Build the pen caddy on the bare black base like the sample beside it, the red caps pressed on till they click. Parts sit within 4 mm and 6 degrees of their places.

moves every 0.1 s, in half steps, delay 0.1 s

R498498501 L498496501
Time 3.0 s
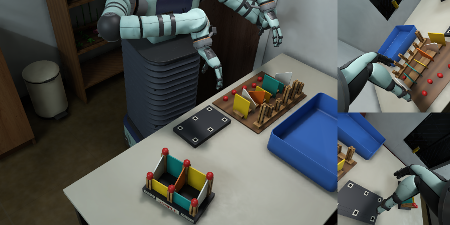C543 R536681485500600500552500414081t513490603i518589604m503590605e449637495 L602682557500600500448500586081t513510603i518411604m503411605e612692621

B500498495
B500493481
B500486464
B500480450
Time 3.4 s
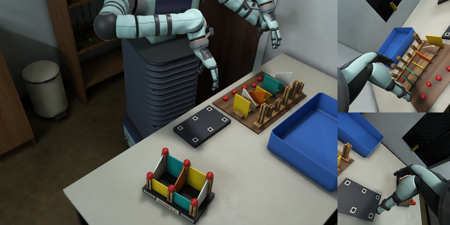C543 R530681483499600500548500412081t513490603i518589604m503590605e445637495 L598682552499600500452500588081t513510603i518411604m503411605e611692617

R489498498 B500476441
B500475438
B500476441
L503498508 B499480449
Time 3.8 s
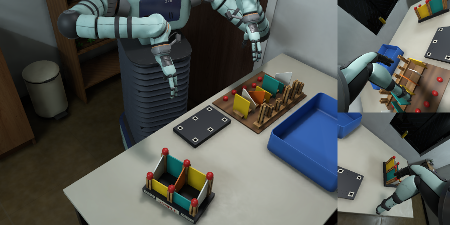C543 R494681472500600500532500405081t513490603i518589604m503590605e416637500 L574682527500600500468500595081t513510603i518411604m503411605e601692591

B499485462
B500492479
hold
hold
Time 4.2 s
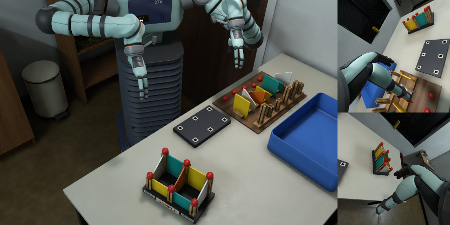C543 R475681470500600500523500403081t513490603i518589604m503590605e397636506 L560681518500600500477500597081t513510603i518411604m503411605e591692575

hold
hold
hold
hold
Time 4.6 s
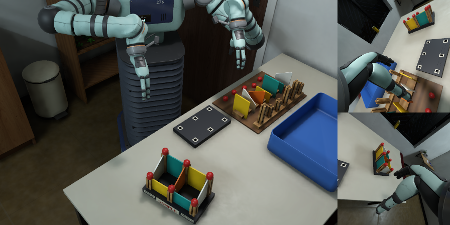C543 R477681470500600500523500403081t513490603i518589604m503590605e397637506 L561682518500600500477500597081t513510603i518411604m503411605e591692575

hold
hold
hold
L504496499499498498500
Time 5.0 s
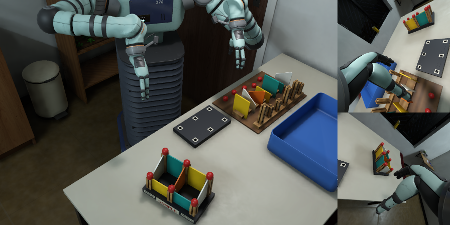C543 R476681469500600500523500403081t513490603i518589604m503590605e397637506 L561682518500600500477500597081t513510603i518411604m503411605e591692575

L514496493498496494500
L532498484498490490500
L551500475498484484500
L570500470497480475500e494506496
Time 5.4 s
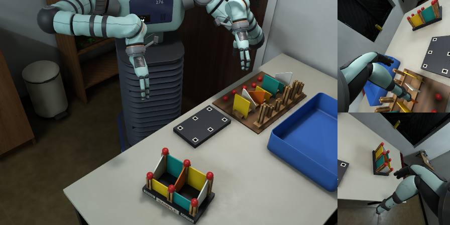C543 R476681470500600500523500403081t513490603i518589604m503590605e397637506 L567682515505600500472502596081t513510603i518411604m503411605e591692575

L592500471499476468500e492508496
L610500475503470461500e495504498
L626498484508466452500e497504497
L639496501517462443500e497504497
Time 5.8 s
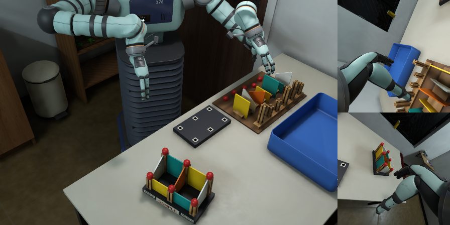C543 R476681469500600500523500403081t513490603i518589604m503590605e397636506 L589683508530595505455510589081t513510603i518411604m503410605e591692575

L647490519527458435500e495504498
L647480540539454431500e494504496
L637468561554450425500e494504496
L619454576568446422500e496504495
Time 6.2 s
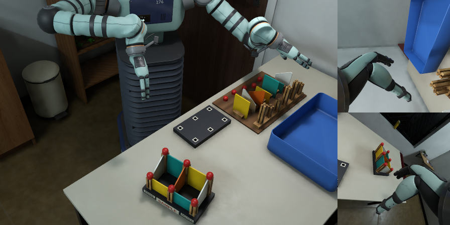C543 R477681469500600500523500403081t513490603i518589604m503590605e397636506 L623679515562567541434517573081t513510603i518411604m503410605e591693575

L590436582580440422500e497502497
L554422578593436423500e497502497
L516412560603430426500e497500497
L479410531611422426500e499500498
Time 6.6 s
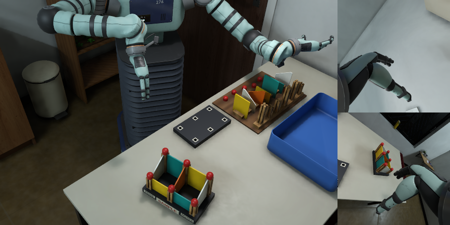C543 R477681469500600500523500403081t513490603i518589604m503590605e397636506 L640663533548488587415520549081t513510603i518411604m503410605e590693575

L446406492623410423500e505496502
L410400441642386416500e521482516
L384410391644356399500e540460534
L374452376612362376500e549440540
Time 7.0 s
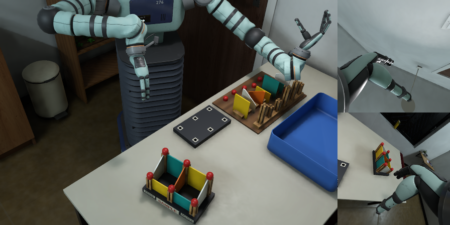C543 R477681469500600500523500403081t513490603i518589604m503590605e397637506 L626642528472417549409539515081t513510603i518411604m503410605e593692577

L376504400569410368500e543432531
L386538439546462375500e534432517
L407562466542490387500e526438514
L436578483543498395500e522440509
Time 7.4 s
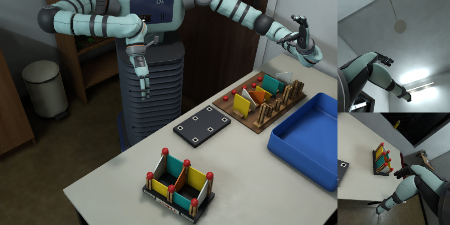C543 R477681470500600500523500403081t513490603i518589604m503590605e397637506 L595644503408487463483598509081t513510603i518411604m503410605e602679584

L468586495543498401500e518440508
L500588506543496408500e515442512
L525584516539494415500e512446510
L544574522538492422500e509452507
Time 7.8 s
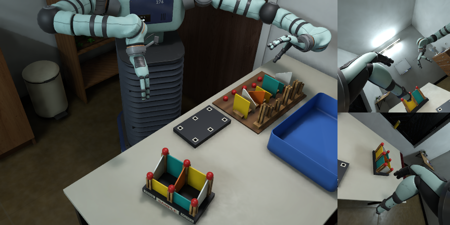C543 R477681470500600500523500403081t513490603i518589604m503590605e397636506 L592667502427561469548578539081t513510603i518411604m503410605e606666587

L557560528536490429500e506456511
L563548532532490437500e503462514
L565536534526490444500e503468509
L563526532523490451500e502476506
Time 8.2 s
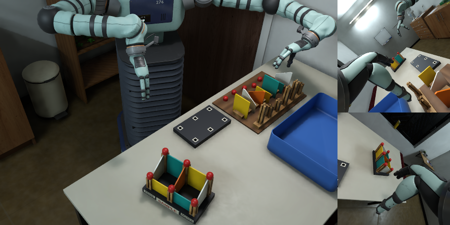C543 R477681470500600500523500403081t513490603i518589604m503590605e397637506 L607681509468594486574534558081t513510603i518411604m503410605e608657591

L554516531520490461500
L544508527516490469500
L531504521511494477500
L517500513506496487500
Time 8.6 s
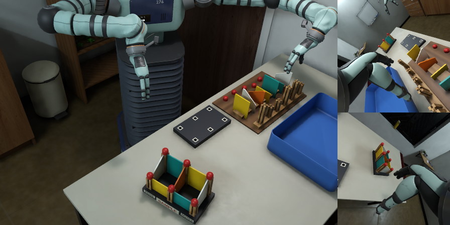C543 R477681470500600500523500403081t513490603i518589604m503590605e397636506 L620686515496600498575505567081t513510603i518411604m503410605e608651593

L506498506504498494500
L499496504501500497500
L497496503
hold
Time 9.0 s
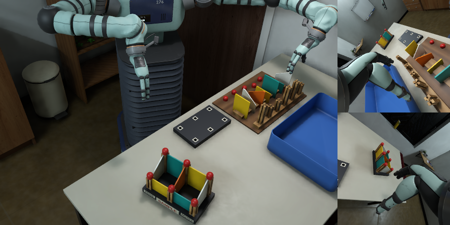C543 R477681469500600500523500403081t513490603i518589604m503590605e397637506 L622686516500600500574500567081t513510603i518411604m503410605e608650594

L496496501
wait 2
L494494502
L492492503
L495494504
hold
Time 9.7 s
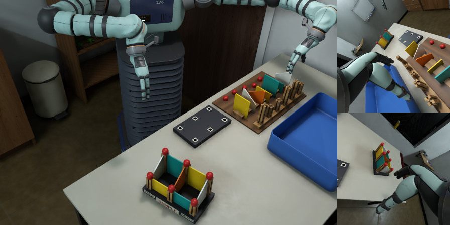C543 R477681469500600500523500403081t513490603i518589604m503590605e397636506 L621686516500600500574500567081t513510603i518411604m503410605e608650594

hold
R477498502 L496504501t500499500i500501500m500502500
R454498502 L497516503t500493501i500507501m500507500
R435496502 L495536504t500489501i500512501m500512500
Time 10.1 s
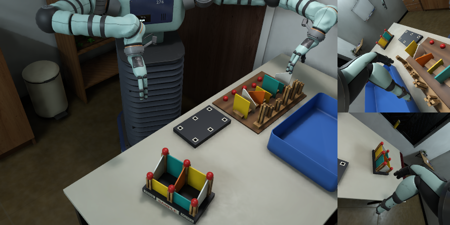C543 R474681470500600500523500403081t513490603i518589604m503590605e395636506 L621687516500600500574500567081t513510603i518412604m503411605e608650594

R427496503 L495554504t500485501i500514501m500512500
R427496503 L497564503t500487500i500512500m500512500
R429498503 L499566503t500488500i500511500m500512500
R437498502 L499550503t500488500i500511500m500512500
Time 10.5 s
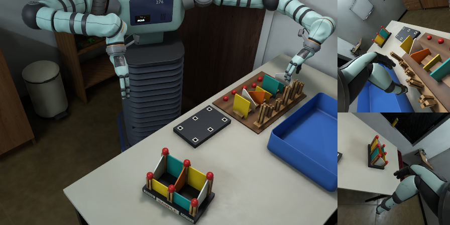C543 R458681470500600500523500403081t513490603i518589604m503590605e382636512 L621700516500600500574500567055t513494605i518427606m504426605e608655595

R448496502 L499532503t500494500i500505500m500510500
R468498501 L499514503t500495500i500505500m500505500
Lt500501500i500501500m500501500
Lt501486498i500510498m500504499
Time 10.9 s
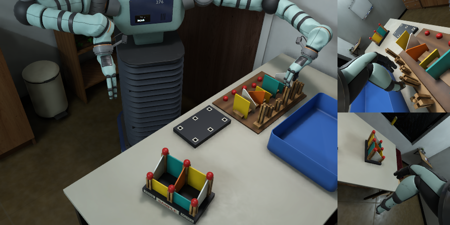C543 R449681470500600500523500403081t513490603i518589604m503590605e373636518 L621706517500600500574500567038t513486605i518435606m504436605e608659595

R499496503 Lt500499500i500502500m500501500
L496498501t500490498i500507499m500504499
L496510501t499504501i500497501m500500501
L496524501
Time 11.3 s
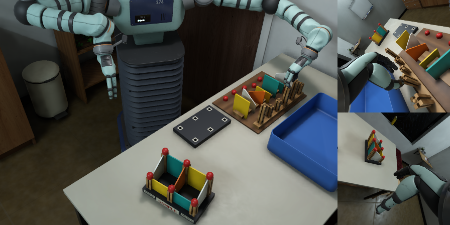C543 R450681470500600500523500403081t513490603i518589604m503590605e373636518 L621707516500600500574500567027t513480604i518441605m504439605e608659595

L498536501499498498500
L498542501t500502500m500499500
L499538503
L497526503
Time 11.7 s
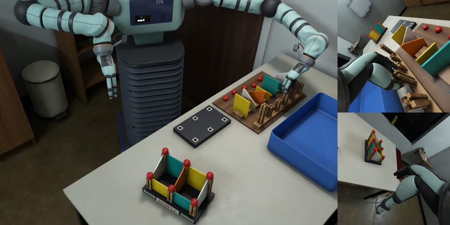C543 R450681470500600500523500403081t513490603i518589604m503590605e373636518 L621716516500600500573500568033t512483605i518438606m504438606e608662595

L496512501
hold
hold
Lt500497500i500504500m500503500
Lt500495500i500506500m500505500
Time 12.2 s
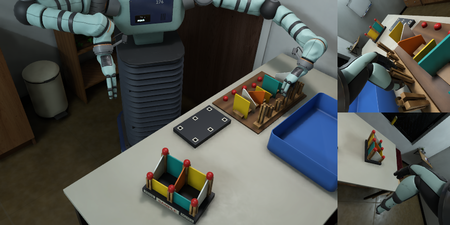C543 R449680470500600500523500403081t513490603i518589604m503590605e373636518 L621719516501600500573500568033t513483604i518438606m504437605e607665594

L499496503t500495500i500506500m500505500
Lt500495500i500506500m500506500
Lt500496500i500506500m500506500
Lt500496500i500506500m500506500
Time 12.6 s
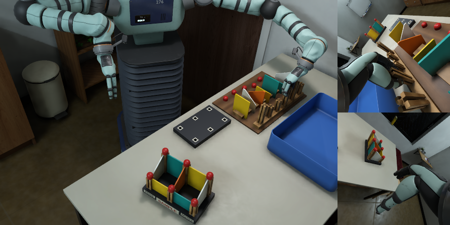C543 R450681470500600500523500403081t513490603i518589604m503590605e373636518 L621719516501600500573500568021t513478604i518445606m504444606e607665594

Lt500496500i500507500m500506500
Lt500501500i500501500m500506500
Lt500496499i500504499m500501499
Lt501491497i500506497m500501498
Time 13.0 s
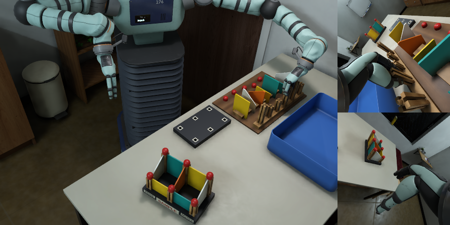C543 R449681470500600500523500403081t513490603i518589604m503590605e373636518 L621719516501600500573500568017t513479605i518449606m504449606e607665594

R496498501 L498494501t501488497
R488498502 L498478501i500506498m500503499e499502498
R477498502 L496458501
R469498503 L490436502i499507498
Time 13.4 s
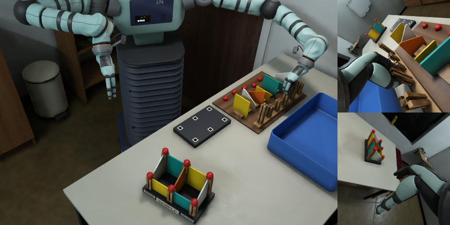C543 R448681470500600500523500403081t513490603i518589604m503590605e372636519 L621716516501600500573500568016t513477604i518449606m503448605e608664594

R463496503 L480418497t501491498
R458496502 L460420489
R456498501 L437430480
R456498501 L420444472
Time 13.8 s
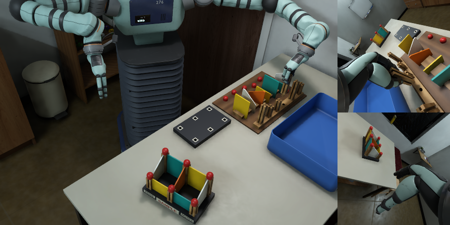C543 R440680470500600500523500403081t513490603i518589604m503590605e367636524 L615701514501600500573499568016t513477604i518449606m503448606e608658596

R454498502 L407460468
R456498503 L400472466
R458498502 L398480465
R460496502 L398488465
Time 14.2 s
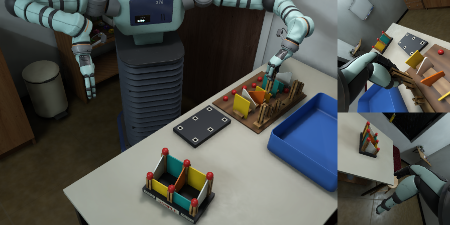C543 R431681470500600500523500403081t513490603i518589604m503590605e361635530 L595693507501600500573499568016t513477604i518449606m503448606e608656593

R463496503 L398496465
R467498503 L398506465499500503500
R475496501 L400514466
R485496501 L408530470
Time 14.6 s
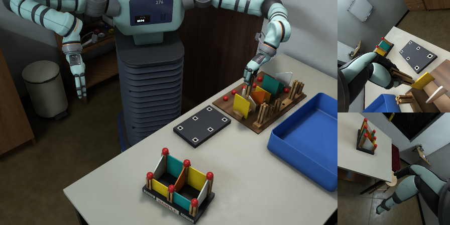C543 R423681470500600500523500403081t513490603i518589604m503590605e357633536 L572694498501600500573499568016t513477604i518449606m503448606e606660584

L420546472
L441562479
L462570488
L482560498
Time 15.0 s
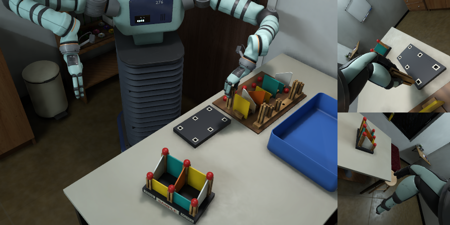C543 R422681470500600500523500403081t513490603i518589604m503590605e356633538 L556706492500600500573500568016t513477604i518449606m503448606e601668575

L494544502
L499522503
L501506502
R499498503 L501498502
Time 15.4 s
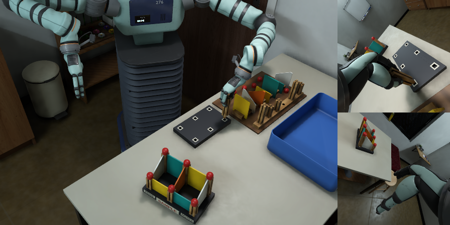C543 R422680470500600500523500403081t513490603i518589604m503590605e356633538 L555714492500600500573500568016t513477604i518449606m503448606e600673574

hold
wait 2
L501496504
R499494504 L503496503
hold
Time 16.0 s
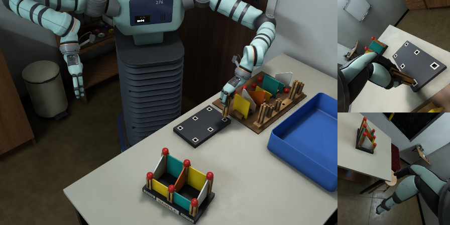C543 R422681470500600500523500403081t513490603i518589604m503590605e356633538 L555714492500600500573500568016t513477604i518449606m503448606e600673574

hold
hold
L501500502
L498504501
L498506501498500501500
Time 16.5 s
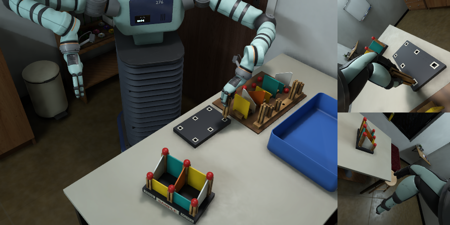C543 R422680471500600500523500403081t513490603i518589604m503590605e356633538 L555714492500600500573500568016t513477604i518449606m503448606e600673574

L499506503
L499508503
L501508502
L501508502
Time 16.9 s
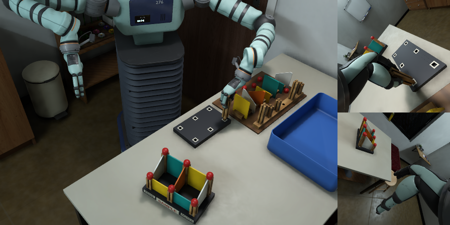C543 R422680471500600500523500403081t513490603i518589604m503590605e356633538 L555716492500600499573501568016t513477604i518449606m503448606e600675575

L499508503
L499508503
L501508502
L501504502
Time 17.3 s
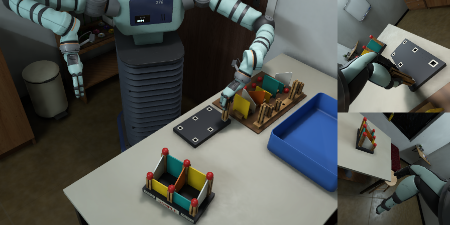C543 R422680471500600500523500403081t513490603i518589604m503590605e356633538 L555719492500600499573501568016t513477604i518449606m503448606e599676575

hold
hold
Lt501492499i500506499
Lt500497499i500502499m500501499
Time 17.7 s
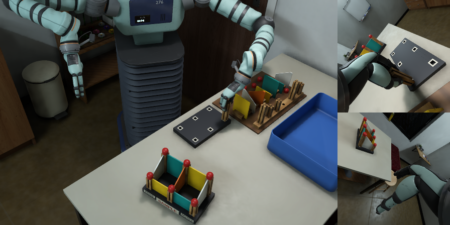C543 R422680471500600500523500403081t513490603i518589604m503590605e356633538 L555720492500600499573501568016t513477604i518449606m503448606e599676575

Lt500501500i500499500m500499500
hold
Lt500501500i500498500m500498500
Lt500502500i500497500m500497500
Lt500505500i500495500m500495500
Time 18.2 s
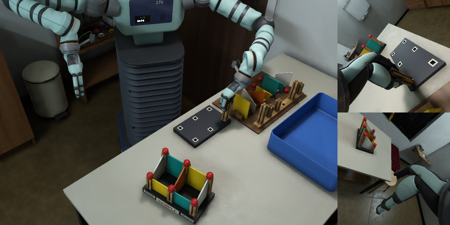C543 R422680471500600500523500403081t513490603i518589604m503590605e356633538 L555720492500600499573501568019t512479605i518447606m503447605e599676575

Lt500506500i500492500m500493500
Lt500503500
hold
Lt500499500
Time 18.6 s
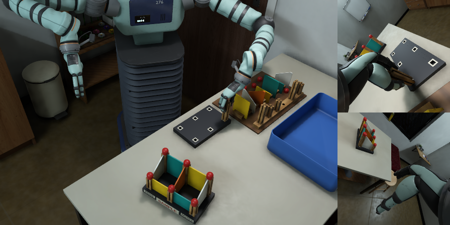C543 R422680471500600500523500403081t513490603i518589604m503590605e356633538 L555720492500600499573501568031t512483605i518440606m503440605e599676575

hold
Lm500499500
L499484503t500501500i500499500m500498500
L499466504
L501446504
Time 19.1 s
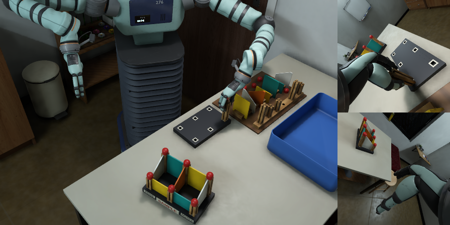C543 R422680471500600500523500403081t513490603i518589604m503590605e356633538 L555718492500600499573501568032t512483605i518438606m503438605e599676575

L501436504
L514442510
L531456516
L559470528
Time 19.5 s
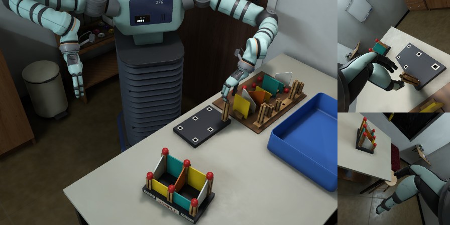C543 R422680471500600500523500403081t513490603i518589604m503590605e356633538 L557707493500600499573501568033t512483605i518438606m503437606e601670575

L582480538
L595486544
L600490547502500499500
L600490547
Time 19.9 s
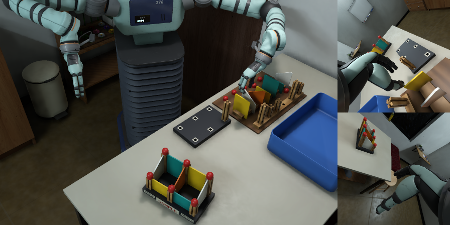C543 R422680471500600500523500403081t513490603i518589604m503590605e356633538 L576702501500600499573501568033t512483605i518438606m503437606e606664586

L597490545
L597492545
L597494545
L597492545
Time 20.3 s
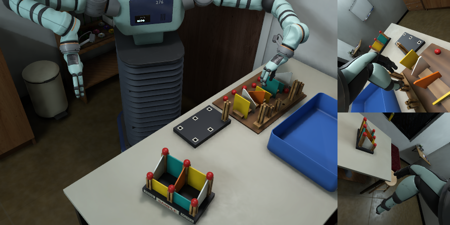C543 R422680471500600500523500403081t513490603i518589604m503590605e356633538 L598701511500600499573501568033t512483605i518438606m503437606e608658597

L597492545
L597494545
L596498546
L580508539
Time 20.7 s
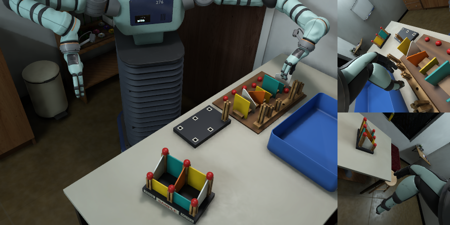C543 R422680471500600500523500403081t513490603i518589604m503590605e356633538 L620700521499600499573501568033t512483605i518438606m503437606e609654601

L560516529
L534524517
L512528509
L501520502
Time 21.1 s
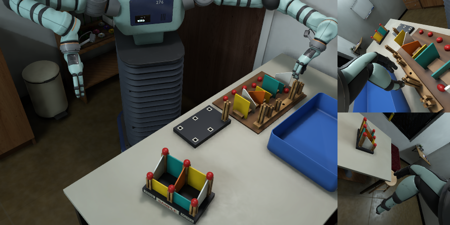C543 R422680471500600500523500403081t513490603i518589604m503590605e356633538 L632704526499600499573501568033t512483605i518438606m503437606e609656599

hold
hold
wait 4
L496496501
hold
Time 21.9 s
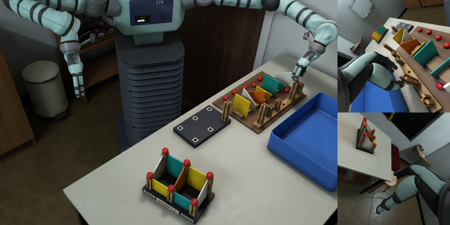C543 R422680471500600500523500403081t513490603i518589604m503590605e356633538 L632707526500600500573500568033t512483605i518438606m503437606e609657598

hold
L497510503
L497526503500502500500
L498538501
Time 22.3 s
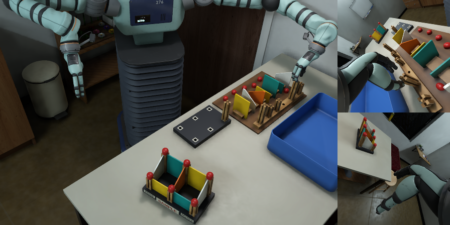C543 R422680471500600500523500403081t513490603i518589604m503590605e356633538 L632708526500600500573500568033t512483605i518438606m503437606e609658599

L498544501
L497538503
L497528503
hold
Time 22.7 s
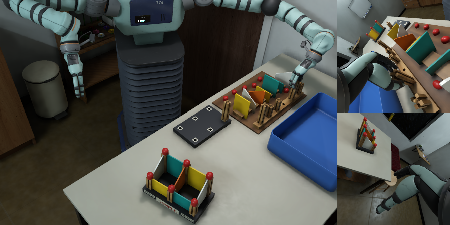C543 R422680471500600500523500403081t513490603i518589604m503590605e356633538 L631717526500600500574500567033t512483605i518438606m503437606e608662597

L499500503
Lt500496500i500505500m500503500
Lt500494500i500507500m500506500
Li500507500
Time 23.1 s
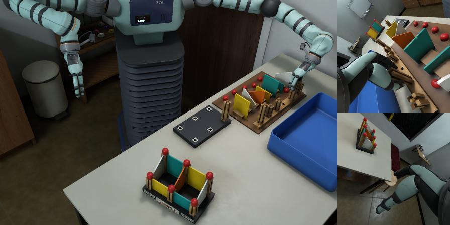C543 R422680471500600500523500403081t513490603i518589604m503590605e356633538 L632719526500600500574500567032t512483605i518439606m503438605e608663597

Lt500495500i500507500m500506500
Lt500495500i500507500m500506500
Li500507500m500506500
Lt500501500i500502499m500506500
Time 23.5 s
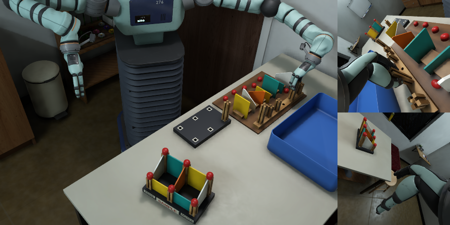C543 R422680471500600500523500403081t513490603i518589604m503590605e356633538 L632719526500600500574500567019t512477605i518447606m503445606e608663597

Lt501498500i500503499m500501500
Lt501493498i499506498m500501499
Lt501487497i499508498m500501499
L498494501
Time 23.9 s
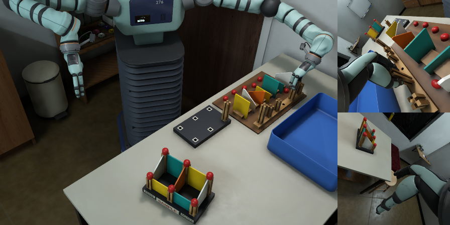C543 R422680471500600500523500403081t513490603i518589604m503590605e356633538 L632719526500600500574500567017t512478605i518449606m503448606e608663597

L498478501m500502499
L496460501t501490498m500503499
L489442500
L479428495
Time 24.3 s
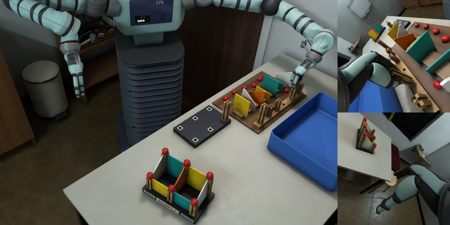C543 R422680471500600500523500403081t513490603i518589604m503590605e356633538 L631715526500600500574500567016t512476605i518449606m503448606e608661598

L460426483
L438432469e501480502
L422444460e500492494
L414456457
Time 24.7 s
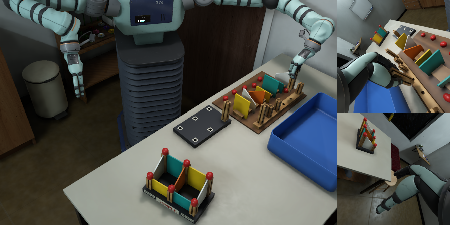C543 R422680471500600500523500403081t513490603i518589604m503590605e356633538 L623700522500600500574500567016t512477605i518449606m503448606e609654600

L409464454
L407470455
L406476453
L404478452
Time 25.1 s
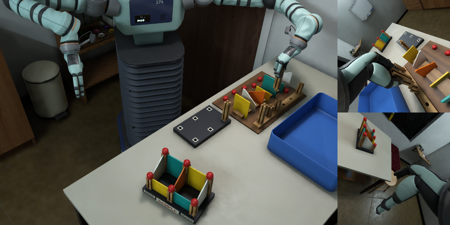C543 R422680471500600500523500403081t513490603i518589604m503590605e356633538 L604693511501600500574499567016t512477605i518449606m503448606e608654596

L404480452
L404484454
L404488454
L404492454
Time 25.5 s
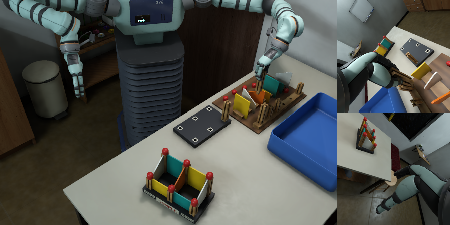C543 R422680471500600500523500403081t513490603i518589604m503590605e356633538 L583689500500600500574499567016t512477605i518449606m503448606e606657586

L404498452
L406504451
L409514454
L411526456
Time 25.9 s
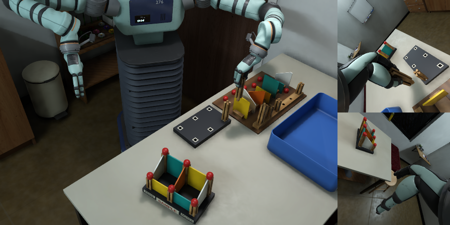C543 R422680471500600500523500403081t513490603i518589604m503590605e356633538 L561689489500600500574500567016t512477605i518449606m503448606e601661571

L419542459
L430558466
L451570477
L472576489
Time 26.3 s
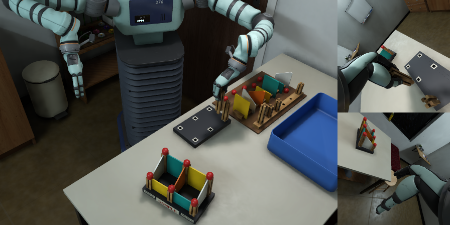C543 R422680470500600500523500403081t513490603i518589604m503590605e356633538 L543699480500600500574500567016t512477605i518449606m503448606e592667559

L488566496
L496548501
L501524502500498500500
L501504502
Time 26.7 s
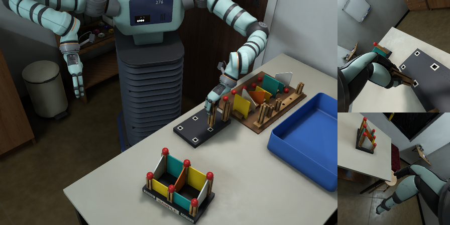C543 R422680471500600500523500403081t513490603i518589604m503590605e356633538 L539713478500600500574500567016t512477605i518449606m503448606e589675558

hold
hold
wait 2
L503496503
hold
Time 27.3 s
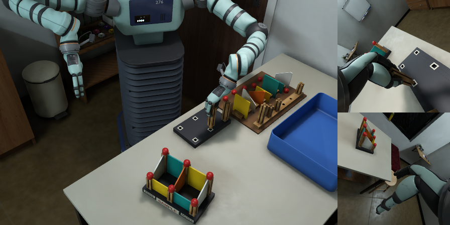C543 R422680471500600500523500403081t513490603i518589604m503590605e356633538 L539714478500600500573500568016t512477605i518449606m503448606e588676558

L503498503
hold
hold
hold
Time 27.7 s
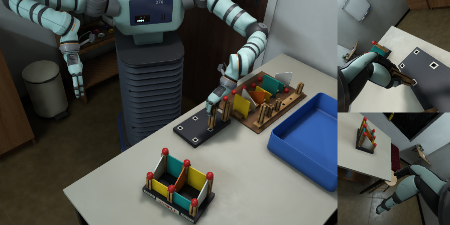C543 R422680471500600500523500403081t513490603i518589604m503590605e356633538 L540714478500600500573500568016t512477605i518449606m503448606e589676558

L499498503
L498500501501498502500
L500504500501498504500
L500506500
L499508503
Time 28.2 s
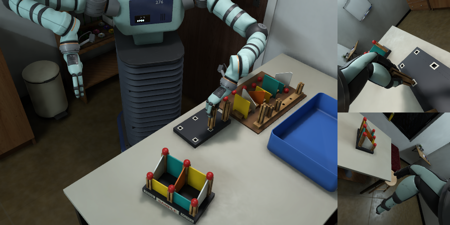C543 R422680471500600500523500403081t513490603i518589604m503590605e356633538 L540715477498600501573500569016t512477605i518449606m503448606e588676558

L499508503
L501508502
L501508502
L501508502
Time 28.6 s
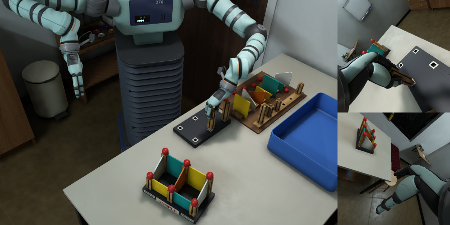C543 R422680471500600500523500403081t513490603i518589604m503590605e356633538 L539718477498600501573500569016t512477605i518449606m503448606e588678558

L501508502
hold
hold
hold
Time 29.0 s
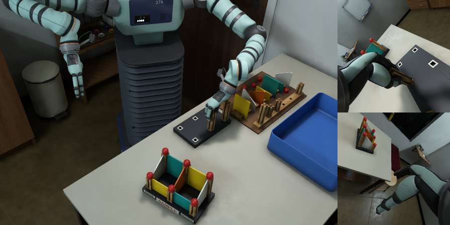C543 R422680471500600500523500403081t513490603i518589604m503590605e356633538 L539720477498600501573500569016t512477605i518449606m503448606e588679558

Lt500494498i500504498m500501499
Lt500499500i500501500m500501500
Lt500501500i500499500m500499500
Lt500501500i500498500m500498500
Lt500502500i500498500m500497500
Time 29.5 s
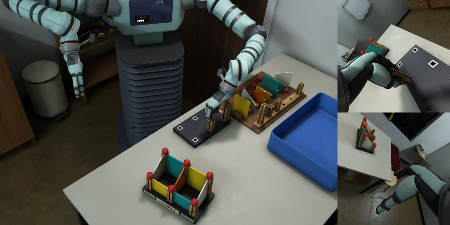C543 R422680471500600500523500403081t513490603i518589604m503590605e356633538 L539720477498600501573500569018t512478605i518448606m503447606e588679558

Lt500503500i500497500m500497500
Lt501506500i500491500m500493500
Lt501504500
Li500494499
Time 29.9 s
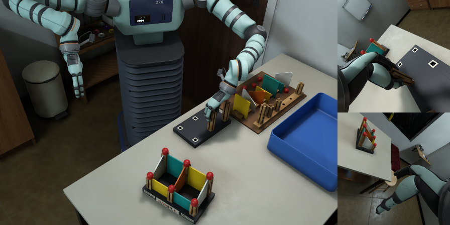C543 R422680471500600500523500403081t513490603i518589604m503590605e356633538 L539720477498600501573500569027t512482605i518442606m503442606e588679558

Lt500500499i500498499
hold
hold
L499492504t500501500i500499500m500499500
L499478504
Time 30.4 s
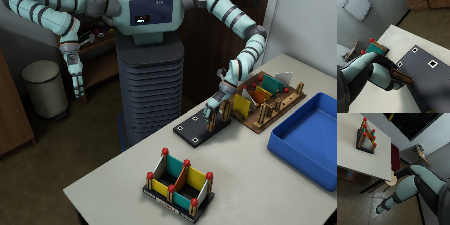C543 R422680471500600500523500403081t513490603i518589604m503590605e356633538 L539719477498600501573500569031t512483604i518439605m503439606e588679558

L501460502
L501444502
L503438503
L517448506
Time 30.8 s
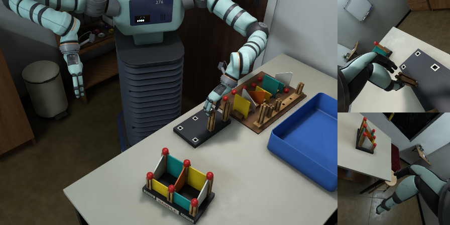C543 R422680471500600500523500403081t513490603i518589604m503590605e356633538 L539712478498600501573501569033t512483604i518438605m503438606e589675558

L538462510
L565472515
L584478521
L594484523499502498500
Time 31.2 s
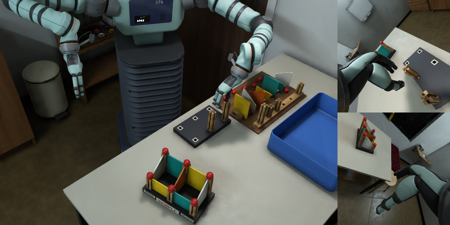C543 R422680470500600500523500403081t513490603i518589604m503590605e356633538 L550703480498600501573501569033t512483604i518438605m503438606e593670561

L597486522
L597488522
L597492522
L595494521499500498500
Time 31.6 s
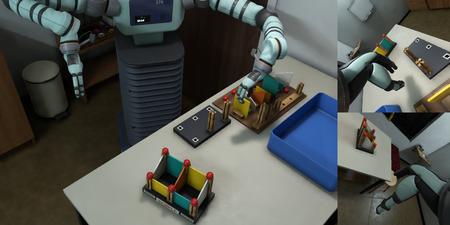C543 R422680471500600500523500403081t513490603i518589604m503590605e356633538 L572701484499600500573501568033t512483604i518438605m503438606e599666569

L586500520
L566510517
L543518512
L522524507
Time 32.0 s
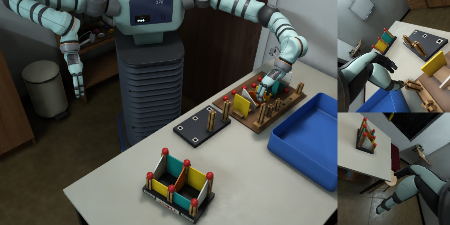C543 R422680471500600500523500403081t513490603i518589604m503590605e356633538 L589702488499600500573501568033t512483604i518438605m503438606e602664574

L505524502
hold
L499500503499500498500
hold
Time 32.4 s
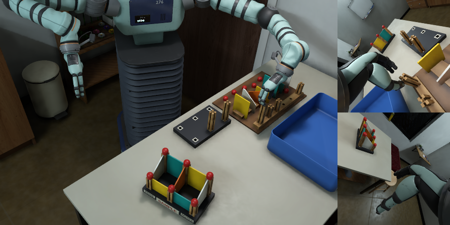C543 R422680470500600500523500403081t513490603i518589604m503590605e356633538 L591707488500600500573500568033t512483604i518438605m503438606e602665574

hold
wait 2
L496496501
hold
hold
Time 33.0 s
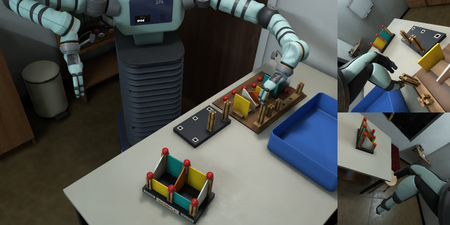C543 R422680471500600500523500403081t513490603i518589604m503590605e356633538 L590706488500600500573500568033t512483604i518438605m503438606e602665574

L498510501
L498526501
L501538502
L501544502
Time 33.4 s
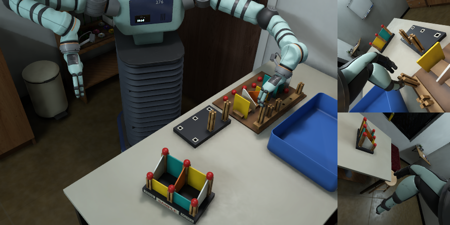C543 R422680471500600500523500403081t513490603i518589604m503590605e356633538 L590709488500600500573500568033t512483604i518438605m503438606e601667574

L499538503
L499528503
L499514503
hold
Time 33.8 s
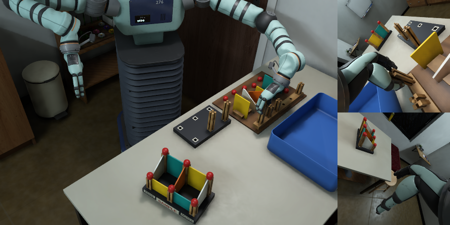C543 R422680471500600500523500403081t513490603i518589604m503590605e356633538 L590718488500600500573500568033t512483604i518438605m503438606e600671574

hold
Lt500497500i500502500m500504500
Lt500495500i500505500m500506500
hold
Lt500496500i500505500m500506499
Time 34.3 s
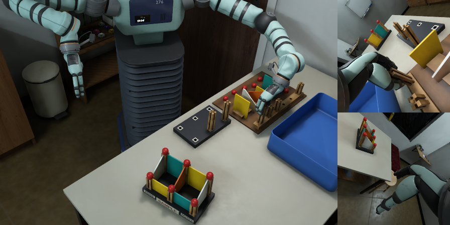C543 R422680471500600500523500403081t513490603i518589604m503590605e356633538 L590719488500600500573500568029t512481604i518439605m503441606e600671574

Lt500496500i500505500m500506499
Lt500496500i500505500m500506500
Lt500496500i500505500m500505500
Lt500501500i500505500m500499500
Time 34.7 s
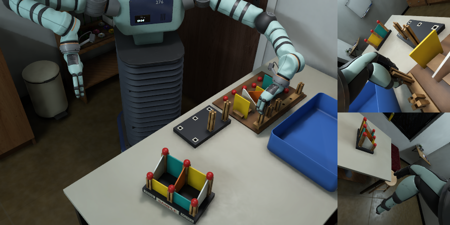C543 R422680471500600500523500403081t513490603i518589604m503590605e356633538 L590719488500600500573500568018t513477605i518446605m503447605e600671574

Lt500499500i500501500m501501500
Lt501494499i500502499m501502499
Lt501489497i500504498m500505498
hold
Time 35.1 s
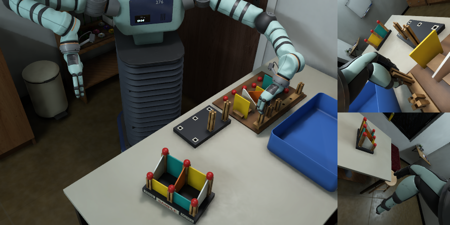C543 R422680471500600500523500403081t513490603i518589604m503590605e356633538 L590719488500600500573500568018t512478605i518448606m503448606e600671574

L499494503
L499480503
L498462501m501504499
L491450499i499505499
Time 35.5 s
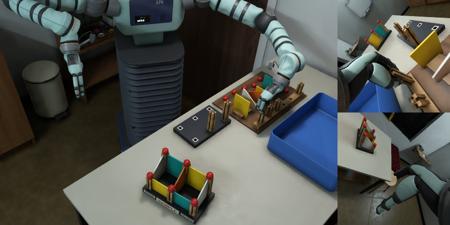C543 R422680471500600500523500403081t513490603i518589604m503590605e356633538 L590717488500600500573500568015t513476604i518448605m503449605e600671574

L480448497
L454448485e492492479
L430452477
L413458470
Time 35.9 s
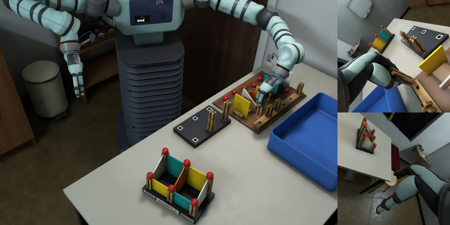C543 R422680471500600500523500403081t513490603i518589604m503590605e356633538 L585707486500600500573500568015t513476604i517448605m504448606e600667572

L405464466
L402466465
L402470465
L401476468
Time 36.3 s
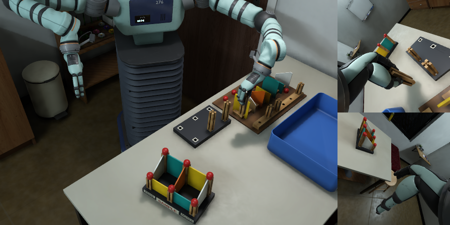C543 R422680470500600500523500403081t513490603i518589604m503590605e356633538 L565699478501600500573499568015t513476604i517448605m504448606e596666563

L400482466
L400490466
L400500466
L410518469
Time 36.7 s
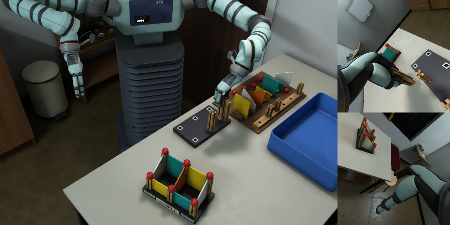C543 R422680471500600500523500403081t513490603i518589604m503590605e356633538 L543696470501600500573499568015t513476604i517448605m504448606e586665551

L425536474
L447554483
L467562491
L484556497
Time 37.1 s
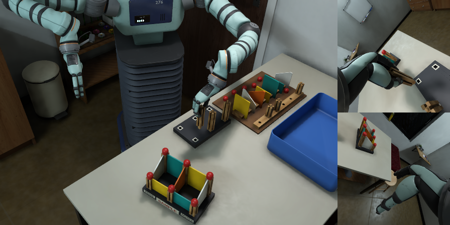C543 R422680470500600500523500403081t513490603i518589604m503590605e356633538 L526704464501600500573499568015t513476604i517448605m504448606e576669543

L496542501
L501524504
hold
hold
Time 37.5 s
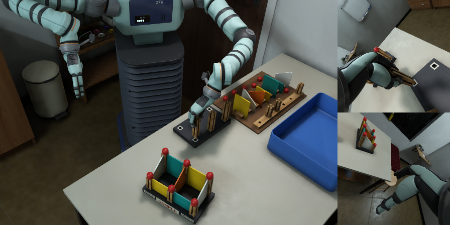C543 R422680470500600500523500403081t513490603i518589604m503590605e356633538 L524714463500600500573500568015t513476604i517448605m504448606e573675543

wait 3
L503496503
Lt499492498m500505498
hold
hold
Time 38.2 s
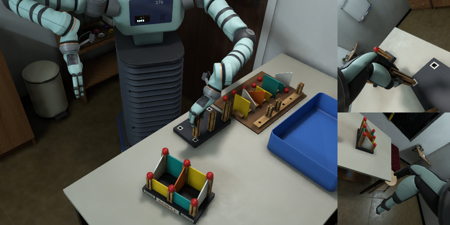C543 R422680470500600500523500403081t513490603i518589604m503590605e356633538 L524714463500600500573500568015t513476604i517448605m504448606e573675544

L501498504499504503500
L501502504495510504500
L501506504493510505500
L501506504
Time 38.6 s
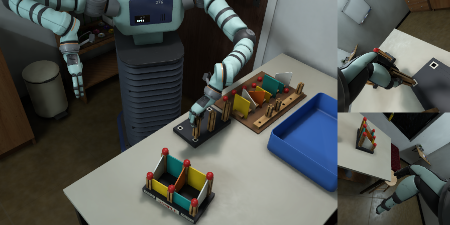C543 R422680470500600500523500403081t513490603i518589604m503590605e356633538 L524715463499600498576502565016t512476604i517448605m504448606e573676544

L501506504
L501508502
L501508502
L501508504
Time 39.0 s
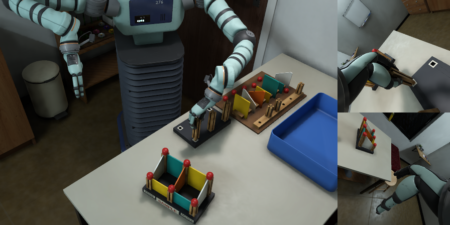C543 R422680471500600500523500403081t513490603i518589604m503590605e356633538 L524717463497600497577504564016t512476604i517448605m504448606e573677545

L501508504
L501508502
L501504502
hold
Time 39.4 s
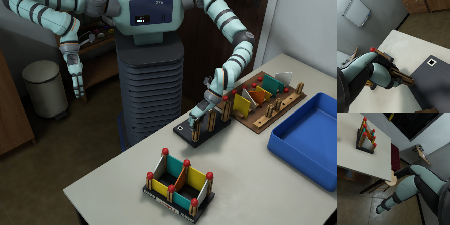C543 R422680471500600500523500403081t513490603i518589604m503590605e356633538 L524719463497600497577504564016t512476604i517448605m504448606e573679545

hold
Lt501493499i500504499
Lt500497499i500502499m500502499
Lt500501500i500499500m500499500
hold
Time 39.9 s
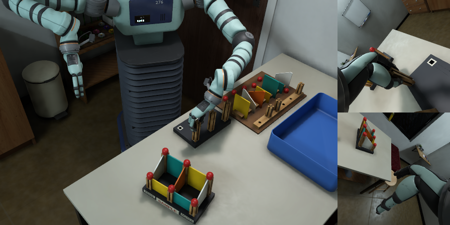C543 R422680470500600500523500403081t513490603i518589604m503590605e356633538 L524720463497600497577504564016t512477604i517448605m504449606e573679545

Lt500501500i500498500m500498500
Lt500502500i500497500m500497500
Lt500505500i500495500m500495500
Lt500505500i500493500m500492500
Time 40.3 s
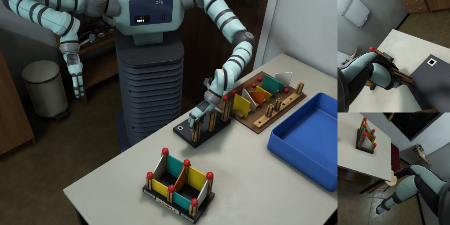C543 R422680470500600500523500403081t513490603i518589604m503590605e356633538 L524720463497600497577504564020t512478604i517446605m503446606e573679545

Lt501503500m500494500
hold
L501496504
L501482504t500501500i500498500m500498499
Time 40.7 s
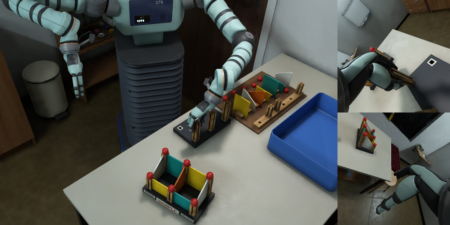C543 R422680470500600500523500403081t513490603i518589604m503590605e356633538 L524720463497600497577504564031t513482604i517439605m503439606e573679545

L499466504
L499448504
L503438503
L516444509
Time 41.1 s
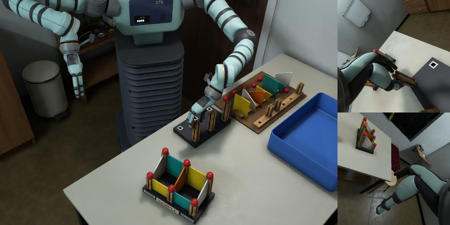C543 R422680470500600500523500403081t513490603i518589604m503590605e356633538 L524713464498600497577504564033t513483604i517438605m503438605e574676545

L534460517
L560476529502498499500
L583490540
L595498544
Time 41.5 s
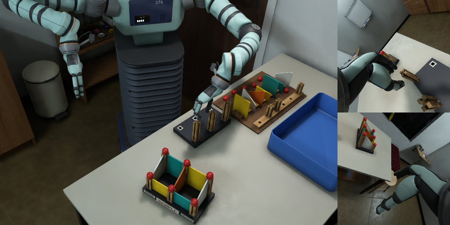C543 R422680470500600500523500403081t513490603i518589604m503590605e356633538 L531705467498600497577503564033t513483604i517438605m503437605e581671548

L599502545502498499500
L602506546
L600504547502498499500
L599504545502496499500
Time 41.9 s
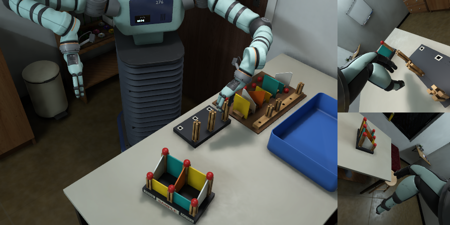C543 R422680471500600500523500403081t513490603i518589604m503590605e356633538 L553705476498600498576503565033t513483604i517438605m503437605e593670561

L597506545
L598506547501498497500
L600506547503498497500
L597506545
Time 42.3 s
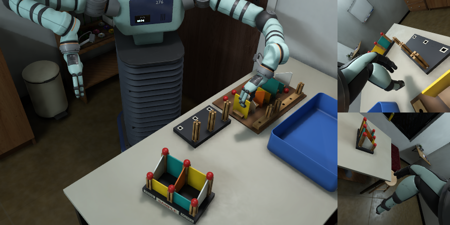C543 R422680471500600500523500403081t513490603i518589604m503590605e356633538 L575707486499600498574502567033t513483604i517438605m503437605e601668573

L595508544502498499500
L582516538
L564524530502498499500
L537528519
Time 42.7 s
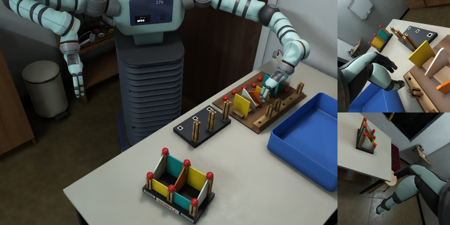C543 R422680471500600500523500403081t513490603i518589604m503590605e356633538 L596710495499600499574501568033t513483604i517438605m503437605e604666581

L513530508
L501520504
L499506503
hold
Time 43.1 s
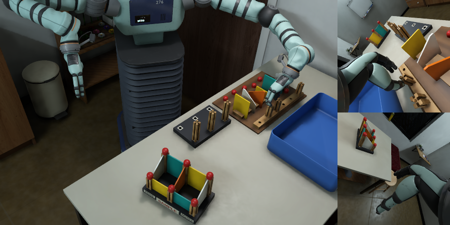C543 R422680471500600500523500403081t513490603i518589604m503590605e356633538 L601716498499600500573500568033t513483604i517438605m503437605e604668582

hold
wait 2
L496496501
L496496499
hold
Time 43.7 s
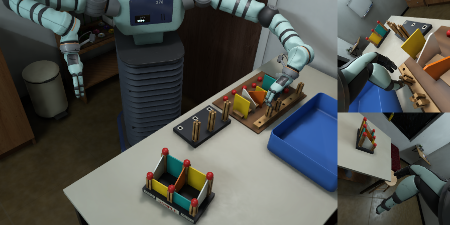C543 R422680471500600500523500403081t513490603i518589604m503590605e356633538 L601716498500600500573500568033t513483604i517438605m503437605e604668582

hold
L499510503499498498500
L499524503
L501536502
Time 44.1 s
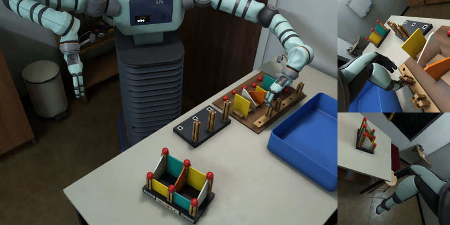C543 R422680471500600500523500403081t513490603i518589604m503590605e356633538 L601718497500600500573500569033t513483604i517438605m503437605e604669582

L501542502
L499536503
L499524503
L498512501
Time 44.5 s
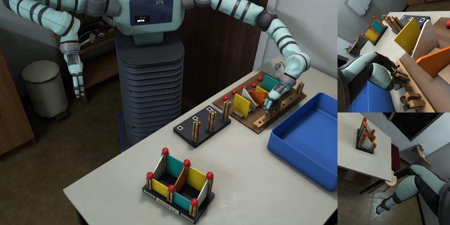C543 R422680471500600500523500403081t513490603i518589604m503590605e356633538 L601726497500600500573500569033t513483604i517438605m503437605e603673582

hold
L499496503
Lt500497500i500503500m500502500
Lt500495500i500505500m500504500
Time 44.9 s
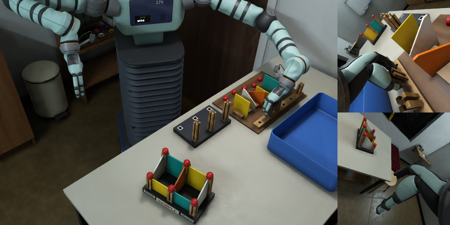C543 R422680471500600500523500403081t513490603i518589604m503590605e356633538 L601728497500600500573500569033t513483604i517438605m503437605e602674581

hold
Lt500496500i500505500m500504500
Lt500496500i500505500m500504500
Lt500496500i500505500m500504500
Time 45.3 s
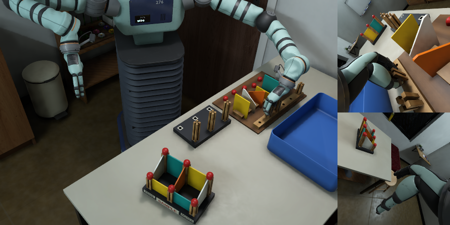C543 R422680471500600500523500403081t513490603i518589604m503590605e356633538 L601728497500600500573500569023t513478604i517443605m503442605e602674581

Lt500496500i500505500m500504500
Lt500496500i500505500m500504500
Lt500501500i501500500m500504501
Li500499500m500504501
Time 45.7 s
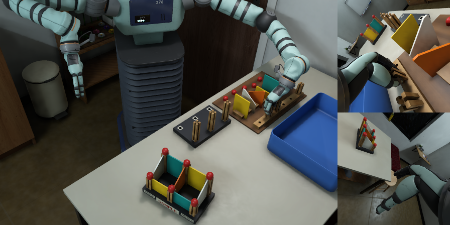C543 R422680471500600500523500403081t513490603i518589604m503590605e356633538 L601728497500600500573500569017t513476605i518447606m503446605e602674581

Lt500495499i500504499m500500499
Lt501489497i499507498m500500498
L499494503t501488497i500508498
L499478503t501490497m500502499
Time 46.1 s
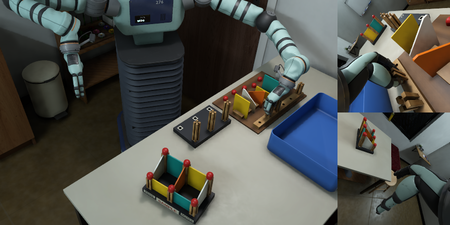C543 R422680471500600500523500403081t513490603i518589604m503590605e356633538 L601728497500600500573500569016t513476604i518447606m503446605e602674581

L498458501t501491498
L492432501e505478502
L483412500498500501500
L464410494
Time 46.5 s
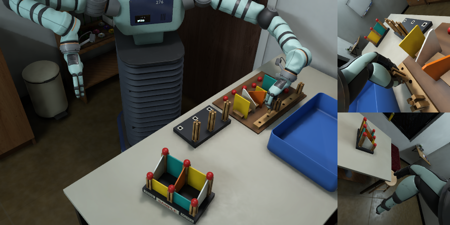C543 R422680471500600500523500403081t513490603i518589604m503590605e356633538 L600717497501600500573500569016t513475604i518448606m503446605e604670582

L443418491
L421432486
L407446483
L400462481
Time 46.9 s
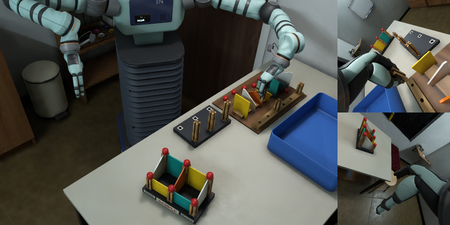C543 R422680471500600500523500403081t513490603i518589604m503590605e356633538 L586701494501600499573500569016t513475604i518448606m503446605e605664582

L395476481501502502500
L393484481
L393490481
L393496479
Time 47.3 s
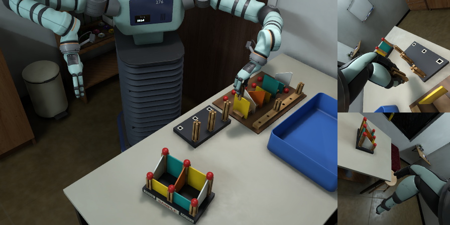C543 R422680471500600500523500403081t513490603i518589604m503590605e356633538 L563697490500600500573500568016t513475605i518448606m503446605e602664574

L393502479
L393506481
L395510481
L398518482
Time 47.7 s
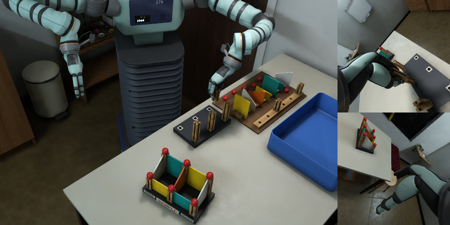C543 R422680470500600500523500403081t513490603i518589604m503590605e356633538 L539698485500600500573500568016t513475604i518448606m503446605e595667562

L400528483
L407542483
L416556486
L439568490
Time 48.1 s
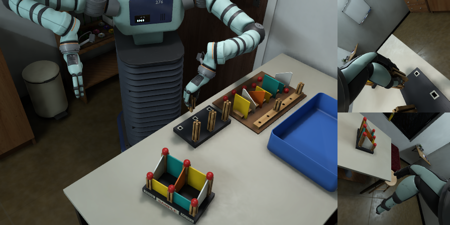C543 R422680470500600500523500403081t513490603i518589604m503590605e356633538 L517706480500600500573500568016t513475604i518448606m503446605e583673551

L462574495
L482564498
L494546502
L501524504
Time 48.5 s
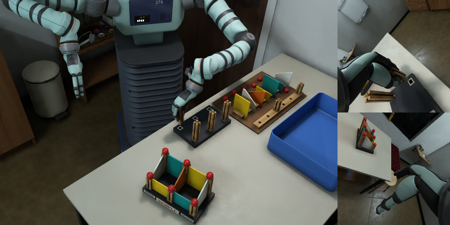C543 R422680470500600500523500403081t513490603i518589604m503590605e356633538 L509721479500600500573500568016t513475604i518448606m503446605e575681548

hold
hold
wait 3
L503496503
hold
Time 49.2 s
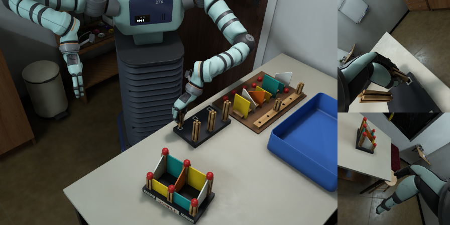C543 R422680470500600500523500403081t513490603i518589604m503590605e356633538 L509723479500600500573500568016t513475605i518448606m503446605e575683549

hold
L501498502t502491498i499507498
hold
hold
L503500501501500504500
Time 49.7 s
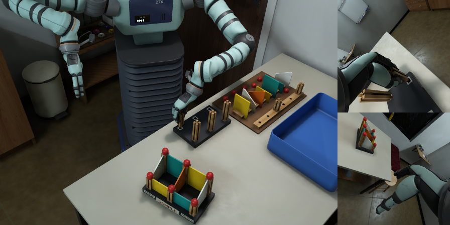C543 R422680470500600500523500403081t513490603i518589604m503590605e356633538 L510723479500600500573500568016t513475605i518447606m503447605e575683549

L504506501504498505500
L503508503
L501508504
L501508502
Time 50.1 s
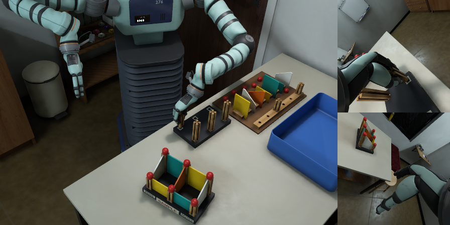C543 R422680470500600500523500403081t513490603i518589604m503590605e356633538 L510725479498600502573500569016t513475605i518447606m503447605e575685550

L501508502
L501508504
L501508504
L501508502
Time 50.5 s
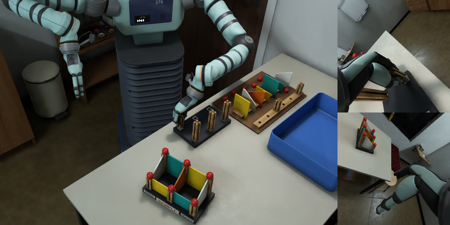C543 R422680470500600500523500403081t513490603i518589604m503590605e356633538 L510727479498600502572500569016t513475605i518447606m503447605e575686550

L501506502
hold
hold
Lt501493498i499506498m500501500
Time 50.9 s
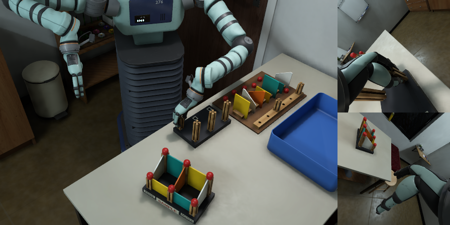C543 R422680470500600500523500403081t513490603i518589604m503590605e356633538 L510729479498600502572500569016t513475605i518447606m503447605e574687550

Lt500497499i500503499
Lt500501500i500499500m500499500
Lt500501500
Lt500502500i500498500m500498500
Lt500502500i500498500m500497500
Lt500504500i500495500m500495500
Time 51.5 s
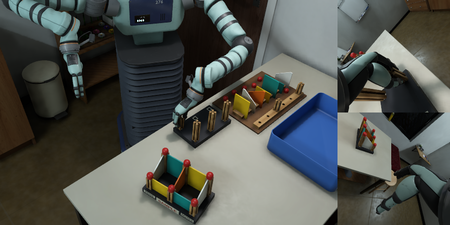C543 R422680470500600500523500403081t513490603i518589604m503590605e356633538 L510729479498600502572500569020t513477605i518446606m503445605e574687550

Lt500505500i500493500m500495500
Lt500504500i500495500
hold
hold
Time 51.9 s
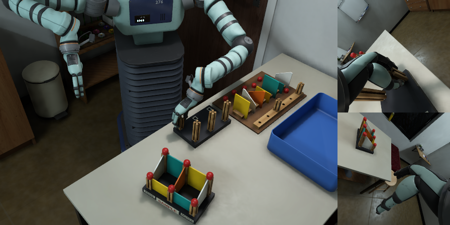C543 R422680470500600500523500403081t513490603i518589604m503590605e356633538 L510729479498600502572500569030t513482605i518439606m503440605e574687550

hold
L501496502m500499501
L501484502t500501500i500498500m500498501
L501466504m500498500
L501444504
L504428505t500501500
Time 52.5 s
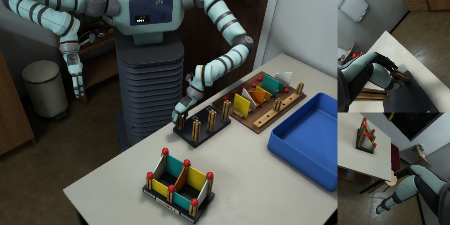C543 R422680470500600500523500403081t513490603i518589604m503590605e356633538 L510726479498600501573500569032t513483605i518438606m503438606e575685550

L518426508
L536436512
L563452520
L586464526
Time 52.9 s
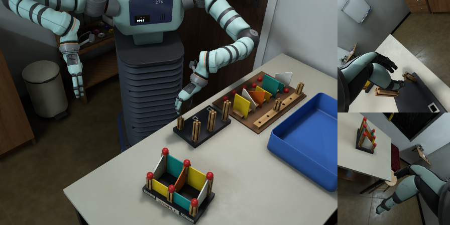C543 R422680470500600500523500403081t513490603i518589604m503590605e356633538 L514711480498600501572500569033t512483605i518437606m503438605e580678550

L598476528
L602486529
L603494531499502498500
L603498531
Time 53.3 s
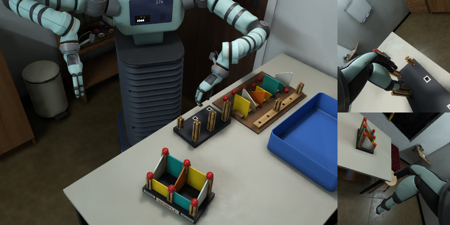C543 R422680471500600500523500403081t513490603i518589604m503590605e356633538 L534706486498600501572501569033t512483605i518437606m503438605e592674561

L603500531
L602502529
L602502529
L601502531
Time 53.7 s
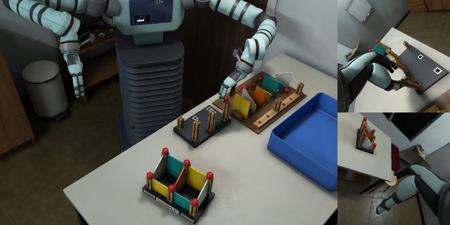C543 R422680471500600500523500403081t513490603i518589604m503590605e356633538 L557707492498600500573501568033t512483605i518437606m503438605e600671574

L601502531499500498500
L602502529
L600502530
L600502530501500497500
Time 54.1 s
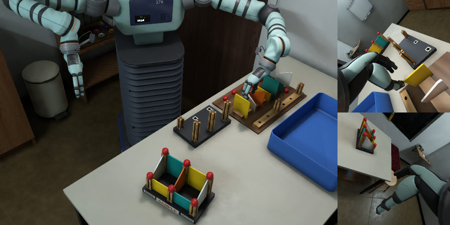C543 R422680471500600500523500403081t513490603i518589604m503590605e356633538 L580708498499600500573501568033t512483605i518437606m503438605e605667585

L600504530
L596508529499500498500
L582514526
L563522520
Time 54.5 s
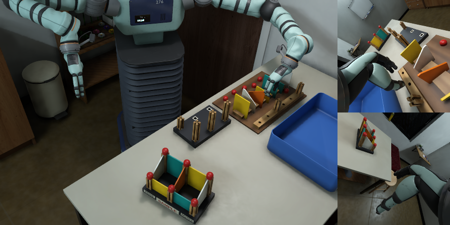C543 R422680471500600500523500403081t513490603i518589604m503590605e356633538 L602709504499600500573501568033t512483605i518437606m503438605e607664590

L534528511
L512530504
L501518504
L499504503
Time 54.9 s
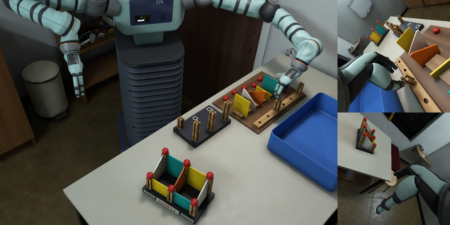C543 R422680471500600500523500403081t513490603i518589604m503590605e356633538 L611716507499600500573501568033t512483605i518437606m503438605e606666589

hold
hold
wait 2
L496496501
hold
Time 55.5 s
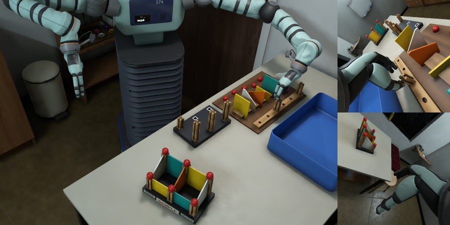C543 R422680471500600500523500403081t513490603i518589604m503590605e356633538 L611717507500600500573500568033t512483605i518437606m503438605e606667589

L496496501
hold
hold
L498510501
L499524503
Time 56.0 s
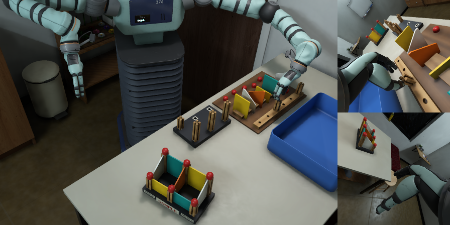C543 R422680471500600500523500403081t513490603i518589604m503590605e356633538 L611716507500600500573500568033t512483605i518437606m503438605e606667589

L501536502
L501542502499500498500
L499536503
L499524503
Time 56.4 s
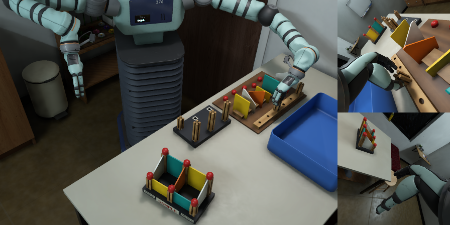C543 R422680471500600500523500403081t513490603i518589604m503590605e356633538 L611725507500600500573500568033t512483605i518437606m503438605e605671588

L496510501
hold
L499496503
Lt500496500i500505499m500502500
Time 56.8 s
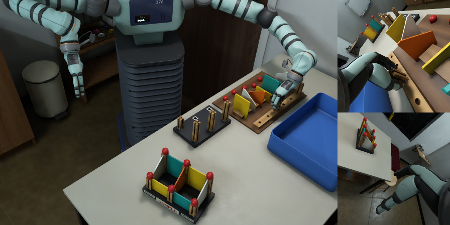C543 R422680471500600500523500403081t513490603i518589604m503590605e356633538 L611728507500600500573500568033t512483605i518437606m503438605e605672588

Lt500494500i500507499m500505500
hold
Lt500495500i500504500m500505500
Lt500495500i500504500m500505500
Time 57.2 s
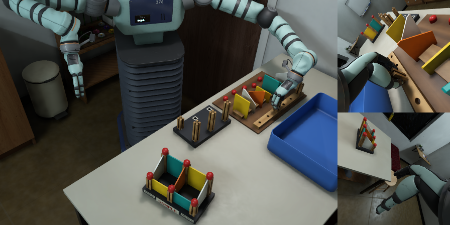C543 R422680471500600500523500403081t513490603i518589604m503590605e356633538 L611728507500600500573500568023t513478605i518444605m503442605e605672588

Lm500505500
Lt500496500i500504500m500505500
Lt500500499i500499500m500503500
Lt500495498i500502499m500500499
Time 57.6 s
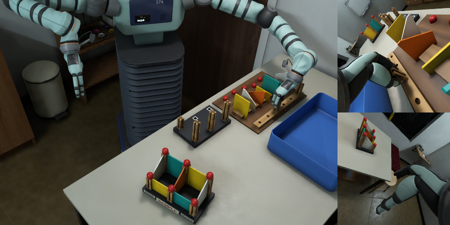C543 R422680471500600500523500403081t513490603i518589604m503590605e356633538 L611728507500600500573500568017t513476605i518446605m503446606e605672588

Lt501490497i500504499m500501499
L499494503
L499480503t501492498m500503499
L498464501
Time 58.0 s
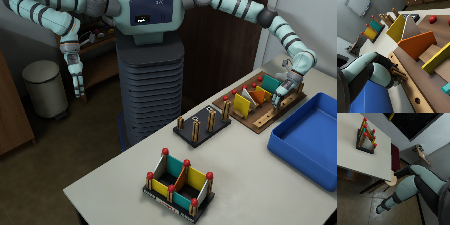C543 R422680471500600500523500403081t513490603i518589604m503590605e356633538 L611728507500600500573500568016t513474604i518446605m503445605e605672588

L492446501
L483432500
L463430497
L440436492
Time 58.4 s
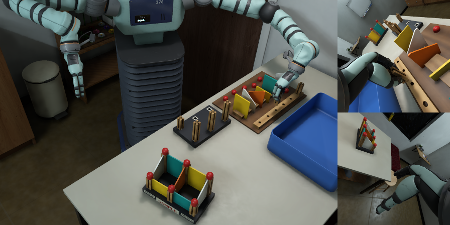C543 R422680471500600500523500403081t513490603i518589604m503590605e356633538 L608716506501600500573500568016t513474604i518446605m503446605e606667590

L421446488
L408456487
L403466486
L402474487
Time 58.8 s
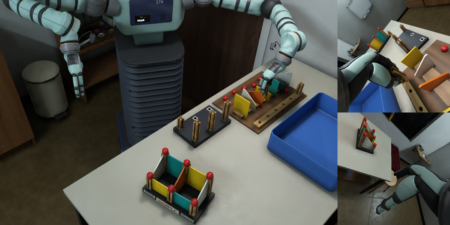C543 R422680471500600500523500403081t513490603i518589604m503590605e356633538 L590705503501600500573499568016t513474604i518446605m503446605e607662591

L400480488
L399484486
L397486486t500494499i499506498
L399488486499502503500
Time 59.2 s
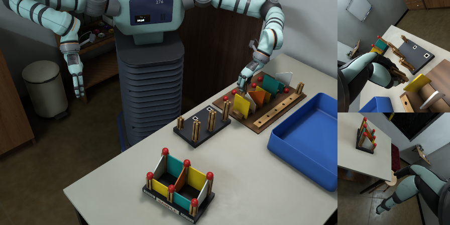C543 R422680471500600500523500403081t513490603i518589604m503590605e356633538 L568701500501600500573499568016t513474604i518446605m503446605e606663585

L399494486
L399502486
L402510487
L404520488
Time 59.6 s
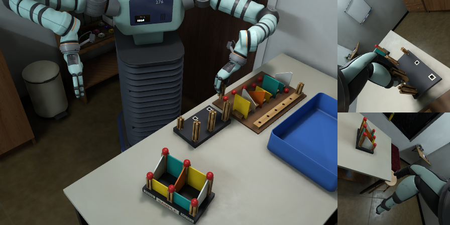C543 R422680471500600500523500403081t513490603i518589604m503590605e356633538 L546702496500600500574500568016t513475605i517447605m503446605e601667575

L413536489
L424550491
L447560494
L470566498t500492498i500504499
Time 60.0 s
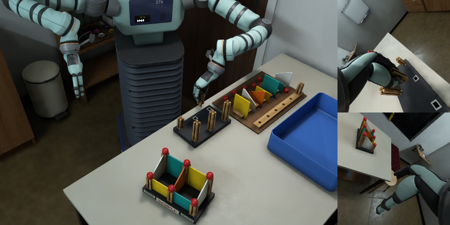C543 R422680470500600500523500403081t513490603i518589604m503590605e356633538 L528711494500600500574500568016t513475605i517447605m503446605e594674564

L487558500
L496540501
L499522503
hold
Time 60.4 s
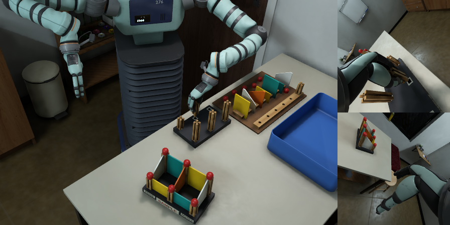C543 R422680471500600500523500403081t513490603i518589604m503590605e356633538 L525723493500600500574500568016t512475605i517447605m503446605e590682564

hold
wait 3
L503496503
hold
hold
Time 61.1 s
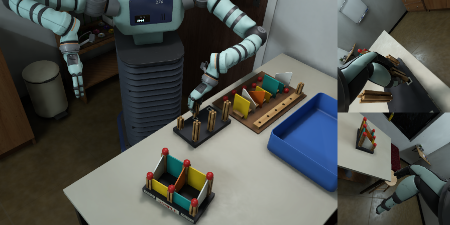C543 R422680470500600500523500403081t513490603i518589604m503590605e356633538 L525723493500600500574500568016t512475605i517447605m503446605e590683564

hold
L503500503501500502500
L503504503499500504500
L503506503
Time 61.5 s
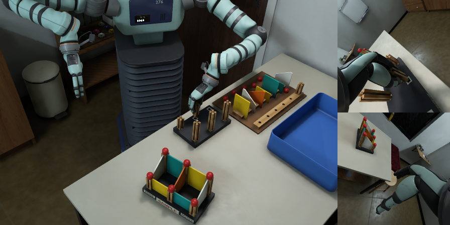C543 R422680470500600500523500403081t513490603i518589604m503590605e356633538 L525724493499600500574501568016t512475605i517447605m503446605e590683564

L501508504
L501508502498500501500
L501508502
L501508502
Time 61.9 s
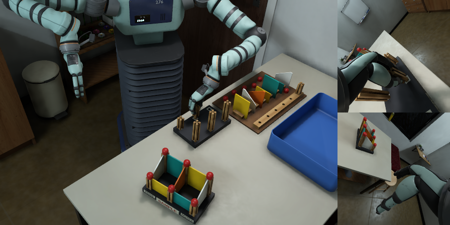C543 R422680471500600500523500403081t513490603i518589604m503590605e356633538 L526726493498600499574502568016t512475605i517447605m503446605e590684566

L501508502
L501508502
L499508503
L499504503
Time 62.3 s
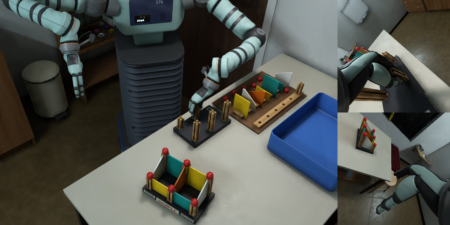C543 R422680471500600500523500403081t513490603i518589604m503590605e356633538 L526729493498600499574502568016t512475605i517447605m503446605e590686566

L501500502
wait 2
Lt501493498i500503499m500502499
Lt500497500i500501500m500501500
Lt500501500i500499500m500499500
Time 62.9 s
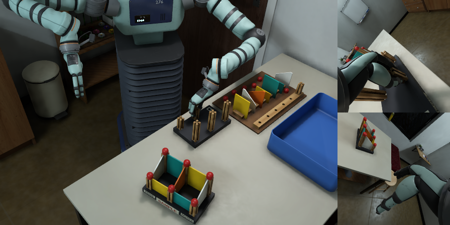C543 R422680471500600500523500403081t513490603i518589604m503590605e356633538 L526729493498600499574502568016t512475605i517447605m503446605e590686566

Li500499500m500499500
Lt500502500i500498500m500498500
Lt500502500i500498500m500497500
Lt500505500i500495500m500495500
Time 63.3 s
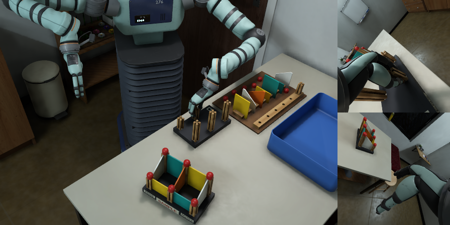C543 R422680471500600500523500403081t513490603i518589604m503590605e356633538 L526729493498600499574502568019t512477605i517445605m503445605e590686566

Lt500506500
hold
Lt501502500i500498500
hold
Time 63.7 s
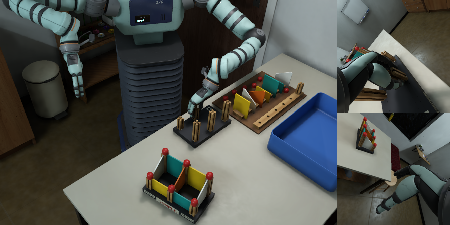C543 R422680471500600500523500403081t513490603i518589604m503590605e356633538 L526729493498600499574502568030t512482605i518440605m503440605e590686566

Lm501499500
Lt500501500i500499500
L499484504i500498500m500498500
L499468504
L501450502t500501500i500499500
L503434501
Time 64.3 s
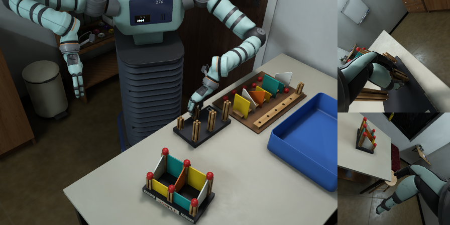C543 R422680470500600500523500403081t513490603i518589604m503590605e356633538 L526726494498600499574502568032t513483605i518438605m503438605e590685566

L515438507
L531452514
L555464523
L579474531
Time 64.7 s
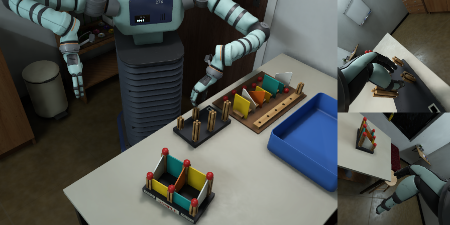C543 R422680470500600500523500403081t513490603i518589604m503590605e356633538 L529714495498600498574503568033t513483605i518438605m503438605e594678567

L591484535
L597490537502500499500
L597494537
L596496535
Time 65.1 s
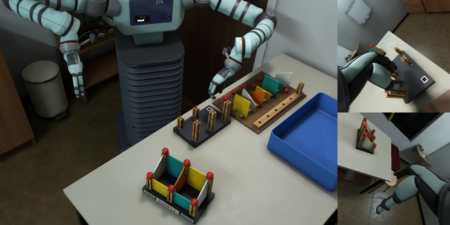C543 R422680471500600500523500403081t513490603i518589604m503590605e356633538 L548710502498600499574502568033t513483605i518438605m503438605e602673581

L596498535
L597496537
L597496537501500497500
L596496535
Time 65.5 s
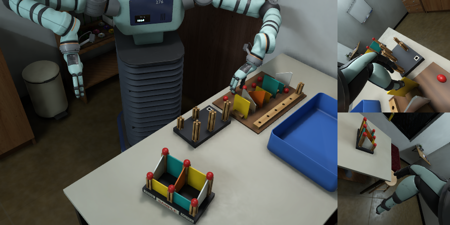C543 R422680471500600500523500403081t513490603i518589604m503590605e356633538 L570710510498600499574502568033t513483605i518438605m503438605e607666595

L596496535
L597496537
L597496537
L595496538501500497500
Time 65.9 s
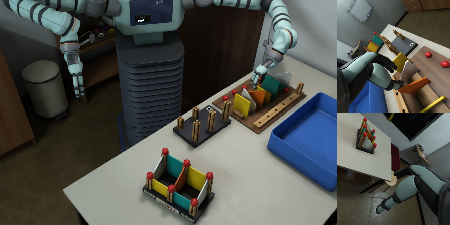C543 R422680471500600500523500403081t513490603i518589604m503590605e356633538 L591710517498600499574502568033t513483605i518438605m503438605e609660604

L595498538
L594496536
L594496536
L594498536
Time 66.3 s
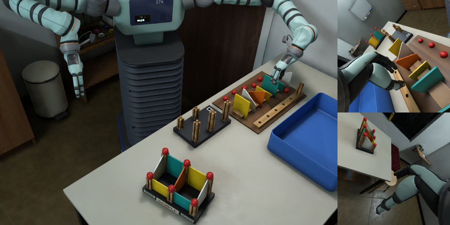C543 R422680471500600500523500403081t513490603i518589604m503590605e356633538 L613709525499600499574502568033t513483605i518438605m503438605e609657607

L594500536
L591504535
L574512528503502497500
L554518521
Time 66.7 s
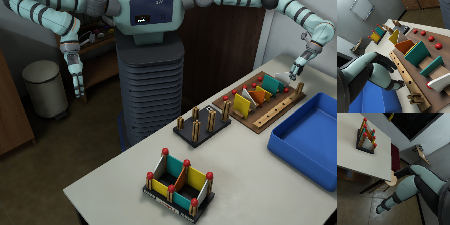C543 R422680471500600500523500403081t513490603i518589604m503590605e356633538 L634710533498600499574502568033t513483605i518438605m503438605e609658603

L530524512501500497500
L508528505
L499520503
hold
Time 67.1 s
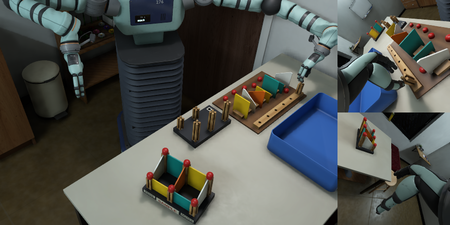C543 R422680471500600500523500403081t513490603i518589604m503590605e356633538 L642716536499600499574501567033t513483605i518438605m503438605e608662597

hold
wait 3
L496496501
hold
L496496501
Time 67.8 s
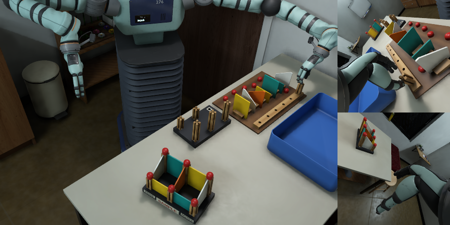C543 R422680471500600500523500403081t513490603i518589604m503590605e356633538 L642717536500600500574500567033t513483605i518438605m503438605e608662597

hold
hold
L496508501
L496522501
L497536503
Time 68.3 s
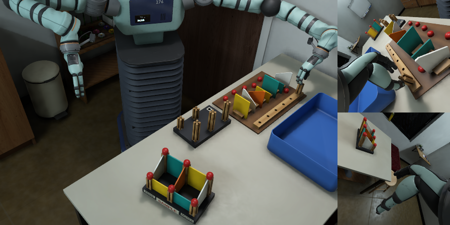C543 R422680471500600500523500403081t513490603i518589604m503590605e356633538 L642718535500600500574500567033t513483605i518438605m503438605e608663597

L499542503
L498534501
L496524501
L497512503
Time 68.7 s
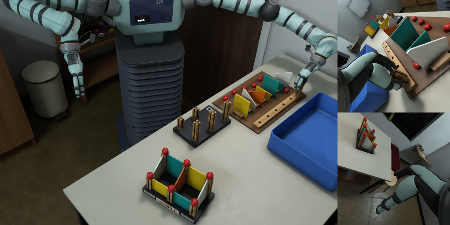C543 R422680471500600500523500403081t513490603i518589604m503590605e356633538 L642727535500600500574500567033t513483605i518438605m503438605e607667594

hold
hold
Lt500496500i500502500m500503500
Lt500494500i500505500m500505500
Lt500494500
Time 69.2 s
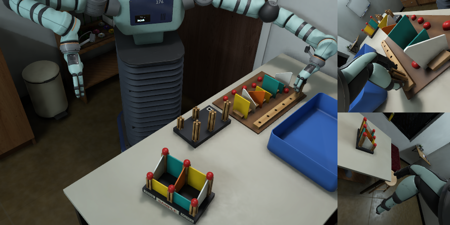C543 R422680471500600500523500403081t513490603i518589604m503590605e356633538 L642728536500600500574500567031t513482605i518438605m503439605e607668594

Lt500494500i500505500m500505500
Lt500495500i500505500m500505500
Lt500495500i500505500m500505500
Lt500495500i500505500m500505500
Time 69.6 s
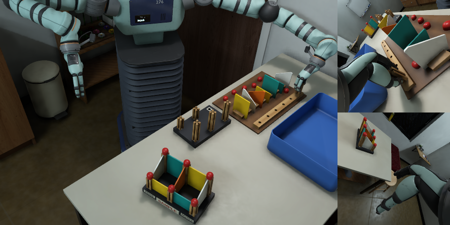C543 R422680471500600500523500403081t513490603i518589604m503590605e356633538 L642728536500600500574500567018t513476605i518444605m503445605e607668594

Lt500498499i500501500m500501500
Lt500493498i500503499m500501499
Lt501490496i500504498m501502498
L498494501t501491497
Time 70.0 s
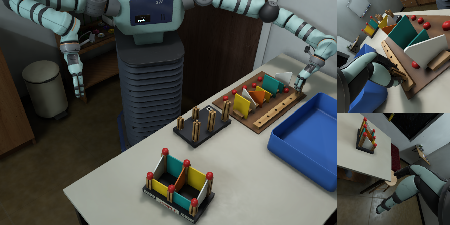C543 R422680471500600500523500403081t513490603i518589604m503590605e356633538 L642728536500600500574500567017t513475605i518446605m503446605e607668594

L498478501t501491498i500506499m500504499
L496458501i500506499m500504499
L490436502
L480422499
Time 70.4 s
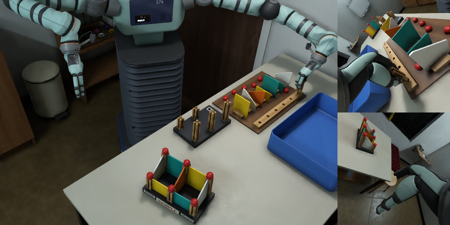C543 R422680471500600500523500403081t513490603i518589604m503590605e356633538 L642722535500600500574500567016t513474605i518446605m503446605e607666595

L461420491
L440426486
L418440481
L406454477
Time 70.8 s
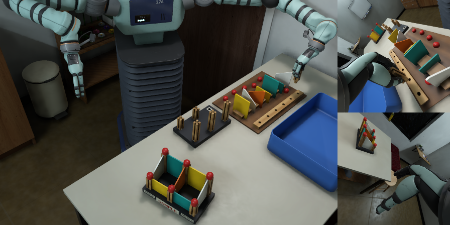C543 R422680471500600500523500403081t513490603i518589604m503590605e356633538 L632707533501600500574499567016t513474605i518446605m503446605e609656604

L399464475e499480522
L397474474
L397482474
L395488474
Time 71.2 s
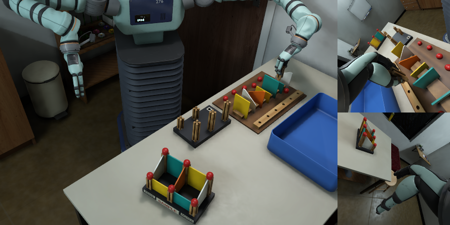C543 R422680471500600500523500403081t513490603i518589604m503590605e356633538 L610700527501600500574499567016t513474605i518446605m503446605e609649610

L395492474
L394494472
L396496472
L396500472499498503500
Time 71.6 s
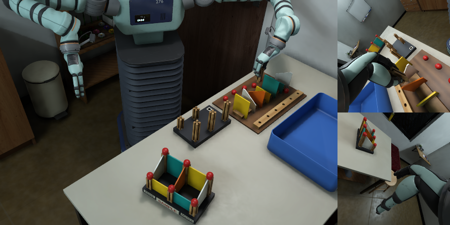C543 R422680471500600500523500403081t513490603i518589604m503590605e356633538 L587699521501600501574499567016t513474605i518446605m503446605e609650608

L396506472
L396510472
L396516472
L399524473
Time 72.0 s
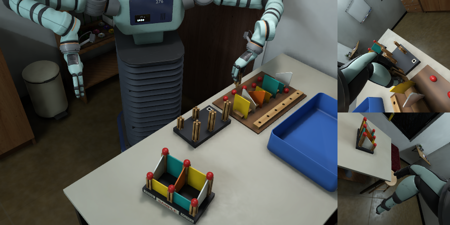C543 R422680471500600500523500403081t513490603i518589604m503590605e356633538 L564701514500600501573499568016t513474605i518446605m503446605e609657598

L406536475
L415548478
L435560485
L457566492
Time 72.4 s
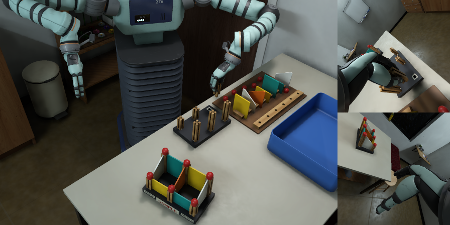C543 R422680470500600500523500403081t513490603i518589604m503590605e356633538 L545711509500600501573500568016t513474605i518446605m503446605e605668585

L478558497
L494542500
L499522503
hold
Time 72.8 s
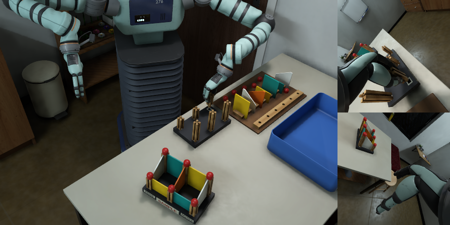C543 R422680471500600500523500403081t513490603i518589604m503590605e356633538 L540723508500600500573500568016t513474605i518446605m503446605e601677582

hold
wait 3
L503498501
hold
hold
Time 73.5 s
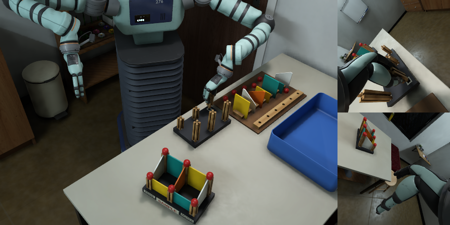C543 R422680471500600500523500403081t513490603i518589604m503590605e356633538 L541723508500600500573500568016t513474605i518446605m503446605e601678582

L501496502
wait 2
L503502503497504503500
L505506502496508506500
L503506503
L501508502
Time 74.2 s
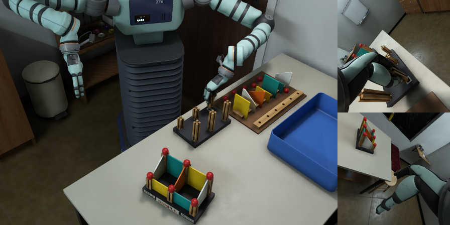C543 R422680471500600500523500403081t513490603i518589604m503590605e356633538 L541724508497600499575503566016t513474605i518446605m503446605e601678583

L499510503
L499508503
L501508502
L501508502
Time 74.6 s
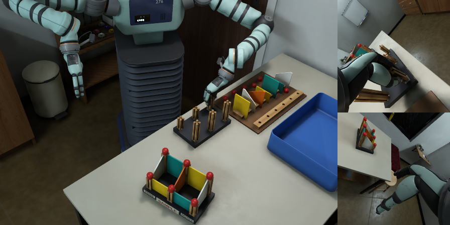C543 R422680471500600500523500403081t513490603i518589604m503590605e356633538 L541727508497600499576503565016t513474605i518446605m503446605e601680584

L499508503
L499506503
L501502502
hold
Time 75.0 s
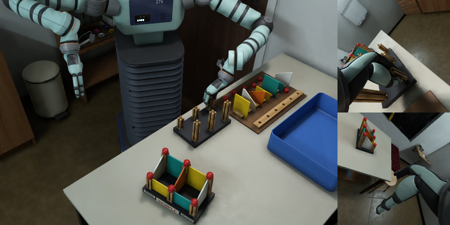C543 R422680471500600500523500403081t513490603i518589604m503590605e356633538 L541729508497600498576503565016t513474605i518446605m503446605e600681584

hold
Lt502492498m500503499
Lt501497499i500502499m500501499
Lt500501500i500499500m500499500
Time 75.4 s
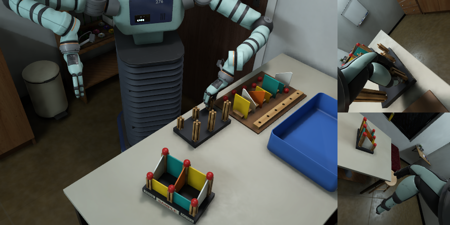C543 R422680471500600500523500403081t513490603i518589604m503590605e356633538 L541729508497600498576503565016t513474605i518446605m503446605e600681584

hold
Lt499502500i500498500m500498500
Lt500502500i500497500m500497500
Lt500505500i500495500m500495500
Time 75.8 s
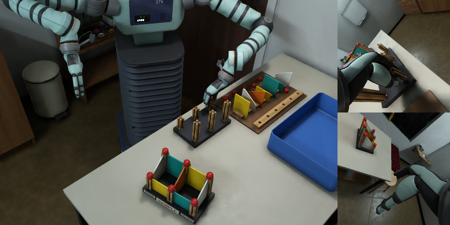C543 R422680471500600500523500403081t513490603i518589604m503590605e356633538 L541729508497600498576503565019t513476605i518444605m503445605e600681584

Lt500506500i500495500m500495500
hold
hold
hold
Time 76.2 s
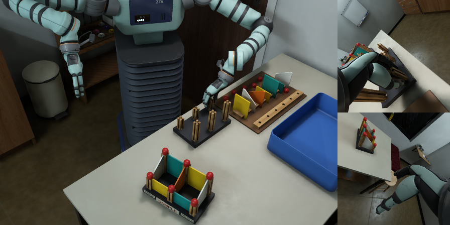C543 R422680471500600500523500403081t513490603i518589604m503590605e356633538 L541729508497600498576503565030t513482605i518439605m503439605e601681584

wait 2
L499482503
L499464503
L501448504
L503438503t500496500i500502500m500502500
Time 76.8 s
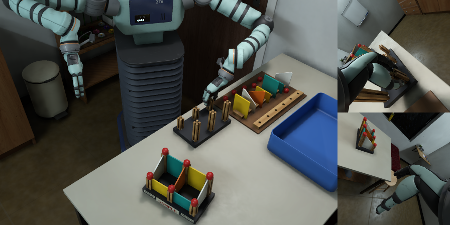C543 R422680471500600500523500403081t513490603i518589604m503590605e356633538 L541726508497600498576503565031t513482605i518439605m503439605e601679584

L519444510t500494500i500505500m500505500
L538456518
L564468530t500498500i500501500m500501500
L586476539502498499500t500494498i499503499m500501499
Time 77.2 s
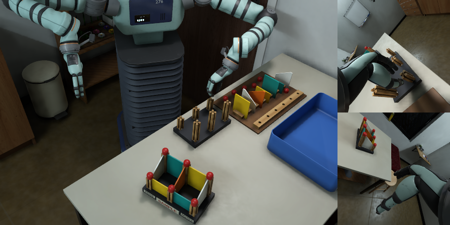C543 R422680470500600500523500403081t513490603i518589604m503590605e356633538 L546714510497600498576503565023t513478605i518443605m503443605e604672587

L599480543t500499500i500501500m500501500
L601484544t500495499i500504500m500502500
L599488545501498497500t500493499i500505499m500503500
L599488545t500501500i500501500m500501500
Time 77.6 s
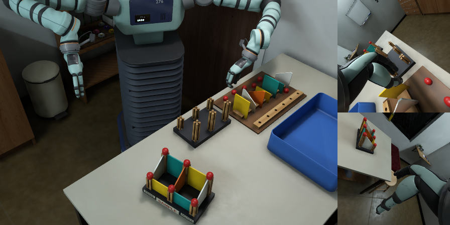C543 R422680471500600500523500403081t513490603i518589604m503590605e356633538 L566710519497600499575503566018t513475604i518444605m503444605e609661602

L601488544501498497500
L601488544
L599490545
L597492544503498497500
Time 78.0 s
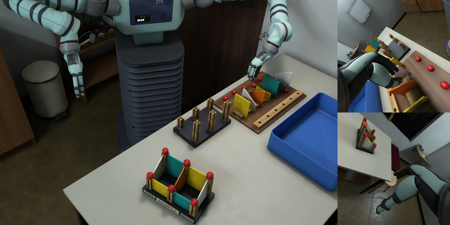C543 R422680471500600500523500403081t513490603i518589604m503590605e356633538 L589708528499600499574502567017t513475604i518446605m503445605e608649613

L584502538
L565512532
L539522520
L514528510
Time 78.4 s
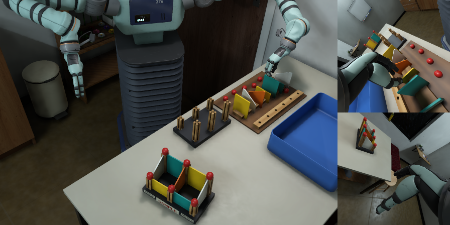C543 R422680471500600500523500403081t513490603i518589604m503590605e356633538 L607709536499600500574501568018t513476604i518446605m503445605e608645617

L501520504
hold
L499498503
hold
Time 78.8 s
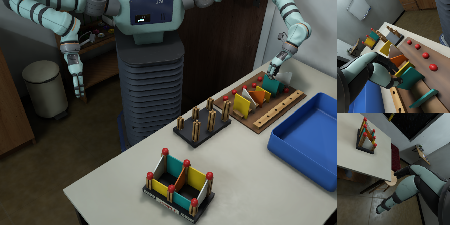C543 R422680471500600500523500403081t513490603i518589604m503590605e356633538 L609713536500600500574500568018t513476604i518446605m503445605e608648617

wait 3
L497496503
hold
hold
L499506503
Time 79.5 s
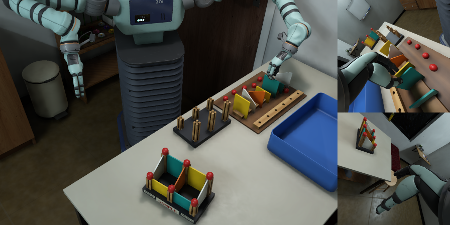C543 R422680471500600500523500403081t513490603i518589604m503590605e356633538 L609713537500600500574500568018t513476604i518446605m503445605e608648617

L498518501
L498528501
L499536503499498498500
L499530503
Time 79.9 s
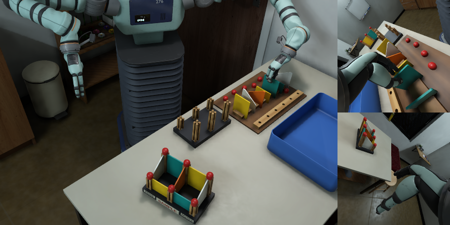C543 R422680471500600500523500403081t513490603i518589604m503590605e356633538 L609718536500600500574500568018t513476604i518446605m503445605e608652616

L497520503t500498500i500502500m500502500
Lt500496500i500505500m500504500
Lm500504500
L499498503t500496500i500505500m500504500
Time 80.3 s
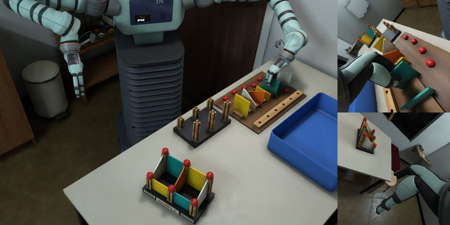C543 R422680471500600500523500403081t513490603i518589604m503590605e356633538 L609723536501600500573500568015t513474604i518447605m503447605e608655616

Lt500496500i500505500m500504500
Li500505500m500504500
Lt500496500i500505500m500505500
Lt500496500i500505500m500505500
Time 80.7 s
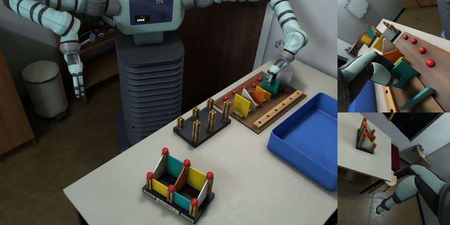C543 R422680471500600500523500403081t513490603i518589604m503590605e356633538 L609723537501600500573500568004t513469604i518454606m503452605e608655616

Lt499499500i500503500m500505500
Lt500499500i499503499m500500499
L499494503t500495498i499504498m500500499
L499480503
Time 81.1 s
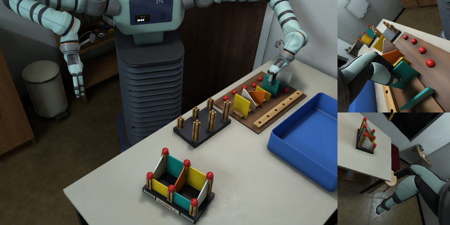C543 R422680471500600500523500403081t513490603i518589604m503590605e356633538 L609723537501600500573500568002t513470605i518457606m503455605e608655616

L496460501498502501500i500501499
L492438496498510501500
L484424491500522500500
L468422476500532500500
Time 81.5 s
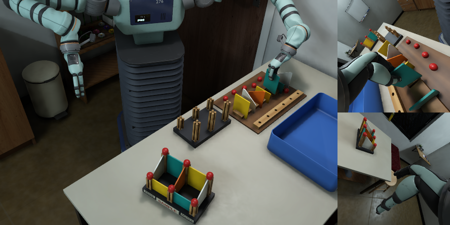C543 R422680471500600500523500403081t513490603i518589604m503590605e356633538 L608713536500600499577500564001t512470605i517458605m503454605e608650616

L452428462501540502500
L443440455501544502500
L440454452499544503500
L438462452499544503500
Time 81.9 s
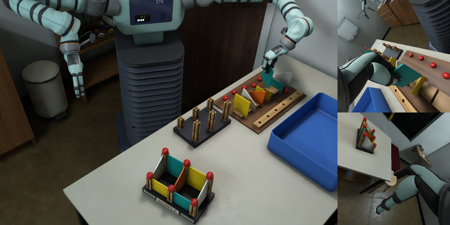C543 R422680471500600500523500403081t513490603i518589604m503590605e356633538 L598700527499600500593501538001t512470605i517458605m503454605e609651607

L439466454499544503500
L438470452499544503500
L438474452500544500500
L438476452500544500500
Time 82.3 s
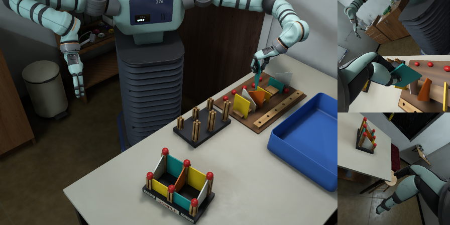C543 R422680471500600500523500403081t513490603i518589604m503590605e356633538 L584693516498600500600502505001t512470605i517458605m503454605e607656589

L440478452498544501500t502495499i500499500m500501500
L438478452498544501500
L437480450500544500500
L435480449501544502500
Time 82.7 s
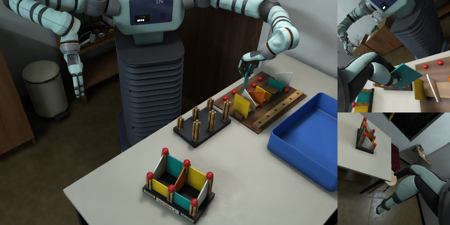C543 R422680471500600500523500403081t513490603i518589604m503590605e356633538 L571689505498600501596503470001t512470605i517458605m503454605e600655569

L432482448499544503500
L431486446498542501500
L431490444500540500500
L441502454500534500500
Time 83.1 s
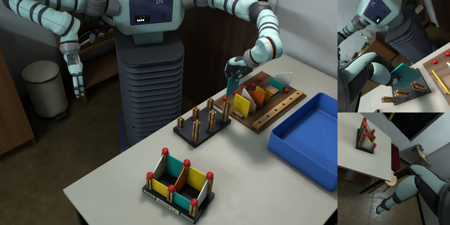C543 R422680470500600500523500403081t513490603i518589604m503590605e356633538 L556686492497600503581504441001t512470605i517458605m503454605e585649549

L454514466497526499500
L474526482498518501500
L492530496498510501500
R503496503 L499518503
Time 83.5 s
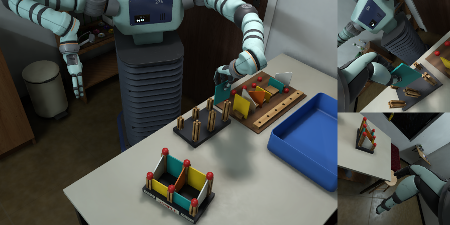C543 R422680470500600500523500403081t513490603i518589604m503590605e356632538 L547691485497600504569505427001t512470605i517458605m503454605e569646537

hold
hold
hold
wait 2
L503498508
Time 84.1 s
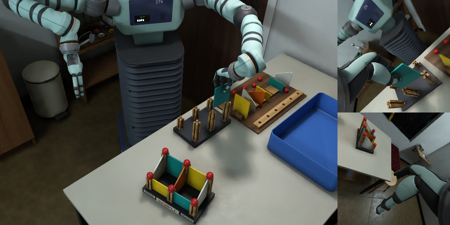C543 R422680470500600500523500403081t513490603i518589604m503590605e356633538 L547692485497600503568504427001t512470605i517458605m503454605e569648537

hold
hold
L499498504
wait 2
L499500504498492501500
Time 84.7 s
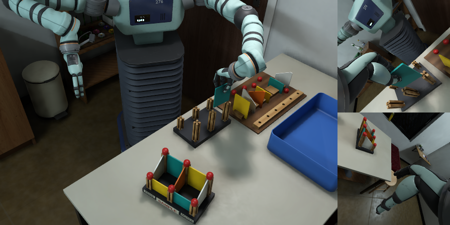C543 R422680470500600500523500403081t513490603i518589604m503590605e356633538 L547693486497600503568504427001t512470605i517458605m503454605e569648537

L501500504496484501500
L502502506497482503500
L500502506497482503500
L499506504496488501500
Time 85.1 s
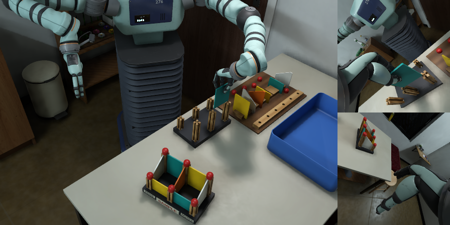C543 R422680470500600500523500403081t513490603i518589604m503590605e356633538 L547693485496600501575503434001t512470605i517458605m503454605e573650539

L501508504498496501500
L501508504
L499508503
L499508504
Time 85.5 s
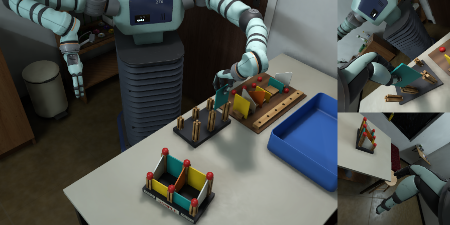C543 R422680470500600500523500403081t513490603i518589604m503590605e356633538 L548695486495600499578503438001t512470605i517458605m503454605e575653541

L499508504
L501506504
L501502504
hold
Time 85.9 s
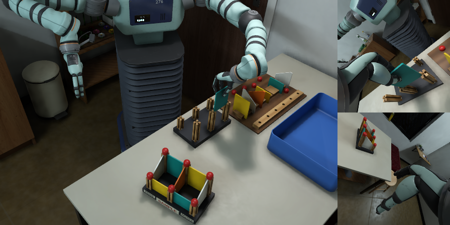C543 R422680470500600500523500403081t513490603i518589604m503590605e356633538 L547698486495600499578503438001t512470605i517458605m503454605e575654541

L499498504
hold
hold
L501500502
L501504502
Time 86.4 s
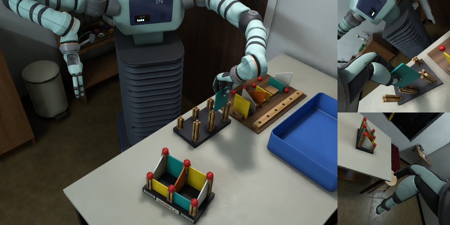C543 R422680470500600500523500403081t513490603i518589604m503590605e356633538 L547698486495600499578503438001t512470605i517458605m503455605e575654541

L499516503498500501500
L499532504
L499544504
L499552504e490538495
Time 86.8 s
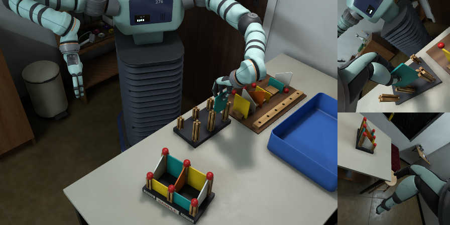C543 R422680470500600500523500403081t513490603i518589604m503590605e356633538 L547704485495600499578503438001t512470605i517458605m503455605e575657541

L501556504
L501554504
L499542504
L499530504500500500500
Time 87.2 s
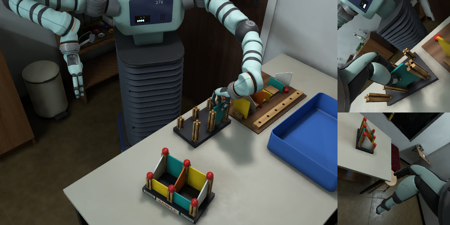C543 R422680470500600500523500403081t513490603i518589604m503590605e356633538 L547716485495600499578503438001t512470605i517458605m503455605e573664541

L499514504
hold
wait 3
Lt501497499
Lt500501500m500501500
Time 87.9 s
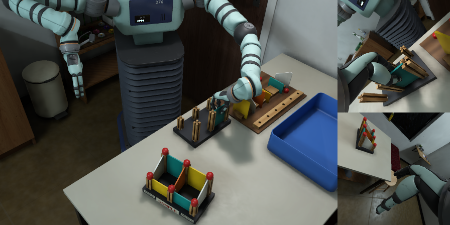C543 R422680470500600500523500403081t513490603i518589604m503590605e356633538 L547720486495600499578503438001t512470605i517458605m503455605e572667541

Lm500499500
Lt500501500i500498501m500498500
Lt500502500i500496501m500496500
Lt500502500i500495501m500496500
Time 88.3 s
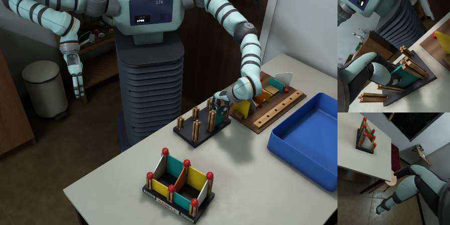C543 R422680470500600500523500403081t513490603i518589604m503590605e356633538 L547720486495600499578503438004t512472605i517458605m503454605e572667541

Lt501506499i500485500m500493500
Lt501504499i500485501
Lt501501499i500491499
Lt500499500
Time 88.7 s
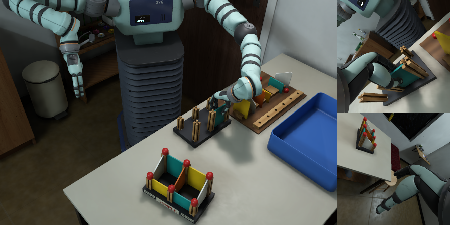C543 R422680470500600500523500403081t513490603i518589604m503590605e356633538 L547720486495600499578503438018t513477604i517446606m503447605e572666541

L499488504t500499500i500500499m500499500
L499470504m500499500
L502456506500504500500
L503448508502512499500t500501500
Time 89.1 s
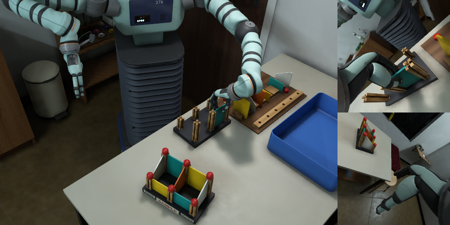C543 R422680470500600500523500403081t513490603i518589604m503590605e356633538 L547717486495600499578503438017t513476604i517445605m503446605e573665541

L511454513502528499500
L524466519499546498500
L533478526499560498500
L539484531499570498500
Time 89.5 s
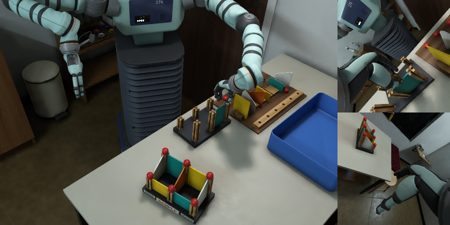C543 R422680470500600500523500403081t513490603i518589604m503590605e356633538 L551707488496600500558502419019t513476604i517445605m503445605e572657539

L541490532499576498500
L541494532499576498500
L539496532499578496500
L539498532499578496500
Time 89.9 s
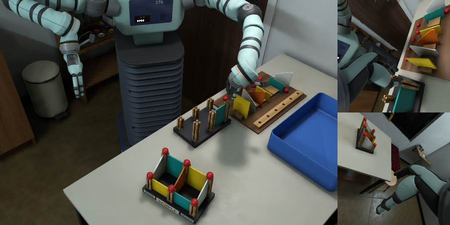C543 R422680470500600500523500403081t513490603i518589604m503590605e356633538 L560706494497600501506501400019t513476604i517445605m503445605e573647539

L539500532499576498500
L541504532499576498500
L538510529499570498500e531486527
L532514524500560500500
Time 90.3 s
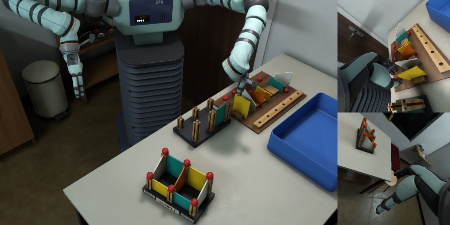C543 R422680470500600500523500403081t513490603i518589604m503590605e356633538 L569707501500600501449500414019t513476604i517445605m503445605e579639544

L523520517500542500500
L512526510497524499500
L504524505498512501500
L501510502500504500500
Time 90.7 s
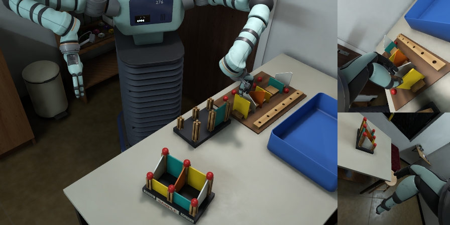C543 R422680470500600500523500403081t513490603i518589604m503590605e356633538 L573713504500600500427500432019t513476604i517445605m503445605e584639549

hold
hold
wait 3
L500498500
hold
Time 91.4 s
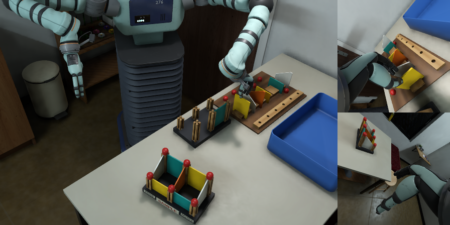C543 R422680470500600500523500403081t513490603i518589604m503590605e356633538 L573713504500600500427500432019t513476604i517445605m503445605e584640549

hold
hold
L499506504
L499518504
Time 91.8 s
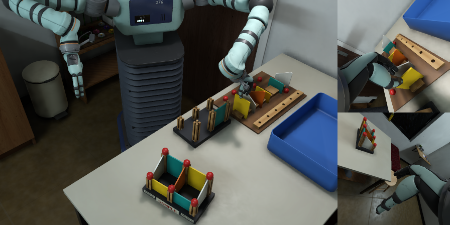C543 R422680470500600500523500403081t513490603i518589604m503590605e356633538 L573714503500600500427500432019t513476604i517445605m503445605e584640548

L501530502
L501536502
L501530502
L501522502t500498500i500503500m500502500
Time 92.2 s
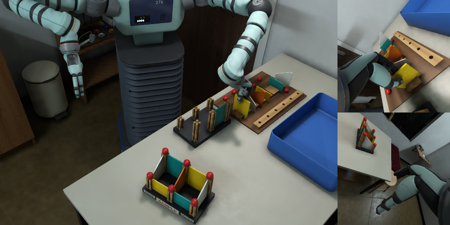C543 R422680470500600500523500403081t513490603i518589604m503590605e356633538 L573721504500600500427500432019t513476604i517445605m503445605e583644547

Lt500496500i500505500m500505500
L499500504t500496500
Lt500496500i500505500m500505500
L501498502t500496500i500505500m500505500
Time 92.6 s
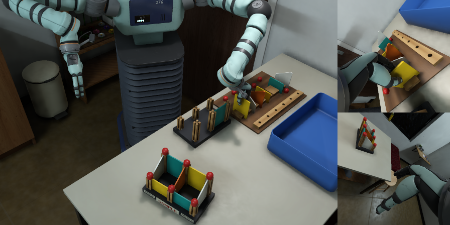C543 R422680470500600500523500403081t513490603i518589604m503590605e356633538 L573723504500600500427500432011t513473604i517449605m503449605e583646547

Lt500496500i500505500m500505500
Lt500496500i500506500m500505500
Lt500496500i500506500m500505500
Lt500499500i500504500m500502500
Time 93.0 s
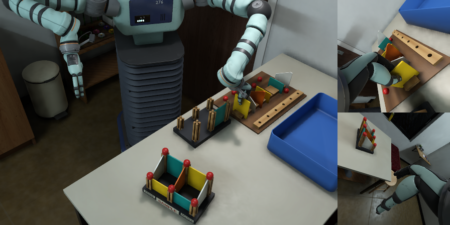C543 R422680470500600500523500403081t513490603i518589604m503590605e356633538 L573723504500600500427500432002t513470604i517455606m503455605e583646547

Lt500496498i500503498m500501499
L501494502i500502498
L501480502t500493498i500503499m500503499
L501462502500502500500
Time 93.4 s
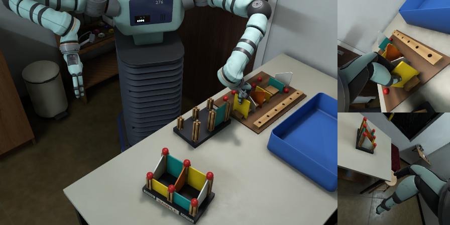C543 R422680470500600500523500403081t513490603i518589604m503590605e356633538 L573722504500600500427500432001t513469604i518456605m503455605e583646547

L498442501500512500500
L493428498501524502500
L487426492499534503500
L479430484498540501500
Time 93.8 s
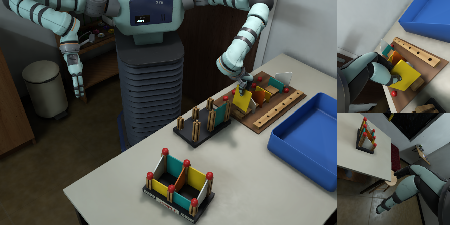C543 R422680470500600500523500403081t513490603i518589604m503590605e356633538 L572710503499600500418499442000t513469604i518456606m503456606e584637549

L473440478500544500500
L467450474500544500500
L464456472500544500500
L462462471501544502500e485484493
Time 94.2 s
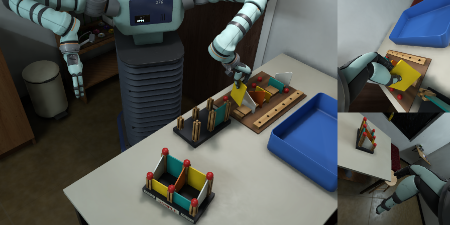C543 R422680470500600500523500403081t513490603i518589604m503590605e356633538 L565697497499600500404499472000t513469604i518456606m503456606e581627549

L461468469499542503500
L461472469499542503500i500505498
L461474468500544500500
L458476466498544501500
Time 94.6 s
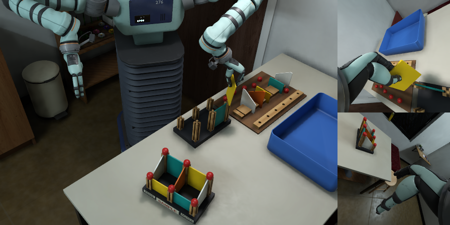C543 R422680470500600500523500403081t513490603i518589604m503590605e356633538 L557691490498600501400498505000t513469604i518456606m503456606e577624548

L456478467499542503500
L455480465499542503500
L455482463501544502500
L455484463501544502500
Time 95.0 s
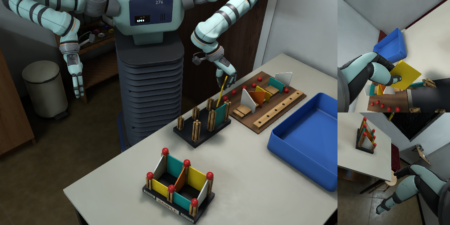C543 R422680470500600500523500403081t513490603i518589604m503590605e356633538 L546687482498600502407497538000t513469604i518456606m503456606e573622546

L452490462498542501500
L452498462498540501500
L459508468499534503500
L470520477499526503500
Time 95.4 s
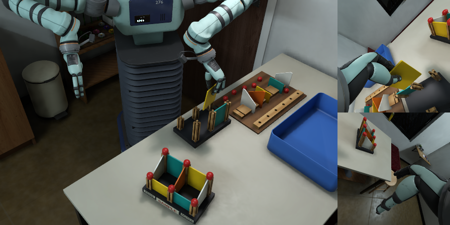C543 R422680470500600500523500403081t513490603i518589604m503590605e356633538 L536686473498600503424497565000t513469604i518456606m503456606e568623542

L486528490501516502500
L495528498500510500500
L501518502
L501504504498502501500
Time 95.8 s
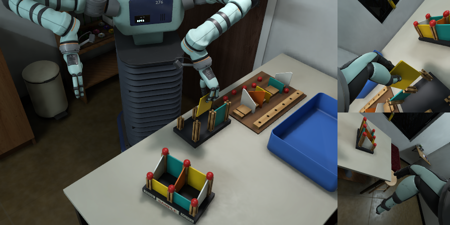C543 R422680470500600500523500403081t513490603i518589604m503590605e356633538 L532692470498600504432496573000t513469604i518456606m503456606e567627540

hold
hold
L503498503497500497500t501495499
L501502504493500492500
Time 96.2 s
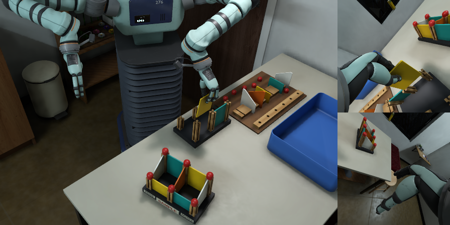C543 R422680470500600500523500403081t513490603i518589604m503590605e356633538 L532693470498600503432497574000t513469604i518456606m503456606e567628540

L499502504491500488500
L501502504491500488500
L501504504
L501508504
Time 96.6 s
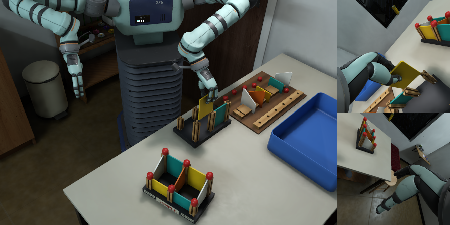C543 R422680470500600500523500403081t513490603i518589604m503590605e356633538 L533694470506600497433507574000t513469605i518456606m503456606e566627539

L501508504
L501508504
L501508504
L501508502e501516496
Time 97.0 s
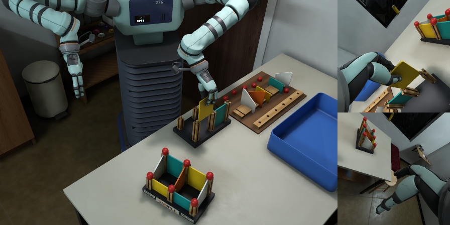C543 R422680470500600500523500403081t513490603i518589604m503590605e356633538 L533696470506600497432506573000t513469605i518456606m503456606e566628539

L501506502e501516496
L503506503
hold
hold
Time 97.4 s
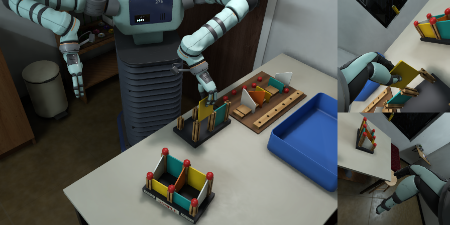C543 R422680471500600500523500403081t513490603i518589604m503590605e356633538 L533697471506600497433507573000t513470605i518457605m503457605e566630538

hold
hold
L501494502
L499486503
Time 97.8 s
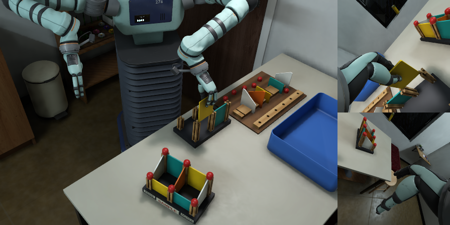C543 R422680470500600500523500403081t513490603i518589604m503590605e356633538 L533697470506600497433507574000t513470605i518457605m503457605e566630538

L501486502503502503500
L503488501508502505500
hold
L501496502503500503500
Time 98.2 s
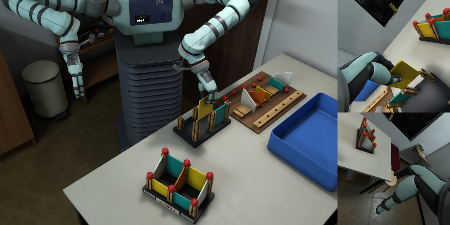C543 R422680470500600500523500403081t513490603i518589604m503590605e356633538 L532695470504600500433502574000t513470605i518457606m503457606e566629539

L501498502501500502500
hold
hold
L503498503497500499500
L506500504496500499500
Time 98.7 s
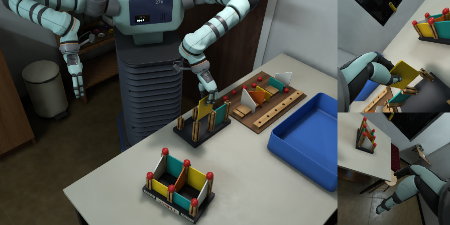C543 R422680470500600500523500403081t513490603i518589604m503590605e356633538 L532695470503600501433501574000t513470605i518457606m503457606e566629539

L506504504
L503506503
L501508502
L501508502
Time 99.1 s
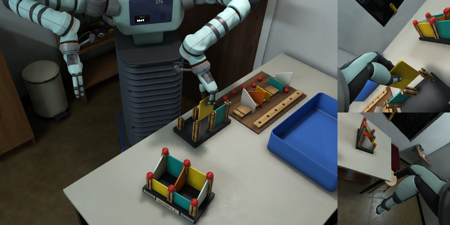C543 R422680470500600500523500403081t513490603i518589604m503590605e356633538 L533697470503600499433503574000t513470605i518457606m503457606e567630539

L501506502
L501502504t501493498i499503499
L501500504
hold
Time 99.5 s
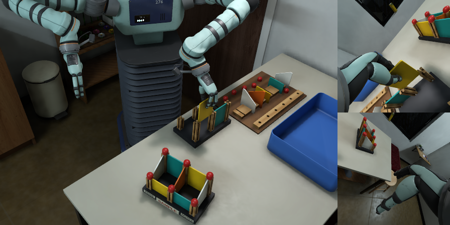C543 R422680470500600500523500403081t513490603i518589604m503590605e356633538 L533699470503600499433503574000t513470605i518457606m503457606e567631538

hold
hold
L501500504498502501500
L501504504
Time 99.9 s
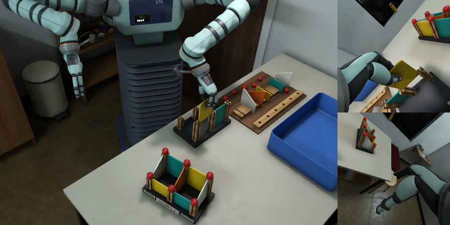C543 R422680470500600500523500403081t513490603i518589604m503590605e356633538 L533699470503600499433503574000t513469605i518456606m503457606e567631538

L501516504498502501500
L501530502
L501544502
L501554504
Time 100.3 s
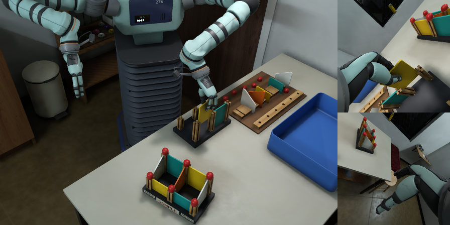C543 R422680470500600500523500403081t513490603i518589604m503590605e356633538 L533703470503600498434503575000t513469605i518456606m503457606e567634538

L501556504
L501554502
L501544502
L501530504
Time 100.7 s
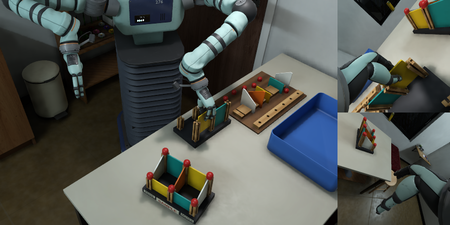C543 R422680470500600500523500403081t513490603i518589604m503590605e356633538 L533716470503600498434503575000t513469605i518456606m503457606e566641536

L501514504
hold
hold
hold
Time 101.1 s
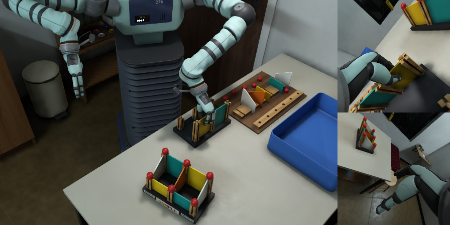C543 R422680470500600500523500403081t513490603i518589604m503590605e356633538 L533720470503600498434503575000t513469605i518456606m503457606e565644535

Lt500497499i500502499m500501499
Lt500499500i500501500m500501500
Lt500501500i500499500m500499500
Lt500502500i500498500m500498500
Lt500502500i500497500m500497500
Lt500503500i500496500m500497500
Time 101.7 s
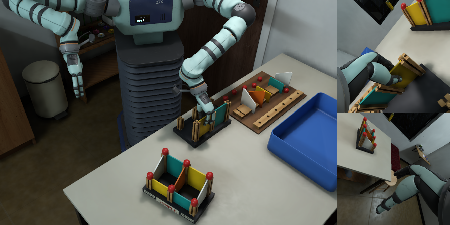C543 R422680470500600500523500403081t513490603i518589604m503590605e356633538 L533720470503600498434503575004t513471605i518455606m503455606e566644535

Lt500506500i500491500m500491500
Lt500504500
Li500495500
Lt500500499
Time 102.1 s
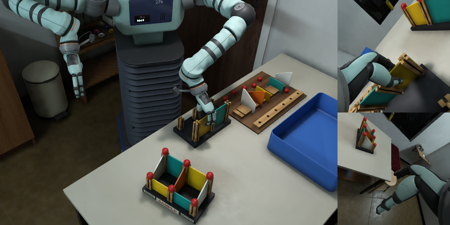C543 R422680470500600500523500403081t513490603i518589604m503590605e356633538 L533720470503600498434503575016t513476605i518447606m503447606e566644535

hold
hold
L501488502t500501500i500499500
L501472502
L501456504
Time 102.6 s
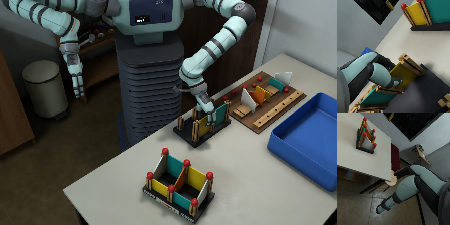C543 R422680470500600500523500403081t513490603i518589604m503590605e356633538 L533720470503600498434503575017t513475604i518446606m503446606e566644535

L501446504500498500500
L511448513500494500500
L529460526500488500500
L547474541501482502500e537482525
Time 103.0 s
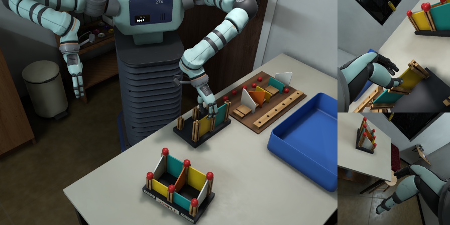C543 R422680470500600500523500403081t513490603i518589604m503590605e356633538 L534710471503600498432504574018t513476604i518445606m503446606e567637537

L565486557501474502500e548486534
L575492566500470500500e550488537
L579496571502466499500e549490540
L581498571503462501500
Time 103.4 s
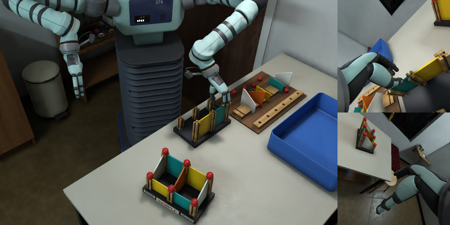C543 R422680470500600500523500403081t513490603i518589604m503590605e356633538 L546706482502600498421503561018t513476604i518445606m503446606e577633545

L581498571500462500500
L581500571502460499500
L579500571503458501500
L581500571502458499500
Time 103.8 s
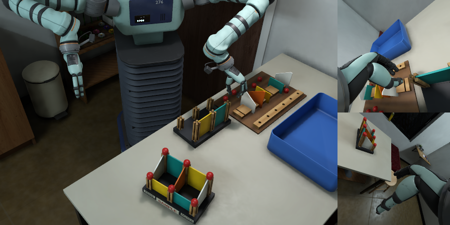C543 R422680470500600500523500403081t513490603i518589604m503590605e356633538 L564706498502600499407502535018t513476604i518445606m503446606e588630555

L581500571500458500500
L582500572500456500500
L580502573503456501500
L579500571503458501500
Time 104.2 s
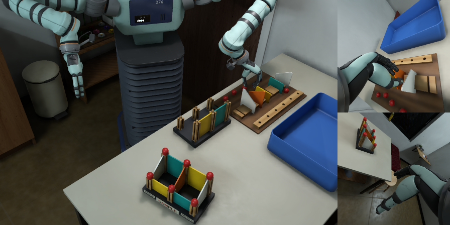C543 R422680470500600500523500403081t513490603i518589604m503590605e356633538 L582707513501600499400501504018t513476604i518445606m503446606e596630568

L581500571500458500500
L579500571500460500500
L578500569500460500500
L578500569502462499500
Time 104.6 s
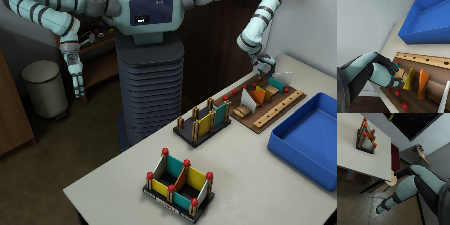C543 R422680470500600500523500403081t513490603i518589604m503590605e356633538 L599707528500600500404500473018t513476604i518445606m503446606e603630583

L578498569502464499500
L578500569500464500500
L577504570499466498500
L567510561499472498500
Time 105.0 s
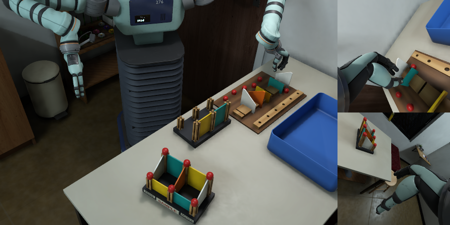C543 R422680471500600500523500403081t513490603i518589604m503590605e356633538 L617708543499600500416499446018t513476604i518445606m503446606e605631597

L551518547500480500500
L532524529500486500500
L514528514
L502522506501498497500
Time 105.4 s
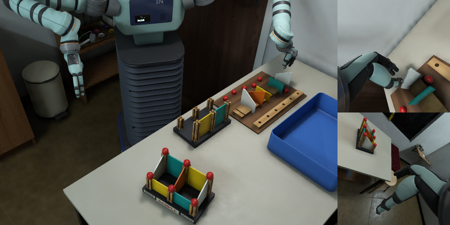C543 R422680471500600500523500403081t513490603i518589604m503590605e356633538 L629712554499600500426499433018t513476604i518445606m503446606e606632603

L499508503
L498498501500500500500
L498496501
hold
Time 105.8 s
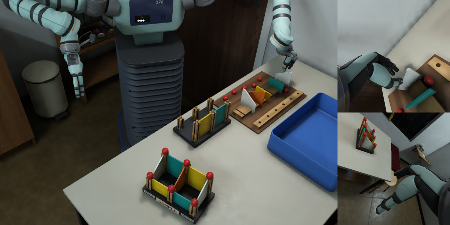C543 R422680470500600500523500403081t513490603i518589604m503590605e356633538 L629716554500600500427500432018t513476604i518445606m503446606e606633602

hold
hold
L498496501
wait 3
L496510501
L496522501
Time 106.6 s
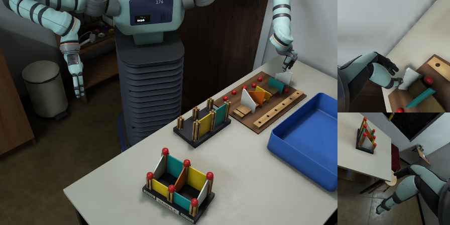C543 R422680471500600500523500403081t513490603i518589604m503590605e356633538 L629716554500600500427500432018t513476604i518445606m503446606e606633602

L496532501500498500500
L499540503
L499534503
L499522503
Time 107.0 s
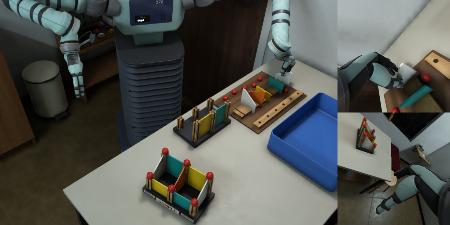C543 R422680470500600500523500403081t513490603i518589604m503590605e356633538 L629723554500600500427500431018t513476604i518445606m503446606e607636598

L499510503
hold
hold
Lt500497500i500505499m501504499
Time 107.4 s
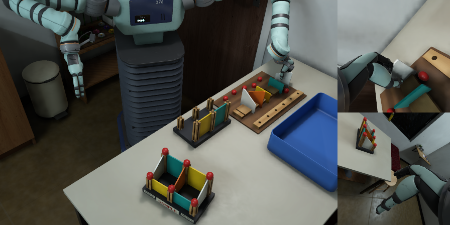C543 R422680471500600500523500403081t513490603i518589604m503590605e356633538 L629727554500600500427500431018t513476604i518445606m503446606e607637596

Lt500495500i500507499m501506499
Lm500506500
Lt499495500i500505500m500505500
Lt499496500i500504500m500504500
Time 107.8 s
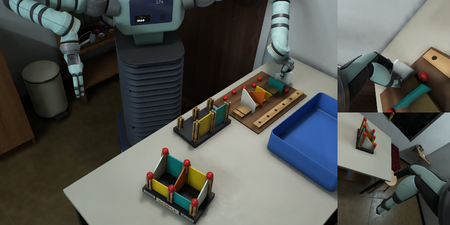C543 R422680470500600500523500403081t513490603i518589604m503590605e356633538 L629727554500600500427500431008t513472604i518452605m503451605e607637596

Lt500496500i500504500m500505500
Lt500495500i500505500m500505500
Lt500499500i500503500m500501500
Lt500496498i500502499m500500499
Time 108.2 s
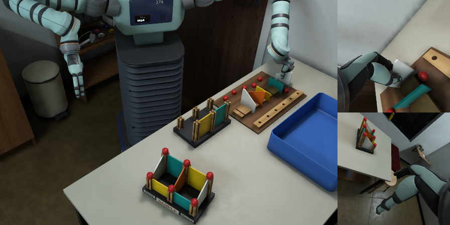C543 R422680471500600500523500403081t513490603i518589604m503590605e356633538 L629727554500600500427500431001t513469605i518455606m503455606e607637596

Lt501495498
L498496501t501492498i500503499m500503499
L498480501t501494499
L498462501
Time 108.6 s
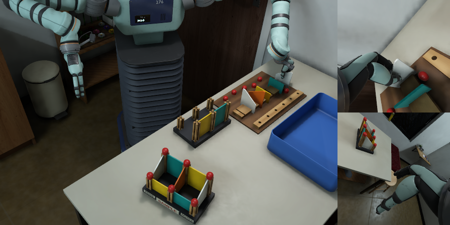C543 R422680470500600500523500403081t513490603i518589604m503590605e356633538 L628726554500600500427500432001t513468604i518455606m503455605e607637596

L493448498
L484438491
L464438477498500501500
L442444464
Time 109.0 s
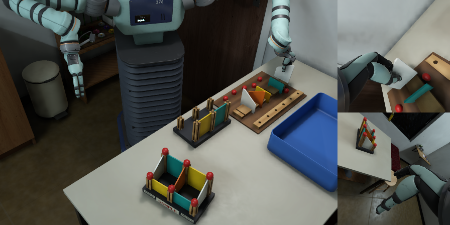C543 R422680471500600500523500403081t513490603i518589604m503590605e356633538 L626715552500600500427500432001t513469605i518455606m503455606e606634600

L427452452e493486458
L421460446e490484442
L418468445
L416472445499500503500
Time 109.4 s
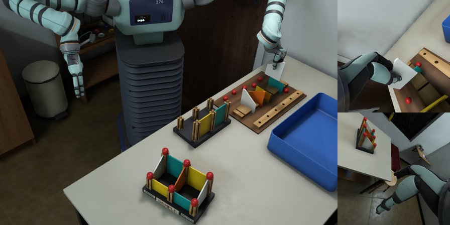C543 R422680470500600500523500403081t513490603i518589604m503590605e356633538 L610705541500600499427499432001t513469605i518455606m503455606e605630593

L416474445
L416474445
L416476445499500503500
L416476445
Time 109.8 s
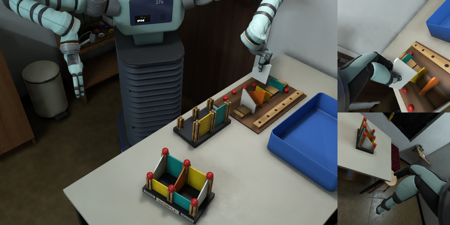C543 R422680471500600500523500403081t513490603i518589604m503590605e356633538 L591700529499600499427498432001t513469605i518455606m503455606e601628578

L416476445t500494498i499504498
L416476445499502503500
L418474445
L418474445
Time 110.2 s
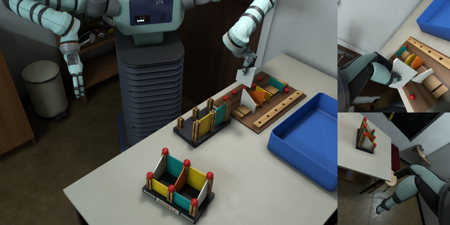C543 R422680470500600500523500403081t513490603i518589604m503590605e356633538 L573695516498600498426497432000t513468605i518455605m503455606e592627562

L416478445496500501500
L421482448
L436494457
L450506469
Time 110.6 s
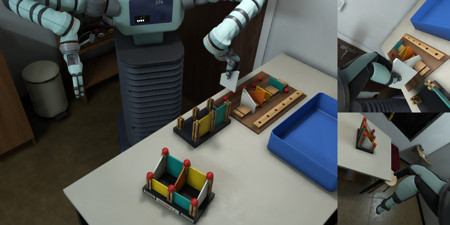C543 R422680470500600500523500403081t513490603i518589604m503590605e356633538 L555692503498600497427496432000t513468605i518455605m503455606e579626548

L473516484499500503500
L492522495
L501516502
hold
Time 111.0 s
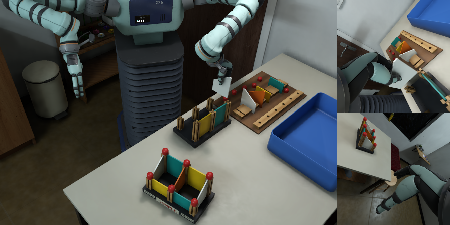C543 R422680470500600500523500403081t513490603i518589604m503590605e356633538 L549696500497600497427496432000t513468605i518455605m503455606e573629543

hold
hold
L501498502
hold
L499502503505504496500
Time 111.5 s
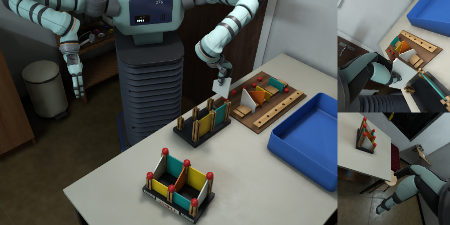C543 R422680470500600500523500403081t513490603i518589604m503590605e356633538 L549696500497600497427495432000t513468605i518455605m503455606e573630543

L499506503509508490500
L498508501
L499508503503502497500
L501508504
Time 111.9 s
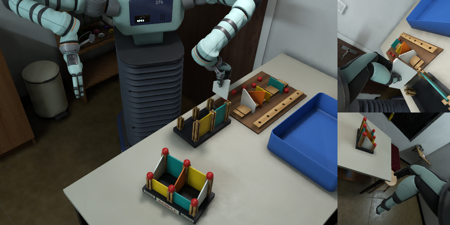C543 R422680470500600500523500403081t513490603i518589604m503590605e356633538 L549698500501600501424502435000t513468605i518455605m503455606e570630540

L501508504
L501510504t499495499
L501510502
L501506502
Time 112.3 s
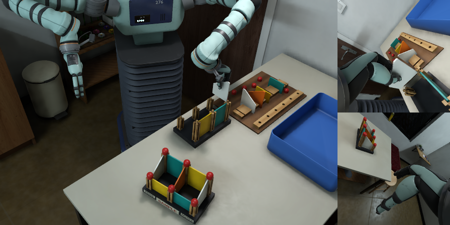C543 R422680470500600500523500403081t513490603i518589604m503590605e356633538 L549701500502600502424503435001t512469605i518456605m503455606e569631540

L501502502
hold
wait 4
L504498505
hold
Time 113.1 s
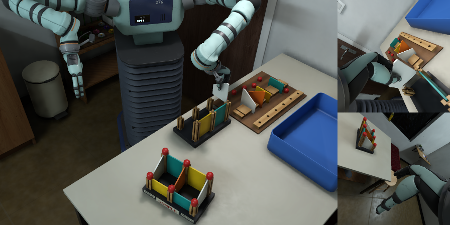C543 R422680470500600500523500403081t513490603i518589604m503590605e356633538 L549702500501600502424502435001t512469605i518456605m503455606e569632539

hold
hold
L501500502497494503500
L503506503496490506500
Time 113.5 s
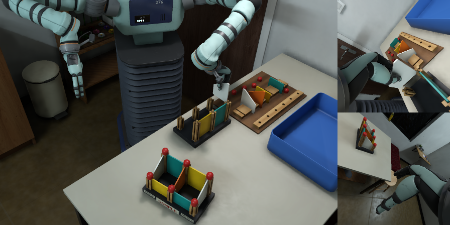C543 R422680470500600500523500403081t513490603i518589604m503590605e356633538 L549702500501600502424502435001t512469605i518456605m503455606e570632540

L503516503
L501524504
L501524502
L501522502
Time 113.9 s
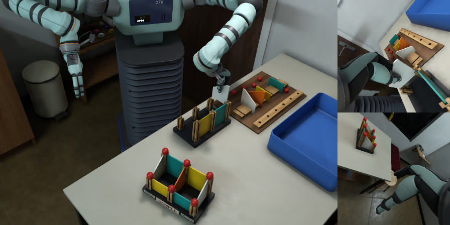C543 R422680470500600500523500403081t513490603i518589604m503590605e356633538 L549705500499600500427499432001t512469605i518456605m503455606e571636540

L501516502
L501510504
L501506504t500494498i500503499
L501506504
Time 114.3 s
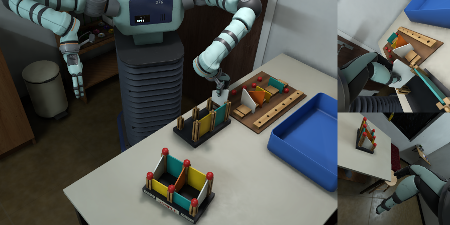C543 R422680470500600500523500403081t513490603i518589604m503590605e356633538 L549710500499600500427499432001t512469605i518456605m503455606e571639539

L501504502
L501502502
hold
hold
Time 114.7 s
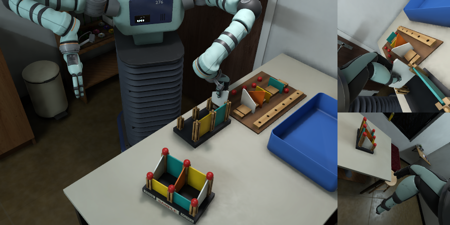C543 R422680470500600500523500403081t513490603i518589604m503590605e356633538 L549711500499600500427499432000t512468605i518455605m503455606e571640539

hold
L501500502
L501504502502502499500
L501514504
L501524504e499528496
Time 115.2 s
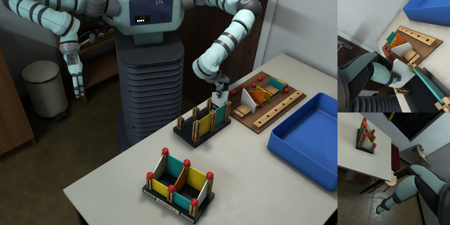C543 R422680470500600500523500403081t513490603i518589604m503590605e356633538 L549712500499600501427500432000t512468605i518455605m503455606e571640539

L501534502
L501540502
L501534502
L501522502
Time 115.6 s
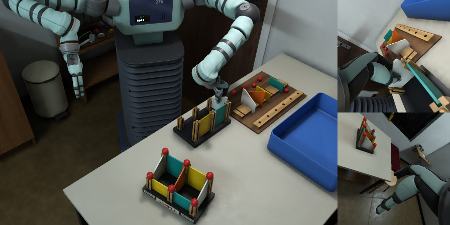C543 R422680470500600500523500403081t513490603i518589604m503590605e356633538 L549720500499600502426501432000t512468605i518455605m503455606e570646538

L499510504
hold
hold
hold
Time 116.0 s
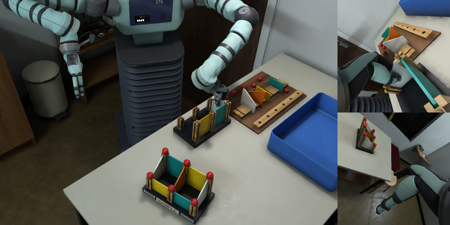C543 R422680470500600500523500403081t513490603i518589604m503590605e356633538 L549723500499600501426500432000t512468605i518455605m503455606e570649538

L503498501t500497499i500502499m500502499
Lt501500500i500501500m500501500
Lt500501500i500499500m500499500
Lt500502500i500498500m500498500
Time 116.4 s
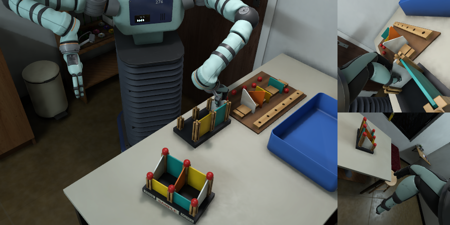C543 R422680470500600500523500403081t513490603i518589604m503590605e356633538 L549723500499600501426500432002t512469605i518455606m503455606e570649538

Lt500502500i500497500m500497500
Lt500503500i500496500m500496500
Lt500506500i500493500m500492500
Lt500504500
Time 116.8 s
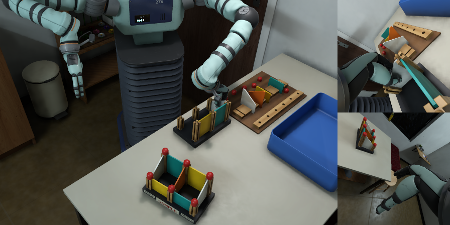C543 R422680470500600500523500403081t513490603i518589604m503590605e356633538 L549723500499600501426500432008t512472605i518452605m503452606e570649538

hold
hold
Lt500500499
hold
L501488504t500501500i499498500
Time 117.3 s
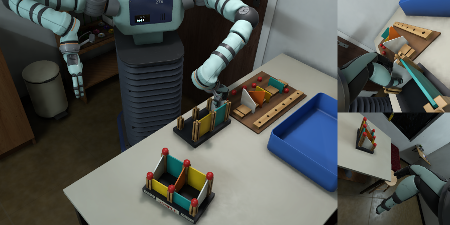C543 R422680470500600500523500403081t513490603i518589604m503590605e356633538 L549723500499600501426500432016t512475605i518447605m503446606e570649538

L501470504
L501454504
L501444504
L513446508
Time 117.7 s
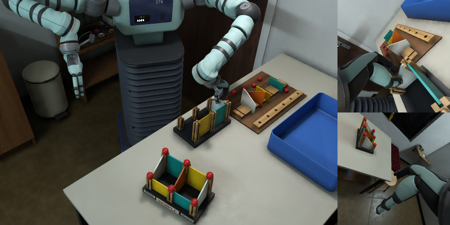C543 R422680470500600500523500403081t513490603i518589604m503590605e356633538 L549716500499600501426500432018t512476605i517445605m503446606e571645538

L534460517
L557474528
L578484540
L591490546
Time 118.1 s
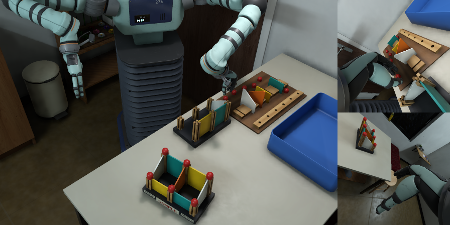C543 R422680470500600500523500403081t513490603i518589604m503590605e356633538 L558709504499600501426500432018t512476605i517445605m503446606e577637543

L596494546499500498500e560492559
L596498546
L596502546
L583508542500498500500
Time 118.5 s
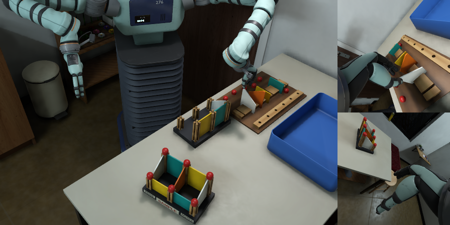C543 R422680470500600500523500403081t513490603i518589604m503590605e356633538 L579708514500600500426500432018t512476605i517445605m503446606e590635556

L565516534
L542524523499500498500
L519528510
L505522502
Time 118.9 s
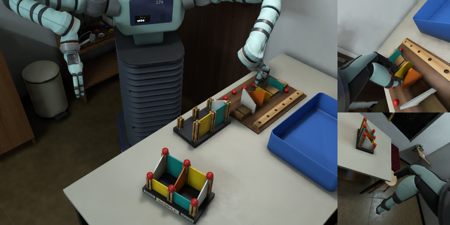C543 R422680471500600500523500403081t513490603i518589604m503590605e356633538 L592713520500600500427500432018t512476605i517445605m503446606e597635566

L501510502
L499500503
hold
hold
hold
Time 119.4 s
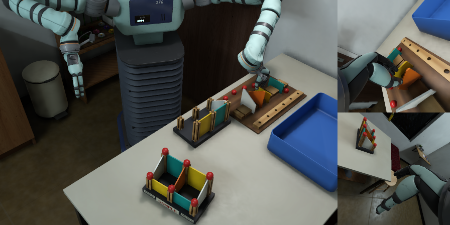C543 R422680471500600500523500403081t513490603i518589604m503590605e356633538 L592716520500600500427500432018t512476605i517445605m503446606e597637565

hold
L498496501
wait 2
L499498503
hold
L501500502
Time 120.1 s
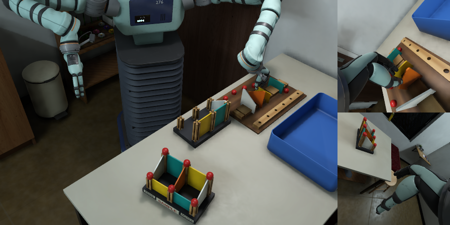C543 R422680471500600500523500403081t513490603i518589604m503590605e356633538 L592716520500600500427500432018t512476605i517445605m503446606e597637565

L499510503
L498522501
L498532501
L501538502
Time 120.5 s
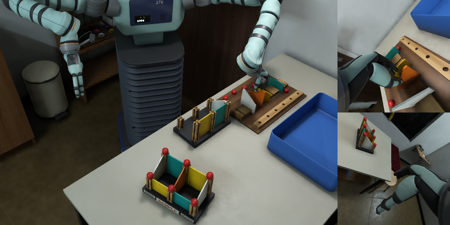C543 R422680471500600500523500403081t513490603i518589604m503590605e356633538 L592719520500600500427500432018t512476605i517445605m503446606e597639564

L501534504
L499524503
L499512503
hold
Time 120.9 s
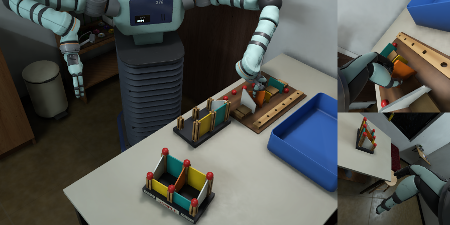C543 R422680470500600500523500403081t513490603i518589604m503590605e356633538 L592727520500600500427500432018t512476605i517445605m503446606e596644563

hold
Lt500495500i500503500m500504500
Lt500493500i500505500m500506500
Li500505500m500506500
Lt500494500i500506500m500507500
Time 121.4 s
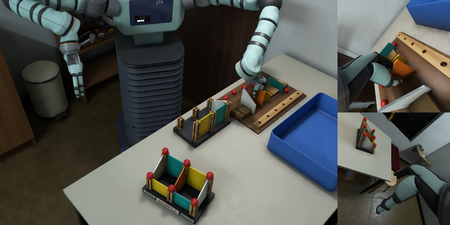C543 R422680470500600500523500403081t513490603i518589604m503590605e356633538 L592727520500600500427500432013t512473605i517447605m503448606e596644563

Lt500494500i500506500m500506500
Lt500494500i500506500m500506500
L501494502t500499499i500506500m500502499
L501480502t501495498i500502499m501503498
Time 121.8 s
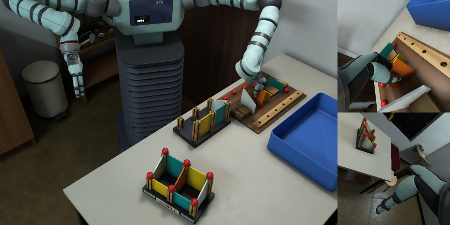C543 R422680470500600500523500403081t513490603i518589604m503590605e356633538 L592727520500600500427500432002t512468606i517453606m503454607e596644563

L500462500t501493497i500502498m501504497
L496438499t501491498i500503498m500504499
L489420498t500492498
L474412488
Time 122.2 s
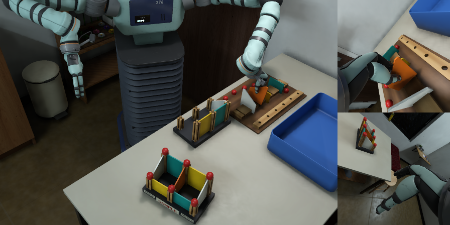C543 R422680470500600500523500403081t513490603i518589604m503590605e356633538 L592719520500600500427500432000t513468605i517454606m503455606e596639564

L458414477499500503500
L441426466
L430438459
L422452456
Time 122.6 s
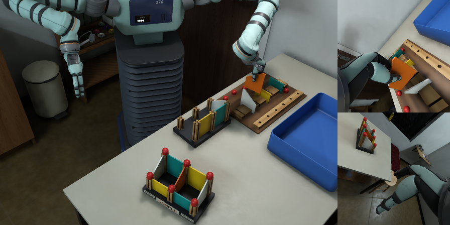C543 R422680471500600500523500403081t513490603i518589604m503590605e356633538 L583701515499600499427498432000t513467605i518454606m503455607e592630562

L419462453499500503500
L416470452
L415476452
L412480451498500501500e430508442
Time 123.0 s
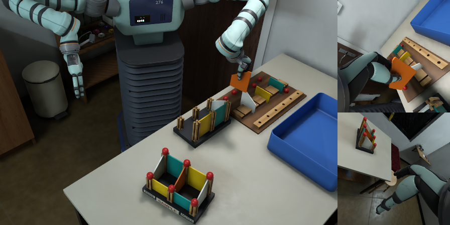C543 R422680470500600500523500403081t513490603i518589604m503590605e356633538 L565693504498600499427498432000t513467605i518454606m503455607e581626550

L412486451
L414492450499500503500
L419496453
L434506464496500501500
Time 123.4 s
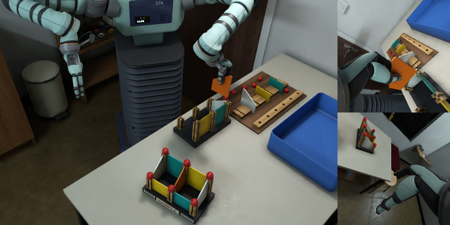C543 R422680470500600500523500403081t513490603i518589604m503590605e356633538 L545690492498600499427497432000t513467605i518454606m503455607e564627538

L453516475
L476524485
L492526496
L501516502
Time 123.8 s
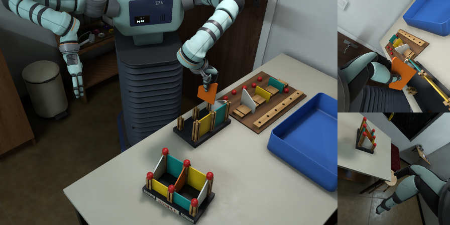C543 R422680470500600500523500403081t513490603i518589604m503590605e356633538 L534694486497600498427496432000t513467605i518454606m503455607e553631533

hold
hold
hold
hold
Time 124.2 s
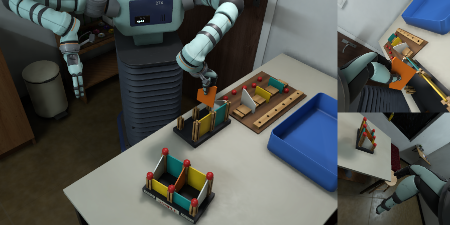C543 R422680470500600500523500403081t513490603i518589604m503590605e356633538 L534696485497600497427496432000t513467605i518454606m503455607e553633532

hold
L504498505
L504498505
hold
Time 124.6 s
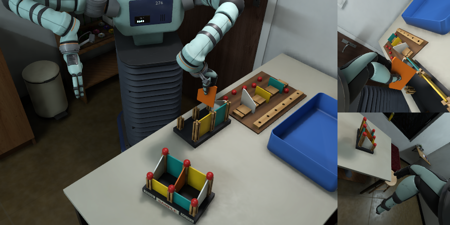C543 R422680470500600500523500403081t513490603i518589604m503590605e356633538 L534696486497600497427496432000t513467605i518454606m503455607e553633532

Lt499494498i500505498m501504498
hold
L501498504500502500500
L499500503504508499500
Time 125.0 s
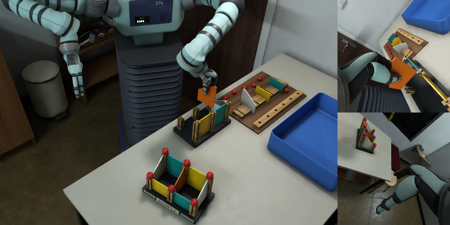C543 R422680470500600500523500403081t513490603i518589604m503590605e356633538 L534696486497600497427496432000t513468605i518454605m503456606e553633532

L498500501509514495500
L497502499508518493500
L496504501506518494500
L499508503504510494500
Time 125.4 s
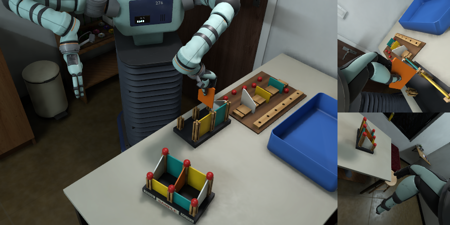C543 R422680470500600500523500403081t513490603i518589604m503590605e356633538 L533697485501600503420502440000t513468605i518454605m503456606e549632531

L501512502
L503512503
L501508504
L501506504
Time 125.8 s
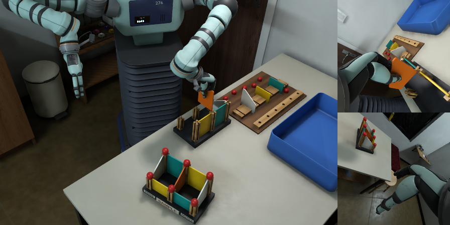C543 R422680470500600500523500403081t513490603i518589604m503590605e356633538 L533700485503600504418505443000t513468605i518454605m503456606e547634531

L501506504
L501504504
L501502502
hold
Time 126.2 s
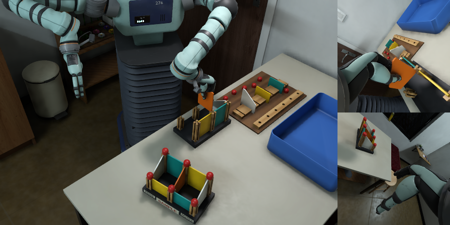C543 R422680470500600500523500403081t513490603i518589604m503590605e356633538 L533702485503600504418505443000t513468605i518454605m503456606e547635530

hold
hold
L504502505499496504500
L504506505498492507500
L503516503
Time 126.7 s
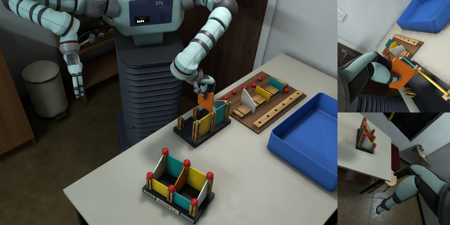C543 R422680470500600500523500403081t513490603i518589604m503590605e356633538 L533702485502600504419504442000t513468605i518454605m503456606e548636530

L503524503i499503499
L501524504
L499522504
L501516504
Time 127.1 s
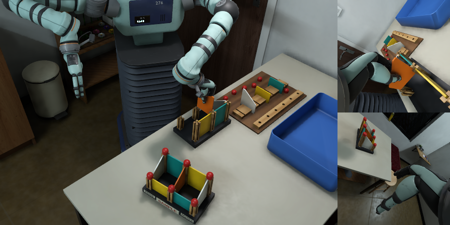C543 R422680470500600500523500403081t513490603i518589604m503590605e356633538 L533707485500600504420502440000t513468605i518454605m503456606e549639530

L501510504
L501508504
L501506502
L501504502
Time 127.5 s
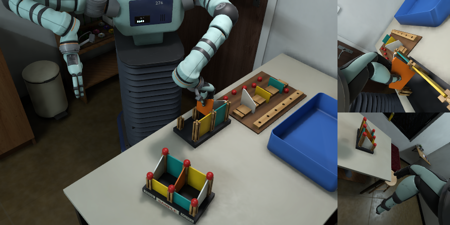C543 R422680470500600500523500403081t513490603i518589604m503590605e356633538 L533710485500600504420502440000t513468605i517454606m503456606e549642530

L501502504
hold
hold
L503500501
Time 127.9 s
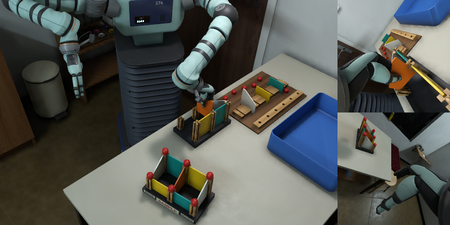C543 R422680470500600500523500403081t513490603i518589604m503590605e356633538 L533712485500600504420502440000t513468605i517454606m503456606e549643529

L503504501497502499500e500516500
L501514504
L501524504
L501534504
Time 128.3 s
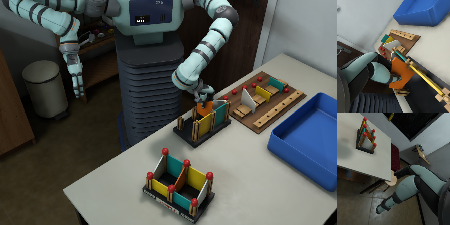C543 R422680470500600500523500403081t513490603i518589604m503590605e356633538 L533714485500600503420502441000t513468605i517454606m503456606e549645530

L501538502
L501532504
L503520503
L501510504
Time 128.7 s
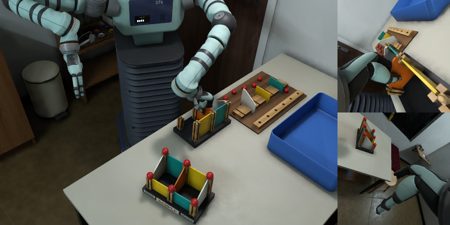C543 R422680470500600500523500403081t513490603i518589604m503590605e356633538 L533722485501600503420502440000t513468605i517454606m503456606e548651529

hold
hold
hold
Lt500496499i500502499m500502499
Lt500501500i500501500m500501500
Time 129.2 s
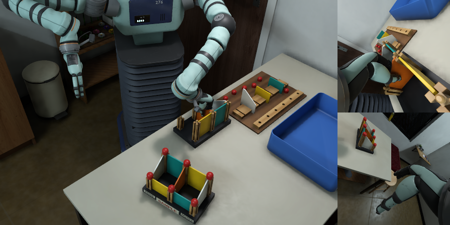C543 R422680470500600500523500403081t513490603i518589604m503590605e356633538 L533723485501600503420502440000t513468605i517454606m503456606e548652529

Li500499500m500499500
Lt500502500i500498500m500498500
Lt500502500i500497500m500497500
Lt500503500i500497500m500497500
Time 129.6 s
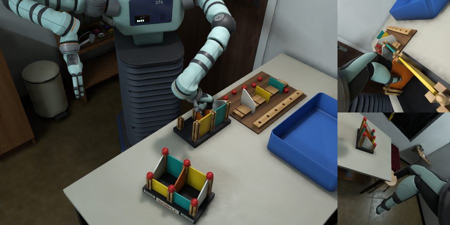C543 R422680470500600500523500403081t513490603i518589604m503590605e356633538 L533723485501600503420502440004t513470605i517453606m503454606e548652529

Lt500507499i500492500m500491499
Lt500505499i500495500m500493499
hold
hold
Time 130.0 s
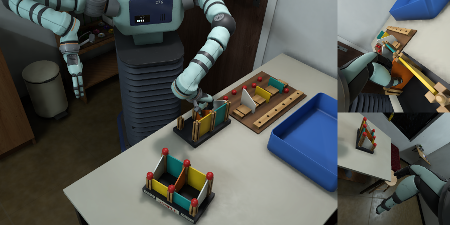C543 R422680470500600500523500403081t513490603i518589604m503590605e356633538 L533723485501600503420502440016t513475605i517446606m503447606e548652529

hold
hold
L501488504t500501500i500499500m500499500
L503472503
L503456503
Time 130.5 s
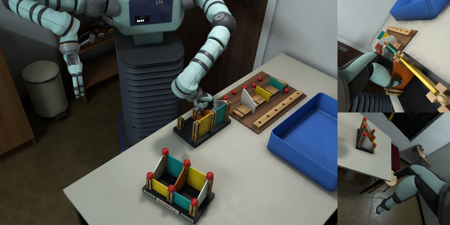C543 R422680470500600500523500403081t513490603i518589604m503590605e356633538 L533722485501600503420502441017t513476604i517446606m503446606e548651529

L504444505
L512446509
L526458518500498500500
L547472530500496500500
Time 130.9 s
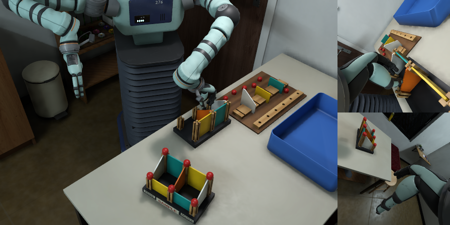C543 R422680470500600500523500403081t513490603i518589604m503590605e356633538 L535711486501600502420502440018t513476604i517445606m503445606e550643530

L570482541498496501500
L584488550498496501500
L590494555500494500500e581492543
L592496554500492500500e577496547
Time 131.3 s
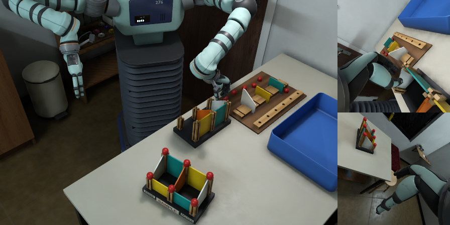C543 R422680470500600500523500403081t513490603i518589604m503590605e356633538 L551708495500600501422501438018t513476604i517445606m503445606e566637537

L591498552500492500500e572496552
L589500553500494500500
L587502551500496500500
L577510547500496500500
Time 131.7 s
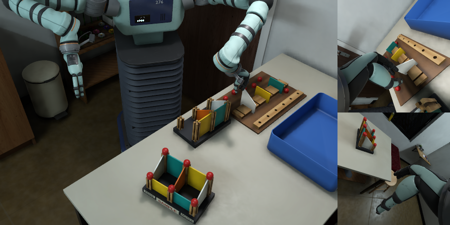C543 R422680470500600500523500403081t513490603i518589604m503590605e356633538 L571708506500600500425500434018t513476604i517445606m503445606e583636549

L560518536500496500500
L538522522
L517528511
L503522503
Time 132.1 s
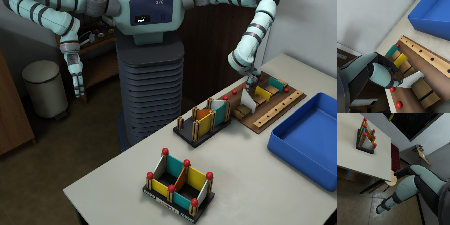C543 R422680471500600500523500403081t513490603i518589604m503590605e356633538 L582713513499600500426500432018t513476604i517445606m503445606e591637557

L501508502500498500500
hold
hold
hold
hold
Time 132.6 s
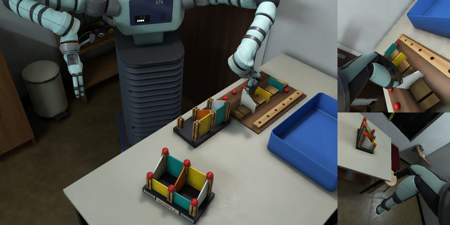C543 R422680471500600500523500403081t513490603i518589604m503590605e356633538 L582715513499600500427500432018t513476604i517445606m503445606e592639557

hold
L498498501
hold
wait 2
L498508501499500498500
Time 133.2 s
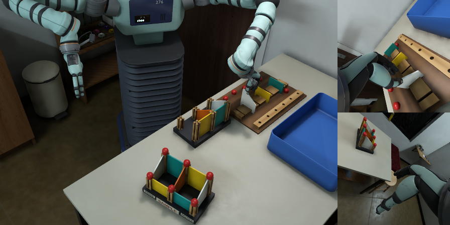C543 R422680470500600500523500403081t513490603i518589604m503590605e356633538 L582716513499600500427500432018t513476604i517445606m503445606e591639557

L498522501
L499534503
L499540503
L501534502
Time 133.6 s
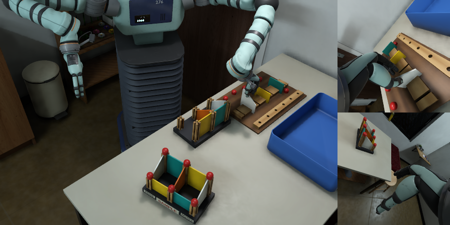C543 R422680470500600500523500403081t513490603i518589604m503590605e356633538 L582720513500600500427500432018t513476604i517445606m503445606e591642556

L501524502t500498500i500504500m500504500
Lt500495500i500506500m500506500
L499500503i500506500
Lt500496500i500507499m500506499
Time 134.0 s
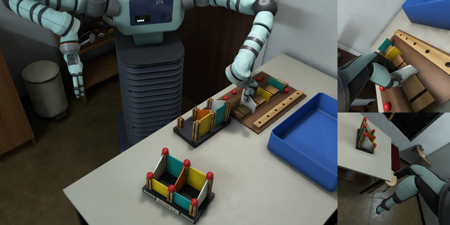C543 R422680470500600500523500403081t513490603i518589604m503590605e356633538 L582726512500600500427500432014t513475604i517448606m503448606e590646554

Lt500496500i500506499m500506499
Lt500496500i500506500m500506500
Lt500496500i500504500m500505500
Lt500499500i500502500m501500500
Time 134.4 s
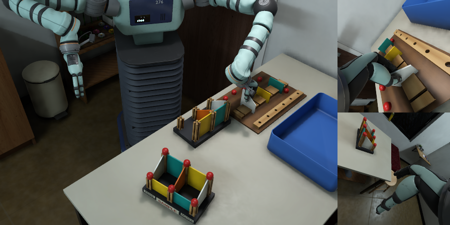C543 R422680470500600500523500403081t513490603i518589604m503590605e356633538 L582726513500600500427500432003t513470604i517455605m503455605e590646554

L501498502t500496498i500502498m500500499
hold
L501494502t501494498i500503498m500503499
L501480502i500504499
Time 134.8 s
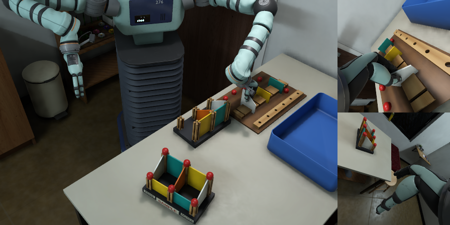C543 R422680470500600500523500403081t513490603i518589604m503590605e356633538 L582727513500600500427500432002t513469604i518456605m503455605e590646554

L499462503500498500500
L496450501500488500500
L496442499500474500500
L490442495500464500500
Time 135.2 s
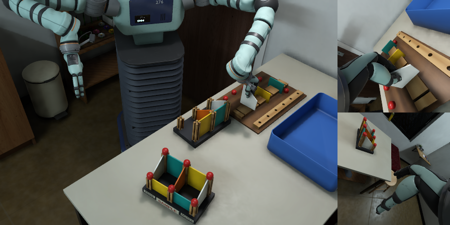C543 R422680470500600500523500403081t513490603i518589604m503590605e356633538 L581720512500600500429500429001t513469604i518456605m503456605e591642555

L484448491500458500500
L478456487500458500500
L475460484500456500500
L472464482498456501500
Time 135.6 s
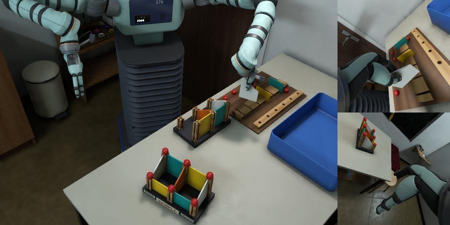C543 R422680470500600500523500403081t513490603i518589604m503590605e356633538 L578709510500600500454500411001t513469604i518456605m503456605e588638553

L471470485498456501500
L471474485500456500500
L470476483501458502500
L470478481498456501500e488520483
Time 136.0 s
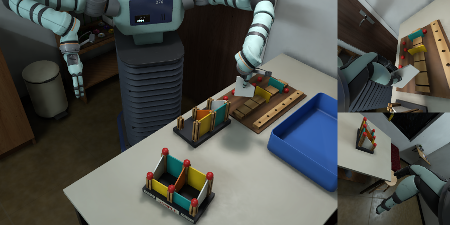C543 R422680470500600500523500403081t513490603i518589604m503590605e356633538 L572702506500600499486499401001t513469604i518456605m503456605e585638550

L470480481498456501500
L470482483500456500500
L469484484500456500500
L469484484498458501500
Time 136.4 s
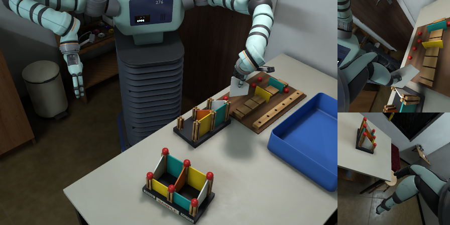C543 R422680470500600500523500403081t513490603i518589604m503590605e356633538 L565698501501600499520499402001t513469604i518456605m503456605e583641547

L469484484498458501500
L470486481498456501500
L470488481498456501500
L469488484500456500500
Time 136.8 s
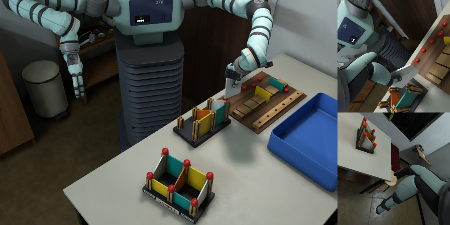C543 R422680470500600500523500403081t513490603i518589604m503590605e356633538 L558695497501600499551498414001t513469604i518456605m503456605e582646546

L469488484500456500500
L468488482498456501500
L469488484498456501500
L469488484500456500500
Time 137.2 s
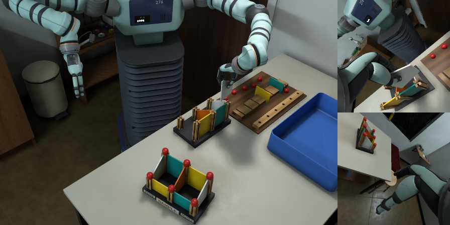C543 R422680470500600500523500403081t513490603i518589604m503590605e356633538 L551693492502600499577498436001t513469604i518456605m503456605e582651546

L468490482500456500500
L467490480498456501500e495534498
L468490482500456500500
L468492482500456500500
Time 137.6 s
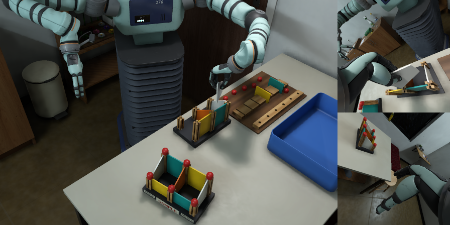C543 R422680470500600500523500403081t513490603i518589604m503590605e356633538 L543691487502600499594498465001t513469604i518456605m503456605e582657546

L467492480500456500500
L465490481500456500500
L463490481498456501500
L465492479498456501500
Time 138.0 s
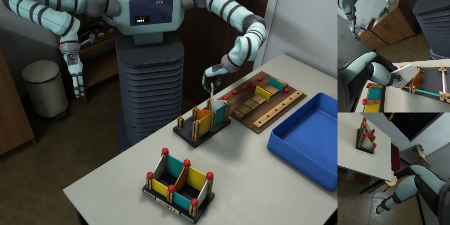C543 R422680470500600500523500403081t513490603i518589604m503590605e356633538 L536690482503600501600497498001t513469604i518456605m503456605e581662546

L465494479500456500500
L462496478500456500500
L460496476500456500500
L460500476500456500500
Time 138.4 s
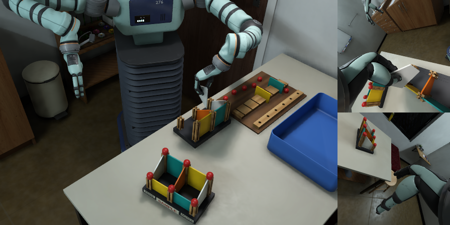C543 R422680470500600500523500403081t513490603i518589604m503590605e356633538 L528689477503600501595497531001t513469604i518456605m503456605e578666544

L460504476500456500500
L468512482498462501500
L476520487498470501500
L487524494500480500500e482526498
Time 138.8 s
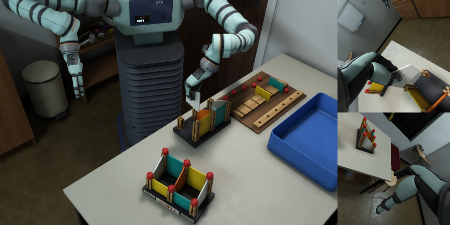C543 R422680470500600500523500403081t513490603i518589604m503590605e356633538 L519691471503600502580496559001t513469604i518456605m503456605e573669542

L496524499500488500500
L499514503
L501504504
hold
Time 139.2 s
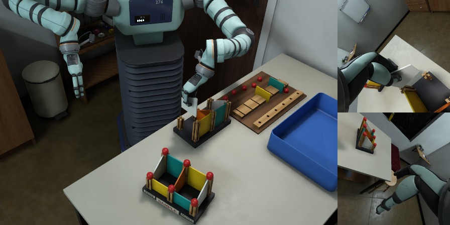C543 R422680470500600500523500403081t513490603i518589604m503590605e356633538 L517696470502600503574496568001t513469604i518456605m503456605e571674542

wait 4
L503496503
hold
hold
hold
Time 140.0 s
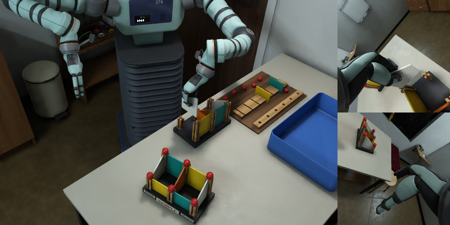C543 R422680470500600500523500403081t513490603i518589604m503590605e356633538 L517696470502600503574497567001t513469604i518456605m503456605e572674542

L501502504491502503500
L504506505485504505500
L504508505489504504500
L501508504
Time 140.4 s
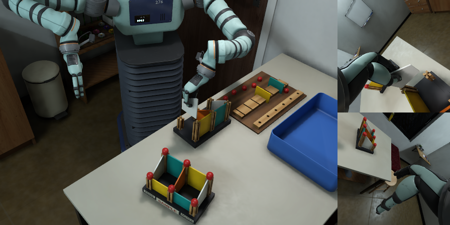C543 R422680470500600500523500403081t513490603i518589604m503590605e356633538 L518697470500600496575503566001t513469604i518456605m503456605e573677544

L501508502
L501510502
L501510502
L501508504
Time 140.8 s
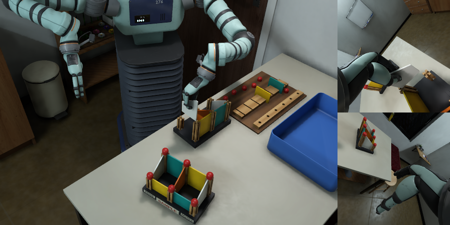C543 R422680470500600500523500403081t513490603i518589604m503590605e356633538 L518700470500600495575504566001t513469604i518456605m503456605e573679545

L501504504
L501502502
hold
hold
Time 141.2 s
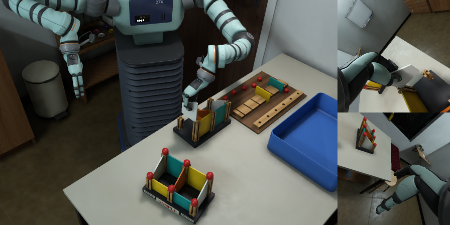C543 R422680470500600500523500403081t513490603i518589604m503590605e356633538 L517702470500600495575504566001t513469604i518456605m503456605e573680546

hold
L503500501501500502500
L503506501501502502500
L501516504
L501524504
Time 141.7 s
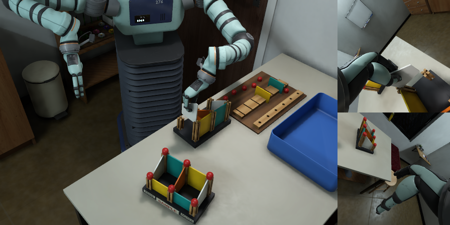C543 R422680470500600500523500403081t513490603i518589604m503590605e356633538 L518703470499600495576504565001t513469604i518456605m503456605e573680546

L501524502
L501522502
L501516504
L501510504
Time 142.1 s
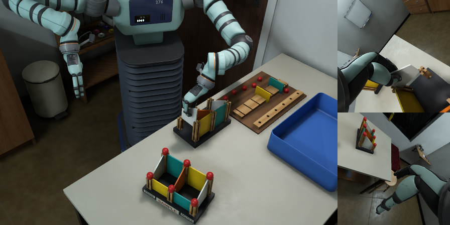C543 R422680470500600500523500403081t513490603i518589604m503590605e356633538 L518709470499600495576504565001t513469604i518456605m503456605e572683547

L501506502
L501506502
L501504502
hold
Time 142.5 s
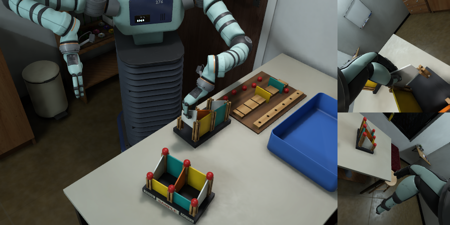C543 R422680470500600500523500403081t513490603i518589604m503590605e356633538 L518711470499600496576504565001t513469604i518456605m503456605e572685548

L501498504
hold
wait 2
L501500502
L499504503502500499500
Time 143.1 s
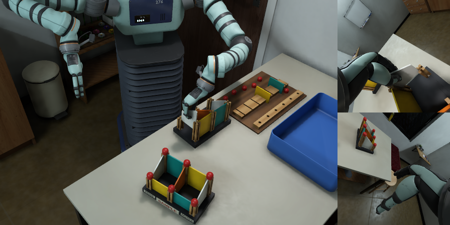C543 R422680470500600500523500403081t513490603i518589604m503590605e356633538 L518711470499600495576504565001t513469604i518456605m503456605e572685548

L499514503
L501524502
L501534502
L501538504
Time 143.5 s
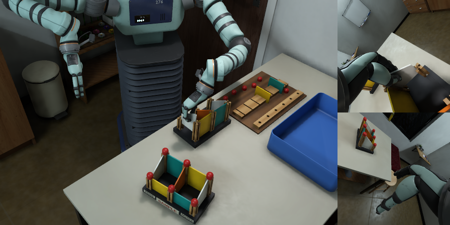C543 R422680470500600500523500403081t513490603i518589604m503590605e356633538 L517716470499600496576503565001t513469604i518456605m503456605e571686548

L501532504
L501522502
L501510502
hold
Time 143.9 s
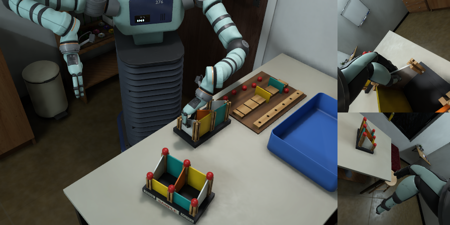C543 R422680470500600500523500403081t513490603i518589604m503590605e356633538 L517723470499600496576503565001t513469604i518456605m503456605e570690550

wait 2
Lt500498499i500502499m500501499
Lt499500500i500501500m500501500
Lt500501500i500499500m500499500
Lt500501500i500498500m500498500
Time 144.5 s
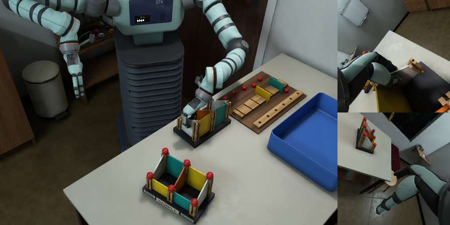C543 R422680470500600500523500403081t513490603i518589604m503590605e356633538 L517723470499600496576503565001t513470604i518456605m503456605e570690550

Lt500502500i500497500m500497500
Lt500503500i500496500m500496500
Lt500506500i500492500m500492500
Lt500504500
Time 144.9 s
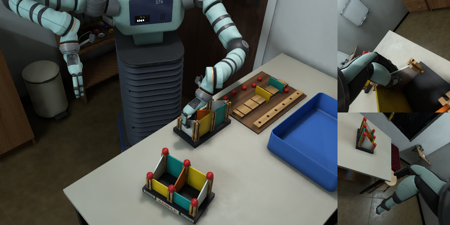C543 R422680470500600500523500403081t513490603i518589604m503590605e356633538 L517723470499600496576503565006t513472604i518453605m503453605e570690550

Lt500502500
hold
L501488504t500501500i500498500m500498500
L501472504
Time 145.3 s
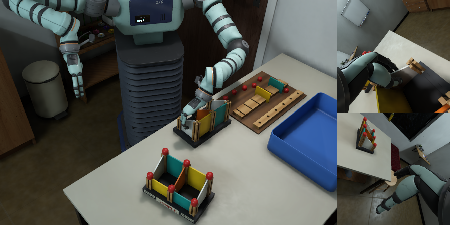C543 R422680470500600500523500403081t513490603i518589604m503590605e356633538 L517723470499600496576503565016t513476604i518447605m503447605e570690550

L501454504
L501438504
L510438511
L526446520
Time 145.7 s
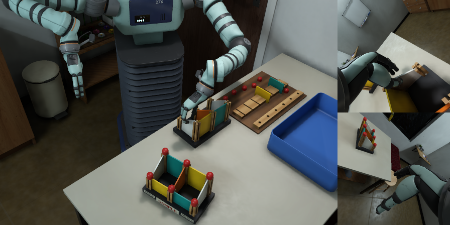C543 R422680470500600500523500403081t513490603i518589604m503590605e356633538 L518714470499600496576503565019t513476604i518445605m503445605e571686548

L546460534
L567474550503500501500
L581486558
L586494560502498499500
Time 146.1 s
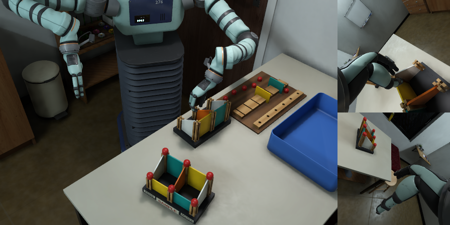C543 R422680470500600500523500403081t513490603i518589604m503590605e356633538 L527706477499600497576503565019t513476604i518445605m503445605e581683554

L586500562
L586504562
L586506562
L586506562502498499500
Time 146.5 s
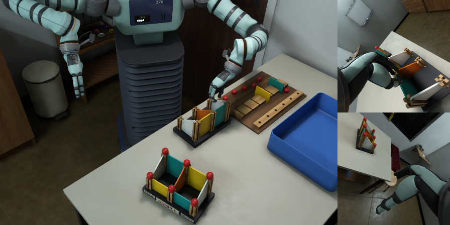C543 R422680471500600500523500403081t513490603i518589604m503590605e356633538 L546706490499600497575503566019t513476604i518445605m503445605e594682569

L586506562
L584508561
L584508561504500501500
L586506562504498499500
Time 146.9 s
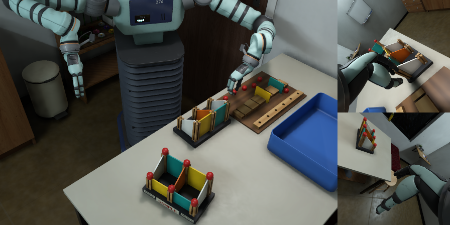C543 R422680471500600500523500403081t513490603i518589604m503590605e356633538 L565707504499600497574502567019t513476604i518445605m503445605e602680587

L586506560e516484569
L584510561e510486562
L584516561502500499500e507486559
L581524560502498499500
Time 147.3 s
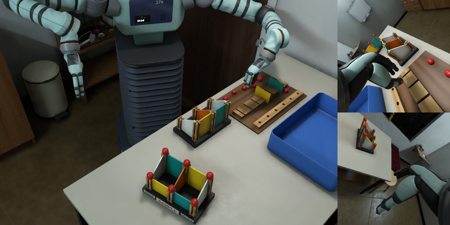C543 R422680471500600500523500403081t513490603i518589604m503590605e356633538 L583709517500600498574501567019t513476604i518445605m503445605e606676603

L570534551
L552540538
L532542524502500499500
L515540512
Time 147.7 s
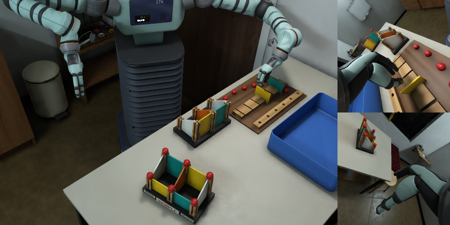C543 R422680471500600500523500403081t513490603i518589604m503590605e356633538 L598717527499600499573501568019t513476604i518445605m503445605e606675613

L504528505
L499510503
hold
hold
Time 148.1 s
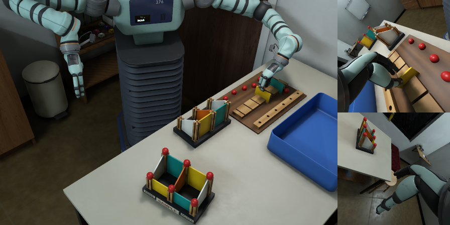C543 R422680470500600500523500403081t513490603i518589604m503590605e356633538 L601723529499600500573501568019t513476604i518445605m503445605e605677614

hold
hold
L498498501
hold
hold
L498496501
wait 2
L499512503
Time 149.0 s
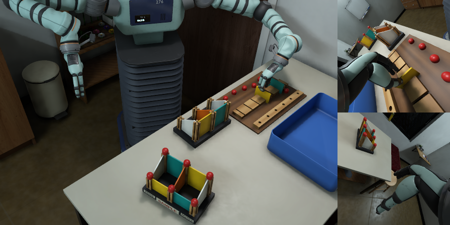C543 R422680471500600500523500403081t513490603i518589604m503590605e356633538 L600723529500600500573501568019t513476604i518445605m503445605e605677614

L498526501501500497500
L498530501
L499528503t500497500i500503500m500503500
L499514503t500495500i500505500m500505500
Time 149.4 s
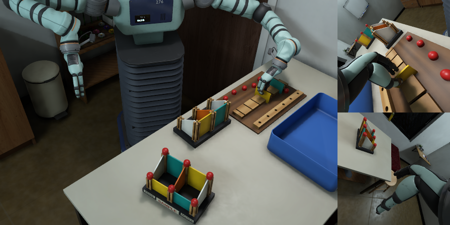C543 R422680471500600500523500403081t513490603i518589604m503590605e356633538 L600728528501600500573499568019t513476604i518445605m503445605e604680613

Li500505500
Lt500496500i500506500m500505500
Lt500496500i500506500m500505500
Lt500496500i500506500m500505500
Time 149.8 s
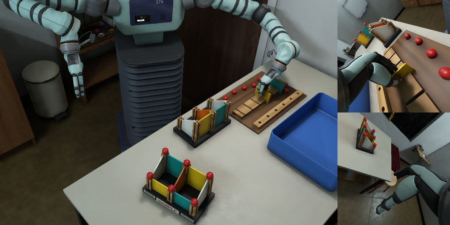C543 R422680471500600500523500403081t513490603i518589604m503590605e356633538 L600730529501600500573499568009t513472604i518450606m503450605e604681613

Lt500496500i500506500m500505500
Lt500496500m500505500
L499498503t500498499m500501499
Lt500496498i499503498
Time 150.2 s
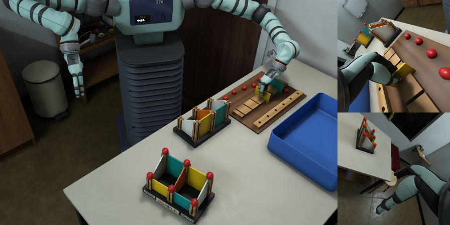C543 R422680471500600500523500403081t513490603i518589604m503590605e356633538 L600730529501600500573499568002t513469605i518455606m503455606e604681613

L498496501
L498480501
L498460501
L491448499498508501500
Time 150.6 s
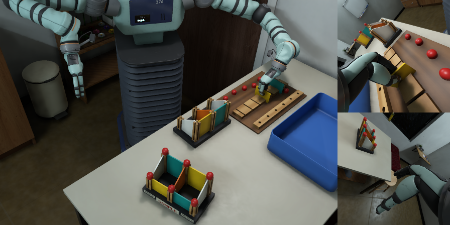C543 R422680470500600500523500403081t513490603i518589604m503590605e356633538 L600729528501600500573499568001t513469604i518456605m503455605e604680613

L479442495498518501500
L458448485500528500500
L441456477501538502500
L434464475500542500500
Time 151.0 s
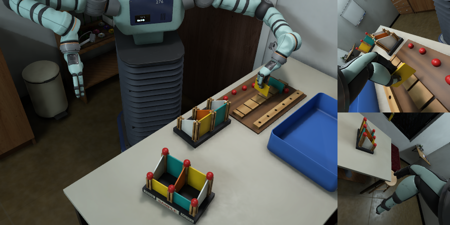C543 R422680471500600500523500403081t513490603i518589604m503590605e356633538 L595718527501600500581500558001t513469604i518456605m503454605e606674610

L431470474500544500500
L431476474501546502500
L434478475501546502500
L436480476500544500500
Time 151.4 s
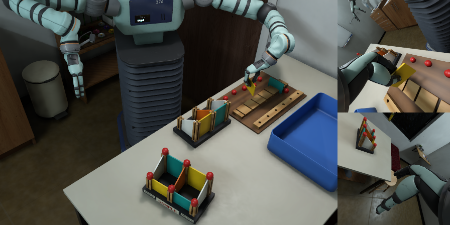C543 R422680470500600500523500403081t513490603i518589604m503590605e356633538 L580712520500600500596500528001t513469604i518456605m503454605e606672596

L436482476498544501500
L436482476499544503500
L438482476500544500500
L436482476500544500500
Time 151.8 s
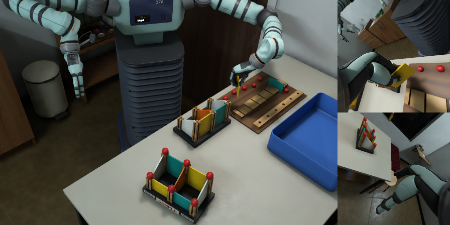C543 R422680470500600500523500403081t513490603i518589604m503590605e356633538 L568709515500600500600500498001t513469604i518456605m503454605e603672581

L434482477500544500500
L434482475500544500500
L433482473499544503500e453490423
L428486473499544503500e447490424
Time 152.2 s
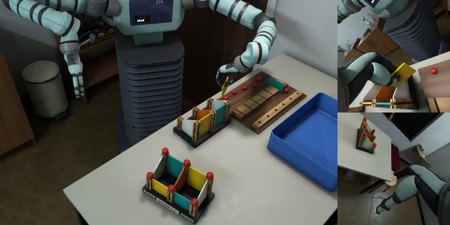C543 R422680470500600500523500403081t513490603i518589604m503590605e356633538 L552705509500600500592500460001t513469604i518456605m503454605e596669565

L427492473500542500500
L436504476500536500500
L451514482498528501500
L471524491498518501500
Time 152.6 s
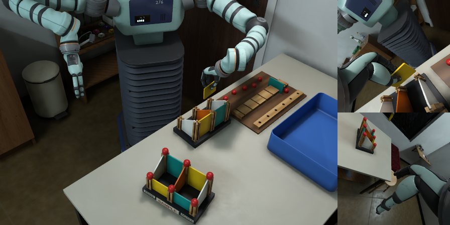C543 R422680470500600500523500403081t513490603i518589604m503590605e356633538 L537705503500600501574501433001t513469604i518456605m503454605e584666549

L489528500498510501500
L499516503
hold
L501498502500500500500
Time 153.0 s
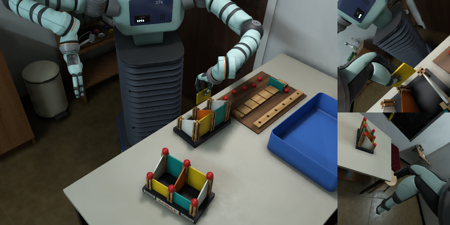C543 R422680470500600500523500403081t513490603i518589604m503590605e356633538 L533710501499600500568501427001t513469604i518456605m503454605e580667546

hold
hold
hold
hold
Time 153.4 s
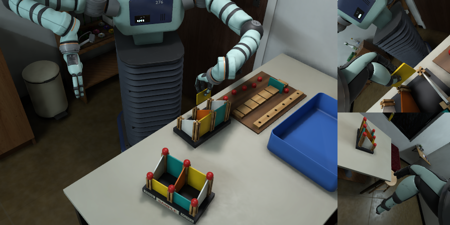C543 R422680470500600500523500403081t513490603i518589604m503590605e356633538 L533710501499600500568501426001t513469604i518456605m503454605e580667546

L501498504
L504498505
hold
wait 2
L501502502501496504500
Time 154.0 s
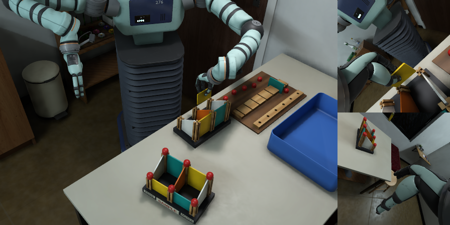C543 R422680470500600500523500403081t513490603i518589604m503590605e356633538 L533710501499600500568501427001t513469604i518456605m503454605e580667546

L503506501503494508500
L503510501502496506500
L503512501
L501510502
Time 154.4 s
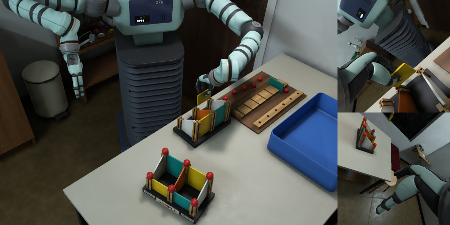C543 R422680470500600500523500403081t513490603i518589604m503590605e356633538 L533712501496600502570504429001t513469604i518456605m503454605e580669547

L499508503
L499508504
L501506504
L501504502
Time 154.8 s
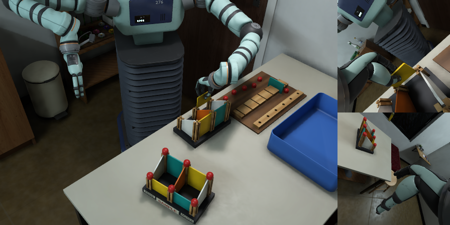C543 R422680470500600500523500403081t513490603i518589604m503590605e356633538 L533714501496600502570504429001t513469604i518456605m503454605e580670547

L501502502
hold
hold
hold
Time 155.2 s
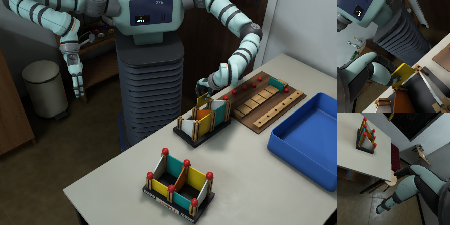C543 R422680470500600500523500403081t513490603i518589604m503590605e356633538 L533716501496600502570504429001t513469604i518456605m503454605e580671547

L501500504498498501500
L501506504499498503500
L501514504
L501524502
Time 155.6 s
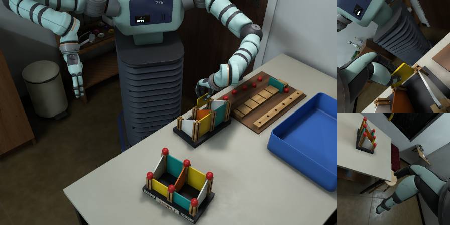C543 R422680470500600500523500403081t513490603i518589604m503590605e356633538 L533717501495600501570505429001t513469604i518456605m503454605e580671548

L501534502
L501540502
L501532502
L501522504
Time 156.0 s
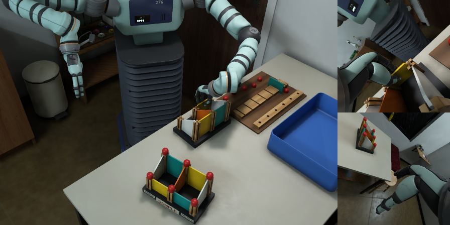C543 R422680470500600500523500403081t513490603i518589604m503590605e356633538 L533725501495600501570505429001t513469604i518456605m503454605e579675548

L499510504
hold
hold
hold
L501498502
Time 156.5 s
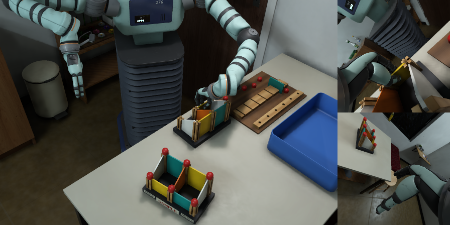C543 R422680470500600500523500403081t513490603i518589604m503590605e356633538 L533728501495600501570505429001t513469604i518456605m503454605e578677548

Lt501498500i500501500
Lt500501500i500501500m500501500
Li500499500m500499500
Lt500502500i500498500m500498500
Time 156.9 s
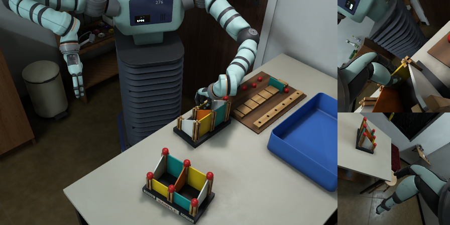C543 R422680470500600500523500403081t513490603i518589604m503590605e356633538 L533728501495600501570505429002t513470604i518455606m503454605e578677548

Lt500502500i500497500m500497500
Lt500503500i500497500m500496500
Lt500504500i500493500m500494500
hold
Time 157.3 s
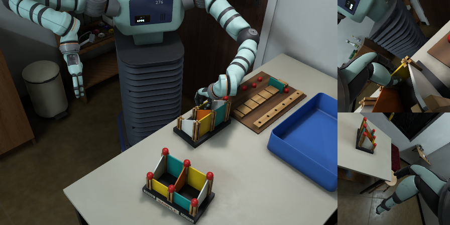C543 R422680470500600500523500403081t513490603i518589604m503590605e356633538 L533728501495600501570505429008t512472604i518452605m503451605e578677548

Lm500496500
hold
L501488504t500502500i500498500m500498500
L501472504
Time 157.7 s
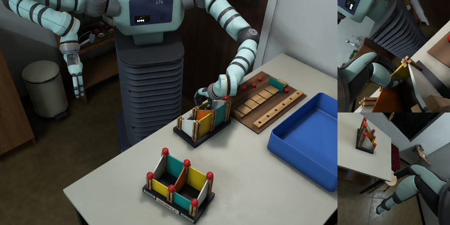C543 R422680470500600500523500403081t513490603i518589604m503590605e356633538 L533728501495600501570505429015t512474604i518447606m503446605e578677548

L502460506500498500500
L507454508500494500500
L525460516500488500500
L548470527500480500500e543502542
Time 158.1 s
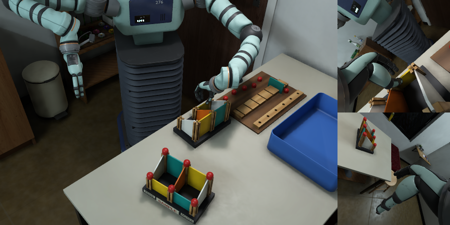C543 R422680470500600500523500403081t513490603i518589604m503590605e356633538 L535719502495600501573504431018t512476604i518445605m503445605e581673549

L569480539500470500500e554510561
L585488546502462499500
L591494550502456499500
L592498549501452497500
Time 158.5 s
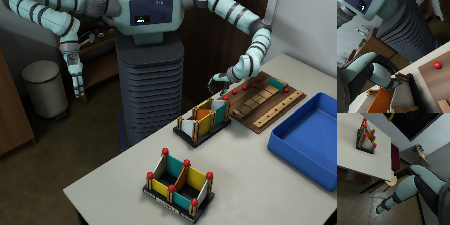C543 R422680470500600500523500403081t513490603i518589604m503590605e356633538 L551716510495600500588504452018t512476604i518445605m503445605e593674563

L591498550501452497500
L591498550502450499500
L591498550502448499500
L591498550501448497500e522488594
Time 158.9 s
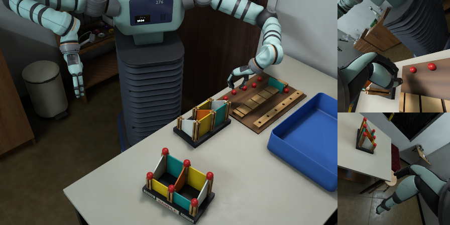C543 R422680471500600500523500403081t513490603i518589604m503590605e356633538 L571716521497600499599503489018t512476604i518445605m503445605e604673585

L591496550501448497500
L591498550501450497500
L591498550501452497500
L591498550502452499500
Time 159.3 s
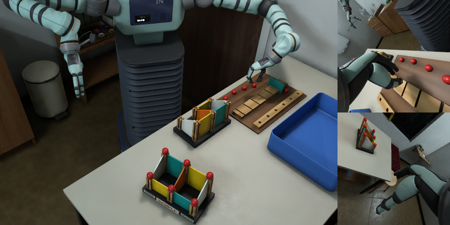C543 R422680471500600500523500403081t513490603i518589604m503590605e356633538 L592716532499600498596502528018t512476604i518445605m503445605e608669606

L590500548502454499500e498484558
L588504549501458497500e495492551
L578510544501464497500
L559518534502472499500
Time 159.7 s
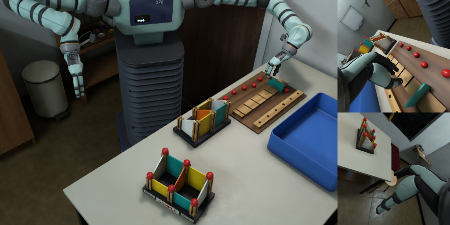C543 R422680471500600500523500403081t513490603i518589604m503590605e356633538 L612717542500600499581501558018t512476604i518445605m503445605e607664620

L536524523502482499500
L517530511502490499500
L503524503
hold
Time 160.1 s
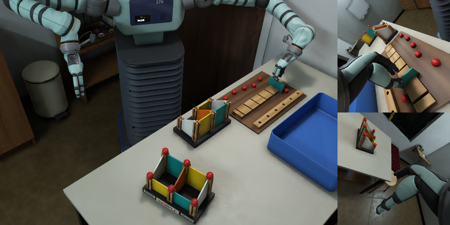C543 R422680471500600500523500403081t513490603i518589604m503590605e356633538 L619723546499600500573501568018t512476604i518445605m503445605e606666624

hold
hold
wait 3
L496496501
hold
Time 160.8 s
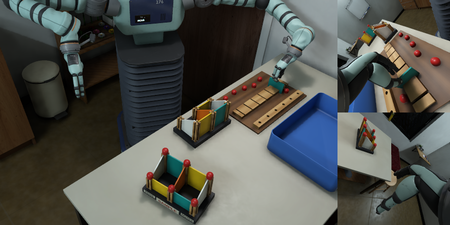C543 R422680471500600500523500403081t513490603i518589604m503590605e356633538 L619723546500600500574500568018t512476604i518445605m503445605e606667623

hold
hold
L498512501499500498500
L498528501
L500530500
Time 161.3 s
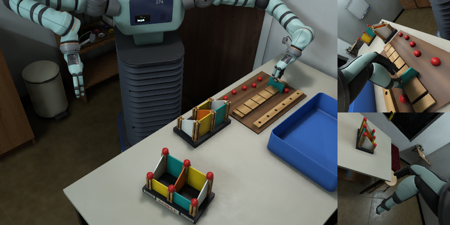C543 R422680471500600500523500403081t513490603i518589604m503590605e356633538 L619725546500600500574500568018t512476604i518445605m503445605e606668623

L500526500t500498500i500503500m500502500
L498514501t500496500i500506500m500505500
hold
Lt500496500i500506499m500505500
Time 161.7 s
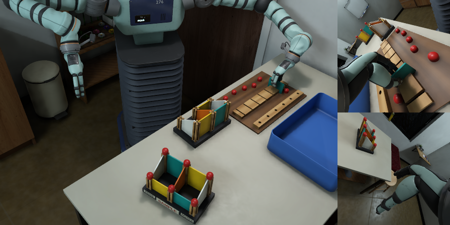C543 R422680470500600500523500403081t513490603i518589604m503590605e356633538 L619731545500600500574500568015t512475604i518448606m503447605e606671622

Lt500496500i500506499m500505500
Li500505500m500505500
Lt500496500i500504500m500505500
Lt500496500i500504500m500505500
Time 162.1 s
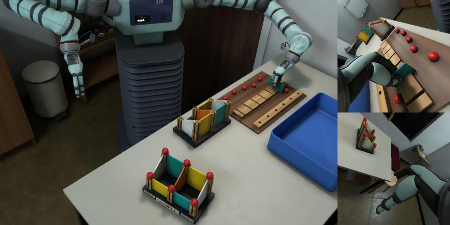C543 R422680471500600500523500403081t513490603i518589604m503590605e356633538 L619731545500600500574500568004t512470604i518454605m503453605e606671622

Lt500499500i500501500m501500500
Lt501497499i499503499m500500499
L499496503
L499480503t501494498i499504498m500503499
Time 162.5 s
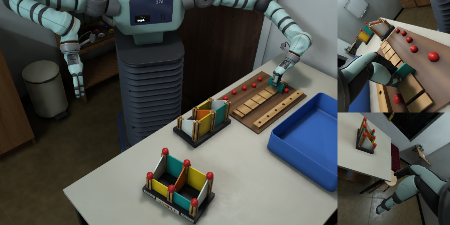C543 R422680471500600500523500403081t513490603i518589604m503590605e356633538 L619731545500600500574500568002t512470605i518456606m504455605e606671622

L498464501i500504499
L491454499500504500500t500495499
L483452494500508500500m500502500
L461454480500516500500
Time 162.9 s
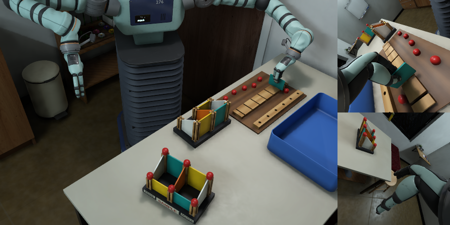C543 R422680471500600500523500403081t513490603i518589604m503590605e356633538 L618725545500600500574500567001t513469604i518456606m504456605e606667623

L438460465500522500500
L422466456500528500500e505502462
L413470453500534500500e505512449
L410474452498536501500
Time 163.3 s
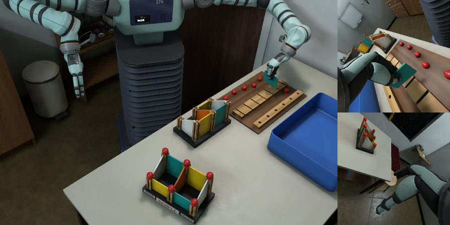C543 R422680471500600500523500403081t513490603i518589604m503590605e356633538 L606716538501600500584499554001t512470605i518457606m503456606e608664618

L410474452499538503500
L410474452501540502500
L412476451500540500500
L411476449498542501500
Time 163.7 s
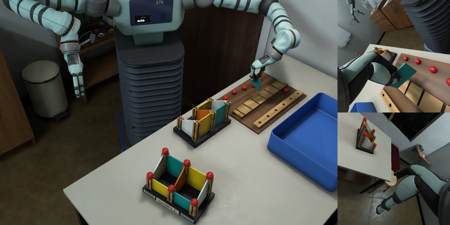C543 R422680471500600500523500403081t513490603i518589604m503590605e356633538 L586711527501600500596499528001t512470605i518457606m503456606e608667603

L409474450499542503500
L412474451499542503500
L412474451498542501500
L410474452500542500500
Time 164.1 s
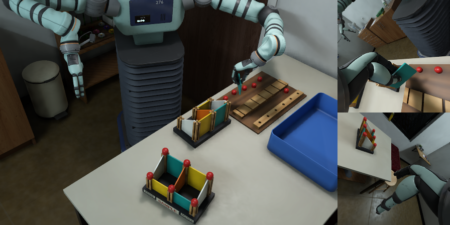C543 R422680470500600500523500403081t513490603i518589604m503590605e356633538 L567707516500600500600500495001t512470605i518457606m503456606e604670582

L410476452500542500500
L412476451498540501500
L412478451498538501500
L412482451498538501500
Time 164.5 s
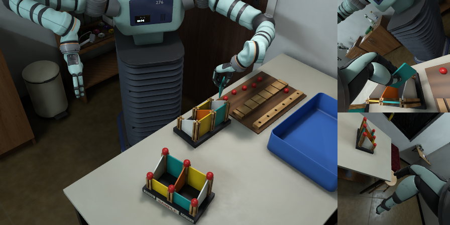C543 R422680470500600500523500403081t513490603i518589604m503590605e356633538 L547702504500600500593500464001t512470605i518457606m503456606e593667560

L412486451498538501500
L413496453498534501500
L418508455498530501500
L436524466498524501500
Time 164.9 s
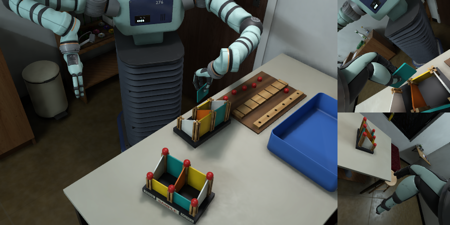C543 R422680470500600500523500403081t513490603i518589604m503590605e356633538 L528700493500600501579500439001t512470605i518457606m503456606e575662541

L458536479498518501500
L481538490498512501500
L495534498498508501500
L501520502
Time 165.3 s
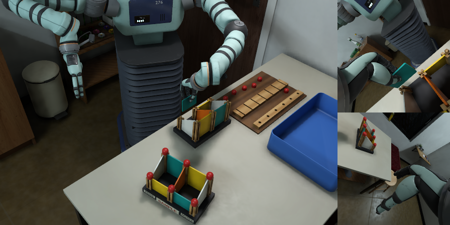C543 R422680470500600500523500403081t513490603i518589604m503590605e356633538 L517707487500600501569500428001t512470605i518457606m503456606e561661534

hold
hold
hold
hold
hold
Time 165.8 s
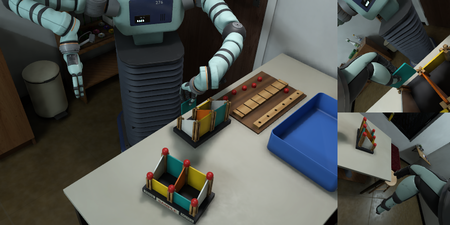C543 R422680470500600500523500403081t513490603i518589604m503590605e356633538 L517710487500600500568500427001t512470605i518457606m503456606e560663533

L504498505
hold
hold
hold
L503500503504498505500
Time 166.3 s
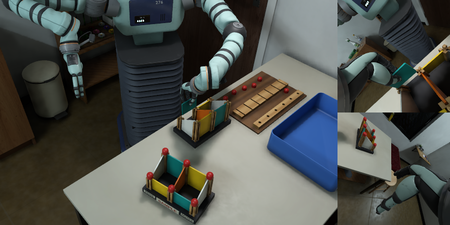C543 R422680470500600500523500403081t513490603i518589604m503590605e356633538 L517710487500600500568500427001t512470605i518457606m503456606e560663534

L503506503508496510500
L503508501507498508500
L501508502
L499506504
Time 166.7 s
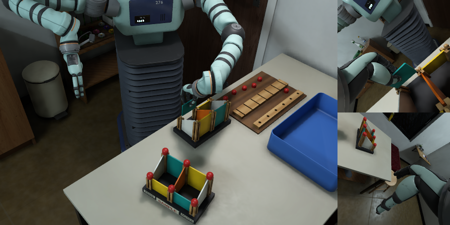C543 R422680470500600500523500403081t513490603i518589604m503590605e356633538 L517712486495600505569507428001t512470605i518457606m503456606e559664533

L501508504
L501508504
L501506504
L501504504
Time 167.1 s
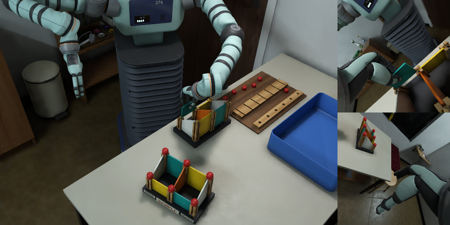C543 R422680470500600500523500403081t513490603i518589604m503590605e356633538 L517714487495600504569507428001t512470605i518457606m503456606e558665533

L501502504
L501500504
hold
hold
L501500504
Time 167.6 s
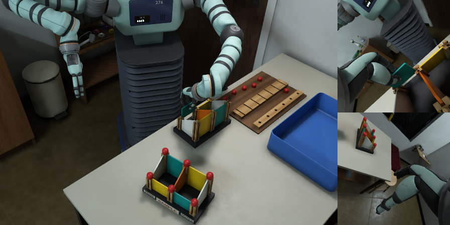C543 R422680470500600500523500403081t513490603i518589604m503590605e356633538 L517715487495600504569507428001t512470605i518457606m503456606e558666533

L501504504
L501514504
L501524504
L501534504
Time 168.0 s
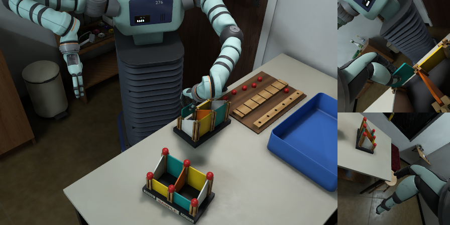C543 R422680470500600500523500403081t513490603i518589604m503590605e356633538 L517717487495600504569507428001t512470605i518457606m503456606e557667533

L499538504498500501500
L501532504
L501522504
L501510504
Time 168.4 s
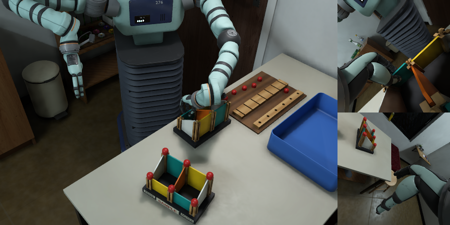C543 R422680470500600500523500403081t513490603i518589604m503590605e356633538 L517726487494600504569507428001t512470605i518457606m503456606e556671534

hold
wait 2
Lt500497499i500501499m500501499
Lt500499500i500501500m500501500
Lt500501500i500499500m500499500
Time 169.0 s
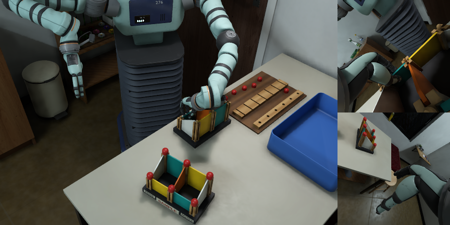C543 R422680470500600500523500403081t513490603i518589604m503590605e356633538 L517727487494600504569507428001t512470605i518457606m503456606e555671534

Lt500502500i500498500m500498500
Lt500503500i500498500m500497500
Lt500503500i500494500m500496500
Lt500507500i500484500m500491500
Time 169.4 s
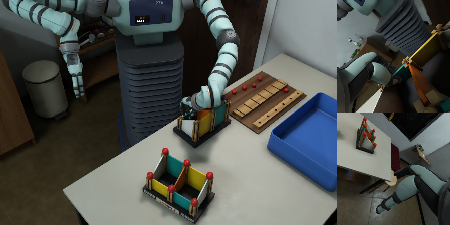C543 R422680470500600500523500403081t513490603i518589604m503590605e356633538 L517727487494600504569507428004t512472605i518457606m503454606e555671534

Lt500505500m500493500
Lt500502500i500491499
Lt501499500i500499499
hold
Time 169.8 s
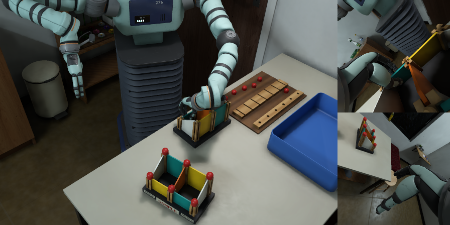C543 R422680470500600500523500403081t513490603i518589604m503590605e356633538 L517727487494600504569507428020t512477605i518444606m503447606e555671534

hold
L499488504t500504500i500497500m500495500
L500470506t500507500i500493500m500492500
L507450508e513486502
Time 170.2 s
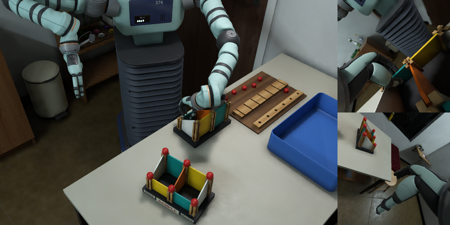C543 R422680470500600500523500403081t513490603i518589604m503590605e356633538 L517726487495600504569507428021t513477605i518444606m503444606e555671534

L515434512
L530426519
L549424529
L554432531
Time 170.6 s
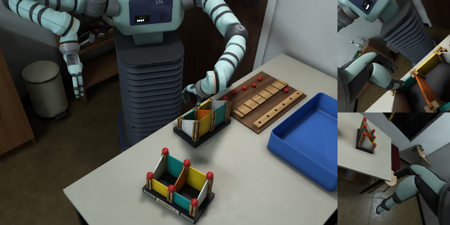C543 R422680470500600500523500403081t513490603i518589604m503590605e356633538 L522711489495600503569506428031t513482605i518439606m503438606e563666536

L546444528
L531464521
L514484510
hold
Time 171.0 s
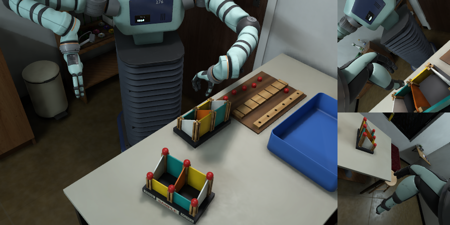C543 R422680471500600500523500403081t513490603i518589604m503590605e356633538 L531702494494600503569506428032t513483605i518439606m503438606e574660540

hold
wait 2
Li500499500
Lt500503500i500496501m500498500
Lt500512501i501487502m501491501
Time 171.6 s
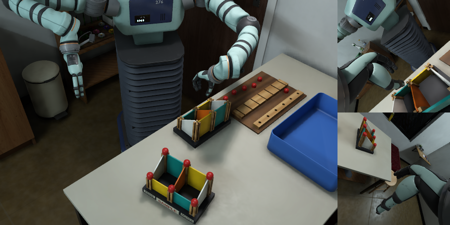C543 R422680470500600500523500403081t513490603i518589604m503590605e356633538 L531702494494600504569507428032t513483605i518439606m503438606e574660540

Lt500521500i502481501m501482501
Lt500524498i502477497m502476499
Lt500518497m502480498
Lm501488498
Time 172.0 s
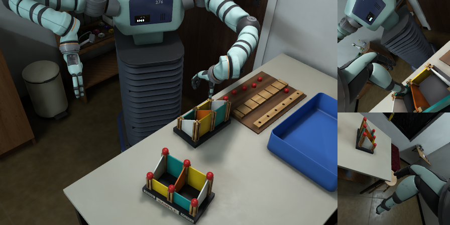C543 R422680470500600500523500403081t513490603i518589604m503590605e356633538 L531702494494600504569507428066t513500606i519420607m504422607e574660540

Lt500505499
hold
hold
hold
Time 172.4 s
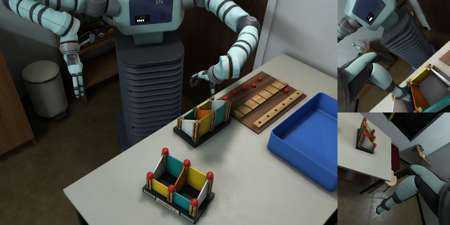C543 R422680470500600500523500403081t513490603i518589604m503590605e356633538 L531702494494600504569507428081t512511603i520415606m505411605e574660540

hold
L505488509500498500500t500497501i500501500m500503500
L512482517499496498500t500492501i500506500m500509500
L527496533499494498500t500489501i500509499m500513500
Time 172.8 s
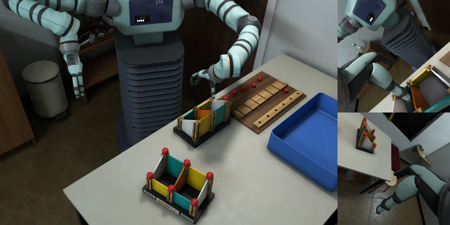C543 R422680470500600500523500403081t513490603i518589604m503590605e356633538 L531700495495600504570506428081t513510604i519416606m505412605e574660541

L540516547499492498500t500488500i501507499m500513500
L551534558497488499500t500488500i501507499m500512500
L558546566497484499500t500488500i500510500m500512500
L559552570499482498500t500487500i500512500m500512500
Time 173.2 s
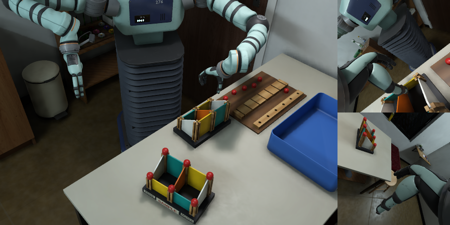C543 R422680470500600500523500403081t513490603i518589604m503590605e356633538 L541706505496600502575504434056t513495604i520426605m505427605e585664550

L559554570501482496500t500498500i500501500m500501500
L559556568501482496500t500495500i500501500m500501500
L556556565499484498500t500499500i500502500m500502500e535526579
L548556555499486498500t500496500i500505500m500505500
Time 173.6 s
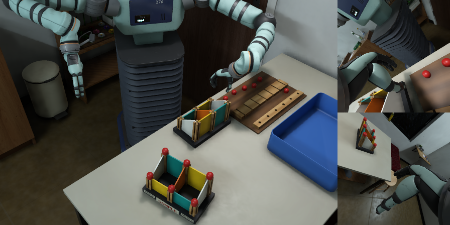C543 R422680471500600500523500403081t513490603i518589604m503590605e356633538 L554718520499600500584501445043t513488605i520432605m505433605e598670569

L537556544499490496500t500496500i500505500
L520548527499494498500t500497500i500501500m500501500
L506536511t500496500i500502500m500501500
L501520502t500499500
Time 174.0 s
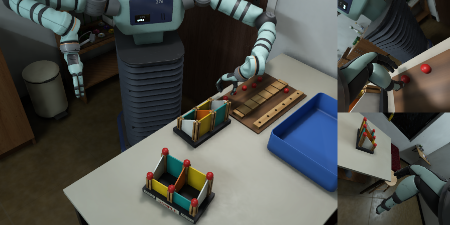C543 R422680471500600500523500403081t513490603i518589604m503590605e356633538 L561730528499600500587500451035t513484605i520437605m505437605e602674581

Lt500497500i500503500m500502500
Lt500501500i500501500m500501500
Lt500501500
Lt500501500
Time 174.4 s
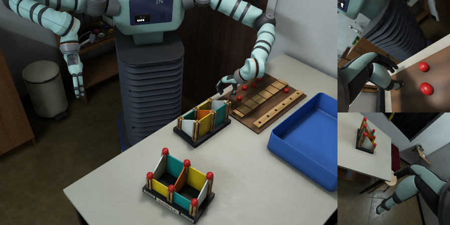C543 R422680470500600500523500403081t513490603i518589604m503590605e356633538 L561732527500600500587500451031t513483605i520439605m505439605e602676581

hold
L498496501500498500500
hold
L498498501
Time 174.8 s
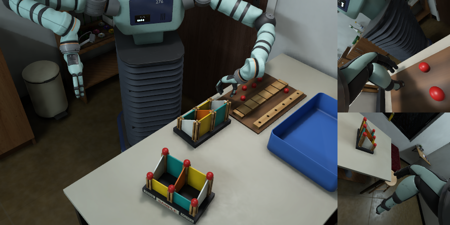C543 R422680470500600500523500403081t513490603i518589604m503590605e356633538 L561732527500600500588500452032t513483605i520438605m505439605e602676581

hold
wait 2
L505482502
L515468505
L538470505
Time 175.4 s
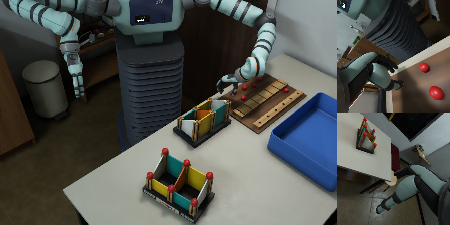C543 R422680470500600500523500403081t513490603i518589604m503590605e356633538 L561730527500600500588500452032t513483605i520438605m505439605e602675581

L563478505
L574494505
L572510506
L549522506
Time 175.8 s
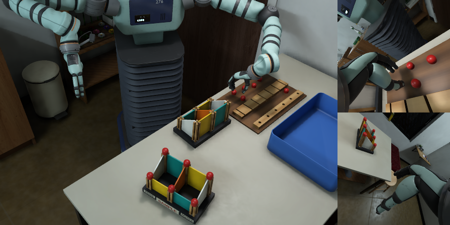C543 R422680471500600500523500403081t513490603i518589604m503590605e356633538 L575727528499600500588501452032t513483605i520438605m505439605e604669584

L522526503
L507516502501500497500
hold
hold
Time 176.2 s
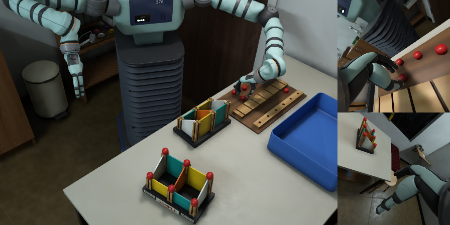C543 R422680470500600500523500403081t513490603i518589604m503590605e356633538 L580732528500600500588500452032t513483605i520438605m505439605e604670584

hold
L498510501497502499500
L498522501
L498524501
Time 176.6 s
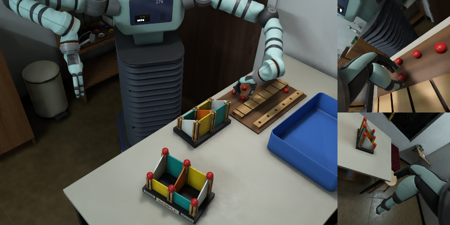C543 R422680471500600500523500403081t513490603i518589604m503590605e356633538 L580734528500600499587499451032t513483605i520438605m505439605e604670584

L499520503
L499512503
hold
hold
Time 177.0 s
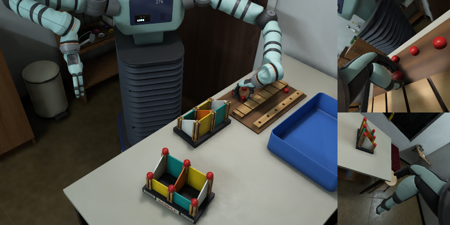C543 R422680471500600500523500403081t513490603i518589604m503590605e356633538 L580738528501600499587499451031t513482604i520438605m505439605e603673583

Lt500498500i500503500m500502500
Lt500496500i500506500m500505500
Lt500496500
Lt500496500i500506500m500505500
Lt500496500i500506500m500505500
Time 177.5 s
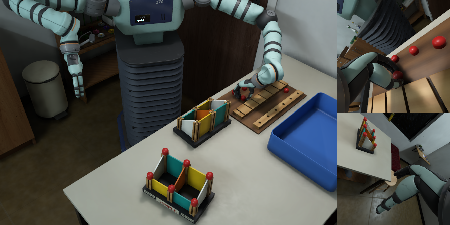C543 R422680470500600500523500403081t513490603i518589604m503590605e356633538 L580738528501600499587499451024t513479604i520443606m505442605e603673583

Lt499496500i500506500m500505500
Li500506500m500505500
Lt500501500i500501499m500505500
Lt501498500i499503499m500501500
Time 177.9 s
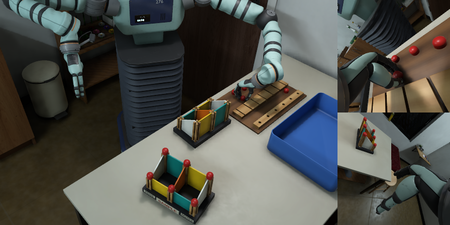C543 R422680471500600500523500403081t513490603i518589604m503590605e356633538 L580738528500600499587499451017t512477605i520448606m505448605e603673583

Lt501494498i499504498
L499494503i499504499
L498482501t500493498m500501499
L493468498500498500500
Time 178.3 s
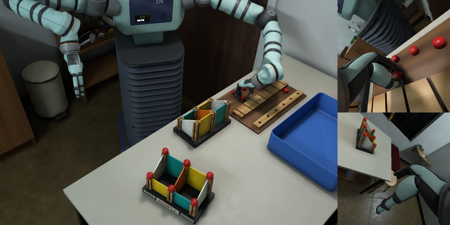C543 R422680470500600500523500403081t513490603i518589604m503590605e356633538 L580738528500600499587499451016t513477604i520448605m505448606e603673583

L474454488500494500500
L454448478500490500500
L435448468500488500500
L424448462501486502500
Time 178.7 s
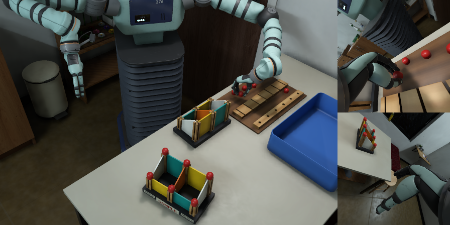C543 R422680471500600500523500403081t513490603i518589604m503590605e356633538 L575729525501600500589499455016t512476604i520448606m505448605e603670582

L419450459499482503500
L417452460498482501500e477522459
L418456462500484500500
L422462462501486502500
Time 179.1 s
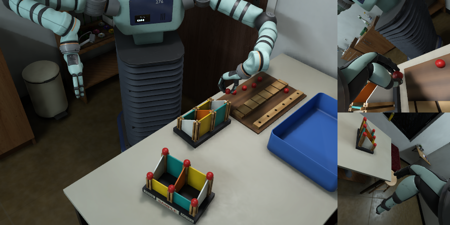C543 R422680470500600500523500403081t513490603i518589604m503590605e356633538 L557718516501600499594499466016t512476604i520448606m505448605e600673575

L435476468499488503500t502495499m500502499
L451492475498492501500
L472508487500496500500
L488520496
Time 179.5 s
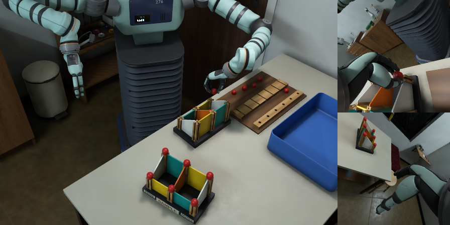C543 R422680470500600500523500403081t513490603i518589604m503590605e356633538 L543714509501600500597499474016t513476604i520448606m505448605e594676566

L496516501498498501500
hold
hold
hold
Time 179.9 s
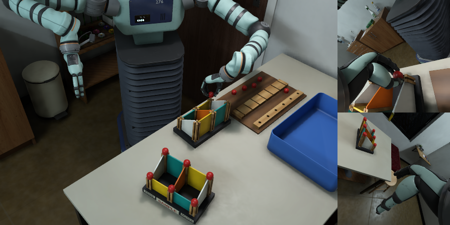C543 R422680470500600500523500403081t513490603i518589604m503590605e356633538 L541717508501600500597499476016t513476604i520448606m505448605e593678565

hold
L503498501
L503502501
L501504502t500495499i500504499
L501506502
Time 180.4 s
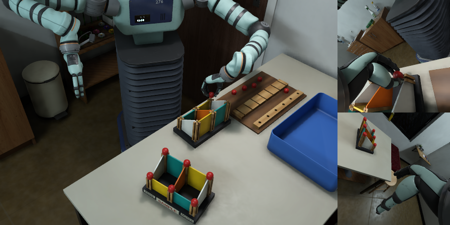C543 R422680470500600500523500403081t513490603i518589604m503590605e356633538 L541717508500600500597499476016t513476604i520448606m505448605e593678565

L501508502
L501508502
L499506503
L499504503
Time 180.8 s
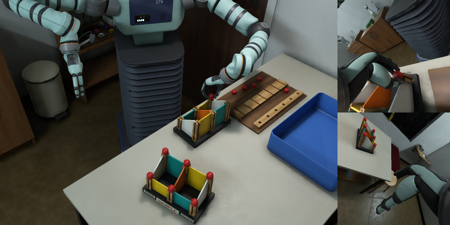C543 R422680470500600500523500403081t513490603i518589604m503590605e356633538 L541720508500600499597499476016t512477604i521448606m505448605e593679565

hold
hold
hold
Lt500496500i499503500m500501500
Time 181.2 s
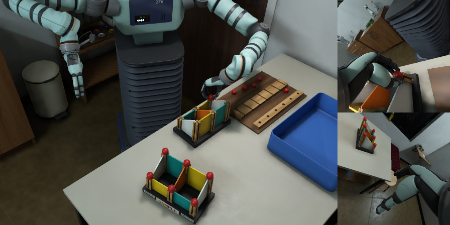C543 R422680470500600500523500403081t513490603i518589604m503590605e356633538 L541720508501600499597499476016t512477604i521448606m505448605e592679565

Lt500499500i500501500
Lt500501500i500499500m500499500
Lm500499500
Lt500502500i500498500m500498500
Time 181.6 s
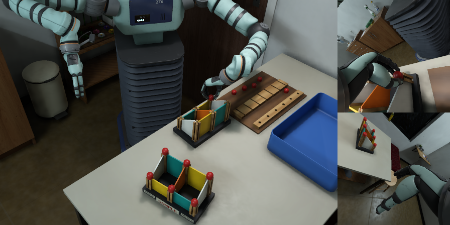C543 R422680470500600500523500403081t513490603i518589604m503590605e356633538 L541720508500600499597499476017t512478605i521448606m505448605e592679565

Lt500502500i500497500m500497500
Lt500506500i500493500m500493500
Lt501504500i500492500m500493500
Lt501502500
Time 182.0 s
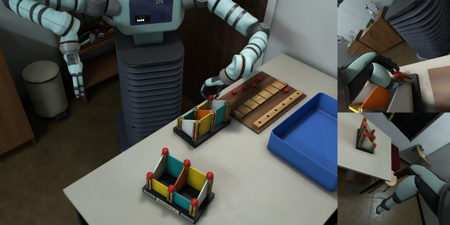C543 R422680470500600500523500403081t513490603i518589604m503590605e356633538 L541720508500600499597499476023t512480605i521445606m505445605e592679565

Li499497499
hold
hold
L501494502t500501500m500499500
L499480504
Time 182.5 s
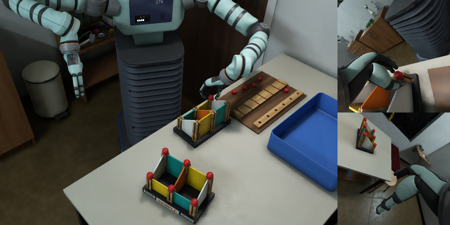C543 R422680470500600500523500403081t513490603i518589604m503590605e356633538 L541720508500600499597499476030t513482605i520439605m505439605e592679565

L500466506
L511464513
L525470523
L545486543
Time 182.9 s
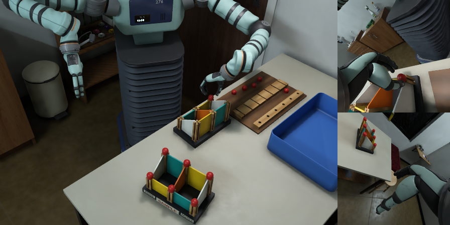C543 R422680470500600500523500403081t513490603i518589604m503590605e356633538 L542715509501600499597499476032t513483605i520439605m505439605e594677566

L564502560
L576514568
L580520573
L580524573
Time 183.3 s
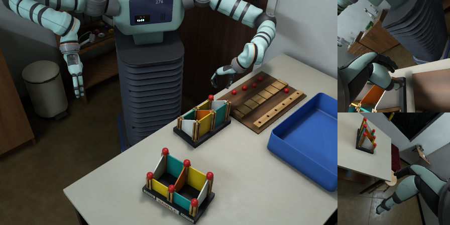C543 R422680471500600500523500403081t513490603i518589604m503590605e356633538 L555715520500600499597499476032t513483605i520439605m505439605e602673580

L580524573
L579526571
L575528571e511478564
L564532560e506484545
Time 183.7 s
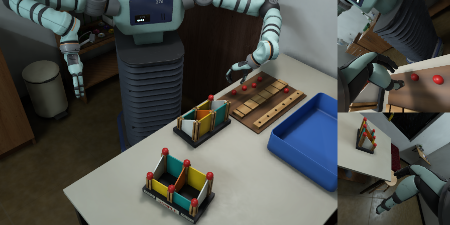C543 R422680471500600500523500403081t513490603i518589604m503590605e356633538 L573721536500600499597500476032t513483605i520439605m505439605e608666598

L549536546
L529536528502500499500
L510532511
L501518504
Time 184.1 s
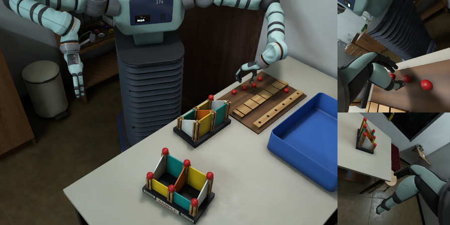C543 R422680471500600500523500403081t513490603i518589604m503590605e356633538 L584729546500600499597500476032t513483605i520439605m505439605e608664607

L499504503
hold
hold
L498508501
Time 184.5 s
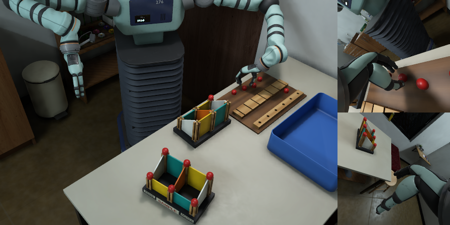C543 R422680470500600500523500403081t513490603i518589604m503590605e356633538 L584732546500600500597500476032t513483605i520439605m505439605e608665606

L497520499
L497524499
L498520501
L499510503
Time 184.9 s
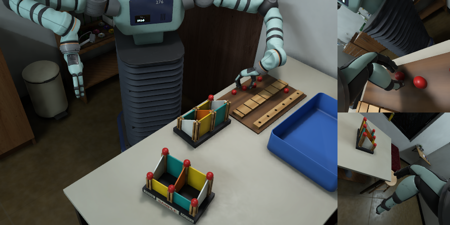C543 R422680470500600500523500403081t513490603i518589604m503590605e356633538 L584737546500600500597500476032t513483605i520439605m505439605e608668606

L499502503
hold
Lt500497500i500502500m500503500
Lt500494500i500504500m500505500
hold
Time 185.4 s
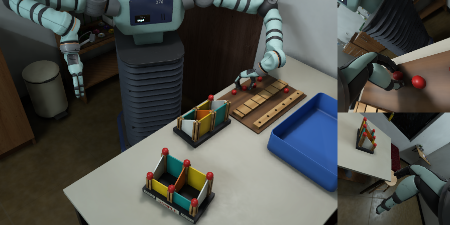C543 R422680471500600500523500403081t513490603i518589604m503590605e356633538 L584738546500600500597500476031t513483605i520439605m505439605e608669605

Lt500495500i500504500m500505500
Lt500495500i500504500m500505500
Lt500496500i500504500m500505500
Lt500495500i500504500m500505500
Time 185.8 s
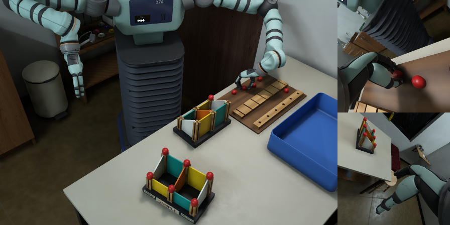C543 R422680471500600500523500403081t513490603i518589604m503590605e356633538 L584738546500600500597500476019t513476605i520444605m505445605e608669605

Lt500501500i500502501m500501500
Lt500495499i500501500m500502499
Lt500495498
L499494503t500492498i500502499m500503499
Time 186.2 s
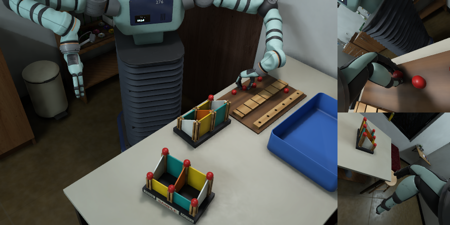C543 R422680471500600500523500403081t513490603i518589604m503590605e356633538 L584738546500600500597500476016t513475605i520446606m505447606e608669605

L498482501
L492468496t500495499m500504499
L476458481i499503499
L459454464
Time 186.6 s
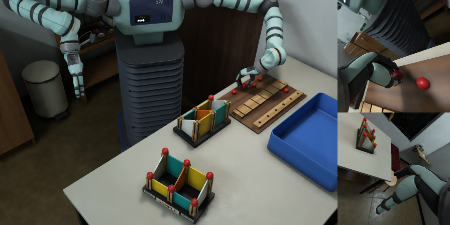C543 R422680471500600500523500403081t513490603i518589604m503590605e356633538 L583733545500600500597500476015t513474604i520445605m506447606e608667606

L442456451
L429460441
L426462436
L426464436
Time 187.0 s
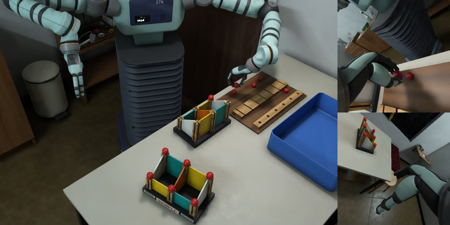C543 R422680470500600500523500403081t513490603i518589604m503590605e356633538 L570725533501600500597499476015t513475605i520446605m506448606e607670596

L426464437
L426464437
L426464436
L426464436
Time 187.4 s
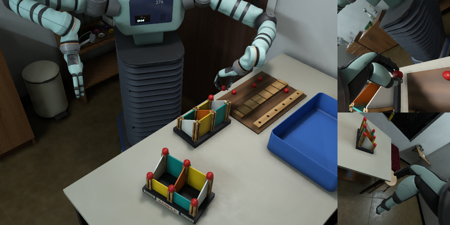C543 R422680471500600500523500403081t513490603i518589604m503590605e356633538 L553717519501600501597500476015t513475605i520446605m506448606e602674580

L426466436
L426470436
L426478437
L432488442e439506433
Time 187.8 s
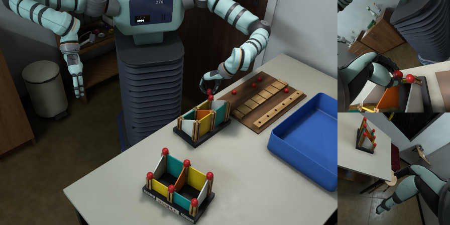C543 R422680470500600500523500403081t513490603i518589604m503590605e356633538 L537711504501600501597500475015t513475605i520446605m506448606e592675561

L447504453
L462518467
L481528483
L494530496
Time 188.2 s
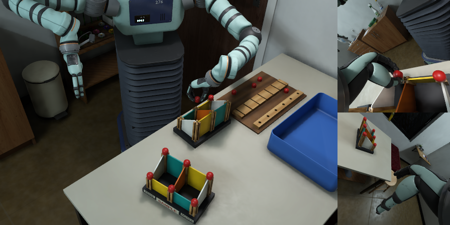C543 R422680470500600500523500403081t513490603i518589604m503590605e356633538 L526713494501600501597500476015t513475605i520446605m506448606e581676550

L501520502t502494499
hold
hold
hold
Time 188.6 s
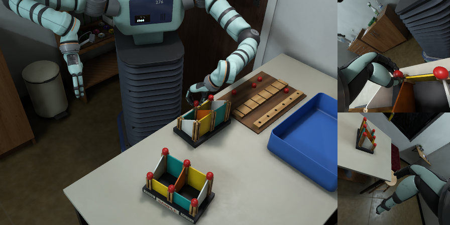C543 R422680470500600500523500403081t513490603i518589604m503590605e356633538 L525717493500600500597500476015t514475605i520446605m506448606e579678550

L501498502
L502500499
L502504499t499495499
L501506502
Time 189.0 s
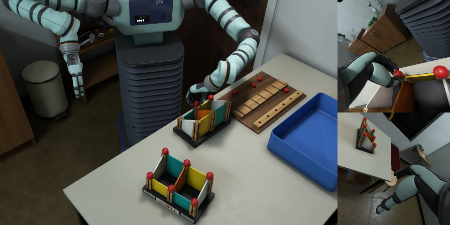C543 R422680470500600500523500403081t513490603i518589604m503590605e356633538 L526717493500600500597500476015t514475605i520446605m506448606e579678550

L501508502
L501508502
L501506504
L501504504
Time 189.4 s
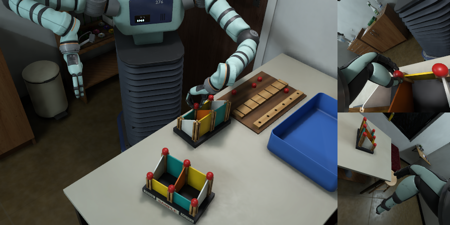C543 R422680470500600500523500403081t513490603i518589604m503590605e356633538 L526720493500600500597500476015t513475605i520446605m506448606e579679550

hold
L501498502
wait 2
Lt500497499i500501500m500501499
Lt500501500i500501500m500501500
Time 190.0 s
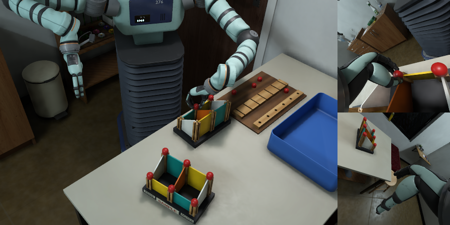C543 R422680470500600500523500403081t513490603i518589604m503590605e356633538 L526720493500600500597500476015t513475605i520446605m506448606e579680550

Li500499500m500499500
Lt500502500i500498500m500498500
Lt500502500i500497500m500497500
Lt500503500i500496500m500497500
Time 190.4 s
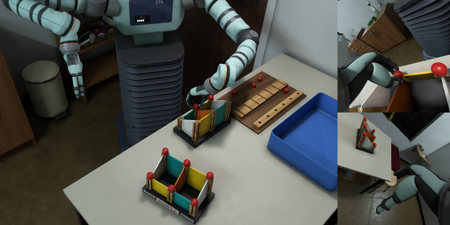C543 R422680470500600500523500403081t513490603i518589604m503590605e356633538 L526720493500600500597500476019t513477605i520444605m506446606e579680550

Lt500506500i500494500m500493500
Li500496500
Li500498500
hold
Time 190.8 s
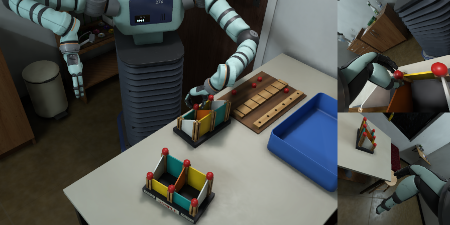C543 R422680470500600500523500403081t513490603i518589604m503590605e356633538 L526720493500600500597500476030t513482605i520439605m506440606e579680550

hold
Lt500500499
L499488503i500499500m500499500
L499472504
L503462509t500501500
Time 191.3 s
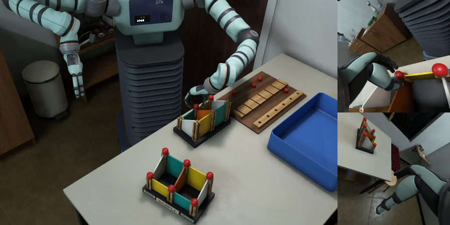C543 R422680470500600500523500403081t513490603i518589604m503590605e356633538 L526719493500600500597500476031t513482604i520439605m506438606e579679550

L512460517
L528468530
L547484547
L562500560
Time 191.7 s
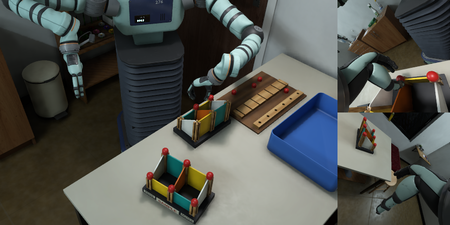C543 R422680470500600500523500403081t513490603i518589604m503590605e356633538 L530712498500600500597499476033t513483604i520438605m506438606e583676552

L570510570
L574518575
L574522575e546504579
L573524573
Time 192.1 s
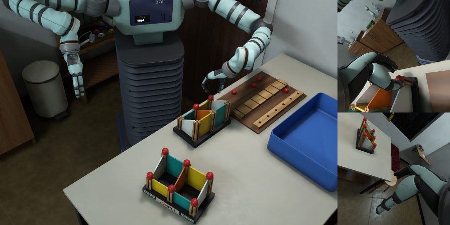C543 R422680471500600500523500403081t513490603i518589604m503590605e356633538 L545715513500600499597500476033t513483604i520438605m506438606e596676568

L573526573
L573526573
L572528574
L564532564
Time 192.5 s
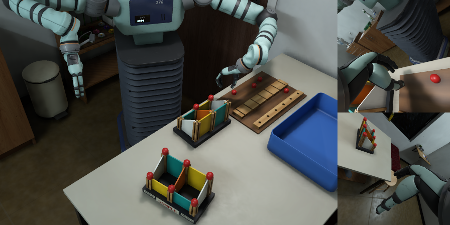C543 R422680470500600500523500403081t513490603i518589604m503590605e356633538 L561721529500600499597500476033t513483604i520438605m506438606e604674587

L551534552
L534534535
L514534516
L504526505
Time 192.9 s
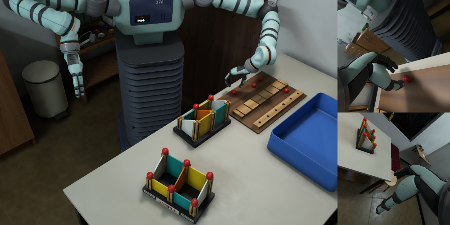C543 R422680471500600500523500403081t513490603i518589604m503590605e356633538 L571729538500600500597500476033t513483604i520438605m506438606e607671599

L501510502
L499500503
hold
hold
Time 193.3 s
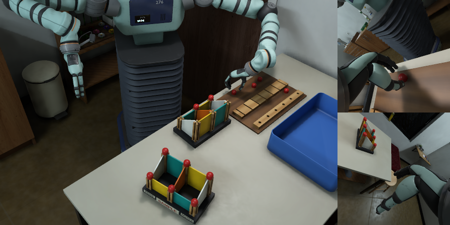C543 R422680470500600500523500403081t513490603i518589604m503590605e356633538 L572732538500600500597500476033t513483604i520438605m506438606e607672599

L498508501
L498520501
L500524500
L500520500
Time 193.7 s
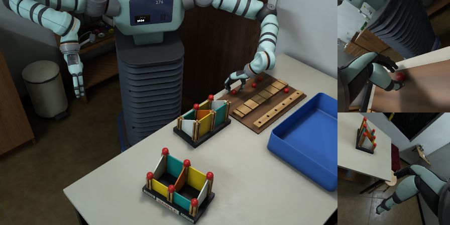C543 R422680470500600500523500403081t513490603i518589604m503590605e356633538 L571735538500600500597500476033t513483604i520438605m506438606e606674599

L499510503
hold
hold
Lt500497500i500503500m500504500
Lt500495500i500505500m500506500
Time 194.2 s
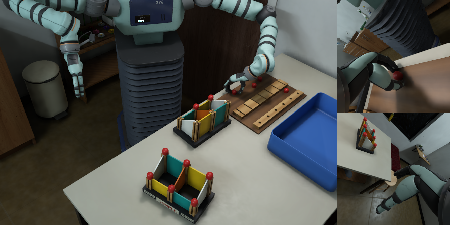C543 R422680471500600500523500403081t513490603i518589604m503590605e356633538 L571738538500600500597500476033t513483604i520438605m506438606e606675599

Li500505500
Lt500496500i500505500m500506499
Lt500496500i500505500m500506499
Lt500496500i500505500m500506500
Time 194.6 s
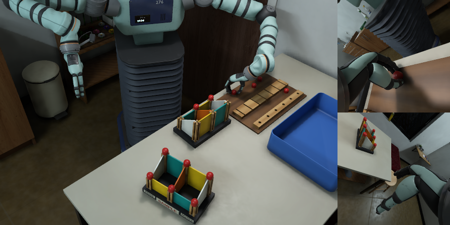C543 R422680470500600500523500403081t513490603i518589604m503590605e356633538 L571738538500600500597500476023t513479604i520443605m506444606e606675599

Lt500496500i500505500m500505500
Lt500501500i500505500m500499500
Lt500498499i500501499m500502499
Lt500495499i500501499m500503499
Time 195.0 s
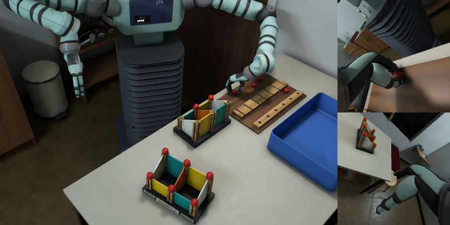C543 R422680471500600500523500403081t513490603i518589604m503590605e356633538 L571738538500600500597500476017t513478605i520448606m506448606e606675599

L500496500t500493499
L498482501t500494499
L496464499t500495499i499502500
L488446490
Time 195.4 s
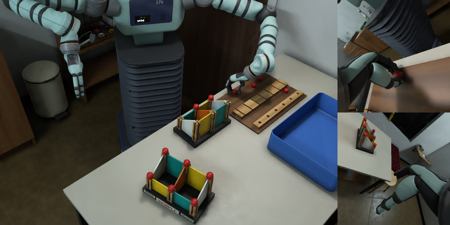C543 R422680470500600500523500403081t513490603i518589604m503590605e356633538 L571736538500600500597500476016t513477605i520448605m506448606e606675599

L475436479
L457436463
L443442448501500502500
L436452440
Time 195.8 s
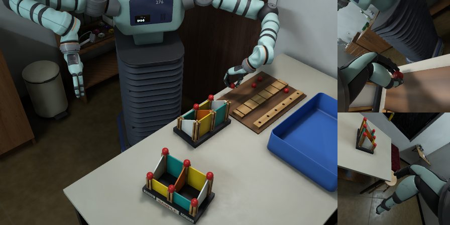C543 R422680471500600500523500403081t513490603i518589604m503590605e356633538 L567726534501600500597499476016t513477605i520448606m506448606e606672594

L432462435
L429470434
L429474434
L429478434
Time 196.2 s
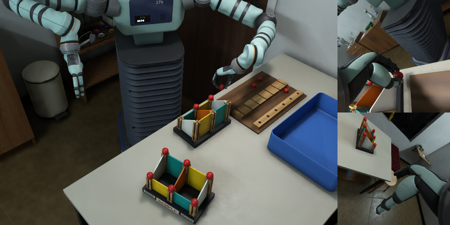C543 R422680470500600500523500403081t513490603i518589604m503590605e356633538 L551716519500600501597500476016t513477605i520448606m506448606e600675577

L427480435
L427482435e440508422
L429484432e435504426
L429486432e431496427
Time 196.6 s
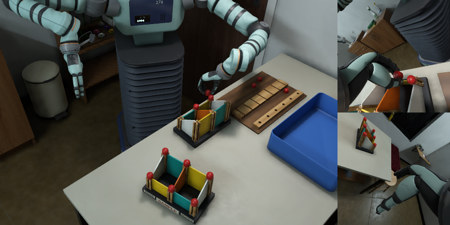C543 R422680470500600500523500403081t513490603i518589604m503590605e356633538 L535712503500600501597500475016t513477605i520448606m506448606e589676559

L429488434
L429494434
L433500437
L446512451
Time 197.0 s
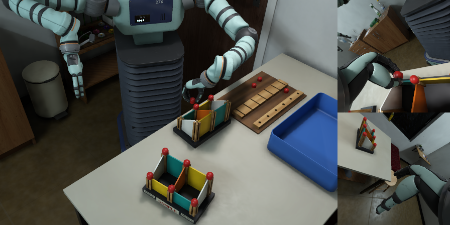C543 R422680470500600500523500403081t513490603i518589604m503590605e356633538 L519710488500600501597500475016t513477605i520448606m506448606e573674543

L464522466
L482528481
L495528493
L501518502
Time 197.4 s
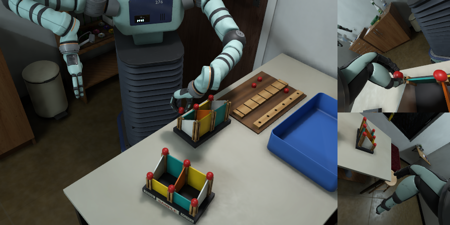C543 R422680470500600500523500403081t513490603i518589604m503590605e356633538 L510714479500600501597500475016t513477605i520448606m506448606e561673537

hold
hold
hold
hold
hold
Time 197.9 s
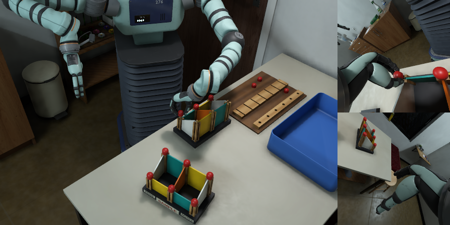C543 R422680470500600500523500403081t513490603i518589604m503590605e356633538 L510717479500600500597500476016t513477605i520448606m506448606e561674537

L503498503
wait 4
L503498501
L503502501
L501506504
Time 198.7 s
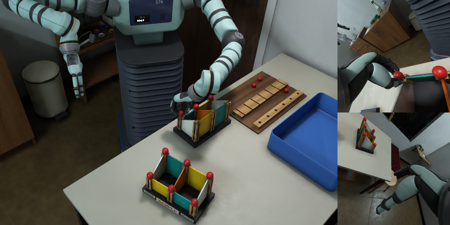C543 R422680470500600500523500403081t513490603i518589604m503590605e356633538 L510717479500600500597500476016t513477605i520448606m506448606e561674537

L501508504t500496499m499504498
L501508504
L501506502
L501504502
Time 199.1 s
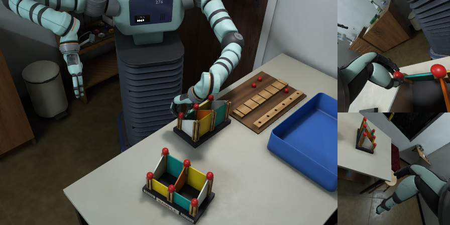C543 R422680470500600500523500403081t513490603i518589604m503590605e356633538 L510719479500600500597500476016t513477605i520448606m505449605e561675537

L501502504
hold
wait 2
Lt500498500i500501500m500501500
Lt500499500i500501500m500501500
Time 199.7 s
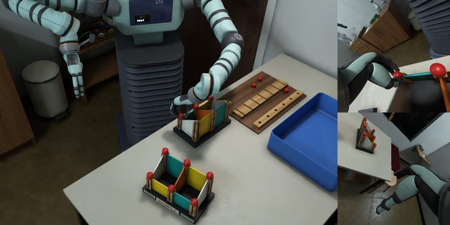C543 R422680470500600500523500403081t513490603i518589604m503590605e356633538 L510720479500600500597500476016t513477605i520448606m505449605e560676537

Lt500501500i500499500m500499500
Lt500502500i500498500m500498500
Lt500502500i500497500m500497500
Lt500503500i500496500m500497500
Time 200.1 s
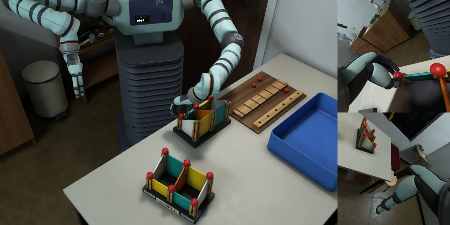C543 R422680470500600500523500403081t513490603i518589604m503590605e356633538 L510720479500600500597500476019t513479605i520447606m505448605e560676537

Lt500504500i500492500m500493500
Lt500503500i500494500
Lt500501500m500495500
hold
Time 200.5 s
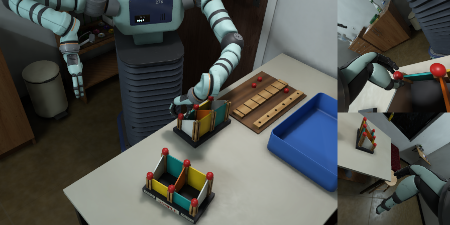C543 R422680470500600500523500403081t513490603i518589604m503590605e356633538 L510720479500600500597500476029t513482605i520440606m505442605e560676537

hold
hold
L501488504
L499472504
L505460509
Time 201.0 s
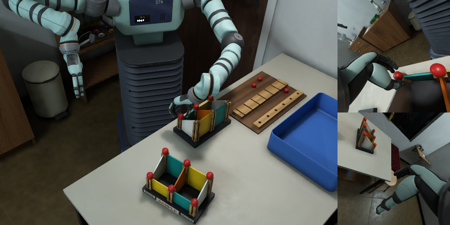C543 R422680470500600500523500403081t513490603i518589604m503590605e356633538 L510720479500600500597500476030t513482605i520439606m505440605e561676537

L514456516
L524464525t500493500i500507500m500505500
L536478534
L539490537t500493500m500505500
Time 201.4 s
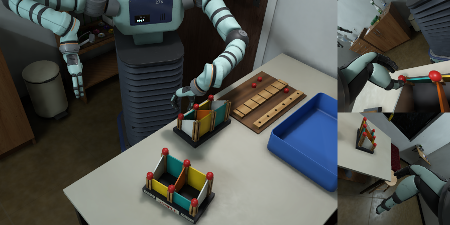C543 R422680470500600500523500403081t513490603i518589604m503590605e356633538 L513712482500600500597500476029t513481605i520440606m505440605e566673539

L538494535t500494500i500507500m500506500
L536498534t500495500i500507500m500505500
L532504531t500495500i500507500m500505500
L526510525t500495500m500506500e519514518
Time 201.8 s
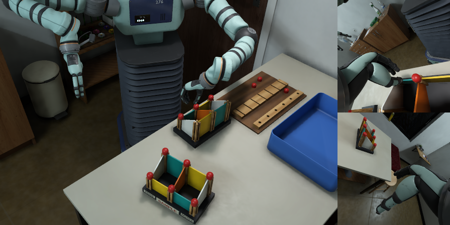C543 R422680470500600500523500403081t513490603i518589604m503590605e356633538 L521711489500600500597500476013t513473605i520449606m505447606e576674545

L519512518t500494498i500504499m500503499e511516513
L511514513t502483493i498509496m500508496
L507516508t500499500i500500499m500502500
L504516505
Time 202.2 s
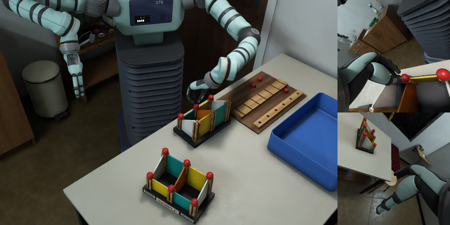C543 R422680470500600500523500403081t513490603i518589604m503590605e356633538 L525714493500600500597500476000t513465603i520456605m505453604e579677549

L501512504i501497501
L501510504
L501508502
L501512502m500498501
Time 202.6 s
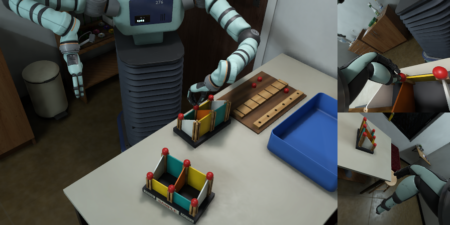C543 R422680470500600500523500403081t513490603i518589604m503590605e356633538 L526717494500600500597500476001t513468605i520453605m505455605e580679550

L503516501
L503518501m501497502
L503522501m501496503
L503524503
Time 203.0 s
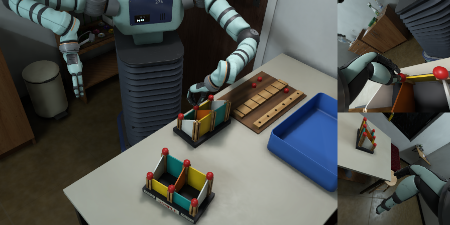C543 R422680471500600500523500403081t513490603i518589604m503590605e356633538 L525717494500600500597500476002t513469605i520453605m505456603e579679550

L503524503t500499499m501495504
Lm501494504
Lt500498499
Lm501493505
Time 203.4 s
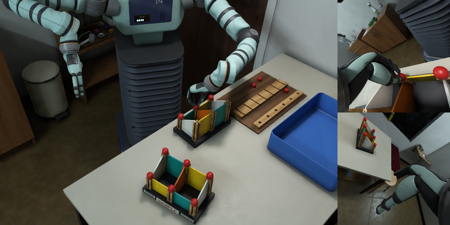C543 R421680471500600500523500403081t513490603i518589604m503590605e356633538 L525718494500600499597500476003t513470604i520453605m505456603e579679550

L503508503t500493498i499503499m500497502
L499484503500498500500i499504499m500499502
L490466495500494500500m500499501
L477460485500488500500t501496499m500502499
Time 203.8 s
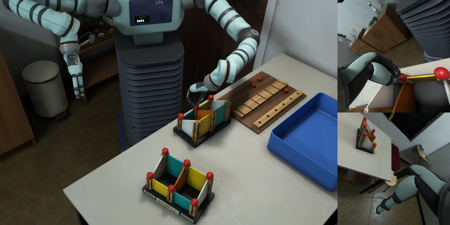C543 R422681470500600500523501403081t513490603i518589604m503590605e356633538 L525716493500600499597500477000t513465603i520456605m505454605e579679550

L462468471500482500500t500504502i500497501m500499501
L449480455500476500500
L447494449500476500500
L455508459500480500500m500499500
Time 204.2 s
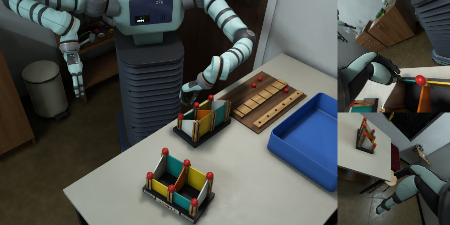C543 R422680471500600500523500403081t513490603i518589604m503590605e356633538 L517711486500600500599500489000t513467604i520454605m505454605e574676545

L471518472498486501500
L487524488498490501500
L497522497
L501516502
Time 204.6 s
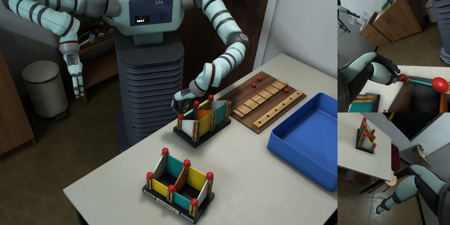C543 R422680470500600500523500403081t513490603i518589604m503590605e356633538 L510714479500600500600500501003t513469605i519453606m505453605e567678541

L501510502
L501508502
L501510504
L501514504
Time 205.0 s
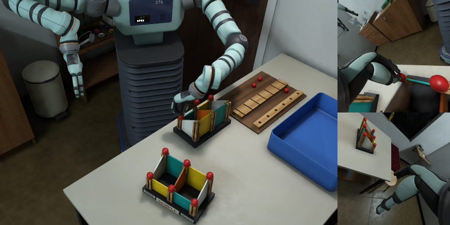C543 R422680471500600500523500403081t513490603i518589604m503590605e356633538 L510717479500600500600500501002t513469605i519453606m505455604e566680541

L503518501t500499499m500498502
L504522501m500497503
L505524502
Lm500495505
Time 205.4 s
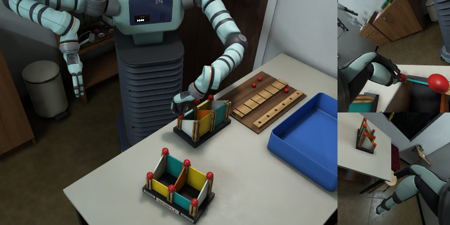C543 R422680471500600500523500403081t513490603i518589604m503590605e356633538 L510718479500600499600500501003t512470605i519453606m505456603e565680541

Lt501496499i500502499m500495503
Lt501492498i500504499m500498502
hold
hold
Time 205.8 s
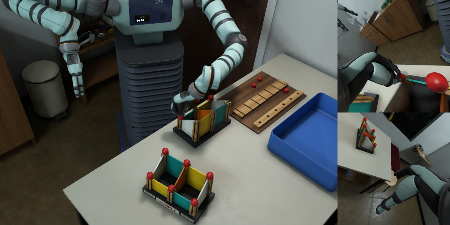C543 R422680471500600500523500403081t513490603i518589604m503590605e357633538 L510718479500600499600500501002t512470604i520455605m505455602e566680541

L501492504500502500500
L503464508t501500500i500497500m501498503
L512444517501506502500t501497500i500499500m500499501
L525438529500508500500t500503501i500497501m500499501
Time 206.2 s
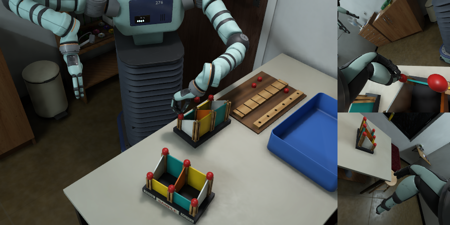C543 R422681470500600501523501403081t513490603i518589604m503590605e356633538 L510713480500600499600500500000t513466604i520455605m505454605e567679541

L544448546500510500500e540486522
L560464559501514502500
L573482565503516501500
L578496568502516499500
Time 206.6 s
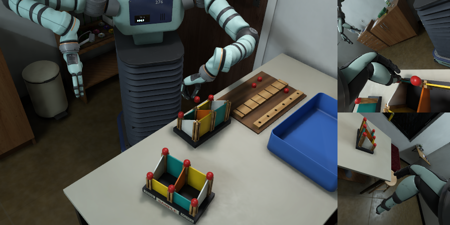C543 R422680471500600500523500403081t513490603i518589604m503590605e356633538 L521704490500600499600500491002t513468604i520453606m505453605e577675546

L576508568502516499500
L573518565502514499500
L560530555502512499500
L544540539503510501500
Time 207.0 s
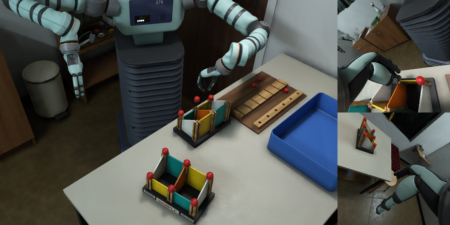C543 R422680470500600500523500403081t513490603i518589604m503590605e356633538 L537707504500600499598500480003t513468604i520453606m505453605e590674559

L523544523503508501500
L510540511
L503526503
L501514502
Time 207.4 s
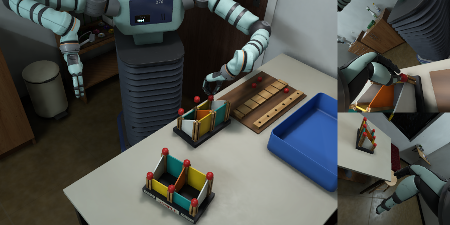C543 R422680470500600500523500403081t513490603i518589604m503590605e356633538 L542716508499600500597501476003t513468604i520453606m505453605e593677565

L499510503
L499508503
L501512504
L503516503
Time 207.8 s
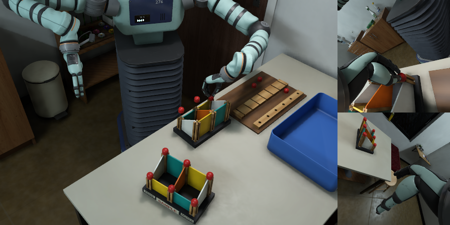C543 R422680471500600500523500403081t513490603i518589604m503590605e356633538 L541717508500600500597500476004t513469604i520453606m505452605e593678565

L503518501m501502499
L503520501t501498500i500500499
Lm500504498
L503520503m500505498
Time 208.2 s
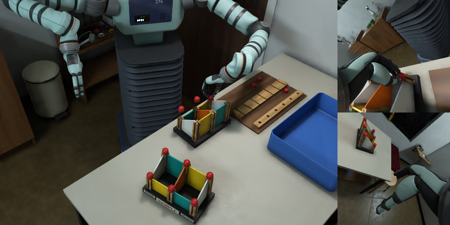C543 R422680471500600500523500403081t513490603i518589604m503590605e356633538 L541718508500600499597500476005t512469604i520453605m506450606e593678565

Lt501493498i500504499
hold
Li499505499
Rt515507502i501506498m500503500 Li499504499m499505498
Rt540533497i502517491m500513497
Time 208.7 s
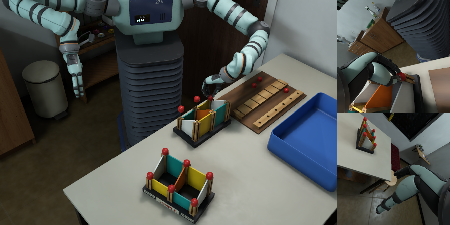C543 R422680471500600500523500403081t513490603i518589604m503590605e356633538 L541718508500600499597500476005t512469604i520454605m506450606e593678565

Rt551559483i503525484m500523493
Rt535576466i504527479m500530487
Rt500573461m500524486
Ri502510490m500517487 Lt502492498m500506498
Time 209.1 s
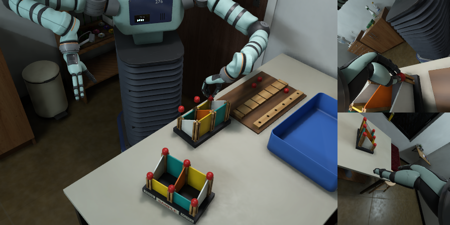C543 R422680471500600500523500403052t568551584i521613589m503617597e356633538 L541718508500600499597500476005t511469604i520454605m505450606e593678565

Rm500509491 Lt502491497i499505498
Ri500503497 Lt502489497m500507497
R505498502500498500500t495503499 L501514502
R513506508500492500500i500501498 L499492503t502495498i499500499m500503498
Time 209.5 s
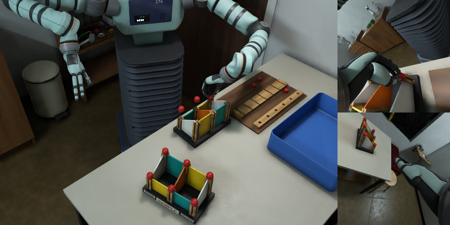C543 R422680471500600500523500403026t549586563i522620583m503629586e356633538 L541718508500600499597500476005t511469604i520454605m505450606e593678565

R527516516498484501500i500501499 L495466498500500500500t501506500i501491500m500494499
R543528529497474499500t499501499 L479444482t501515501i500484501m500488500
R553538540497466497500 L461434469t500517502i500485501m500486501
R561546546497462497500i500500499 L449440459
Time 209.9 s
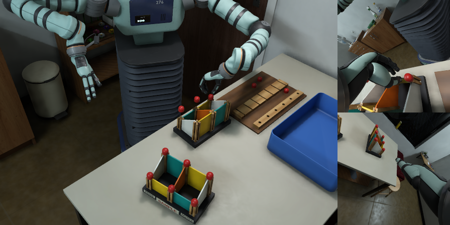C543 R428684474500600499535499406025t547587563i522621581m503629585e357634537 L539712506500600500597500476012t513472604i520448605m505447605e592676563

R570550547497460499500t501500500i500501499 L444450452
R574552545497462499500 L453472458m500499500
R574552545497464497500 L466494470
R577552547497464497500 L482514485e477512483
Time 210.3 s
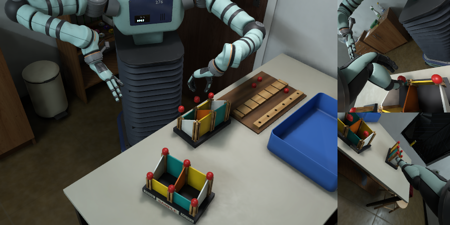C543 R444697484502600497563496422026t548587562i522621581m503629585e360640531 L527702495500600500597500476032t513483605i520439605m505438605e584671551

R578550546499464496500t499500500 L494522496e485518495
R577548542499464496500 L501516502e493512498
R576548540499464496500 Le497504499
R580548539499462496500
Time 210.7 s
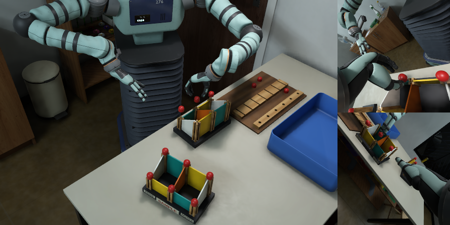C543 R462709494505600496582494443026t548587562i522622580m503629585e367650521 L526706494500600500597500476032t513483605i520439605m505438605e581673549

R581546536499462496500 L501498502500502500500
R583544534498462494500t498501500e567542461
R585540529498464494500t500500501e577520459
R582532521499478496500t501500500e580518462
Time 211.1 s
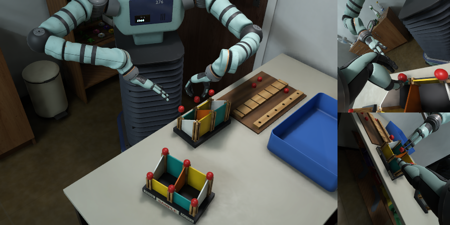C543 R480720501509600497595490469025t547587562i522622580m503629585e380660512 L526706494500600500597500475032t513483605i520439605m505438605e581673549

R575524513499492498500t501500500e575528473
R559514504500498500500
R538504499t501500500
R517500500e521498494
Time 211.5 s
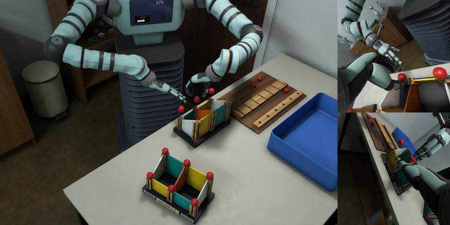C543 R495725503510600498597490476026t548587562i522622580m503629585e396664506 L526706494500600500597500475032t513483605i520439605m505438605e581673549

hold
Rt499500500
hold
hold
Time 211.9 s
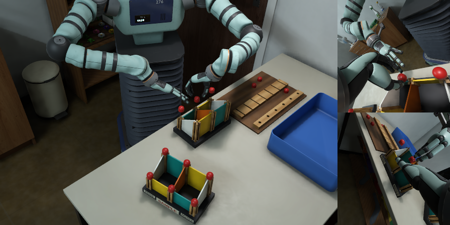C543 R496725503510599497597490476026t549587562i522622580m503629585e399664505 L526706494500600500597500475032t513483605i520439605m505438605e581673549

L499496503
R501498502 L499502503
R503498501t498501500 L498516501500498500500
R508500499t500500501 L497524499
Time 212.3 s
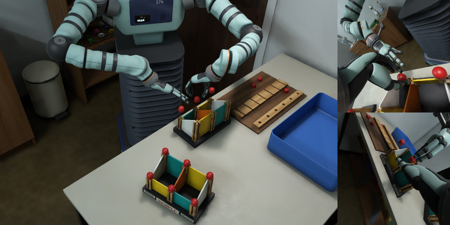C543 R497725503510599497596490476026t547587562i522622580m503629585e399664505 L526707494500600500597500475032t513483605i520439605m505438605e581673549

R512502498499500498500 L498526501
R515504499t501500500 L498520501
R516504498
R516506498t499500500
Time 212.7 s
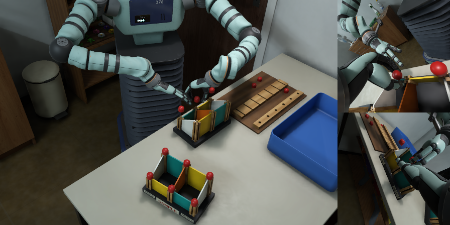C543 R499726502511599497596489476026t547587563i522622580m503629585e401665504 L526712493500600500597500476032t513483605i520439605m505438605e580676549

R515506499
R508504499
R503500501
hold
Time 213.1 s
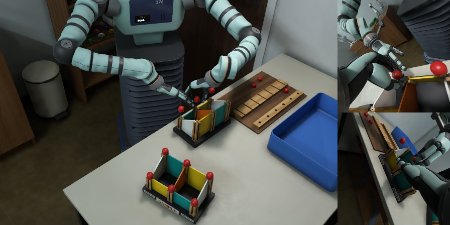C543 R502728501511599497596489476026t546587563i522622580m503629585e404667504 L526712493500600500597500476032t513483605i520439605m505438605e580676549

hold
Lt500494500i500505500m500505500
hold
Lt500494500i500505500m500505500
Lt500495500i500505500m500505500
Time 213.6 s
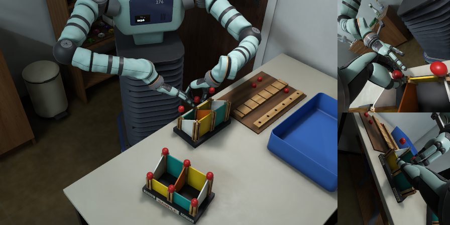C543 R502728501511599497596489476026t546587563i522622580m503629585e404667504 L526712493500600500597500476024t513478605i520443605m505442605e580676549

Lt500495500i500505500m500505500
Lt500495500i500505500m500505500
Lt500500499i500501500m500505500
Lm500505500
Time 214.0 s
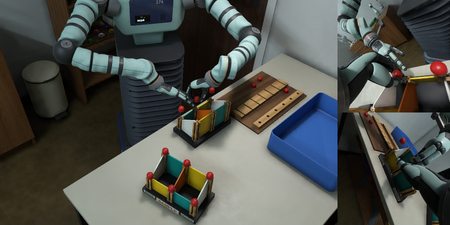C543 R502728501511599497596489476026t546587563i522622580m503629585e404667504 L526712493500600500597500476016t513475605i520446606m505447605e580676549

Lt500494498i500503499m500501499
Lt501488497i499505498m500502498
Lt501490498i500504499m500500499
Lm500502499
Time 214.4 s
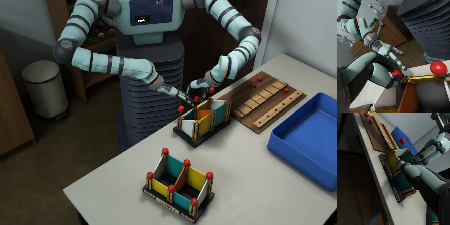C543 R502728501511599497596489476026t546587563i522622580m503629585e404667504 L526712493500600500597500476015t512475604i520447605m505448605e580676549

Li499505499
Lm500503499
hold
Lt501492498
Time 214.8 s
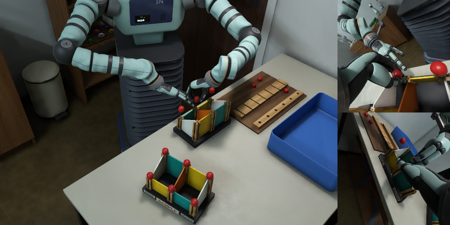C543 R502728501511599497596489476026t546587563i522622580m503629585e404667504 L526712493500600500597500476015t513474604i520446606m506447605e580676549

hold
Lt501491498
L496496501i499506498
Lm499504498
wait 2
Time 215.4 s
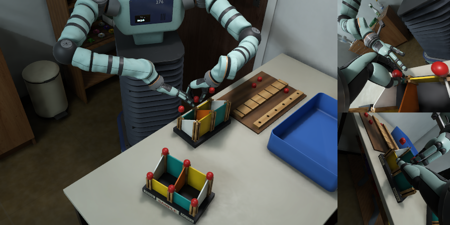C543 R502728501511599497596489476026t546587563i522622580m503629585e404667504 L525712493500600500597500476015t512474605i520447605m506448605e579676549

R501502502 Lt502485496i499508498m500506498
R503506501501500502500e511494496 Lt503478492i499512496m500509496
R499510503e511490496 Lt503477491
R495516504e506498498 Lt503476490i498512495
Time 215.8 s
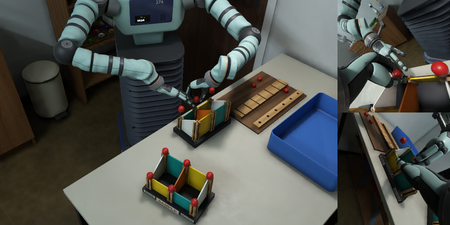C543 R503728501510599498596489476026t546587563i522622580m503630585e405666504 L525712493500600500597500476013t512474605i520447605m505449604e580676549

R492526503e504510501 Li497512496
R491536503m501496505 Lt503476491
R492540503m501494507 L498496501500500500500
R495540504
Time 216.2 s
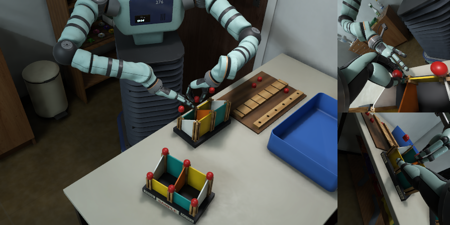C543 R501733501512599497596487476029t546587563i522622580m503636576e404669504 L525712493500600500597500476013t512474604i520448605m505450604e580676549

R497532503m500490515
Rm500485522
Rm500484525
Rm500481528
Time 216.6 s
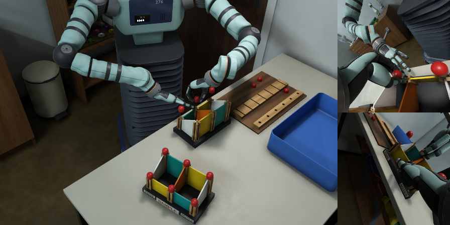C543 R501737501515599496596485476032t546587563i522622580m504642563e402673506 L525712493500600500597500476013t512474605i519448605m505450604e579676549

Rm500479530
Rm500478531 L499492503
Rm501475533 L499490503
Rm500473534 L498486501
Rm500471534 L498482501
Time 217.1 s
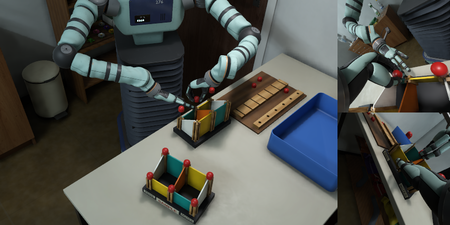C543 R501736501516599495596484476032t546587563i522622580m504641566e402673506 L525712493500600500597500476013t512474605i519447606m505449604e580676549

Rm500469535 L499480503
Rm500467535 L499478503
Rm499465536
Rm499464536
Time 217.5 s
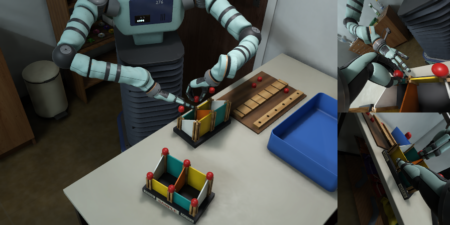C543 R501736501517598495596482477031t546587563i522622580m505640569e402673506 L525711493500600500597500476013t512473605i519447606m505449605e580676549

Rm500463535
hold
L501500497
Rm501464534
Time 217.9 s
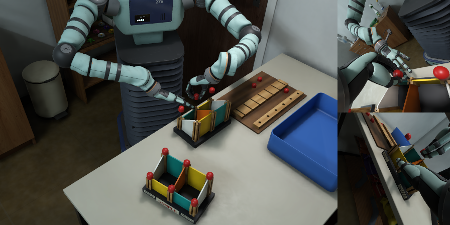C543 R501735501517598495596482477031t546587563i522622580m503638571e402673506 L525709494500600500597500476012t512473605i519447606m505449604e580675549

L501498497
L501500497
hold
hold
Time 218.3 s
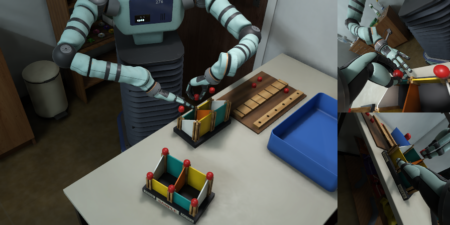C543 R501735501517598495596482477030t546587563i522622580m503638571e402673506 L525709493500600500597500476012t512473605i519447606m505449604e579675548

Rm501464534
hold
R497516503 L504490499t502481493i499510496m500506497
R499502503 L506478498500504500500t502485495i499509497m500505498
R501490504 L516472490500510500500t501487496i499508498m500504499
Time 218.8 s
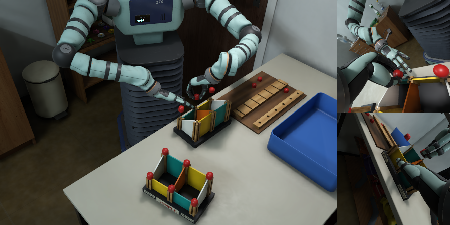C543 R501735501517598495596482477030t546587563i522622580m504637574e402673506 L526708493500600500597500476013t512473605i520447606m505449604e580674548

R503480503m500466529 L528470473500514500500t501489497i499507498m500503499
R501474502m500467525 L540474458500520500500t501491497i499506498
R495472504m500470520 L549486448500526500500t501492497m500502499
R481474507m500477513 L547496449499524498500
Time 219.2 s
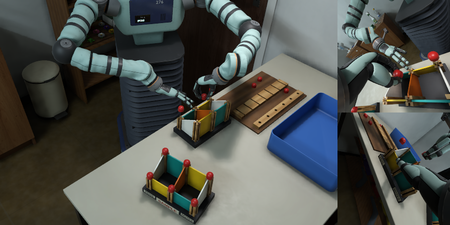C543 R502728501514599496596486476020t546587563i522622580m504618596e403667504 L533703486499600500593501463014t512474605i520446606m505449605e577666544

R467478510m500500501 L535508462499518498500t501492498i499505499
R450480516m500520488 L520516480499512498500
R432484523m500524485 L509522495t501493499
R420486525m500516487 L503520501497502499500
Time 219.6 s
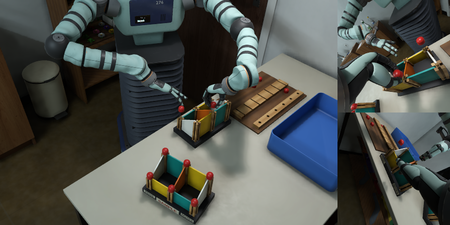C543 R493724503510599497596489476018t547587563i522622580m504614599e398661504 L540706478500600501588501452014t512474605i520446606m505448605e567659536

R417486524m500508493
R425486521m500506494 L499502504
R444490516m500505495 Lm500501500
R467494510 Lt502493498
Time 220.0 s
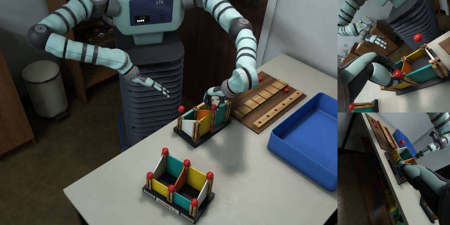C543 R476721508510599497596489476025t546587563i522622580m504627588e381656511 L540708477500600500587500452014t512474605i520446606m505448605e565660536

R487496505
hold
hold
hold
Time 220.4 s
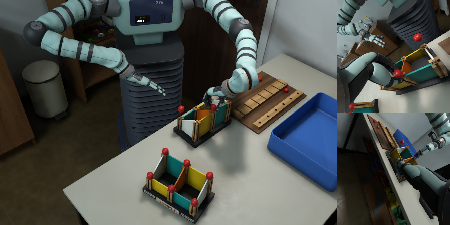C543 R474721508510599498596490476026t546587563i522622580m504629586e377654513 L540708477500600500588500452014t513474605i520446606m505448605e565660536

hold
hold
L498496507
L497496510
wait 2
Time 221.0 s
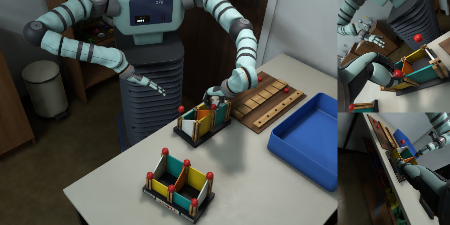C543 R474721508510599498596490476026t546587563i522622580m504629586e378654513 L540708478500600500587500452014t513474605i520446606m505448605e566660536

hold
L499498503
L500498500
L499500498
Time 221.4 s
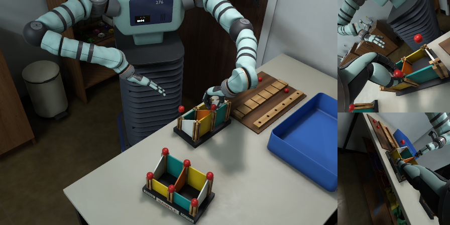C543 R474721508510599498596490476026t546587563i522622580m504629586e378654513 L540708478500600500587500452014t513474605i520446606m505448605e566660536

L500504500
L499508504
L499510504
L499506504
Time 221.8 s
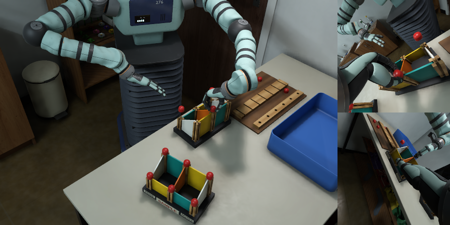C543 R474721508510599498596490476026t546587563i522622580m504629586e378654513 L540710477500600500587500452014t513474605i520446606m505448605e565661535

L499504504
hold
hold
L499498504
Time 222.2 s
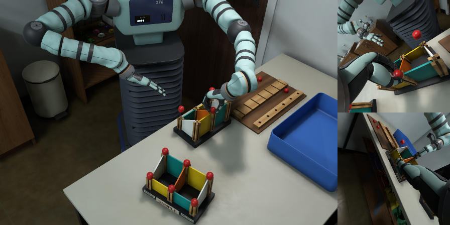C543 R474721508510599498596490476026t546587563i522622580m504629586e378654513 L540711477500600500587500452014t513474605i520446606m505448605e564661535

hold
hold
Lt500497499i500502499
Lt500500501i500501500m500501500
Lt500501500i500499500m500499500
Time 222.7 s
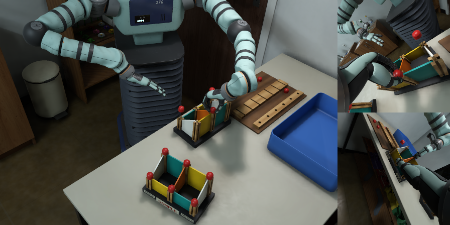C543 R474721508510599498596490476026t546587563i522622580m504629586e378654513 L540711477500600500588500452015t513474605i520446606m505448605e564661535

Lt500501500i500498500m500498500
Lt500502499i500497500m500497500
Lt500503500i500497500m500496500
Lt500507499i500494499m500493500
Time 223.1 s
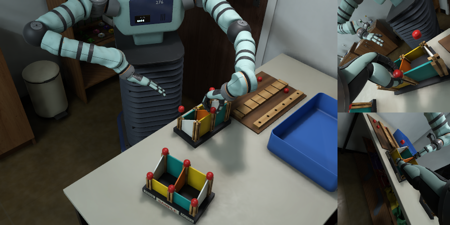C543 R474721508510599498596490476026t546587563i522622580m504629586e378654513 L540711477500600500588500452019t513476605i520444606m505446605e564661535

hold
Lt500504500i500497500
Li500499500
L500488506t500501500i500499500m500498500
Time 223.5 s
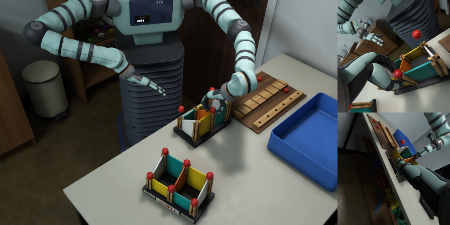C543 R474721508510599498596490476026t546587563i522622580m504629586e378654513 L540711477500600500587500452031t512482604i520439605m506440605e564661535

L498472507
L492460507
L483456506
R500500500500506500500 L464460507
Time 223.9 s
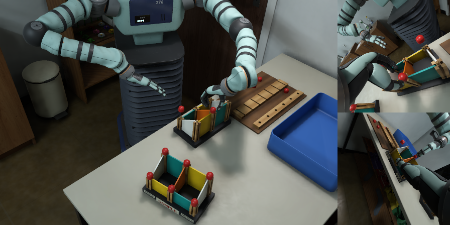C543 R474721508510599498596490476026t546587563i522622580m504629586e378654513 L539705478500600500588500452032t512483604i520438605m506438605e566659536

R500502494500514500500 L434468507
R506506483500522500500 L412478509
R519510470497530499500 L402488510
R533510462497530499500 L412500509
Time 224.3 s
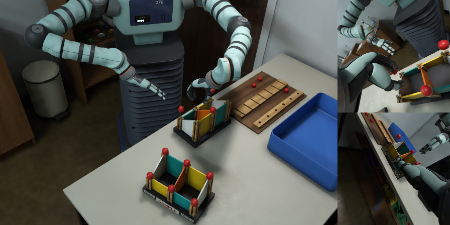C543 R475723505509600497593490464026t546587563i522622580m504629586e378657513 L523700479500600500587500452032t512483604i520438605m506438605e564658534

R546508462500520500500 L433512508e462524488
R545506471500510500500 L458522507
R536502481 L481528505
R522498490 L495522504
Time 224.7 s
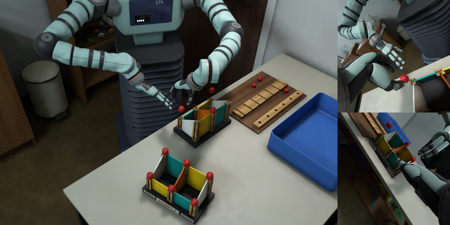C543 R483725497509599496587490452026t546587563i522622580m504629586e387663509 L510703479500600500587500452032t512483604i520438605m506438605e557662533

L499508504
hold
hold
hold
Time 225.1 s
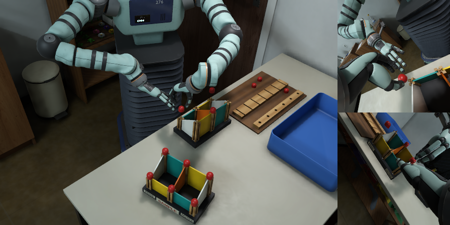C543 R485725496509599495587490452026t546587563i522622580m504629586e389663508 L510706479500600500587500452032t512483604i520438605m506438605e556664533

hold
hold
L503498501
hold
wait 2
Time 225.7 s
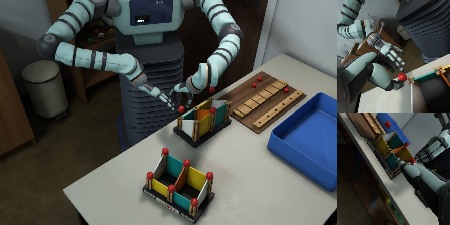C543 R485725496509599495587490452026t546587563i522622580m504629586e389664508 L510706479500600500588500452032t512483604i520438605m506438605e556664533

R504498501 L499508504
R508498497 L499520503
R511500496498502501500 L501526502500502500500
R513504495 L501524502
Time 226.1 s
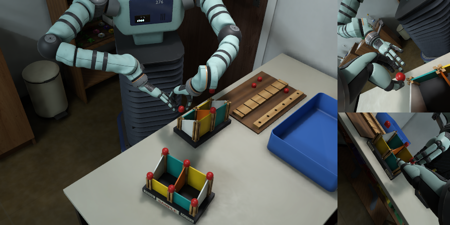C543 R486725496509599495587490452026t546587563i522622580m504629586e390664508 L510709479500600500587500451032t512483604i520438605m506438605e556665533

R514504493500500500500 L499512503500500500500
R515504495
R513506495
R511506496
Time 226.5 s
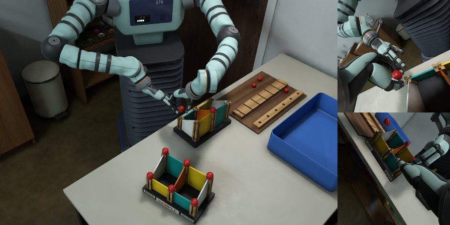C543 R489727494509599495587490451026t546587563i522622580m504629586e393665507 L510712479500600500587500451032t512483604i520438605m506438605e555667533

L501498504
hold
Lt500497500i500502500m500502500
Lt500495500i500505500m500505500
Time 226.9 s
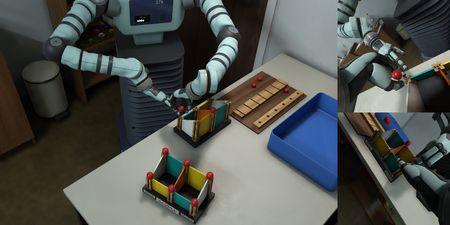C543 R490728493509599495587490451026t546587563i522622580m504629586e395666506 L510712479500600500587500451032t512483604i520438605m506438605e555667533

R501498502
Lt500496500i500505500m500505500
Lt500496500i500505500m500505500
Li500505500m500505500
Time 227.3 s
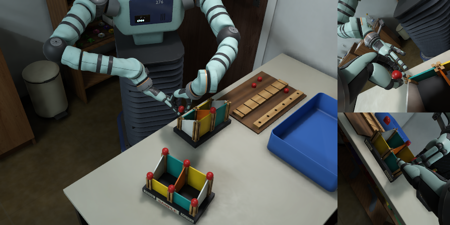C543 R491728493509599495587490451026t546587563i522622580m504629586e395666506 L510712479500600500587500451023t513478604i520443605m506443605e555667533

Lt500497500i500505500m500505500
Lt500501500i500505500m500505500
Lt500499500i500501500m500501500
Lt501494499i499501499m500501499
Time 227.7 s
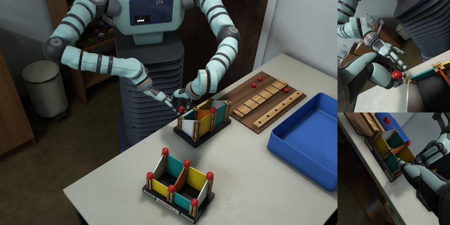C543 R491728493509599495587490451026t546587563i522622580m504629586e395666506 L510712479500600500587500451017t512478605i521448606m506449605e555667533

Lt501489497i499502498m500502498
Lt501489497i499503499
Li499505499m500504499
Li499506499
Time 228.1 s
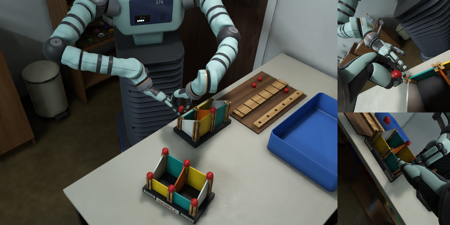C543 R491728493509599495587490451026t546587563i522622580m504629586e395666506 L510712479500600500587500451015t513475604i520447605m506448605e555667533

Lm499505498
hold
hold
R501500502 Lt501489497i499506498m500505498
R503504501 Lt501482494i498510497m500508497
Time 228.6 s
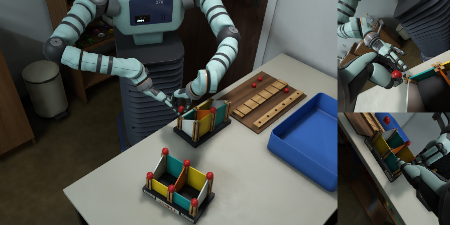C543 R491728493509599495587490451026t546587563i522622580m504629586e395666506 L510712479500600500587500451015t513475604i520447605m505448605e555667533

R501510502 Lt502479492i498511496m500510496
R497516503m500500499 Lt502478492i498511496
R493526505
R493536505m499497503
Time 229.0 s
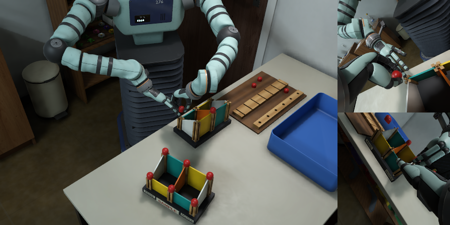C543 R490730493510599494587488452027t546587563i522622580m504632582e394668507 L510712479500600500587500451013t513475604i520449605m505450605e555667533

R495540504m499493509 Lt502477491
R498538505m499491512
R499532504m499488517
Rm500485522
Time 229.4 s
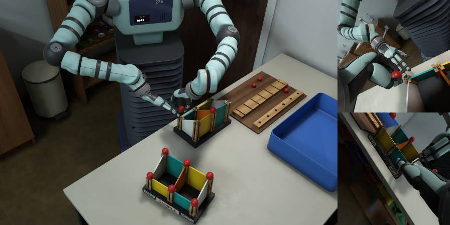C543 R489736494513599492586485452031t546587563i522622580m504640569e393673509 L510712479500600500587500451013t512475604i520449605m505450605e554667533

Rm500485523 L501496502
Rm500480528
Rm500478529
Rm500476531 L501492502
Rm500474531 L501488502
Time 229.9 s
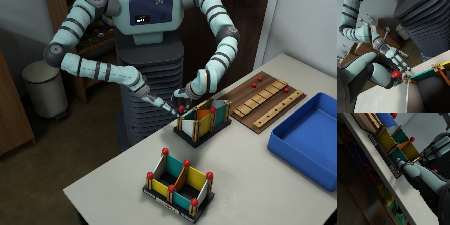C543 R489736494514599491586483452032t546587563i522622580m503640567e392675510 L510712479500600500587500451013t512475604i520449605m505450605e554667533

Rm500472532 L501484502
Rm500470533 L501482502
Rm500471532 L499480503
Rm500467533 L499476503
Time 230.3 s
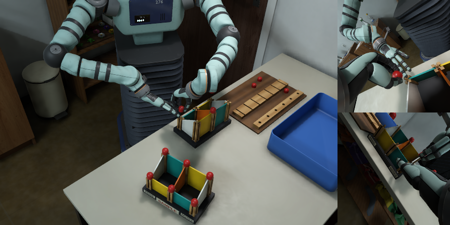C543 R489736494515598490586482452031t546587563i522622580m504639570e392675510 L510712479500600500587500451013t512475604i520449605m505449605e555666533

Rm500468533
Rm500464534
hold
Rm501464532
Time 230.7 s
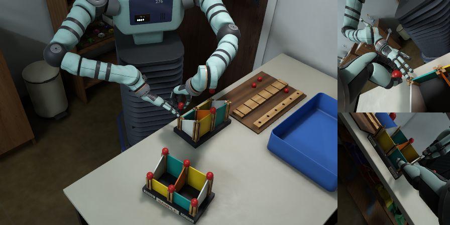C543 R490736494515598490586482452030t546587563i522622580m503637574e392675510 L510709479500600500587500451013t512474604i520448605m505449605e555665532

Rm501462532
hold
Rm500462531 L504500499
L506500498
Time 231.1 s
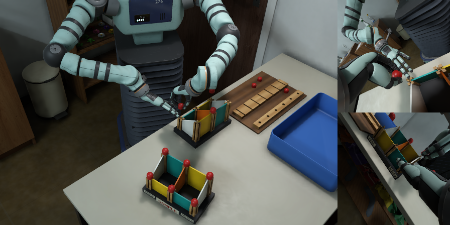C543 R489735494516598490586481452029t546587563i522622580m504636576e392675510 L510709479500600500587500451013t512474604i520448605m505449605e554665532

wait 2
Rm499463530
hold
R499520503 Lt502481494i498510497
R501510502 L507488502t502485496i499508498m500507497
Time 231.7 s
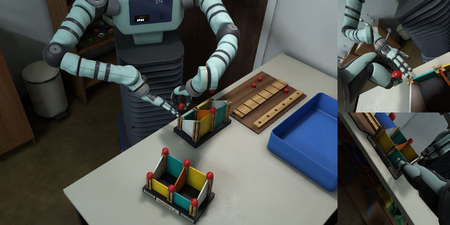C543 R489735494516598490586481452029t546587563i522622580m504635577e392675510 L510709479500600500587500451013t512474604i520448605m505449605e554665532

R503498501 L514478503t502488497i499507498m500505498
R504486501m498464528 L534474511t501490497i499506498m500504498
R506478500 L557474517t501491497i499505498
R501472502 L579480524t500492498m500503499
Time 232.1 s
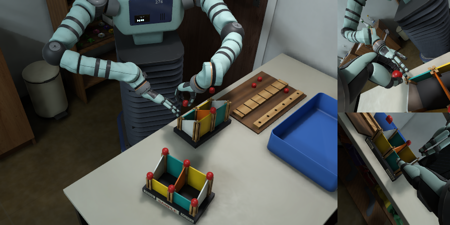C543 R490732493515598491586483452025t546587563i522622580m504628587e392672509 L514705480500600500587500451014t513475604i520448605m505449605e558663533

R492470507m498471517 L589486529t500493498i499504499
R482468515m500509495 L594488530
R466478523m501523486 L593490532t501494498i499503499m500503499
R448484532 L591496533
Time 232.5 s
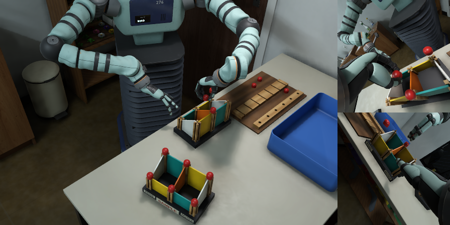C543 R487725495510599494587489451014t546587563i522622580m503605604e392665507 L535702486500600500587500451015t513475604i520448605m505448606e573661540

R433486539m501514489 L589500529t501494499
R426486542m500507493 L575508524m500502499
R424486543m500506494 L556516518t500494499
R437488538m500505495 L531522510
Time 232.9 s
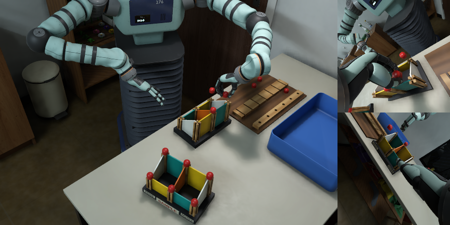C543 R473722503509599494587489451024t546587563i522622580m504625590e379661513 L553704491499600500587500451015t513476605i520448605m505448605e584659548

R456492526 L511526507
R478496515 L501518504
Rm500501498
hold
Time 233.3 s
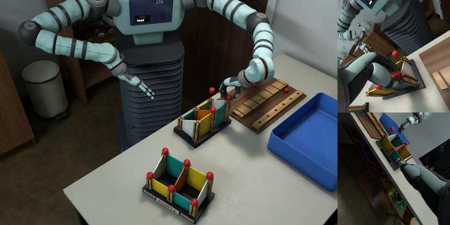C543 R465721508509599494587489451026t546587563i522622580m504629586e370657519 L556708492500600500587500451015t513476604i520448605m505448605e585661550

hold
Rm500501498
Rm500501498
hold
L496496506e497510497
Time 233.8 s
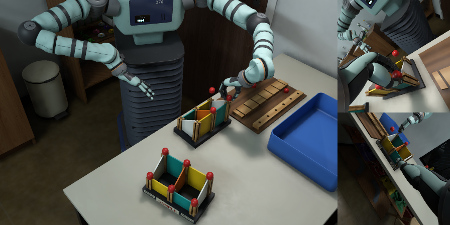C543 R465721508509599495587490451025t546587563i522622580m504627588e370657519 L556708492500600500587500451015t513476604i520448605m505448605e585661549

hold
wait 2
L499498503
L498500501
L498504501
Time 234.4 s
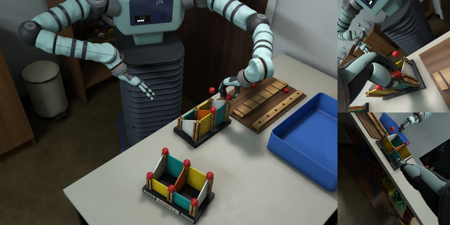C543 R465721508509599495587490451025t546587563i522622580m504627589e370657519 L556708492500600500587500451015t513476604i520448605m505448605e585662550

L499506503
L499508503
L499508503
L499508503
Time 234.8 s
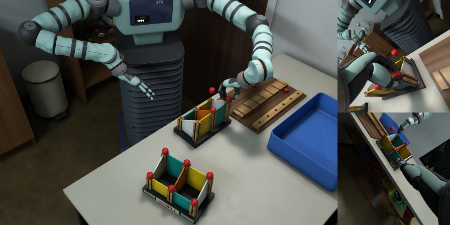C543 R465721508509599495587490451025t546587563i522622580m504627589e370657519 L556710492500600500587500451015t513476604i520448605m505448605e585663550

L499504503
L501502502
hold
hold
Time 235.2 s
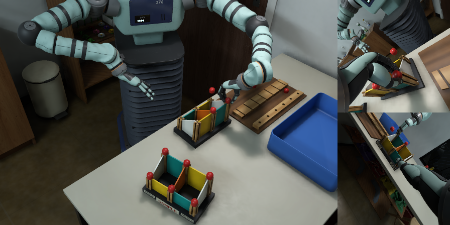C543 R465721508509599495587490451025t546587563i522622580m504627589e370657519 L556711492500600500587500451015t513476604i520448605m505448605e585664549

Lt501496499i499503500m500501500
Lt500499500i500501500
Lt500501500i500499500m500499500
L499498504t500501500
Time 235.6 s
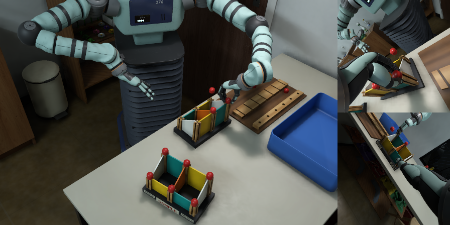C543 R465721508509599495587490451025t546587563i522622580m504627589e370657519 L556711492500600500587500451016t513476605i520447606m505448605e584664549

Lt500502500i500498500m500497500
Lt500502500i500497500m500497500
Lt500505500i500494500m500492500
Li500494500m500491500
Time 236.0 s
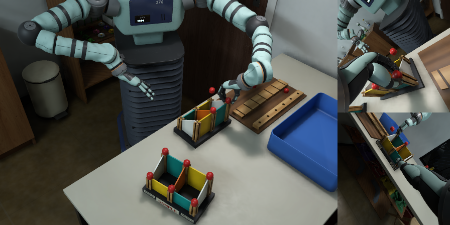C543 R465721508509599495587490451025t546587563i522622580m504627588e370657519 L556712492500600500587500451020t512478605i520445606m505446605e585664550

Lm500491500
Lm500497500
L499496503
Lm500502500
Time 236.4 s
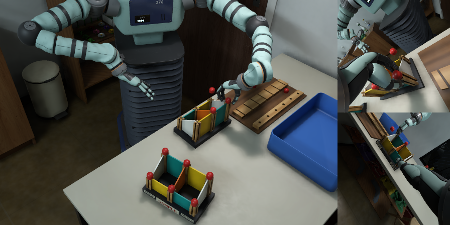C543 R465721508509599495587490451025t546587563i522622580m504627588e370657519 L556712492500600500587500451031t512482605i520440606m505437605e585664550

R501498502 L499494503t500501500i500499500m500501500
R513498508500496500500 L499482503
R531500516500490500500 L497468503
R554502525500486500500 L496458508500506500500
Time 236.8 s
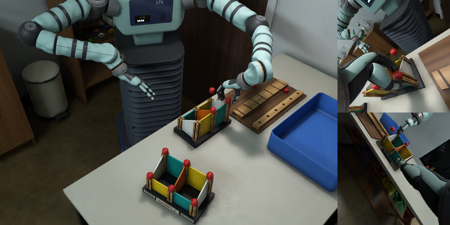C543 R466721508509599495587490452025t546587563i522622580m504627588e371658518 L556710492500600500587500451031t512483605i520439606m505439605e585663550

R573504531500482500500 L492456513500514500500
R586504532500480500500 L478462527500526500500
R593504532499482498500 L463470543500538500500
R597504527499482498500 L451480554500546500500
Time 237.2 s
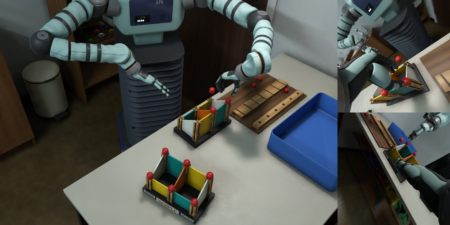C543 R481723514509600496593490464025t546587563i522622580m504627588e385663510 L553702495500600500581500442032t512483605i520439606m505439605e586658550

R598504518500484500500 L447492560503548501500
R591502510499488498500 L456506550503540501500
R582502502499494498500 L469518532500528500500
R561500497 L483526517500516500500
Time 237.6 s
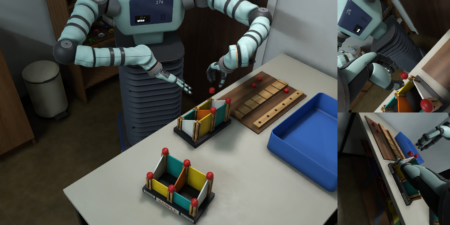C543 R502724518510599498596490475025t546587563i522622580m504627588e406667504 L543700506500600500558500418032t512483605i520439606m505439605e586656550

R538498495 L495526508
R518498496 L497514503500502500500
hold
hold
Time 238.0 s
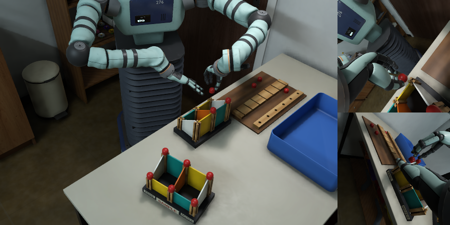C543 R512725517510599498597490476025t546587563i522622580m504627588e416668503 L541706508500600500551500414032t512483605i520439606m505439605e586658549

Rm500502497 L499498503
hold
hold
R501498502 L499510503
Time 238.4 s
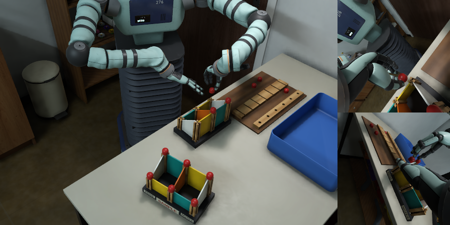C543 R512725517510599497596489476025t546587563i522622580m504627588e416668503 L541706508500600500551500414032t512483605i520439606m505439605e586658549

R504500501m500502497 L498522501
R508502499 L498526501
R513504500 L499524503
R516504498 L499512503
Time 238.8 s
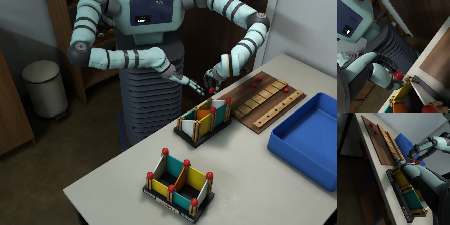C543 R514726517510599497596490476025t546587563i522622580m504627589e417669503 L541711508500600500551500414032t512483605i520439606m505439605e585660549

R516504498
R514506497
R510506498
R504502501
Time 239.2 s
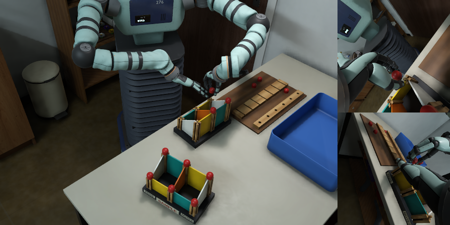C543 R518727516510599498596490476025t546587563i522622580m504627589e420670503 L542712508500600500551500414032t512483605i520439606m505439605e585661549

L499498503
hold
Lt500494500i500506500m500505500
hold
Li500506500m500505500
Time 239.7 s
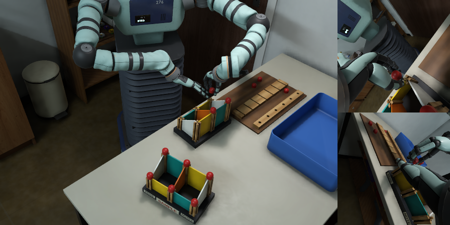C543 R518728516510599497596489476025t546587563i522622580m504627589e421670503 L542712508500600500551500414028t512481605i520441606m505441605e585661549

Lt500495500i500507500m500505500
Lt500496500i500506500m500505500
Lt500496500i500507500m500505500
Lt500500499i499502500m500503500
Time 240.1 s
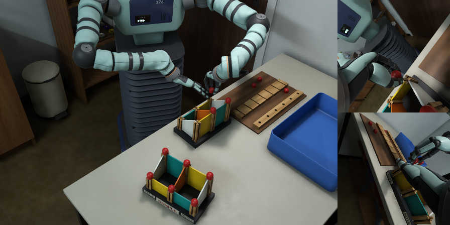C543 R518728516510599497596489476025t546587563i522622580m504627589e421670503 L542712508500600500551500414017t512476605i521448606m505446605e585661549

Lt501494498i499503498m500501499
Lt501490497i499504498m500502498
Lt501487497i499505498m500503498
Lt501489498
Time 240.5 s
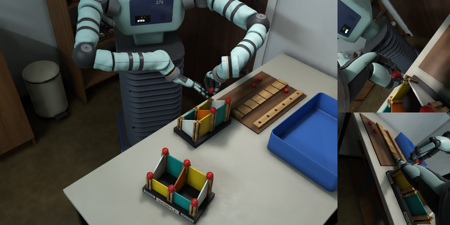C543 R518728516510599497596489476025t546587563i522622580m504627589e421670503 L542712508500600500551500414016t512476604i520449605m505447605e585661549

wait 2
Lt501491497
hold
R500498500 Lt501485495i498509497m499507497
R502502499 Lt502478492i498512496m499510496
R500508500
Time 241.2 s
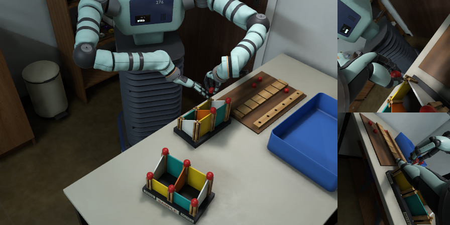C543 R518728515510599497596489476025t546587563i522622580m504627588e421670503 L542712508500600500551500414014t512474604i520449605m505447605e585661549

R497512503 Li498512496m500510496
R493520505
R489530504 Lt502478491
R491538503m501497503 L498496501501500502500
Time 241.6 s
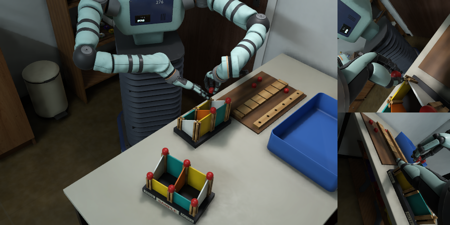C543 R518731516512599497596488476027t546587563i522622580m503632582e421673504 L542712508500600500551500414013t513474604i520450605m505448605e585662549

R492544503m501496505
R494538502m501492510
R496528501m501491512
Rm500486519
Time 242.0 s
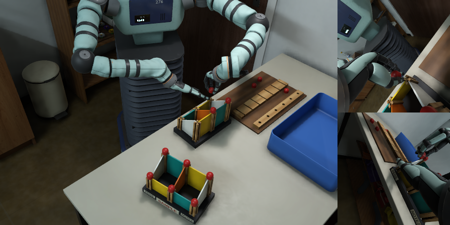C543 R517736516516599495596483476031t546587563i522622580m504640568e418678506 L541712508500600500552500414013t513474604i520450606m505448605e585662549

Rm500484521
Rm500482523
Rm500480525 L498494501
R499514503 L498490501
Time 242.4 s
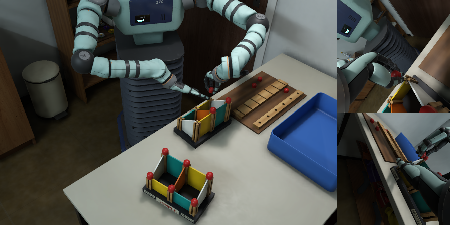C543 R517736516516599495596483476032t546587563i522622580m504640566e417679506 L542712508500600500552500414013t513474604i520450606m505448605e585662549

Rm500476529 L498486501
Rm500474530 L498484501
Rm500472531 L498480501
Rm500471532 L499478503
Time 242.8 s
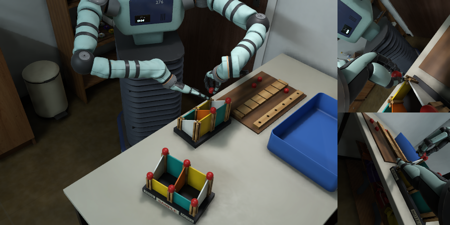C543 R517736515517598495596482476031t546587563i522622580m504639568e417679506 L542712508500600500552501414013t513474604i520450606m505448605e585661549

Rm501469533 L499480503t500478492
Rm500468533 Lt502478491
Rm500466534
Rm500465534
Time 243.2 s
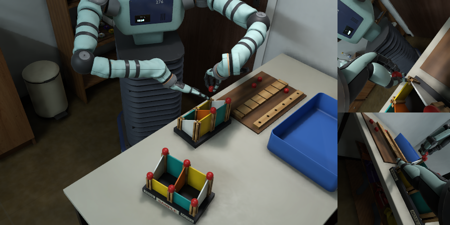C543 R517736516517598495596482476030t546587563i522622580m503638571e417679506 L541709508499600500552500414012t513473604i520450606m505447605e585660549

Rm501464534
Rm502462535
Rm502461535
L501500497
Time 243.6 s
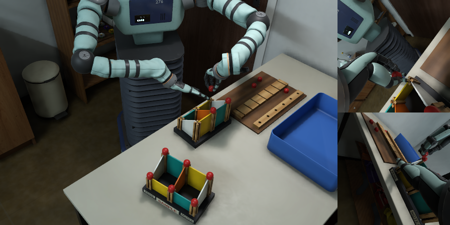C543 R517735516517598495595482477030t546587563i522622580m503638571e418679506 L541709508499600500551500414012t513473604i520450606m505447605e585660549

hold
L501498497
Rm501461535
hold
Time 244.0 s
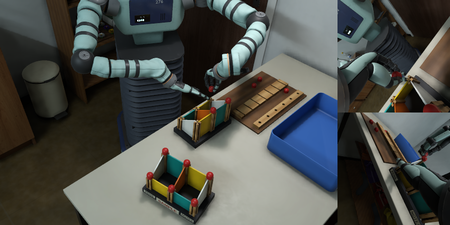C543 R517735516518598495595482476030t546587563i522622580m504638572e417679506 L541709507499600500551500414012t513473604i520450606m505447605e585660549

Lt502480492
R495512504 L499490498499496498500t502484495i498509497m500508497
R497500503 L498478494499492498500t502488496i499507497m500506497
R501488502m501463532 L490472478500482500500t501490497i499506498m500505498
R503480501m501465528 L482474456500472500500t501491497i499505498m500504498
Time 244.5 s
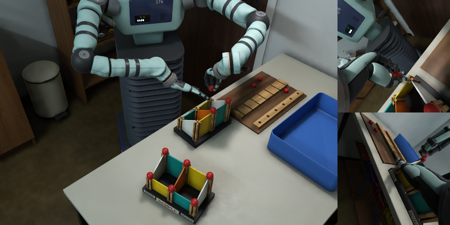C543 R517733515517598495596482476028t546587563i522622580m504634578e418678506 L541707507500600500554500416013t513474604i520450606m505447605e585659549

R499474503m501467524 L476480441500462500500t501492498i499504499
R491472505 L474486433500456500500t501493499m500503499
R477476508m500476513 L473488431500452500500
R464478511m499504498 L471492432498450501500t501493498i499504499
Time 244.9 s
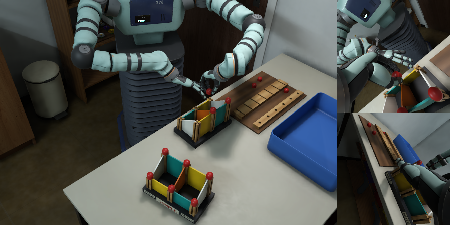C543 R517727516513599496596486476015t546587563i522622580m505607603e419671503 L537703494500600501575500433014t513475604i520450606m506447605e578660543

R447482517m499521487 L472494434497450499500t501494498i499503499
R429484522m499525484 L472494436497450499500
R416484522 L472496434498452501500
R415486523m500509492 L470500430498452501500m500502499
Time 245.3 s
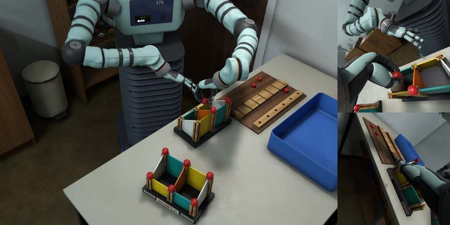C543 R506723518511599497596489476020t547587563i522622580m504617597e410667503 L531702479500600501594500466014t513475604i520449606m506447605e570662538

R428490520m500507493 L472508436497458499500
R448492515 L479516448497468499500
R470494511 L488522468497478499500
R489496506 L496528489497488499500
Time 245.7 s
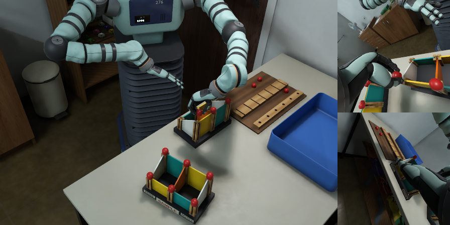C543 R491721522511599497596489476025t546587563i522622580m504628587e395664506 L525704465500600501600500495014t513475604i520449606m506446605e557661533

L500520500497494499500
hold
L499498504
hold
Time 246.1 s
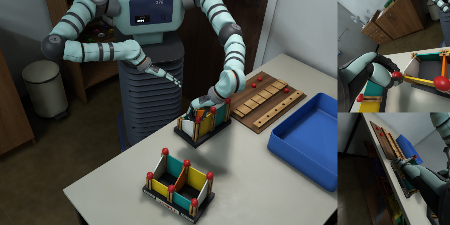C543 R489721523510599497596489476026t546587563i522622580m504629586e394663506 L525708463500600500600500502014t513475604i520449606m506446605e556663532

hold
hold
hold
L497498510
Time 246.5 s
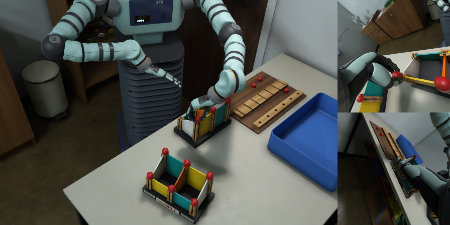C543 R489721523510599497596489476026t546587563i522622580m504629586e394663506 L525708463500600500600500502014t513475604i520449606m506446605e556663532

L496500512
L499504509
L500506506
L498508505
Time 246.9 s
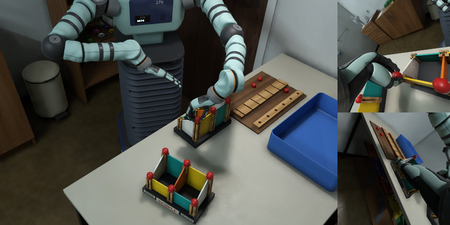C543 R489721523510599497596489476026t546587563i522622580m504629586e394663506 L525709464500600500600500502014t513475604i520449606m506446605e558665533

L498508505
L499504504
L499502504
hold
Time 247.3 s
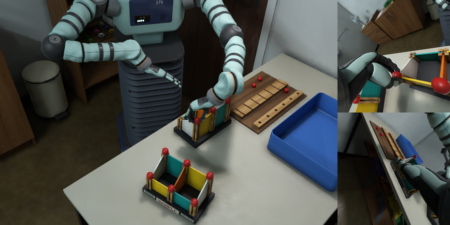C543 R489721523510599497596489476026t546587563i522622580m504629586e394663506 L524711464500600500600500502014t513475604i520449606m506447605e557666533

hold
Lt501495499
Lt501498500i500501500m500501500
Lt500501500i500499500m500499500
Lt500501500
Lt500502500i500498500m500498500
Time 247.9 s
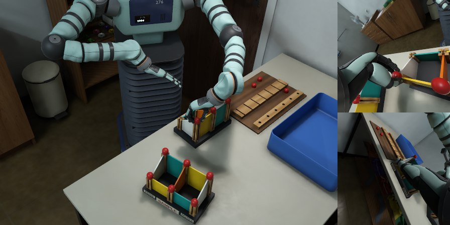C543 R489721523510599497596489476026t546587563i522622580m504629586e394663506 L524711464500600500600500502015t513476605i520449606m506446605e557666533

Lt500502500i500497500m500497500
Lt500504500i500496500m500496500
Lt500505500i500491500m500495500
Li500493500
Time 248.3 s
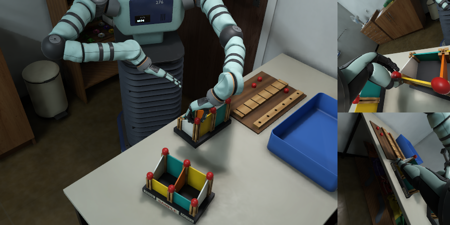C543 R489721523510599497596489476026t546587563i522622580m504629586e394663506 L524712464500600500600500502021t513478605i520446606m506443605e557666533

hold
hold
Lm500499500
hold
R491498499 L499484504t500501500i500499500m500499500
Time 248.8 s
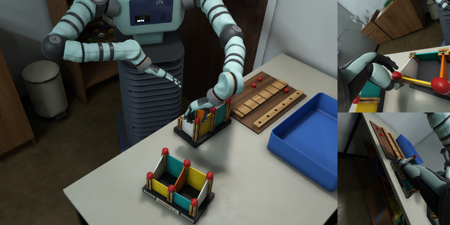C543 R489721523510599497596489476026t546587563i522622580m504629586e394663506 L524712464500600500600500502030t513482605i520439606m506439605e557666533

R481498494 L499466503m500499500
R471498491 L503454508e504488499
R464496490 L511450519502496499500e522494509
R459496487 L527460539502494499500
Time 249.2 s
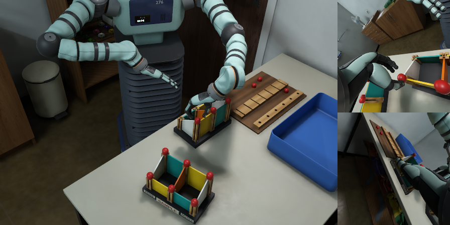C543 R484721521510599497596489476026t546587563i522622580m504629586e390662508 L525705464500600500600500502032t513483604i520439606m506438605e558664533

R458498485 L545474558501492502500
R456500484 L559494574501490502500
R453498483 L566506582501488502500
R451498484 L567514586501488502500
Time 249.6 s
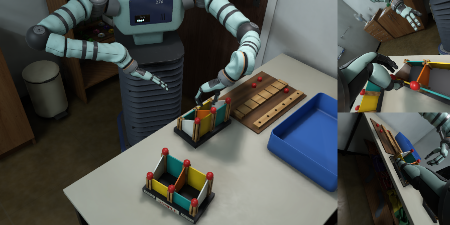C543 R475721517511599497596489476026t546587563i522622580m504629586e379658512 L535701477501600500600499509032t513483604i520438606m506438605e575668543

R451498482 L568520588502488499500
R453496483 L567522586502486499500
R453496483 L567524586503486501500
R456498484 L569524585503486501500
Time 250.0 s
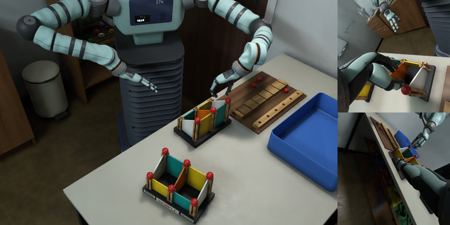C543 R464721513511599497596489476026t546587563i522622580m504629586e370652519 L550705496501600500598499520032t513483604i520438606m506438605e593674563

R461498486 L569524584501484502500
R465498487 L569524584501484502500e535506602
R471498489 L567524586502486499500e528498600
R481498494 L567524584502486499500
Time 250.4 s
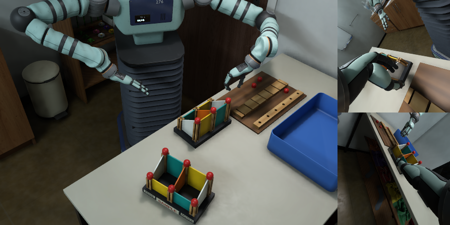C543 R456721509510599497596489476026t546587563i522622580m504629586e365646524 L566711514500600499595500531032t513483604i520438606m506438605e603676586

L567522584502486499500
R498498501 L567522584502486499500
L567524584500486500500
L566528582500486500500e495482587
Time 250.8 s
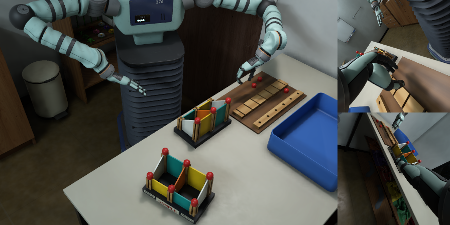C543 R454721508510599497596489476026t546587563i522622580m504629586e364645525 L581716532500600500591500541032t513483604i520438606m506438605e607671609

L565532580502488499500e490490578
L556538573502490499500
L545546558502492499500
L528546537502494499500
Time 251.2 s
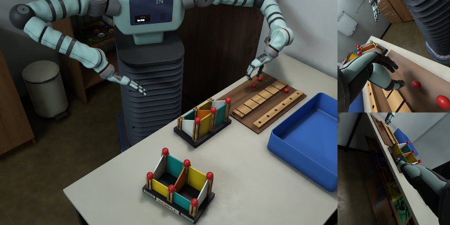C543 R454721509510599497596489476026t546587563i522622580m504629586e364645525 L594724548500600500587500549032t513483604i520438606m506438605e605668627

L512540515
L501526504500498500500
L499508503
hold
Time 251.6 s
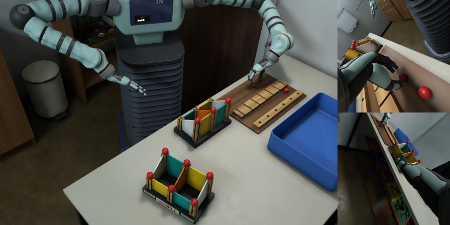C543 R454721508510599497596490476026t546587563i522622580m504629586e364645525 L597732551499600500586500551032t513483604i520438606m506438605e604672630

hold
hold
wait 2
R498500501 L497494503
hold
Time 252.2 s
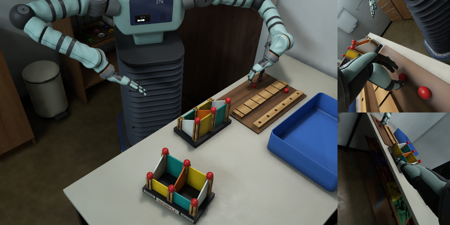C543 R454721508510599497596490476026t546587563i522622580m504629586e364645525 L597732552500600500586500551032t513483604i520438606m506438605e604672630

hold
hold
L498510501
L499522498
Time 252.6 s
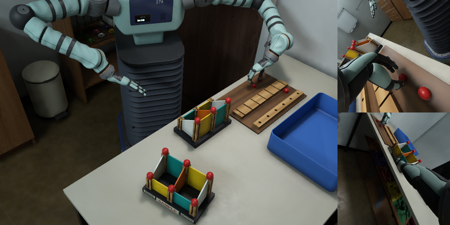C543 R454721508510599497596489476026t546587563i522622580m504629586e364645525 L596732552500600500586500551032t513483604i520438606m506438605e604671630

L499524498499500498500
L499522503
L499510503
hold
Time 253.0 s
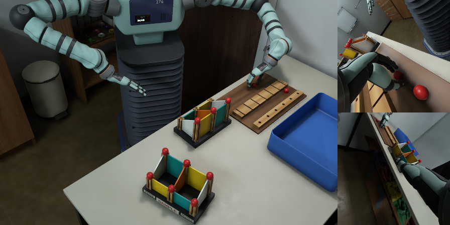C543 R454721508510599497596490476026t546587563i522622580m504629586e364645525 L596738551500600500586500551032t513483604i520438606m506438605e603674629

hold
Lt500497500i500504500m500502500
Lt500495500i500506500m500505500
Li500506500
Lt499495500i500507500m500505500
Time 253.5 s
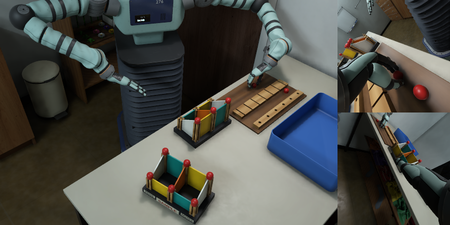C543 R454721508510599497596489476026t546587563i522622580m504629586e364645525 L596738551500600500586500551026t513480605i520442606m506441605e603675629

Lt499496500i500507500m500505500
Lt500496500i500507499m500505500
Lt500501500i500502499m500505500
Lm500505500
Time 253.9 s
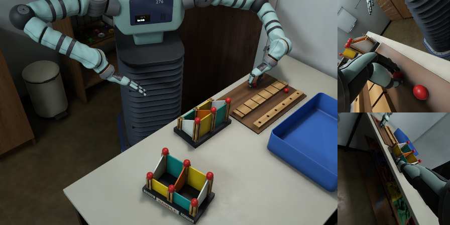C543 R454721508510599497596489476026t546587563i522622580m504629586e364645525 L596738551500600500586500551017t512477605i521448606m506447605e603675629

Lt500498500i499502500m499500500
Lt501492499i499504500m500500499
L496496501
L496482499m500501500
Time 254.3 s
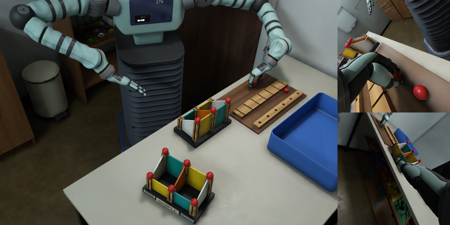C543 R454721508510599497596489476026t546587563i522622580m504629586e364645525 L596738551500600500586500551016t513477605i520449606m505448605e603675629

L492468496i499504499m500502500
L475460484i499505498
L456456467t500495499m500503499
L438456452
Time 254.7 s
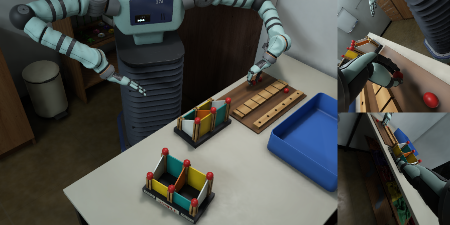C543 R454721508510599497596490476026t546587563i522622580m504629586e364645525 L592731548501600500586499551016t513476605i520449606m506447606e604672629

L426460444
L423464441e505522443
L421466439
L418466438
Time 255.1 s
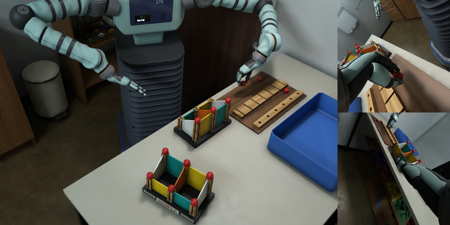C543 R454721508510599497596490476026t546587563i522622580m504629586e364645525 L577723536501600501586499551015t512477605i520449606m506448605e606674619

L418466438
L421466439
L421466439
L421470439499500503500
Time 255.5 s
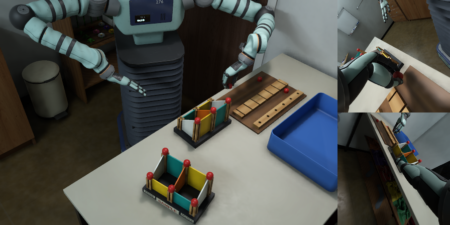C543 R454721508510599497596490476026t546587563i522622580m504629586e364645525 L560717522501600500586499551015t512477605i520449606m506448605e605678602

L421474441
L433486450
L450500463
L472514481
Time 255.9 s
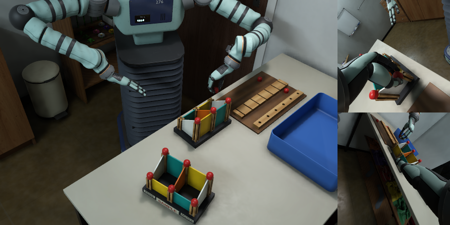C543 R454721508510599497596490476026t546587563i522622580m504629586e364645525 L544713510500600501586499551015t512477605i520449606m506448605e600682584

L489522493
L496514501
L499502503
hold
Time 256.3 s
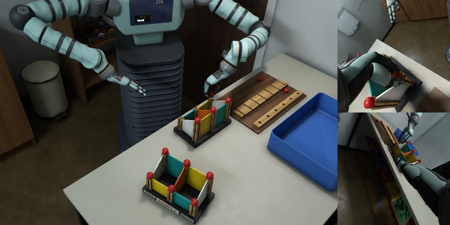C543 R454721508510599497596489476026t546587563i522622580m504629586e364645525 L541717508500600500586500551015t512477605i520449606m506448605e598685580

hold
L500498500
L500502500
L498504501
L498506501
L499508503
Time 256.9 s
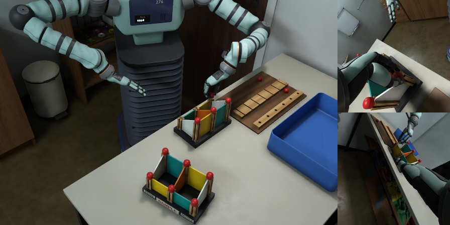C543 R454721508510599497596489476026t546587563i522622580m504629586e364645525 L541718508500600500586500551015t512477605i520449606m506448605e597685580

L499508503
L501506502
L501504502
L499502503
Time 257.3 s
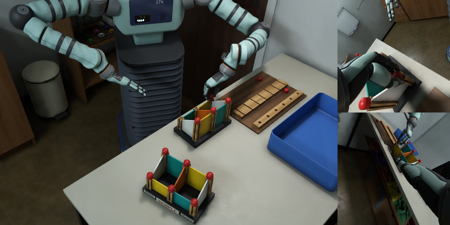C543 R454721508510599497596489476026t546587563i522622580m504629586e364645525 L541720508500600500586500551015t512477605i520449606m506448605e597686581

hold
hold
hold
Lt500497500i500502500m500501500
Lt500499500i500501500m500501500
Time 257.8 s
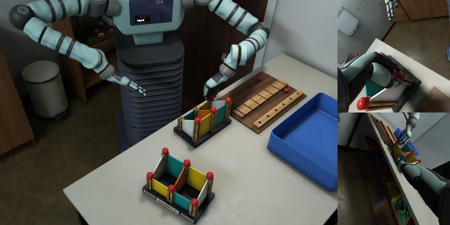C543 R454721508510599497596489476026t546587563i522622580m504629586e364645525 L541720508500600500586500551015t512477605i520449606m506448605e597687581

Lt500501500i500499500m500499500
Lt500502500i500498500m500498500
Lt500502500i500497500m500497500
Lt500503500i500497500m500497500
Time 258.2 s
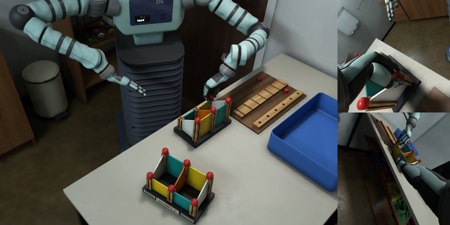C543 R454721508510599497596489476026t546587563i522622580m504629586e364645525 L541720508500600500586500551018t512478605i521448606m506447606e597687581

Lt500506499i500492499m500493499
Lt501504499
Lm500495500
Lt501500500
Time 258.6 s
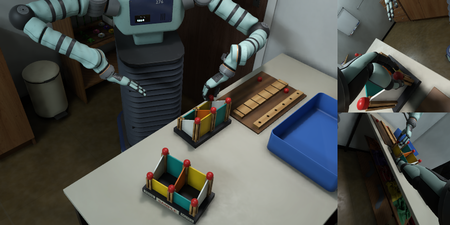C543 R454721508510599497596489476026t546587563i522622580m504629586e364645525 L541720508500600500586500551029t512483605i521442605m506441605e597687581

L499488503i499498500
L499474503m500499500
L505464507500502500500
L514464514500504500500
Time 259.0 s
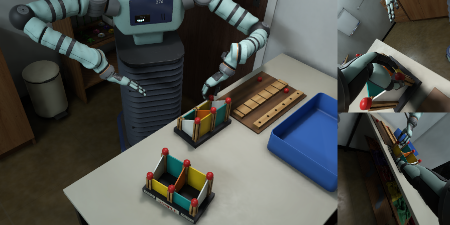C543 R454721508510599497596489476026t546587563i522622580m504629586e364645525 L541718508500600500586500551032t513483605i520438605m506439605e597686580

L527472526500506500500
L545486543500508500500
L564498558500512500500
L573506565502516499500
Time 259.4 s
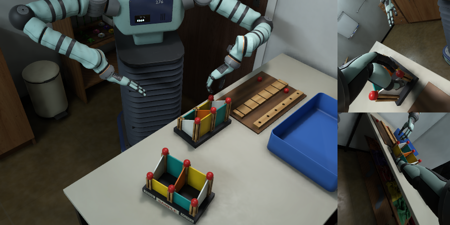C543 R454721508510599498596489476026t546587563i522622580m504629586e364645525 L547713513500600500588500547032t513483605i520438605m506438605e601681586

L576512568502518499500e520476573
L576514568500518500500
L576516568500520500500
R499496503 L576514568502520499500
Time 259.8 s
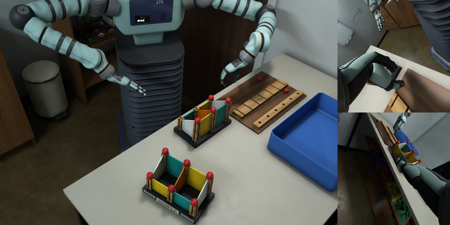C543 R454721508510599497596489476026t546587563i522622580m504629586e364645525 L564715528500600500593500536032t513483605i520438605m506438605e606675603

L577514570502520499500
L577514570502520499500
L577514570502520499500
L576514568501518497500
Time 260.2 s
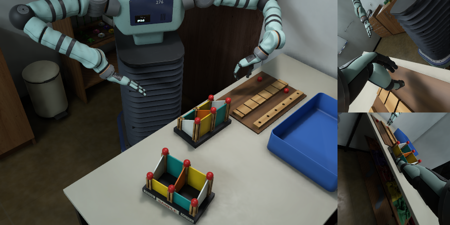C543 R454721509510599497596489476026t546587563i522622580m504629586e364645525 L581719542499600500598501521032t513483605i520438605m506438605e608665616

L574516569501518497500e498470529
L574520569502518499500
L567524561502514499500
L551528547501510497500
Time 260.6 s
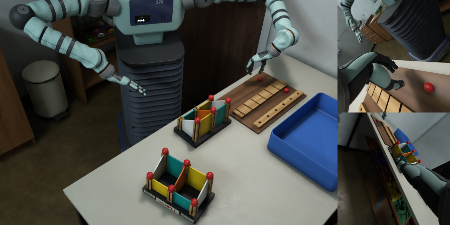C543 R454721509510599497596489476026t546587563i522622580m504629586e364645525 L597723557499600500600501508032t513483605i520438605m506438605e607658623

L533532533501508497500
L514532516
L503524508
hold
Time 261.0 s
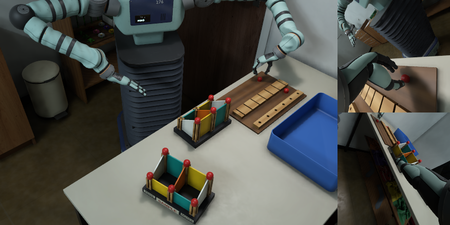C543 R454721509510599497596489476026t546587563i522622580m504629586e364645525 L605730564500600500600500502032t513483605i520438605m506438605e607659624

hold
L498496501
hold
hold
L498510501498502501500
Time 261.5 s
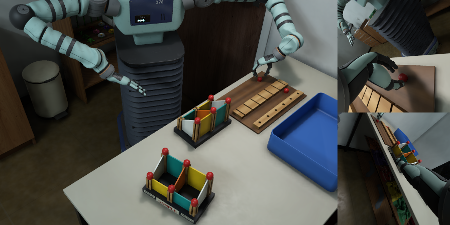C543 R454721509510599497596489476026t546587563i522622580m504629586e364645525 L605732564500600500600500502032t513483605i520438605m506438605e607660624

L497522499
L498524501
L498520501
L498510501
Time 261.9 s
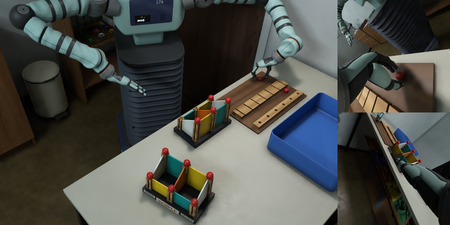C543 R454721508510599497596490476026t546587563i522622580m504629586e364645525 L605736564500600500600500501032t513483605i520438605m506438605e607663623

hold
hold
Lt500496500i500502500m500503500
Lt500494500i500504500m500505500
hold
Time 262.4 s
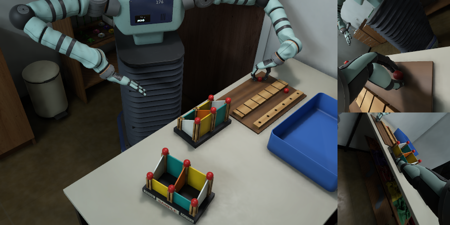C543 R454721509510599497596489476026t546587563i522622580m504629586e364645525 L605738564500600500600500501030t513481605i520439605m506439605e607664623

Lt500495500i500504500m500505500
Lt500495500i500504500m500505500
Li500504500m500505500
Lt500495500i500504500m500505500
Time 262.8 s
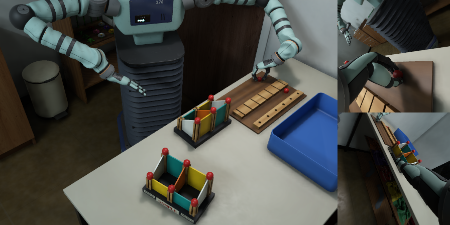C543 R454721508510599497596490476026t546587563i522622580m504629586e364645525 L605738564500600500600500501019t513475605i520444605m506445605e607664623

Lt500500499i500504500m499500500
Lt500495499i500501500m500502499
L499498503t500494498
L499496503m500503499
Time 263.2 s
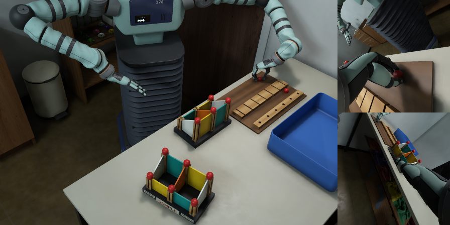C543 R454721508510599497596489476026t546587563i522622580m504629586e364645525 L605738564500600500600500501017t513475605i520445606m505446605e607664623

L496480501
L492464496500498500500i500502499
L477452485
L461446469500498500500
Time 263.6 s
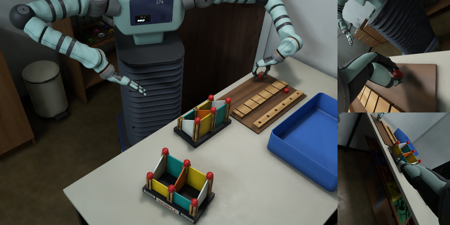C543 R454721509510599497596490476026t546587563i522622580m504629586e364645525 L604733563500600500600500502016t513474605i520445605m505446606e607662624

L444450452500496500500
L431458440500494500500e503520473
L424466436498494501500e502536465
L420472433499494503500
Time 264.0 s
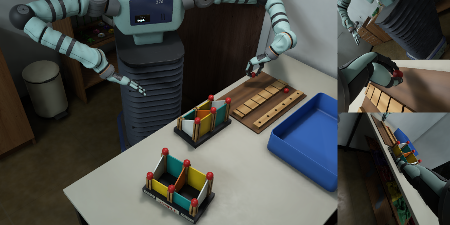C543 R454721508510599497596490476026t546587563i522622580m504629586e364645525 L591723551501600500600499505016t513474605i520445605m505446606e608661620

L422476432499494503500
L422478431498494501500
L420480431500492500500
L420480431500492500500
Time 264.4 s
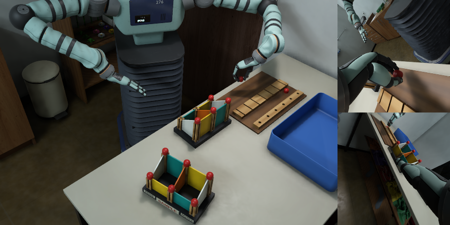C543 R454721508510599497596490476026t546587563i522622580m504629586e364645525 L574719536500600500600500510016t513474605i520445605m505446606e608669609

L420480431498494501500
L420480431498494501500
L420480431498492501500
L420480431498492501500
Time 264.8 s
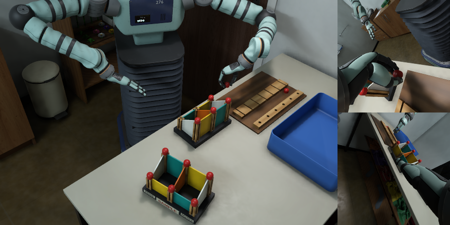C543 R454721508510599497596490476026t546587563i522622580m504629586e364645525 L557715521501600501599499515016t513474605i520445605m505446606e604677592

L420480431498494501500
L420480431498494501500e453522413
L420480431498494501500
L420480431498494501500
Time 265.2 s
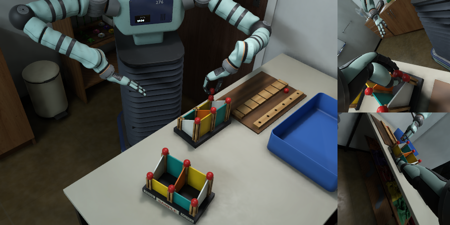C543 R454721508510599497596490476026t546587563i522622580m504629586e364645525 L540711505500600501598499520016t513474605i520445605m505446606e596681573

L420482431498494501500
L420486431498494501500
L420494433498494501500
L426502436498494501500
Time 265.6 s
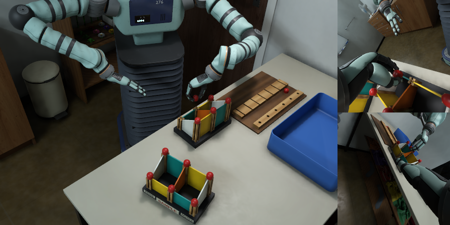C543 R454721508510599497596490476026t546587563i522622580m504629586e364645525 L522708490500600501597500524016t513474605i520445605m505446606e584681555

L440516447
L457528464497496499500
L476534481
L492532495
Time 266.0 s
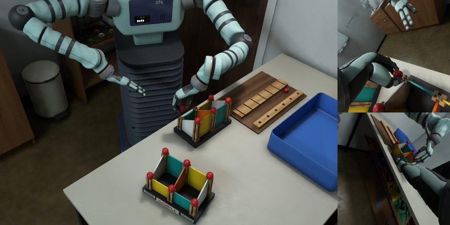C543 R454721508510599497596489476026t546587563i522622580m504629586e363645525 L511713480500600501596499527016t513474605i520445605m505446606e571681545

L498520501
hold
hold
hold
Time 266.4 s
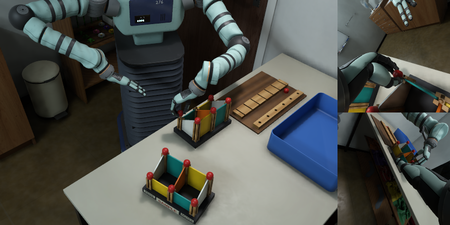C543 R454721508510599497596489476026t546587563i522622580m504629586e363645525 L510717479500600500596500527016t513474605i520445605m505446606e569684545

hold
hold
L504498505
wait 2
L501496502
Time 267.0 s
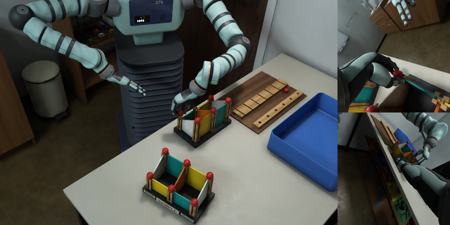C543 R454721508510599497596489476026t546587563i522622580m504629586e363645525 L510717479500600500596500527016t513474605i520445605m505446606e569684545

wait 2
L502500499
L503502497
L504504499
L503508501
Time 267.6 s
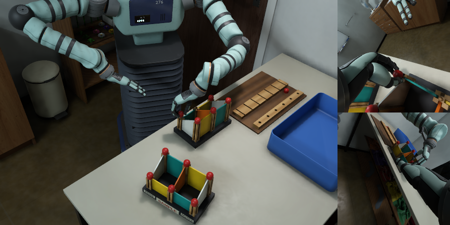C543 R454721508510599497596489476026t546587563i522622580m504629586e363645525 L511718478500600500596500527016t513474605i520445605m505446606e569684545

L501508502
L501506502
L501506504
L501504504
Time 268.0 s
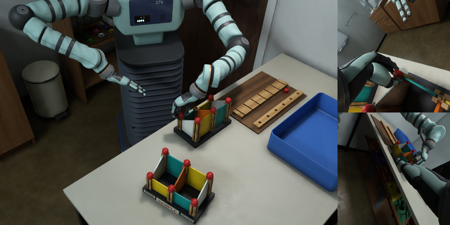C543 R454721508510599497596489476026t546587563i522622580m504629586e363645525 L511720478500600500596500527016t513474605i520445605m505446606e569685545

hold
hold
hold
Lt500498500i500501500m500502500
Lt500499500i500501500m500501500
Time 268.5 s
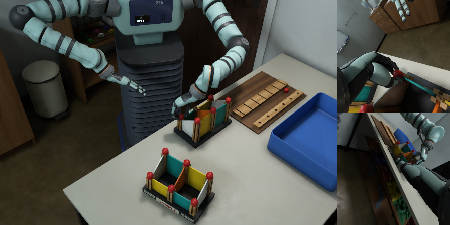C543 R454721508510599497596489476026t546587563i522622580m504629586e363645525 L511721478500600500596500527016t513474605i520445605m505446606e569685546

Lt500501500i500499500m500499500
Lt500501500i500498500m500498500
Lt500502500i500497500m500497500
Lt500503500i500496500m500497500
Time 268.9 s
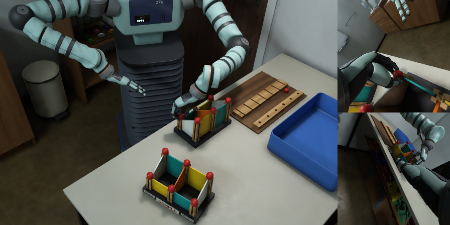C543 R454721508510599497596489476026t546587563i522622580m504629586e363645525 L511721478500600500596500527019t513476605i520444605m505445606e569685546

Lt500506500i500495500m500495500
Li500497500m500496499
Li500499500
hold
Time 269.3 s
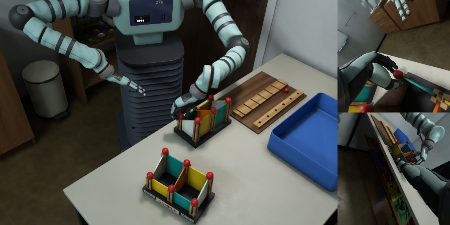C543 R454721508510599497596489476026t546587563i522622580m504629586e363645525 L511721478500600500596500527029t513481605i520439605m505440605e569685546

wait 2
L501488502t500501500i500499500m500499500
L499470504
L505454509
L515446512500498500500t500501500
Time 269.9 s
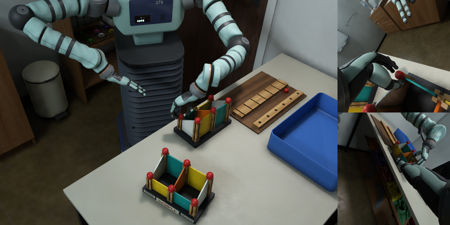C543 R454721508510599497596489476026t546587563i522622580m504629586e363645525 L511718479500600500596500527031t513482605i520439605m505439605e569684545

L533448520500494500500
L557458533501492502500
L578474544501492502500e558500547
L591488550500490500500e560506559
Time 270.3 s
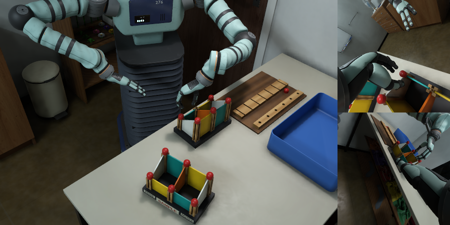C543 R454721508510599498596489476026t546587563i522622580m504629586e363645525 L518708483500600500595500531032t513483605i520438605m505438605e577680549

L596498552502490499500
L596506552502490499500
L596512552502488499500
L596514552502488499500
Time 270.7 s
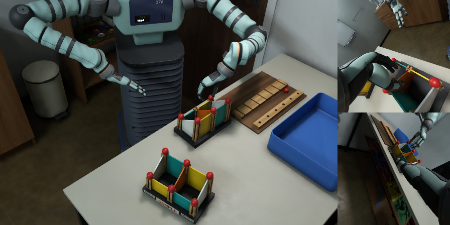C543 R454721508510599497596489476026t546587563i522622580m504629586e363645525 L538707493500600499592500538032t513483605i520438605m505438605e591681564

L593516551500488500500
L593516551500488500500
L593516551502488499500
L591516552502488499500
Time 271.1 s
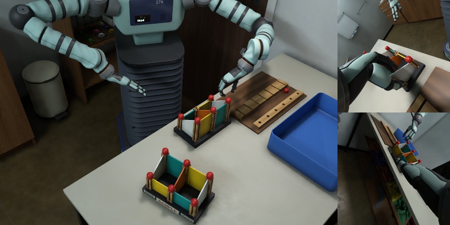C543 R454721508510599497596489476026t546587563i522622580m504629586e363645525 L559711505500600499588500547032t513483605i520438605m505438605e600680582

L591516552500488500500e518492568
L593514551500488500500e513492565
L593514551502488499500
L591514552502488499500
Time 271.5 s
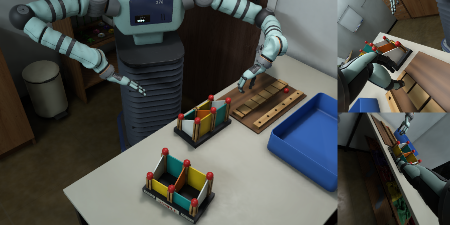C543 R454721508510599497596489476026t546587563i522622580m504629586e364645525 L580715516500600499584501555032t513483605i520438605m505438605e605678599

L591516552502488499500
L591516550501488497500
L591514550499488498500
L591514550500488500500
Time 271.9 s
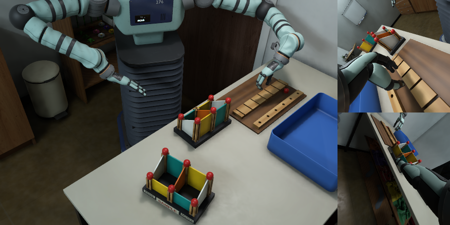C543 R454721509510599497596489476026t546587563i522622580m504629586e364645525 L598718525499600500579501562032t513483605i520438605m505438605e607673610

L591516552502490499500
L591520550501490497500e499500509
L580522545499490498500
L564528536502492499500
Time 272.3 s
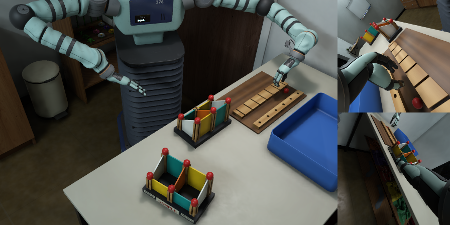C543 R454721509510599497596489476026t546587563i522622580m504629586e364645525 L622723538500600500573501569032t513483605i520438605m505438605e607672615

L540532524502496499500
L517534511
L503526503
hold
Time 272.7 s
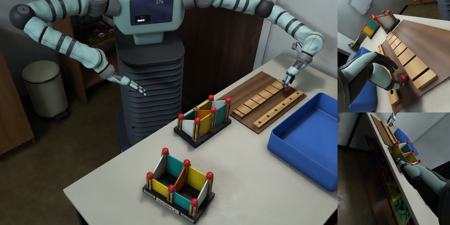C543 R454721508510599497596490476026t546587563i522622580m504629586e364645525 L632730543499600500570501571032t513483605i520438605m505438605e606674614

hold
hold
hold
L499496503500498500500
L498504501
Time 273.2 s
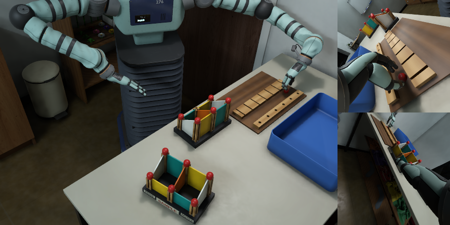C543 R454721509510599497596489476026t546587563i522622580m504629586e364645525 L632732543500600500570500571032t513483605i520438605m505438605e606675613

L496514499499498498500
L496520499
L498522501
L498516501
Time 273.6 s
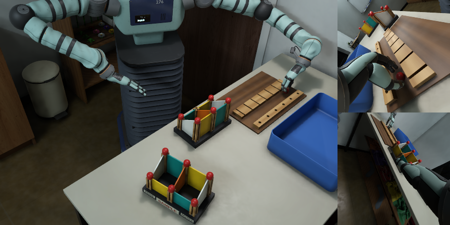C543 R454721508510599497596490476026t546587563i522622580m504629586e364645525 L632735543500600500569500572032t513483605i520438605m505438605e605677613

hold
L498498501
Lt500496500i500503500m500502500
Lt500494500i500505500m500505500
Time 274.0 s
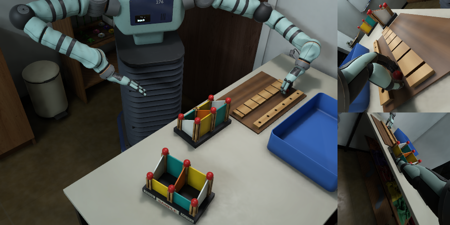C543 R454721508510599497596490476026t546587563i522622580m504629586e364645525 L632738543500600500569500572032t513483605i520438605m505438605e605678612

hold
Lt500494500i500505500m500505500
Lt500495500i500505500m500505500
Lt500495500i500505500m500505500
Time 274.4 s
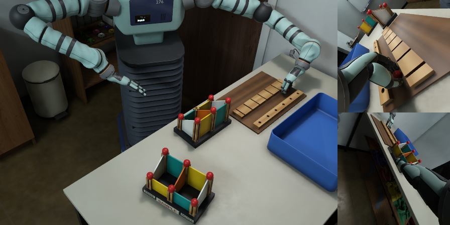C543 R454721508510599497596490476026t546587563i522622580m504629586e364645525 L632738543500600500569500572020t513476605i520444605m505444605e605678612

Li500505500m500505500
Lt500496499i499501500m500501500
L496494501t500494498i499501499m500501499
L496480501m500500499
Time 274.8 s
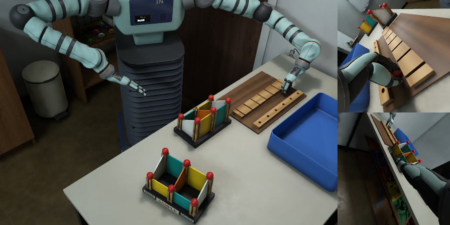C543 R454721509510599497596489476026t546587563i522622580m504629586e364645525 L632738543500600500569500572017t513475605i520447606m505446606e605678612

L491466499500502500500m500501499
L473456491500504500500t500496499m500502499
L452454479500506500500
L430458470500510500500
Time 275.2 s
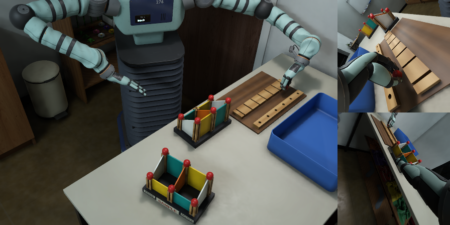C543 R454721509510599497596490476026t546587563i522622580m504629586e364645525 L628731541501600500571499571016t513474604i520445605m506445605e606675614

L414466463498512501500e499504498
L407472459499512503500e498512488
L406476458501512502500e498512477
L403480456500514500500
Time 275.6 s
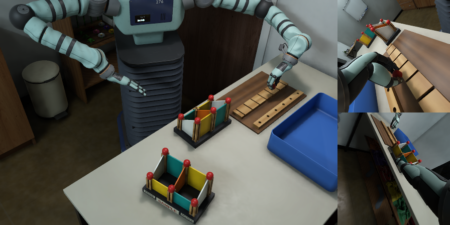C543 R454721508510599497596490476026t546587563i522622580m504629586e364645525 L609724532501600500576499564016t513474605i520446605m506445605e606674614

L403480456498514501500
L404480458499514503500
L404480458499516503500
L406480458499516503500
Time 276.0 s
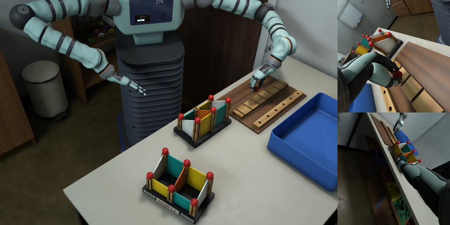C543 R454721508510599497596490476026t546587563i522622580m504629586e364645525 L588721523501600500583499556016t513474605i520446605m506445605e606677607

L406482458500516500500
L406480458500514500500
L406480458499514503500
L404480458499514503500e475524424
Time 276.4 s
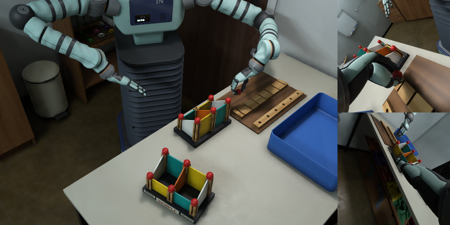C543 R454721508510599497596490476026t546587563i522622580m504629586e364645525 L568717513501600500589499546016t513474605i520446605m506445605e604679594

L406480458498514501500e469522422
L406480458498514501500
L406480458500512500500
L407484459500512500500
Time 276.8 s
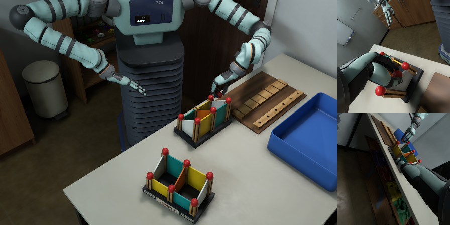C543 R454721508510599497596490476026t546587563i522622580m504629586e364645525 L547714503500600500593500536016t513474605i520446605m506445605e597683577

L411486460498512501500
L426496467499508503500
L443508478499506503500
L468518488498504501500
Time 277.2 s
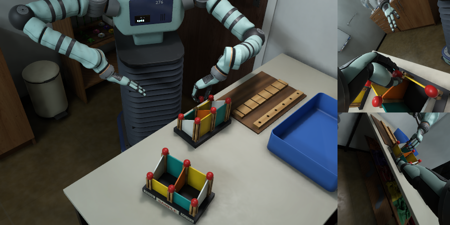C543 R454721508510599497596489476026t546587563i522622580m504629586e364645525 L529713495500600501596500529016t513474605i520446605m506445605e588684561

L488522496
L498516501
hold
hold
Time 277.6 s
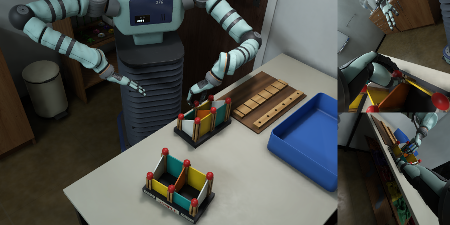C543 R454721508510599497596489476026t546587563i522622580m504629586e363645525 L526717493500600500596500528016t513474605i520446605m506445605e584686559

hold
L501498502
L503502503
L503506503
L503508501
L501508502
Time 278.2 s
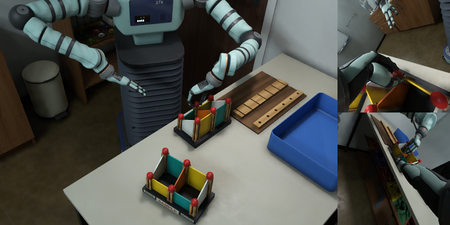C543 R454721508510599497596489476026t546587563i522622580m504629586e363645525 L526718493500600500596500528016t513474605i520446605m506445605e584687560

L499508503
L501506502
L501504502
hold
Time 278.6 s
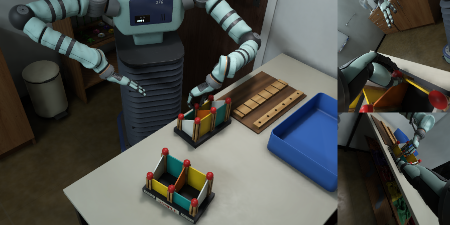C543 R454721508510599497596489476026t546587563i522622580m504629586e363645525 L526720493500600500596500528016t513474605i520446605m506445605e584688560

hold
hold
Lt501498500i500501500m500501500
Lt501500500i500501500m500501500
Lt500501500i500499500m500499500
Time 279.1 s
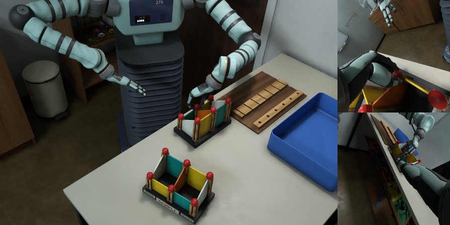C543 R454721508510599497596489476026t546587563i522622580m504629586e363645525 L526721493500600500596500528017t513475605i520445605m506445605e584688560

Lt500502500i500498500m500498500
Lt500502500i500497500m500497500
Lt500503500i500496500m500496500
Lt500506500i500495500m500496500
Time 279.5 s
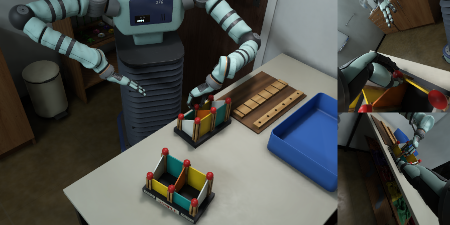C543 R454721508510599497596489476026t546587563i522622580m504629586e363645525 L526721493500600500596500528020t513476605i520444605m506443605e584688560

Li500497500
hold
hold
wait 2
L499488504
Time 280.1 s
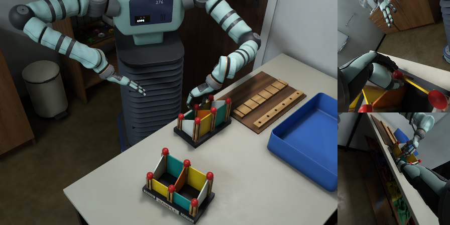C543 R454721508510599497596489476026t546587563i522622580m504629586e363645525 L526721493500600500596500528030t513482605i520440605m506440605e584688560

L499472504
L505460507500502500500
L512456515500508500500
L522464524500514500500t500493500i500505500m500505500
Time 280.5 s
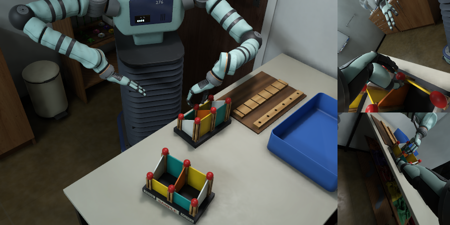C543 R454721508510599497596489476026t546587563i522622580m504629586e363645525 L527716494500600500596500527030t513482605i520440605m506440605e585686560

L532476531500516500500
L536488536500516500500t500493500i500505500m500505500
L536494536500516500500t500494500i500505500m500506500
L536498534503516501500t500495500i500505500m500505500
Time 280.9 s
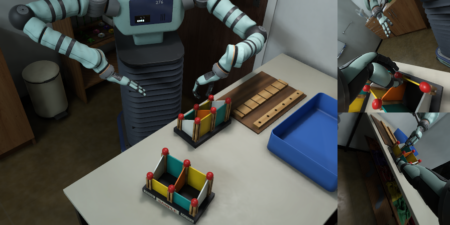C543 R454721508510599497596489476026t546587563i522622580m504629586e363645525 L533711500500600499599500516020t513476605i520444605m506444605e590681564

L531504531502514499500t500494500i500505500m500506500
L524508525500512500500t500495500i500505500m500506500
L518512519500508500500t500498499i500501499m500501499
L513516512500506500500t501489496i499506498m499506497
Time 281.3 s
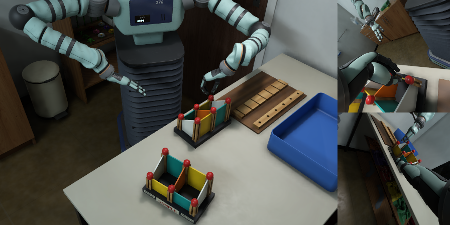C543 R454721508510599497596489476026t546587563i522622580m504629586e363645525 L540712506500600500600500505008t513470605i520450605m506450606e595680569

L507518508500506500500t500499500i500503500m500502500
L504516505t501490497i499504499m500505499
L501512504t502481491i498509497m499509496
L499508503t499503501i500500501m500499501
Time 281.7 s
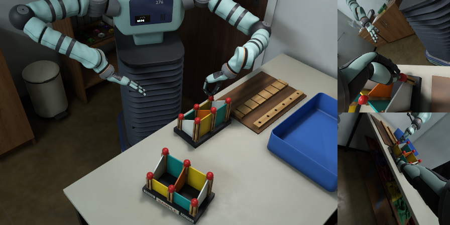C543 R454721508510599497596489476026t546587563i522622580m504629586e363645525 L542716508500600500600500501000t513465604i520454605m505454605e595681571

L499508503i501499501
L499510503
L501516502t499507502m501496502
L500520500t499505501
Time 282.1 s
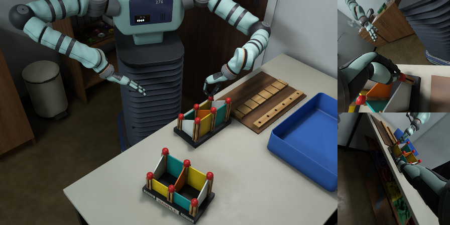C543 R454721509510599497596489476026t546587563i522622580m504629586e364645525 L542717508500600499600500502000t513465604i520454605m505457603e595681571

L501522502t499504501m501493504
L503522501m501492505
L503522501m501491506
Lm501490506
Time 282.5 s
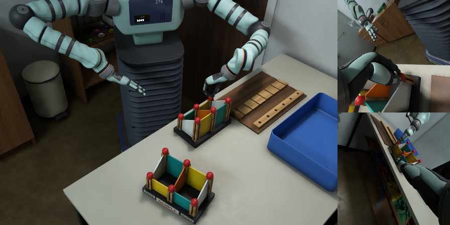C543 R454721509510599497596489476026t546587563i522622580m504629586e364645525 L541718508500600499600500501000t513468604i520454605m505458602e595682571

Lm501489506
Lm501488507
L501508502m501487507
L498484501m501486507e497500497
L489466493500500500500m501485507
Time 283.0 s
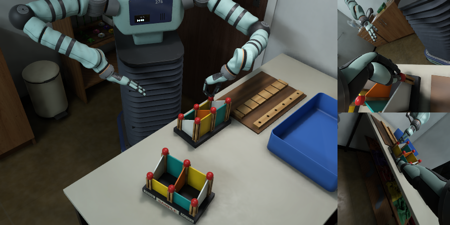C543 R454721509510599497596489476026t546587563i522622580m504629586e364645525 L541718508500600499600500501000t513468604i520454605m505457603e595681571

L475462484t500500501m500492503
L459470470t500498500m500505498
L447480453m499509496
L446494450
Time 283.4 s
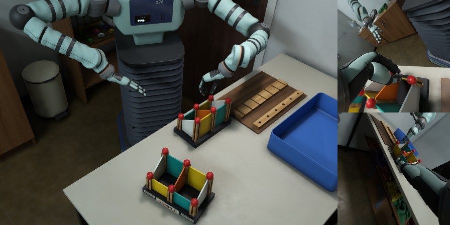C543 R454721508510599497596489476026t546587563i522622580m504629586e364645525 L536712504500600500600500501008t512470605i520454605m506444609e592680565

L455508459500500500500
L469516473m500502499
L485522488
L495522498
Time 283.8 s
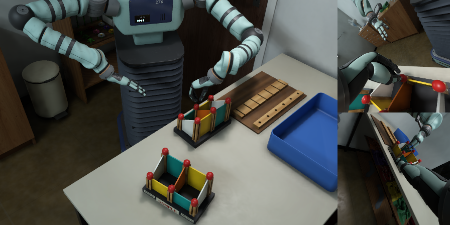C543 R454721508510599498596489476026t546587563i522622580m504629586e364645525 L527713494500600500600500501003t512468605i520454605m505452605e584680555

L500516500
L501510502
L501510502
L501512502
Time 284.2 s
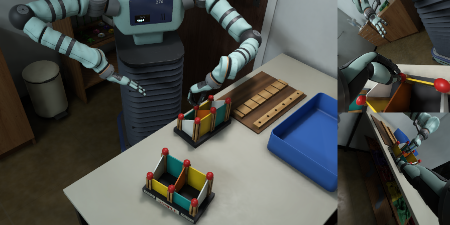C543 R454721508510599497596489476026t546587563i522622580m504629586e363645525 L526717493500600500600500501002t512468605i520454605m505454604e582682555

L501514504t501500499
L503518503t501499499m500498502
L503520503m500498503
L503522503m501497504
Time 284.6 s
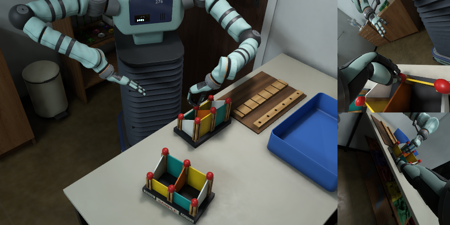C543 R454721509510599497596489476026t546587563i522622580m504629586e364645525 L525718493500600499600500501003t512470605i520454605m505455603e582683555

Lt501496499i500501500m500496503
L504522501t501492498i499503499m500498502
Lm500498501
hold
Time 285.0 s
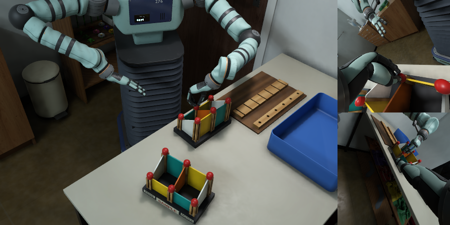C543 R454721509510599497596489476026t546587563i522622580m504629586e364645525 L525718493500600499600500501003t512470604i520454605m505455603e582683555

L501508502t501494498
R502498499 L498484501t501498499i500498500m500497502
L489466493t501500500i500499500m500496502
L475460484t501495499i500501500m500500501
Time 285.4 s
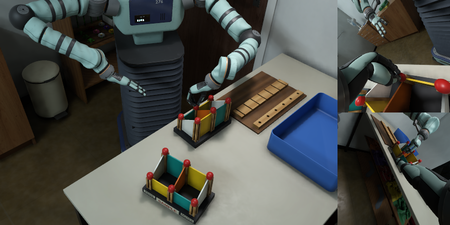C543 R454721508510599498596489476026t546587563i522622580m504629586e364645525 L525717493501600500600499501000t512466603i519455605m505453604e582682554

L462468471t501494498i500503499m500501499
L449480455t500501501i500499501m500501501
L448494451t500497499i500502499m500502499
L457506458t502486494i498508497m500507497
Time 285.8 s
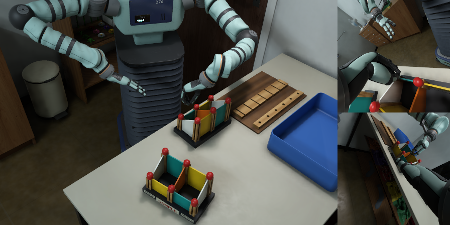C543 R454721509510599497596489476026t546587563i522622580m504629586e363645525 L517711486500600500600500501000t513464603i520455605m505453604e575678546

L471518472t501500500i500501500m500501500
L485524488t500506502i500497501
L495522498t500507502m500498502
L501516502
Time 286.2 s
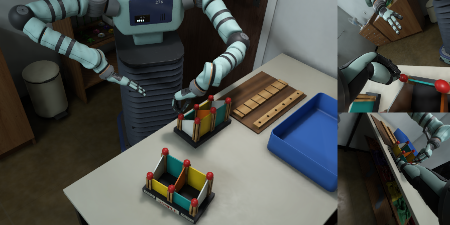C543 R454721508510599497596489476026t546587563i522622580m504629586e364645525 L510715479500600500600500501000t513464603i520455605m505454604e567678541

L501510504
L501508502
L501512502
L503516503m500498502
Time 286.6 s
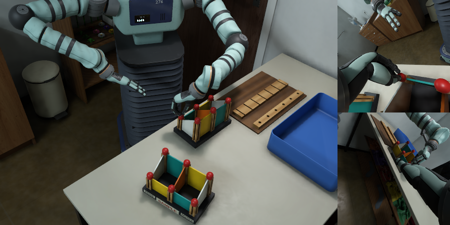C543 R454721508510599497596489476026t546587563i522622580m504629586e364645525 L510717479500600500600500501002t513468604i520453605m505455604e566679541

L505518502t500499500m500497502
L504524501m501496503
L504524501
Lt500498500m501495504
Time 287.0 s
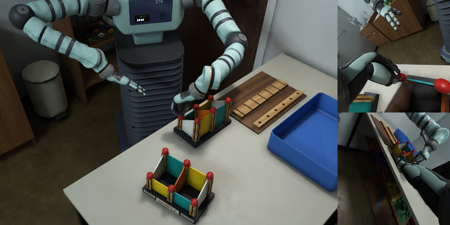C543 R454721509510599497596489476026t546587563i522622580m504629586e364645525 L510718479500600499600500501003t513470605i520453605m505456603e565679541

Lm501494505
Lt500497500
Lm500493505
L503512503t500504500i500494500m500486505
L501490504t499511500i500488500m500477505
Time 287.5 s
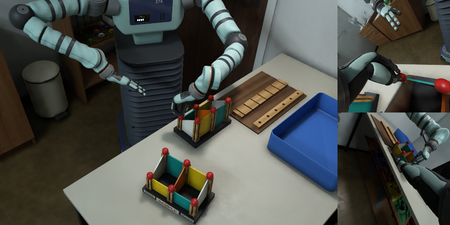C543 R454721509510599497596489476026t546587563i522622580m504629586e364645525 L510718479500600499600500501002t513469605i520453605m505456603e565679541

L499474503500500500500t500518499i500486500m500471503e501496497
L499468503t500514500
L498468507t500507500m500498498
L500470506t500501500m500507498
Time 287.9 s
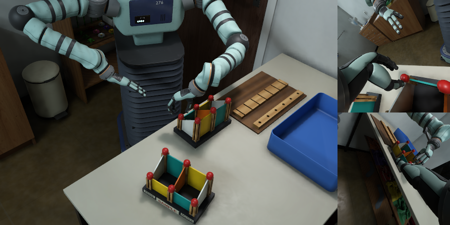C543 R454721508510599498596489476026t546587563i522622580m504629586e364645525 L510713479500600499600500501037t513484605i520439605m505428607e566678541

L501472504m500509499
L501474502
L501476502
L501474502m500501500
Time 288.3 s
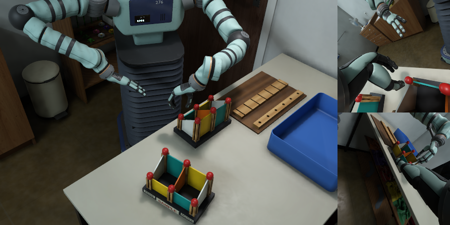C543 R454721508510599497596489476026t546587563i522622580m504629586e363645525 L510708479500600499600500501033t513484605i520438605m505437605e567675540

L501474504
L501476504
L501482502
L501490502
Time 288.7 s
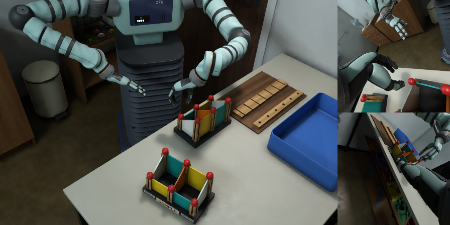C543 R454721508510599497596489476026t546587563i522622580m504629586e363645525 L510703479500600499600500501033t513483605i520438605m505438605e567673539

hold
hold
L515482488t500497500i500503500m500503500
L527468475t500495500i500505500m500505500
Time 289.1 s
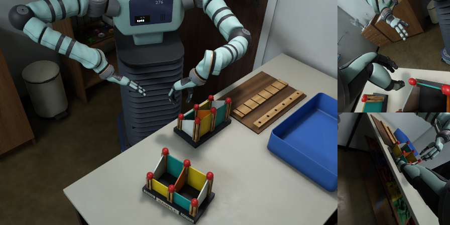C543 R454721508510599497596489476026t546587563i522622580m504629586e363645525 L510702479500600499600500501033t513483605i520438605m505438605e567672539

L535476466i500505500m500505500
L541494462500500500500t500495500i500505500m500506500
L541508462t500495500i500505500m500506500
L538514465i500505500m500506500
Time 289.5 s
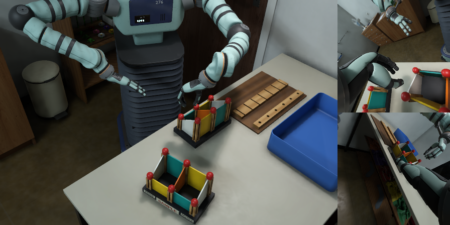C543 R454721508510599497596489476026t546587563i522622580m504629586e363645525 L518699470500600500600500501022t513478605i520444605m505444606e565666536

L532518471t500496500i500506500m500506500
L524520478t500495500i500506500m500506500
L515522488t500495500i500505500
L506520498500500500500t500495500
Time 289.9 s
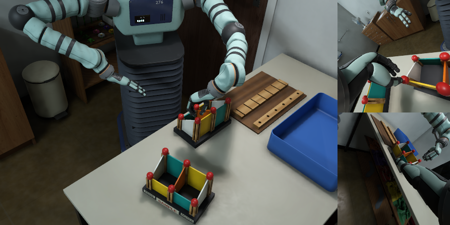C543 R454721508510599497596489476026t546587563i522622580m504629586e363645525 L524704464500600500600500501010t513473605i520451606m505451606e559663533

L503516503t500497499i500503499m500502499
L501510504t501485495i499508497m500508496
L499508504t500497499i500502499m500502499
L499508504t500494498i500502499m500503499
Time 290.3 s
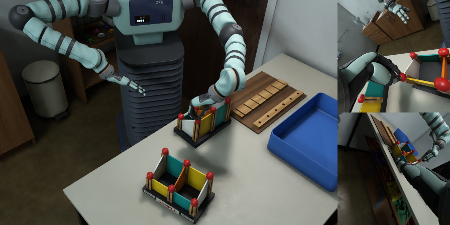C543 R454721508510599497596489476026t546587563i522622580m504629586e363645525 L525707463500600500600500501000t513466603i520456604m505456604e557664533

L501512504t500498500m500500501
L501518504t500497499
L503520503m500498501
L503524501
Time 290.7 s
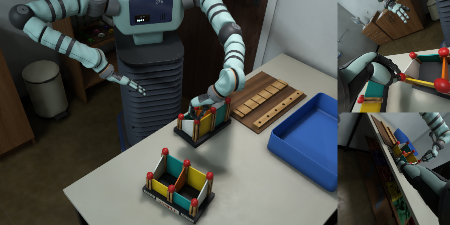C543 R454721509510599497596489476026t546587563i522622580m504629586e364645525 L525708463500600500600500501000t512467604i521454605m505460602e556664533

hold
hold
hold
hold
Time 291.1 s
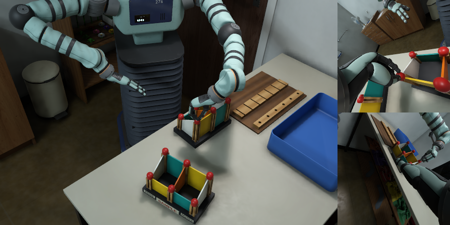C543 R454721509510599497596489476026t546587563i522622580m504629586e364645525 L525708463500600499600500501000t512468603i521453605m505460601e556664532

hold
hold
hold
hold
hold
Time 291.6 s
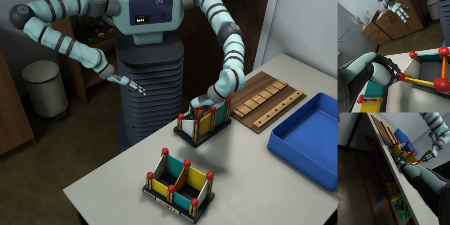C543 R454721509510599497596489476026t546587563i522622580m504629586e364645525 L525708463500600499600500501000t512467603i521452605m505460601e555664532

hold
hold
hold
hold
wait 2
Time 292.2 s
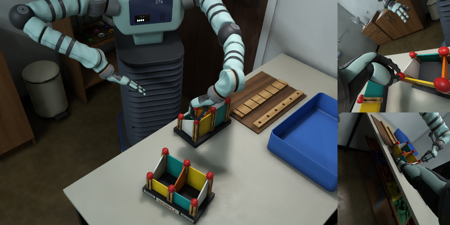C543 R454721509510599497596489476026t546587563i522622580m504629586e364645525 L525708463500600499600500501000t512467603i521452605m505460601e555664532

hold
L504494505t501497499i499504499m500497502
L505472509500500500500t501498500i499502500m501495504
L518462519t501497499i499503499m500497502
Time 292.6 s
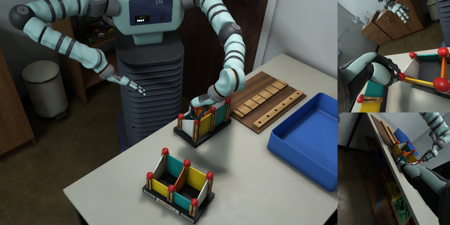C543 R454721508510599498596489476026t546587563i522622580m504629586e364645525 L525707463500600500600500501000t513466603i520454605m505458603e556664532

L532462535t500497499m500499500
L546474551t500503501i500499500m500497501
L545486548i500498501
L526496525
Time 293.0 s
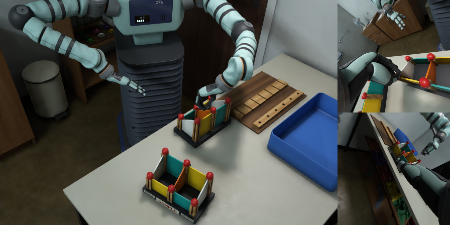C543 R454721508510599497596489476026t546587563i522622580m504629586e363645525 L533701471500600499600500501000t513466603i520455604m505455604e569664538

L506498506t500502501
hold
L497498503
hold
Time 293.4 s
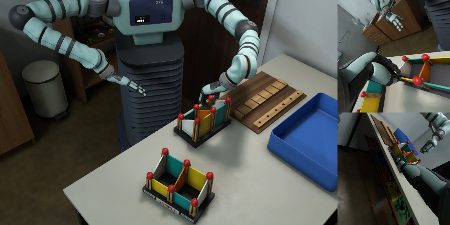C543 R454721508510599498596489476026t546587563i522622580m504629586e363645525 L534701472500600500600500501003t513468604i520453605m505453605e573665540

hold
L502484506
L503472508
L511476513
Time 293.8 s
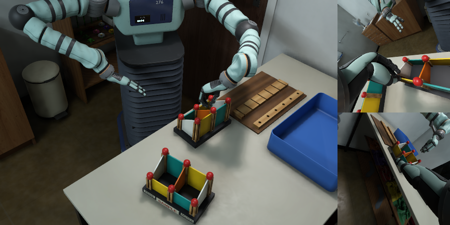C543 R454721508510599497596489476026t546587563i522622580m504629586e363645525 L535699473500600499600500501003t513469604i520453605m505453605e573664541

L520492520
L526516525
L526534525
L517540517
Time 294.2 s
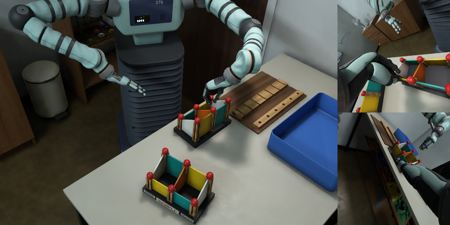C543 R454721508510599497596489476026t546587563i522622580m504629586e363645525 L539700477500600499600500501003t513469604i520453605m505453605e578665544

L508536510502498499500
L501524504
L499512503500500500500
L499510503
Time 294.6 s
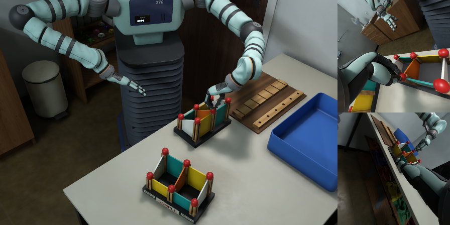C543 R454721508510599497596489476026t546587563i522622580m504629586e363645525 L540707478500600500600500502003t513469604i520453605m505453605e579669546

L501510504
L501512504
L503516501t500499500m501498502
L503520501m501497503
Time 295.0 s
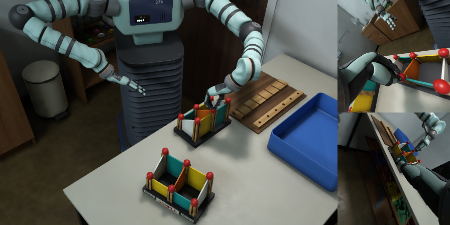C543 R454721509510599497596489476026t546587563i522622580m504629586e364645525 L540707478500600499600500502002t513469604i520453605m505455603e579669546

L503524503m501496504
L503524503
Lt500497500m500494505
hold
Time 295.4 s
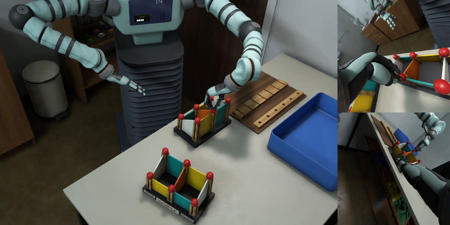C543 R454721509510599497596489476026t546587563i522622580m504629586e364645525 L540708478500600499600500502003t513470605i520453605m505456603e579670546

Lm500493505
Lt500497499m501492505
L504510505t500497499m501492506
L505484507t500497499m501491506
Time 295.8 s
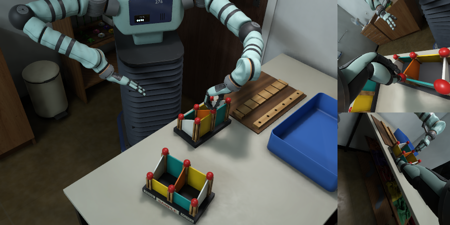C543 R454721509510599497596489476026t546587563i522622580m504629586e364645525 L540708478500600499600500502002t513469605i520453605m505455603e579670546

L511468513500500500500
L522462526t499500500m500497502
L538468541t500501500m500504497
L553480553m500505496
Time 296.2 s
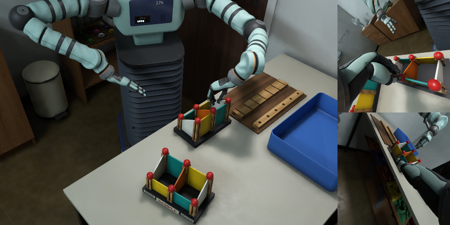C543 R454721508510599498596489476026t546587563i522622580m504629586e364645525 L544702481500600499600500502004t512467604i520453605m506448609e583667549

L555494552m500505497
L547508542
L532520529
L516526515
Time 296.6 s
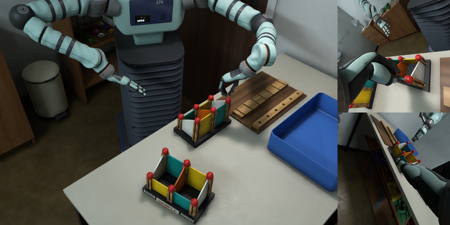C543 R454721509510599497596489476026t546587563i522622580m504629586e363645525 L555702491500600499600500502002t512468604i520453605m506453606e592667559

L505524507502500499500
L499516504
L499510503
L501510502m500499500
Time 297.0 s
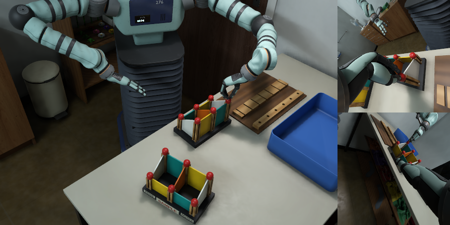C543 R454721508510599497596489476026t546587563i522622580m504629586e363645525 L556707493500600500600500502001t512468604i520453605m506455605e593669561

R501498502 L501512502
L501516502m500496502
L503520501m500496503
L503524501m500495503
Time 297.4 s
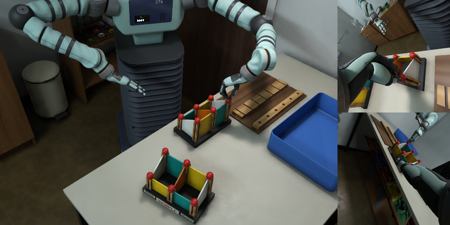C543 R454721509510599497596489476026t546587563i522622580m504629586e364645525 L556707493500600499600500502001t512468604i520453605m505456603e593669561

L503524501t501500500m500494504
hold
Lm500493505
Lm501492506
Lt501494499i499503499m500496503
L501506504t501493498m500498502
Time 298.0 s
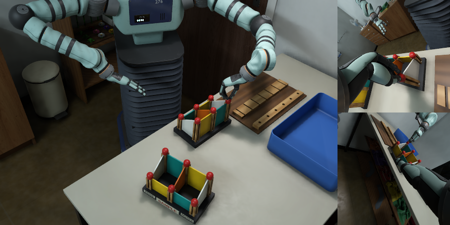C543 R454721509510599497596489476026t546587563i522622580m504629586e364645525 L556708493500600499600500502002t512469604i520453605m505456602e593670561

L497478510500500500500e504500505
L487448522t501497499i500499500m500496502
L473426542t500511502i501488502m501488502
L458422560t500524502i502479501m501478501
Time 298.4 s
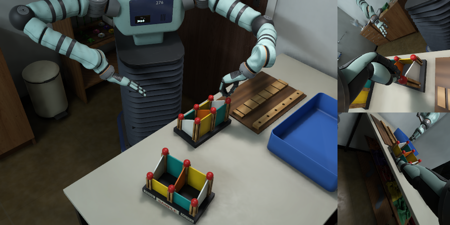C543 R454721508510599498596490476026t546587563i522622580m504629586e364645525 L555703494500600499600500502000t513464603i519455605m505454604e594669562

L451424569t500527501i501476500m500478500
L448430568
L451436565
L460446555m500497500
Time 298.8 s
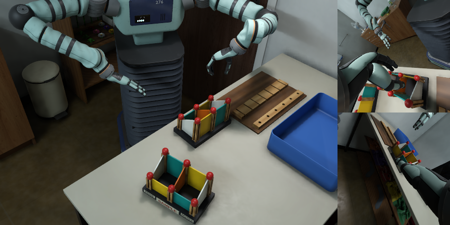C543 R454721509510599497596489476026t546587563i522622580m504629586e363645525 L545687508501600498600499502044t513488605i521432606m505431605e599664568

L470458541
L482474526
L492488513
hold
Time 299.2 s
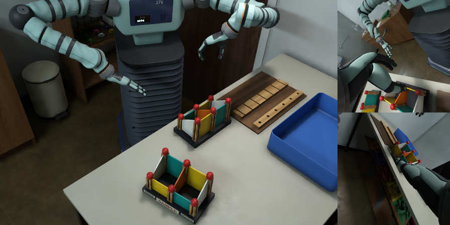C543 R454721508510599497596489476026t546587563i522622580m504629586e364645525 L538678517501600499600499502051t513492604i520429605m505429605e600662569

hold
hold
hold
L498498501
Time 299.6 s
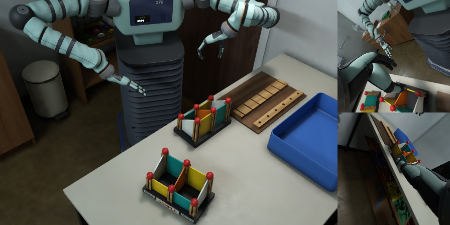C543 R454721508510599497596489476026t546587563i522622580m504629586e364645525 L538678517500600499600500502051t513492604i520429605m505429605e600662569

hold
hold
hold
hold
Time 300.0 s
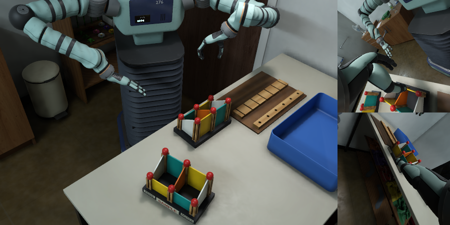C543 R454721508510599497596489476026t546587563i522622580m504629586e363645525 L538678517500600499600500502051t513492604i520429605m505429605e600662569

hold
hold
hold
hold
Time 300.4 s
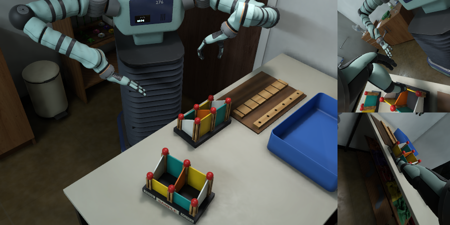C543 R454721508510599497596489476026t546587563i522622580m504629586e363645525 L538678517500600499600500502051t513492604i520429605m505429605e600662569

hold
hold
hold
hold
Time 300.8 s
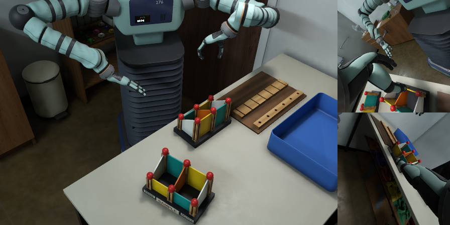C543 R454721508510599497596489476026t546587563i522622580m504629586e363645525 L538678517500600499600500502051t513492604i520429605m505429605e600662569

done
